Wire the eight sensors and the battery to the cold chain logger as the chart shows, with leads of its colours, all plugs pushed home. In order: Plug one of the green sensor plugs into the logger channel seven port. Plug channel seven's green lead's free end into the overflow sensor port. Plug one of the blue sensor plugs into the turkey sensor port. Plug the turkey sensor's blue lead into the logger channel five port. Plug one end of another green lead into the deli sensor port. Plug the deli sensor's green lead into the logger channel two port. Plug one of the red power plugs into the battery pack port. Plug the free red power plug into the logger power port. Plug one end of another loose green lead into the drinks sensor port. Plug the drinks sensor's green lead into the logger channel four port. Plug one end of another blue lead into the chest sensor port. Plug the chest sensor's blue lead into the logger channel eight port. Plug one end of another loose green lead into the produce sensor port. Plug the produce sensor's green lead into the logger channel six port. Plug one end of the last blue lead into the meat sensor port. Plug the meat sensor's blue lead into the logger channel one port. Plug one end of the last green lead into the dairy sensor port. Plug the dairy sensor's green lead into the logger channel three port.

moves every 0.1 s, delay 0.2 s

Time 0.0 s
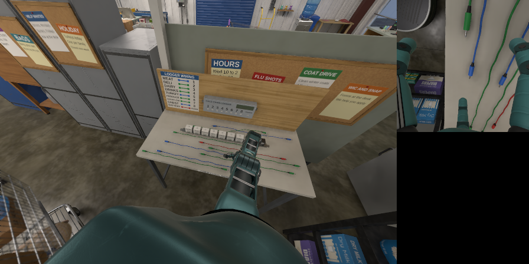C549 R561695342500600500560500580148t500416653i573542653m427542653e542612302 E537550

hold
R496500507503495501500t500506500i495497500m505497500
R490499517508487502500t500512500i490494500m510494500
R483497526513479503500t500511500i490494500m510494500
R478496529515475504500t500509500i491495500m509495500
R475494529515473504500t500506500i491495500m509495500
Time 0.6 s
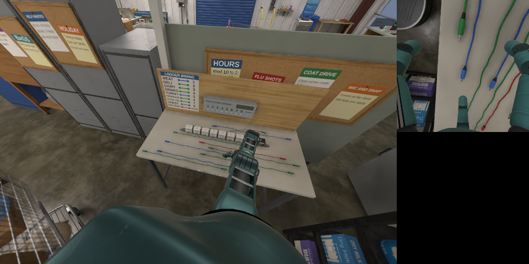C549 R558694346498600507550495586133t500425653i565537653m435537653e541612303 E537550

R473493528515472504500t500505500i491495500m509495500
R472492525514471504500t500505500i491495500m509495500
R471491522514470503500t500507500i491495500m509495500
R470490519513470503500t500508500i490494500m510494500
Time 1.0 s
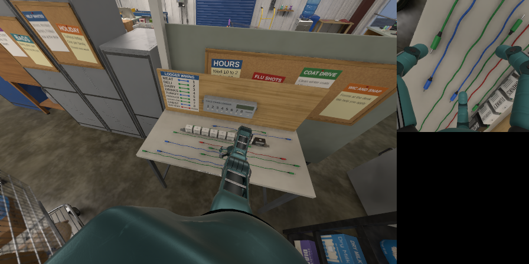C549 R546691360483595526510475596108t500434653i553530653m447531653e533618302 E537550

R470490515512470502500t500508500i490494500m510494500
R470489513511470502500t500508500i490494500m510494500
R469489509511470501500t500508500i490494500m510494500
R470488507511470501500t500508500i489494500m511494500
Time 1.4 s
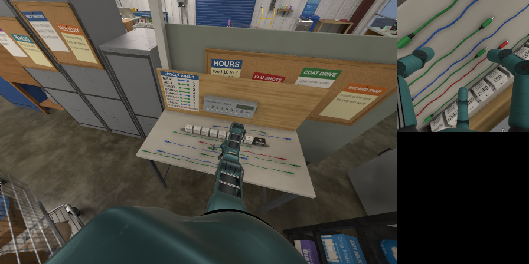C549 R534687366468589531471459587083t500444653i541524653m459524653e527621301 E537550

R471489503510469500500t500510500i489494500m511494500
R472489501509469499500t500512500i489493500m511494500
R472490498508469498500t500512500i489493500m511493500
R473490496508469498500t500513499i493496499m510494499
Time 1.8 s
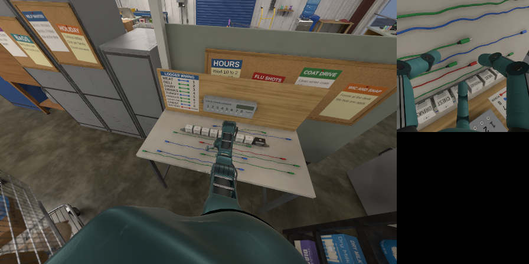C549 R523683368456585528442449564059t500455653i530517653m470517653e523624299 E537550

R475490494507469497500t500513499i494497499m506497499
R478490492507469497500t500513500i496498500m503498500
R479490491507469496500t500504499i493496498m507496498
R482491489506469495500t500516492i476486486m524486486
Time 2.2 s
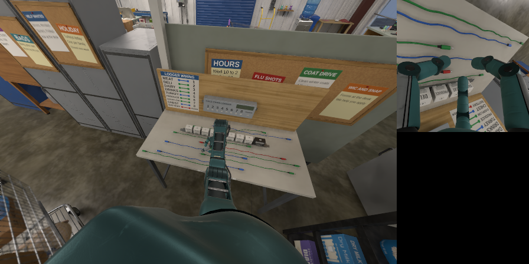C550 R512678366449585516420447527033t500471652i520512652m480511652e517627297 E537550

R483491489506469494500t500504500i500500501m499500500
R485491488505469493500t500509497i491495495m508495495
R488491487505469492500t500517492i483490487m517490487
R491491487505469491500t500496503i508505504m492505504
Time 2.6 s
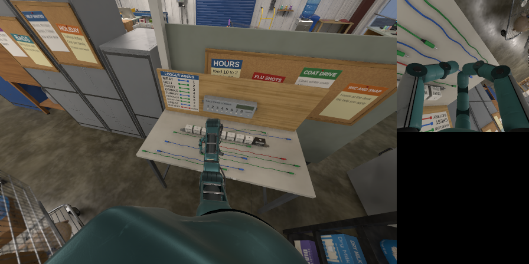C549 R505675361452588501413453485010t500482650i510506649m490505648e512630294 E537550

R492491487505469490500
R494490488504470490500i512507506m488507506
R496489488504471489500
R498488489505471488500t500499500i502501500
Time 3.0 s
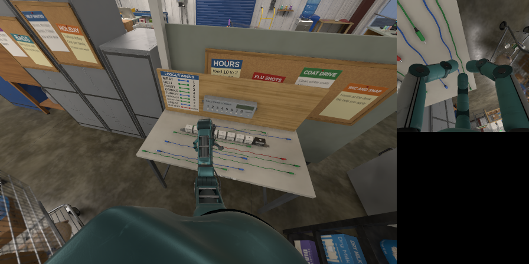C549 R501671356467594490423467446019t500481652i515509652m485509651e508633291 E537550

R500488490504471487500
R500491493503478490500
R500495496501489494500
R501499499
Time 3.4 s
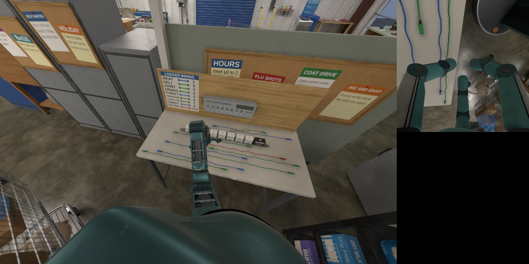C549 R501666351489598486447482417025t500479653i518510652m482510652e504636286 E537550

R501500501500500500500
hold
hold
B504500504
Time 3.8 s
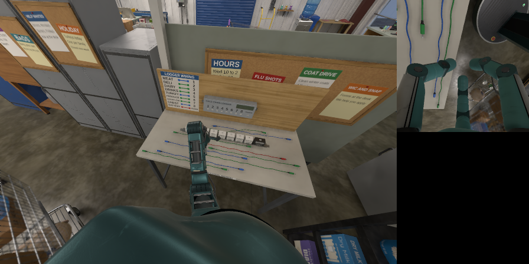C550 R502666351493599486451485414025t500479652i518510652m482510652e503636285 E537550

B514500515
R500500500 B529501530
R501502503 B543502545
R502503505 B554503555
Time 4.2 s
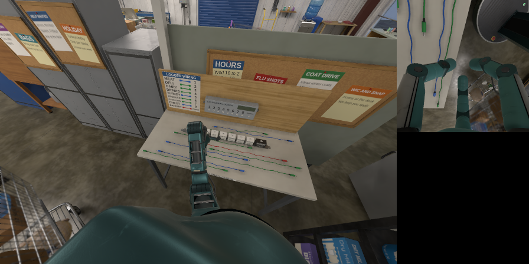C549 R502665352493599487450485414025t500479652i518510652m482510652e504637286 E537550

R501503505 B561503562
B564504565
B564504566
B559503561
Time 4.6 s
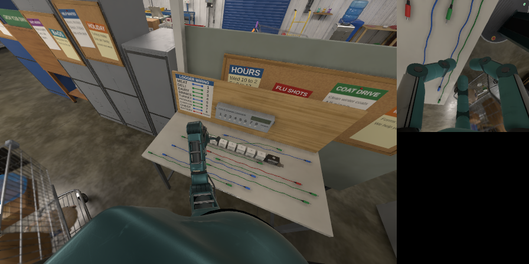C550 R501666351492599486451484414025t500479652i518510652m482510652e502637282 E537550

B551503552
B540502541
B527501527
R499498497 B512501510
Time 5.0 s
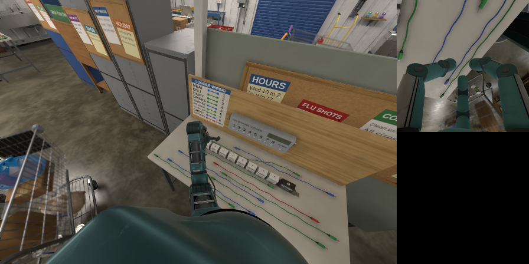C550 R501666350492599486451484415025t500479652i518510652m482511652e502636283 E537550

R500498496 B509500502
B519500500
R500499499 B534500502
B547501502
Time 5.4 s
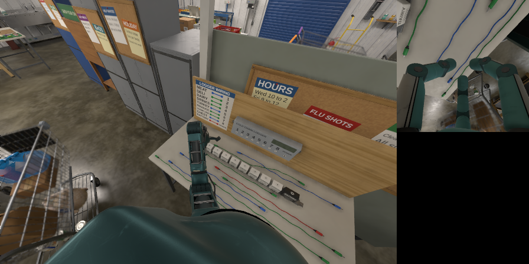C549 R502666351493599487450485414025t500479652i518510652m482511652e503637285 E537550

B557500502
B564500501
B565500501
B562500503
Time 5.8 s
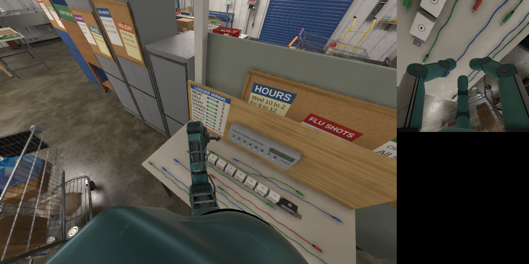C550 R501666351492599486451485414025t500479652i518510652m482511653e501636282 E537550

B556500503
B547500503
B534500502
B519500501
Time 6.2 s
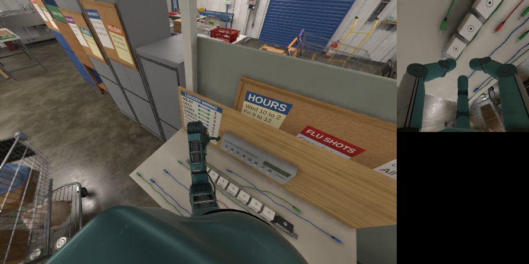C550 R501666351492599486451484415025t500479652i518510652m482511653e501636283 E537550

hold
hold
hold
hold
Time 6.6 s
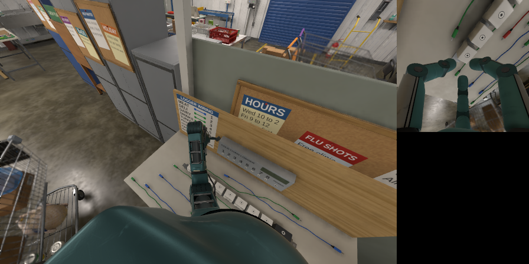C550 R501666350492599486451484415025t500479652i518510652m482511653e502636284 E537550

hold
hold
hold
hold
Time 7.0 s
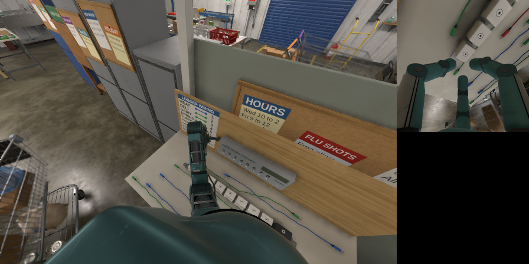C550 R501666351492599486451484414025t500479652i518510652m482511653e503636285 E537550

hold
E492498
E468494
E434488
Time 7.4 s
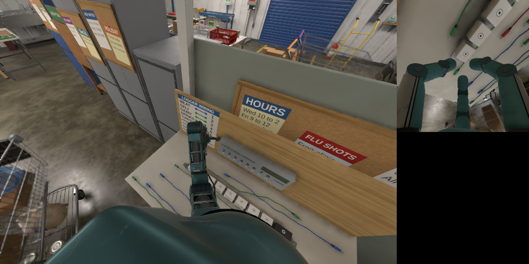C549 R501666351493599487451485414025t500479652i518510652m482511653e503637286 E537550

E403482
E385479
E387479
E409484
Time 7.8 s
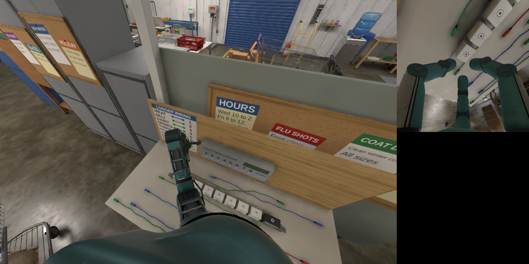C546 R463667344497599485481484403025t500479652i518510652m482511653e485638282 E518546

hold
hold
hold
hold
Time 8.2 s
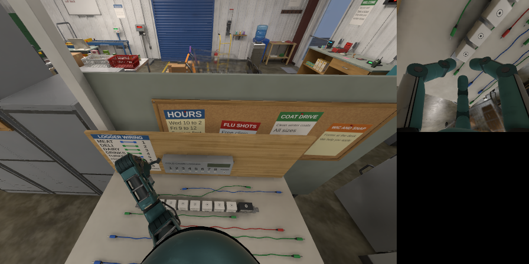C543 R430668327502599485511484402025t500479652i518510652m482511653e470639275 E501543

hold
hold
hold
R499510502
R499522504500499500500
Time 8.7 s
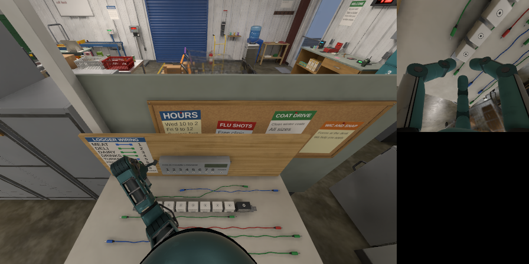C543 R429668326502599485512484402025t500479652i518510652m482511653e469639275 E500543

R499539506
R498550506
R499553504
R499547503
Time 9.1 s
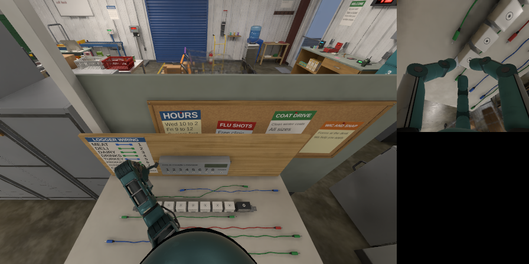C543 R428679328503599484513484402025t500479652i518510652m482511653e471640274 E500543

R500538502
R500529501
R500516501
hold
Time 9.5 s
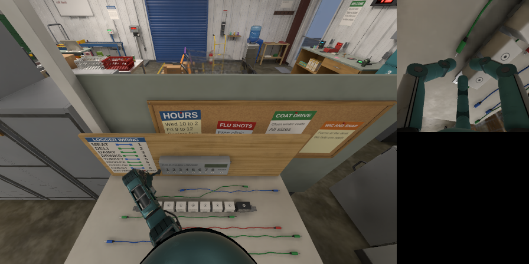C543 R428698329503599484513484402025t500479652i518511652m482511653e473641272 E500543

hold
R500500500500499500500
hold
hold
R503503500
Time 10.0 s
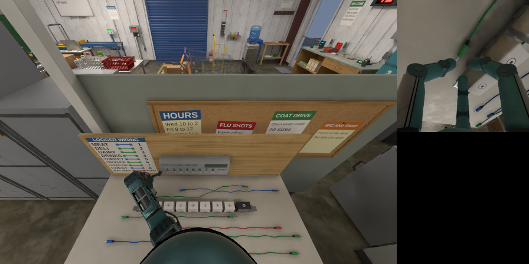C543 R428700329502599484513484402025t500479652i518511652m482511653e473641272 E500543

R506508499500501501500
R508512499
R507514499
R506515499
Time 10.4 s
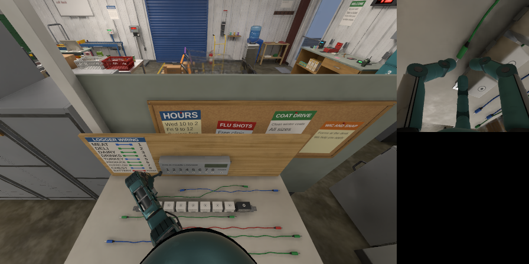C543 R429701329502599484513484402025t500479652i518511652m482511653e474642271 E500543

R504515500500501500500
R501512500
R500510500
R500509500
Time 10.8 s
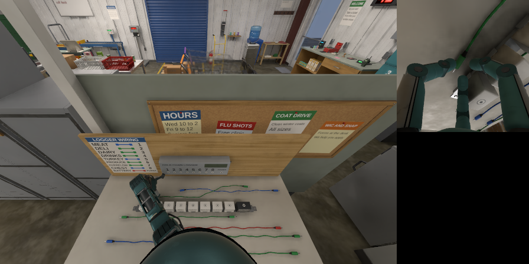C543 R431708329502599484512484402025t500479652i518511652m482511653e475643271 E500543

R500507500
R500504500
hold
Rt500498501
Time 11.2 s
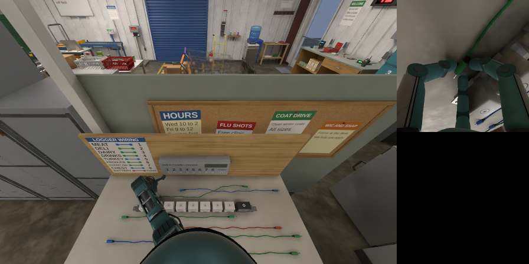C543 R431711329501599484512484402024t500480652i518511652m482511653e475642271 E500543

hold
Rt500500501i498499500m502499500
R500502499t500503501i496498500m504497500
R500501500i496498500
Rt500504501i496498500m505497500
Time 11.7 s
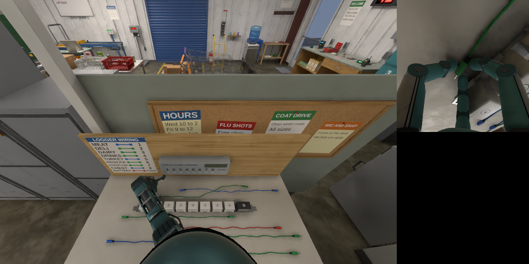C543 R431711329501599485512485402023t500481652i517510652m483510653e475643271 E500543

Rt500504500i496497500m505497500
Rt500505498i492496496m507496496
R500502499500501499500
R495502503504505500500t500507497i492495496m507496496
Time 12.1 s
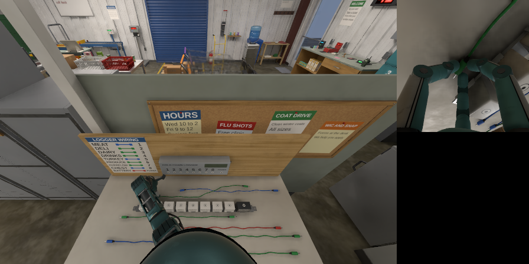C543 R431711329501599485512485402014t500485653i514508653m487508653e475642271 E500543

R489502508507509500500
R483502511508511500500
R479502512508510500500
R478503510506508500500
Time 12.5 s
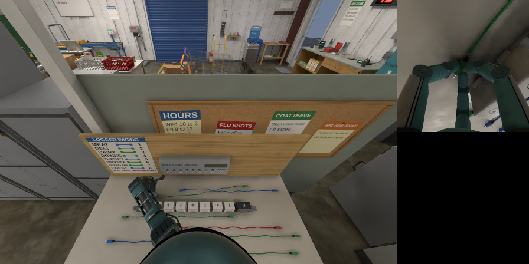C543 R428711332500600491504491400009t500485653i510506651m490506651e473642271 E500543

R479502507504506500500m505497498
R482502504503504500500
R486502503502502500500
R491502501501501500500
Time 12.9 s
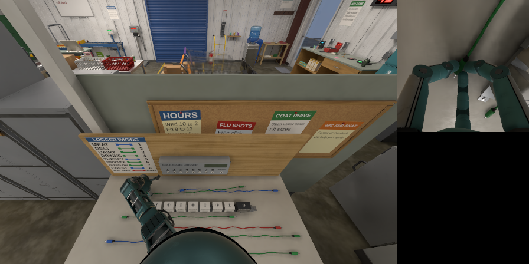C543 R420711336500600499493499400009t500484653i510506651m490506651e466637275 E500543

hold
hold
hold
R500501500t500507497
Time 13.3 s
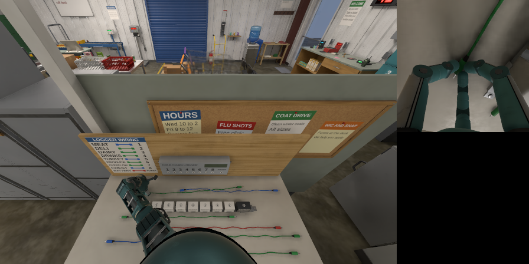C543 R417711336500600500492500400009t500484653i510506651m490506651e462635276 E500543

R500500500t500504498i499499499m501499499
Rt500499499i504503501m496502501
R500500500t500495499i508505501m492505501
R501498500t500495500i509505502m491505502
R501496500t500496500m493504501
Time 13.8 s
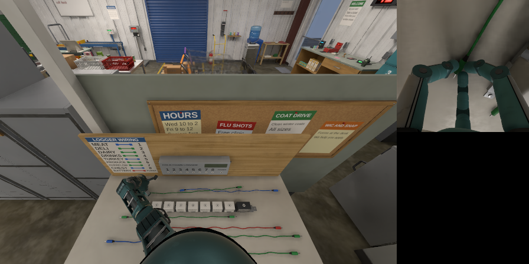C543 R417711336500600500492500400012t500483653i511507651m489506651e463635276 E500543

R500492500t500499500m497502500
R500488500500501501500i501500500
R500483500499503504500
R499479499498507509500m501500500
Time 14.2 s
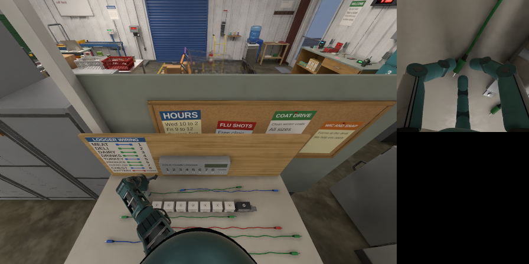C543 R417709336500600500492500400026t500479652i519511653m481511653e463636275 E500543

R495481498496514518500
R491486497494521526500
R490489497492526530500
R490488498490527530500
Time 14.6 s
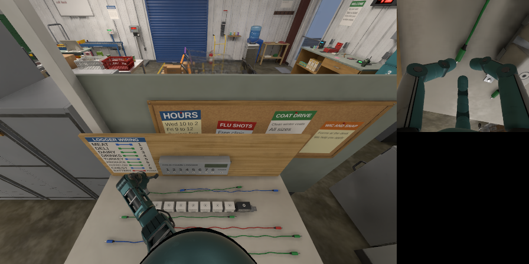C543 R416702335486599498482496402026t500479652i519511653m481511652e468639273 E500543

R491488500489527530500
R492487501487527529500
R494487501486527528500
R495486502485527527500
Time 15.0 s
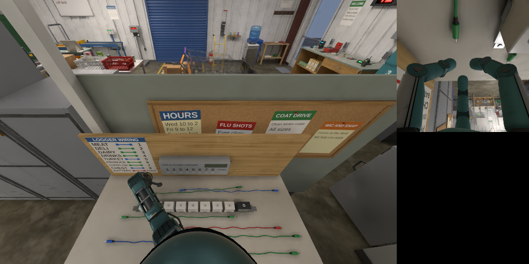C543 R410696335446584499454470416026t500479652i519511653m482511652e476643270 E500543

R497487503484527526500
R499487505483528526500
R501488505481528525500
R502489506480528524500
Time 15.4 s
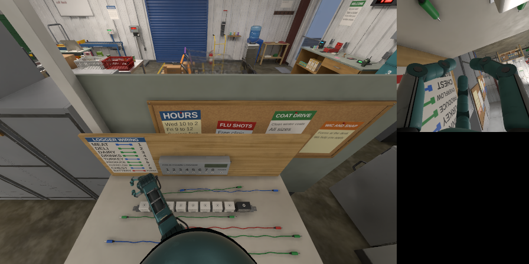C543 R407690336420559511446435447026t500479652i519511653m482511652e482646266 E500543

R503489507479527523500
R506491506478527522500
R507492506477527522500
R508494506476527521500
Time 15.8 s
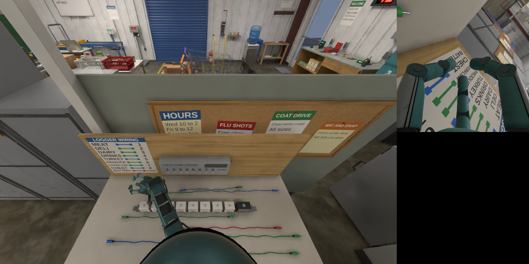C543 R408685339412535532459409488026t500479652i519511653m482511652e487648263 E500543

R509495507475526520500
R510497506474525519500
R511499505473525519500
R511500504472524518500
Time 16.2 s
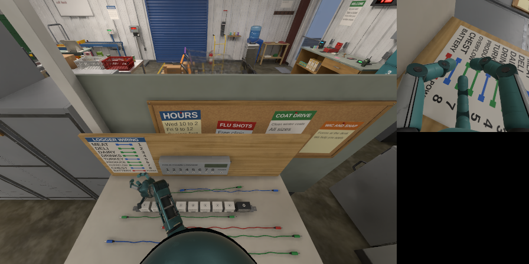C543 R411682342420525555491405530026t500479652i519511653m482511652e490649259 E500543

R511502502471523517500
R511503502470523517500
R511504501469523517500
R510505500469522516500
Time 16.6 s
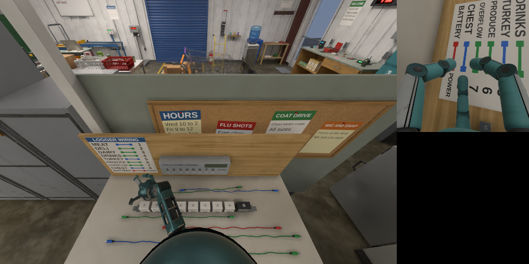C543 R416682344435531569530426561026t500479652i519511653m482511652e491650257 E500543

R510506498468520516500
R509507496467519516500
R508507495466519515500
R507506494466518514500
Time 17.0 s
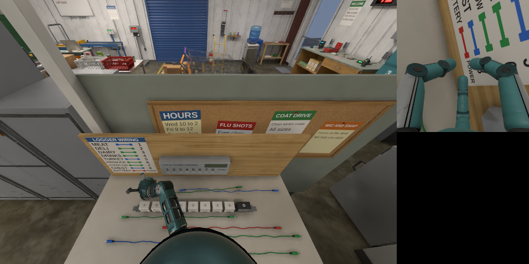C543 R421684344448549570563468570026t500479652i519511653m482511652e492650257 E500543

R507506493465517515500
R506506492465516515500
R505505492464514515500
R505504491464513515500
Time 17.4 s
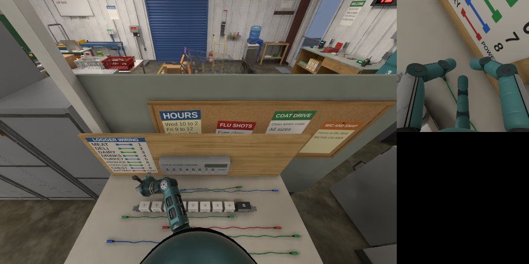C543 R424687341451569553582515555026t500479652i519511653m482511652e493650259 E500543

R504503491464513515500
R503503490465512514500
R503505492471509512500
R503509494478506509500
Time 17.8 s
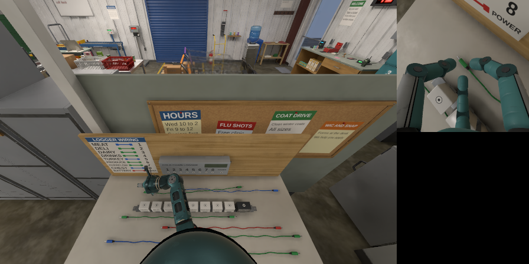C543 R426690336442578521581556515026t500479652i519511653m482511652e493649264 E500543

R502508497488503504500
R501503499496501501500
hold
hold
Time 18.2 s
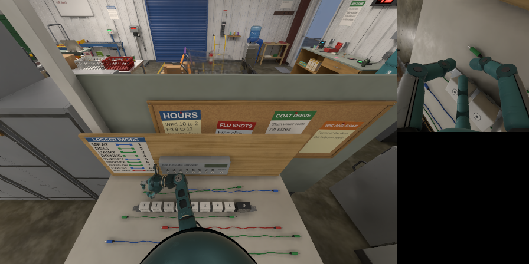C543 R426692333435575505575566493026t500479652i519511653m482511652e494648266 E500543

R500502500
R500509500e500509500
R500516500e500517500
R500519500e500521500
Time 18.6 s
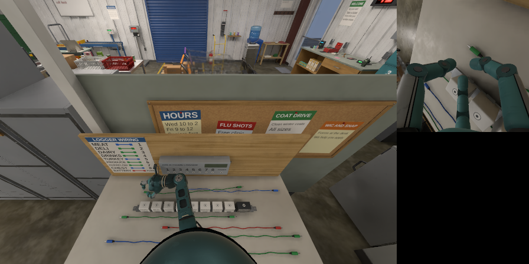C543 R427692333435575505575566493026t500479652i519511653m482511652e494649266 E500543

R500515501e500516500
R500508500e500509500
hold
hold
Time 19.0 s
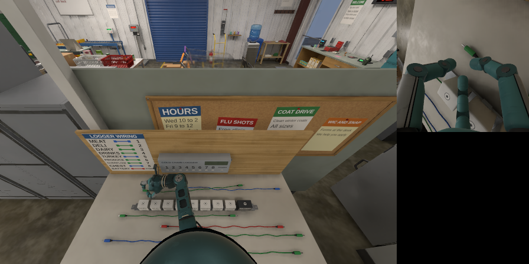C543 R427692333435576505575566493026t500479652i519511653m482511652e494648266 E500543

hold
hold
R496504504t500502500i498499500m502499500
R492509507500499500500t500506498i492495497m507496497
R489513508t500501500i498499500m501499500
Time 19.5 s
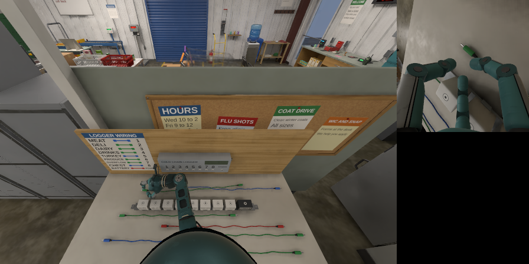C543 R426692333435576505575566493026t500479652i519511653m482511652e494648267 E500543

R490515507500499500500
R493515506t500498501
R496514504
R499512501
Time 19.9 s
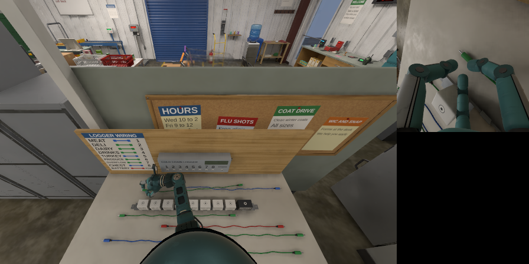C543 R423697336435575504575566494019t500481652i515509652m484509652e492646272 E500543

R500510500
R500509500
R500507500
R500504500500499500500
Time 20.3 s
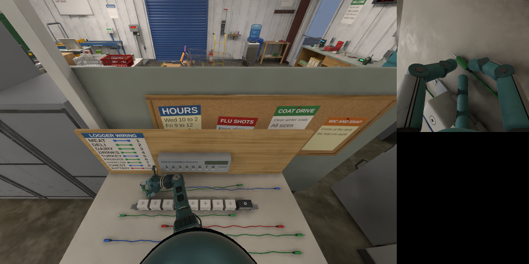C543 R422702337434575504575566494021t500480652i516509652m484509652e490644275 E500543

hold
Ri502501501
Rm498501501
Rt500507500i490494499m510494499
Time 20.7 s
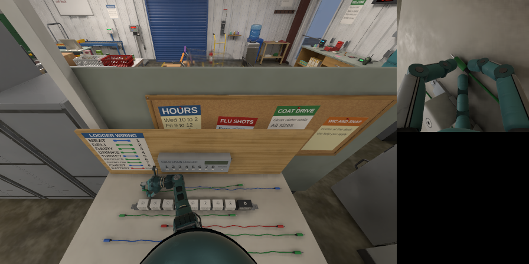C543 R422703337434575504575566495020t500480652i515509652m484509652e490644277 E500543

Ri479488488m521488489
Rt500506500i482489489m518489490
hold
Ri488494492m511494492
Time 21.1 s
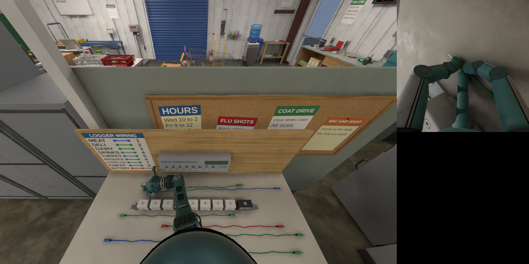C543 R422704337434575504575566495003t500486652i507504650m493504650e490643277 E500543

Rt500502500
Rm511494493
hold
hold
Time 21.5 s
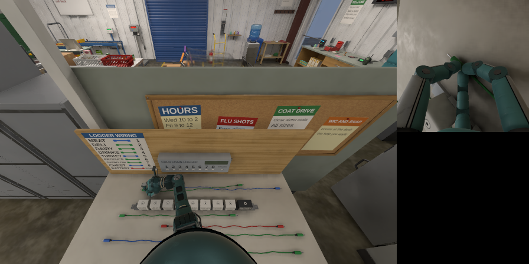C543 R422704337434575504575566495002t500488653i507504649m493504649e490643277 E500543

hold
Rt500500499i484491487m516491487
Rt500501498i484491486m517490486
hold
Rt500502498
Rt500502499m516491487
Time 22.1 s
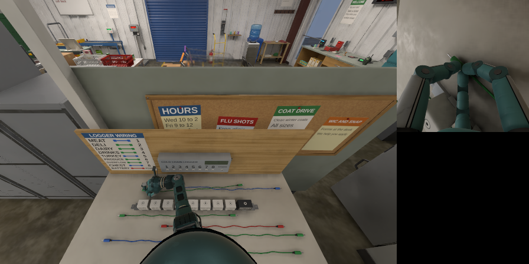C543 R422704337434575504575566495002t500488652i507504649m493504649e490644277 E500543

Rt500501500
Rt500501502
hold
hold
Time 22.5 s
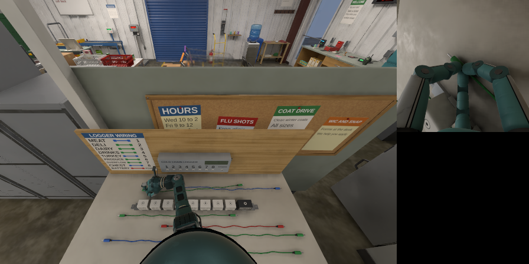C543 R422704337434575504575566495002t500488651i507504649m493504649e490644277 E500543

Rt500498500
hold
Rt500497499
R500498500501500500500
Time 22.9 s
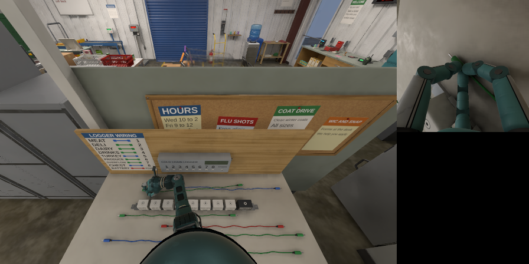C543 R422704337434575504575566495002t500488652i507504649m493504649e490643277 E500543

R498486499506500500500
R498473497511501500500t500501500
R504462492514503499500
R511458488513506498500
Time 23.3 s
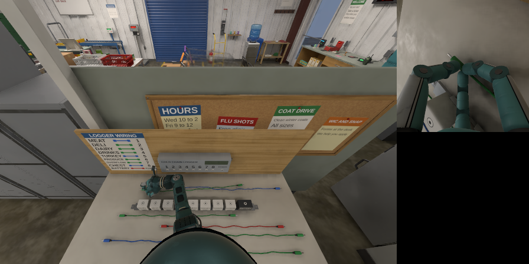C543 R421700337435575508575566498004t500486652i507504649m493504649e490644274 E500543

R521455485511511498500
R534454485508517497500
R547458487505522497500
R555463492502526499500
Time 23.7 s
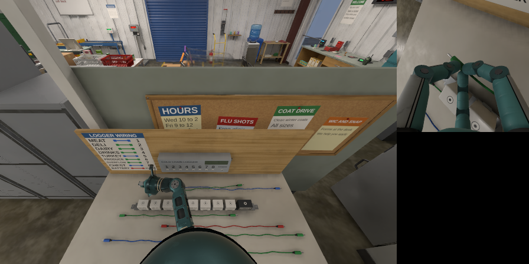C543 R430681332441574531578563499003t500487652i507504649m493504649e497651251 E500543

R560471497499529500500
R563477501497531501500
R564483504496532502500
R565488507496532503500
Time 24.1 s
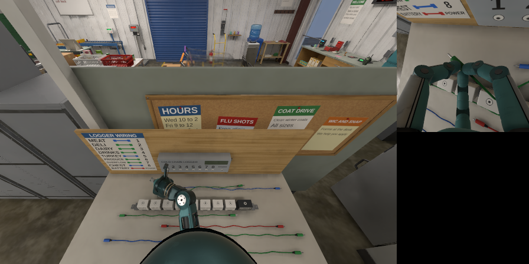C543 R450669331455575549574562473003t500487652i507504649m493504649e501652237 E500543

R567492508497532504500
R568495508497531504500
R568498507497531505500
R567500507497532506500
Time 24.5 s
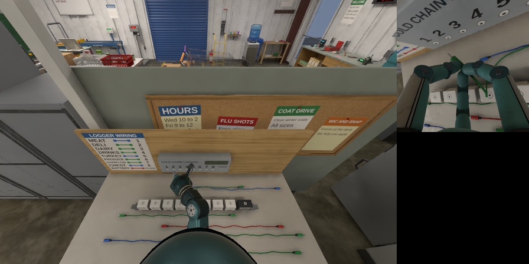C543 R477664333475576560552563442003t500487652i507504649m493504649e501650226 E500543

R562505507497530506500
R553509507498526505500
R538514508497520505500
R520518508497513505500
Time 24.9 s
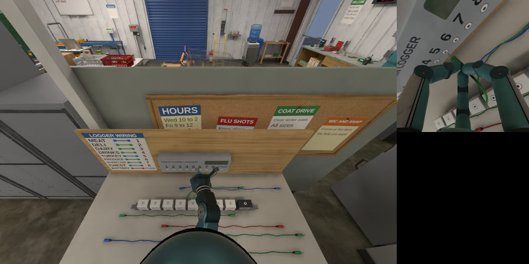C543 R506665336496577564514564424003t500487652i507504648m493504649e496650224 E500543

R507517507497508504500
hold
hold
hold
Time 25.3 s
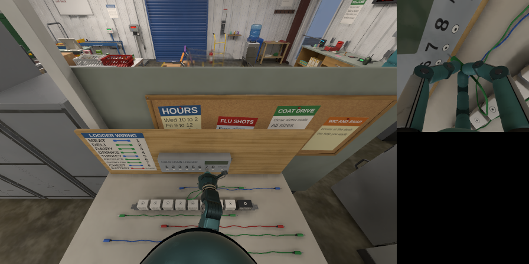C543 R511670338499579561501561421003t500487652i507504648m493504649e497650226 E500543

hold
R501500503498500500500
R502500507497500500500
R502500508497501500500
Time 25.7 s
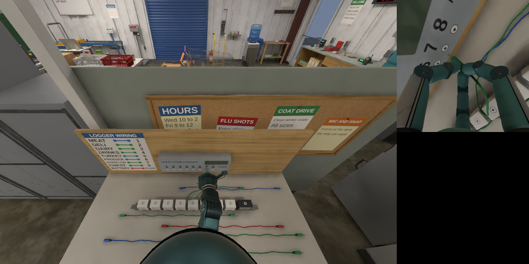C543 R511670339500579561501561421003t500487652i507504648m493504649e497651227 E500543

R501500506
R501500505
R500500505
R500500505
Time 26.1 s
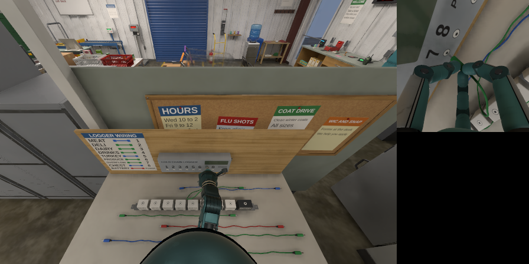C543 R512670341500581558500558419003t500487652i507504648m493504649e498651230 E500543

R500500506
Rt500502501
Rt500504501
Rt500505500
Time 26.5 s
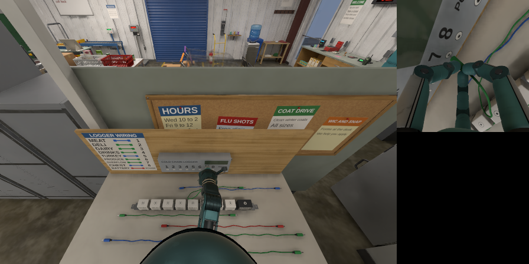C543 R512670343500581558500558419003t500487652i507504648m493504649e498651233 E500543

hold
R500502502500499500500t500505498
R500502504501499500500t500504497
R501502506502499500500
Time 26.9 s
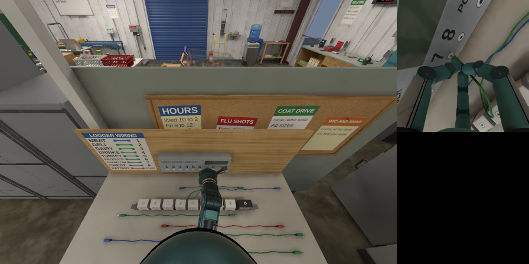C543 R512670344500581559500559419002t500488654i507504648m493504649e499651233 E500543

R500501508502499500500
R500501510t500500499
R500500512
R500500513
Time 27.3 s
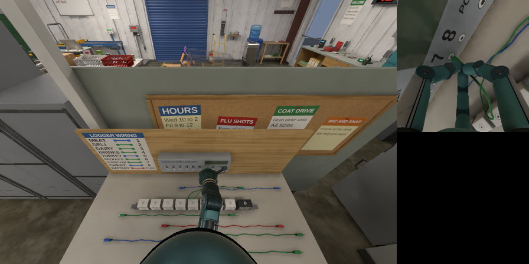C543 R512670345499580560501560420003t500488652i508504648m493504649e499652234 E500543

Rt500501501
hold
R500500509
hold
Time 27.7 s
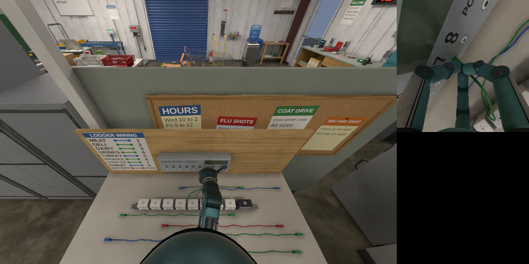C543 R512670346499580560501560420003t500488652i508504648m493504648e499652236 E500543

Rt500495499i502501502m498501502
R500501505t500489499i513508505m487508505
R500500502t500488500i515509506m485509506
R500502497t500495500i514508504m486508504
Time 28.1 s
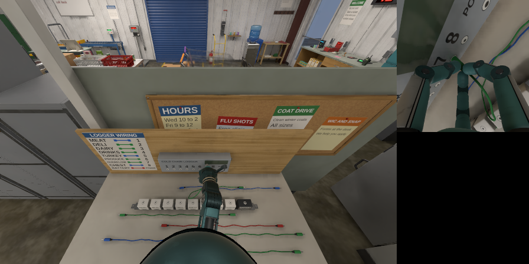C543 R512670347499579561501561421011t500483652i511506650m489506650e499652236 E500543

R500499495i503502501m497502501
R500498494t500501501i498499499m502499499
R500496493i496498499
R500494490m503498499
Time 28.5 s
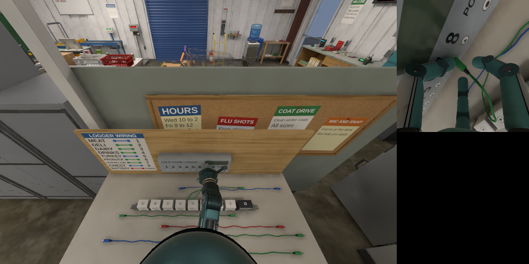C543 R512670345499579561501561421032t500478652i522513654m478513654e499652233 E500543

R501490488501500499500
R504482491503499490500
R508473497506498479500
R512463501509498469500
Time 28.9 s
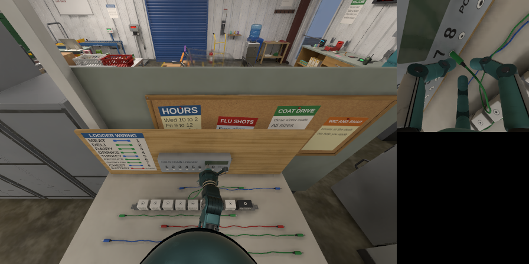C543 R512667341500579562502562421026t500479653i519511653m482511653e498651230 E500543

R515457503510499465500
R517453503510501462500
R519452503510503462500
R520452501510506461500
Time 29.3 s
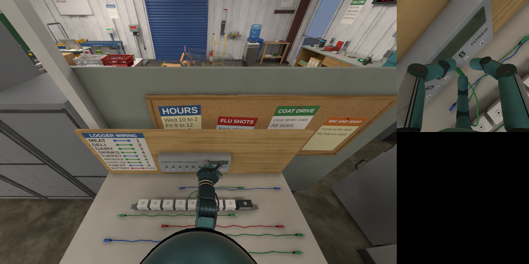C543 R519648342535560572536562430026t500479653i519511653m482510653e499651228 E500543

R520452500509508461500
R519453498507510462500
R518455497505512462500
R517457495503514462500
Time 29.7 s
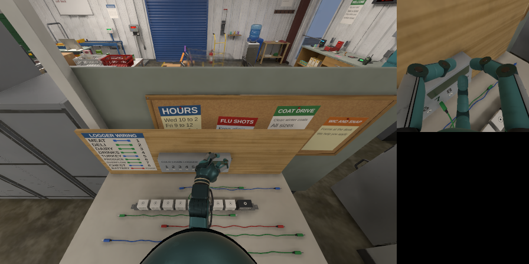C543 R527630342563528572557547432026t500479653i519511653m482510653e500651228 E500543

R516460495501515463500
R515463494499516464500
R514466493497518464500
R513469493495519465500
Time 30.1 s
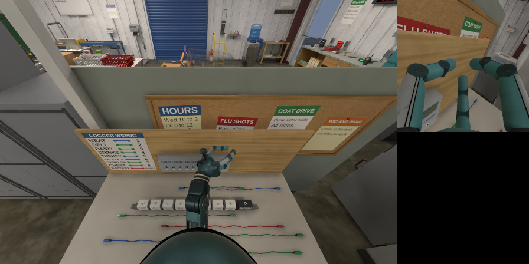C543 R535610339581482556558514420026t500479653i519511653m482510653e501651233 E500543

R511474494492520466500
R510479495489521468500
R508483497487521469500
R508487498485520470500
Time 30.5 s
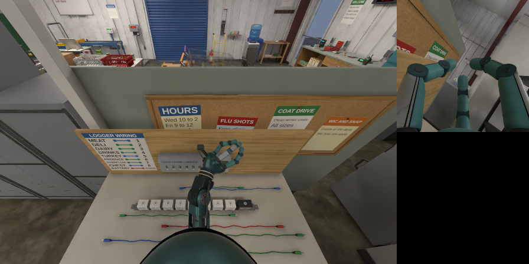C543 R539599336578451539537485408026t500479653i519511653m482510653e500652237 E500543

R506491500484519471500
R504495500488513481500
hold
hold
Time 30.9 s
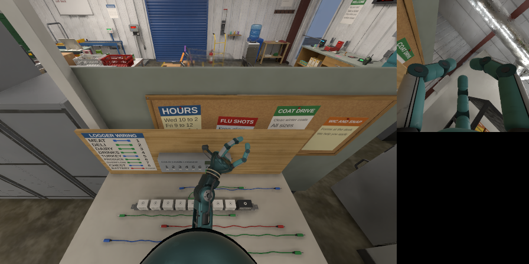C543 R542593335562428533499458409026t500479653i519511653m482510653e500652240 E500543

hold
R502501502492508490500
R505502504483516479500
R507505505476519473500
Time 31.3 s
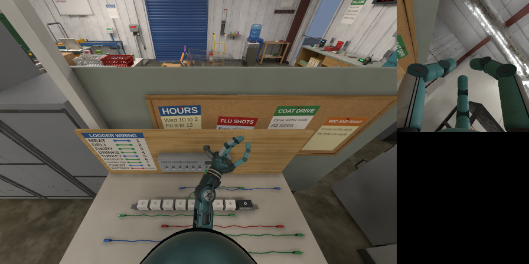C543 R542593335560427533495455411026t500479653i519511653m482510653e500652240 E500543

R507509507474518474500
R506514508473517476500
R506517509472517477500
R506521509471516477500
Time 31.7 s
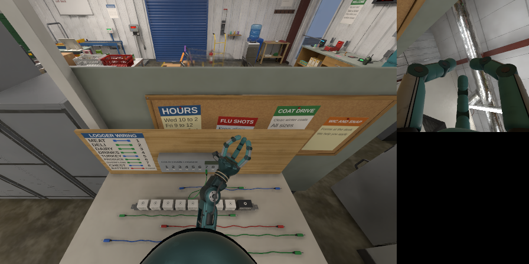C543 R544595338542421545455439435026t500479653i519511653m482510653e500652240 E500543

R507524510470514478500
R508528510468513479500
R509531509468513480500
R509534508467512480500
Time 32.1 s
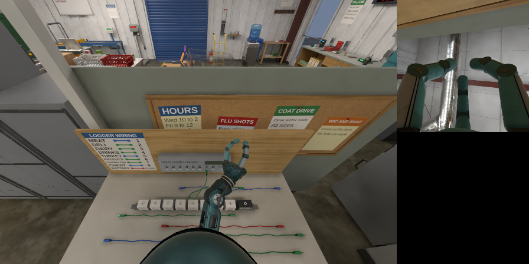C543 R547606343529436571422441479026t500479653i519511653m482510653e499652238 E500543

R509537508466511481500
R509539507465509482500
R509541505465509482500
R510543503464508483500
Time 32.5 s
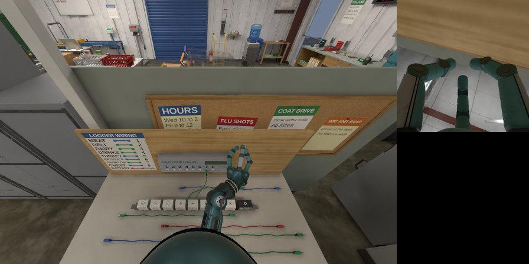C543 R550620347528463588409460512026t500479653i519511653m482510653e499652237 E500543

R510545502464507483500
R510546499463505484500
R510547497463505485500
R510547495463504485500
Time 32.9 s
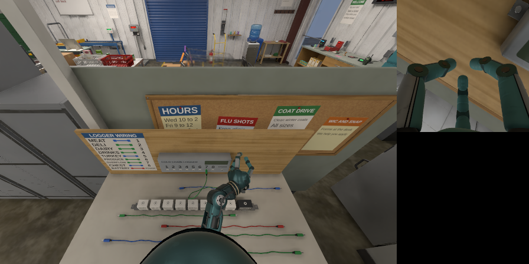C543 R554639348534502594406496534026t500479653i519511653m482510653e499652238 E500543

R510548494462503485500
R509548493462502486500
R508547492462502487500
R508547489462501487500
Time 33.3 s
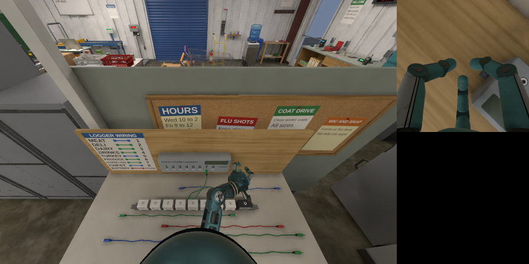C543 R559662345544546577412537529026t500479653i519511653m482510653e501652243 E500543

R507545488461500487500
R506542488463499488500
R504539489465499490500
R503533490469498491500
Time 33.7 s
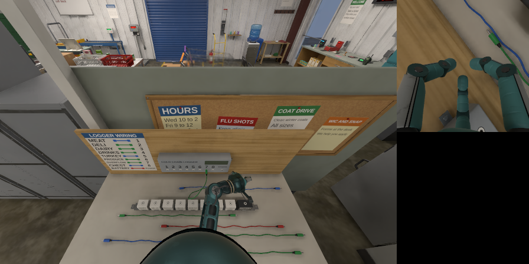C543 R563681339556570545421562502026t500479653i519511653m482510653e502651249 E500543

R502525492475498493500
R501514495485498496500
R500505499
hold
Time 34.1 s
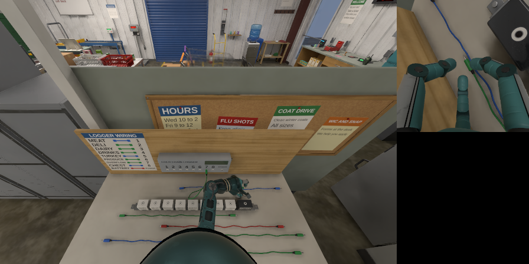C543 R564692335562575521428566478026t500479653i519511653m482510653e503651254 E500543

hold
R491504508
R483509516
R479512521
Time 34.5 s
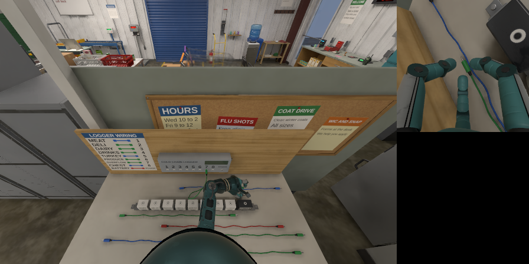C543 R563693336562576520428565477026t500479653i519511653m482510653e503651256 E500543

R480514520
R485515515
R491515509
R496513504500500500500
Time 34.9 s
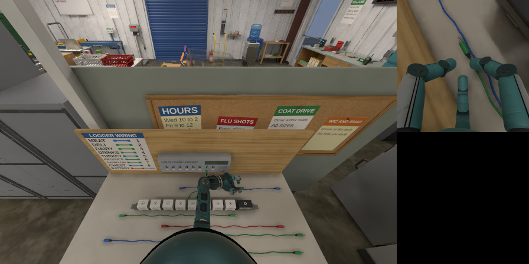C543 R555698344563575520428566477026t500479653i519511653m482510653e502649264 E500543

R499511501
R501507498
R503503496
R508502492
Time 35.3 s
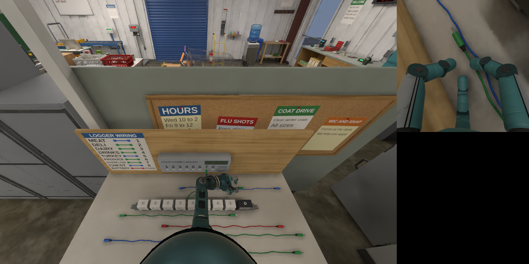C543 R554702345563575520429566477025t500479653i518511653m482510653e502648267 E500543

R513502490
R518501491m499501500
R519501494
R516501499
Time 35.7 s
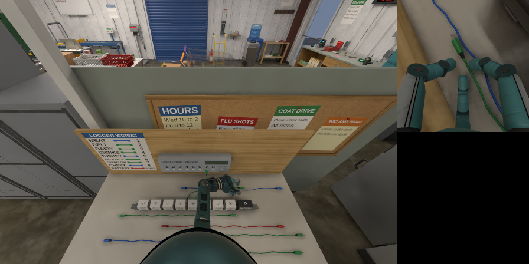C543 R557703342563575520428566477024t500479653i517510652m483510652e503649265 E500543

R510501502i502501501m498501501
R506502503
R502504502i503502501
hold
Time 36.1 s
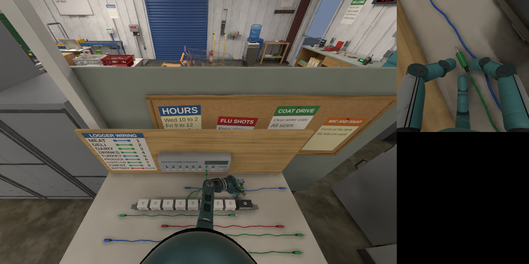C543 R563703342563575520428566477024t500479653i517510652m482510652e504649265 E500543

hold
Rt500509500i491495501m509495501
Ri481489491m519489491
Ri483490492m517490492
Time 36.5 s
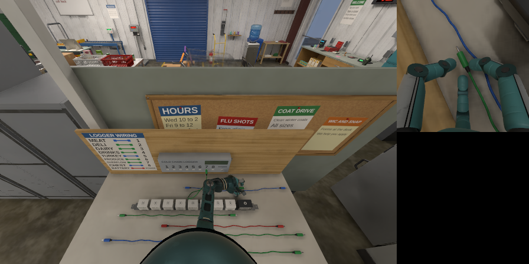C543 R563703342563575520429566477023t500479653i517510652m483510652e504648266 E500543

Ri488493493m512493493
Rt500501499i492496495m509496495
Rt500502499i492496495m509496495
Ri492496495m509496495
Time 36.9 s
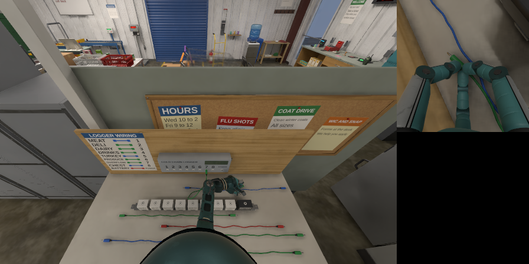C543 R563704342563575520428566477002t500487653i507504650m493504650e504648265 E500543

Rt500502499i492496495m509496495
Rm509496495
Rm509496495
hold
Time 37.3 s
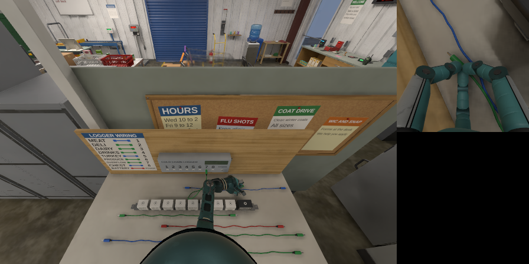C543 R563704342563575520428566477001t500489652i507504650m493504650e504648265 E500543

hold
Rt500498502i485491487m515491487
Rt500497502i484491486m516491486
Rt500496502
Rm516491487
Rt500499500
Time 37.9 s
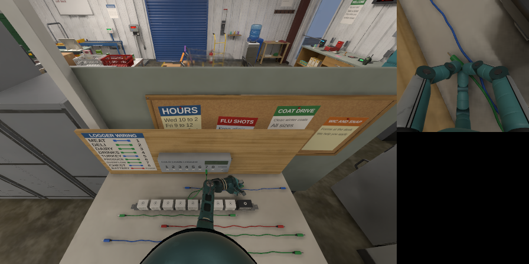C543 R563704342563575520428566477002t500487653i507504649m493504649e504648265 E500543

Rt500501499
Rt500503498
hold
hold
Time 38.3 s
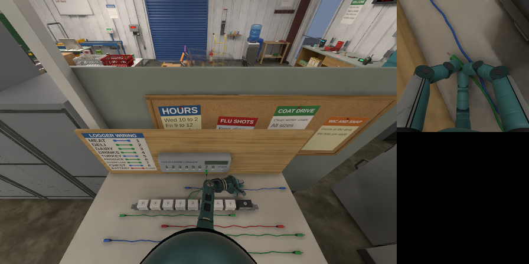C543 R563704342563575520428566477003t500486653i507504648m493504649e504648265 E500543

R502487498508505503500
R504473496516510505500
R505464493522513508500
R504463490523514511500
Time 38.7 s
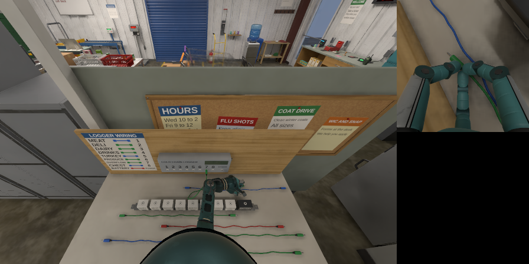C543 R563700341562575523426565484002t500487652i507504648m493504649e504649264 E500543

R503464488524515514500
R502466486523515515500
R500470485521515516500
R498472485520514518500
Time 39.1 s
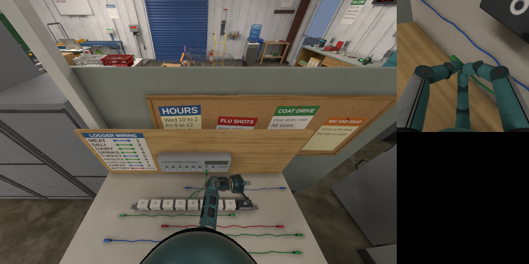C543 R565686338555575536416551520002t500487652i507504648m493504649e504650257 E500543

R497475484520513519500
R496478483519513520500
R495481482518512522500
R493483482518511523500
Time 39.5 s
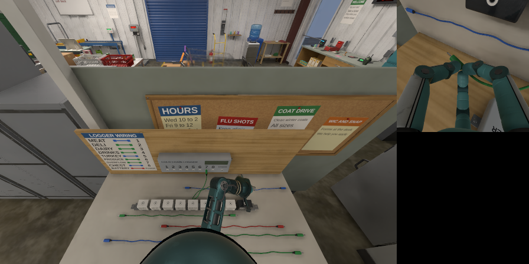C543 R563675332543576549414519547002t500487652i507504648m493504649e504651252 E500543

R491487482516509524500
R490491481515508525500
R489495481513507527500
R487500481512507528500
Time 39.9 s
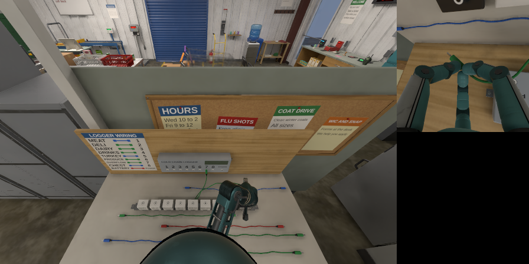C543 R560668325526574562422478559002t500487652i507504648m493504649e503652247 E500543

R485504482510505529500
R484509483508504530500
R483513485506502530500
R482517488505501530500
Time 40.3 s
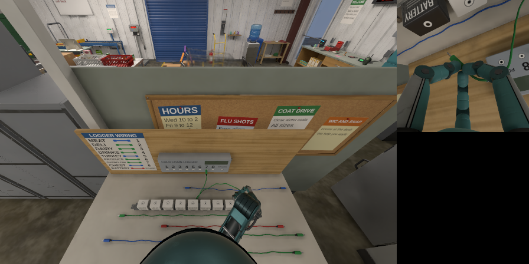C543 R554668317504569573444441559002t500487652i507504648m493504649e503652244 E500543

R483519492504499529500
R486518495502498525500
R492511498501498515500
R497504500
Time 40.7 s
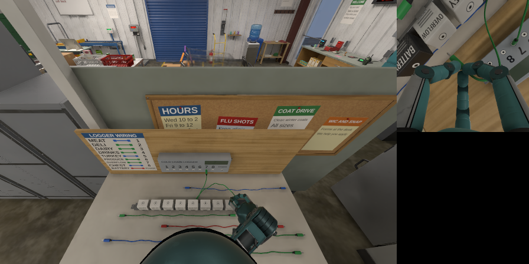C543 R546675313478560577474420554002t500487652i507504648m493504649e503652243 E500543

hold
hold
hold
R501505498
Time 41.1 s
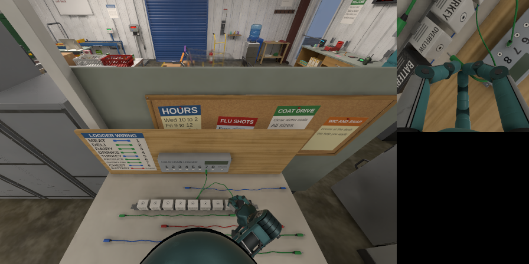C543 R544677313472557577480418554002t500487652i507504648m493504649e505652244 E500543

R502509497499500500500
R501509497
R501506499
R500505500
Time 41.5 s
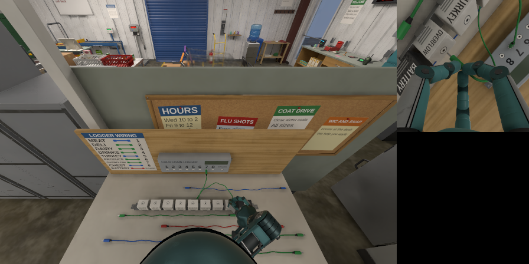C543 R545679312472558577480418554002t500487652i507504648m493504649e504652244 E500543

R500505500
R500505500
R500506500
hold
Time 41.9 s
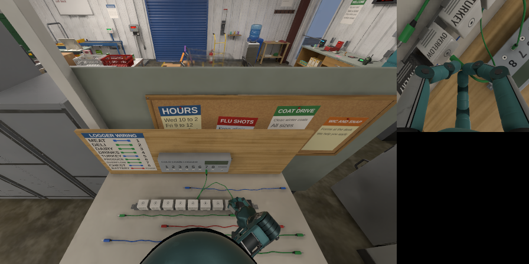C543 R545681312472558577480418554002t500487652i507504648m493504649e504652244 E500543

hold
Rt500501500
Rt500501501
R499503500t500502501
R499505501498500499500
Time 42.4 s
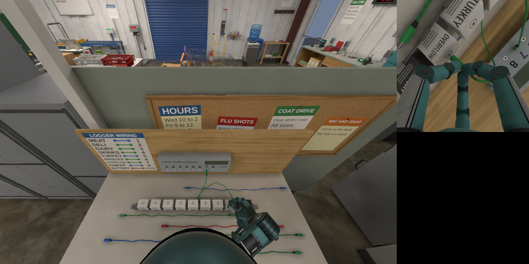C543 R545682312472558577480418554002t500487652i507504648m493504648e504652244 E500543

R499507502497500499500
R499507502t500503498
R499509501
R499511501
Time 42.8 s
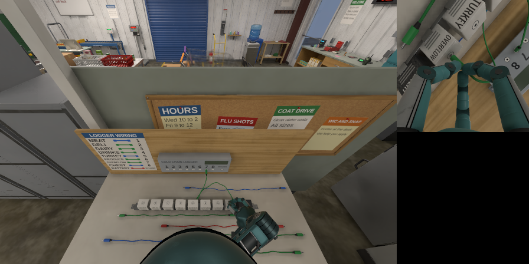C543 R545683312473559576479419555002t500488653i507504648m493504648e504652244 E500543

R499512501
hold
Rt500498501
Rt500497501
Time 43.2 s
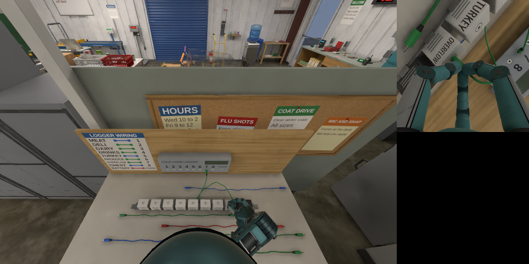C543 R545685312473559576479419555002t500489652i508504648m493504649e503652244 E500543

Rt500495502
Rt500494500i507504504m494504503
R500504500t500490500i513508505m486508505
R500501500i515509505m484509505
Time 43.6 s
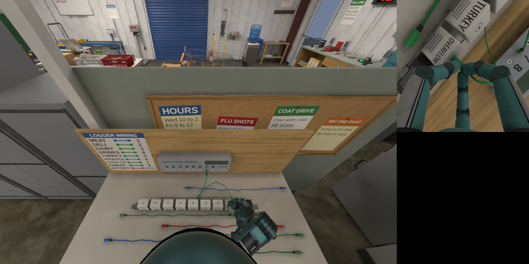C543 R545685312473559576479419555004t500486653i508504648m493504648e503652244 E500543

R500496501t500496500m488507504
R500496500t500501500i502501501m498501501
R500495498t500501500i498499500m503498500
R501494496i497498499m504498499
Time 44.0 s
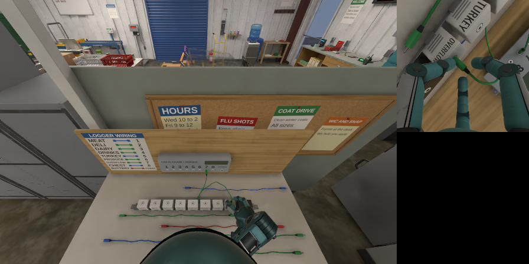C543 R545685312473560575479420556032t500478653i522513653m478513654e503652243 E500543

R502490494
R503485493500499498500
R503478497503495491500
R502471503507490482500
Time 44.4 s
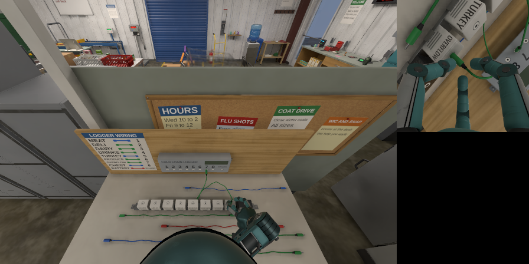C543 R545682310473560575479420556027t500479653i519511653m481511653e503652243 E500543

R496465510510484474500
R489462514511479470500
R482462517510476470500
R477465518509475471500
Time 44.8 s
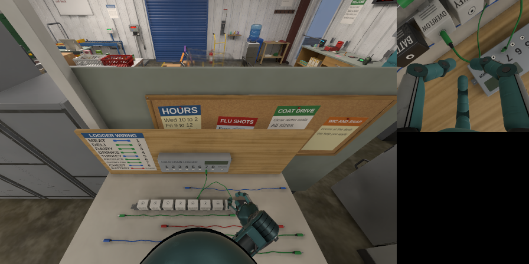C543 R544667313477559577443427539027t500479653i519511652m481511653e501652242 E500543

R473468519509474471500
R469472519509473472500
R464477519508472473500
R461482520507471475500
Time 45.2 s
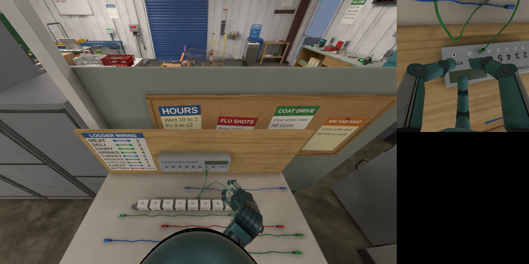C543 R535655319474560575413452509027t500479653i519511652m481511653e499652240 E500543

R458489520506470476500
R455494519505469476500
R452502517503469476500
R450509516501468477500
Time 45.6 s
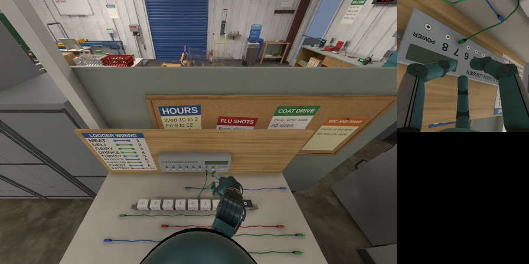C543 R519649327467565568407486467027t500479653i519511652m481511653e498652238 E500543

R450519514499468477500
R452528513497469476500
R455538511495470475500
R458545509493471475500
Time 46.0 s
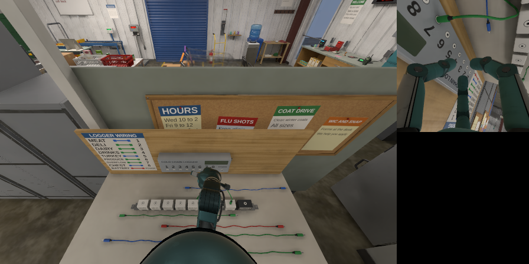C543 R499654333464577552431515430026t500479653i519511652m481511653e500652238 E500543

R464552506491473474500
R471555504490476475500
R481552502490480478500
R489545500491485482500
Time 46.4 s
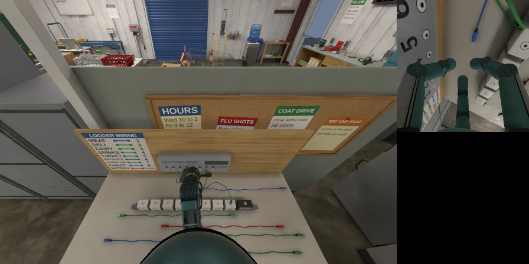C543 R483673336479593531472525407026t500479653i519511652m481511653e500652242 E500543

R496535499493489486500
R500527498495493490500
R501515498497496495500
hold
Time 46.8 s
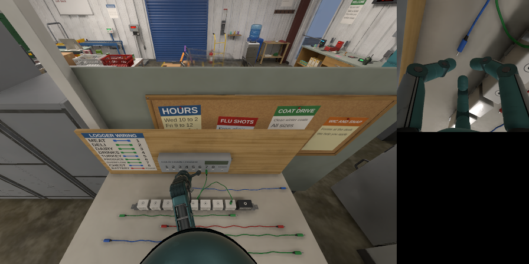C543 R479690335498598517497517402026t500479653i519511652m481511653e499652246 E500543

R500501499500500500500
hold
R500500500
R501500501
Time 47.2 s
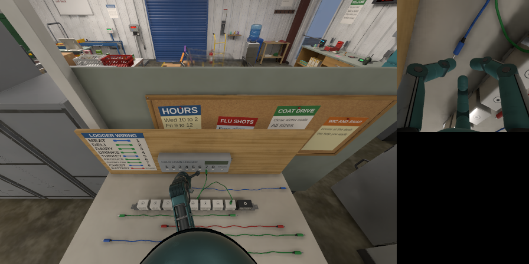C543 R480693335500599516499516401026t500479653i519511652m481511653e499652247 E500543

R503504505
R505508508
R506512511
R506514510
R504515508
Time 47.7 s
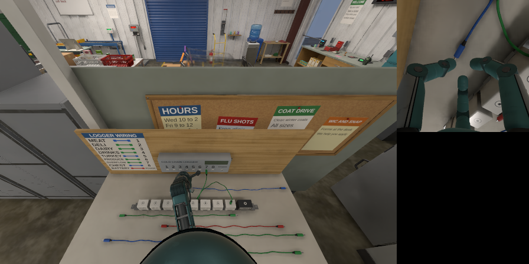C543 R481695337500599516499516401026t500479653i519511652m481511653e498652248 E500543

R503514504
R501512501
R501510500
R500509500
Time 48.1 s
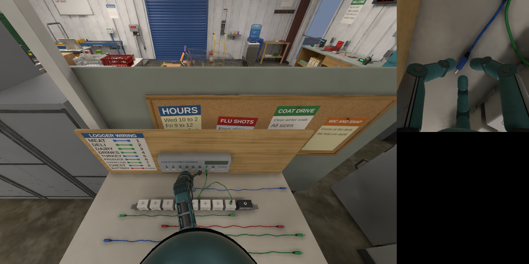C543 R482700340500599516499516401026t500479653i519511652m481511653e498651249 E500543

R500507500
hold
hold
R500503500t500503500i498499501m502499501
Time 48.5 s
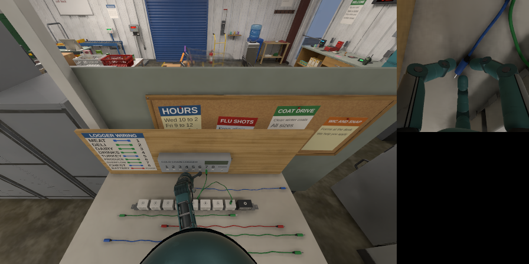C543 R482703340500599516499516401026t500479653i519511652m482510652e498651250 E500543

R500502500t500505500i494496501m504498501
Rt500505500i496498500m504498500
R500502500t500506500i495497500m505497500
Rt500504498i495497497m505497497
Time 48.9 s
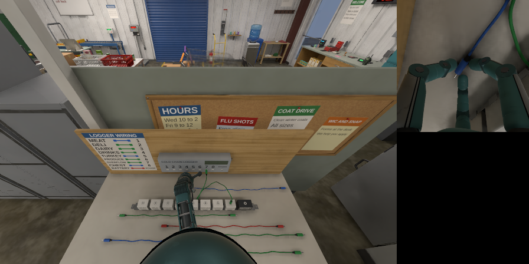C543 R482703340500599516499516401019t500482653i515509653m485509653e498651250 E500543

R498502500t500505497i493496496m507496496
R491501499499500500500t500506497i492496497m507496497
R482500498497500500500
R473500498497500500500m505497498
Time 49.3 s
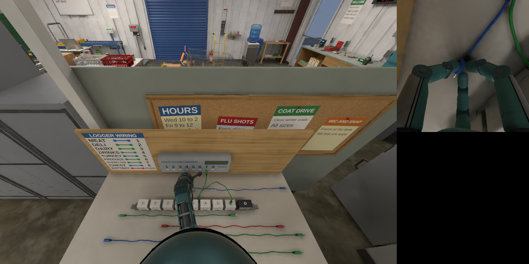C543 R482704340500599516499516401010t500484652i511506651m489506651e498651250 E500543

R465500498497500500500
R455500497496500500500
R447500497496500500500
R441501497496499500500
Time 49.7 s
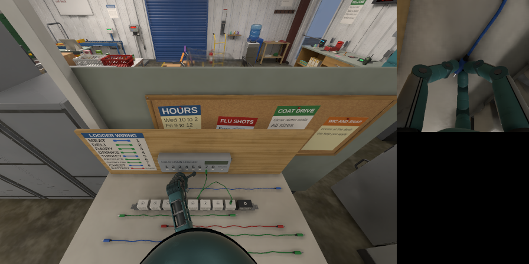C543 R472704339500599512499512401008t500484653i509505651m491505651e496651253 E500543

R440501496496499501500
R440501496495500501500
R443501497496500500500
R449501497497500500500
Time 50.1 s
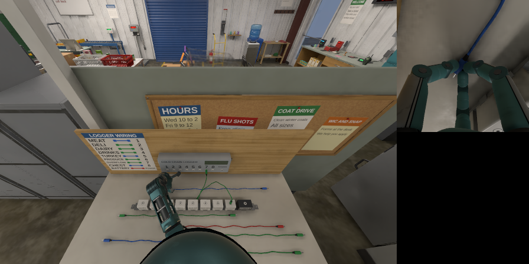C543 R449704337500600507500507400008t500484653i509505651m491505651e486648262 E500543

R457501498497500501500
R467501499
R474502499498499501500
R480501500
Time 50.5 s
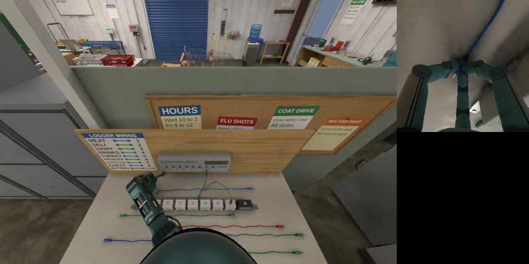C543 R429704336501600502499502400007t500484653i509505651m491505651e473643270 E500543

R484501500
R491502500
R496502500
hold
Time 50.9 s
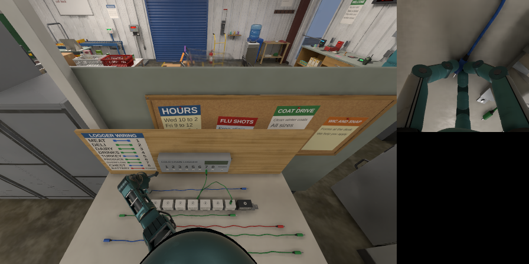C543 R420703336500600500500500400007t500484653i509505651m491505651e467639273 E500543

hold
R500501500i497498498
Rt500504498i500500499m500500499
Rt500499499i506503500m495503501
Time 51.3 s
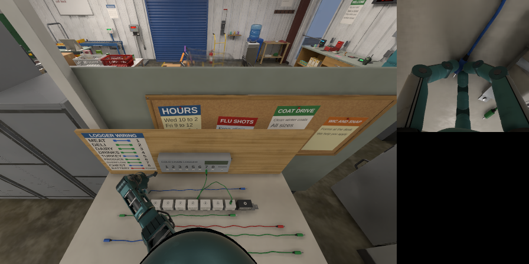C543 R419703336500600501500501400007t500484653i508505651m491505651e466638273 E500543

R500500500t500496500i509505502m491505502
R501498500t500495500i510505502m491505502
R501496500
R501492501i503502500
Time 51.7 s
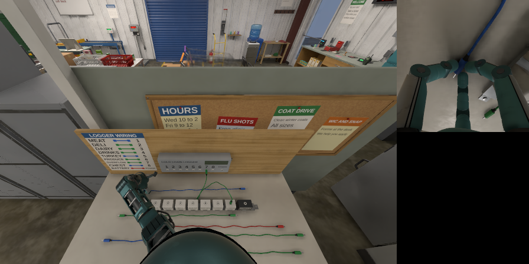C543 R419703335500600500500500400015t500482652i513507651m487507651e467638273 E500543

R499489501499502502500
R495486500497510512500
R489484499495518524500t500501500
R488481499493522530500i499500500
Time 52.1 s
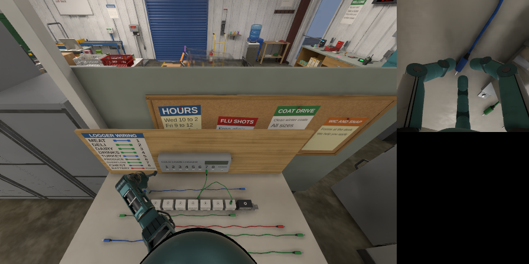C543 R418700336497600500498499400027t500478652i519511652m482511652e468639273 E500543

R488478500492523532500
R489475501491524531500
R489474502490524531500
R490473503489523531500
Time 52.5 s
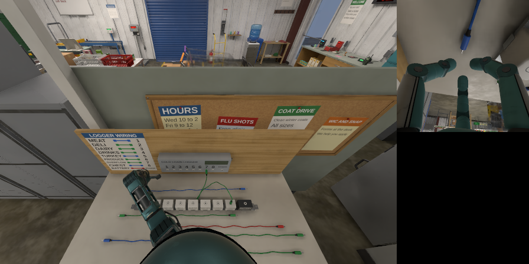C543 R413693335462592497474486404026t500479652i519511652m481511652e474642271 E500543

R492473503488523530500
R495473504486522530500
R496473505484522529500
R499474506483522529500
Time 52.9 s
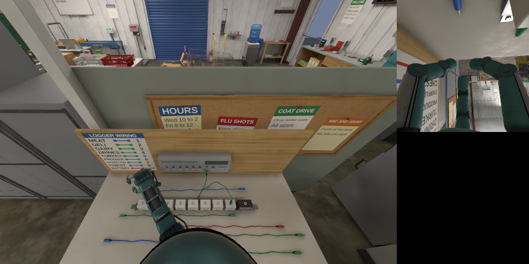C543 R407680337423564506455453424025t500479652i518511652m481511652e483646266 E500543

R500475506482522528500
R503477506480522527500
R504479506478521526500
R506482507477520525500
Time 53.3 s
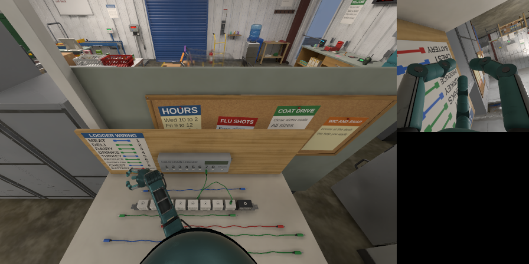C543 R406668339408532521462420453025t500479652i518511652m481511652e487648263 E500543

R507485507476520525500
R509488507475520524500
R510492506473519523500
R511495506472518521500
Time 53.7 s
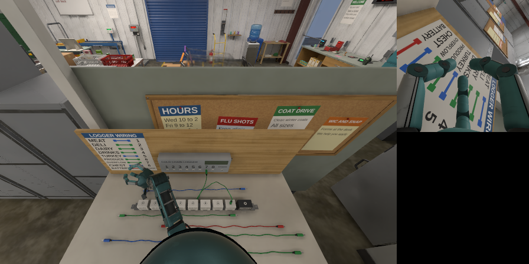C543 R409660343410509542486401492025t500479652i518511652m481511652e490649260 E500543

R511498506471518520500
R512502505470518519500
R512506504469517518500
R512508503468516517500
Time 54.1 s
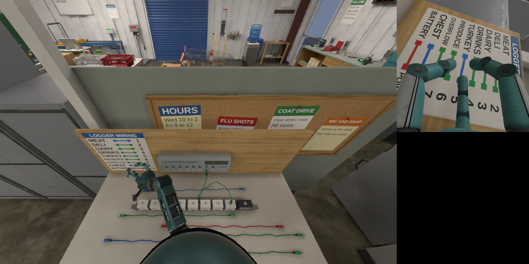C543 R413658345420505560514405526025t500479652i518511652m481511652e492650258 E500543

R511511502467515517500
R511514501466515516500
R511516500466515514500
R510518498465514513500
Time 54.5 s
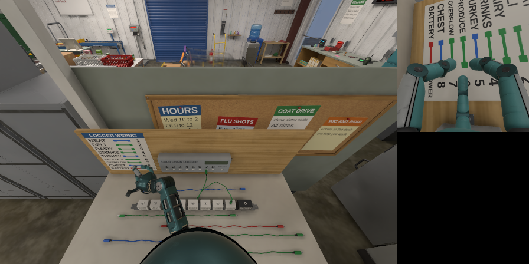C543 R418662347433517572545432557025t500479652i518511652m481511652e493650257 E500543

R510519496465513513500
R509520495464512512500
R508521494464512511500
R508522493463512511500
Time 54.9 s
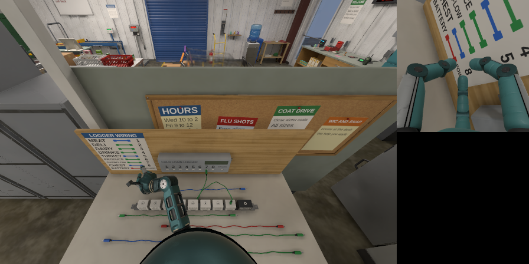C543 R423670346442541571568475569025t500479652i518511652m481511652e494650257 E500543

R507522491463511511500
R506521490463510510500
R505521490463510509500
R505521489463510509500
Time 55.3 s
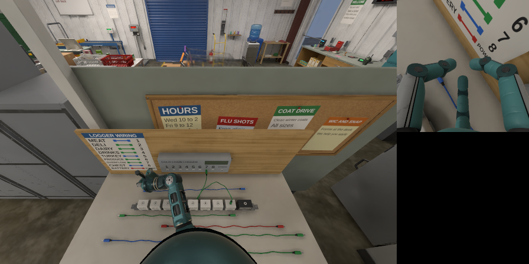C543 R426680342444567549579526555025t500479652i518511652m481511652e494649262 E500543

R504520489463509509500
R503518489462508510500
R502515490464508509500
R501509493477505505500
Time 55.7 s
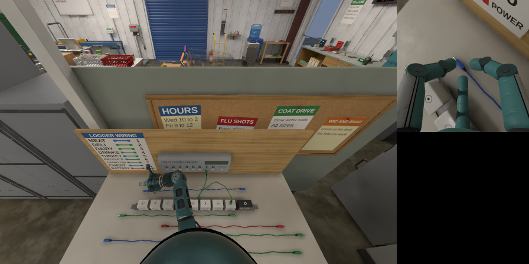C543 R428689337439577517579558522025t500479652i518511652m481511652e494647268 E500543

hold
R500501499499500500500
hold
hold
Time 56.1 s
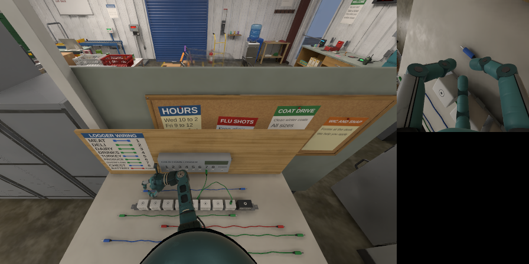C543 R428692334434575500575566500025t500479652i518511652m481511652e494646271 E500543

R497504503t500502500i498499500m502499500
R493508504t500505498i494496497m507496497
R490512506500499500500t500501500i499499500m502499500
R491514506
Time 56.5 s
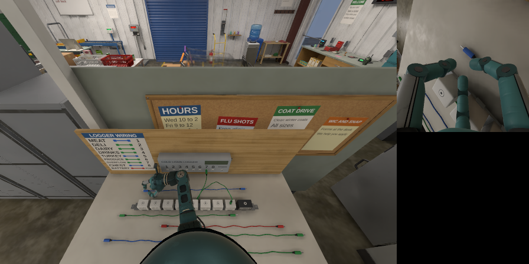C543 R428693334434575500575566500025t500480652i518510652m482511652e493646271 E500543

R493515504501499500500
R496515502
R498512501500499500500
R500510500
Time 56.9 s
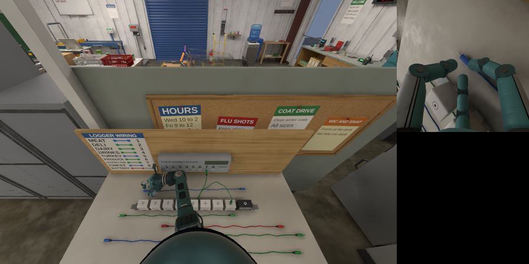C543 R424698336434575499575566501021t500481652i516509652m484509652e491644276 E500543

R500508500
R500507500
R500504500
Rm499501501
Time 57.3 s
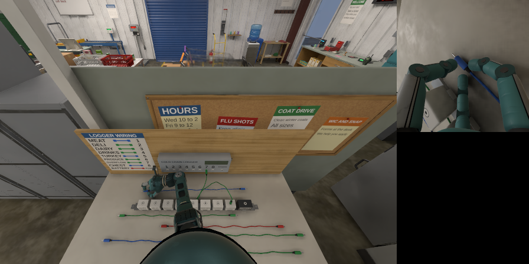C543 R424703336434575498575566501021t500481652i516509652m484509652e490642280 E500543

Ri501501501m498501501
hold
Rt500507500i490494499m510494499
Ri480488489m521488488
R500502500i483490490m518489489
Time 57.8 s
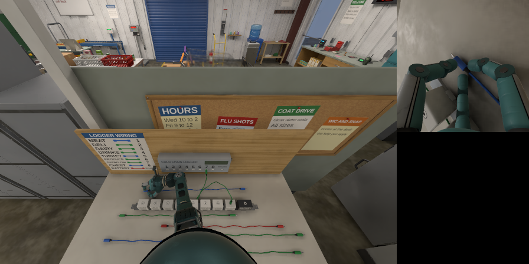C543 R424703337434575499575566502020t500481652i516509652m485509652e490642281 E500543

Ri487493491
Rm511494492
Rm511494493
Rt500501500i488494493m511494493
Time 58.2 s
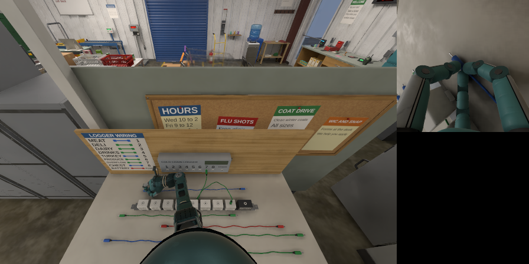C543 R424704336434575499575566501003t500487652i508505649m493504649e490642280 E500543

hold
hold
hold
Ri484491486m516491486
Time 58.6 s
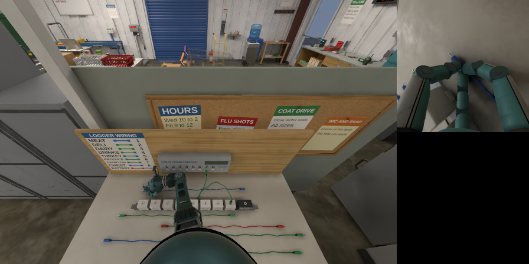C543 R424704336434575499575566501002t500488653i507504649m493504649e490642281 E500543

Ri483490486
hold
hold
Rt500501499
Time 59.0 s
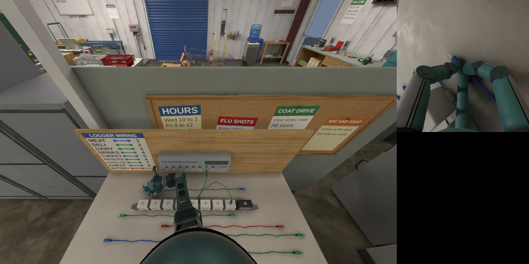C543 R424704336434575499575566501002t500488653i507504649m493504649e490642281 E500543

hold
hold
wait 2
R500488499510496499500
R502476499521491497500
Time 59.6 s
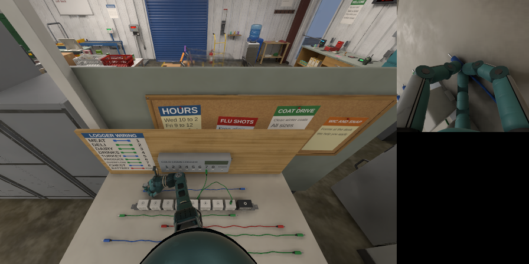C543 R424704336434575499575566501002t500488652i507504649m493504648e490642281 E500543

R507471497526489494500
R514472496526490492500
R522473495526491489500
R528475495525492486500
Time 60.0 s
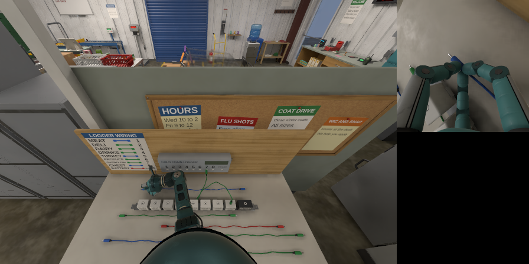C543 R425696336437577510577560523002t500488652i507504649m493504648e492645273 E500543

R535477495524494484500
R540479495523496482500
R546480495522498480500
R551481496520500479500
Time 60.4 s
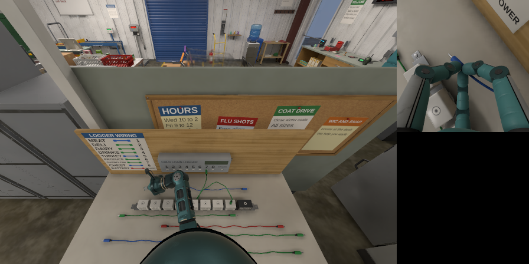C543 R439685335452580535582527551002t500488652i507504649m493504648e497650258 E500543

R556482495518503477500
R558484495516505476500
R559485493513507476500
R560487492510509476500
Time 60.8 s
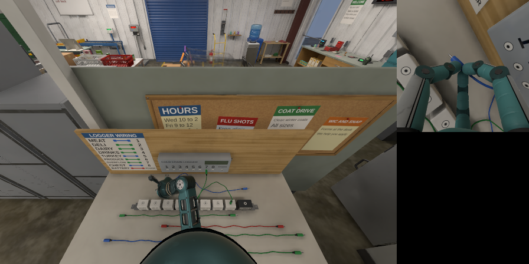C543 R457678334473579555584492553002t500488652i507504649m493504648e499652249 E500543

R560489490507510476500
R560491488505511477500
R560493486502513477500
R559496484500514477500
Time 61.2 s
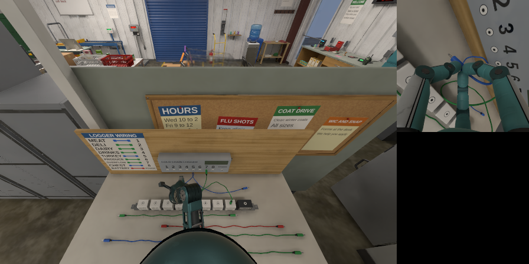C543 R486672330509572569580453538002t500488652i507504649m493504648e501652237 E500543

R557500481497514477500
R553504478494514477500
R544508478490512479500
R534513480488508483500
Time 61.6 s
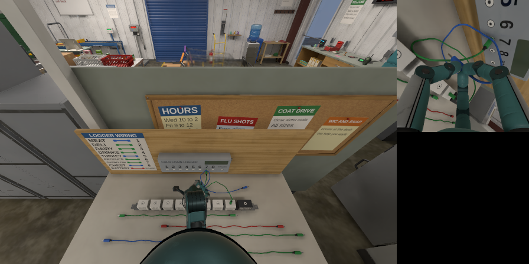C543 R508670324539565565569433527002t500488652i507504649m493504648e501651233 E500543

R522517485488504486500
R513518488489502489500
R505512494493501493500
hold
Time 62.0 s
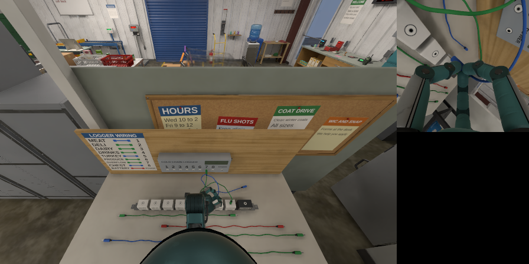C543 R523674315561561550554421530002t500488652i507504649m493504648e501651231 E500543

R500500500499500500500
hold
R500500500
hold
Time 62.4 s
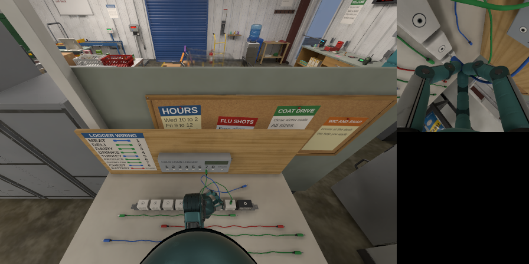C543 R525677313565560546549420535002t500488652i507504649m493504648e501651231 E500543

hold
hold
hold
hold
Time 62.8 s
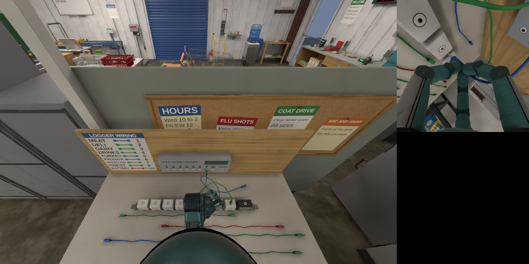C543 R525677313565560546549420535002t500488652i507504649m493504648e501651231 E500543

hold
R500505499500500501500
R500509499
R501509499500500501500
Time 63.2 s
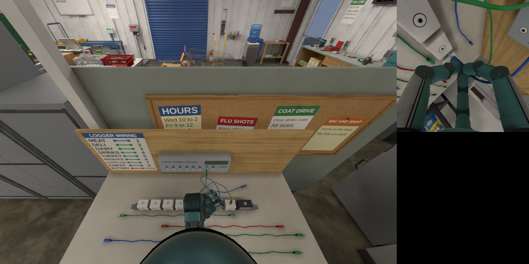C543 R525677313565560546549420535002t500488652i507504649m493504648e501651231 E500543

R500506500
R500505500
R500505500
R500505500
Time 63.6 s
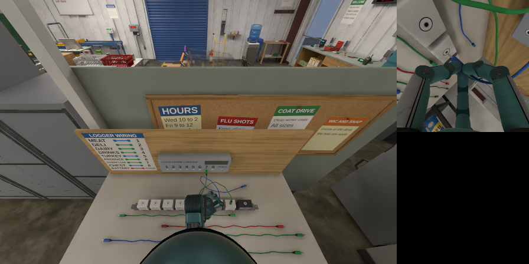C543 R525680313564561546550421535002t500488652i507504649m493504648e501651230 E500543

R500506500
hold
hold
hold
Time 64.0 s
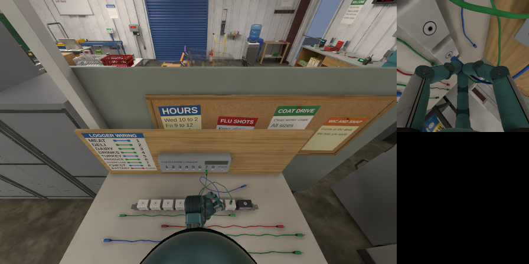C543 R525683313564561546550421534002t500488652i507504648m493504648e501651229 E500543

hold
R500503500
R500505499
R500507499500500500500
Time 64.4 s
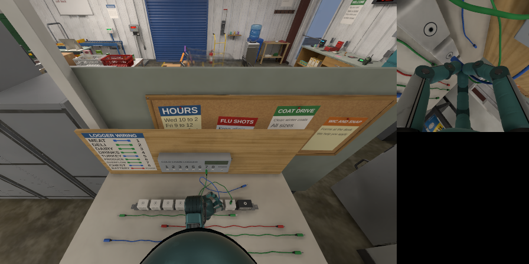C543 R525683313564561546550421534002t500488652i507504648m493504648e501651229 E500543

R500508500
R500509500
R500511500
R500512500t500500501
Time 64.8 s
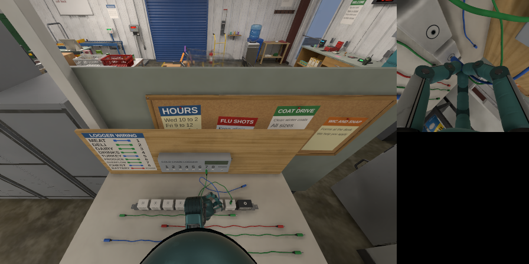C543 R525684313565560547550420533002t500488652i507504648m492504648e502651229 E500543

R501510500
Rt500499502
hold
R501508500
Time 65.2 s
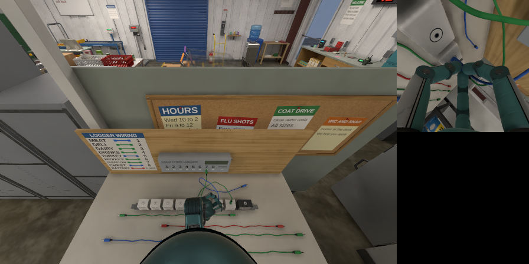C543 R525685314565560547550420533003t500488652i507504648m492505648e502651229 E500543

R501507500t500494500i506503504m493504505
R501505500t500488499i514508505m487507505
R500501500t500489499i516509505m485508505
R501496501t500495500i513508503
R500495500i502501500m498501500
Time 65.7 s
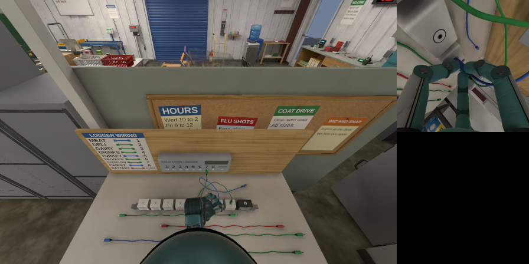C543 R525686313565561546550420534014t500483653i512507651m487507651e502651228 E500543

R499495499t500501500i497498499m502499499
R497494498m503498499
R494490497t500501500
R492486495
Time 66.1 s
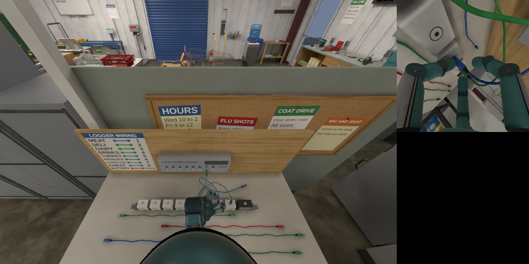C543 R525684313564561546550421534030t500477653i521512653m479512653e501651228 E500543

R490480493
R489476494501499500500
R492474504504494498500
R496475516508488495500
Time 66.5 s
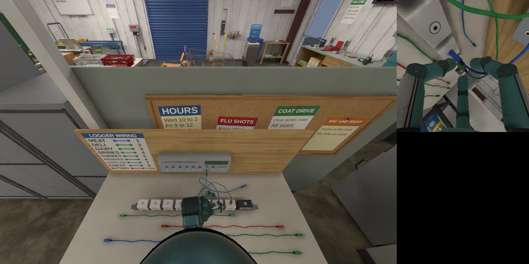C543 R521678310564561547550421534027t500478652i519511653m481511652e502651228 E500543

R501469525512482490500
R506460528514479485500
R513452527515478479500
R520448525514479474500
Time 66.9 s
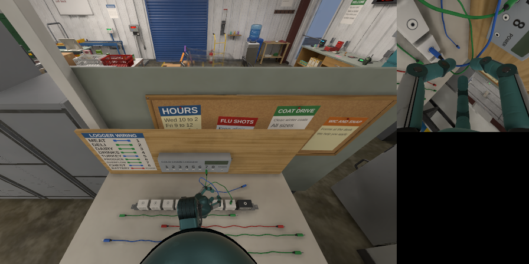C543 R520665318559548565536412532027t500478652i519511653m481511652e503651227 E500543

R526449519510481468500
R530452514506484464500
R532459510500488462500
R533467507496491461500
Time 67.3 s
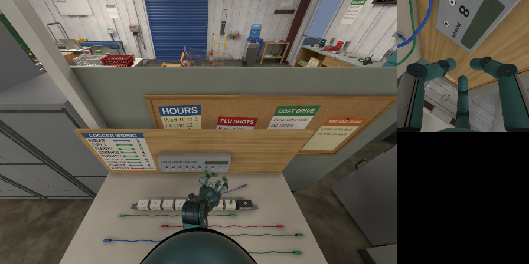C543 R526646327550519585499403523027t500478652i519511653m481511652e501650225 E500543

R533477505491493461500
R531485504487494462500
R529493505483496464500
R528501506480497465500
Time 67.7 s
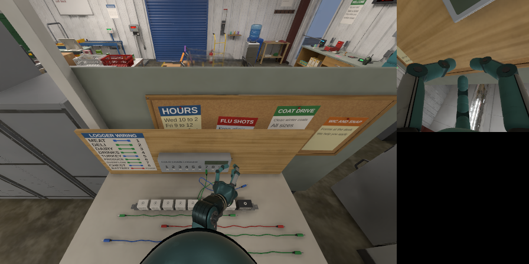C543 R541631331539499592440423524027t500478652i519511653m481511652e497650226 E500543

R526509507478497467500
R525515508476497468500
R523521508474497470500
R522525508472497471500
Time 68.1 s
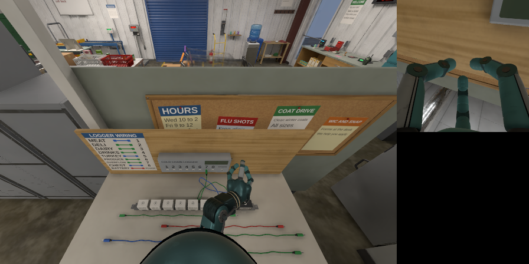C543 R552632333534508594412469535027t500478652i519511653m481511652e496651230 E500543

R521529508471496473500
R521533508470496474500
R520537507469495476500
R519540506468494477500
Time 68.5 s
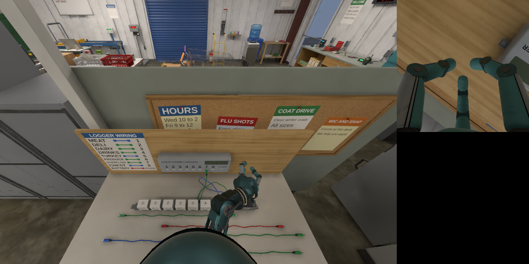C543 R560641336536527589407514533027t500478652i519511653m481511652e497651234 E500543

R517544506467493478500
R515548505466492478500
R512552503466491480500
R510553501468491483500
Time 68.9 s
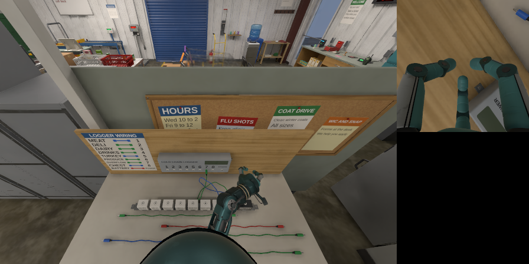C543 R568658339542551575417555509027t500478652i519511653m481511652e499652239 E500543

R506550499472491487500
R502544497476492490500
R499536496482493494500
R498528496487495496500
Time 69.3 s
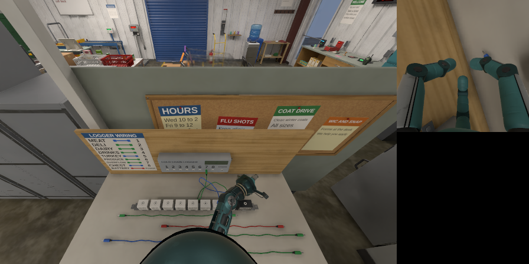C543 R572682339550570551436569467027t500478652i519511653m481511652e502652245 E500543

R499516497493497498500
hold
hold
hold
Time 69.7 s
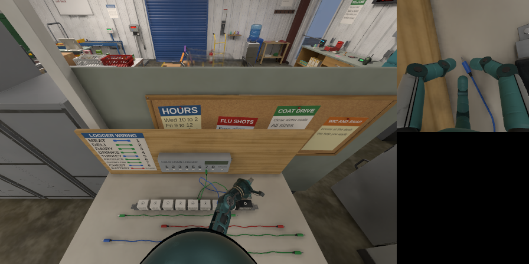C543 R572692337551575542442566452027t500478652i519511653m481511652e503652246 E500543

R497504505500506501500t500502499i497498499m503498499
R494509511500513501500t500510496i487492494m513493494
R492512515500516500500t500503499i497498499m503498499
R492514514500516500500t500509496i489493494m511494494
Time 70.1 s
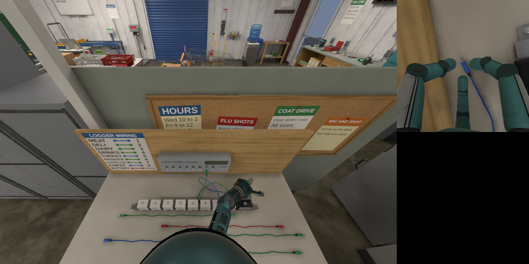C543 R572693337552576540440566453026t500479652i518511652m482511652e503652247 E500543

R494515511500515500500t500496502i506503503m495503503
R496514507500514500500
R498512503499509500500t500494503
R499510501499504500500
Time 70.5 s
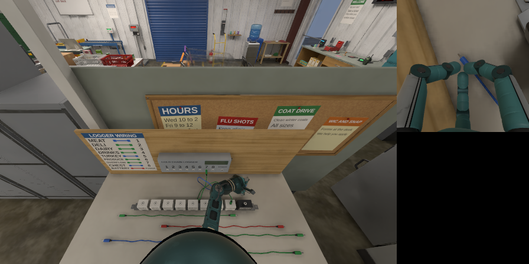C543 R569698342559575528432566468006t500487649i509505649m491505648e505650258 E500543

R500508499
R500506500
R500504500
hold
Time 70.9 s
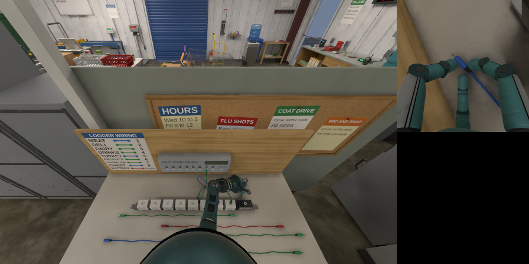C543 R568703343562575523430566474021t500481652i516509652m484509652e506648265 E500543

Rm499501501
Rm498501501
Rt500507500i490494499m510494499
Ri479488489m521488488
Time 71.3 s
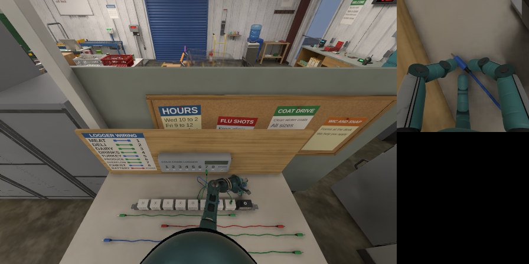C543 R568703343562575523430566474020t500481652i516509652m485509652e506648265 E500543

Ri482490490m518489489
hold
Rt500502500m512494492
Rm512494492
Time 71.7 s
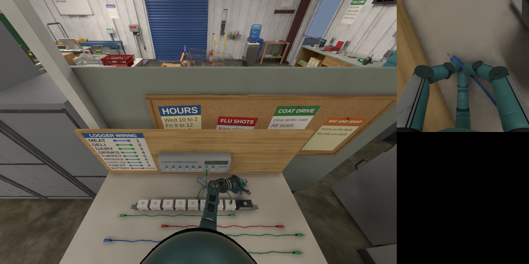C543 R568704343561575523429566473003t500487652i507504650m493504649e506648265 E500543

Rt500503500m512494492
hold
hold
hold
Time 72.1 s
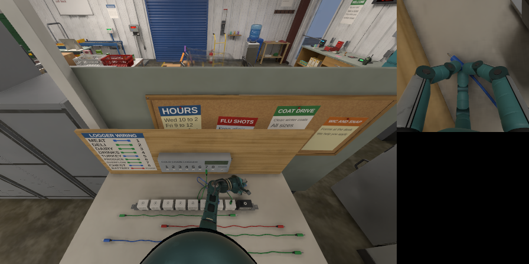C543 R568703343561575523429566473002t500488653i507504650m493504649e506648265 E500543

Rt500500499i491495495m509495495
Rt500500498i483490486m517490486
Rt500500497
Rt500501497m516491486
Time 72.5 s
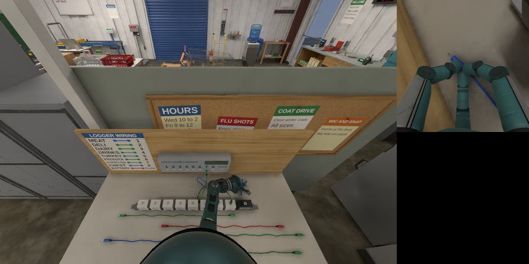C543 R568703343561575523429566473002t500488653i507504650m493504650e506648265 E500543

hold
Rt500502501i484491487
Rt500502503
hold
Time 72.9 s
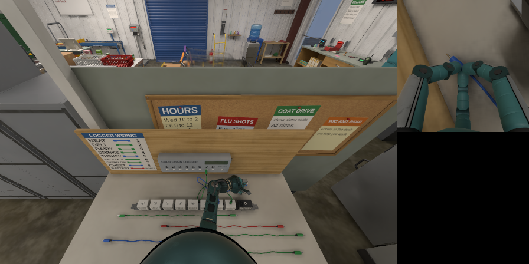C543 R568704343561576523429566473002t500488650i507504649m493504649e506648265 E500543

Rt500499501
Rt500498500
Rt500497499
Rt500497500
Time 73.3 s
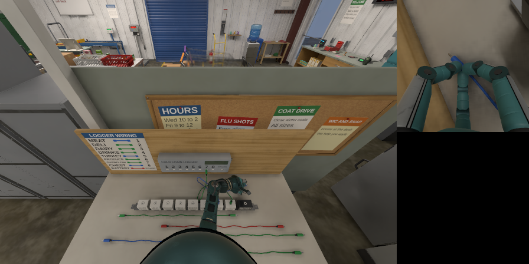C543 R568704343561576523429566473002t500489653i507504649m493504649e506648265 E500543

R500498500
R498486499500498500500t500499500
R495472498500495500500
R490458497500491500500
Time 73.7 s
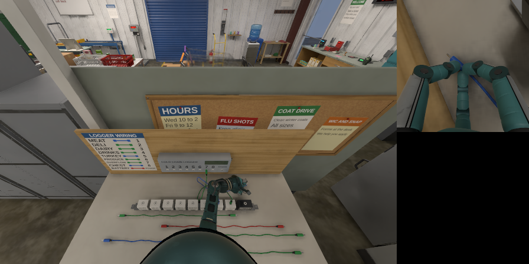C543 R568703343561575523429566473003t500486652i507504649m493504649e506648265 E500543

R484450496499489501500
R477445494499487501500
R471443493499485501500
R464445492499483500500
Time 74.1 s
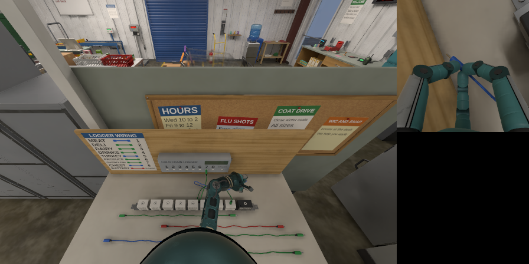C543 R564688342558576529432565466004t500486652i507504649m493504649e504651255 E500543

R460448492499482500500
R455455491499481501500
R450460491499480501500
R445468491498478501500
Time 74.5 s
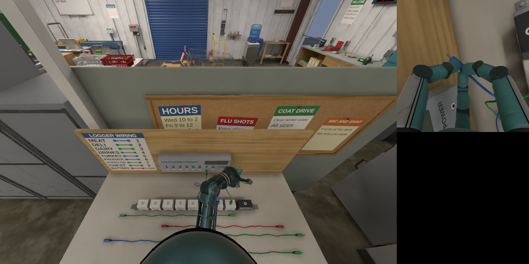C543 R550666339550577540441564450004t500486652i507504649m493504649e501652245 E500543

R441477491498476501500
R438490491498475502500
R437502493498475502500
R440517496498475502500
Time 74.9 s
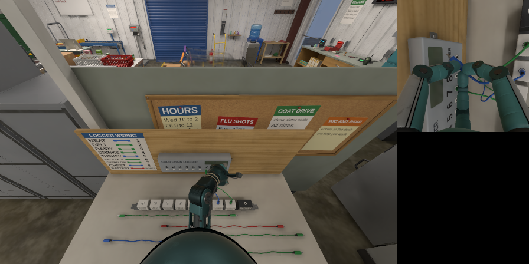C543 R525652335532578553462562432004t500486652i507504649m493504649e501652235 E500543

R445527499498475502500
R456533502498479502500
R468534506498483502500
R480531509499487502500
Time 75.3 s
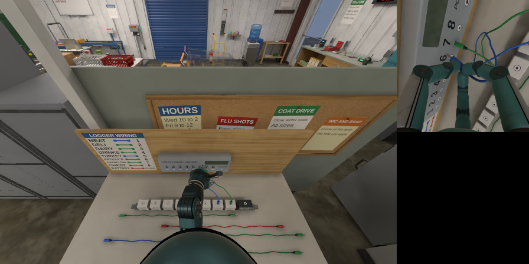C543 R503657334514580558483560422004t500486652i507504649m493504649e503651228 E500543

R490524510499490501500
R496514507
R499505503500498501500
hold
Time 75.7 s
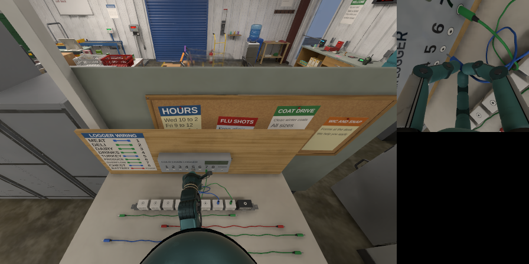C543 R493669337502581558498558419004t500486652i507504649m493504649e503650226 E500543

hold
R499501505496501499500
R499501511493501499500
R499500512
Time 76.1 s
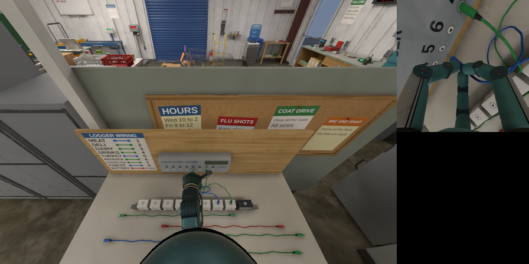C543 R493670337500581558499558419004t500486652i507504649m493504649e503651227 E500543

R500500508
R500500504499500500500
R501499504
R501499505
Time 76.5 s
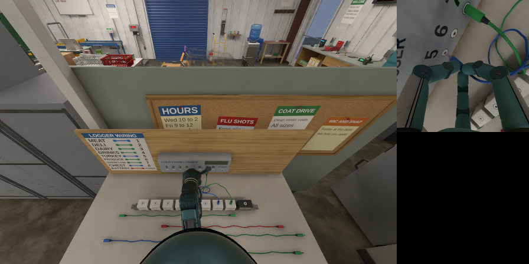C543 R493670341501585553499553415004t500486652i507504649m493504649e502651233 E500543

R500500506
Rt500504501
Rt500506501
R500501503t500508501
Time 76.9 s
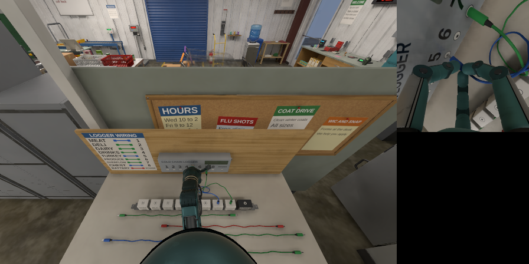C543 R493670343501585552499552415004t500486652i507504649m493504649e501652236 E500543

Rt500509499
Rt500509497
Rt500508495
hold
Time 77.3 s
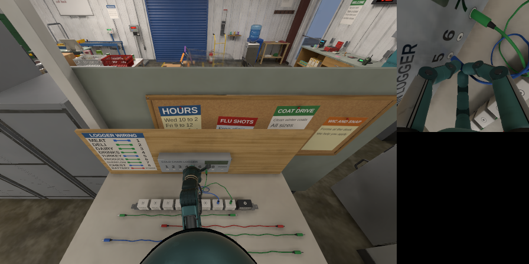C543 R493669344501584554499554416003t500488655i507504649m493504649e501652237 E500543

R500504502502500500500
R500504504506500500500
R500503506506500500500t500501498
R500502509t500500497
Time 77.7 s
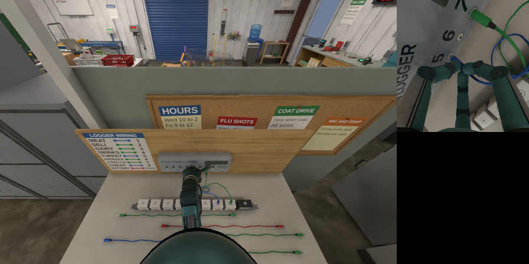C543 R493669344501584554499554416003t500488654i507504649m493504649e501652236 E500543

R500501511t500500496
R500500513
Rt500501500
R500500509t500500502
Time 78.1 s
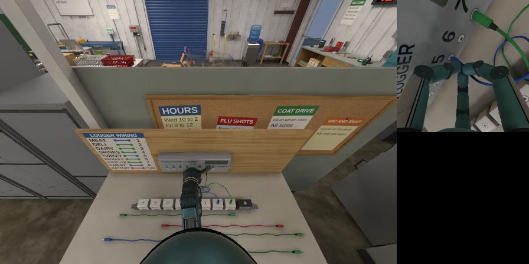C543 R493670346501581558499558419003t500488650i507504648m492504648e501652236 E500543

hold
hold
R500500505t500494502i497498499m503498499
R500500501t500488502i514508505m487508505
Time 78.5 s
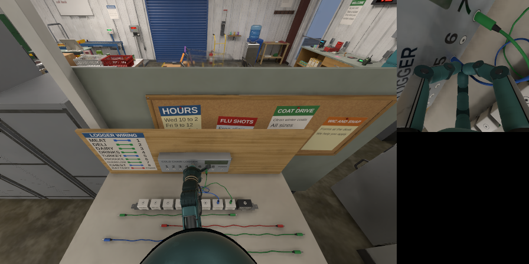C543 R493670346501582558499558418002t500488651i507504648m492504648e501652237 E500543

R500501500t500488501i516509505m485509505
R500502498t500495500i515509505m486508505
R500499495t500501500i504502501m497502501
R500496492t500502500i498499500m502499500
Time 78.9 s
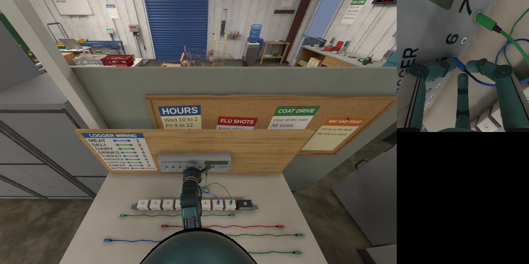C543 R493670345501581559499559419023t500478653i516509652m484509652e501652234 E500543

R500493489i496498499m503498499
R498489487500500502500
R492484488501502515500
R484481490502503530500
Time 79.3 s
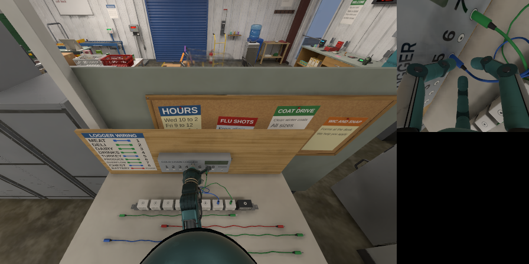C543 R493669343501581559499559419028t500479653i520511653m481511653e502651232 E500543

R477480490500502538500
R471481488498500540500
R467482486496498540500
R465483485494497540500
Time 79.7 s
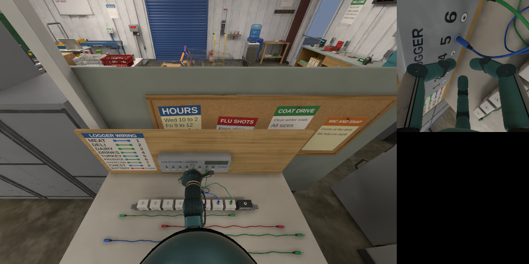C543 R485661337470575560473553420026t500479653i519511653m481511653e501651227 E500543

R464484484491495539500
R464485483489494539500
R465486483486494538500
R466488482484494537500
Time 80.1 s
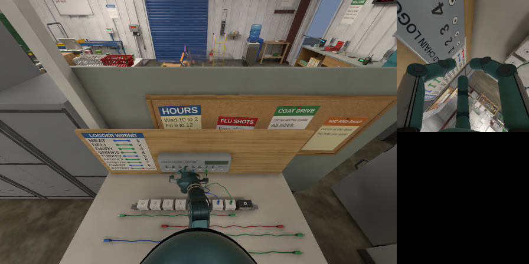C543 R469653331431552551455524414026t500479653i519511653m481511653e500650224 E500543

R467488483482494535500
R469489483480494534500
R470490485477494533500
R471492486475494532500
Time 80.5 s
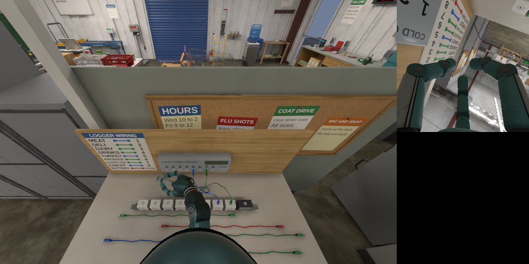C543 R455647323409520536460480410026t500479653i519511653m481511653e500650223 E500543

R473493488473495530500
R475495489472496528500
R476497491470496526500
R478499493471496523500
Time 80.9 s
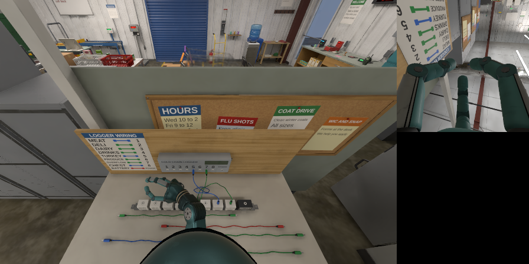C543 R444643318404492528482442421026t500479653i519511653m481511653e502650223 E500543

R486499496480498514500
R494500499492499506500
hold
hold
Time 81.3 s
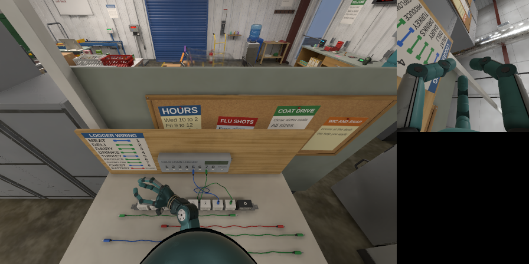C543 R436642315409473531507415448026t500479653i519511653m481511653e504650224 E500543

R492501499486499507500
R483503497472498515500
R477507498465498519500
R478509499464499518500
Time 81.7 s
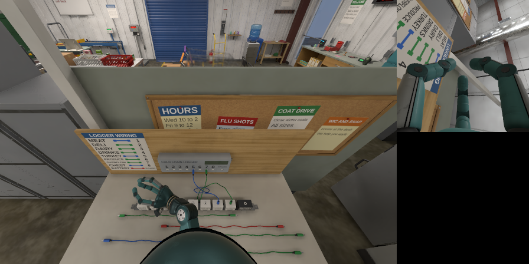C543 R434642315411471534515410460026t500479653i519511653m481511653e505650225 E500543

R479512501462500515500
R480514502462500513500
R479516502461500511500
R479517502461501510500
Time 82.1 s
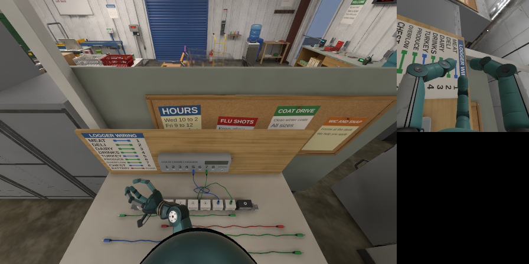C543 R425646315418471549537408509026t500479653i519511653m481511653e506651229 E500543

R480520502460501508500
R481522503460502507500
R481523502460502505500
R482524501460502504500
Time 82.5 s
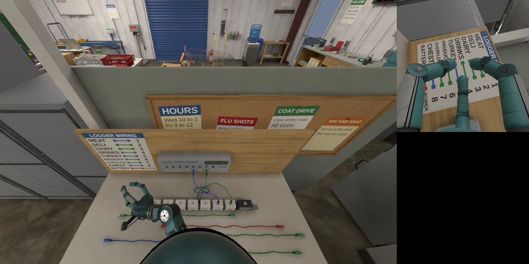C543 R417654316421491561549432554026t500479653i519511653m481511653e504652235 E500543

R483525500459502502500
R484526500459503501500
R484526499459503500500
R485526498459503499500
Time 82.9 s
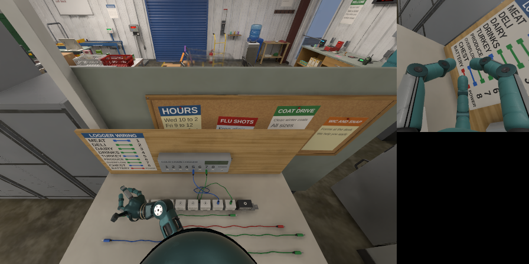C543 R410663317423519561554468578026t500479653i519511653m481511653e501652240 E500543

R487525497460503497500
R488524497460503496500
R490524496459504496500
R491523496460504496500
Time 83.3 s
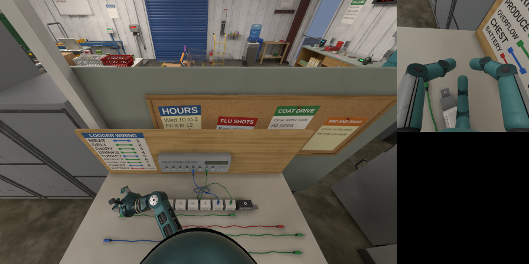C543 R404675315426551544558513581026t500479653i519511653m481511653e494651250 E500543

R493522495460504495500
R495520496460504494500
R498519496460504493500
R500517496463505493500
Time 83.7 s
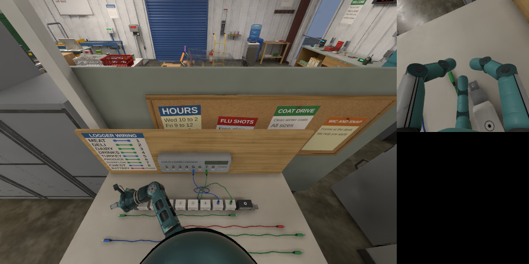C543 R400686312433574507565554554026t500479653i519511653m481511653e486647264 E500543

R501511497476503496500
hold
hold
hold
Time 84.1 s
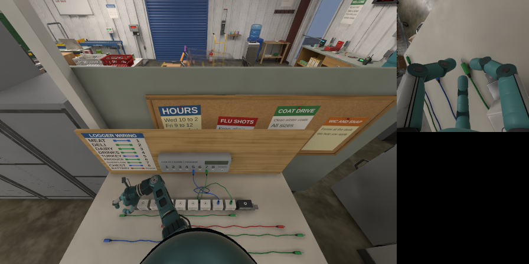C543 R400692310438575479571566525026t500479653i519511653m481511653e482644272 E500543

R500504493501500497500t500503499i497498499m503498499
R501509488502500494500t500509496i489494495m511494495
R501513484503500493500t500503499i496498499m503498499
R501514485503500494500t500507497i490494495m509495495
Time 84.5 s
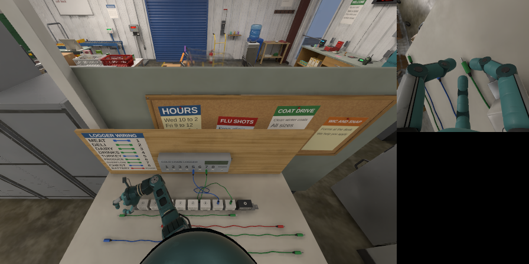C543 R400692309439576478572565525025t500479652i518510652m482510652e482644272 E500543

R501514488502500494500t500496502i505503502m495503502
R501514493502500494500m495503503
R500513498
R500511499i503502502
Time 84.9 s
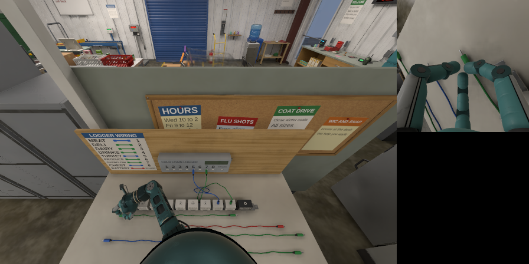C543 R401698303446582481577557527008t500486650i510506649m489506649e483646267 E500543

R500508500
R500506500
hold
hold
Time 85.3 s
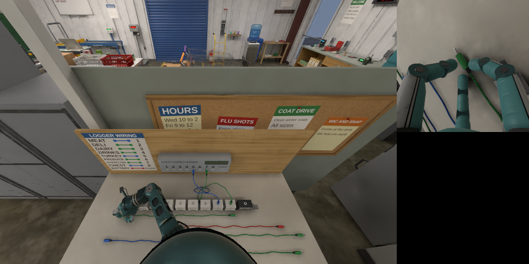C543 R401703303448584482579555528021t500481652i516509652m484509652e482646267 E500543

Rt500507500i490494499m510494499
Ri479488488m521488488
R500503499i482490489m518490489
Ri490494493m511496493
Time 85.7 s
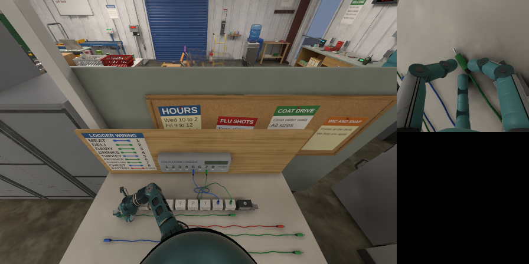C543 R401703303448584482579555528016t500482652i514508652m486508652e481646267 E500543

Rt500504500m509497495
Rt500505500i491494495m509498496
Rt500506499i491493495m509498495
hold
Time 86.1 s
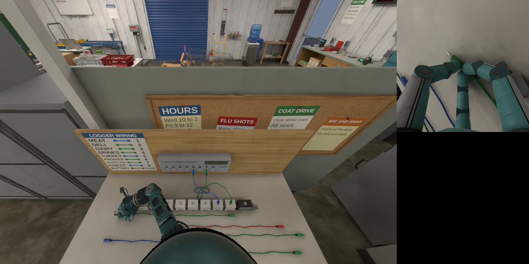C543 R401703303448584482579555528003t500486653i507504649m493504649e482646267 E500543

hold
Rt500501498i492495496m508495496
Rt500501497i484491487m517490486
Rt500501496
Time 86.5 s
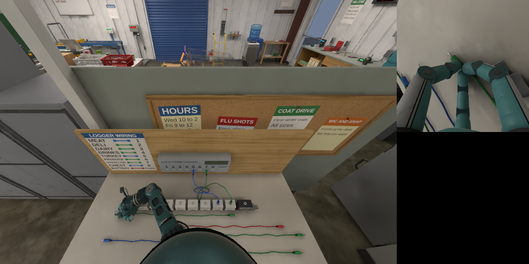C543 R401703303448584482579555528003t500487654i507504650m493504650e482646267 E500543

Rm516491486
hold
Rt500502501
Rt500502503i485491488
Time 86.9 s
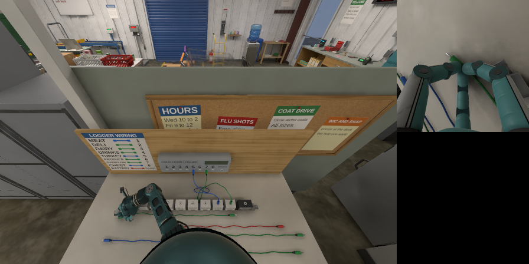C543 R401704303448584482579555528002t500488650i507504649m493504649e482646267 E500543

hold
Rt500499502
Rt500498502
Rt500498501
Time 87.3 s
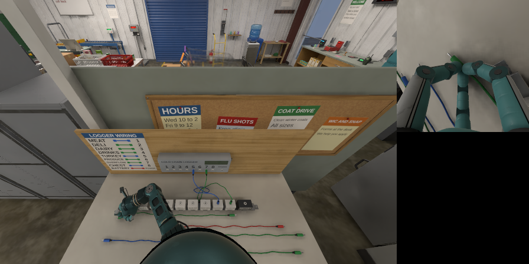C543 R400703303448584482579555528001t500489652i507504649m493504649e481646267 E500543

hold
R500500500t500500499
R500490499501500498500t500501498
R501476498501500496500t500502499
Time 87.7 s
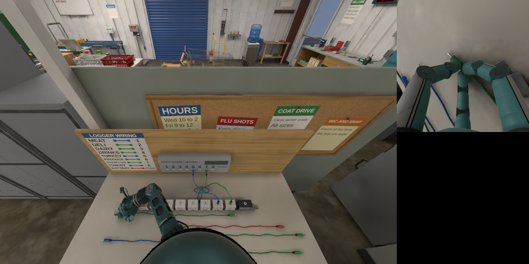C543 R401703303448584482579555528003t500486654i507504649m493504649e482646267 E500543

R502461496502500494500t500503499
R503453493503500492500t500504499
R505447488504499489500t500505498
R507444484505499486500t500506498
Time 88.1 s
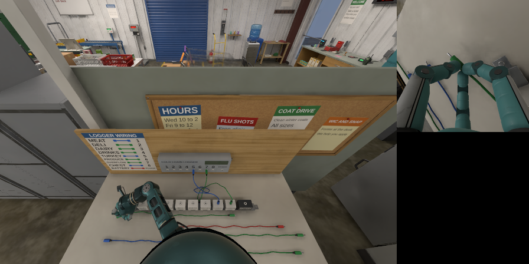C543 R402692301454587484582549529003t500487653i507504649m493504649e483647263 E500543

R509445481505499484500
R509448479506499483500
R509456479506499483500
R509465480505499484500
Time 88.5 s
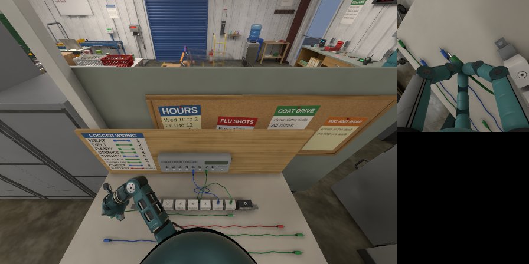C543 R405671295472595490590530533001t500489652i507504649m493504649e479646263 E500543

R507476482505499484500
R505483485505499484500
R503491491503499489500
hold
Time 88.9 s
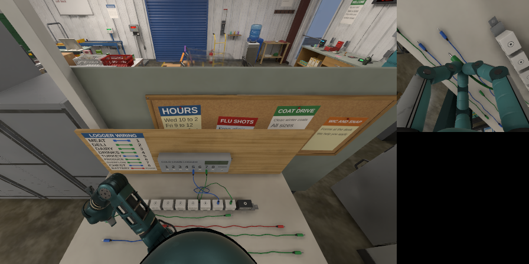C543 R409658288491600497593510535001t500489652i507504649m493504649e472644264 E500543

hold
hold
B499500500
B491500500
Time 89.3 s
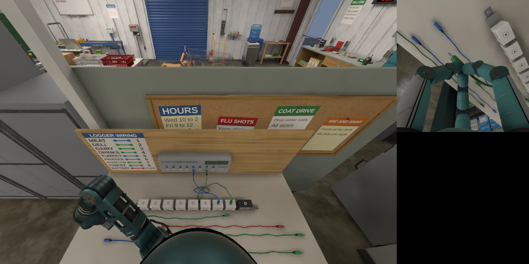C543 R410656286500600500593500536001t500489652i507504649m493504649e468642264 E500543

B477500500
B461500500
B449500500
B443500500
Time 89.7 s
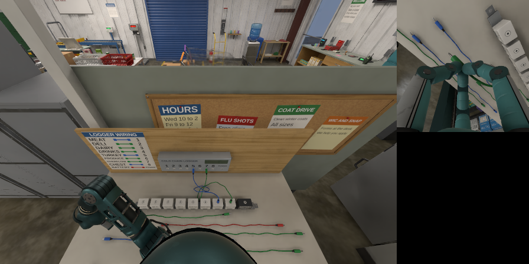C543 R410656285500600499593500536001t500489652i507504649m493504649e467642259 E500543

B444500500
B452500500
B465500500
B481500500
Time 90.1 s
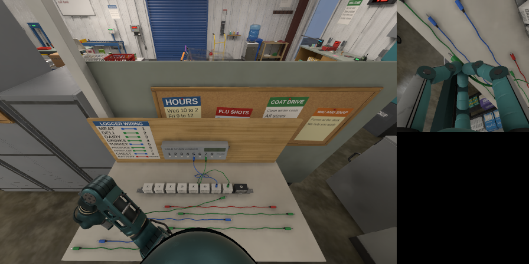C543 R410656287500600500593500536001t500489652i507504649m493504649e467642266 E500543

hold
hold
hold
hold
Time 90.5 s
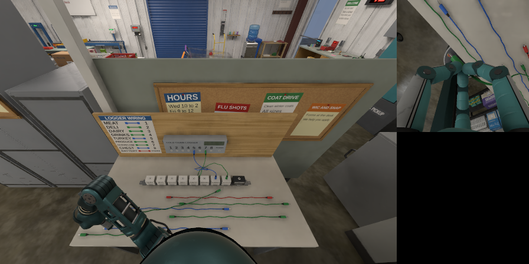C543 R410656286500600501593500536001t500489652i507504649m493504649e467642265 E500543

hold
hold
hold
hold
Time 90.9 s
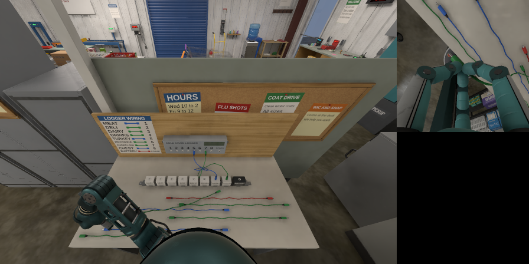C543 R410656286500600500593500536001t500489652i507504649m493504649e467642264 E500543

hold
hold
R499500511505501499500
R499501525509502497500
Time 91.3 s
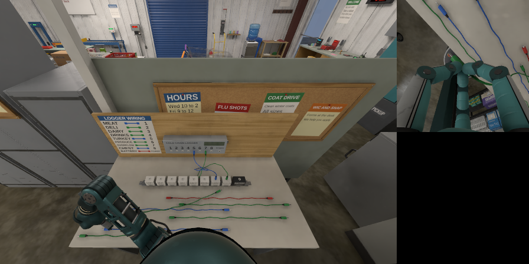C543 R410656286500600500593500536001t500489652i507504649m493504649e467642264 E500543

R506504539512503495500
R515508548512505493500
R525512552511507491500
R531513552511508489500
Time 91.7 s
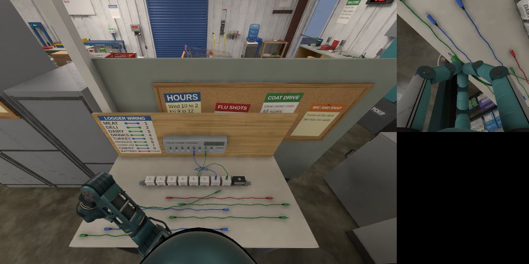C543 R411657295504599510594493533001t500489652i507504649m493504649e466641266 E500543

R536513550510508488500
R540513548509508487500
R543514546508507485500
R546514543506506484500
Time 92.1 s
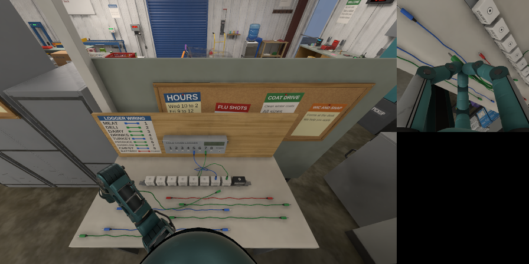C543 R423662317520595523595475521001t500489652i507504649m493504649e468640270 E500543

R548514540505505482500
R550514536503504481500
R552514533501502479500
R552514529499501479500
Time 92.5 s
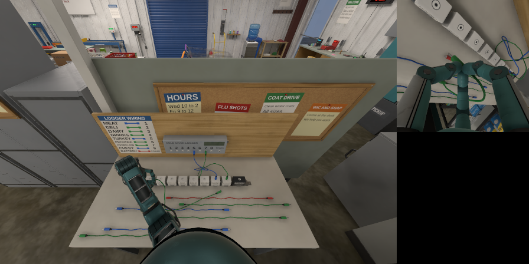C543 R445668336546584528586450509001t500489652i507504649m493504649e472639276 E500543

R547514523497500479500
R539513516496498481500
R530512509495496482500
R522512503494495485500
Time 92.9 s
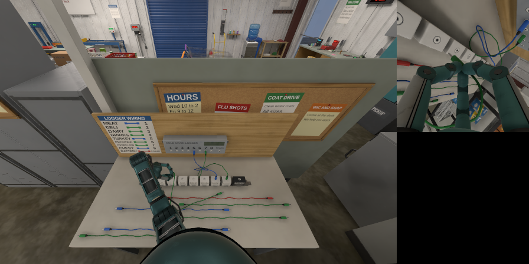C543 R463673347566570526571430509001t500489652i507504649m493504649e473637281 E500543

R512508500496497490500
R504503499
hold
hold
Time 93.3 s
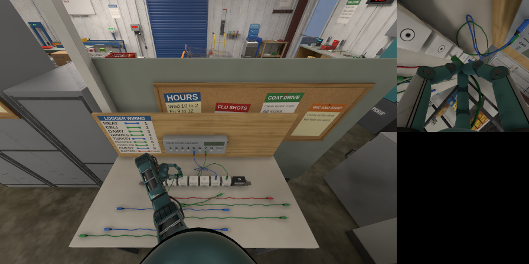C543 R473677349578557525554418517001t500489652i507504649m493504649e474636283 E500543

hold
hold
hold
R500504499498500503500
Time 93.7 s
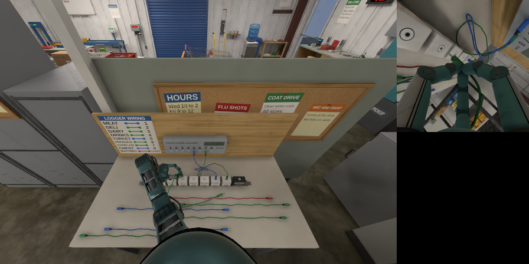C543 R473677349579557525554418517001t500489652i507504649m493504649e473636282 E500543

R500508499497500506500
R500508500
R500507500
R500506500
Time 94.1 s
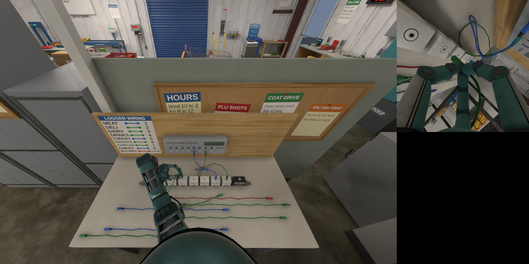C543 R473679349576560524557420519001t500489652i507504649m493504649e474637283 E500543

R500505499
R500505500
R500506500
hold
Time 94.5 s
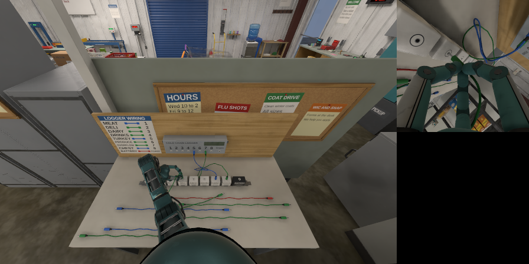C543 R473681348575561524558421519001t500489652i507504649m493504649e475637282 E500543

hold
hold
hold
R501505500500499502500
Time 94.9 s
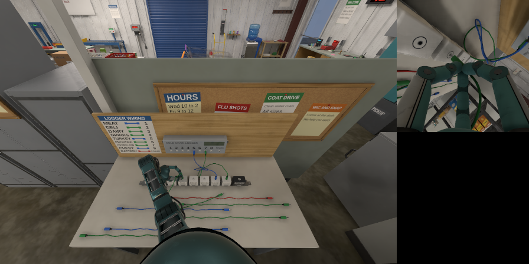C543 R473682349576561524558421519001t500490652i507504649m493504649e474637283 E500543

R501507500500499503500
R501508500
R501509500
R501511500
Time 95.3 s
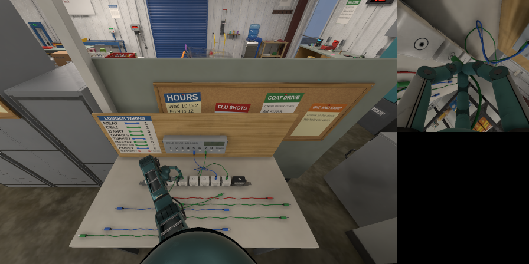C543 R473683349574562524559422519001t500490652i507504649m493504649e475637282 E500543

R501512500
hold
R501508500t500496501
Rt500494501
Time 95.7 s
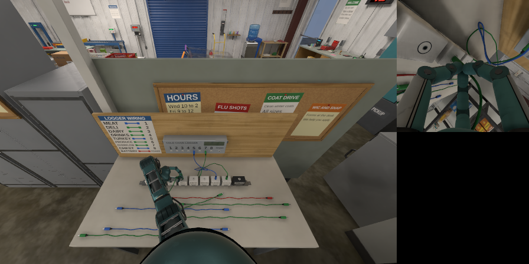C543 R473685349574562525559422519001t500490652i507504649m492504648e475637283 E500543

Rt500492502
Rt500495500i507504504m493504504
R500505500t500494499i514508505m487508505
R500501500t500496499i515509505m485509505
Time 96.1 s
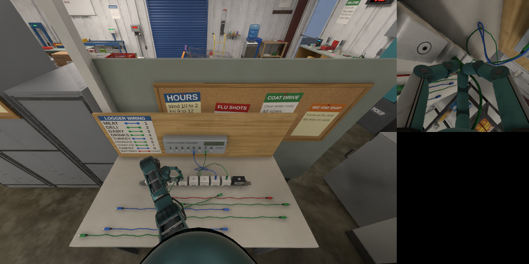C543 R473685349574562525559422519007t500483653i508505649m492505649e475637283 E500543

R501495501t500497500i512507503m490506503
R501495500i502501500m498501500
R499495499i497498499m502499499
R496495499m503498499
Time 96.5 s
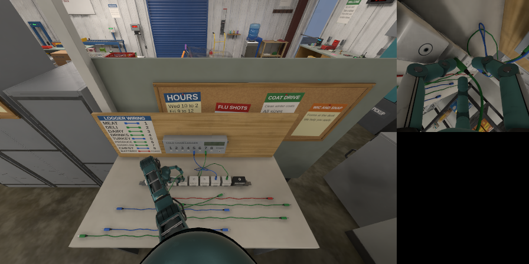C543 R473685348574563524560422520031t500479652i522513654m479512653e476638281 E500543

R492493498
R487492498
R478491498
R470492500
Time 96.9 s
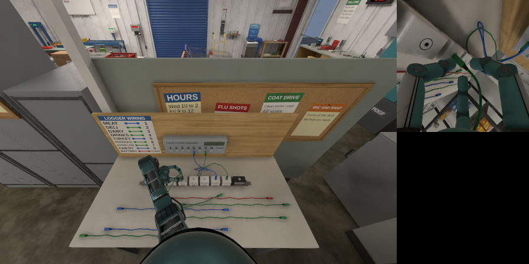C543 R471683348574563524560422520026t500479653i519511653m481511652e475637282 E500543

R462492504
R459489508
R460480509
R467472507
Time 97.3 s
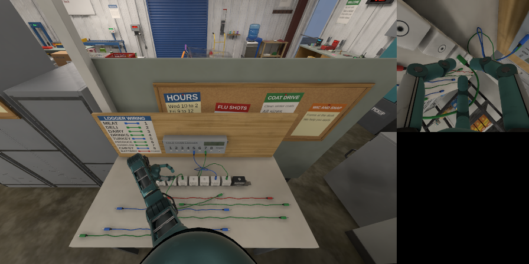C543 R458679349574563524560422520026t500479653i519511653m482511652e468632285 E500543

R484467502
R501466499500499501500
R513463504504495502500
R516461514509489502500
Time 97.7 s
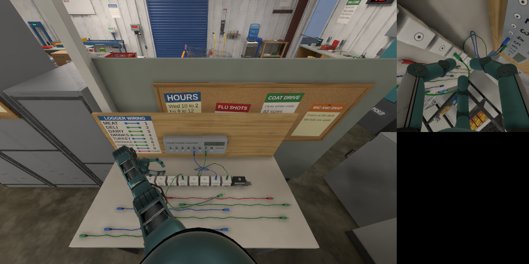C543 R448668351574563524560422520026t500479653i519511653m482511652e459623290 E500543

R514460529515479500500
R509459540519471497500
R508456541521467492500
R509454536521467487500
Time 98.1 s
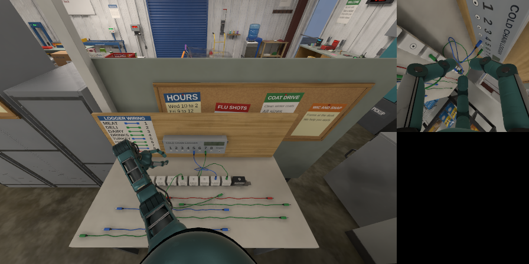C543 R453650362562557554556420521026t500479653i519511653m482511652e464629287 E500543

R510453527520469482500
R511454520519471477500
R511457513517473473500
R511463507514476472500
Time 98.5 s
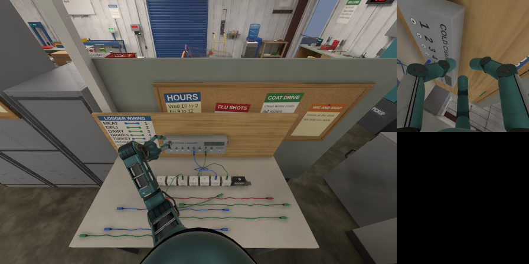C543 R456630375538526589527405516026t500479653i519511653m482511652e471635282 E500543

R507477502509485480500
hold
hold
hold
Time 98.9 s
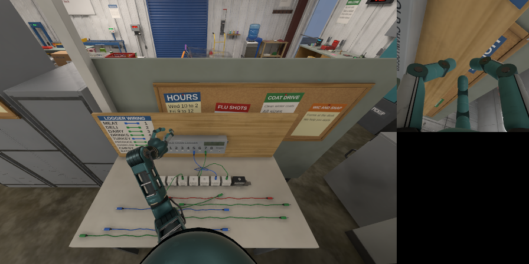C543 R459619377521505598498400506026t500479653i519511653m482511652e475639279 E500543

hold
hold
R506491497503493486500
R512483494505486472500
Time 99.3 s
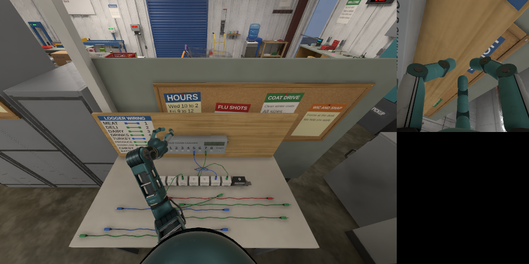C543 R459619377521505598498400505026t500479653i519511653m482511652e475639278 E500543

R516485491505483463500
R517491489503485462500
R518500486501488461500
R519507485498490460500
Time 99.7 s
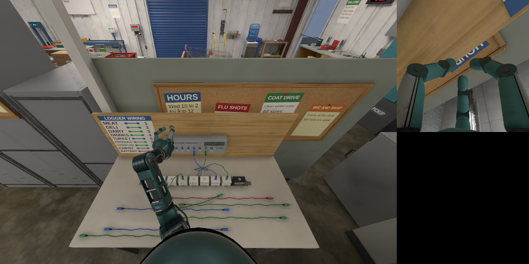C543 R463614374503495600460408496026t500479653i519511653m482511652e480643274 E500543

R522516484495492460500
R525522483492493460500
R529528481489495460500
R531531480487496461500
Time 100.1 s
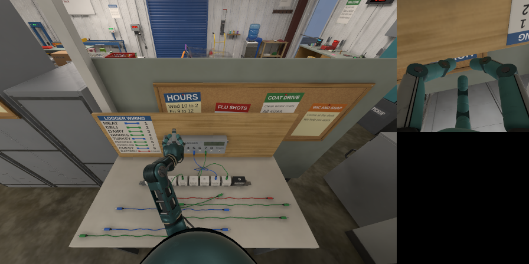C543 R471618368487502599418443490026t500479653i519511653m482511652e487647265 E500543

R534535479485497462500
R536539478484498463500
R538541476482499464500
R540541473480499465500
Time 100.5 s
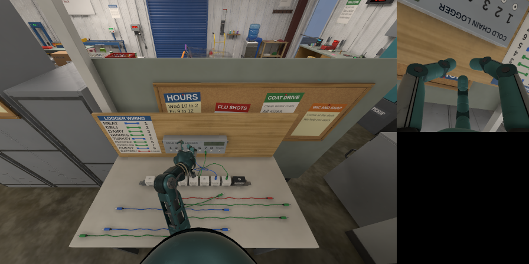C543 R484631360489528595401492491026t500479653i519511653m482511652e494651255 E500543

R542541471478500467500
R542540470477500468500
R541539470477500470500
R541539468476500472500
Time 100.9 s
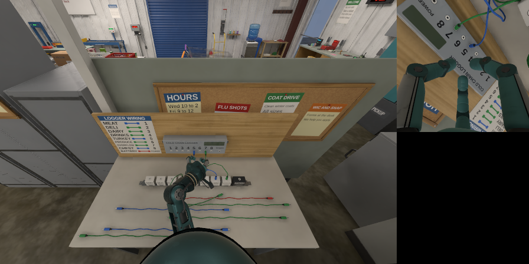C543 R503651347511558580410541483026t500479653i519511653m482511652e501652240 E500543

R540538466475501473500
R539538465475501474500
R537539466476501477500
R534541470479501482500
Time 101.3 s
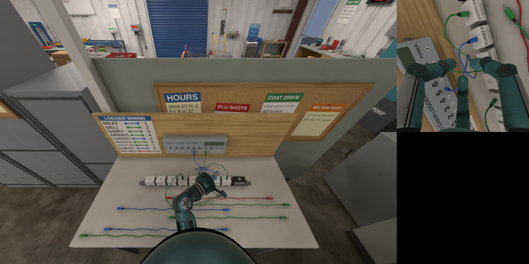C543 R518665334534572560428562467026t500479653i519511653m482511652e503651233 E500543

R524542480487500489500
R515542490
R508537496
R504528499
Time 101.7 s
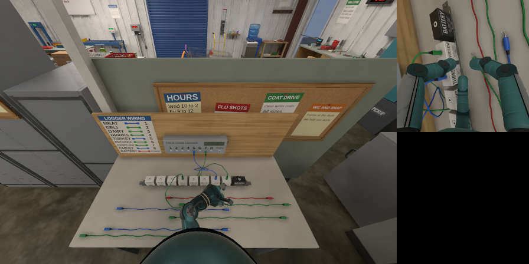C543 R531684323551575542443566452026t500479653i519511653m482511652e503650225 E500543

R501516500
hold
hold
hold
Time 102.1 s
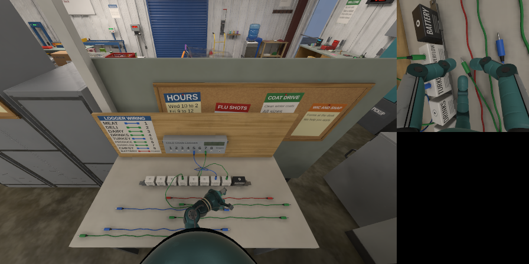C543 R533692323551575542442566452026t500479653i519511653m482511652e503650225 E500543

R501503508
R502508515
R502512519
R501514517499500500500
R501514513
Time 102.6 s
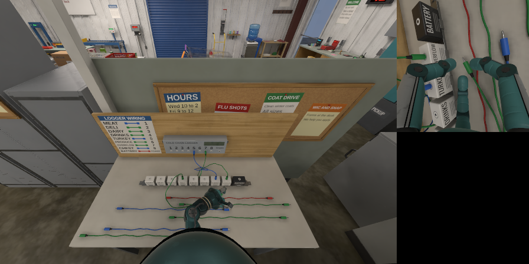C543 R533694326551575542442566452026t500479653i519511653m482511652e502651229 E500543

R501514507
R500513503
R499511500
R496507498
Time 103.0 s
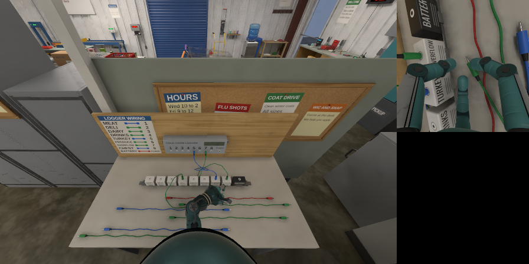C543 R533699331551575542442566451026t500479653i519511653m482511652e501652234 E500543

R493503496
R490501494
R490501494
R493500496
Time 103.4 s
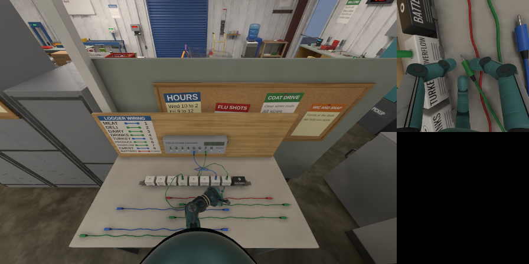C543 R531702330551575542442566452025t500479653i518510652m482511652e501652235 E500543

R497501499
R499502500
R500503501
hold
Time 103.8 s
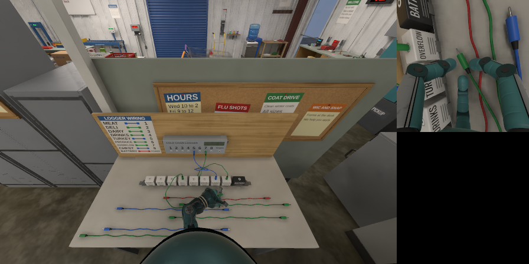C543 R529702329551575542442566451025t500479653i518510652m482510652e502652234 E500543

R500503500i501501501
hold
Ri502501501m498501501
Rt500509500i491495501m509495501
Ri481489491m519489491
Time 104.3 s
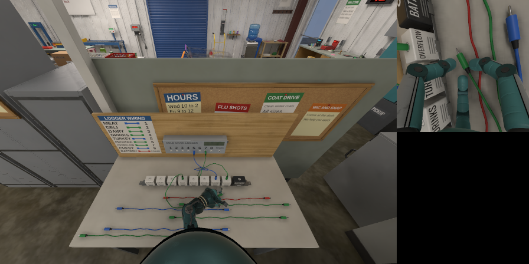C543 R529703329551575542443566452024t500479653i517510652m483510652e502652235 E500543

Ri483490492m517490492
Ri488493492m512493492
Ri490495494m509496495
Rm509496495
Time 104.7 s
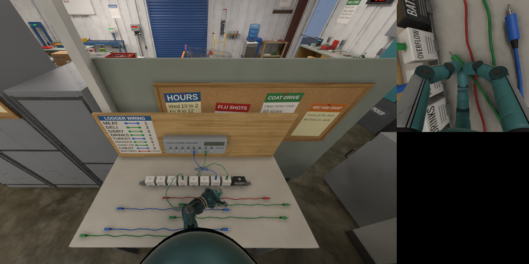C543 R529703329551575542442566451002t500487653i507504650m493504649e502652234 E500543

Rm509496495
Rm509496495
Rm509496495
Rm509496495
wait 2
Ri484491487m515491487
Ri483490486m516491486
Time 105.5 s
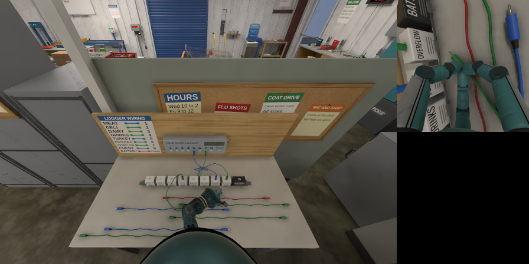C543 R529703329551575542442566451002t500488653i507504650m493504650e502652234 E500543

hold
Ri484491487
Rt500501500
hold
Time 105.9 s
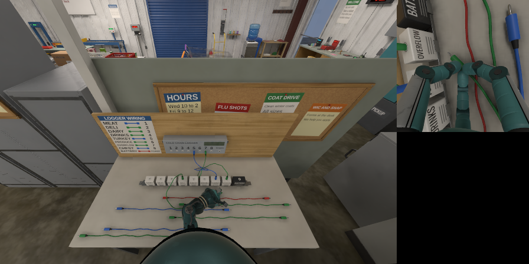C543 R529703329551575542442566451002t500488653i507504649m493504649e502652234 E500543

hold
hold
hold
R499486501
R496471502
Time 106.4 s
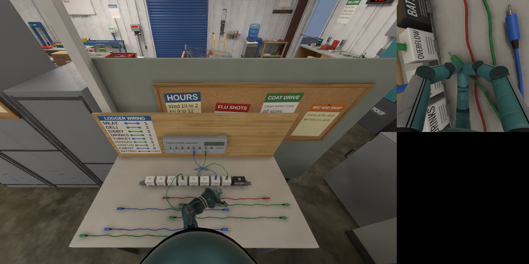C543 R529703329551575542442566451002t500488653i507504649m493504649e502652234 E500543

R491457505
R486450508
R480444514500496501500
R476443519499492501500
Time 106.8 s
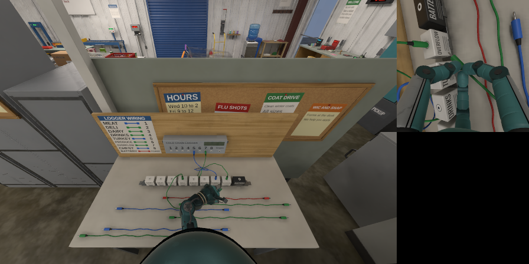C543 R526688331551575542442566452002t500488653i507504649m493504649e502652234 E500543

R473445524499488501500
R469449527498485500500
R464454529498482500500
R459460531498480501500
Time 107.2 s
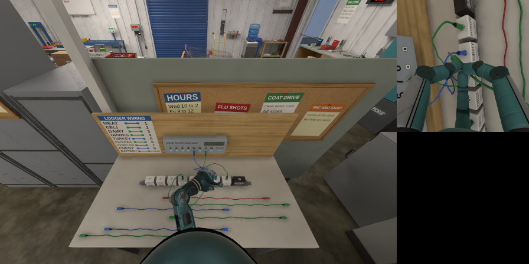C543 R516668338544577547448564444002t500488653i507504649m493504649e501652239 E500543

R454469532498478501500
R449478532498476501500
R445491531498475501500
R444503529498475502500
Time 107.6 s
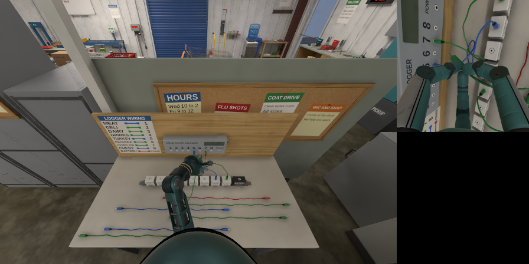C543 R498653351529578555466562429002t500488653i507504649m493504648e496651252 E500543

R446517526498476502500
R451528524498479502500
R462533521498484502500
R473533519499490501500
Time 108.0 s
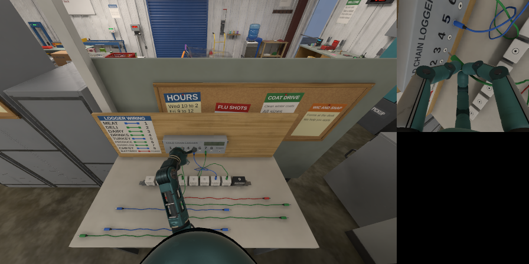C543 R475656363509581559491559420002t500488653i507504649m493504648e492649260 E500543

R484529517
R491524514
R497514508
hold
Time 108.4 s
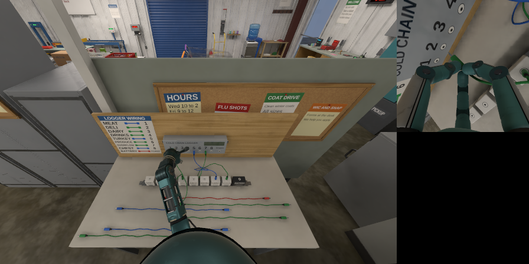C543 R465668371501581558500558419002t500488653i507504649m493504648e490648264 E500543

hold
hold
hold
R500501505501498501500
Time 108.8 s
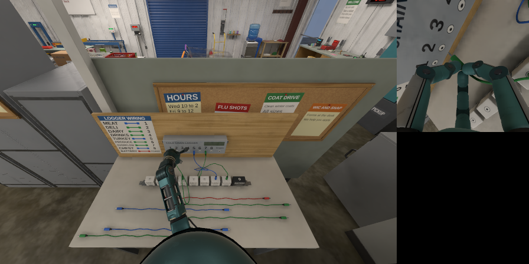C543 R464670372501581558500558419002t500488653i507504649m493504648e490648265 E500543

R500501510502496501500
R501500510502497501500
R501500507
R500500505
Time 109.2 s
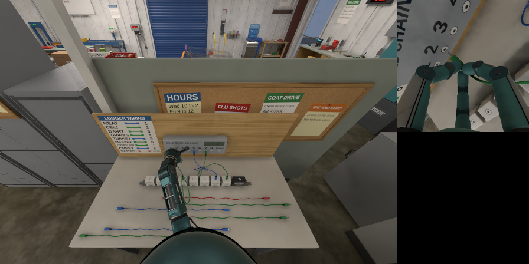C543 R464670375498580559502559420002t500488653i507504649m493504648e490648266 E500543

R500500504
R500499505
R500500506
R500500505
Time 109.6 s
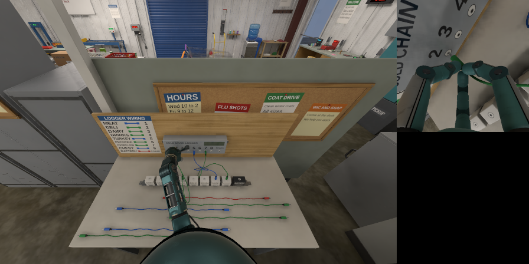C543 R464670377498580560502560420002t500488653i507504649m493504648e490647267 E500543

Rt500500499
hold
hold
R500500505
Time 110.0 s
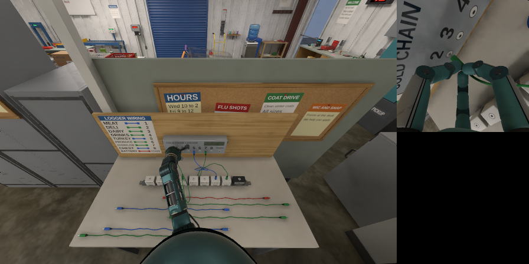C543 R464670378498580560502560420002t500488652i507504649m493504648e490647269 E500543

R500500507t500501500
R500499508
R500499510t500500501
R500500512t500500501
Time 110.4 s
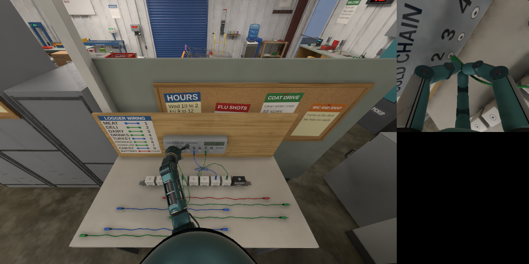C543 R464670379498580559502559420002t500488652i507504649m493504648e490646270 E500543

R500500513
hold
hold
R500500505t500495500i507504504m493504504
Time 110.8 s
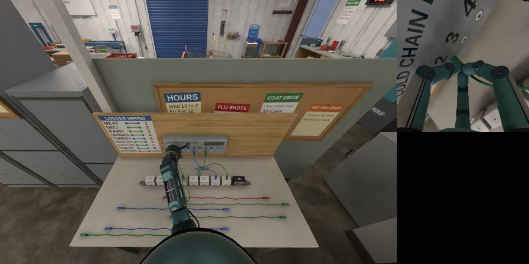C543 R464670381498581559502559419002t500488653i507504648m493504648e489646273 E500543

R500500502t500489500i514508505m486508505
R500500500t500488499i516509505m484509505
R500501496t500495500i509505502m491505502
R500498494i501501500m499501500
R500496492t500502500i498499499m502499499
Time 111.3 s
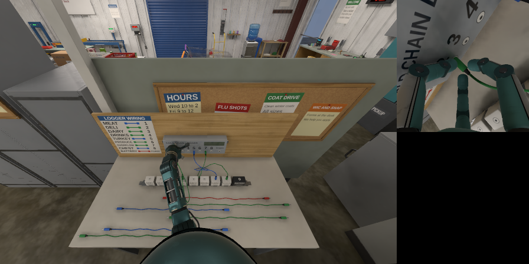C543 R465670380498580560502560420025t500479652i518510653m482510653e489646270 E500543

R500493489t500501500i498499499
R501490487m502499500
R506484485
R514478484500501500500
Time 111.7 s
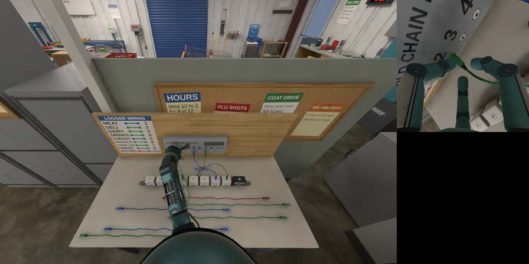C543 R464668378497580560502560420028t500478652i519511652m480511652e490647269 E500543

R530475482500503500500
R544477480500507499500
R556482481500513499500
R561487483500518499500
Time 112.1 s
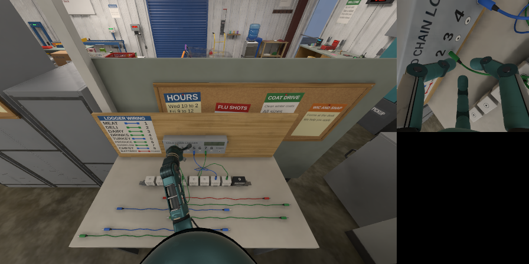C543 R471660371498580560501560420026t500478652i519511652m482511653e492648264 E500543

R564492484500521499500
R565496484500522499500
R565499483501523499500
R565502482501524498500
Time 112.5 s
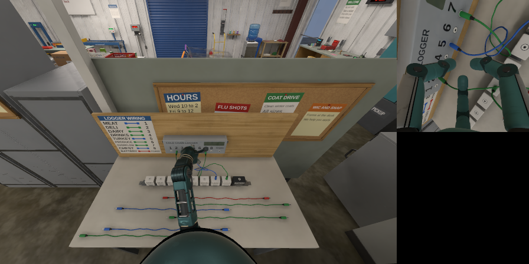C543 R495654363512580559484560422026t500478652i519511652m482511653e497650258 E500543

R564504480501524498500
R564506479500524498500
R562510477500525498500
R561512476501525498500
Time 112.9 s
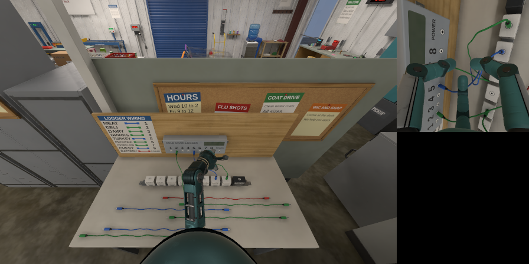C543 R521655356531579553461562432026t500478652i519511652m482510653e500651255 E500543

R561514475501525498500
R560516474501525499500
R558519472501525499500
R556523471500525498500
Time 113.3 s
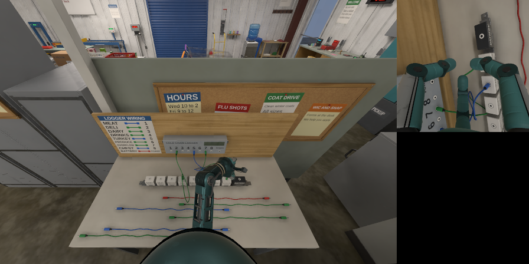C543 R547659346548578540441563449026t500478652i519511652m482510653e502651253 E500543

R554526471500525498500
R552529471501525498500
R550533470501524498500
R546536472500522498500
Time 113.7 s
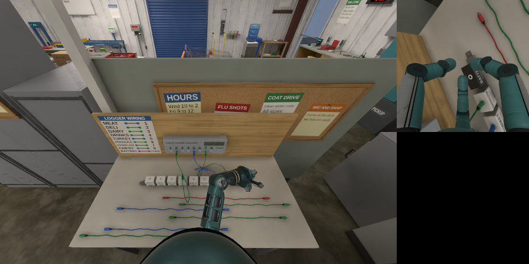C543 R570668333560577522428564472026t500478652i519511652m482510653e504651255 E500543

R539536477500516499500
R531534484500509499500
R521530490
R512525495
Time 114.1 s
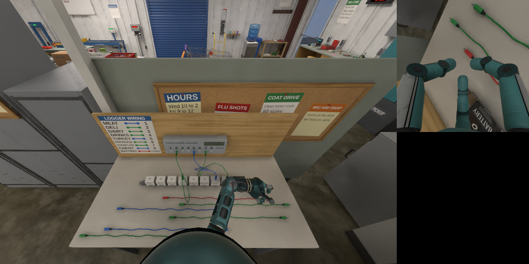C543 R589682322565576504424565495026t500478652i519511652m482510653e509649259 E500543

R505515498500500500500
hold
hold
hold
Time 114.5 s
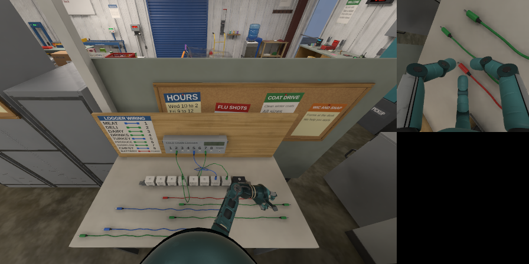C543 R595692319566576502425566497026t500478652i519511652m482510653e512649261 E500543

R501504506t500501500m502499500
R502508512t500507497i491495496m510494495
R503512516t500502500i499499500m501499500
R502515515t500505498i494496497m507496497
R501515511t500512495i486492492m514492492
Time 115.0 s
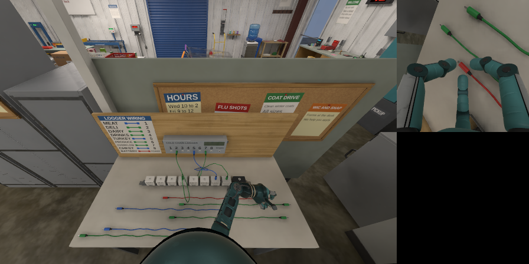C543 R596693321565576502424566497021t500481652i517510651m485509652e513648263 E500543

R501514507t500498501i502501502m496502502
R500512503
R500510501m490506505
R500508499
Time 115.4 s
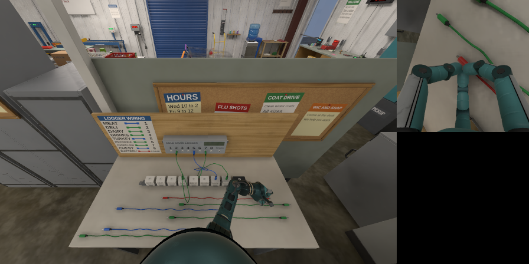C543 R597700325566575502425566497002t500489649i509505648m493504648e516646269 E500543

R500507500
hold
hold
hold
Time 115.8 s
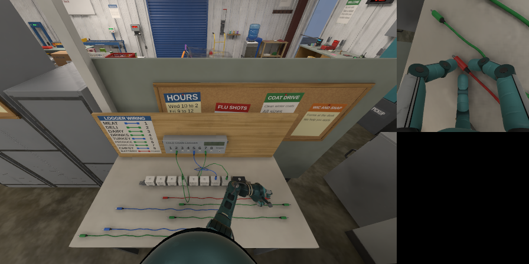C543 R597703326566575502425566497020t500481652i516509652m484509652e517645271 E500543

Rt500507500i481489490m519489490
Ri479488488m521488488
R501501500500499500500i483490490
hold
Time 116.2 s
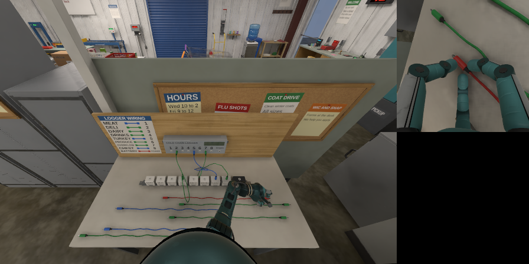C543 R597703326566576502425566497013t500482652i512507651m488507651e517645271 E500543

Rt500503500
Rt500504500
hold
Rt500504499
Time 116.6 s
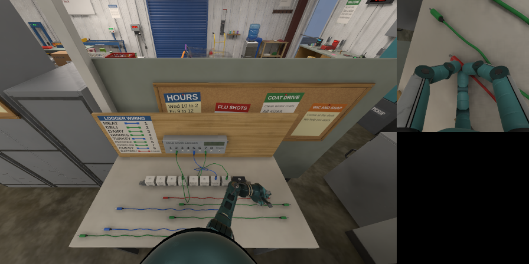C543 R597704326565576503425566497003t500487653i507504649m493504649e517645271 E500543

Rt500504498
hold
hold
Rt500498499i483490486m517490486
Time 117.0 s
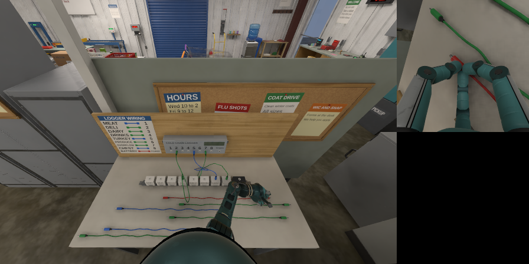C543 R597704326565576503425566497002t500488653i507504649m493504649e516645271 E500543

Ri483490485m517490485
Rt500497498
hold
Rt500499501i483490486m517490486
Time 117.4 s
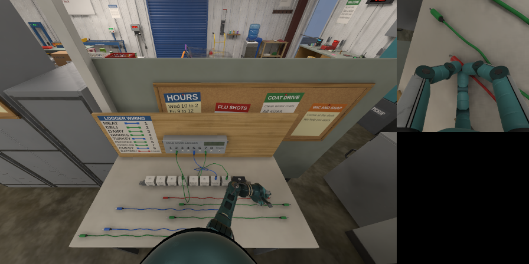C543 R597704326565576503425566497002t500488652i507504648m493504648e516645271 E500543

Rt500501502
Rt500503503
hold
Rt500501499
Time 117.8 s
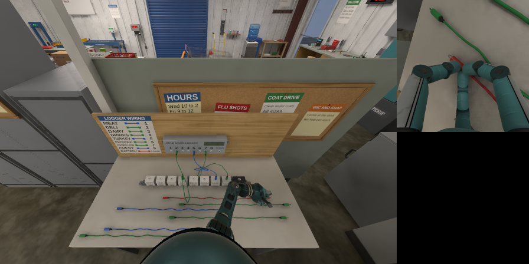C543 R597704326565576503425566497003t500486652i507504648m493504648e517645271 E500543

Rt500502497
Rt500502496
Rt500503496
R499498500500501501500
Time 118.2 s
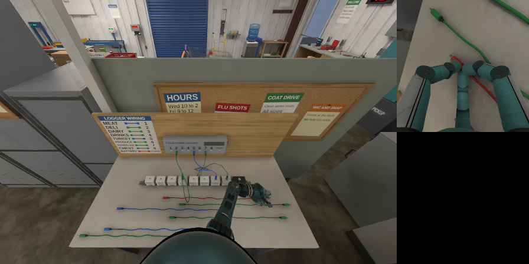C543 R597704326565576503425566497003t500487652i507504648m493504648e516645271 E500543

R499486500501502505500t500503500
R498472502503503510500
R495460505505505517500
R491456508507507524500t500498503
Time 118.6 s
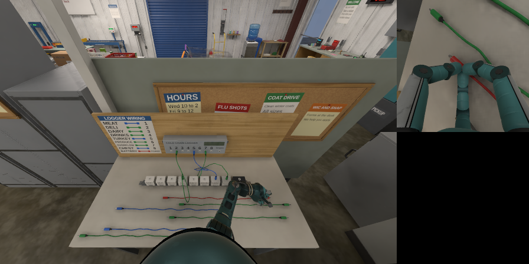C543 R596702326563577502423564498001t500489650i507504648m493504648e516645270 E500543

R487458511507508528500t500496503
R484463513507508529500t500495504
R482469515507508530500
R482473515508508530500t500498501
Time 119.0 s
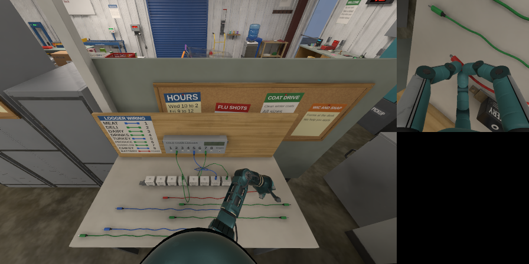C543 R592685329538592505408538510002t500488653i507504648m493504648e519644272 E500543

R482478515508508530500t500502498
R482482514507508530500
R481486514507508530500
R481490514507509530500
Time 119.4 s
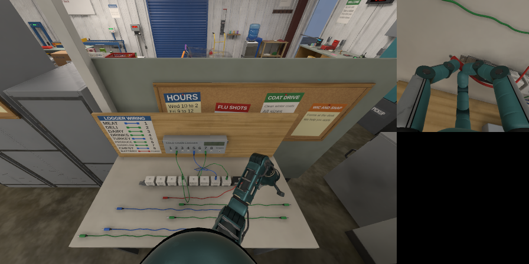C543 R584675335500599514403496522004t500485654i507504648m493504648e529637280 E500543

R481496514508509530500
R481501514508509529500
R482508514508508529500
R483514512507508528500
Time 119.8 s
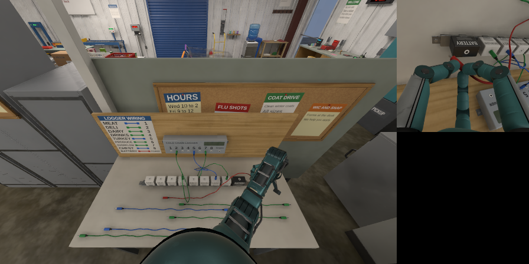C543 R575670341462589526416455530004t500485654i507504648m493504648e539629284 E500543

R487520509506507524500
R491522506505505517500
R496515503503503509500
R498506501
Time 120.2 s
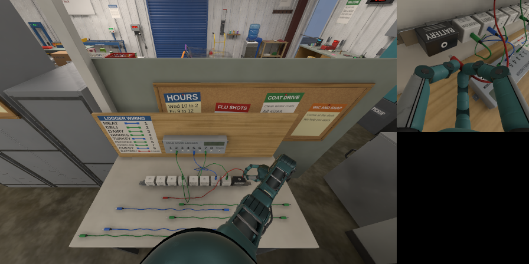C543 R566676347434563540445422532004t500485654i507504648m493504648e547623284 E500543

hold
hold
R500500500
hold
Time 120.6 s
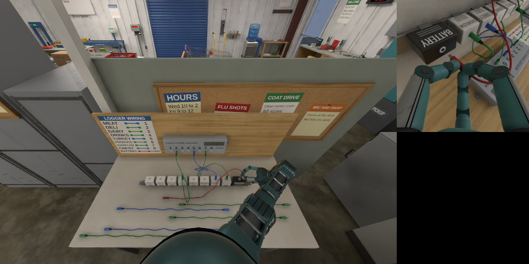C543 R566678348431559543450419531004t500485654i507504648m493504648e548623284 E500543

hold
hold
hold
hold
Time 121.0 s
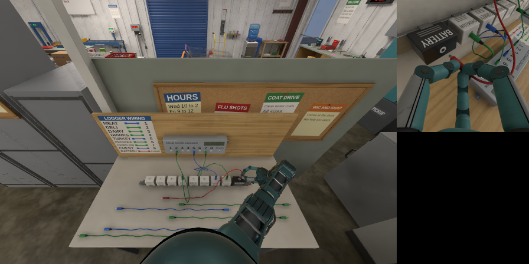C543 R566678348432559543450419531004t500485654i507504648m493504648e548623284 E500543

hold
hold
hold
hold
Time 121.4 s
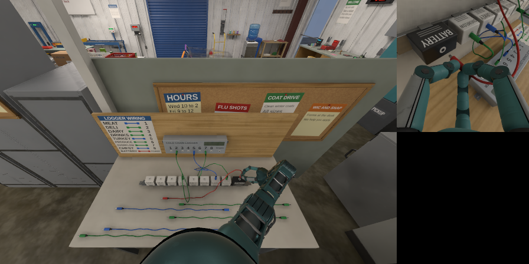C543 R566678348432559543450419531004t500485654i507504648m493504648e548623284 E500543

hold
hold
R501505500499500501500
R501509500
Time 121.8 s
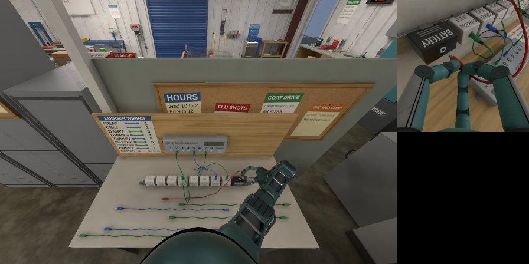C543 R566678348432559543450419531004t500485654i507504648m493504648e548623284 E500543

R501509500
R500506500
R500504500
R500505500
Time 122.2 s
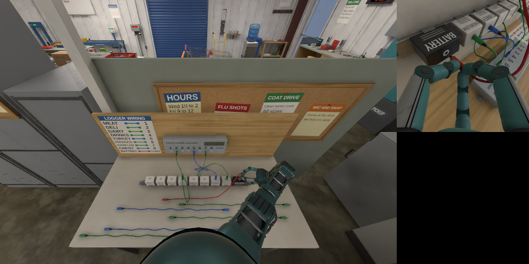C543 R566681348431559542451419532004t500485654i507504648m493504648e549621285 E500543

R500506500
R500506500
hold
hold
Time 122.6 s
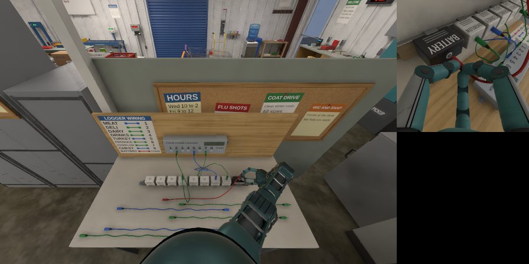C543 R566683348431559542450419531004t500486653i507504648m493504648e549620286 E500543

hold
hold
R499506500
R499509500499500499500
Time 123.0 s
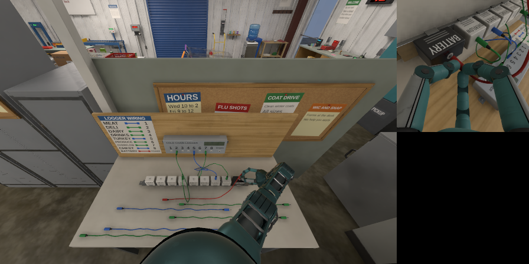C543 R566683348431559542450419531004t500486653i507504648m493504648e550620286 E500543

R499512500
R499513499
hold
Rt500503499
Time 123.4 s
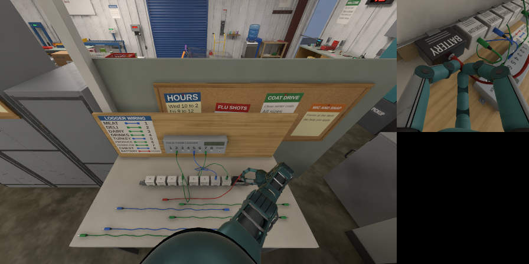C543 R567684349431559543450419531004t500486653i507504648m493504648e551619288 E500543

R499508500t500504498
Rt500506498
Rt500506497
R499507500t500495500i506503504m494503504
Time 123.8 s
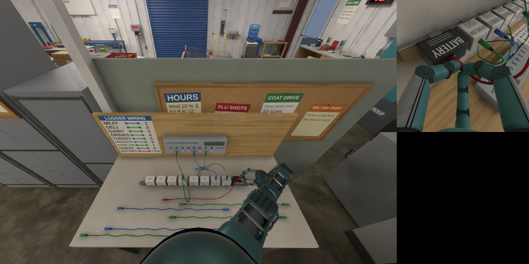C543 R567685349431559543450419531004t500487653i508504648m493504648e551619287 E500543

R499504500t500490499i514508506m486508506
R499501500t500489500i516509506m484509506
R500496501t500495500i511506503m487507504
R500495500i501501500m498501500
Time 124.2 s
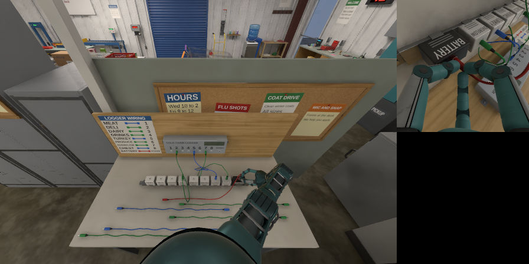C543 R566686348431559542450419532013t500483652i512507651m488507651e550619287 E500543

R501495499t500501500i497498499m503498499
R502494498t500501500
R506490497
R508486495
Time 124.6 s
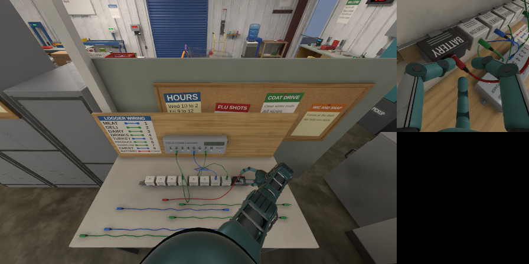C543 R566684348431560542450420532030t500478652i520512653m479512653e550620286 E500543

R511480493
R511474492
R511468492
R511466493501502500500
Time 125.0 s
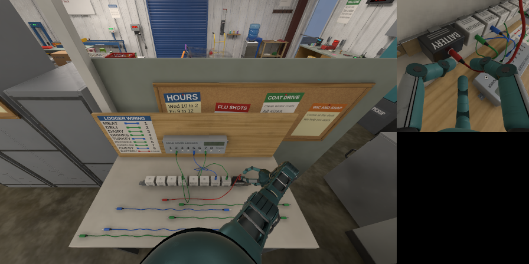C543 R569679346432560542450420532027t500478652i519511653m481511653e550620285 E500543

R508470495505510499500
R504475496510519499500
R498478494513525499500
R491475490516528501500
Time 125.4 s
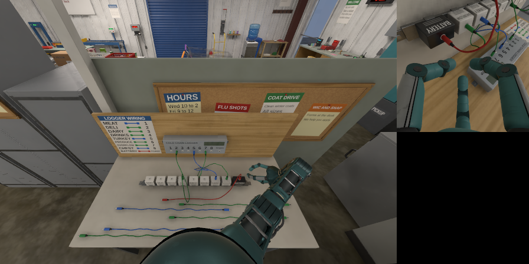C543 R574666344435559547450420533026t500479652i519511653m481511653e551622281 E500543

R485473486518529503500
R476470483520530507500
R466468480522531512500
R456469479522529520500
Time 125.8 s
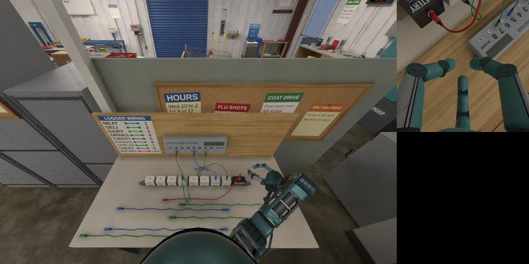C543 R572655341459546579463413532026t500479652i519511653m481511653e538638267 E500543

R447473479521526526500
R440480482517521532500
R435488486513516536500
R433497492506510540500
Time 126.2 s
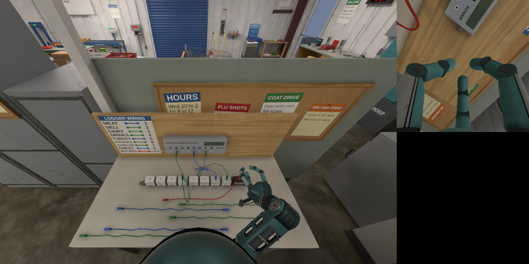C543 R557642333490515598495401515026t500479652i519511653m481511653e514650250 E500543

R432505496501505541500
R433512499495500541500
R435517501490497540500
R437522504484495538500
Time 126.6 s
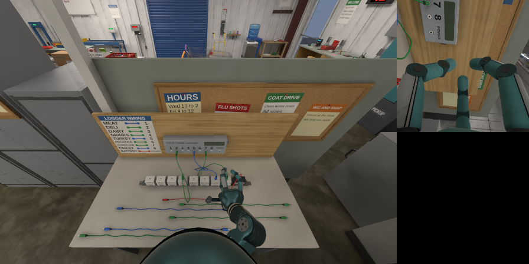C543 R530640329503504600548412502026t500479652i519511653m481511653e492651234 E500543

R438526505480493536500
R439529505476492533500
R442531505473491531500
R445533505470491529500
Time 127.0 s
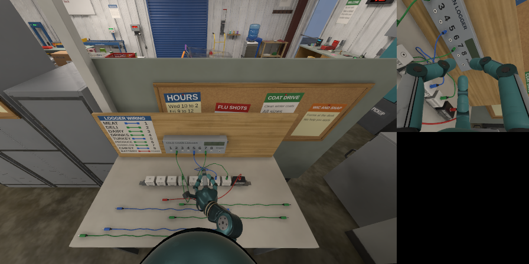C543 R501650330489526596587456522026t500479652i519511653m481511653e492650226 E500543

R448534505467492527500
R452536505465493524500
R456536504463494521500
R461537504462495518500
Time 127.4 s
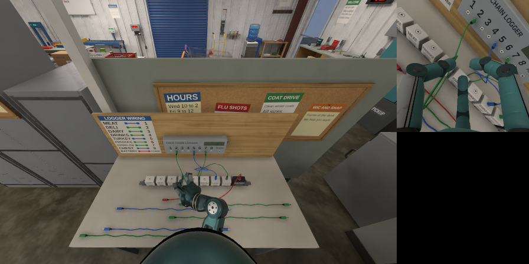C543 R478664331464555576592505539026t500479652i519511653m481511653e499652235 E500543

R466537504461496516500
R472537504460497514500
R478535503461499513500
R485531501465501510500
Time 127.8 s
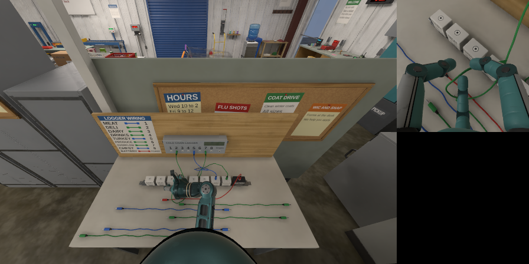C543 R464677331447573543585542533026t500479652i519511653m481511653e501652248 E500543

R491527499470502507500
R496517498481501504500
hold
hold
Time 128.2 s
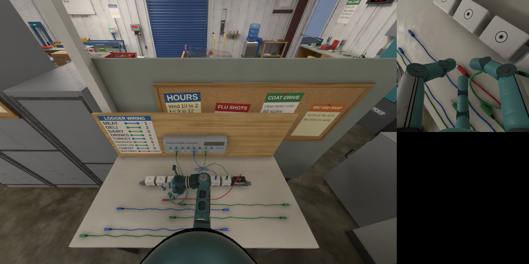C543 R457690331435576505576564505026t500479652i519511653m481511653e502649263 E500543

R500500500500500500500
R500500500
hold
R500500500t500502501i498499500m502499500
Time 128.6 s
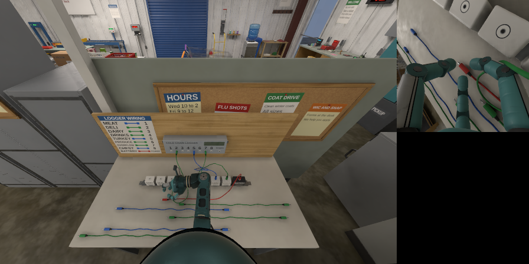C543 R457692330434575500575566500026t500479652i519511653m481511653e502648266 E500543

R499504495t500504498i493496497m507496497
R498508489t500501500i499499500m502499500
R497512485
R498514486500499500500t500499501
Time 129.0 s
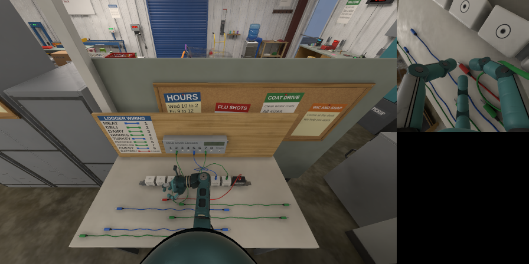C543 R457692330434575500575566500021t500480652i516509652m483510652e502648265 E500543

R498515489
R499515494500499500500
R500513497
R500511499
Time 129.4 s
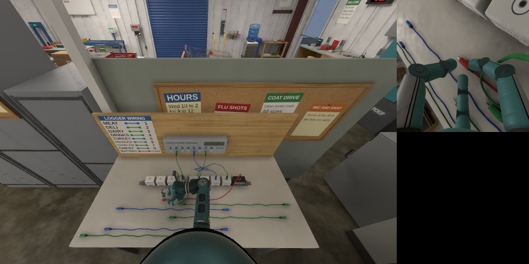C543 R456698324434575499575566501022t500480652i517510652m484509653e502649262 E500543

R500509500
R500507500
R500504500
hold
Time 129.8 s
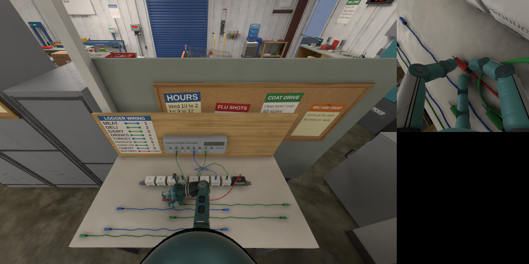C543 R455703323434575499575566502022t500480652i517510652m484509653e502649262 E500543

Rm498501500
hold
Rt500508500i493496501m507496501
Ri479488489m521488489
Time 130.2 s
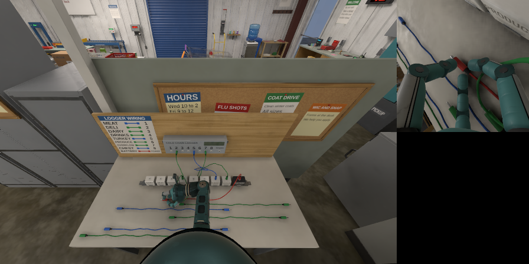C543 R455703324434575499575566502020t500480652i516509652m485509652e502649263 E500543

Ri482489489m519489489
Ri487493491
Ri489494493
hold
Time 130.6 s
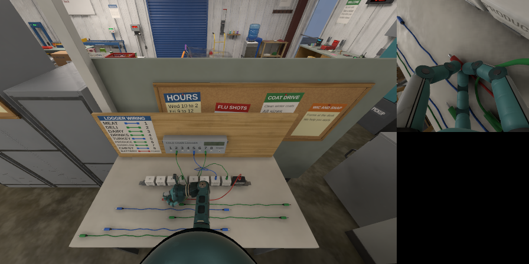C543 R456703324434575499575566502002t500487653i507504650m493504650e502649263 E500543

Rt500502499i489494493
Ri489494493
Rt500503499i489494493m513494491
hold
hold
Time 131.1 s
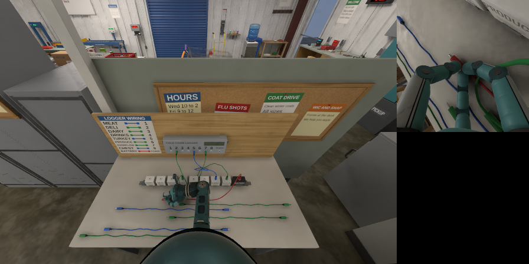C543 R456703323434575499575566502002t500488653i507504650m493504650e502649263 E500543

Rt500499500i485491487m515491487
Ri484491486m516491486
hold
hold
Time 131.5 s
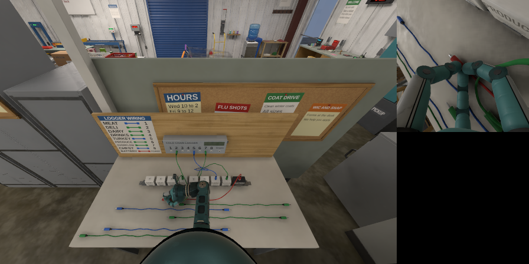C543 R456703323434575499575566502002t500488652i507504649m493504650e502649263 E500543

hold
hold
Rt500500501
hold
hold
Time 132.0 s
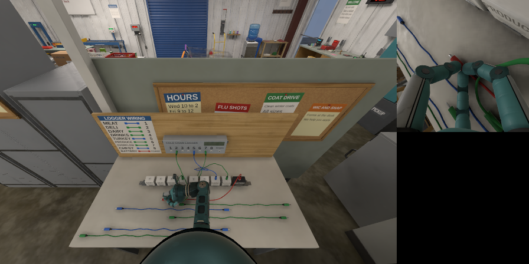C543 R456703323434575499575566502003t500488652i507504649m493504649e502649263 E500543

hold
R502493488500502500500
R504486475500505500500
R508476463500509499500
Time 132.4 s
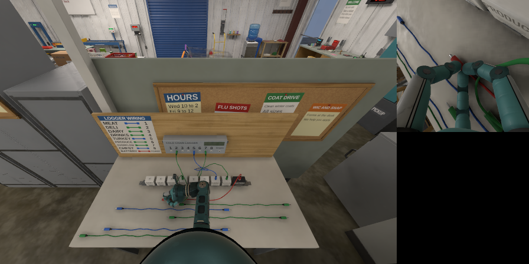C543 R456703322434575499575566501002t500488653i507504649m493504649e502650260 E500543

R512467460499512499500
R520457466499517500500
R528450478499522500500
R536450496498525499500
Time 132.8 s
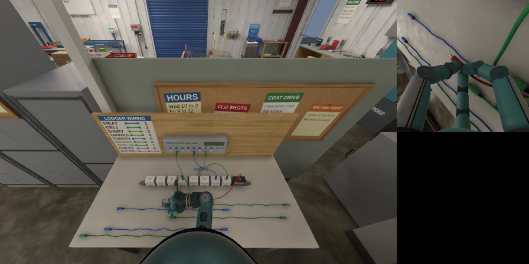C543 R460692310436576507576565491002t500488653i507504649m493504649e500652242 E500543

R540453510498526499500
R544460523498526499500
R546465530499526499500
R548472535499525498500
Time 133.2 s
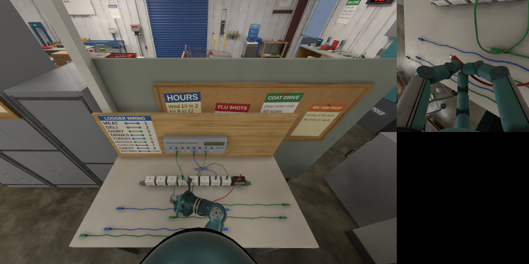C543 R475673309443577527568563464002t500488653i507504649m493504649e495651227 E500543

R549477538499525498500
R549483541499524499500
R548487542499523499500
R548492543499523498500
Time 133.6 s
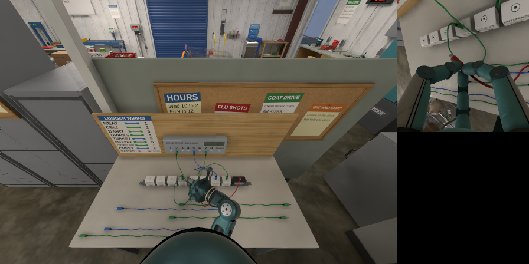C543 R494662324457579544553561441002t500488653i507504649m493504649e496651234 E500543

R548496544499523498500
R547501546499523498500
R546505547499523498500
R542510549499522498500
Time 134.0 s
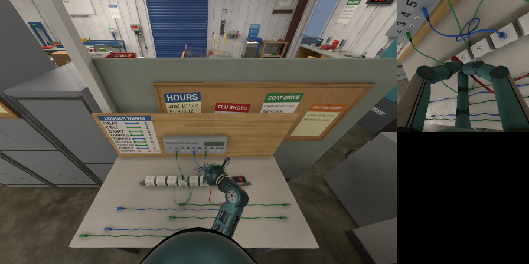C543 R514659341473580553533559426002t500488653i507504649m493504649e503652246 E500543

R536514549500521498500
R527517545500518498500
R518517538500514498500
R510515531500510498500
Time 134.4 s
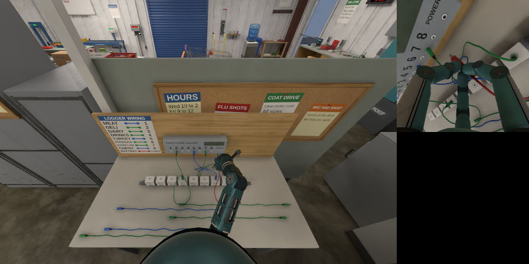C543 R532665363492582557508558419002t500488653i507504649m493504649e510649260 E500543

R505513524500507499500
R501508514500504499500
hold
hold
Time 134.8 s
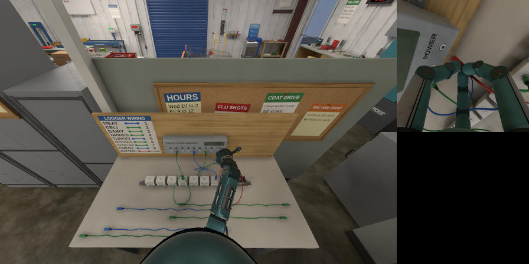C543 R535670373499582557500557418002t500488653i507504649m493504649e511648265 E500543

hold
hold
R501500505502500500500
R501500509
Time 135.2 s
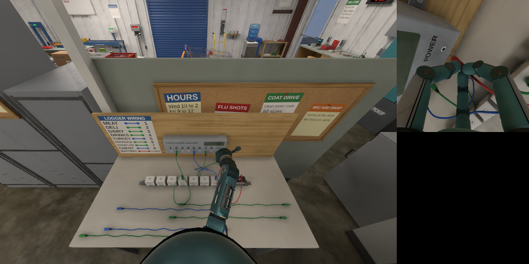C543 R535670373500582557500557418002t500488653i507504649m493504649e511648266 E500543

R501500510502499500500
R500500507
R500500505
R499499505
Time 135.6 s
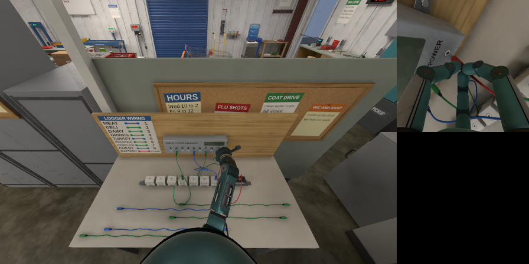C543 R535670376500581559501559419002t500488653i507504649m493504649e511647268 E500543

R500500506
R500500506
R500500506
Rt500500499
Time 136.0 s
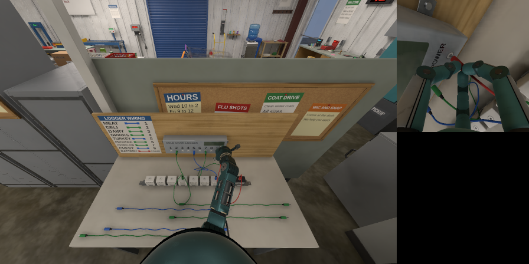C543 R535670378499581559501559419003t500488653i507504649m493504649e512646270 E500543

hold
Rt500500498
Rt500501499
R500499506501501500500
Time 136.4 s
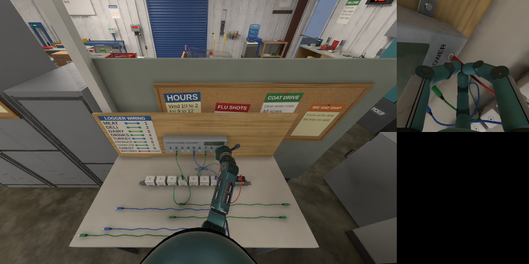C543 R535670379499581559501559419003t500488652i507504648m493504648e512646271 E500543

R499499509501502500500
R499499512t500500501
R500499514t500500502
Rt500500503
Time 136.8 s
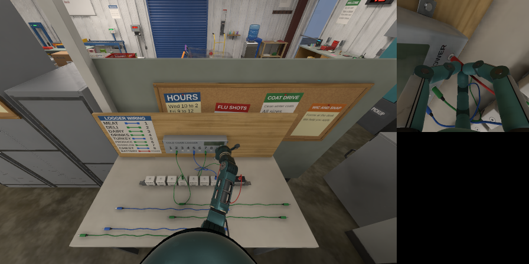C543 R535670380500581559500559419003t500488652i508504648m492504648e512646272 E500543

hold
hold
Rt500500499
Rt500496499i506504505m494504505
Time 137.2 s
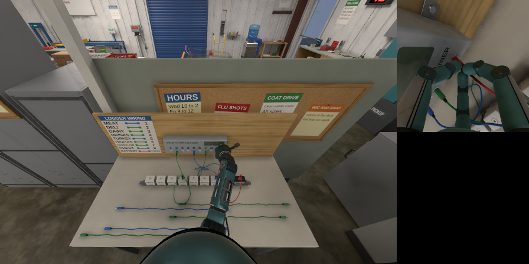C543 R535670382500581559500559419003t500488654i508504648m492504648e512646273 E500543

R500501505t500489498i513508505m487508505
R500500501t500488499i515509505m485509505
R500501496t500494500i512507503
R500498494i502501500m498501500
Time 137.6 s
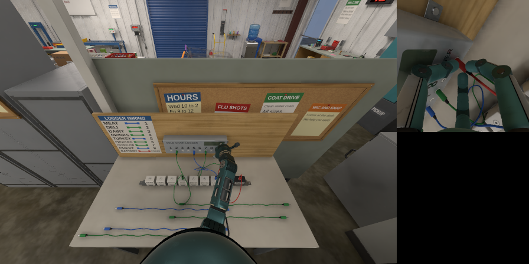C543 R535670381500580559500559420024t500480652i518510653m482510653e512646271 E500543

R500497494t500501501i497499499m502499499
R500497493t500501500m503498499
R500494491
R500491488
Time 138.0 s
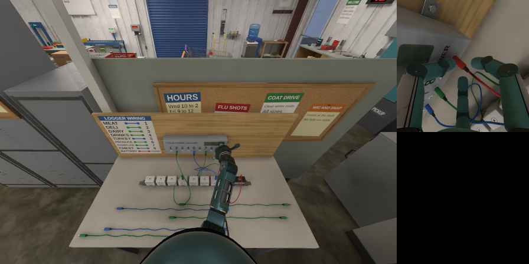C543 R535669379500580560500560420029t500478653i520512653m480512653e511646271 E500543

R500488490
R500487495
R500488499
R500493501
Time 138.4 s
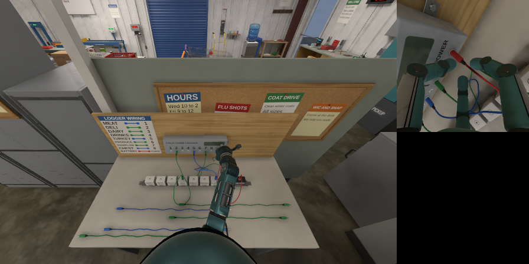C543 R535665375501580560500560420027t500479652i519511653m481511653e511647267 E500543

R500497502
R500499501
hold
hold
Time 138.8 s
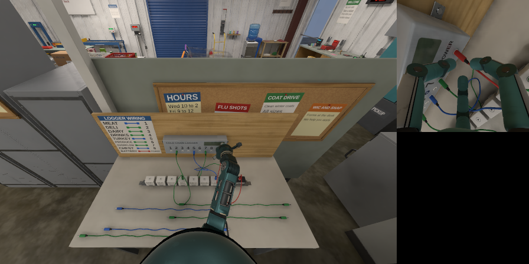C543 R535663375501580560500560420027t500479652i519511653m481511653e511647268 E500543

hold
B499500500
B490500500
B475500500
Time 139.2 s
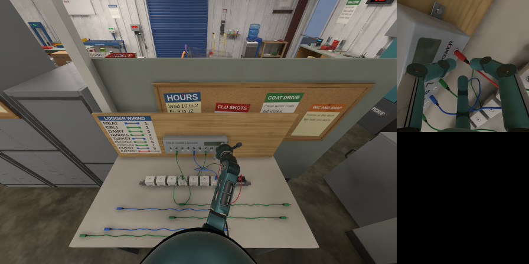C543 R535663375501580560500560420027t500479652i519511653m481511653e511647268 E500543

B461500500
B455500500
B459500500
B473500500
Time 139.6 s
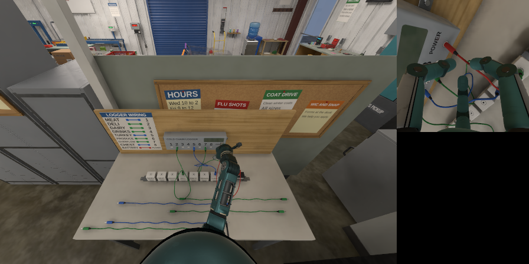C543 R535663375500581559500559419027t500479652i519511653m481511653e511647269 E500543

hold
hold
hold
hold
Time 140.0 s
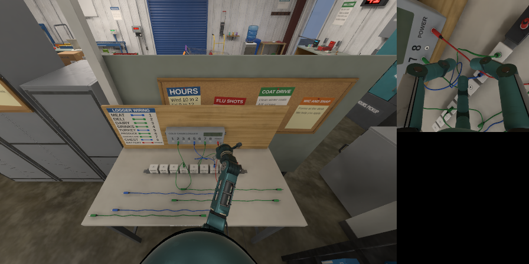C542 R535662376500580560500560420027t500479652i519511653m481511653e511647270 E500543

hold
hold
hold
hold
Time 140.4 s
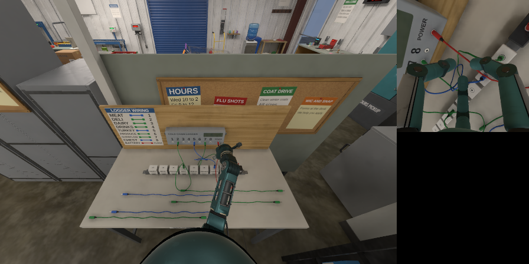C543 R535663375500580560500560420027t500479652i519511653m481511653e511647269 E500543

hold
hold
R490494498500489501500
R479490497501477501500
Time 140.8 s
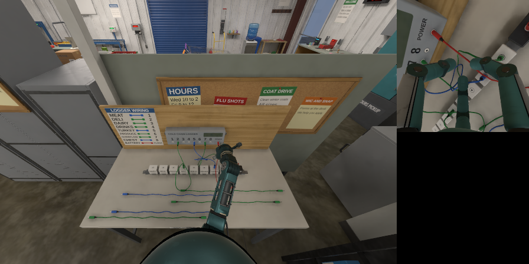C543 R535663375500580559500559420027t500479652i519511653m481511653e511647267 E500543

R468490491502468501500
R460495484502465501500
R455500475501463502500
R454505467501461502500
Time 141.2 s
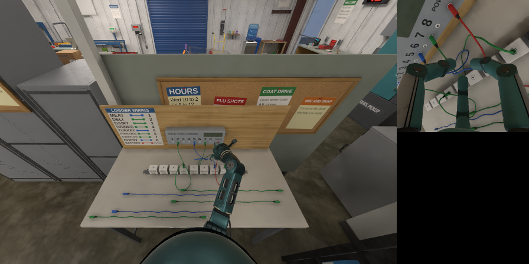C543 R525660373481579558525561424027t500479652i519511653m481511653e513646270 E500543

R456510461501461502500
R459515458501462502500
R464523456501463502500
R469529457500464502500
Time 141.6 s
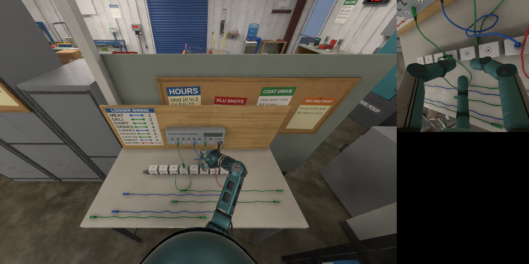C543 R506662359453578541558563448027t500479652i519511653m481511653e515646269 E500543

R477537460500466502500
R484542465500469502500
R491542474500476502500
R497537483500483501500
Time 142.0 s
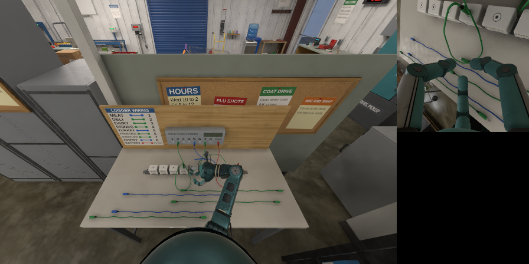C543 R494675342437576516574565482027t500479652i519511653m481511653e514646270 E500543

R501531491500488500500
R501525494500492500500
R501514497
hold
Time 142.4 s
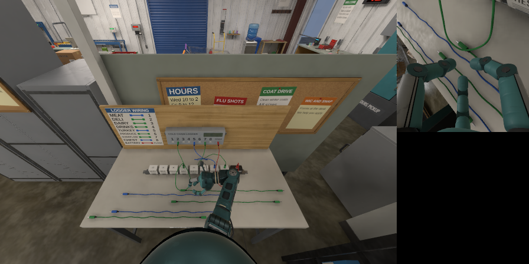C543 R493690334434575501575566500027t500479652i519511653m481511653e517643276 E500543

hold
R500500500
R500502501t500502500i498499500m502499500
R499510504499499499500t500506498i492495497m508495497
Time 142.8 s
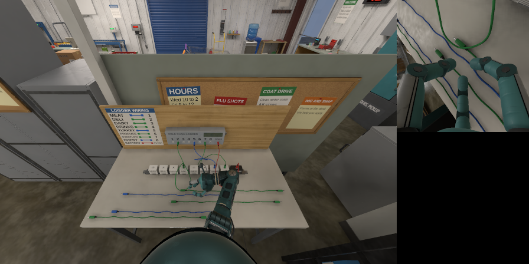C543 R493692334434575500575566501027t500479652i519511653m481511653e517642277 E500543

R498518507t500502500i498499500m502499500
R496522508
R493520507t500498501
R488514504
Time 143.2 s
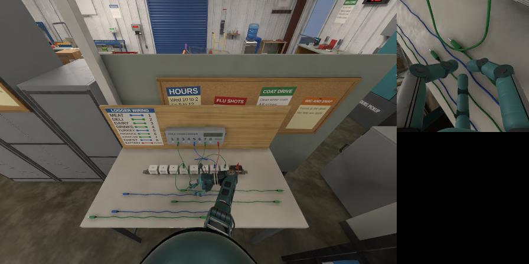C543 R492698336435576499576565501019t500482652i515509652m485509652e519639282 E500543

R483508502
R480504500
R479502500
R482501500
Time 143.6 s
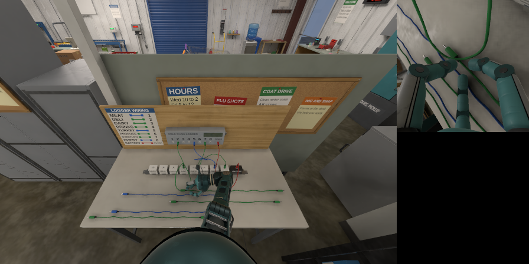C543 R486702337435576499576565501021t500481652i516509653m484509652e516639284 E500543

R486500499
R494501499
hold
R502503500
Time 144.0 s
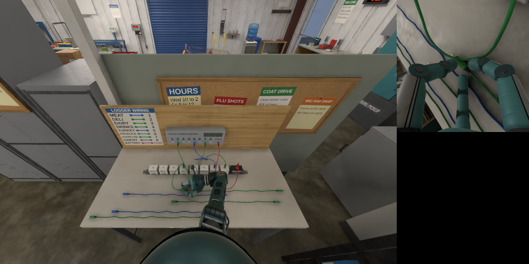C543 R480702337435576499576565501021t500481652i516509653m484509652e514640282 E500543

R501504500
hold
hold
R500503500i502501501m498501501
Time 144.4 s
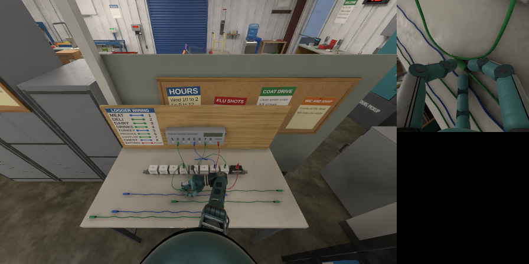C543 R481703338434576499576566501020t500481652i515509652m485509652e514640283 E500543

hold
Ri503502501
Rt500507500i493496501m507496501
Ri479488488m521488488
Ri481489488m519489489
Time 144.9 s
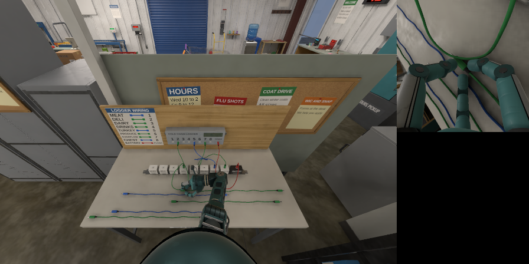C543 R481703338434576499576566501019t500481652i515509652m485509652e514640283 E500543

Ri486492490
Rt500501500i488494492m512494492
Rt500502500m512494492
Rm512494492
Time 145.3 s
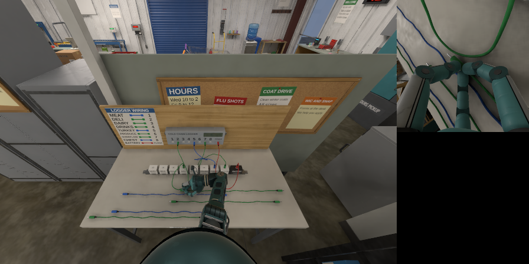C543 R481704337435576499576565501003t500487653i507504649m493504649e514640282 E500543

Rt500503500
Rt500503499i488493492m512494492
hold
hold
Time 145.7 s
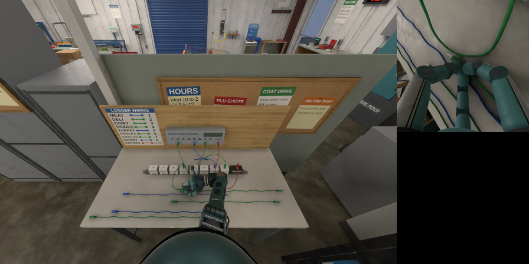C543 R481704337435576499576565501002t500488653i507504649m493504649e514640283 E500543

Rt500499499i485491487m515491487
Rt500499498i483490486m516491486
hold
hold
Rt500500501i484491487
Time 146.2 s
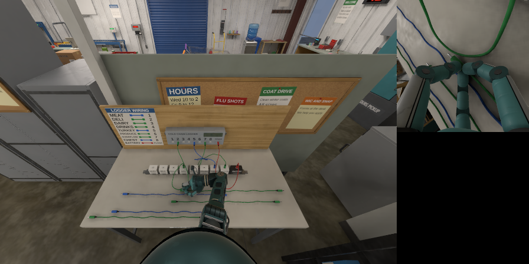C543 R481704337435576499576565501003t500487652i507504649m493504649e514640283 E500543

Rt500501502
Rt500503502
hold
Rt500500499
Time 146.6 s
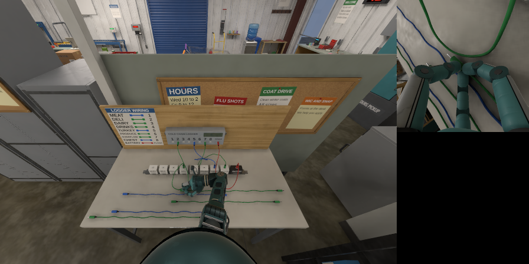C543 R481704337435576499576565501003t500487652i507504649m493504649e514640283 E500543

Rt500500498
Rt500499497
Rt500500497
R501499499501500499500
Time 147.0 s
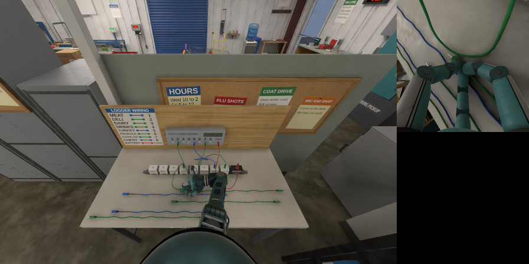C543 R481704337435576499576565501003t500488652i507504649m493504649e514640283 E500543

R505496497505500495500t500501500
R509491493510500491500
R511488491513500489500
R512484488514501486500
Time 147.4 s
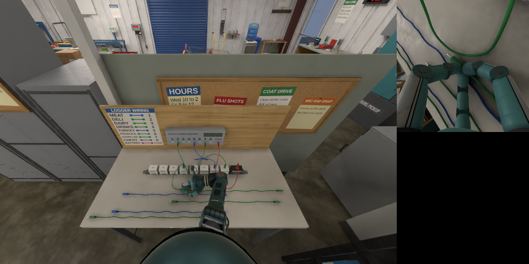C543 R481703337437578501578563502002t500488650i507504649m493504648e513642279 E500543

R514479486515501483500
R516473483516501480500
R517467482517502477500t500500502
R517463482516503475500t500500504
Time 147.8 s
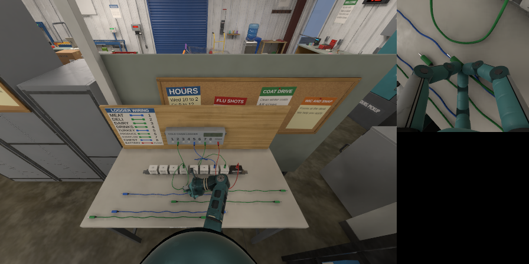C543 R488696332456588520590542513002t500488651i507504649m493504648e506650258 E500543

R516460486515503474500t500500504
R515459492515503473500t500500503
R513458501515503473500t500499501
R512459513514503472500t500499498
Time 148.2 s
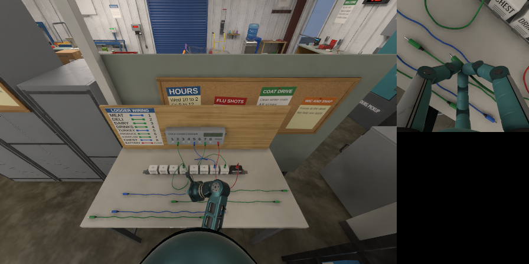C543 R495683326485591539598510515002t500489654i507504649m493504648e502652247 E500543

R509461529513504472500
R506468544510505473500
R504482556503507474500
R504497562496509475500t500500499
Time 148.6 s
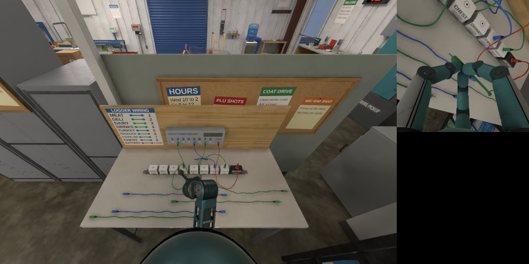C543 R501666332521580556595469509002t500488653i507504649m493504648e501652247 E500543

R504510560490509477500
R505519553487509478500
R506525541484507480500t500501500
R506528531483505482500t500502500
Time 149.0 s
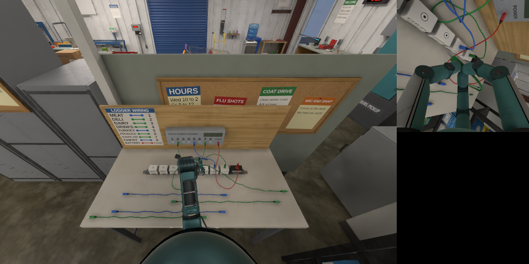C543 R504663354554568550578438501002t500487652i507504648m493504648e496647270 E500543

R506529519483503485500
R506527510486502488500
R505519503491500493500
R502508500496500498500
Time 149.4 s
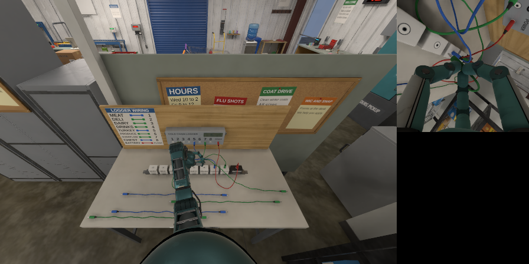C543 R507674368576559528558419513002t500488652i507504648m493504648e488634292 E500543

hold
hold
hold
hold
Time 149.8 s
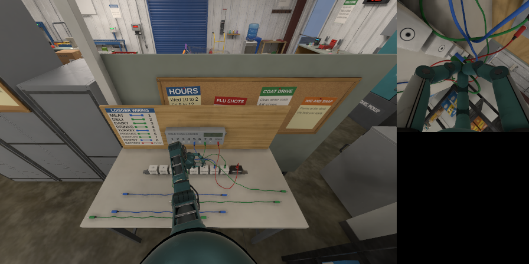C543 R507677369578557525554418517002t500488652i507504648m493504648e488633293 E500543

R500505501499499502500
R501508500498499504500
R501508500
R501506500
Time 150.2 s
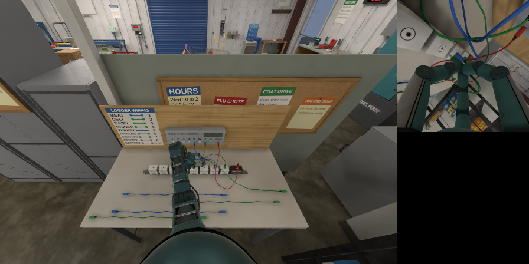C543 R507678369578558525555419518002t500488652i507504648m493504648e488633293 E500543

R500505500
R499505500
R499506500
R500506500
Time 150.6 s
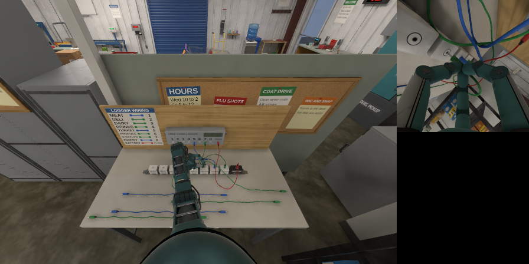C543 R508681369576560524557420519002t500488652i507504648m493504648e488633294 E500543

Rt500500501
hold
hold
R501503500
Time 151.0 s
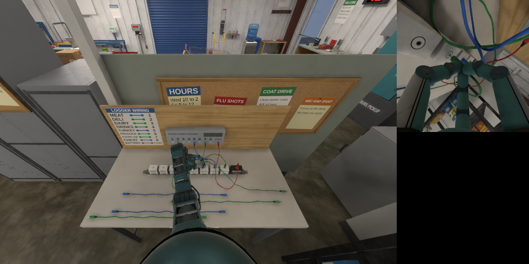C543 R508682369576560524557420519002t500488652i507504648m493504648e488633294 E500543

R501504500t500501499
R501506500499500501500
R501507500499500502500
R501508500
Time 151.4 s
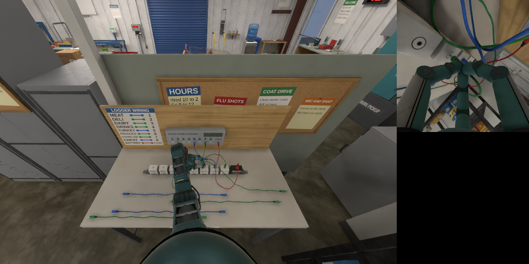C543 R507683369576560524557420519002t500488653i507504648m493504648e488633294 E500543

R500510500
R500511499
R501513499t500500501
R501512500
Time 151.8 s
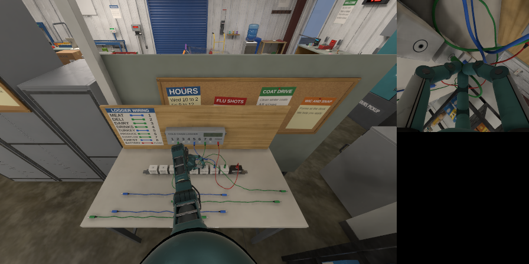C543 R507684370575561524558421519002t500488652i507504648m493504648e489633295 E500543

hold
hold
R501505500t500494500i507504504m493504504
R500502500t500488499i514508505m487508505
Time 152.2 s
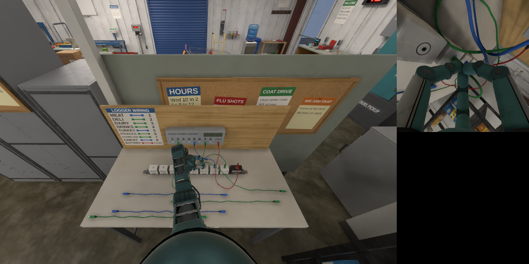C543 R507685370575561524558421519002t500488653i507504648m492504648e489633295 E500543

R500500501t500488500i516509506m485509506
R500496501t500495500m491505503
R499495499t500501500i502501500m499501500
R497493498t500502500i497499499m502499499
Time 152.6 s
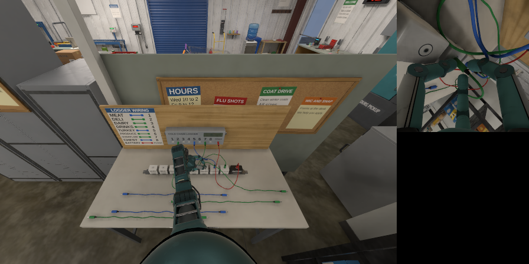C543 R507685368575562524558421520025t500478652i518510653m482510653e489633294 E500543

R494490497
R491486497
R488480497
R487474496
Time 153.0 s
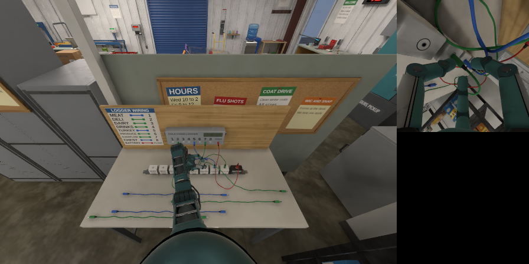C543 R506683369575562524559421520027t500479652i520511653m481511653e488633294 E500543

R487469495
R488467497500499499500
R494472510504494497500
R502479523507486495500
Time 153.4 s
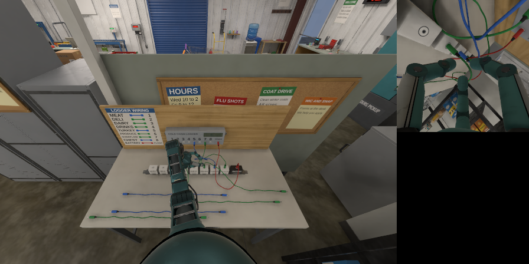C543 R501673367575562524559421520027t500479652i519511653m481511653e486633293 E500543

R516481532511479490500
R529477535513475486500
R542473531512473480500
R552471524509473475500
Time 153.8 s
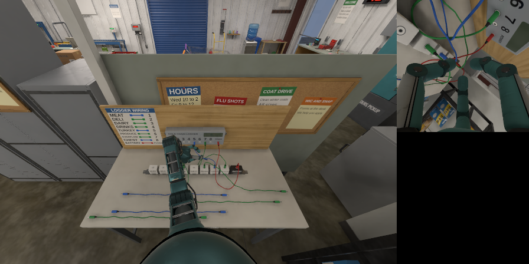C543 R502662375573554542549416522027t500479652i519511653m481511653e486633293 E500543

R559474513505475470500
R563476505501478467500
R565482496496481464500
R566488489491484463500
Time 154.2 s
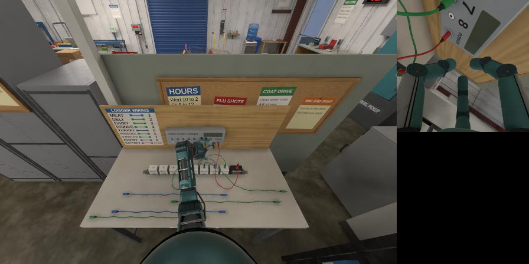C543 R521650386564524573511403522026t500479652i519511653m481511653e494640285 E500543

R565496483485488463500
R565502480481490465500
R563509477477492467500
R561514475474494468500
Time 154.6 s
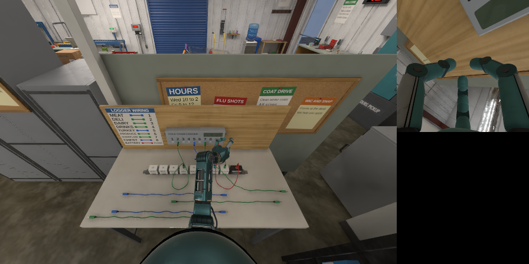C543 R550644382550504587452418532026t500479652i519511653m481511653e506645274 E500543

R559520473472495471500
R558522472470496473500
R555525471468496476500
R553527470467497478500
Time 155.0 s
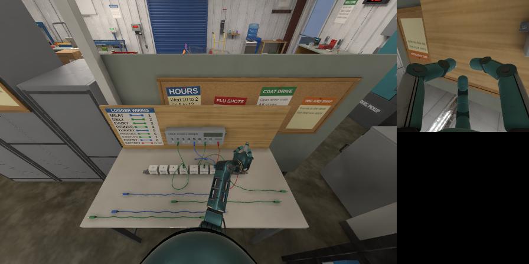C543 R572649373545514588423455546026t500479652i519511653m481511653e511646270 E500543

R551529468467497481500
R549529466466497482500
R547529465464496484500
R545530464463495485500
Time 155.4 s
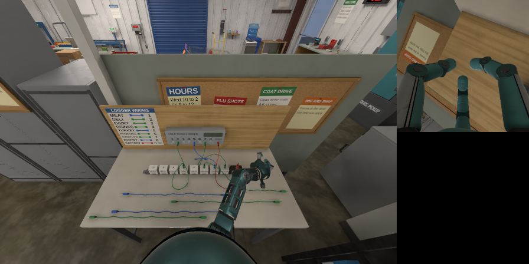C543 R594661361548538579414505550026t500479652i519511653m481511653e517646268 E500543

R543529463462494486500
R540528463462494487500
R534524466463493489500
R527521470466492490500
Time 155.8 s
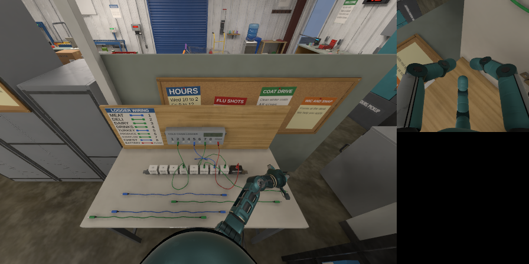C543 R613674346554563556416545530026t500479652i519511653m481511653e524644269 E500543

R520515476468490490500
R514511481471490491500
R508506489482493494500
hold
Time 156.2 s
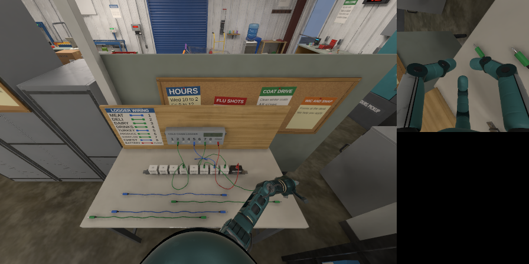C543 R625683332560575528423564493026t500479652i519511653m481511653e530641270 E500543

R500500500499500500500
hold
hold
R499501500
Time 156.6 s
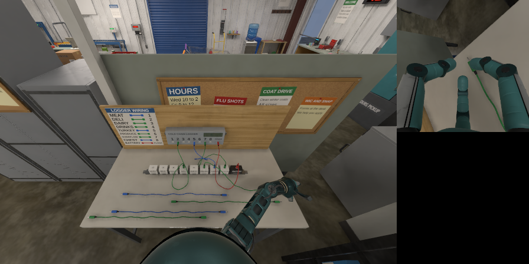C543 R628685329562576519428565477026t500479652i519511653m481511653e531641270 E500543

R499505500e499506500
R500513500e499513500
R500519500e500519500
R500518500e500519500
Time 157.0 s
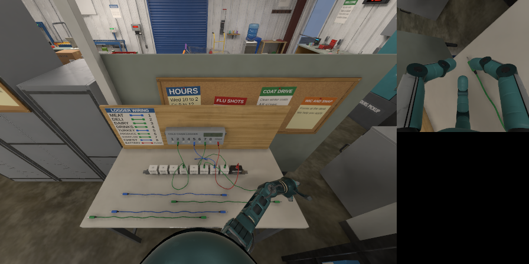C543 R628685329562576519427565478026t500479652i519511653m481511653e531641270 E500543

R500511500e500513500
R500504500
hold
hold
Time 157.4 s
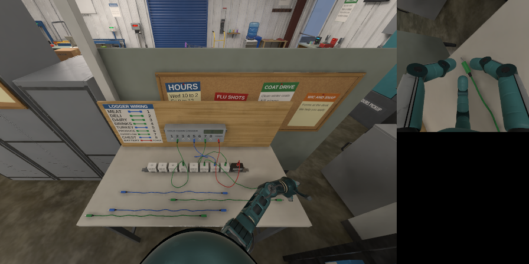C543 R628684329562576519427565478026t500479652i519511653m481511653e531641270 E500543

hold
R499504507t500502500i498499500m502499500
R498509513500500499500t500505498i492495497m508495497
R498512516t500502500i498499500m502499500
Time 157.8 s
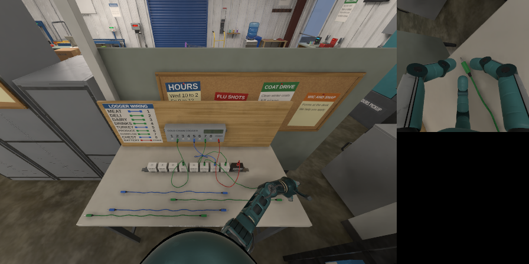C543 R628685329562576519427565478026t500479652i519511653m481511653e532640271 E500543

R498515514
R499515511
R499514506
R499512502
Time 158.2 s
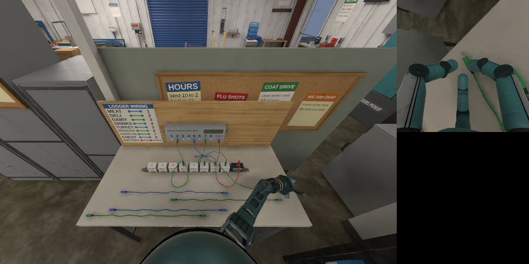C543 R627690335563575519428566478020t500481652i516509652m484509652e534637276 E500543

R499510501
R500508500
R500507500
R500504500
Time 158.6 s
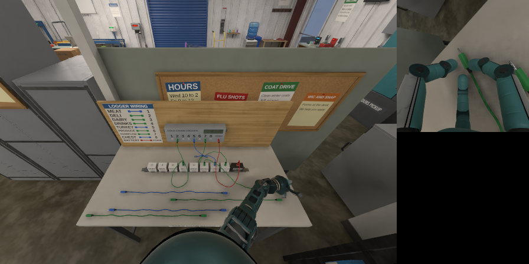C543 R627694336563575519428566478021t500481652i516509653m484509652e536635278 E500543

hold
Ri502501500
hold
Rt500507500i490494499m510494499
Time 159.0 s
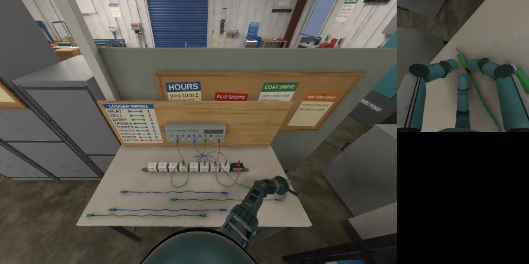C543 R627695337563575520428566478020t500481652i515509652m484509652e537634280 E500543

Ri479488488m521488488
Ri482489489m518490489
Ri487493491m513493491
Rm512495493
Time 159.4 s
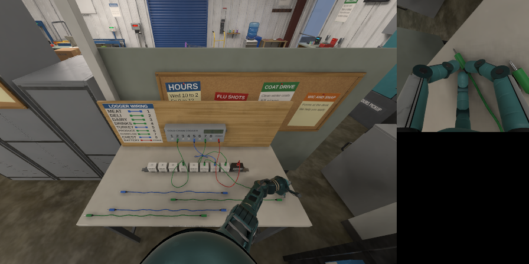C543 R627696337563575520428566478005t500486652i508505650m492505651e537634279 E500543

Rt500501500m512495493
Rt500502500m512495493
hold
hold
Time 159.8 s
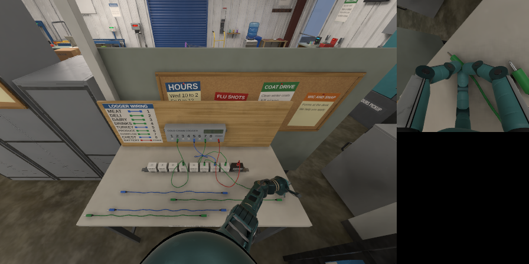C543 R627696337563575519428566478002t500487653i507504649m493504649e537634279 E500543

hold
Rt500500499i484491487m516491487
Ri483490486
Rt500500498m516491486
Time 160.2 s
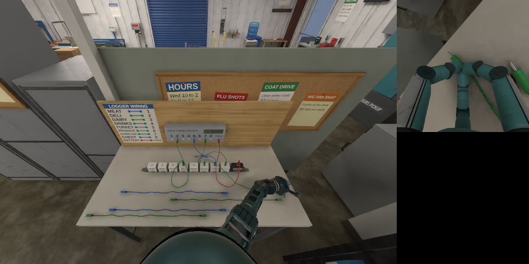C543 R627696337563575519428566478002t500488653i507504649m493504650e537634279 E500543

hold
Rt500501499
Rt500502500
Rt500503501
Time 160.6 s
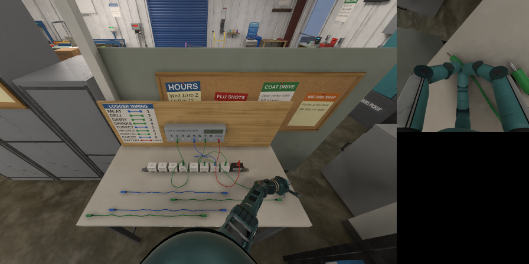C543 R627696337563575519428566478002t500487651i507504649m493504649e537634279 E500543

hold
hold
Rt500500499
hold
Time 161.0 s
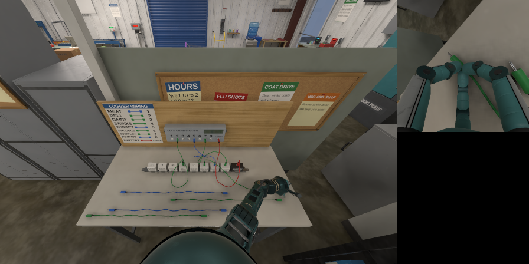C543 R627696337563575519428566478002t500488653i507504649m493504649e537634279 E500543

Rt500499499
R500498500500500499500
R501487501504501496500
R500474502508502493500t500501501
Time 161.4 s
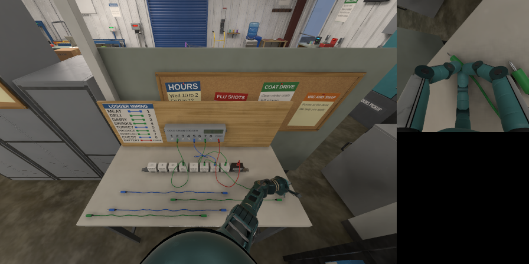C543 R627696337563575519428566478002t500487652i507504649m493504649e537634279 E500543

R492461505511501490500
R481455509511499489500
R467455513511497491500
R458458517510495493500
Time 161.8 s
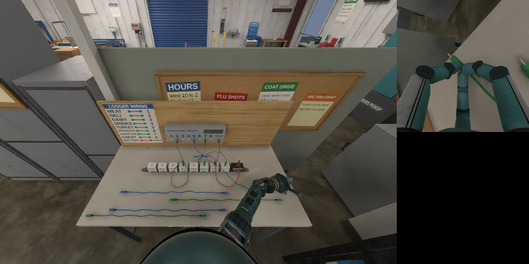C543 R624682339572564528437576488002t500488653i507504649m493504649e529640273 E500543

R451463520508493495500t500500499
R448468522506491496500
R445474523504489498500t500501499
R444478524503488499500
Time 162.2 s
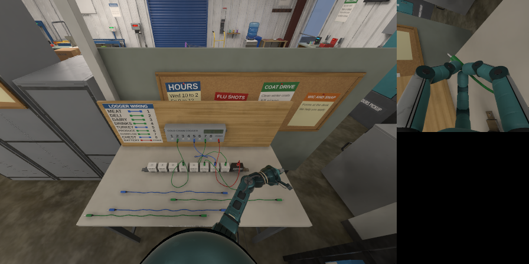C543 R605666347573554542444582492002t500487652i507504649m493504649e517646266 E500543

R444481525501487500500t500502500
R443483525501486500500
R443485525500485501500
R442487524499484501500
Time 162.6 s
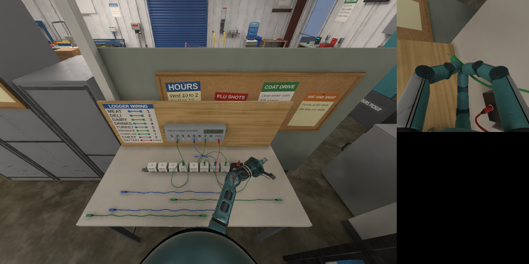C543 R585658356566553553446583485002t500488652i507504649m493504649e511648263 E500543

R442489524498484501500
R441490524498483501500
R441491524498483501500
R441493523497483500500
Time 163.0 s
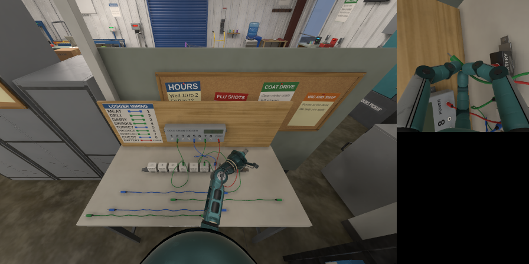C543 R560653366553554565450582472002t500488653i507504649m493504649e506649261 E500543

R441494522496482500500
R440496522495482500500
R440497521495482500500
R439499521494481499500
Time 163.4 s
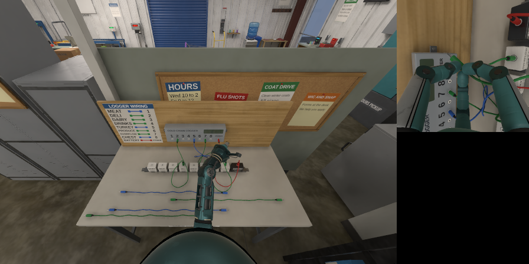C543 R536651375535558573458580457002t500488653i507504649m493504649e503649262 E500543

R439501520493481499500
R439503519493481498500
R440508518492481498500
R443512517490481497500
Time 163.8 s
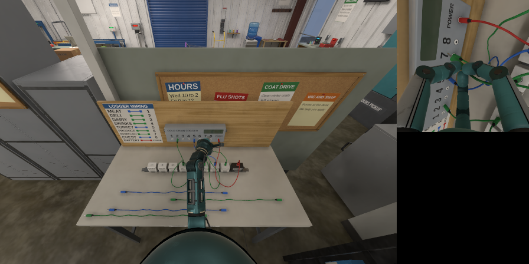C543 R507651385515565574475575439002t500488653i507504649m493504649e498647269 E500543

R451515515489483497500
R462519512489486497500
R477521509490490498500
R489521506491494498500
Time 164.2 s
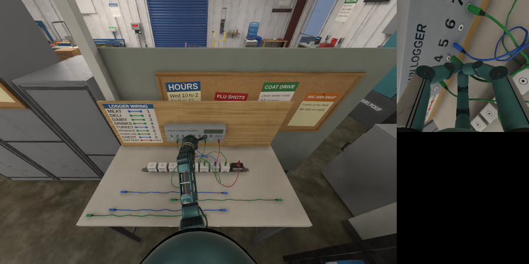C543 R488656390503574568493568427002t500488653i507504649m493504649e495645275 E500543

R497513502494497499500
R499505500
hold
hold
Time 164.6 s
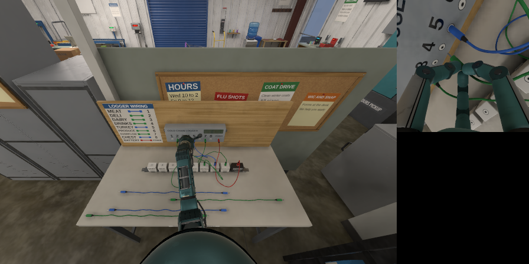C543 R483663392500580560500560420002t500488653i507504649m493504649e494642280 E500543

R501500505501500500500
R501500510502501500500
R501499510
R500499507
R500499505
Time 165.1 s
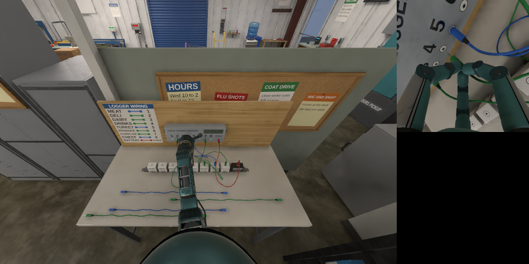C543 R483663395500579561500561421002t500488653i507504649m493504649e493641282 E500543

R500500505
R500500505
R500500506t500500499
R500500505t500500499
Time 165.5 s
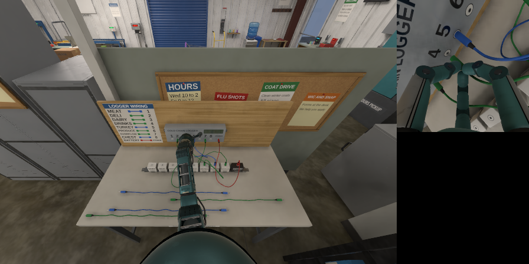C543 R483663396501579561500561421002t500488653i507504649m493504649e493641283 E500543

R500500504
Rt500501501
hold
Rt500502502
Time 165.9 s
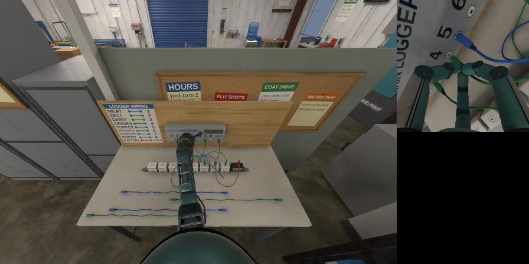C543 R483663398501580561500561420002t500487652i507504649m493504648e493640285 E500543

hold
hold
Rt500499498
Rt500499496
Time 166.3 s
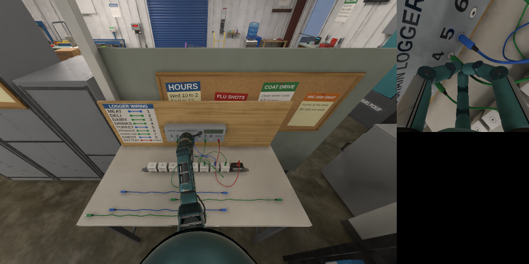C543 R483662398501579561500561421002t500488654i507504649m493504649e493640285 E500543

R500502503498500500500t500499495
R500499506497500500500t500500496
R500498508497499500500t500501500
R500498510t500500503
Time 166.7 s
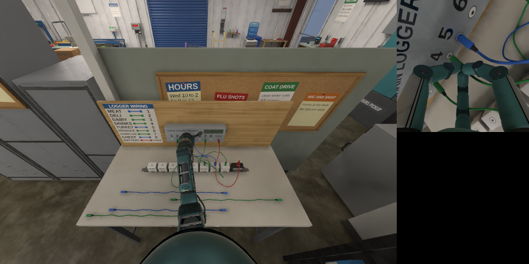C543 R483663398501580560500560420002t500487650i507504649m493504648e493640285 E500543

R500499511
R500499513
Rt500500503
Rt500501503
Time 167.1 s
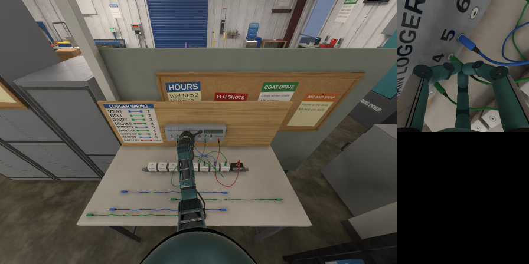C543 R483663400500582557500557418002t500488651i507504648m493504648e493638289 E500543

R500501508501500500500t500501504
hold
Rt500498500i492495495m507496496
R500503506t500490497i511506504m490506504
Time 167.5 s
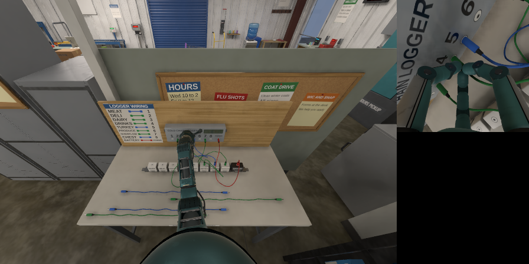C543 R483662402500581558500558419002t500489654i507504649m492504649e493637290 E500543

R500502502t500486497i515508505m486508505
R500500499i516509505m484509505
R500499495t500497501i507504502m493504502
R500496494t500500501m500500499
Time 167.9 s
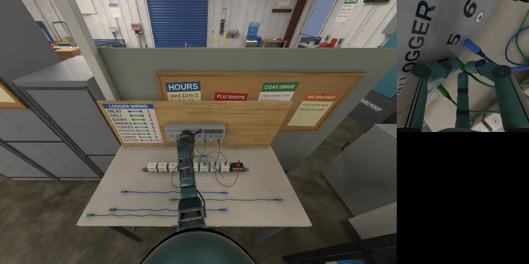C543 R483662401500581558500558419018t500481652i514508652m486508652e493637289 E500543

R500497493i501501500m503498499
R500495492t500501500
R500492488t500501500i498499499
R502486483500505500500
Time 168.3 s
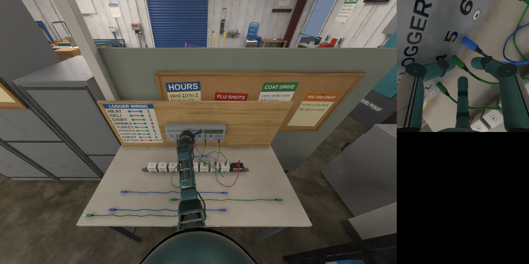C543 R483661399500581558500558419029t500478652i521512653m480511653e493639287 E500543

R506481478501511500500i498499499
R514482469501517499500
R522487460501522498500
R530496452501526498500
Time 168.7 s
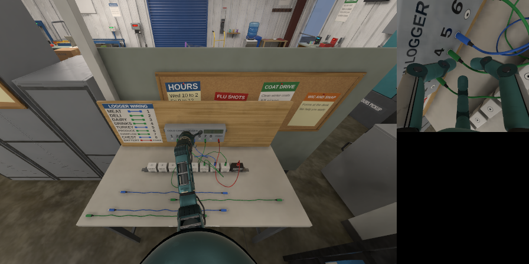C543 R485655391506581559492559420027t500479652i519511652m481511653e492642280 E500543

R534502448501527499500
R537508447501527499500
R538512448501527498500
R539516448501527498500
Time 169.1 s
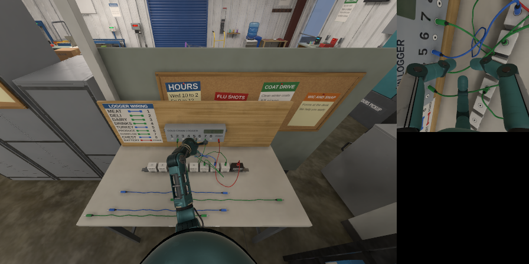C543 R496654374524580555470561426027t500479652i519511652m481511653e492646271 E500543

R538519449501527498500
R538522451500527498500
R537525452500526498500
R537529453500526498500
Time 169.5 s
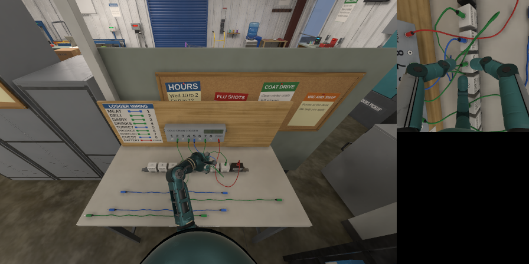C543 R512659353544578545446563444027t500479652i519511652m481511653e495650258 E500543

R536533455501526498500
R530534463501525498500
R523533471500521499500
R515530482500517499500
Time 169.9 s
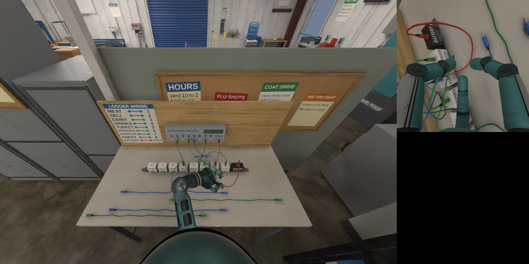C543 R527670333558576527431565467027t500479652i519511652m481511653e498651249 E500543

R509526489500513499500
R504517496500508499500
R501508498
hold
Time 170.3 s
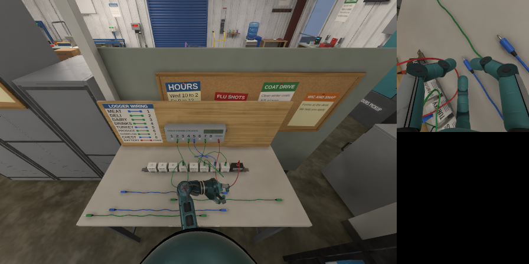C543 R535684324565575512426566487026t500479652i519511652m481511653e498651250 E500543

hold
R500504507500500501500t500501500m501499500
R500508513t500502499i497498499m504498498
R500512517t500511496i486492494m514492493
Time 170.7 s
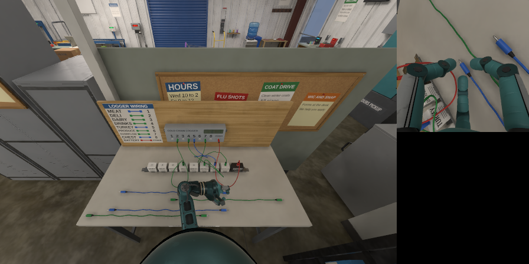C543 R535685323565575511426566488026t500479652i519511652m481511653e498651251 E500543

R500515515t500501499i498499499m502499499
R500515511t500508497i490494495m510494495
R500514506t500495503i506503504m494504504
R500512502i505503503
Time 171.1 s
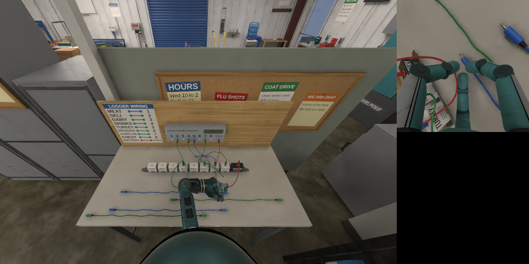C543 R535690329565575510426566488012t500484650i512507650m489507649e497650257 E500543

R500511501
R500509500
R500506500
R500504500
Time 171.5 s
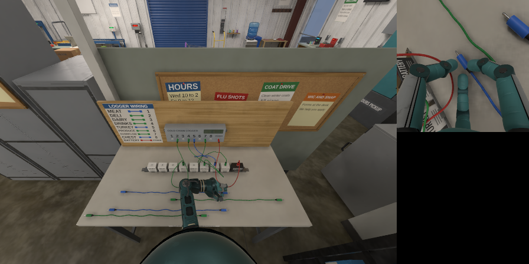C543 R535694331565575511426566488020t500481653i516509652m485509652e497650259 E500543

hold
Rm498501501
hold
Rt500507500i493496501m507496501
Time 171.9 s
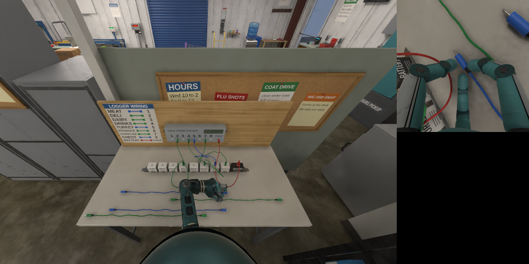C543 R535695331565575511426566488020t500481653i515509652m485509652e497650260 E500543

Ri480488489m521488488
Ri482490490m519489489
Ri486492491
Rt500501499i488494493m511494493
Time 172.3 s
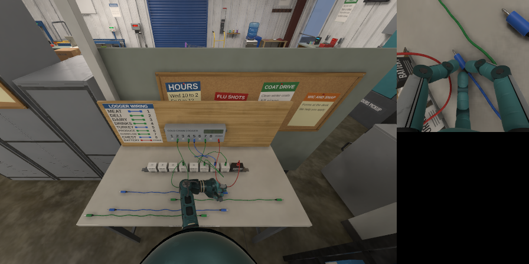C543 R535696331565575511426566488004t500487653i508505650m493504650e497650259 E500543

Rt500502499m511494493
Rt500503499i489494493m511494493
hold
hold
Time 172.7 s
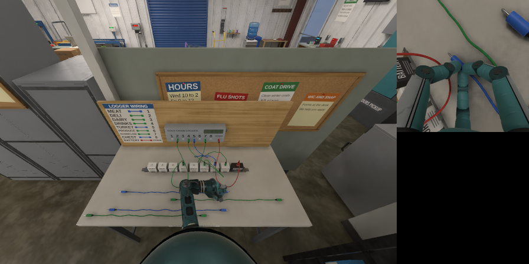C543 R535696331565575511426566488002t500487652i507504650m493504649e497650259 E500543

hold
Rt500499500i485491487m515492487
Rt500498500i483490486m516491486
hold
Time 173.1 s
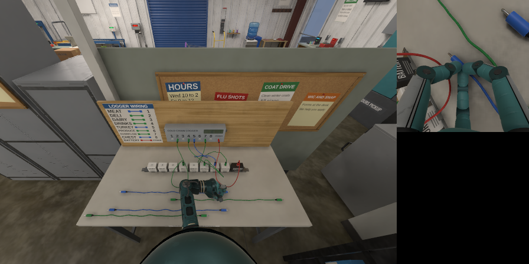C543 R535696331565575511426566488002t500488652i507504649m493504649e497650259 E500543

hold
Ri484491487
Rt500501501
hold
hold
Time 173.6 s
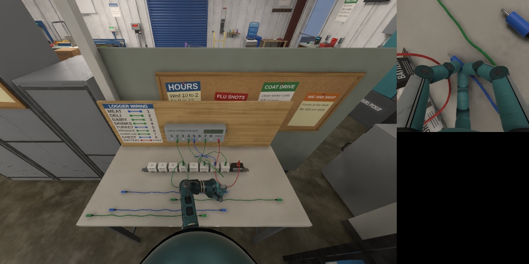C543 R535696331565575511426566488003t500487652i507504649m493504649e497650259 E500543

Rt500501499
hold
Rt500501498
hold
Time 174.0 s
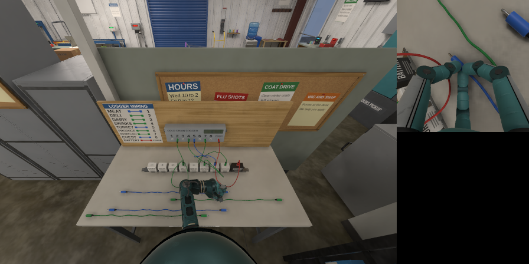C543 R535696331565575511426566488002t500488653i507504649m493504649e497650259 E500543

R500498500502501501500
R499489499510503506500t500502500
R497479497519504511500
R495473496525505515500
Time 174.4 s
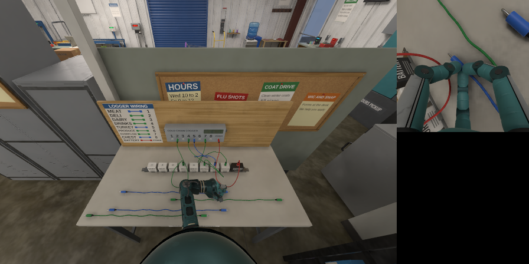C543 R535696331565576511425565489002t500488651i507504649m493504648e497650259 E500543

R493471495526505516500t500499501
R490469496525504517500
R488468497524503518500
R486467500524503519500
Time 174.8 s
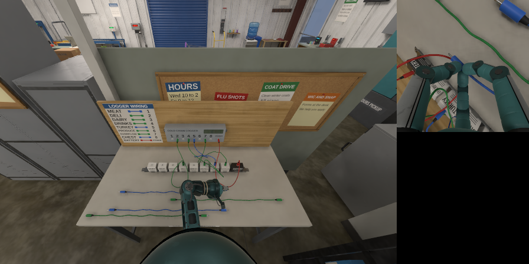C543 R532686330551580532414550512002t500488652i507504649m493504648e499652249 E500543

R484466502524503519500
R482464505523503519500
R481463507522502520500
R481462511522502521500
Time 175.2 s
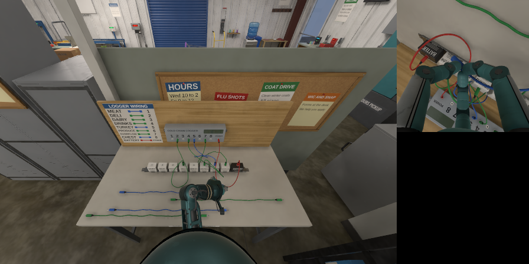C543 R526673330532576557406518528002t500488653i507504649m493504648e500652240 E500543

R480461514521501522500
R480460518520501523500
R479461521520501524500
R478464526518501525500
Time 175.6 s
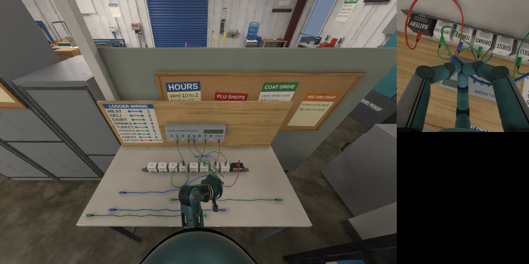C543 R518657335513561578407481531002t500488653i507504649m493504648e501652239 E500543

R477468530515500526500
R477477537510500528500
R477491541505500529500
R477509542498501529500
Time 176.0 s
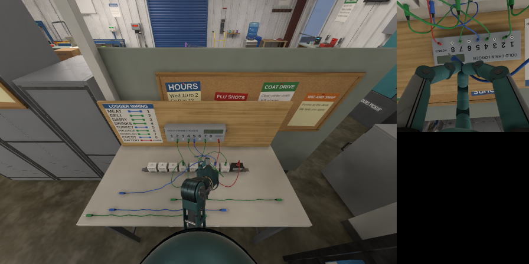C543 R507640347494539592424439521002t500488653i507504649m493504648e500651252 E500543

R479526539491501528500
R483540532484502525500
R487549523481502522500
R490549513481503517500
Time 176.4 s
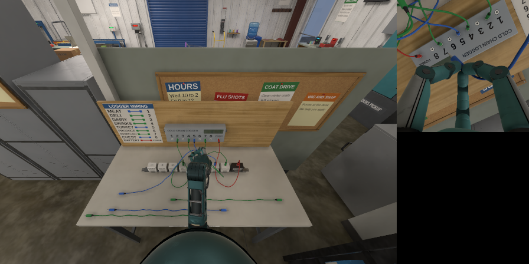C543 R497645364481539590454415527002t500488653i507504649m493504648e501648266 E500543

R494544504483503513500
R497536498486502509500
R499528495490502507500
R499515496494501504500
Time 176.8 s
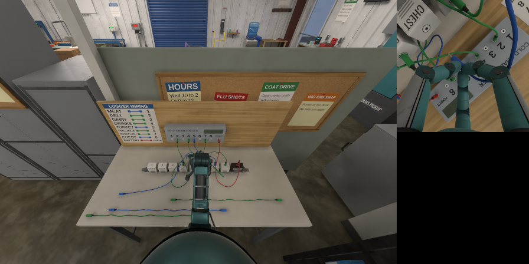C543 R494664368474555579475417549002t500488653i507504649m493504648e502646272 E500543

hold
R500500499
hold
hold
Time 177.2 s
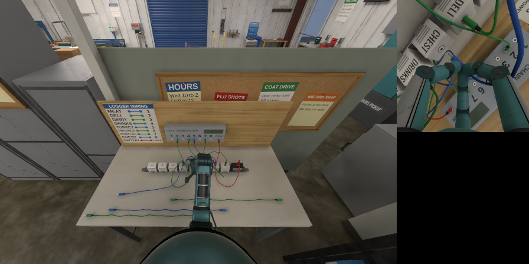C543 R493670367472559576480419556002t500488653i507504649m493504648e502646272 E500543

R500500500
R500502500499500499500
R501507500498500498500
R501509500
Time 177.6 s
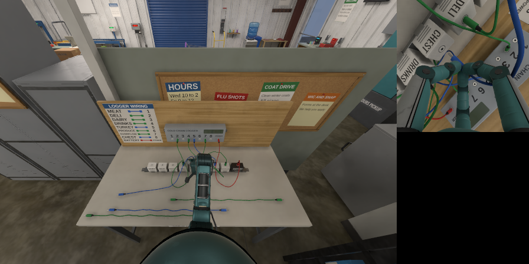C543 R493670367472560575480420556002t500488653i507504649m493504648e502646272 E500543

R501508500
R500505500
R500505500
R500505500499500500500
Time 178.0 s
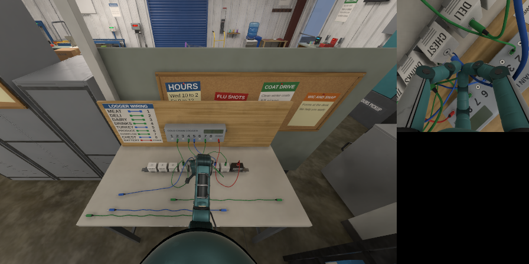C543 R494673367473561575478421557002t500488653i507504649m493504648e502646272 E500543

R500506500
R500505500
hold
hold
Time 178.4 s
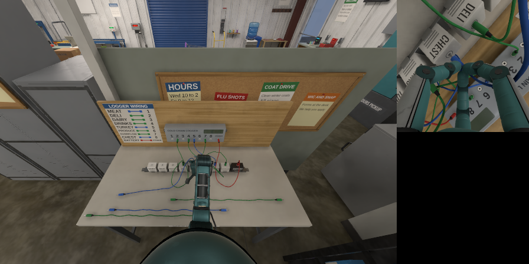C543 R494675367473561574478421557002t500488653i507504648m493504648e502646272 E500543

hold
R500505500
R500508501498501499500
R500510500
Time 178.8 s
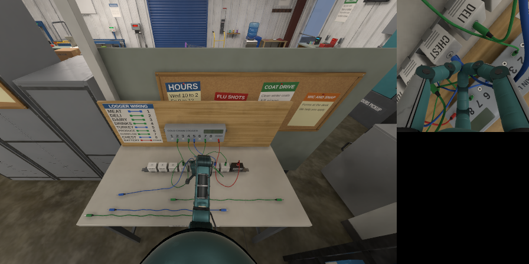C543 R494675367473561575478421557002t500488653i507504648m493504648e502646272 E500543

R500510500
R500512500
R500513500
Rt500500499
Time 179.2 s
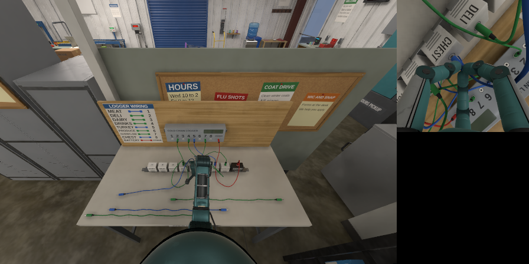C543 R494676368474561575478421557003t500488653i508504648m493504648e502646273 E500543

Rt500501499
R500509500
hold
R500508500t500494501i506504504m494504504
R500505500t500489500i514508505m486508505
R500501501t500489501i515509506m484509506
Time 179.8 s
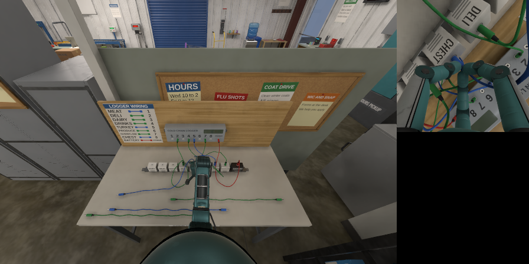C543 R494678368474561575478421557003t500488652i508504648m493504648e502646272 E500543

R499496502t500496500i512507503m487507503
R500495500i502501500m498501500
R500495498i497498499m503498499
R501493496t500501500
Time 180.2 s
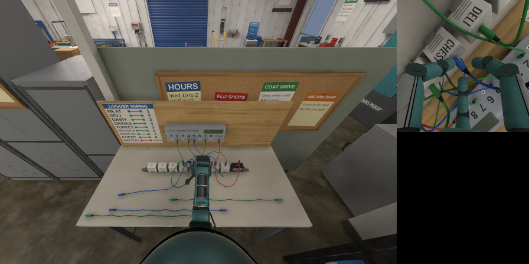C543 R494678367474563574478422559033t500478653i522513654m477513654e502646271 E500543

R502490494
R504486491
R504480489
R503475488501500501500
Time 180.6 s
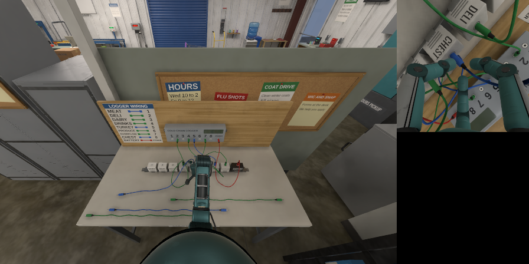C543 R494674366474562574478422559026t500479652i519511653m481511653e502646271 E500543

R497473491505504506500
R487473495510508512500
R472474493512508519500
R459475489512507523500
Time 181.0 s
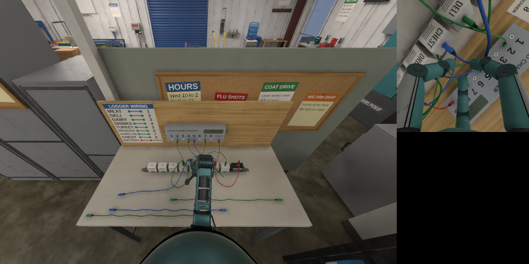C543 R494664362474558577485418556026t500479652i518511653m481511653e502647270 E500543

R448479484508504526500
R442484482504502528500
R440489480499500528500
R439493480494499528500
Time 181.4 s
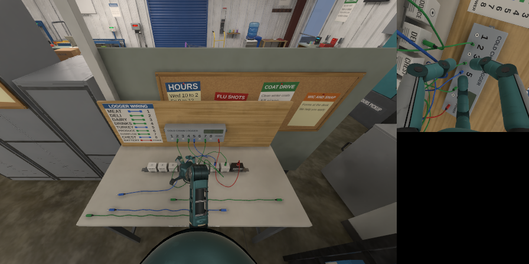C543 R473653356464535587522413544026t500479652i518511653m481511653e500650257 E500543

R439498480488498528500
R438502480484497527500
R438506481479497526500
R439509482475498524500
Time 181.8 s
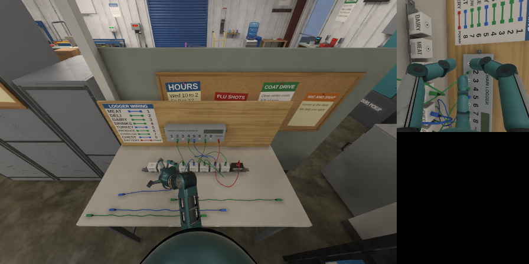C543 R448652348451531582551435555026t500479652i518511653m481511653e498651252 E500543

R440513483470499522500
R442517485466499520500
R446520488464500517500
R451522491463501514500
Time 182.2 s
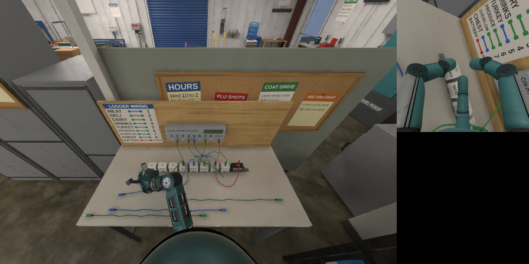C543 R423657340439544566565480573026t500479652i518511653m481511653e494650257 E500543

R456524493461503511500
R460525496460504509500
R465526498460505506500
R470526500461507504500
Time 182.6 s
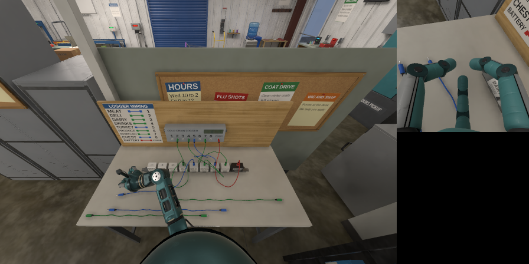C543 R405667336432562540568531567026t500479652i518511653m481511653e486647267 E500543

R475527502461508502500
R481528503462509500500
R489527503465509498500
R495524502470509497500
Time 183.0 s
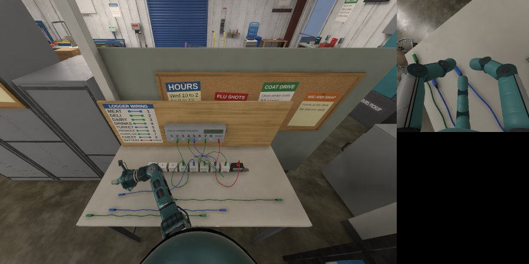C543 R394678335433574509572562533026t500479652i518511653m481511653e478640279 E500543

R499514502482506498500
R500505501493503499500
hold
hold
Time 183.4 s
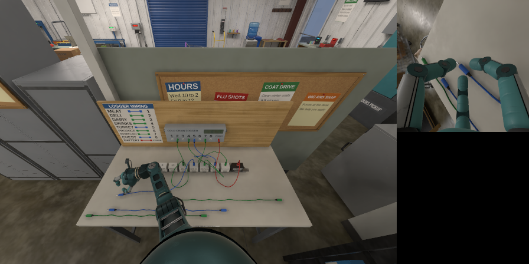C543 R393685335435575493575566508026t500479652i518511653m481511653e475635285 E500543

R500504493m501500500
R500509487500499500500t500506498i493496497m507496497
R499514484t500502500i498499500m502499500
R499514486t500507497i491495496m509495496
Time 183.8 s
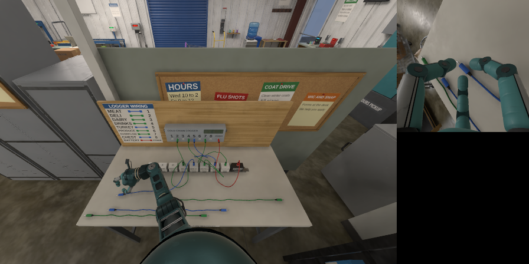C543 R393686334435576493575565508025t500479652i518511652m482510653e475635285 E500543

R499515489501499500500t500498501i502501501m498501501
R500514493t500498501
R500512497
R500511499
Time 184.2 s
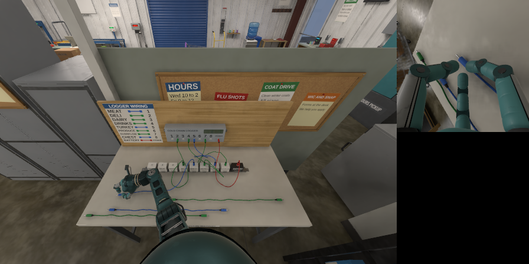C543 R392691329435576492575565510015t500483651i514508651m487508651e476638282 E500543

R500508501
R500506501
hold
R500503500
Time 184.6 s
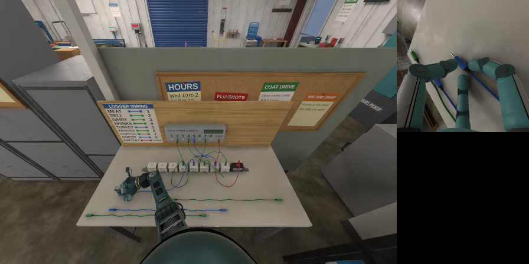C543 R392695328435575492575566510020t500481652i516509652m484509652e474636283 E500543

Ri501501501
Rm498501501
Rt500507500i490494499m510494499
Ri480488489m520488489
R500502499i482490490m518490490
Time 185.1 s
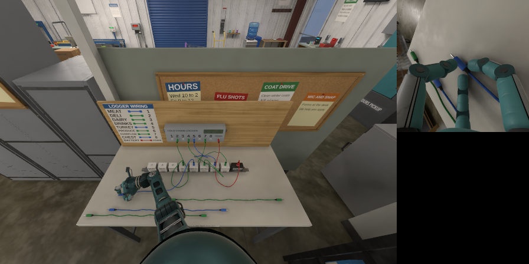C543 R392696329435575492575566510016t500483652i514508652m486508652e474636284 E500543

Ri487493491m513493491
Ri489494493
Ri489494493
Rt500501500i489494493
hold
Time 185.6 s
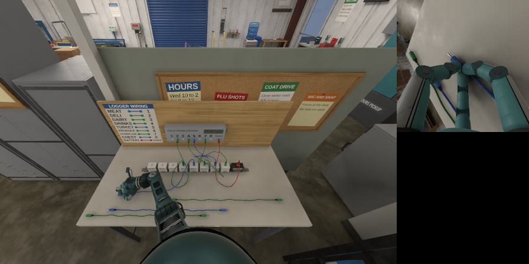C543 R392696328435576492575565510002t500487653i507504649m493504649e474636283 E500543

hold
hold
Ri484491486m516491486
Ri483490486m517490486
Rt500501499
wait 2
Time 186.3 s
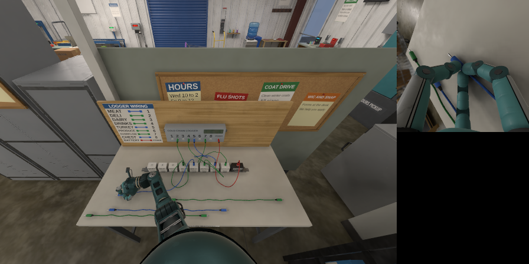C543 R392696328435576492575565510002t500488653i507504649m493504649e474636283 E500543

hold
Rt500502499
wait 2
R504488503505501502500
R510475506511503503500
R522465509514506503500
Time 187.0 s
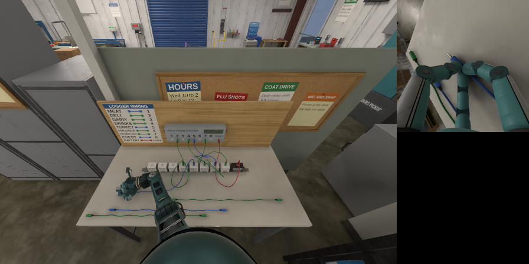C543 R393694329434575494574566511002t500488652i507504649m493504649e476637282 E500543

R532461511514510502500
R542461515511514501500
R547463519509516500500
R551467522506518499500
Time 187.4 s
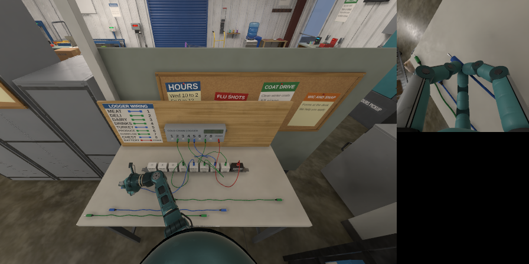C543 R404680334433573517575565513002t500488652i507504649m493504649e486646268 E500543

R553471523504520499500
R554474523503521499500
R555476524502522500500
R555478524502522501500
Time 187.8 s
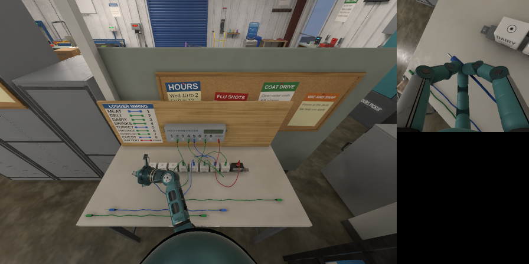C543 R423668342440572536577564500002t500488652i507504649m493504649e493649261 E500543

R556479524501522501500
R557481524500523501500
R557482524500523502500
R558485524500523503500
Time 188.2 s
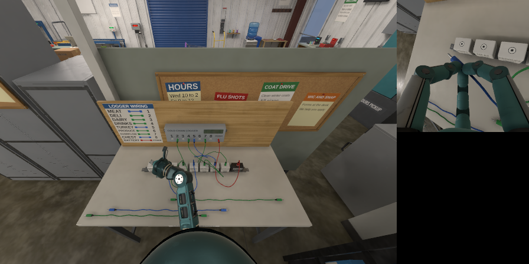C543 R446659352453570554572565478002t500488652i507504649m493504649e497651256 E500543

R558486523500523503500
R559487523499524503500
R559488523499524504500
R559490524499523504500
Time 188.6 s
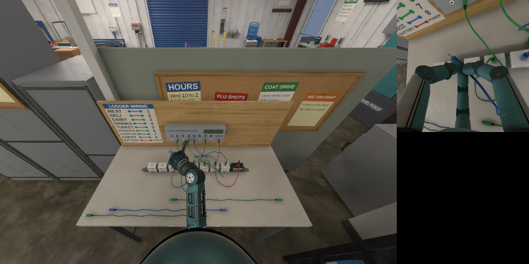C543 R473652363472569567556568453002t500488652i507504649m493504649e500651256 E500543

R560493525499523505500
R560496526498523505500
R559500527497522506500
R555507529495521507500
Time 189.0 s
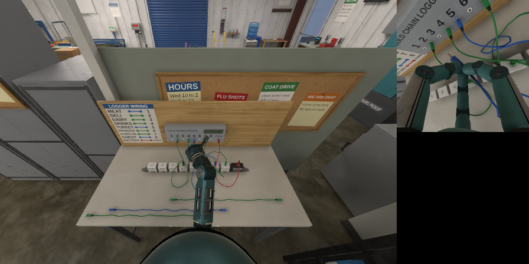C543 R495649372487569572536571439002t500488652i507504649m493504649e502650260 E500543

R550515532493520507500
R537521531491516506500
R523524529490511505500
R511524523490506504500
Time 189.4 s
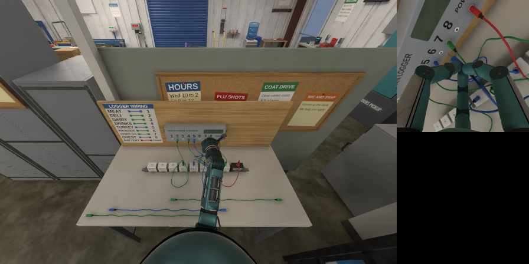C543 R517653384500574568510567427002t500488652i507504649m493504649e506647270 E500543

R503521517492503503500
R499513509495501502500
hold
hold
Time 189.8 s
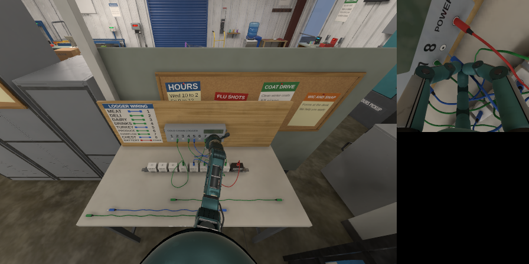C543 R521662392500582558501558418002t500488652i507504649m493504649e509642281 E500543

hold
hold
hold
hold
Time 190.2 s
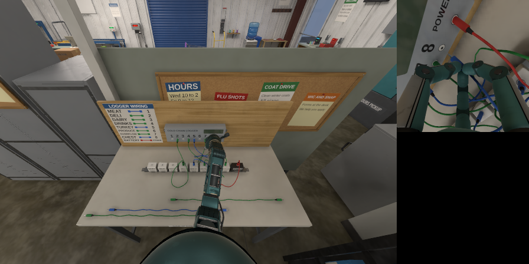C543 R521662392500582557500557418002t500488652i507504649m493504649e509641282 E500543

hold
hold
hold
hold
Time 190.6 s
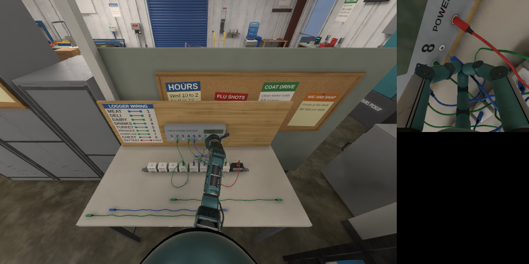C543 R521662392500582557500557418002t500488652i507504649m493504649e509641282 E500543

R500500505501501500500
R500500510502502499500
R500500510
R500500507
R500500505
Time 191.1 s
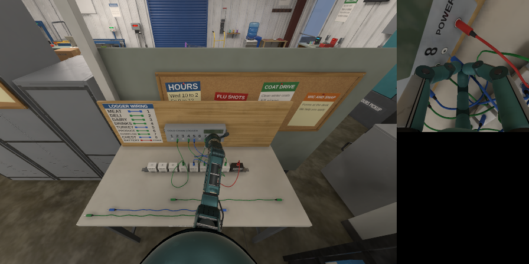C543 R521663395501581559499559419002t500488652i507504649m493504649e508641283 E500543

R500500505
R500500506
R500500506
Rt500499501
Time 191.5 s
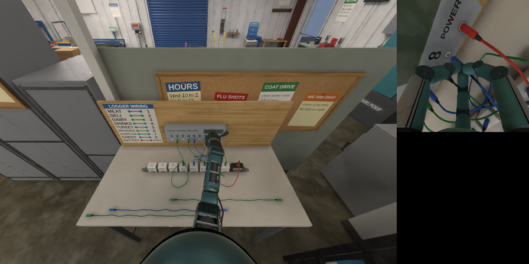C543 R521663397501581559499559419002t500488652i507504649m493504649e509639286 E500543

Rt500499502
hold
hold
hold
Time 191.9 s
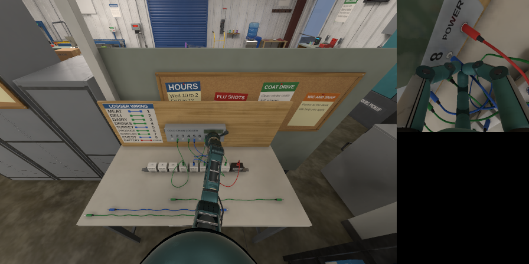C543 R521662398501581559499559419002t500488653i507504649m493504649e509639287 E500543

Rt500499500
hold
hold
R501501504
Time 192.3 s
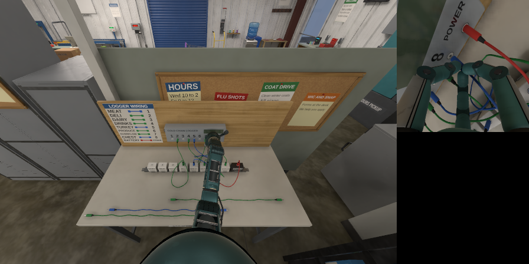C543 R521662398501581559499559419002t500488653i507504649m493504649e509639286 E500543

R501501507501500500500t500500499
R501500508t500501499
R500500510
R500500512
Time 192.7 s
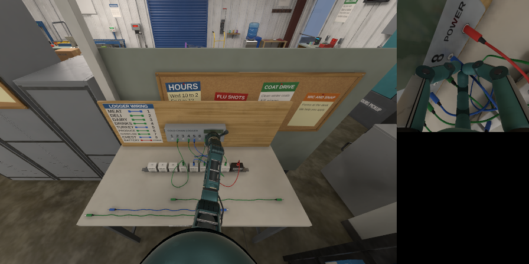C543 R521663399501581559500559419003t500487652i507504649m493504649e509638288 E500543

R500500513t500502500
R501500511
Rt500500501
Rt500499501
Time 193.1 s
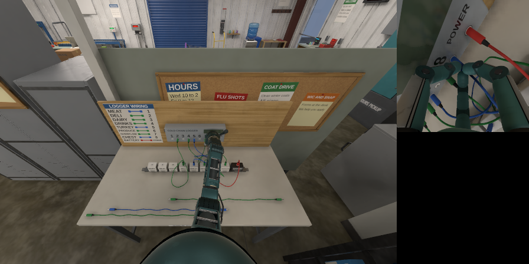C543 R521663401501581559500559419002t500488652i507504649m492504649e509637290 E500543

hold
Rt500495500i505503503m495503503
R500500505t500489500i514508505m487508505
R500501501t500489500i516509505m485509505
R500503495t500495500i511507503m488507503
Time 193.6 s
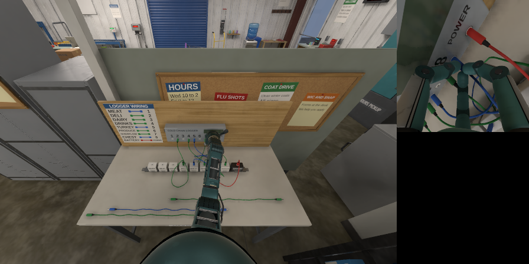C543 R521662402501580560500560420012t500483653i511507651m488507651e509637290 E500543

R500499494i502501500m497502500
R500497493i498499499
R499496493t500501500i497498499m501499500
R500494491m502499500
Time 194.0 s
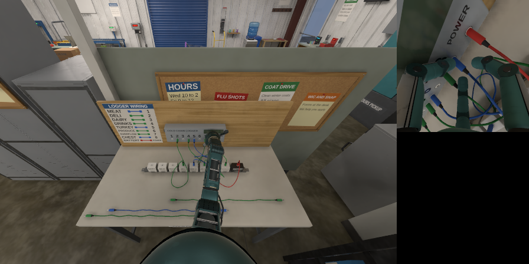C543 R521662400501580560499560420030t500478653i521512653m479512653e509638287 E500543

R500491487
R497485482500494500500
R492480477500487501500
R484480468501481501500
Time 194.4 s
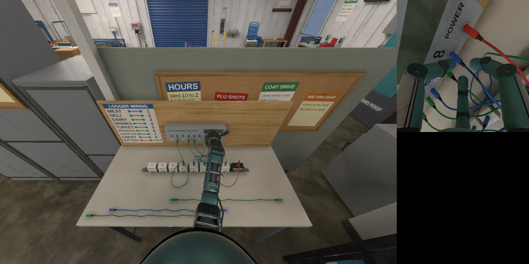C543 R521659395501580560500560420026t500479652i519511653m481511653e509640284 E500543

R476486459501477501500
R468494453501473501500
R464500450501471502500
R462506448501471502500
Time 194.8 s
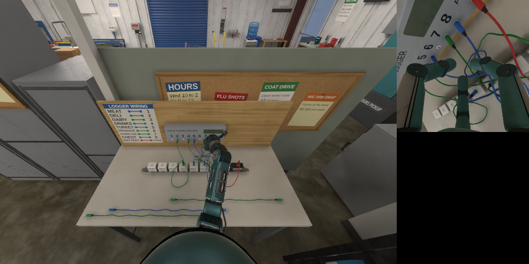C543 R511653379481579558525561425026t500479652i519511653m481511653e510645274 E500543

R462510448501472502500
R461514450500472502500
R461518451500472502500
R462523453501472502500
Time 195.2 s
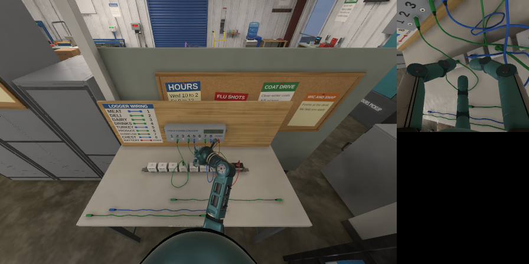C543 R498655360462578550547563438026t500479652i519511653m481511653e509648265 E500543

R463527454501472502500
R465532457500473501500
R467536461500474501500
R474538470500477502500
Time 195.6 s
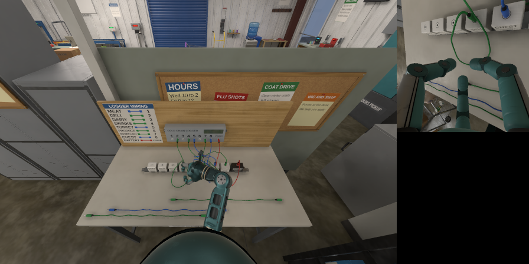C543 R480666338443577530568564464026t500479652i519511653m481511653e505651254 E500543

R482536479500481502500
R490531488500487501500
R495525494500491500500
R498515498500495500500
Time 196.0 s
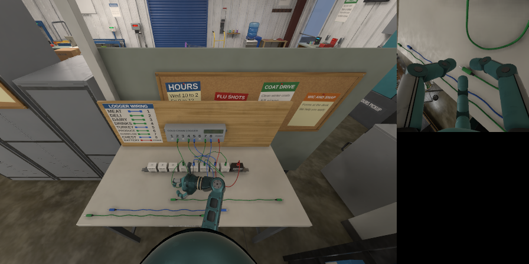C543 R472681328436575514574566484026t500479652i519511653m481511653e504651253 E500543

hold
hold
hold
R498504494t500502499i497498499m504498498
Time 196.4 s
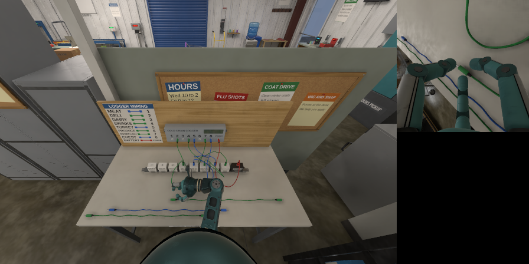C543 R471685328435575511574566487026t500479652i519511653m481511653e504651255 E500543

R496508489t500509497i489494495m512493495
R495513485t500503499i496498498m504498498
R496514486t500508497i490494495m510494495
R497515489500499500500t500496502i505503503m495503503
R498514494
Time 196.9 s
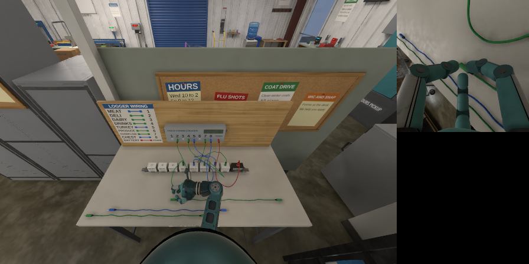C543 R470688323435575511574566487012t500484651i512507650m488507650e503651250 E500543

R499513498
R500511499
R500508500
R500506500
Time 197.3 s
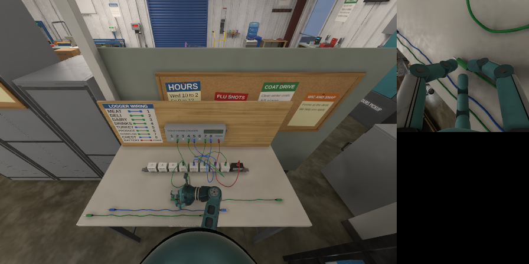C543 R469693321435575511574566488020t500481652i516509652m485509652e502651249 E500543

hold
R500503500
Rm498501501
hold
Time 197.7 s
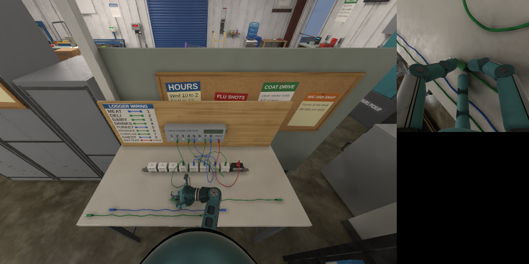C543 R469695321435575511574566488020t500481653i516509652m485509652e503651250 E500543

Rt500507500i490494499m510494499
Ri479488489m521488488
Ri482490490m518489489
Ri487493491
Rt500501500i489494492
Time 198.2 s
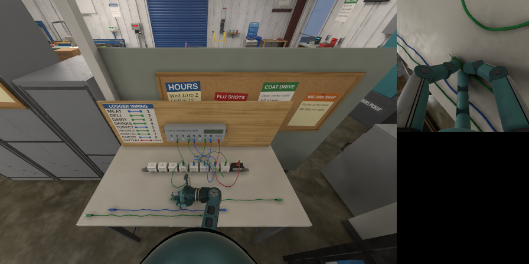C543 R469696321435575511574566488003t500487653i507504650m493504650e503651250 E500543

Rt500502500
Rt500503499i488494492
hold
hold
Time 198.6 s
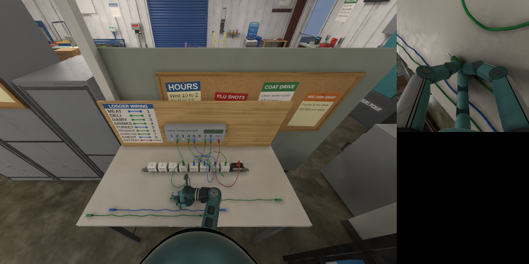C543 R469696321435575511574566488002t500487653i507504650m493504650e503651250 E500543

hold
R498488498507496493500
R495475496513492485500
R492469495516489480500
R490469496517489479500
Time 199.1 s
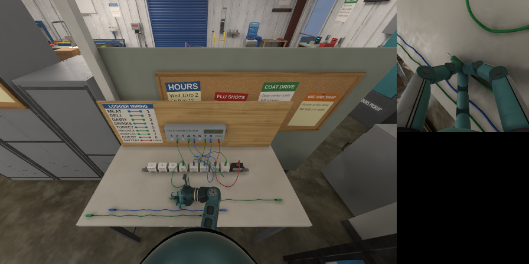C543 R469693320440579513579561494002t500488652i507504650m493504650e502651249 E500543

R489470500517488479500
R488471505517488479500
R487472511517488479500
R485473516517489479500
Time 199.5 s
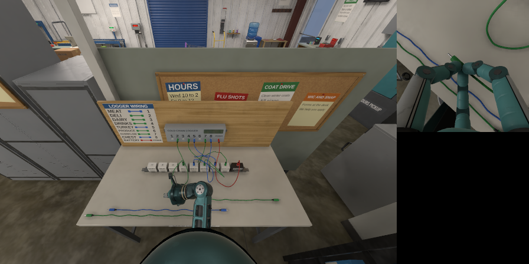C543 R465680321465589528593529523002t500488652i507504650m493504650e500652245 E500543

R483472524518491479500
R481473531518493479500
R480476539516496477500
R480480546514500475500
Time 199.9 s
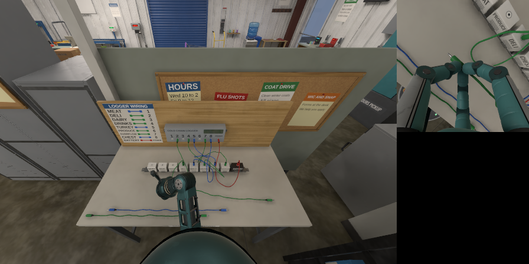C543 R459668330488587547592493538002t500488652i507504650m493504650e497651255 E500543

R483486550511504474500
R488492550507506473500
R493499546502507472500
R498505541499507471500
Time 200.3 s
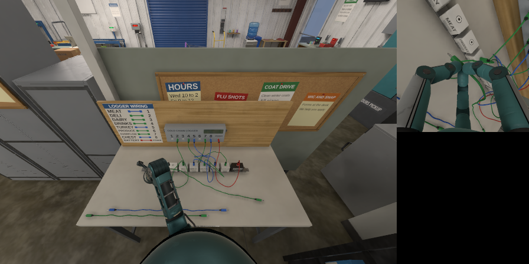C543 R453662347515579559585459532002t500488652i507504650m493504650e487647268 E500543

R502511535497506471500
R505515529495505472500
R507518520493504474500
R508518512492502477500
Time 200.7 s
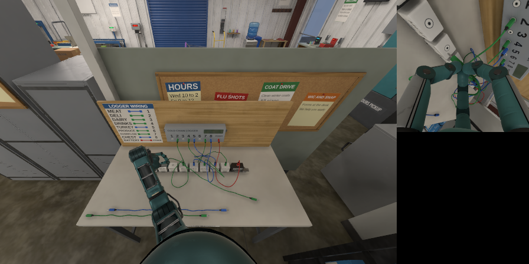C543 R453664363551566555565428526002t500489652i507504650m493504650e472636283 E500543

R507513505494501486500
hold
hold
hold
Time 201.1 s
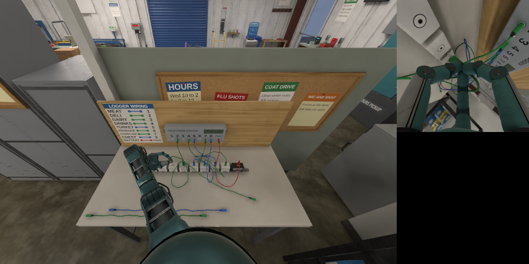C543 R456669368569554548544416531002t500489652i507504650m493504650e464624292 E500543

hold
R500501500
hold
R500504500
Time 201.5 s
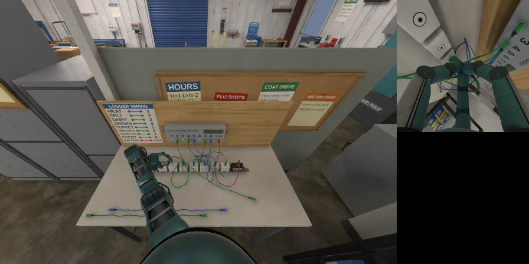C543 R456670368569555548545416531002t500489652i507504650m493504650e463625292 E500543

R499508500500500499500
R499509500
R499507500
R500505500
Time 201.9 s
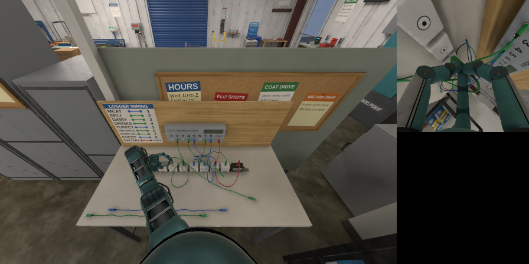C543 R456672368569554548544416531002t500489652i507504650m493504650e463624292 E500543

R500505500
R500505500
R500506500
R500505500
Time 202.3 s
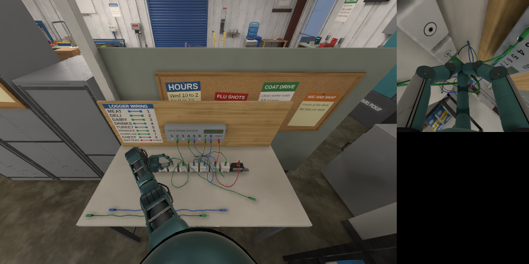C543 R456674368569554548544416531002t500489652i507504650m493504650e463624292 E500543

hold
hold
R501505500499499502500
R502507500499499503500
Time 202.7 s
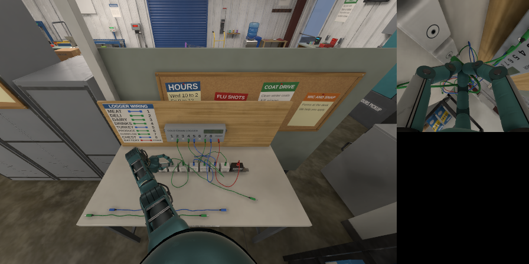C543 R456675368569554548544416531002t500489652i507504650m493504650e463624293 E500543

R502509500499500503500
R501509500
R500511500t500498500
R500513500t500497501
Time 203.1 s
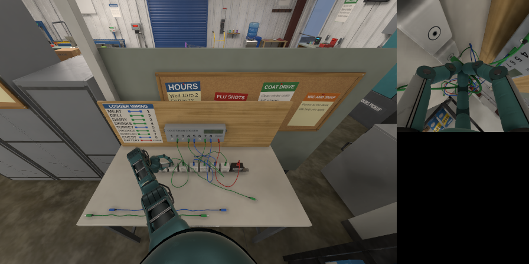C543 R456676369567556548546417531002t500489652i507504650m493504650e463625293 E500543

Rt500495501
Rt500498501
Rt500501500
hold
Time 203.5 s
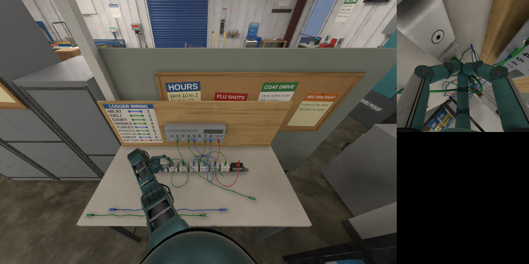C543 R456678369568556548546417531004t500486653i507504650m492505649e463624293 E500543

hold
R500505500t500498500i502501501m499501501
R500502500t500492500i513507504m488507504
R501500500i515509504m485508504
R501497501
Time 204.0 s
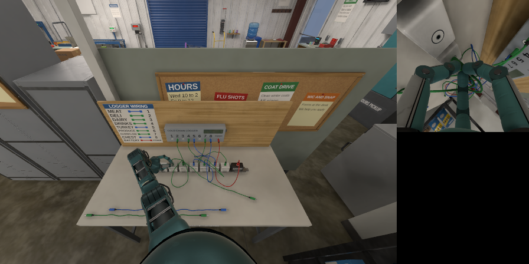C543 R456678369567556548546417531004t500487653i508504650m492505650e463624293 E500543

R499495499i503502500m497502500
R497493497i498499499m502499499
R494489495
R492486494
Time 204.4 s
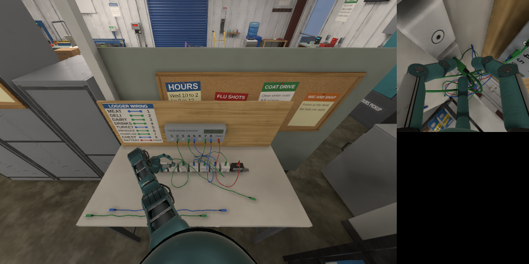C543 R456677368567557548547418532030t500479653i521512653m479512653e464625292 E500543

R490480494
R489475493
R489468492
R490466493501498499500
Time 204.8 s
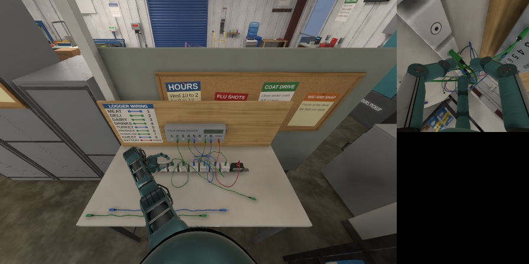C543 R453672365567557548547418532026t500479653i519511653m481511652e463625291 E500543

R498468501503490496500
R509471509506481492500
R527472511508474487500
R544472508510472482500
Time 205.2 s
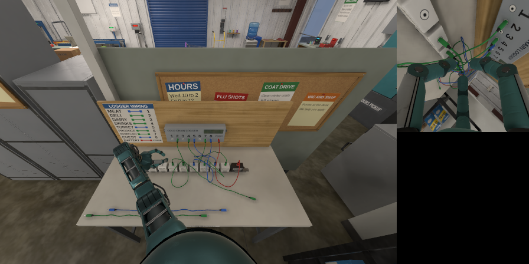C543 R450658364565555553544416533026t500479653i519511653m481511652e461625289 E500543

R557476502508473478500
R564480497505477474500
R567487493501481472500
R568493490497485471500
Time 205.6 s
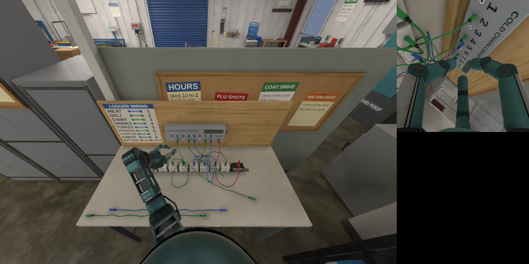C543 R464647368549535580511406534026t500479653i519511653m481511652e473638279 E500543

R567499486492489471500
R566504484488492471500
R564509482484494472500
R564513480481496473500
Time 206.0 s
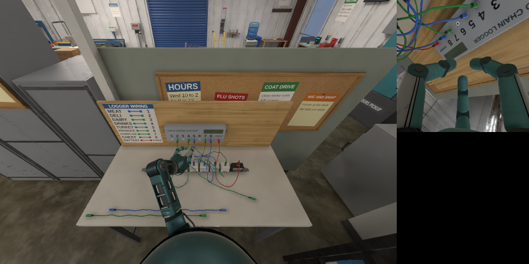C543 R491643364539521589467412535026t500479653i519511653m481511652e488647267 E500543

R561517478477498476500
R560520477474499477500
R557522476472500480500
R556525474469501481500
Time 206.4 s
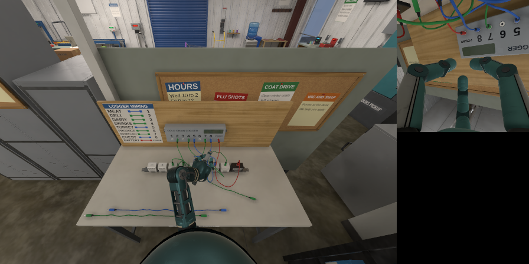C543 R520648355542532585434447553026t500479653i519511653m481511652e497650257 E500543

R553526473467502484500
R552528471464502486500
R549529470462502489500
R546530469460502491500
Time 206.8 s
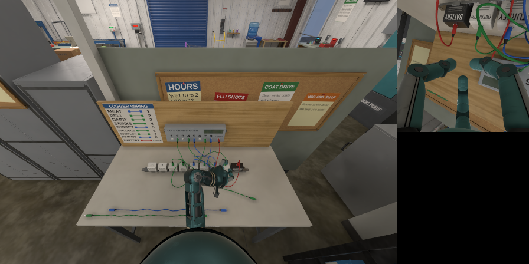C543 R543659344553553566426491567026t500479653i519511653m481511652e500651256 E500543

R541530470459502493500
R536530470459502495500
R529529473459501497500
R523528476461500499500
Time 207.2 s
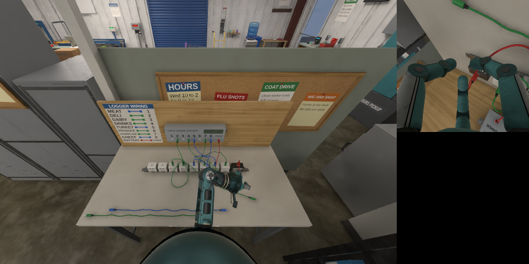C543 R559670332561572534428532562026t500479653i519511653m481511652e503650259 E500543

R515524481464499500500
R509520486469498501500
R504512492481498501500
hold
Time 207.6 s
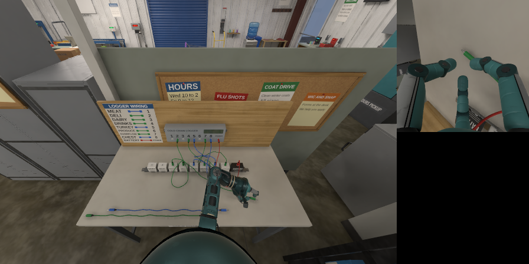C543 R569682320563577491429561536026t500479653i519511653m481511652e506648267 E500543

hold
hold
R503504506t500503499i497498499m502499499
R506509512t500508497i491495496m509495496
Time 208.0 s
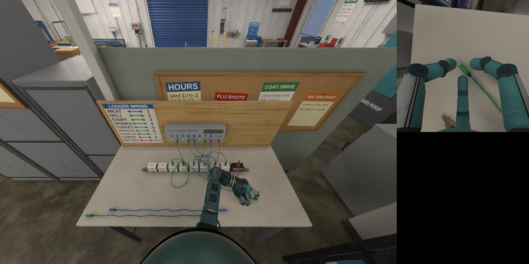C543 R570684318562575479428566523026t500479653i519511653m481511652e507647270 E500543

R507513515t500503499i497498499m503498499
R507514513t500507497i492495496m509495496
R505515510t500496501i504502502m497502502
R503514506t500496502
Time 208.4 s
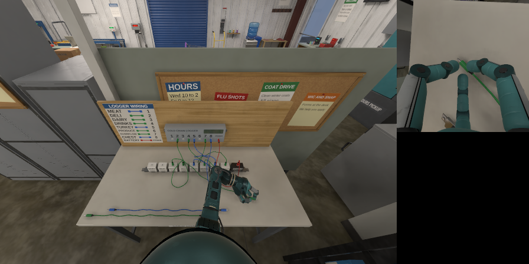C543 R572688322562575479428566524014t500484651i513508650m487508650e509644276 E500543

R501512502
R501510500t500498501
R500508500
R500507500
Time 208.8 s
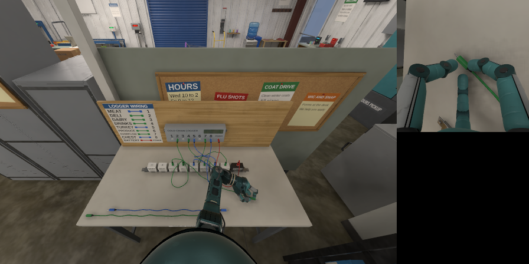C543 R574693324562575480428566524020t500481652i516509652m484509652e510643279 E500543

hold
hold
hold
Rt500507500i481489491m519489491
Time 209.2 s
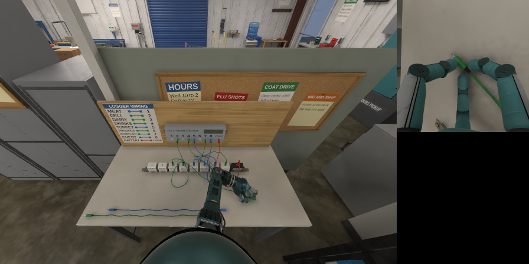C543 R574695324563575480429566524020t500481652i516509651m484509652e510642280 E500543

Ri480488489m520488489
hold
R500500500
Rt500502500
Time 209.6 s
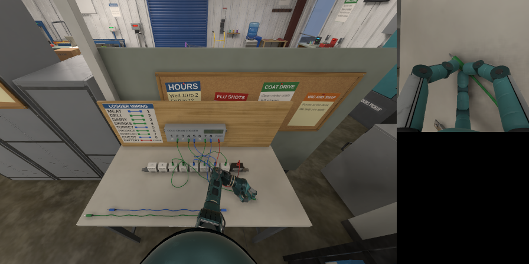C543 R574696324562575480428566524004t500486653i507504649m493504649e510642280 E500543

Rt500503499
Rt500504499
Rt500504498
hold
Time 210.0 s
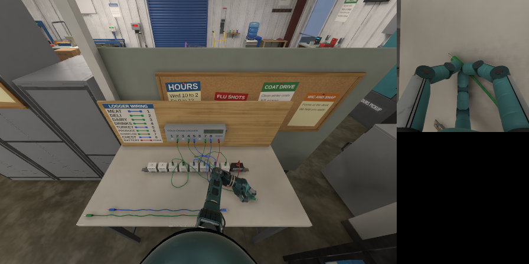C543 R574696324562575480428566524003t500488653i507504649m493504649e510642280 E500543

hold
Rt500498500i483490485m517490485
Rt500497501i482490485
Rt500496501
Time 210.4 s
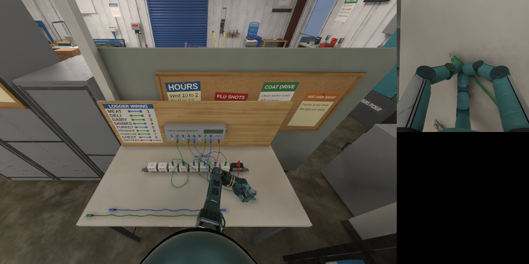C543 R574696324562575480428566524002t500489652i507504649m493504649e510642280 E500543

Rt500497502
hold
Rt500501501
Rt500504499
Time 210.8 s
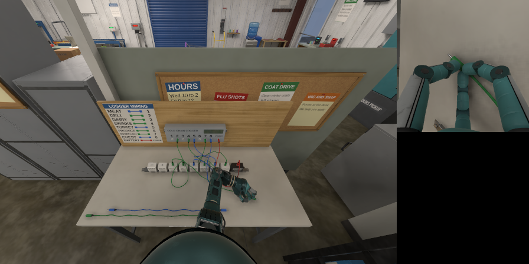C543 R574696324562575480428566524004t500485653i507504648m493504648e510642280 E500543

hold
hold
R489491496t500502498
R478481493t500503497
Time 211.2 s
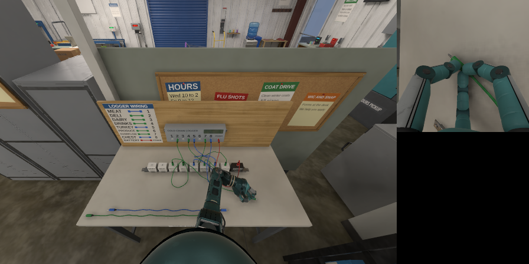C543 R574696324562575480428566524004t500486654i507504648m493504648e510642280 E500543

R468470488501500500500t500505496
R466461487504498499500t500505497
R474451487509496499500
R488445488511495499500t500503501
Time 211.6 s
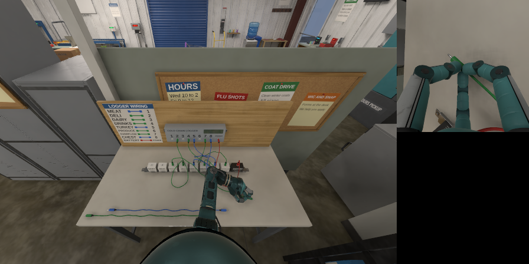C543 R564687321562576481428565524002t500489651i507504648m493504648e506645273 E500543

R511447484505499499500
R529455482496503500500
R535473498491505500500
R530491519490504501500t500496500
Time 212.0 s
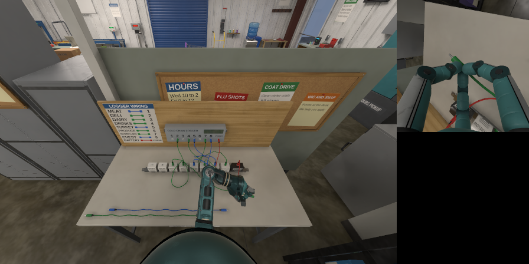C543 R565664315563577489428564527001t500490652i507504648m493504648e504649263 E500543

R520503529492503500500t500494500
R510506527497501500500t500493501
R503504516
Rt500500501
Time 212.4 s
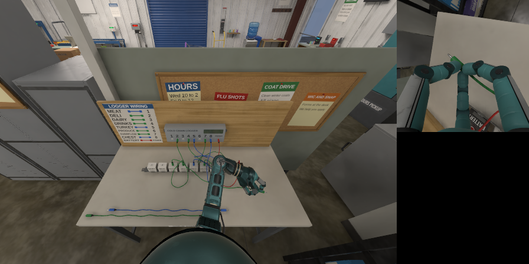C543 R573663321562575478428566524004t500486652i507504648m493504648e508645274 E500543

R500500500t500503500
hold
hold
B493500500
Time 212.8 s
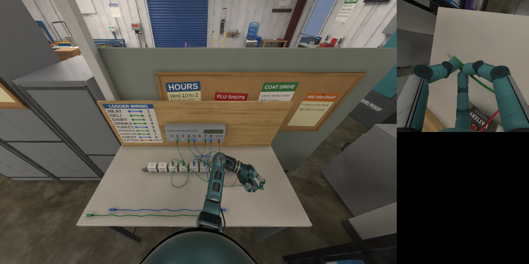C543 R574664324562576479428565524005t500485653i507504648m493504648e509643278 E500543

Rt500506498 B478500500
Rt500508497 B463500500
Rt500510497 B455500500
Rt500510497 B459500500
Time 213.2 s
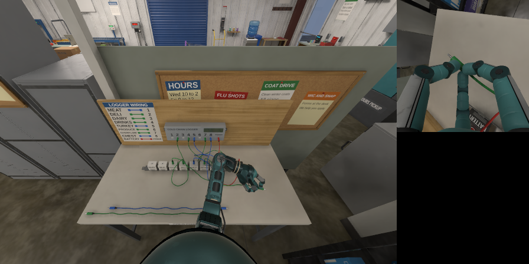C543 R574664323562575479428566523003t500487653i507504648m493504648e509643275 E500543

B470500500
Rt500507496
hold
hold
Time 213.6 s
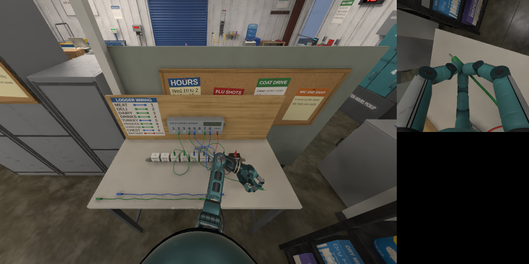C542 R574663326562576480428565525002t500489653i507504648m493504648e509644281 E500543

hold
hold
hold
hold
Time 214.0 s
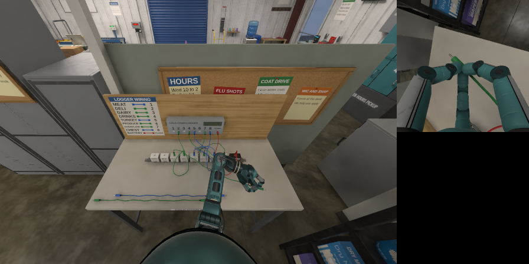C543 R574664324562576479428566524001t500490652i507504648m493504648e509643276 E500543

hold
hold
hold
hold
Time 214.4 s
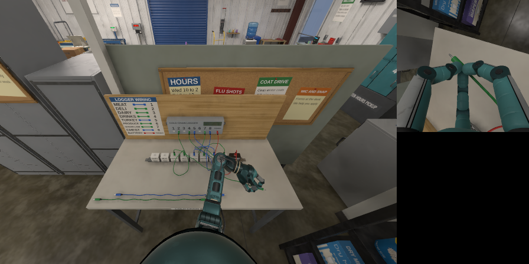C543 R574664324562576479428565524001t500490652i507504648m493504648e509643277 E500543

R491491505504494500500
R482483514507487499500
R473475524508480498500
R468472531507475498500
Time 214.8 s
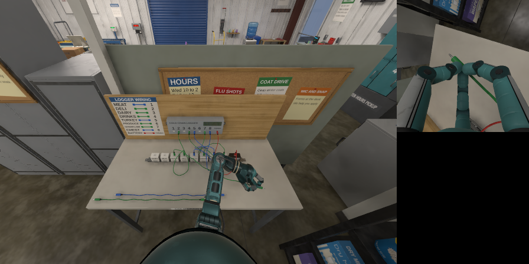C543 R571662326563576485427565522001t500490652i507504648m493504648e509644277 E500543

R464470537505472497500
R462470540502470496500
R460471543500470495500
R459473544499470493500
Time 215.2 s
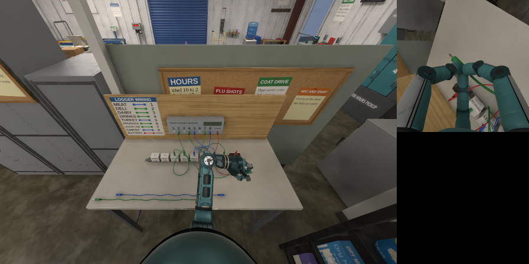C543 R559650340566574514425566501001t500490652i507504648m493504648e503646272 E500543

R458475544498471492500
R456477543498471490500
R455479542497472489500
R454481542497472487500
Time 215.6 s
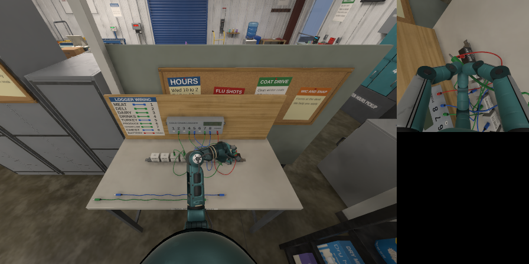C543 R541639358561568539438573470001t500490652i507504648m493504648e499646273 E500543

R454485544496473486500
R453490545495473485500
R454496546494474484500
R456504547494475483500
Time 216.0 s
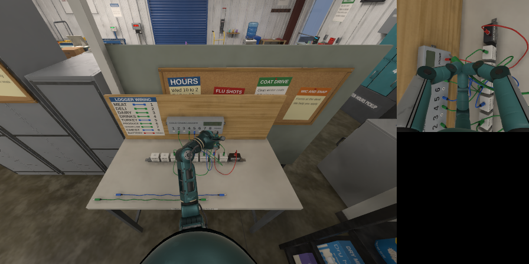C543 R520631379554559560473580446001t500490652i507504648m493504648e494643278 E500543

R461516547492477482500
R468528547490479483500
R478541543487483485500
R488549538485487488500
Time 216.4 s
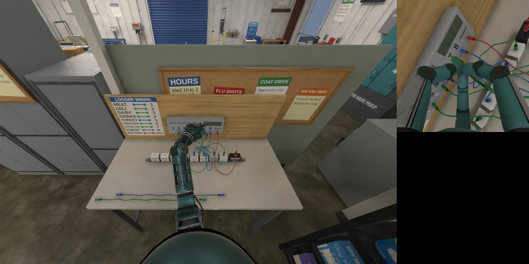C543 R505634396548554569508576435001t500490652i507504648m493504648e492641283 E500543

R497550528485491491500
R502545519486494494500
R505538511487497496500
R505529507490498498500
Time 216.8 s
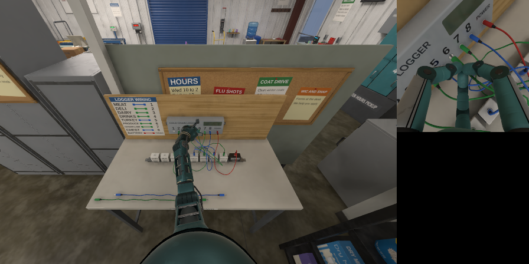C543 R500653409546560566530559425001t500490652i507504648m493504648e491634292 E500543

R503517503494499499500
hold
hold
hold
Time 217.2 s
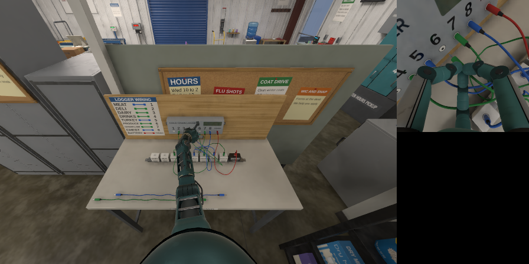C543 R501663412546566559534548419001t500490652i507504648m493504648e491629298 E500543

R502501505505499500500
R502502510509497500500
R500502510508497500500
R499500507
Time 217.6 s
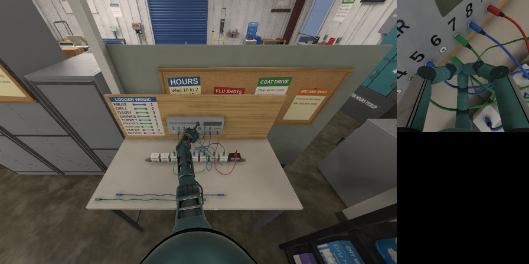C543 R501663413546563562535552422001t500490652i507504648m493504648e491629299 E500543

R499500505
R500500505
R500500505
R500499506
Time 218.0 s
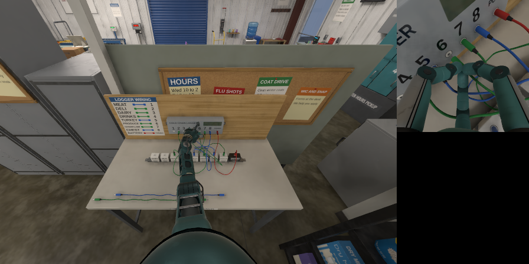C543 R501663416544560566536556425001t500490652i507504648m493504648e491628300 E500543

R500500505
hold
hold
hold
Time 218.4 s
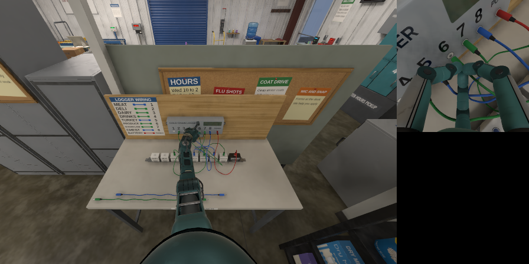C543 R501663418545560566536556425001t500490652i507504648m492504648e491626303 E500543

R500500505
R501500507500499500500
R501500508
R501499509
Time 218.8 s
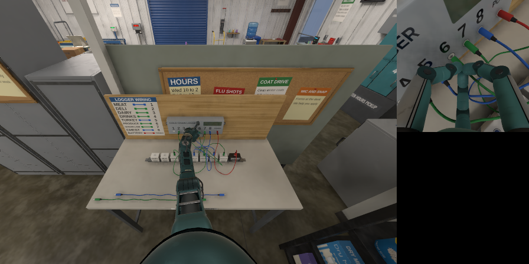C543 R501663419544560566537555425001t500491652i507504648m492504648e491625304 E500543

R501499512
R501500513
R501500511
Rt500495502
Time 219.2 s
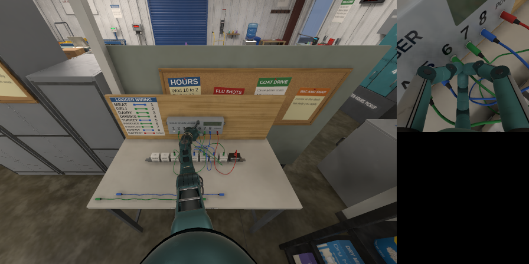C543 R501663421544560567537555425001t500491651i508504648m492505648e491622307 E500543

Rt500492503
Rt500490504
R501499508500500500500t500494500i504503504m495503505
R501500505t500495498i513508506m487508506
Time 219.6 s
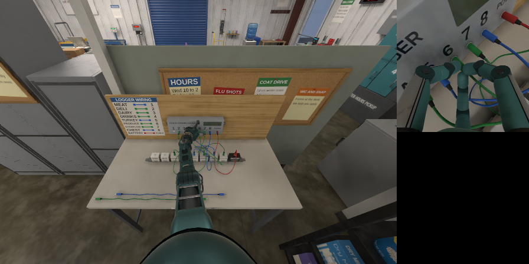C543 R501663422544560566537555425005t500486653i508505647m492505647e491620309 E500543

R501500501i515509507m485509507
R502502497i512507504m488507504
R500500494t500499500i502501500m491505502
R499498492i497499498
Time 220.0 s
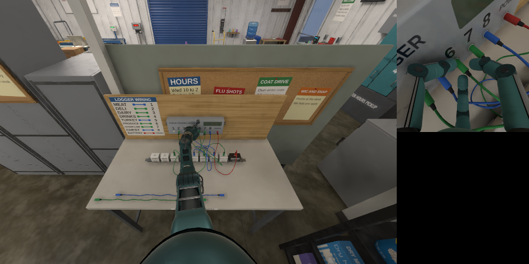C543 R501663420544561566537555425029t500479652i521512654m480511654e491622305 E500543

R497498491m496502500
R496496490m498501500
R494493488501501502500m499500500
R491486490504502515500m501500500
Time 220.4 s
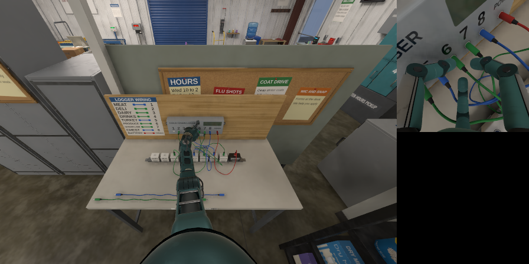C543 R501662419544560566537555425030t500479652i519511652m477513654e491625304 E500543

R487479492508504530500m502499500
R484475494510504538500
R480477494510503540500m503498499
R476478494509502540500m503498499
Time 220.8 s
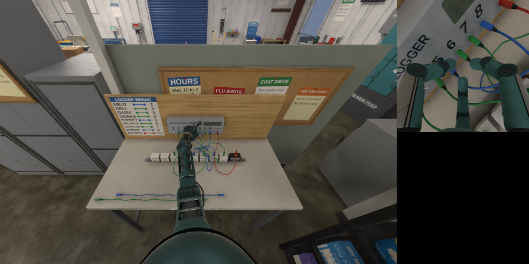C543 R495655414525566571512570430029t500479652i519511652m478513654e492632296 E500543

R473478493507500540500
R471478491506498540500
R471478490506498540500
R470479488504497540500
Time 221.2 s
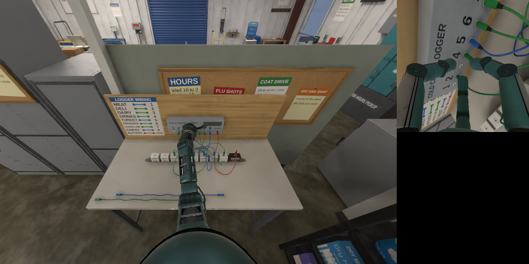C543 R483646411488562578470572438027t500479652i519511652m481511653e494635291 E500543

R469478488503496540500
R469479487501495540500
R469480486500494540500
R469481484499493540500
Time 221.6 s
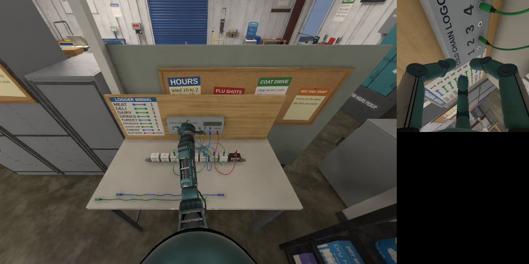C543 R471638407457544579440552439027t500479652i519511652m481511653e494638288 E500543

R470481484498493540500
R471482483496493540500
R471482483495493540500
R473484483493492539500
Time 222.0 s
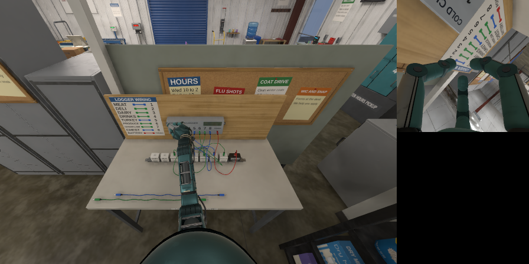C543 R457628400431510572428506431026t500479652i519511652m481511653e494641283 E500543

R474486483491492539500
R475488482490491538500
R478491483489492535500
R486494489493495523500
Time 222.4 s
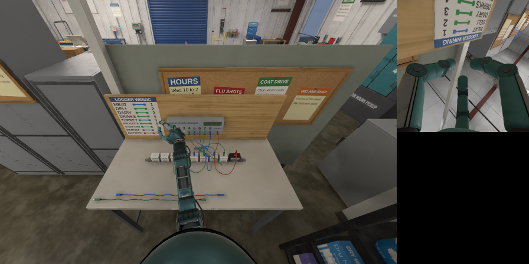C543 R447621393427482566442466426026t500479652i519511652m481511653e492642280 E500543

R495498496497498509500
R499500500
hold
R499500499499499502500
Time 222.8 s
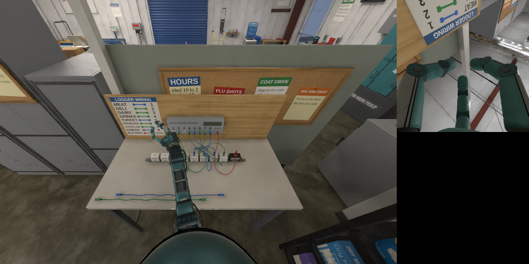C543 R442619389430467564458446427027t500479652i519511652m481511653e491643277 E500543

R491499493494496514500
R483497487488494527500
R479498485483492534500
R479501485481492535500
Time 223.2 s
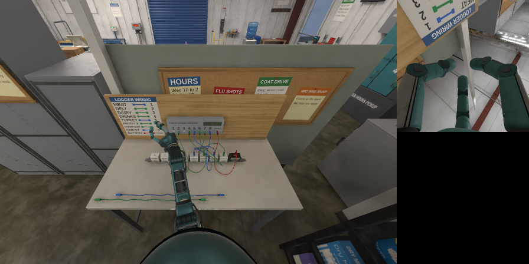C543 R440619388432462563468438429026t500479652i519511652m481511653e491644277 E500543

R479504485479492534500
R479507485478492533500
R480509486476492532500
R479513486475492531500
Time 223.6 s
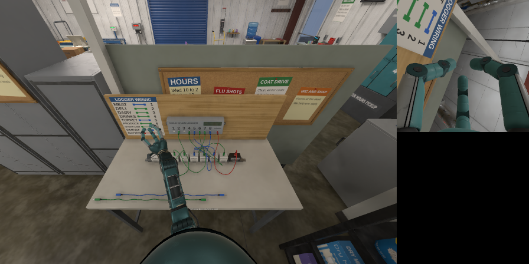C543 R432619382447451569512415449027t500479652i519511652m481511653e488645273 E500543

R479516486473492529500
R478519486472493528500
R478520486470493526500
R478523485469493525500
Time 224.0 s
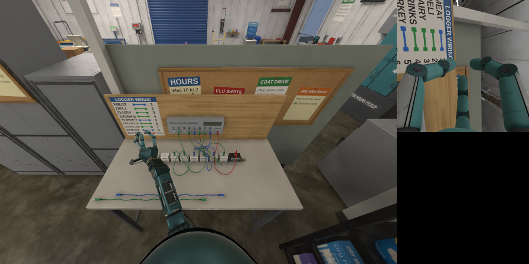C543 R424625376459459581553417484027t500479652i519511652m481511653e487646269 E500543

R478526484468494524500
R477528484467494522500
R477530483465494520500
R477531481464495519500
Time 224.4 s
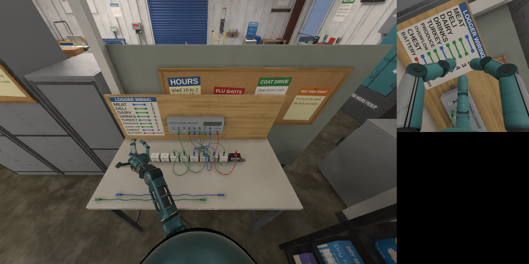C543 R415636370463484591579442522026t500479652i519511652m481511653e485647267 E500543

R478532479464496517500
R478533478463496516500
R479533478462496515500
R479533477462496514500
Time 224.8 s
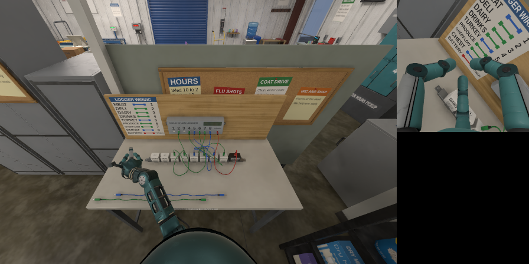C543 R404651361455524586587488549026t500479652i519511652m481511653e483646267 E500543

R481534476462497512500
R483534475461497510500
R484532475460498509500
R486531475460499508500
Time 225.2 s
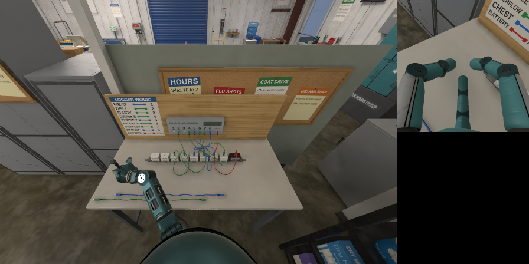C543 R396666350445557561583531547026t500479652i519511652m481511653e480644270 E500543

R489529476460500507500
R492528478461500506500
R495524482463501506500
R498521485467502505500
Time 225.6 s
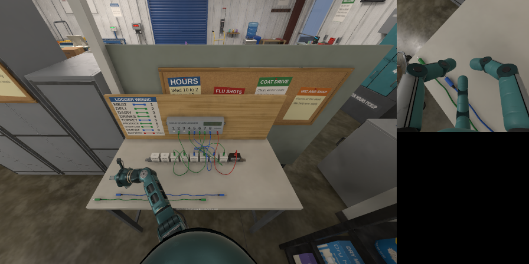C543 R391677341438574528579557525026t500479652i519511652m481511653e478642274 E500543

R500512492479502502500
hold
R500500500499500500500
R500500499
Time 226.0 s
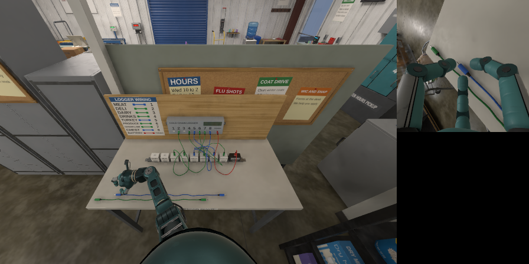C543 R390685335434576500576566499026t500479652i519511652m481511653e476639280 E500543

hold
R500501499t500502500i498499500m502499499
R499505494t500503499i496498499m506497498
R498508488t500511495i485492493m516491492
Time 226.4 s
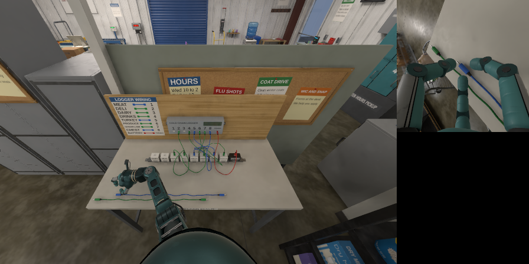C543 R390685335434575500575566499026t500479652i519511652m481511653e476638280 E500543

R497511485t500502499i497499499m503499499
R498514486t500508497i490495495m509495495
R498515489500499500500t500495503i507504504m492505504
R499515493t500495503
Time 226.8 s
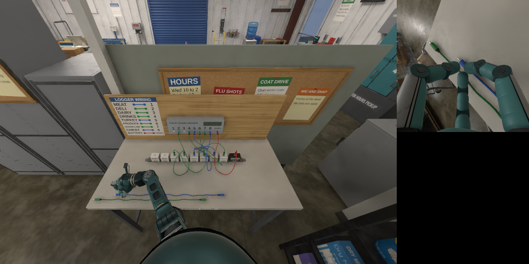C543 R389688330434576500576566500009t500485650i511506649m490506649e476640278 E500543

R499512497
R500511499
R500508501
R501506501
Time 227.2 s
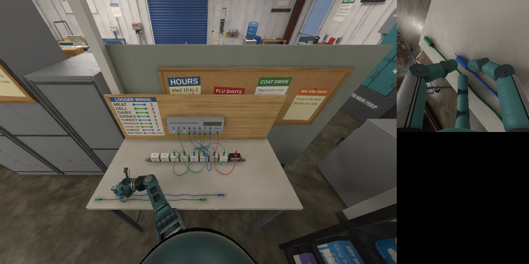C543 R389694327434576499576566500020t500481652i516509652m484509652e476640276 E500543

R501503500
hold
R500503500
Ri502501501m499501501
hold
Rt500507500i490494500m510494500
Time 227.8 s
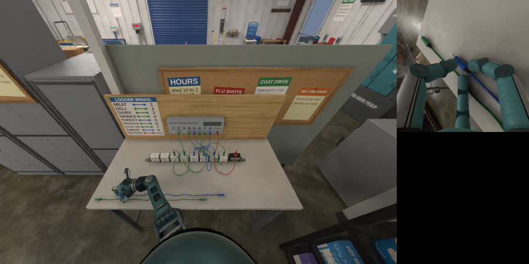C543 R388695328434575499575566500020t500481653i515509652m484509652e475639278 E500543

Ri479488488m521488489
Ri482489489m518490490
Rm513493491
Ri489494493m512494492
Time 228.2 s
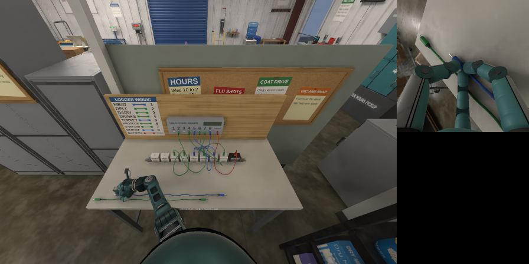C543 R389696328434575499575566500003t500487653i507504650m492505650e475639278 E500543

hold
hold
hold
hold
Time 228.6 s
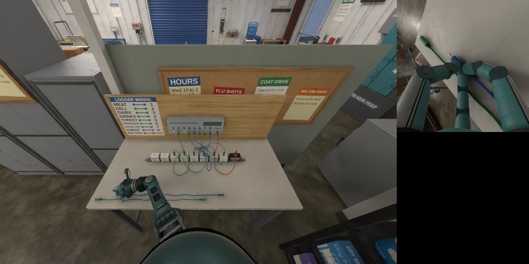C543 R388696328434576499576566500002t500488653i507504650m493504650e475639278 E500543

hold
Ri484491487m516491487
Ri483490486m517490486
Rt500501499
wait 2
Rt500501499
Rt500501500
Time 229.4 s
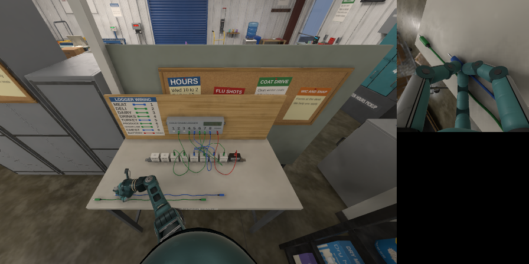C543 R389696328434576499576566500002t500488652i507504649m493504649e475639278 E500543

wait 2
R502487501503498496500
R504474504506495492500
R508463511510491487500
R514460517512489483500
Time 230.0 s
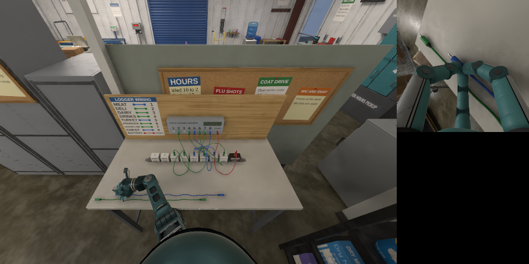C543 R389693328437578500578563503002t500489652i507504649m493504649e475640277 E500543

R520459524514488480500
R525464528514488479500
R527467531514487479500
R528471532514486478500
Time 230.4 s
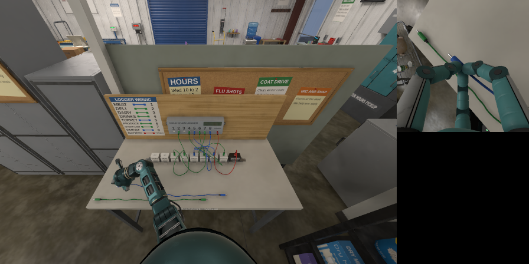C543 R396678336457590507588540525002t500489652i507504649m493504649e474638280 E500543

R528474533515486478500
R529478533515486478500t500499501
R529481533515486478500
R529484534514487478500
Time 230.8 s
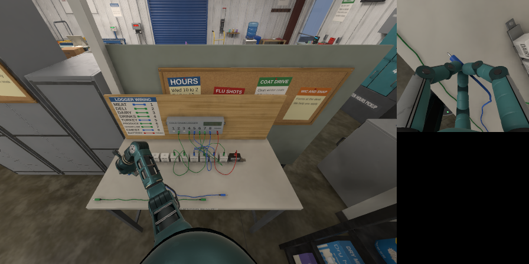C543 R408667349482596521588506547001t500488652i507504649m493504649e469629290 E500543

R529487534515487478500t500499500
R530490533515487478500
R529494532515486478500
R529498532515486478500
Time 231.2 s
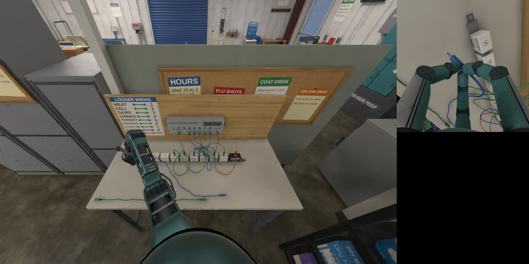C543 R423660365508590543571465561002t500488653i507504649m493504649e465620298 E500543

R528503531515487479500
R526509530515487479500
R522516527514487480500
R518522522513488481500
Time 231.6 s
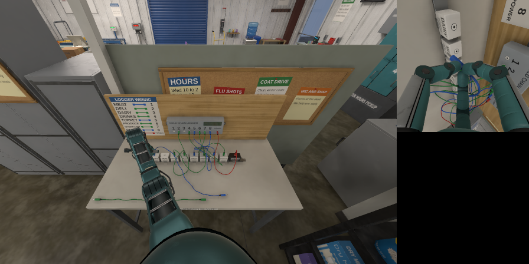C543 R435660379523574563545435561002t500487653i507504649m493504649e464618299 E500543

R512525515510491486500
R506523508508494490500
R502515503
hold
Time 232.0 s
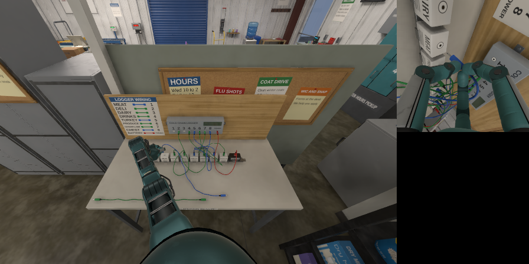C543 R440667386528560575523420556002t500487653i507504649m493504649e464620297 E500543

R500501500500499500500
hold
hold
R501503500
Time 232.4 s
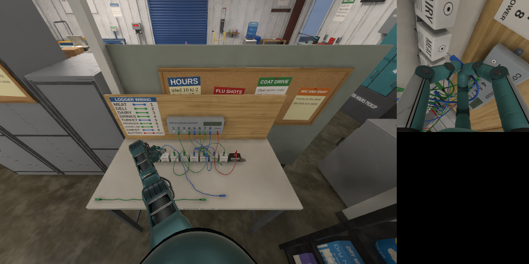C543 R441670387528557577519418554002t500487653i507504649m493504649e464621297 E500543

R501507500499501500500
R501508500
R500505501
R500505500
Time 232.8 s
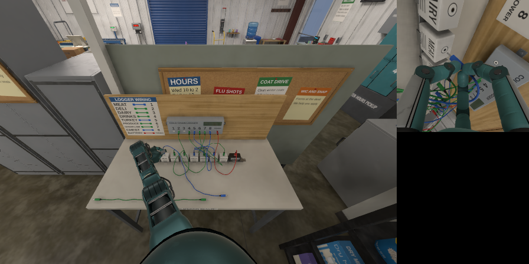C543 R441672387528558576519418555002t500487653i507504649m493504649e464621297 E500543

R500504500
R500505500
R500505500
hold
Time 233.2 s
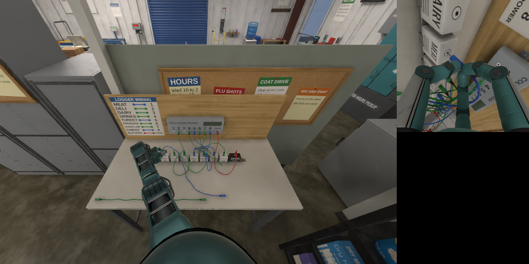C543 R441674387529558576519418554002t500487653i507504649m493504649e464620297 E500543

hold
R500503500
hold
hold
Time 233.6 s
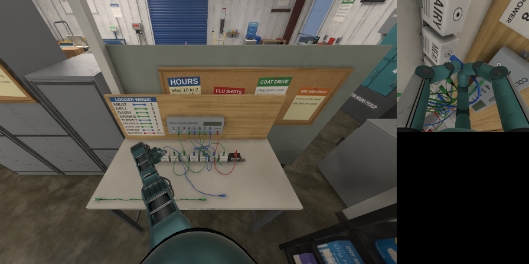C543 R441674387529558577520418554002t500487653i507504649m493504649e464620298 E500543

R500505500
R501508500500499500500
R501510499
R501510500500500500500
R500512500t500501500
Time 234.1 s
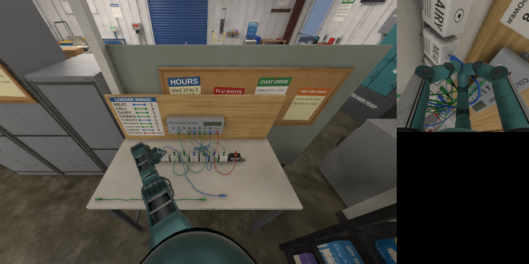C543 R441675387528557577519418554002t500487652i507504649m493504649e464620298 E500543

R501513500t500502500
R501512500t500503500
hold
hold
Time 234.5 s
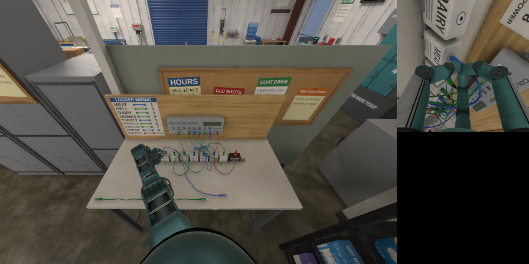C543 R440676388528556578519417553002t500488652i507504649m493504649e463619299 E500543

hold
R501504500t500492499i511506504m489506504
R500501500t500488499i515509504m485509504
R500500500t500488500i517510505m483510505
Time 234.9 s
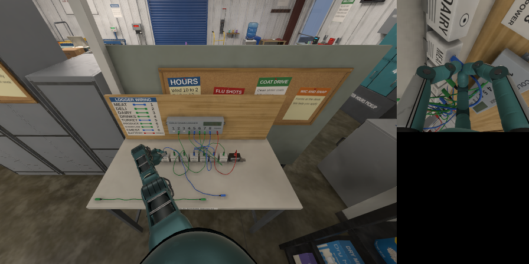C543 R440677388528557577519418553002t500488653i507504649m493504649e463619298 E500543

R499496501t500496500i508504502m493504502
R500495498t500501500i500500501m501500500
R499493496t500502500i497498499
R498490493
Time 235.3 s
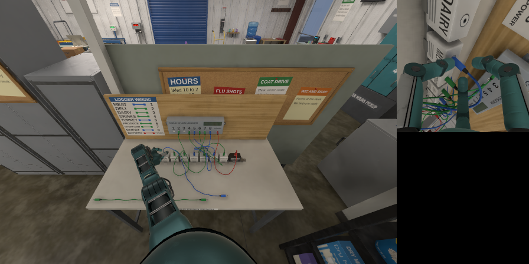C543 R441677387528557577519418554032t500477652i522513653m479512653e464620297 E500543

R497486491
R496480489
R495474487
R495468487
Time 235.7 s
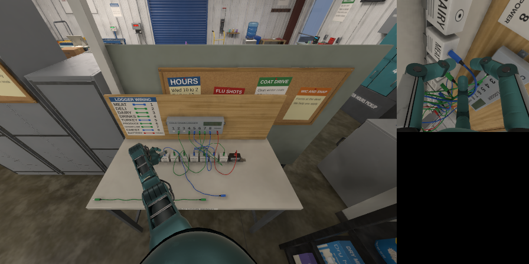C543 R440671383528558577519418554027t500478652i519511652m481511653e464623294 E500543

R497466488501498498500
R504471492503489491500
R512478495506479483500
R527486493507473477500
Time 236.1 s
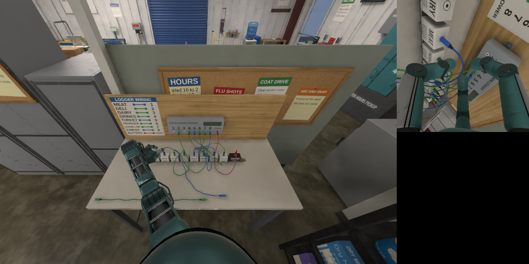C543 R438659379527556578516417554027t500478652i519511652m481511653e464625292 E500543

R539492487507472473500
R550499480504475470500
R554504475501478468500
R557509473496481468500
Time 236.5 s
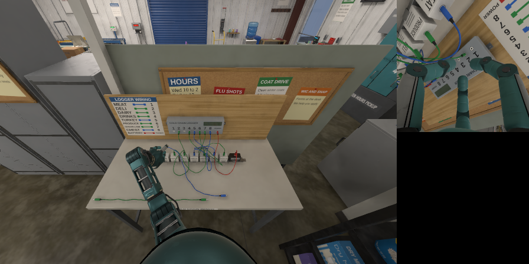C543 R449654375511543590470415544027t500479652i519511652m481511653e471636282 E500543

R556512471492484468500
R555515471489487469500
R555517470487490470500
R554518470484492471500
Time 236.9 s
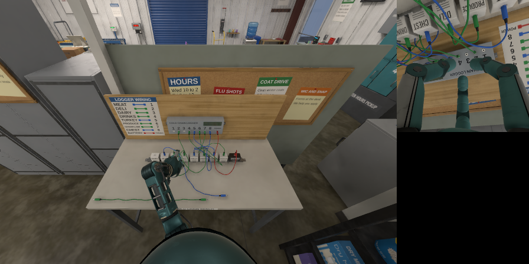C543 R475658362506547588423446535027t500479652i519511652m481511653e487647265 E500543

R552519469481494472500
R551519468479496474500
R550520467477497475500
R549520466474498476500
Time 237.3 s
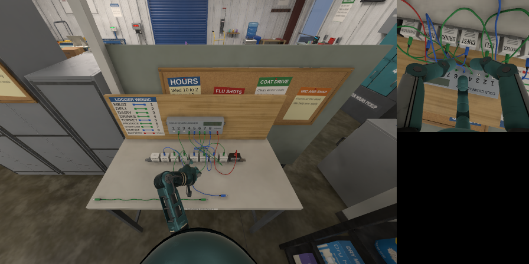C543 R494665351517561577407483534027t500479652i519511652m481511653e493650257 E500543

R547521465472499476500
R545521465469499477500
R541521465468500478500
R534519469468500481500
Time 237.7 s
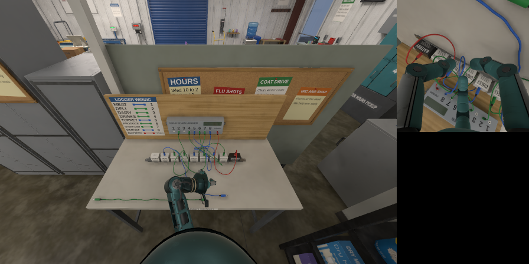C543 R516675334541578548409532527027t500479652i519511652m481511653e497651250 E500543

R527518474470500483500
R519517480472500486500
R512516486475499488500
R506510492484499493500
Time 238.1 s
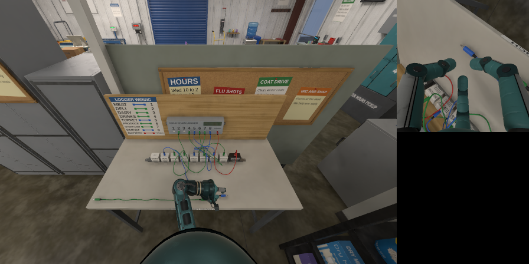C543 R528681323559579517419558509027t500479652i519511652m481511653e498651251 E500543

hold
hold
R500499500500500500500
hold
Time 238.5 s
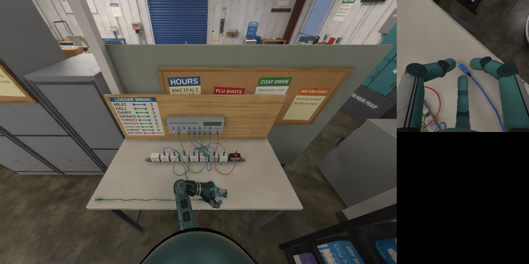C543 R531685319565576503424565496027t500479652i519511652m481511653e497651253 E500543

hold
R501504507t500502500i498499500m502499500
R502509513t500506498i492495496m509495496
R502513516t500501500i499499500m502499500
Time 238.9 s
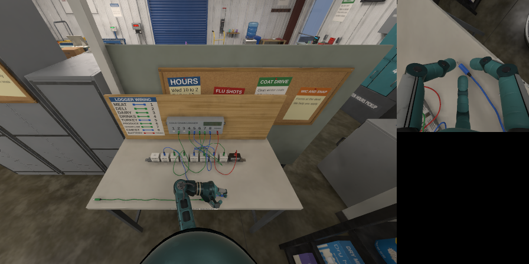C543 R531685320565576503425565496026t500479652i519511652m482511653e497651254 E500543

R501515514t500506497i491495496m509495495
R501515510t500514493i483490490m517490489
R501514506t500498502i503502502m497502502
R500512503t500493504i509505505
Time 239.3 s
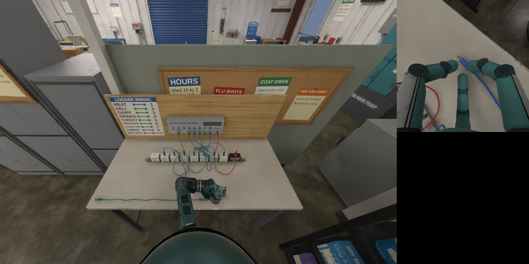C543 R531690325566575503425566496011t500485650i511507649m489506649e496650259 E500543

R500510501
R500508500
R500507500
hold
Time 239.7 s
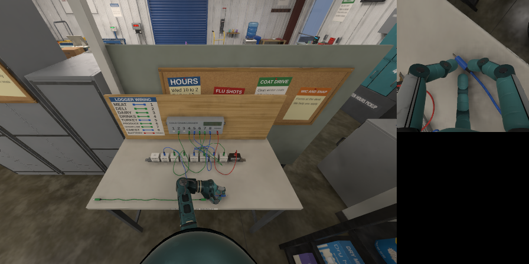C543 R532695327565576503425566496020t500481652i516509652m485509652e496649261 E500543

R500503500500500500500
Ri502501501m498501501
Rm497502501
Rt500507500i490494499m509495499
Ri479488489m521488488
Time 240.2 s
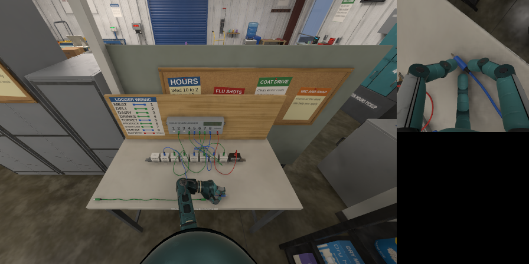C543 R532695327566575503425566497019t500481652i515509652m485509652e495649262 E500543

Ri482490490m519489489
Ri487493491
Ri489494492m512494492
Rt500501500m512494492
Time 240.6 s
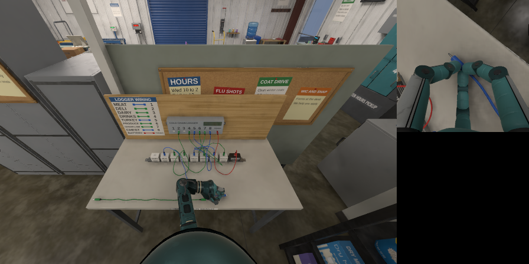C543 R532696327566575503425566496002t500487653i507504650m493504649e495649262 E500543

Rt500502500m512494492
hold
hold
hold
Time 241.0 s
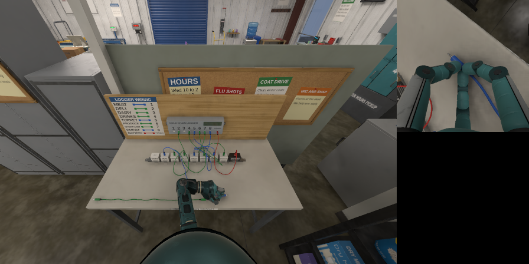C543 R532696327566575503425566496002t500488653i507504649m493504649e495649262 E500543

Rt500500499i485491487m516491487
Rt500499498i484491486m516491486
hold
hold
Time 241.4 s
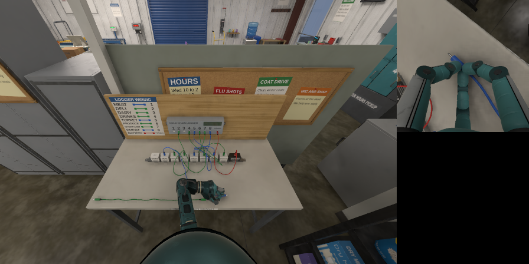C543 R532696327566575503425566496002t500487652i507504649m493504649e495649262 E500543

Rt500501500
Rt500501501
hold
hold
hold
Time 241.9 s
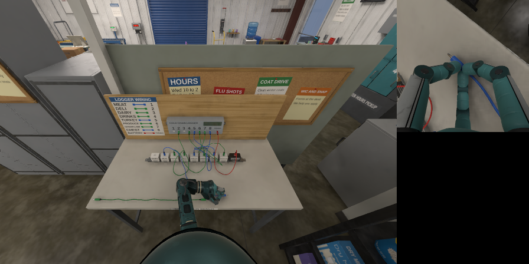C543 R532696327566575503425566496003t500487652i507504648m493504648e495649262 E500543

R498487502
R495473505
R488461512t500502501
R481456518500498500500
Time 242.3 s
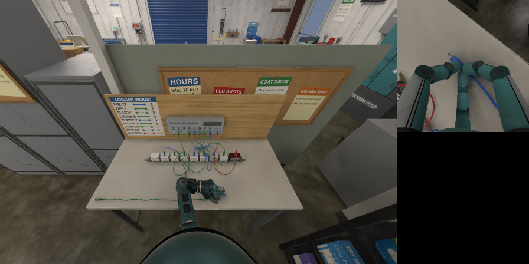C543 R531693327566575503425566496002t500488652i507504648m493504648e495649262 E500543

R474453525500491501500t500502500
R469454530501485502500
R466458534501480503500
R464462536501477504500
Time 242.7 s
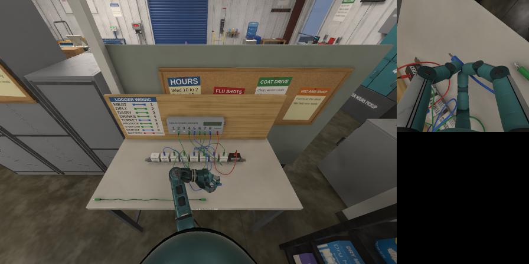C543 R523675335564576509424565490002t500488653i507504648m493504648e493648266 E500543

R462466538502475504500
R461470540502474504500
R460474541502473504500
R459477543502471505500
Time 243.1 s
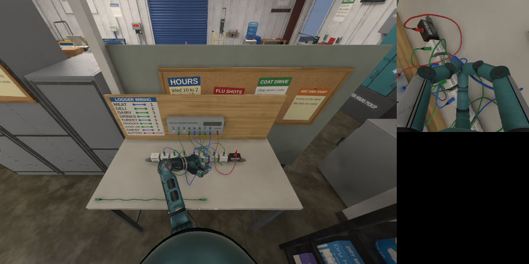C543 R507660351554579529428561468002t500488653i507504648m493504648e488646270 E500543

R458481544502471505500
R459485545502470505500
R459490546502470505500
R459494547502470506500
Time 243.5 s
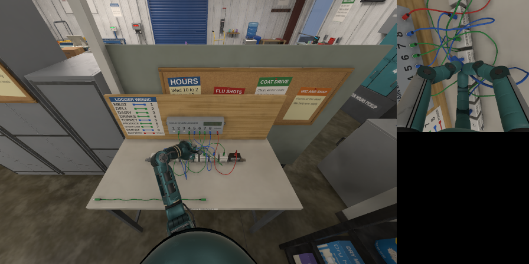C543 R490651369534581548443558442002t500488653i507504648m493504648e485643276 E500543

R459500548502470506500
R460506549502471506500
R462513548502473505500
R466517547502476505500
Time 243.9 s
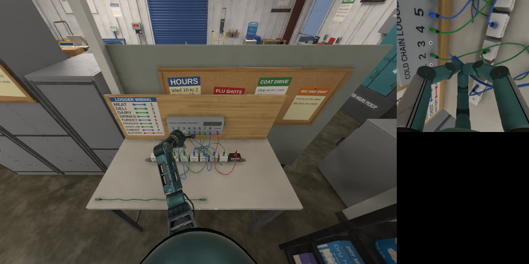C543 R470649391502581558470556423002t500488653i507504648m493504648e484637286 E500543

R473522540501483504500
R480524532501491503500
R488525523
R494522515
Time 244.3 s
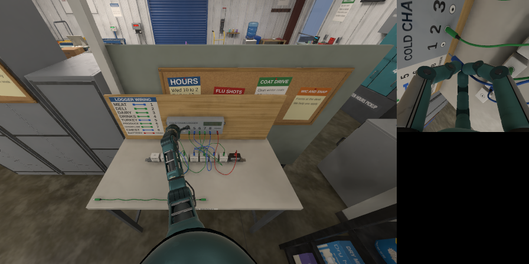C543 R458656407484580558487556418002t500488653i507504648m493504648e484631295 E500543

R498514507
R500506502500500500500
hold
hold
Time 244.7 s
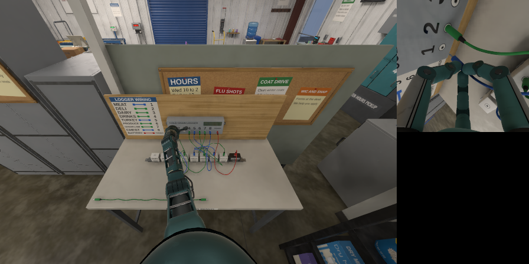C543 R455662412483580558488557419002t500488653i507504648m493504648e482625301 E500543

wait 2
R502501505504501500500
R501501509507501500500
R500500509
R499500506
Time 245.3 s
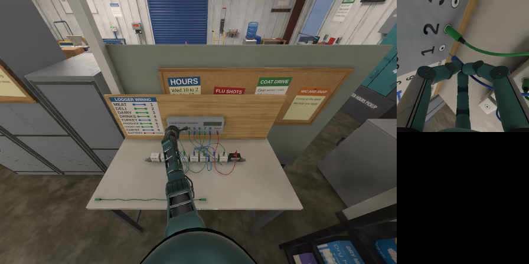C543 R455663413483579559488558420002t500488653i507504648m493504648e482625301 E500543

R500500505
R500500505
R500499506
R500500506t500500499
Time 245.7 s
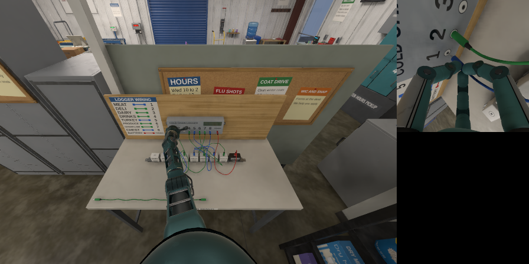C543 R455663416484576563487562422002t500488653i507504648m493504648e482622304 E500543

Rt500499498
hold
hold
Rt500501500
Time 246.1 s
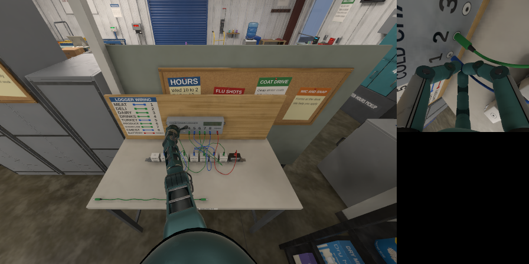C543 R455663418484576563487561422003t500488652i507504648m493504648e481620306 E500543

hold
hold
R500499504498499500500
R501499508496499500500
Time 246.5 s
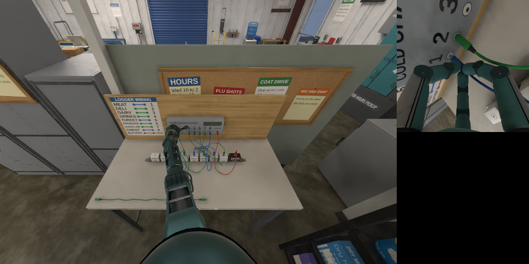C543 R455663418484576563487561422003t500487652i507504648m493504648e481620305 E500543

R501498509
R501499510t500501501
R501500512t500501502
R500500512t500501502
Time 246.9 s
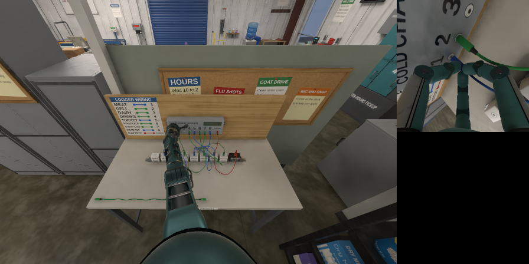C543 R455663420483578560488558420003t500488652i507504648m493504648e481614311 E500543

R500501509t500501502
hold
Rt500499501
hold
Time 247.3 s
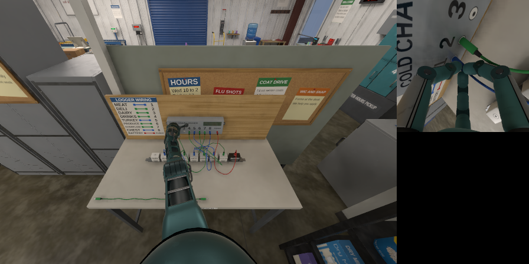C542 R455663423483578560488559420003t500489653i508505648m492505648e480610315 E500543

R500502507t500498500i487492491m513492491
R501501505t500499500i495497497m505497497
R501500502i501500500m499500500
R501499500i501501500m499501500
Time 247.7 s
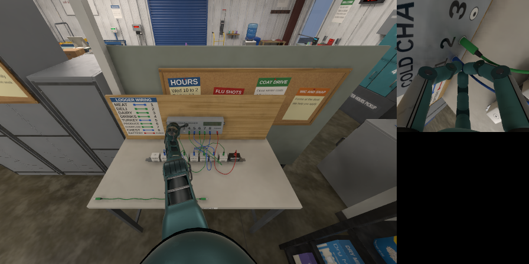C542 R455662423483578560488559420003t500489653i508505648m492505648e480610315 E500543

R500500498t500498500i502501500m498501500
R501499495t500497500i502501500m498501500
R501497493t500492500i506503501m494503501
R502493489t500490500i509505503m492505503
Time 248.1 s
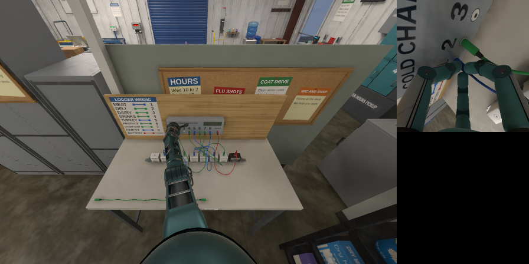C543 R455662420483578560488559420007t500488653i510506648m490506649e481615308 E500543

R500490487500500502500t500493500
R493483491501501511500i504502502
R484475497503502522500i501500501m499501501
R474469498504502531500i500500501
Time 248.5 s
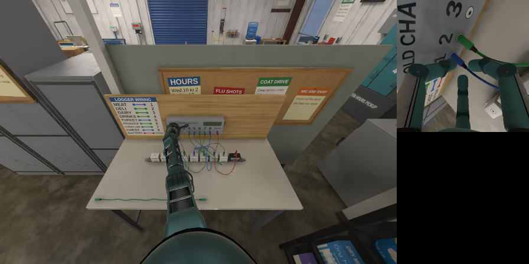C543 R456660417482578560487559420024t500479653i517510651m483510651e482621305 E500543

R467466494503502537500m500500501
R462463489502501540500
R462463485501499541500
R462463482499497541500
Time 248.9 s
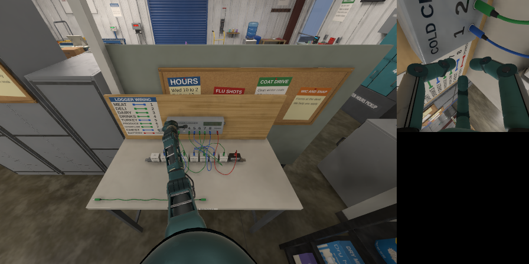C543 R446648415456563564463552423026t500478653i518511652m482511652e483625301 E500543

R464463480497496542500
R467464477495495541500
R470465475494495541500
R473466474493494540500
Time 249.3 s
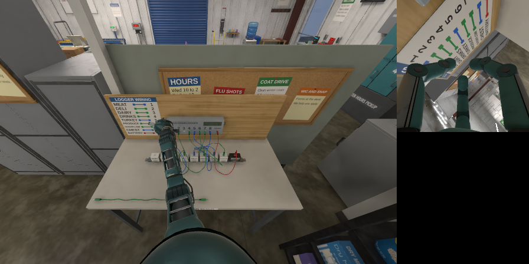C543 R428629407424524561442517421026t500478653i518511652m482511653e482630295 E500543

R475467473492493540500
R480469473490492540500
R483472474488492539500
R487476476486491538500
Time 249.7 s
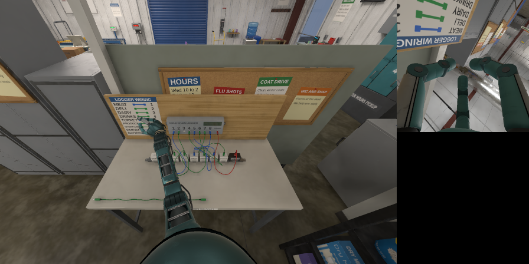C543 R418616397417489554448482417026t500478653i518511652m482511653e481633291 E500543

R489478476485491538500
R492483478484490538500
R493487481484491534500
R496493488489494522500
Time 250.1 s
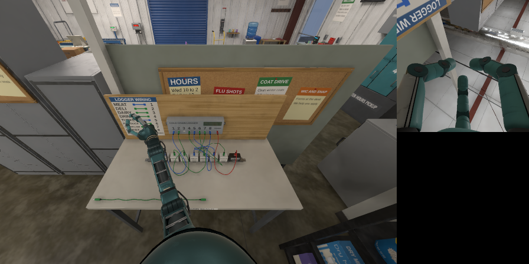C543 R412604385429452551483441421026t500478653i518511652m482511653e478637284 E500543

hold
hold
hold
R498499494492496513500
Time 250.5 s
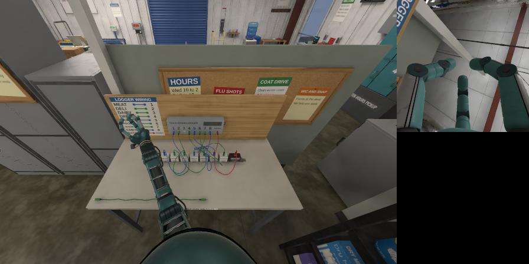C543 R411601381440441553506430429026t500478653i518511652m482511653e478638282 E500543

R496498488484492527500
R494502485478490533500
R494505486477490533500
R493512488476490532500
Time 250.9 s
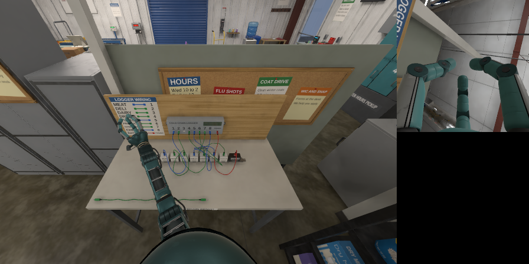C543 R410600379447437557522425437026t500478653i518511652m482511653e477639280 E500543

R491516489475490531500
R489520490473489530500
R488524489472489529500
R485529488471490527500
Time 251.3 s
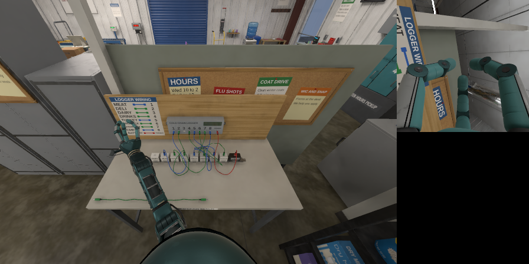C543 R408605375467440573563429469026t500478653i518511652m482511653e476641275 E500543

R483532487470491526500
R480537485469491525500
R478540483468491524500
R476542480467491523500
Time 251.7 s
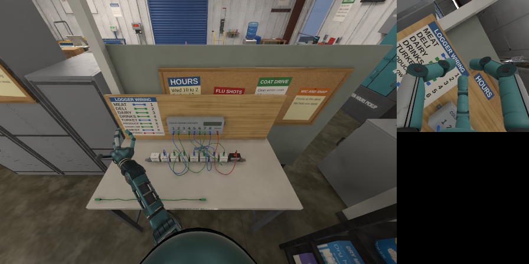C543 R402618370476466591591459509026t500478653i518511652m482511653e474643270 E500543

R475543477466491522500
R474545474465492520500
R474545471464492519500
R473545467463493518500
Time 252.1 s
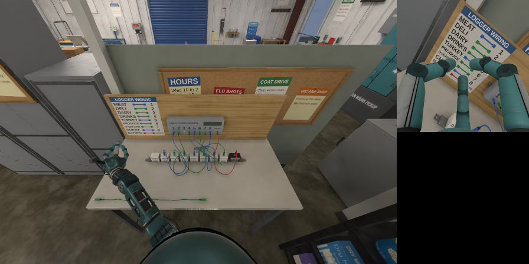C543 R393635363471498596596494529026t500478653i518511652m482511653e473643267 E500543

R474546463462494517500
R475544460462495516500
R476543459462496515500
R478541458461497513500
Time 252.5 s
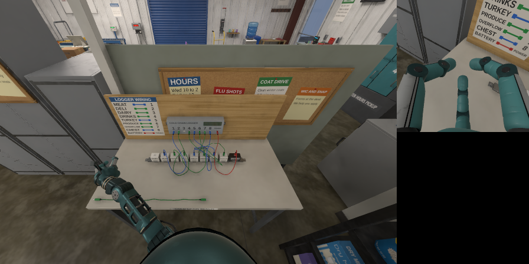C543 R380657347456540580588539528026t500478653i518511652m482511653e472644264 E500543

R481539458461498512500
R487535462464499510500
R492531467467500508500
R496525475472502506500
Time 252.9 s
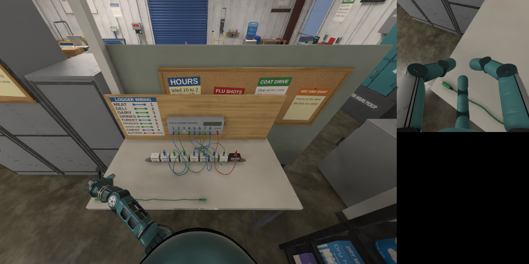C543 R371674329444567548577563502026t500478653i518511652m482511653e471644263 E500543

R498520482477502505500
R500512490486502503500
hold
hold
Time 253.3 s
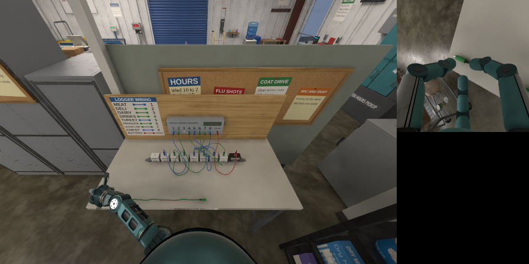C543 R369684319439575525572566479026t500478653i518511652m482511653e471644263 E500543

hold
R493504502t500503499i499499500m502499499
R486508505t500509497i492495497m509495496
R482512506500499500500t500503499i498499499m503499499
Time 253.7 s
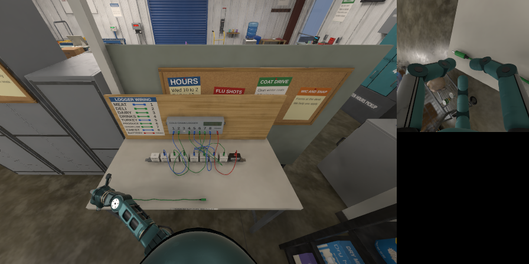C543 R370685318438575522571566475026t500478653i518511652m482511653e471644263 E500543

R483514506t500507497i492495496m508495496
R488515504t500496501i503502502m496502502
R493514503
R497512501
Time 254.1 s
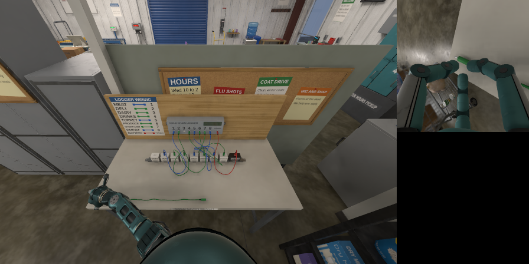C543 R363689320438575521571566475014t500484651i513508650m487507650e464639267 E500543

R499510501
R500509500
R500506501
hold
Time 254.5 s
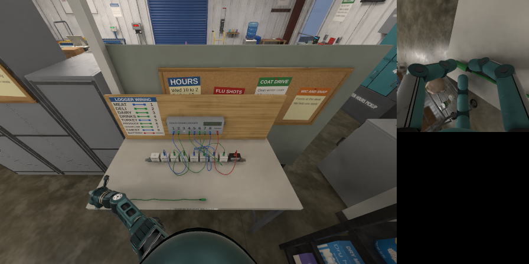C543 R361694321438575521571566475022t500480652i517510652m484510652e459636270 E500543

R501503500
hold
hold
Rt500508501i491495501m509495501
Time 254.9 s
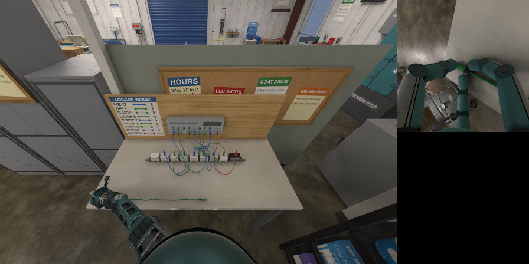C543 R361695321437575521571566476021t500480652i516509652m484509652e458635271 E500543

Ri479488489m521488489
Rt500506500i482489489m518490490
Ri489496493m510495494
Ri490497494m509495495
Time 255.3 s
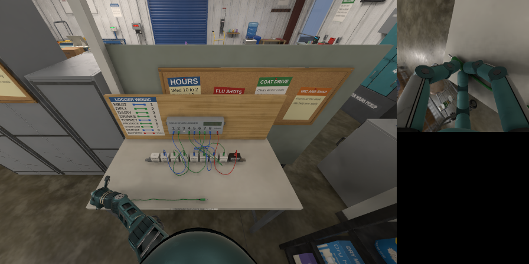C543 R361696321438575521571566475002t500487653i507504650m493504650e458635270 E500543

Rt500501499i490497494
Ri490498494m508495495
hold
hold
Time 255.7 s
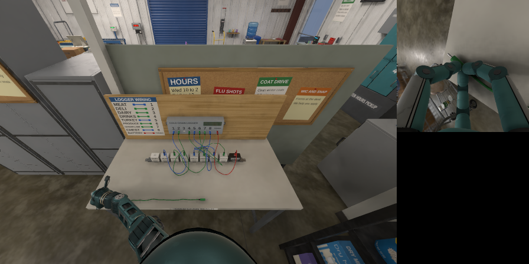C543 R361696321438575521571566475002t500488652i507504650m493504650e458635271 E500543

Ri485491487m515491487
Rt500499501i484491486
hold
hold
hold
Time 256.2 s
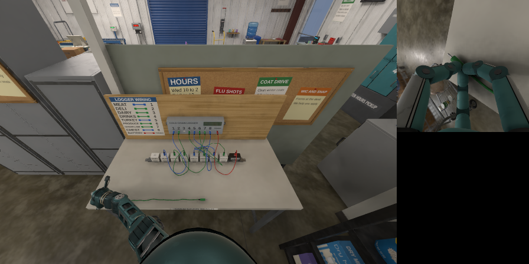C543 R361696321438575521571566475002t500488652i507504649m493504649e459635270 E500543

hold
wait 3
R502489501
R504478503
R508471507501499499500
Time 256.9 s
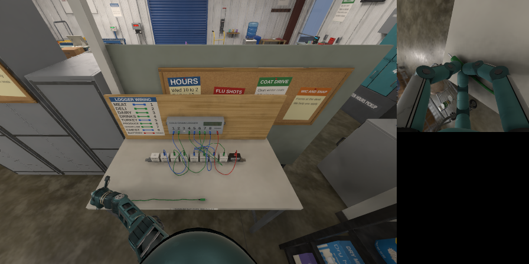C543 R362695321438576521571566475002t500488653i507504649m493504649e460636270 E500543

R512473510502498497500
R514475512503497496500
R516477513505493493500
R519479515509487486500
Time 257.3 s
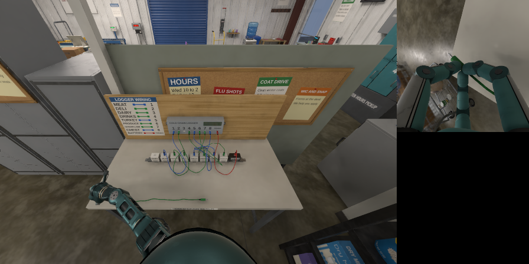C543 R365685324439576522573564478002t500488653i507504649m493504649e464639269 E500543

R523483516513484481500
R525486517514482480500
R525488517514482480500
R525489518514482479500
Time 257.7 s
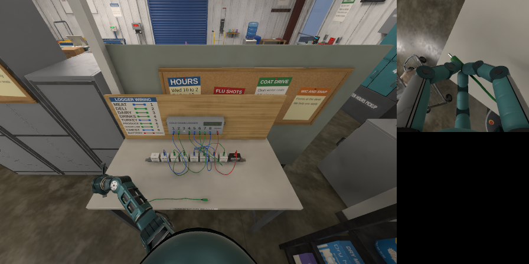C543 R374677330451584524587550501002t500488653i507504649m493504649e466639272 E500543

R525491519514482479500
R526492521514482479500
R526492522514482480500
R527492523514482480500
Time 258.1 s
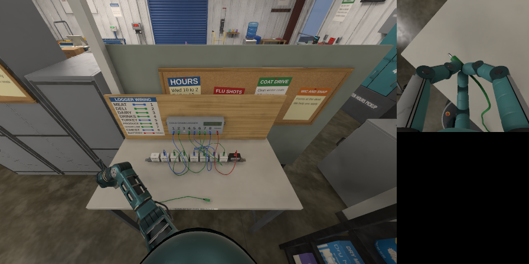C543 R386673339472590533592516535002t500488653i507504649m493504649e464634279 E500543

R527492523513482479500
R527492525514482479500
R527491527514482479500
R527492528514482479500
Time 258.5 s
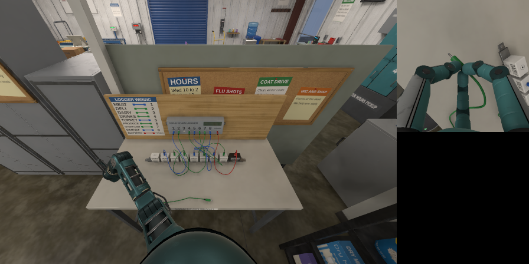C543 R397670349487588546580482557002t500488653i507504649m493504649e462629285 E500543

R526491529514482480500
R525491530514482480500
R525491531514483480500
R524491532514483479500
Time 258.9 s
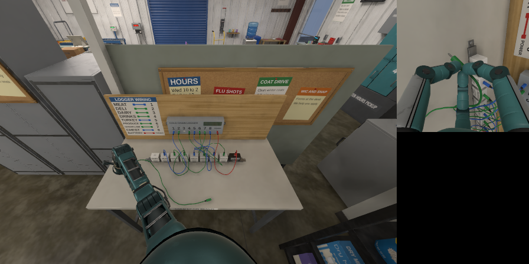C543 R407666360496581559557453567002t500488653i507504649m493504649e461626288 E500543

R523492533514482479500
R521494533514482480500
R520500533513484482500
R519508531510488486500
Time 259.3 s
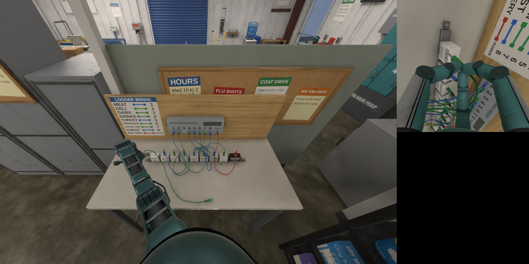C543 R417663374501568574523428566002t500488653i507504649m493504649e461623291 E500543

R516515524506493492500
R510520516503497497500
R504517507
R502509502
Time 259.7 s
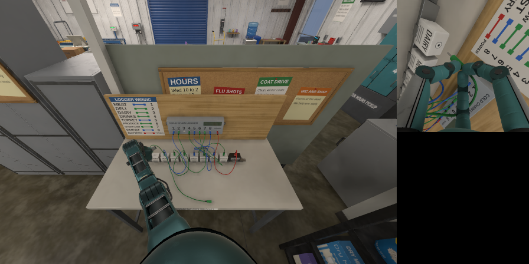C543 R424668386500558582500418558002t500487653i507504648m493504648e462621295 E500543

R501502500500500500500
hold
hold
hold
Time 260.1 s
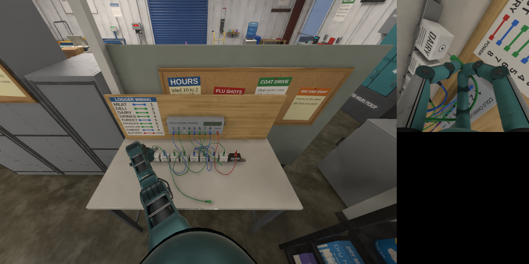C543 R425670387500558582500418558002t500487653i507504648m493504648e463621295 E500543

hold
R499504500498500499500
R499507501496500498500
R500507501
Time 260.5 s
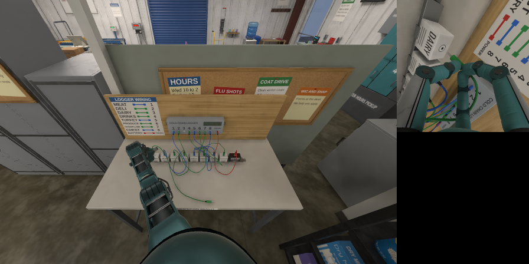C543 R425670387500558582500418558002t500487653i507504648m493504648e463621295 E500543

R501505501
R501505499
R500504499
R500505499
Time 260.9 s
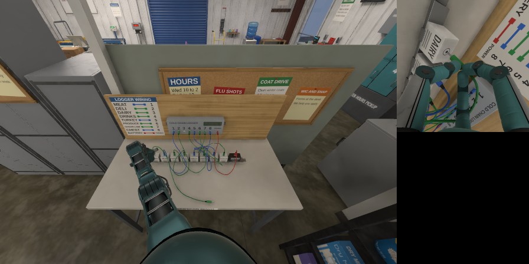C543 R425673387501560580498420560002t500487653i507504648m493504648e462618297 E500543

R500506500
hold
hold
Rt500502499
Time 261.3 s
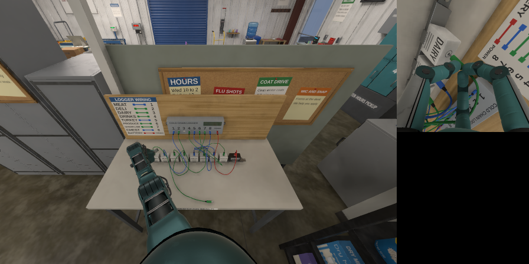C543 R425674387501560580499420560002t500487653i507504648m493504648e461618298 E500543

hold
R500504500t500503498
R500506500t500504498
R501508500t500504498
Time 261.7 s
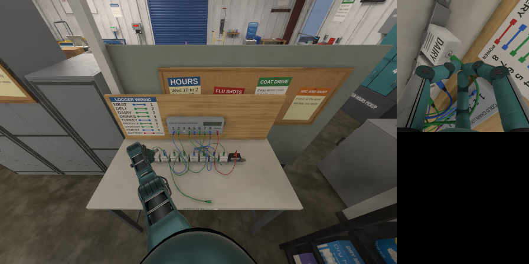C543 R425674387501560580499420560002t500487653i507504648m493504648e461618298 E500543

R501509500t500504498
R501510500t500500501
R501512500
R501513500499500500500t500499502
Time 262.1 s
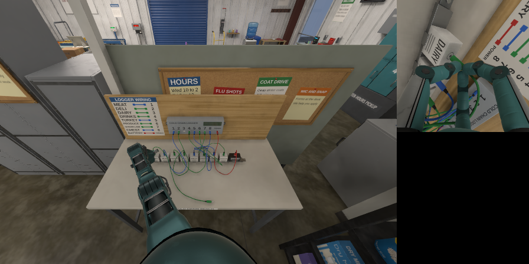C543 R424676388501560580499420560002t500488652i507504648m493504648e461617299 E500543

R501513500
hold
Rt500499500
hold
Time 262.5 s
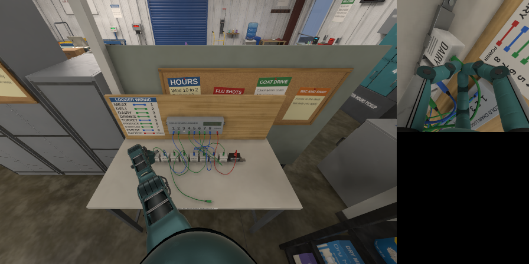C543 R424677388500559580499420559002t500488653i507504648m493504649e460617299 E500543

R501508501t500496499i507504504m493504504
R501505500t500490499i514508505m486508505
R500501500t500489499i516509505m484509505
R499495501t500495500i512507503
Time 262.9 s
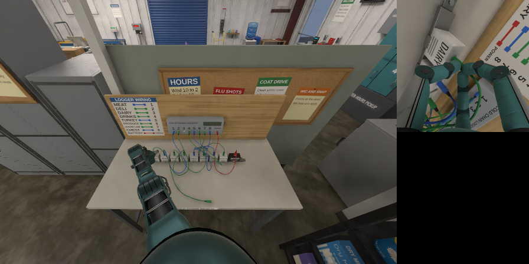C543 R424678387501560580499420560007t500485652i509505650m491505650e461617299 E500543

R500494500i502501500m498501500
R500494497i497498499m503498499
R501493496
R500491493
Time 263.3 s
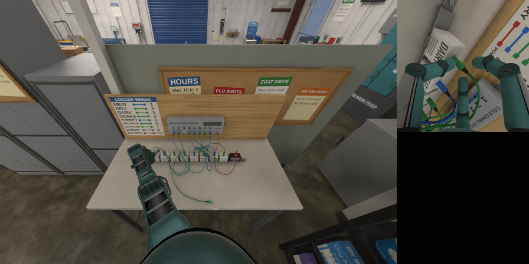C543 R425677387501560580499420560031t500478652i522512653m479512653e461617298 E500543

R500487491
R500480488
R500474486
R500468486
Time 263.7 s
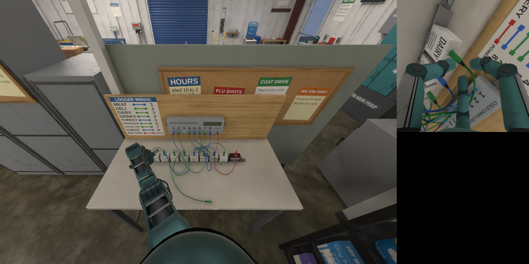C543 R425672383501560580499420560026t500478652i519511652m481511653e462621295 E500543

R501466487501499499500
R506471489505490492500
R513479489509480483500
R525489484511475477500
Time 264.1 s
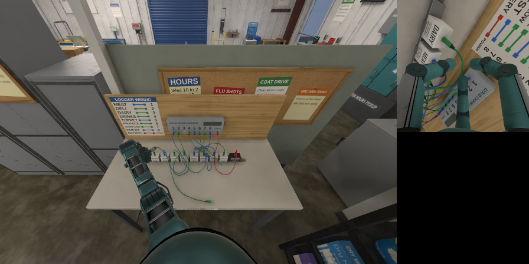C543 R425659378500560580497420560026t500478652i519511652m481511653e463625291 E500543

R535495477511475474500
R544502471508477472500
R549506467505479470500
R551511466502482469500
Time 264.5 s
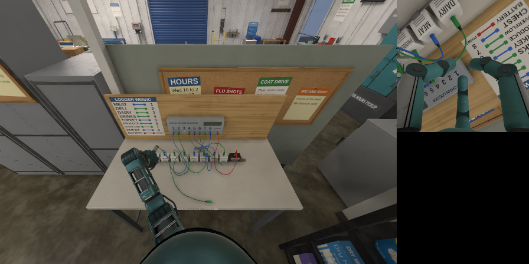C543 R438655369487550586448423537026t500478652i519511652m481511653e473639278 E500543

R550514466499485470500
R549516466495487471500
R549516466492489471500
R548517465490491471500
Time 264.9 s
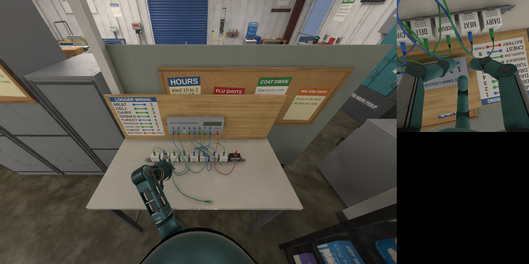C543 R456659357488554583418448522026t500478652i519511652m481511653e482646266 E500543

R547519465488493472500
R547520465486494472500
R546519465484495473500
R545519465481496473500
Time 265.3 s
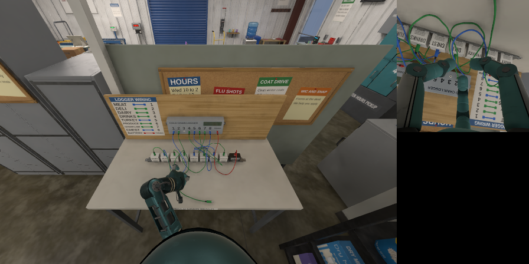C543 R476666342502568573402487515026t500478652i519511652m481511653e491650254 E500543

R544519465479497473500
R542520465477497472500
R540519466476497473500
R534518470477498475500
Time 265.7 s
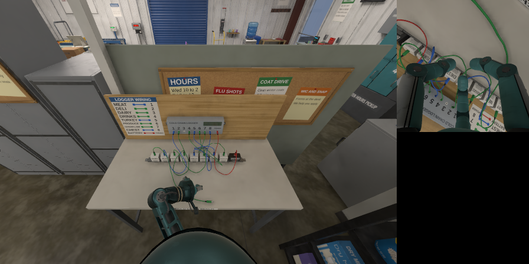C543 R495674327527580553404527506026t500478652i519511652m481511653e497652246 E500543

R527516475478498478500
R519516481479498480500
R513514487481499482500
R506509493488499488500
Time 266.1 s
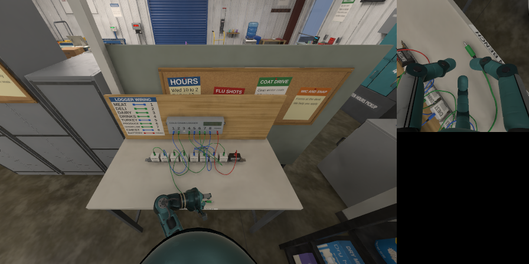C543 R509682315553580528419557489026t500478652i519511652m481511653e500652242 E500543

hold
hold
hold
R499504507i499499500m501499500
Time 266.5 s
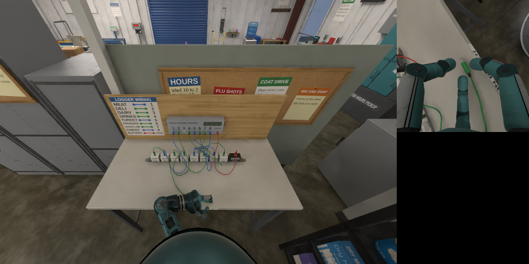C543 R512685311564575518428566479026t500478652i519511652m481511653e499652243 E500543

R499509513t500507497i490494495m510494495
R498513516t500502500i498499500m502499500
R498514515t500505498i493496497m507496497
R499515511t500513494i484491491m516491491
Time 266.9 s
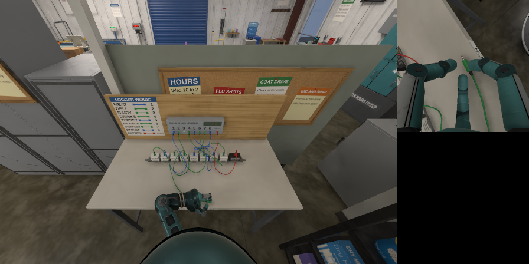C543 R511687315563575518428566479016t500482651i514508650m486508650e498652245 E500543

R500514506t500499502i503502502m497502502
R500512502t500494503
R500510501t500492504
R500509500
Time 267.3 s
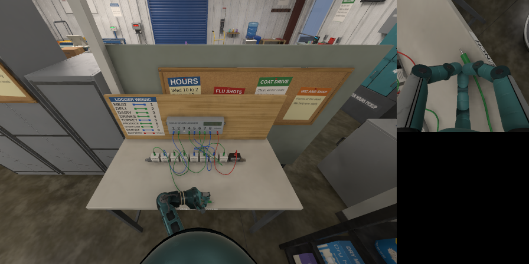C543 R511693319563575518428566479007t500486650i510506649m490506650e496651249 E500543

R500507500
hold
R500503500
Ri502501501m498501501
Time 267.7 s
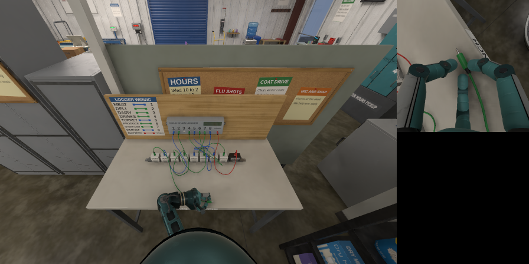C543 R511695319563575518428566480019t500481653i515509652m485509652e495651250 E500543

Ri503502501m497502501
Rt500507500i491495500m509495500
Ri479488488m521488488
Ri482489489m519489489
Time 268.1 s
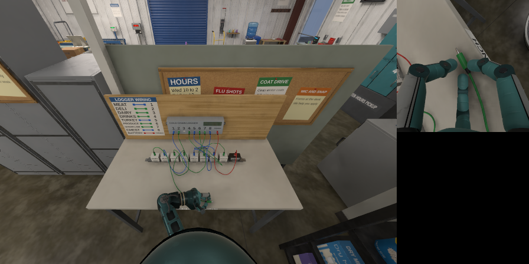C543 R511695319563575518428566480019t500481653i515509652m485508652e495651250 E500543

Ri487493491
Rt500502500i488494492m512494492
Rt500502499i487493492m512494492
Rt500503499i487493492m512494492
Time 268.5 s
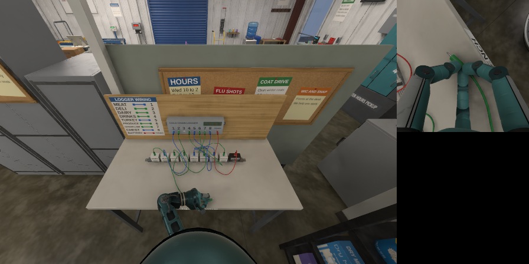C543 R511696319563575518428566479002t500487653i507504650m493504650e495651250 E500543

hold
hold
hold
Rt500499500i485491487m515491487
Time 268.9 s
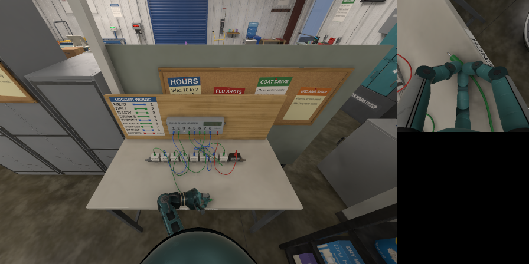C543 R511696319563575518428566479001t500488653i507504650m493504650e495651250 E500543

Ri484491487
Rm516491487
Rt500499499
hold
Rt500501500
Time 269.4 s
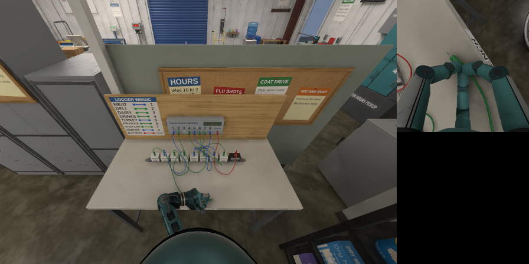C543 R511696319563575518428566479002t500488652i507504649m493504649e495651250 E500543

hold
hold
hold
R497488505502497505500
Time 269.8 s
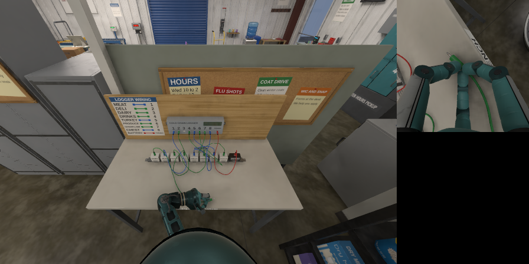C543 R511696319563575518428566479002t500487652i507504649m493504649e495651250 E500543

R494475511504493511500
R491465520506489514500t500502500
R488461528506487514500
R484459536506485512500t500503500
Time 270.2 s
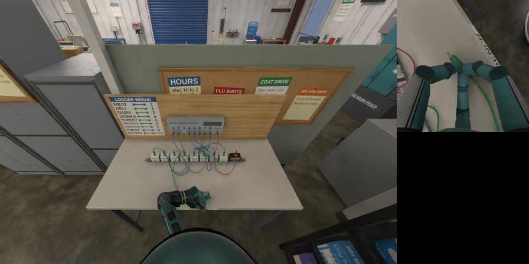C543 R509692321557579523424561478002t500488652i507504649m493504649e497652247 E500543

R481459543506483510500
R480461546506481508500
R480462547506480505500
R480465548506480502500
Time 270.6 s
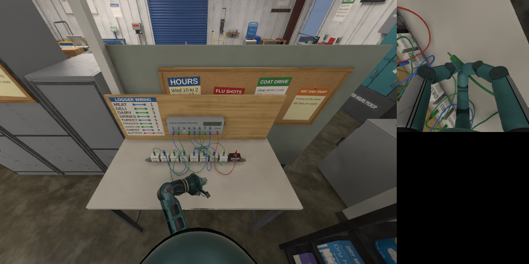C543 R501674338533585541420548463002t500488653i507504649m493504649e495651252 E500543

R480467550506480500500
R479469551505479498500
R479472553505479496500
R478476555504478494500
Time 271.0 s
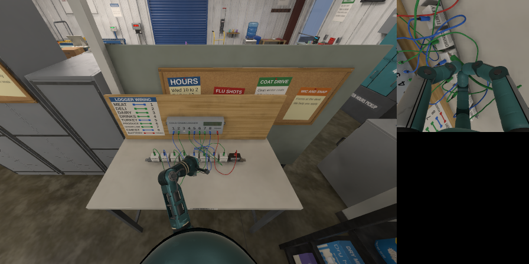C543 R494661356519583552430549448002t500488653i507504649m493504649e493649261 E500543

R478481556503478492500
R478487557502478491500
R477495558501478490500
R479505558500478489500
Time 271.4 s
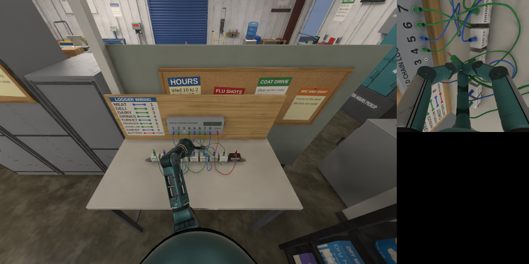C543 R485650378508579560453557432002t500488653i507504649m493504649e490644275 E500543

R481515555498479490500
R487523545496483492500
R492527533495487494500
R496528520495491495500
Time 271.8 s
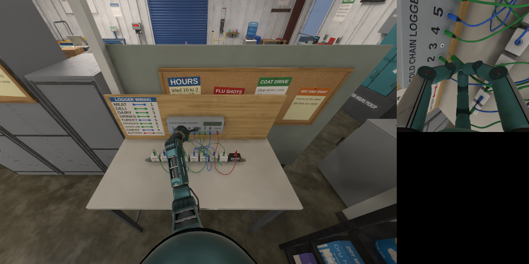C543 R476651401502579561484561422002t500488653i507504649m493504649e488635291 E500543

R499524511496494497500
R500516504
R500507501499499499500
hold
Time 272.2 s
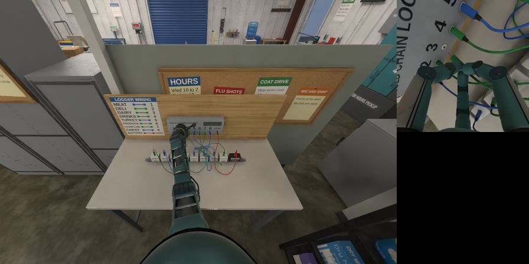C543 R474662412500583556500556417002t500488653i507504649m493504649e488627301 E500543

hold
hold
hold
R501500504503500501500
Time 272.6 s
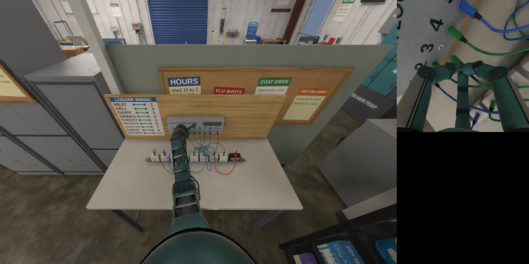C543 R474663412500583555501555417002t500488653i507504649m493504649e488626301 E500543

R501500508506500501500
R500500508505499500500
R499500506
R500499505501500500500
R500500505
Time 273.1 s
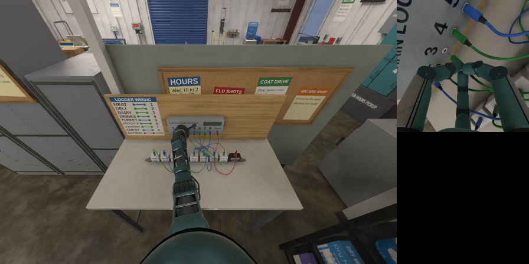C543 R474663414499580560501560420002t500488653i507504649m493504649e488626301 E500543

R500499506
R500500506
Rt500499498
R500500504t500499497
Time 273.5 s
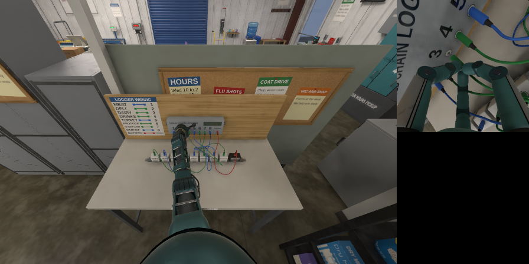C543 R474662417499580560501560420002t500488653i507504649m493504649e488624303 E500543

Rt500499497
hold
Rt500500501
hold
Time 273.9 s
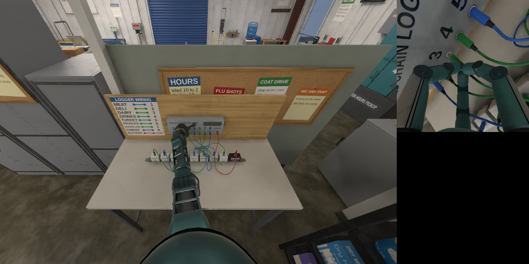C543 R474663418499580560501560420002t500487651i507504649m493504649e488623304 E500543

R500498503499499500500
R501499506496499500500
R501498508
R500498510
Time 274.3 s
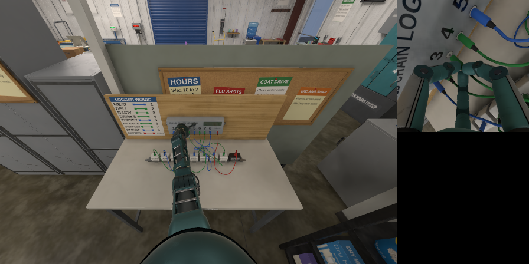C543 R474663418499580559501559420002t500487651i507504649m493504649e488622305 E500543

R500499511t500501502
R500499512
R500500511t500502503
Rt500501502
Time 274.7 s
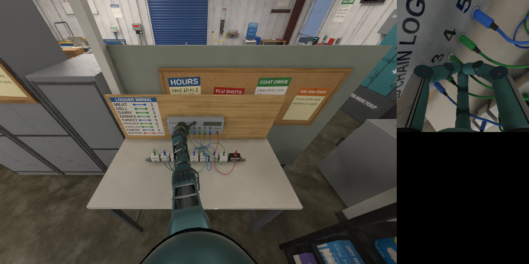C543 R474663420499582557501557418002t500488652i507504649m493504649e487618310 E500543

R500502507t500499501
Rt500496500
Rt500497499i484491489m515491489
R500501505t500499500i493496496m507496496
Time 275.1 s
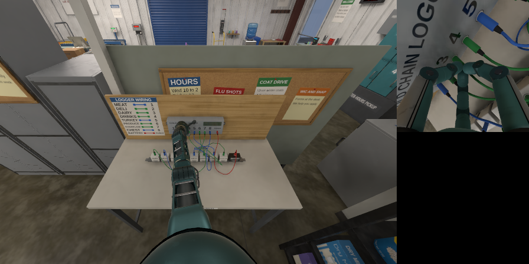C543 R474662422499582557501557418001t500491653i508505650m492504650e487616311 E500543

R500498502t500502500i500500501m499500500
R500498500t500501501i501501500
R500499499t500499500i502501500m498501500
R500499496t500498500i502501499m498501500
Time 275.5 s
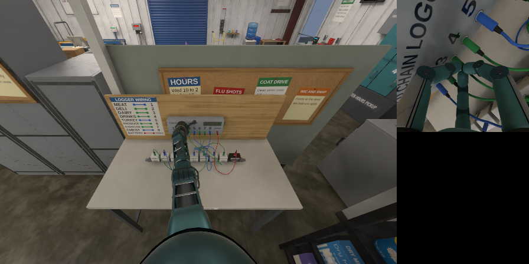C543 R474662421499582557501557418003t500489653i508505650m492505650e487617310 E500543

R500498494t500496500i504502500m496502500
R500495490t500488500i510506502m490506502
R500491487t500484500i515509503m485509503
R500486483499500500500t500485499i516509502m484509502
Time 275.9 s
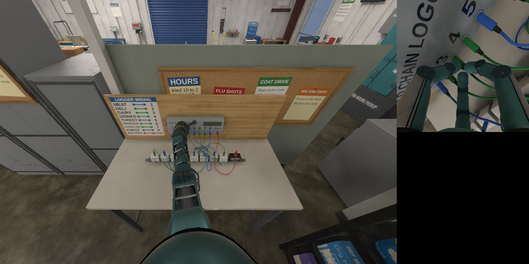C543 R474661419499582557501557418008t500487653i511506649m490506650e487620307 E500543

R500481479i510506501m490506501
R500479469i503502500m496502500
R500481457
R500486447
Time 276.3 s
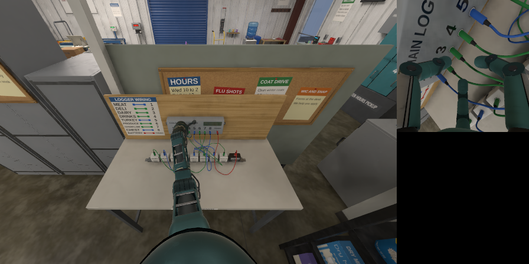C543 R474655411498582557501557418046t500469652i528516652m473516652e488629298 E500543

R500491440
R500497436
R500502435
R500505436
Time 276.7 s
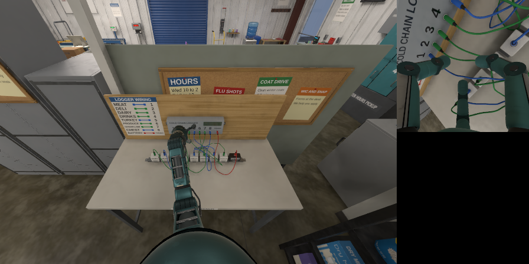C543 R474650392498582557501557418046t500469652i527516652m473516652e489638286 E500543

R500507436
R500509437
R500511438
R500512445
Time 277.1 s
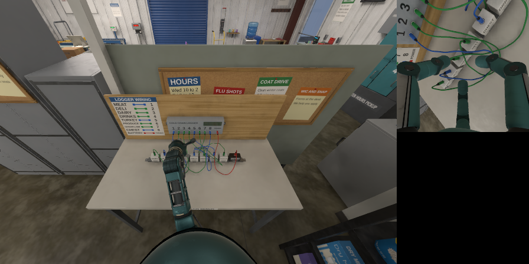C543 R474651363498582557501557418046t500469652i527516652m473516652e494650259 E500543

R500512454
R500511465
R500510473
R500507483
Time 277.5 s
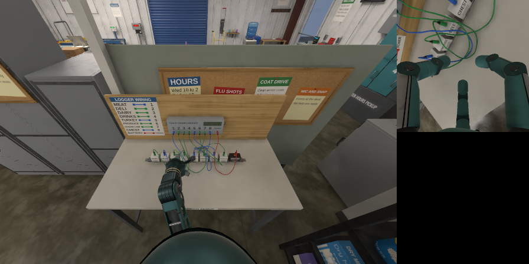C543 R474655343498582557501557418046t500469652i527516652m473516652e499652245 E500543

hold
hold
hold
hold
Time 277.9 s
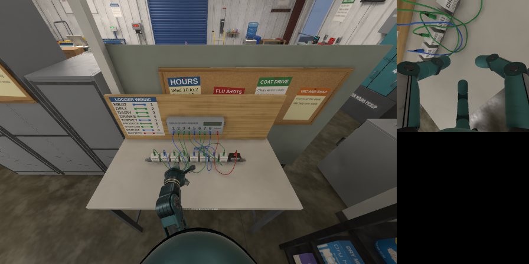C543 R474658336499582557501557418046t500469652i527516652m473516652e503652237 E500543

hold
hold
hold
hold
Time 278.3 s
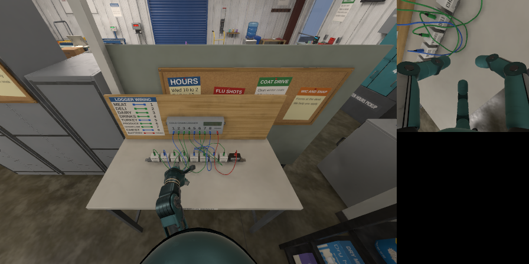C543 R474658336499582557501557418046t500469652i527516652m473516652e502652237 E500543

hold
hold
hold
hold
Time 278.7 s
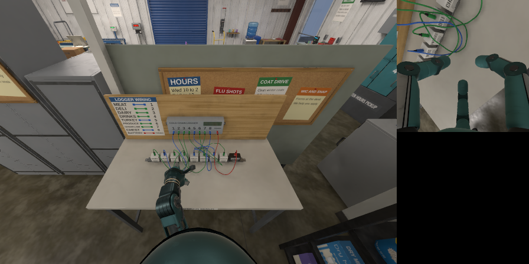C543 R474658336499582557501557418046t500469652i527516652m473516652e502652237 E500543

hold
hold
hold
hold
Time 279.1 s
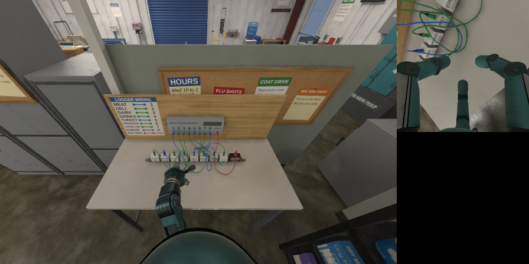C543 R474658336499582557501557418046t500469652i527516652m473516652e502652237 E500543

done
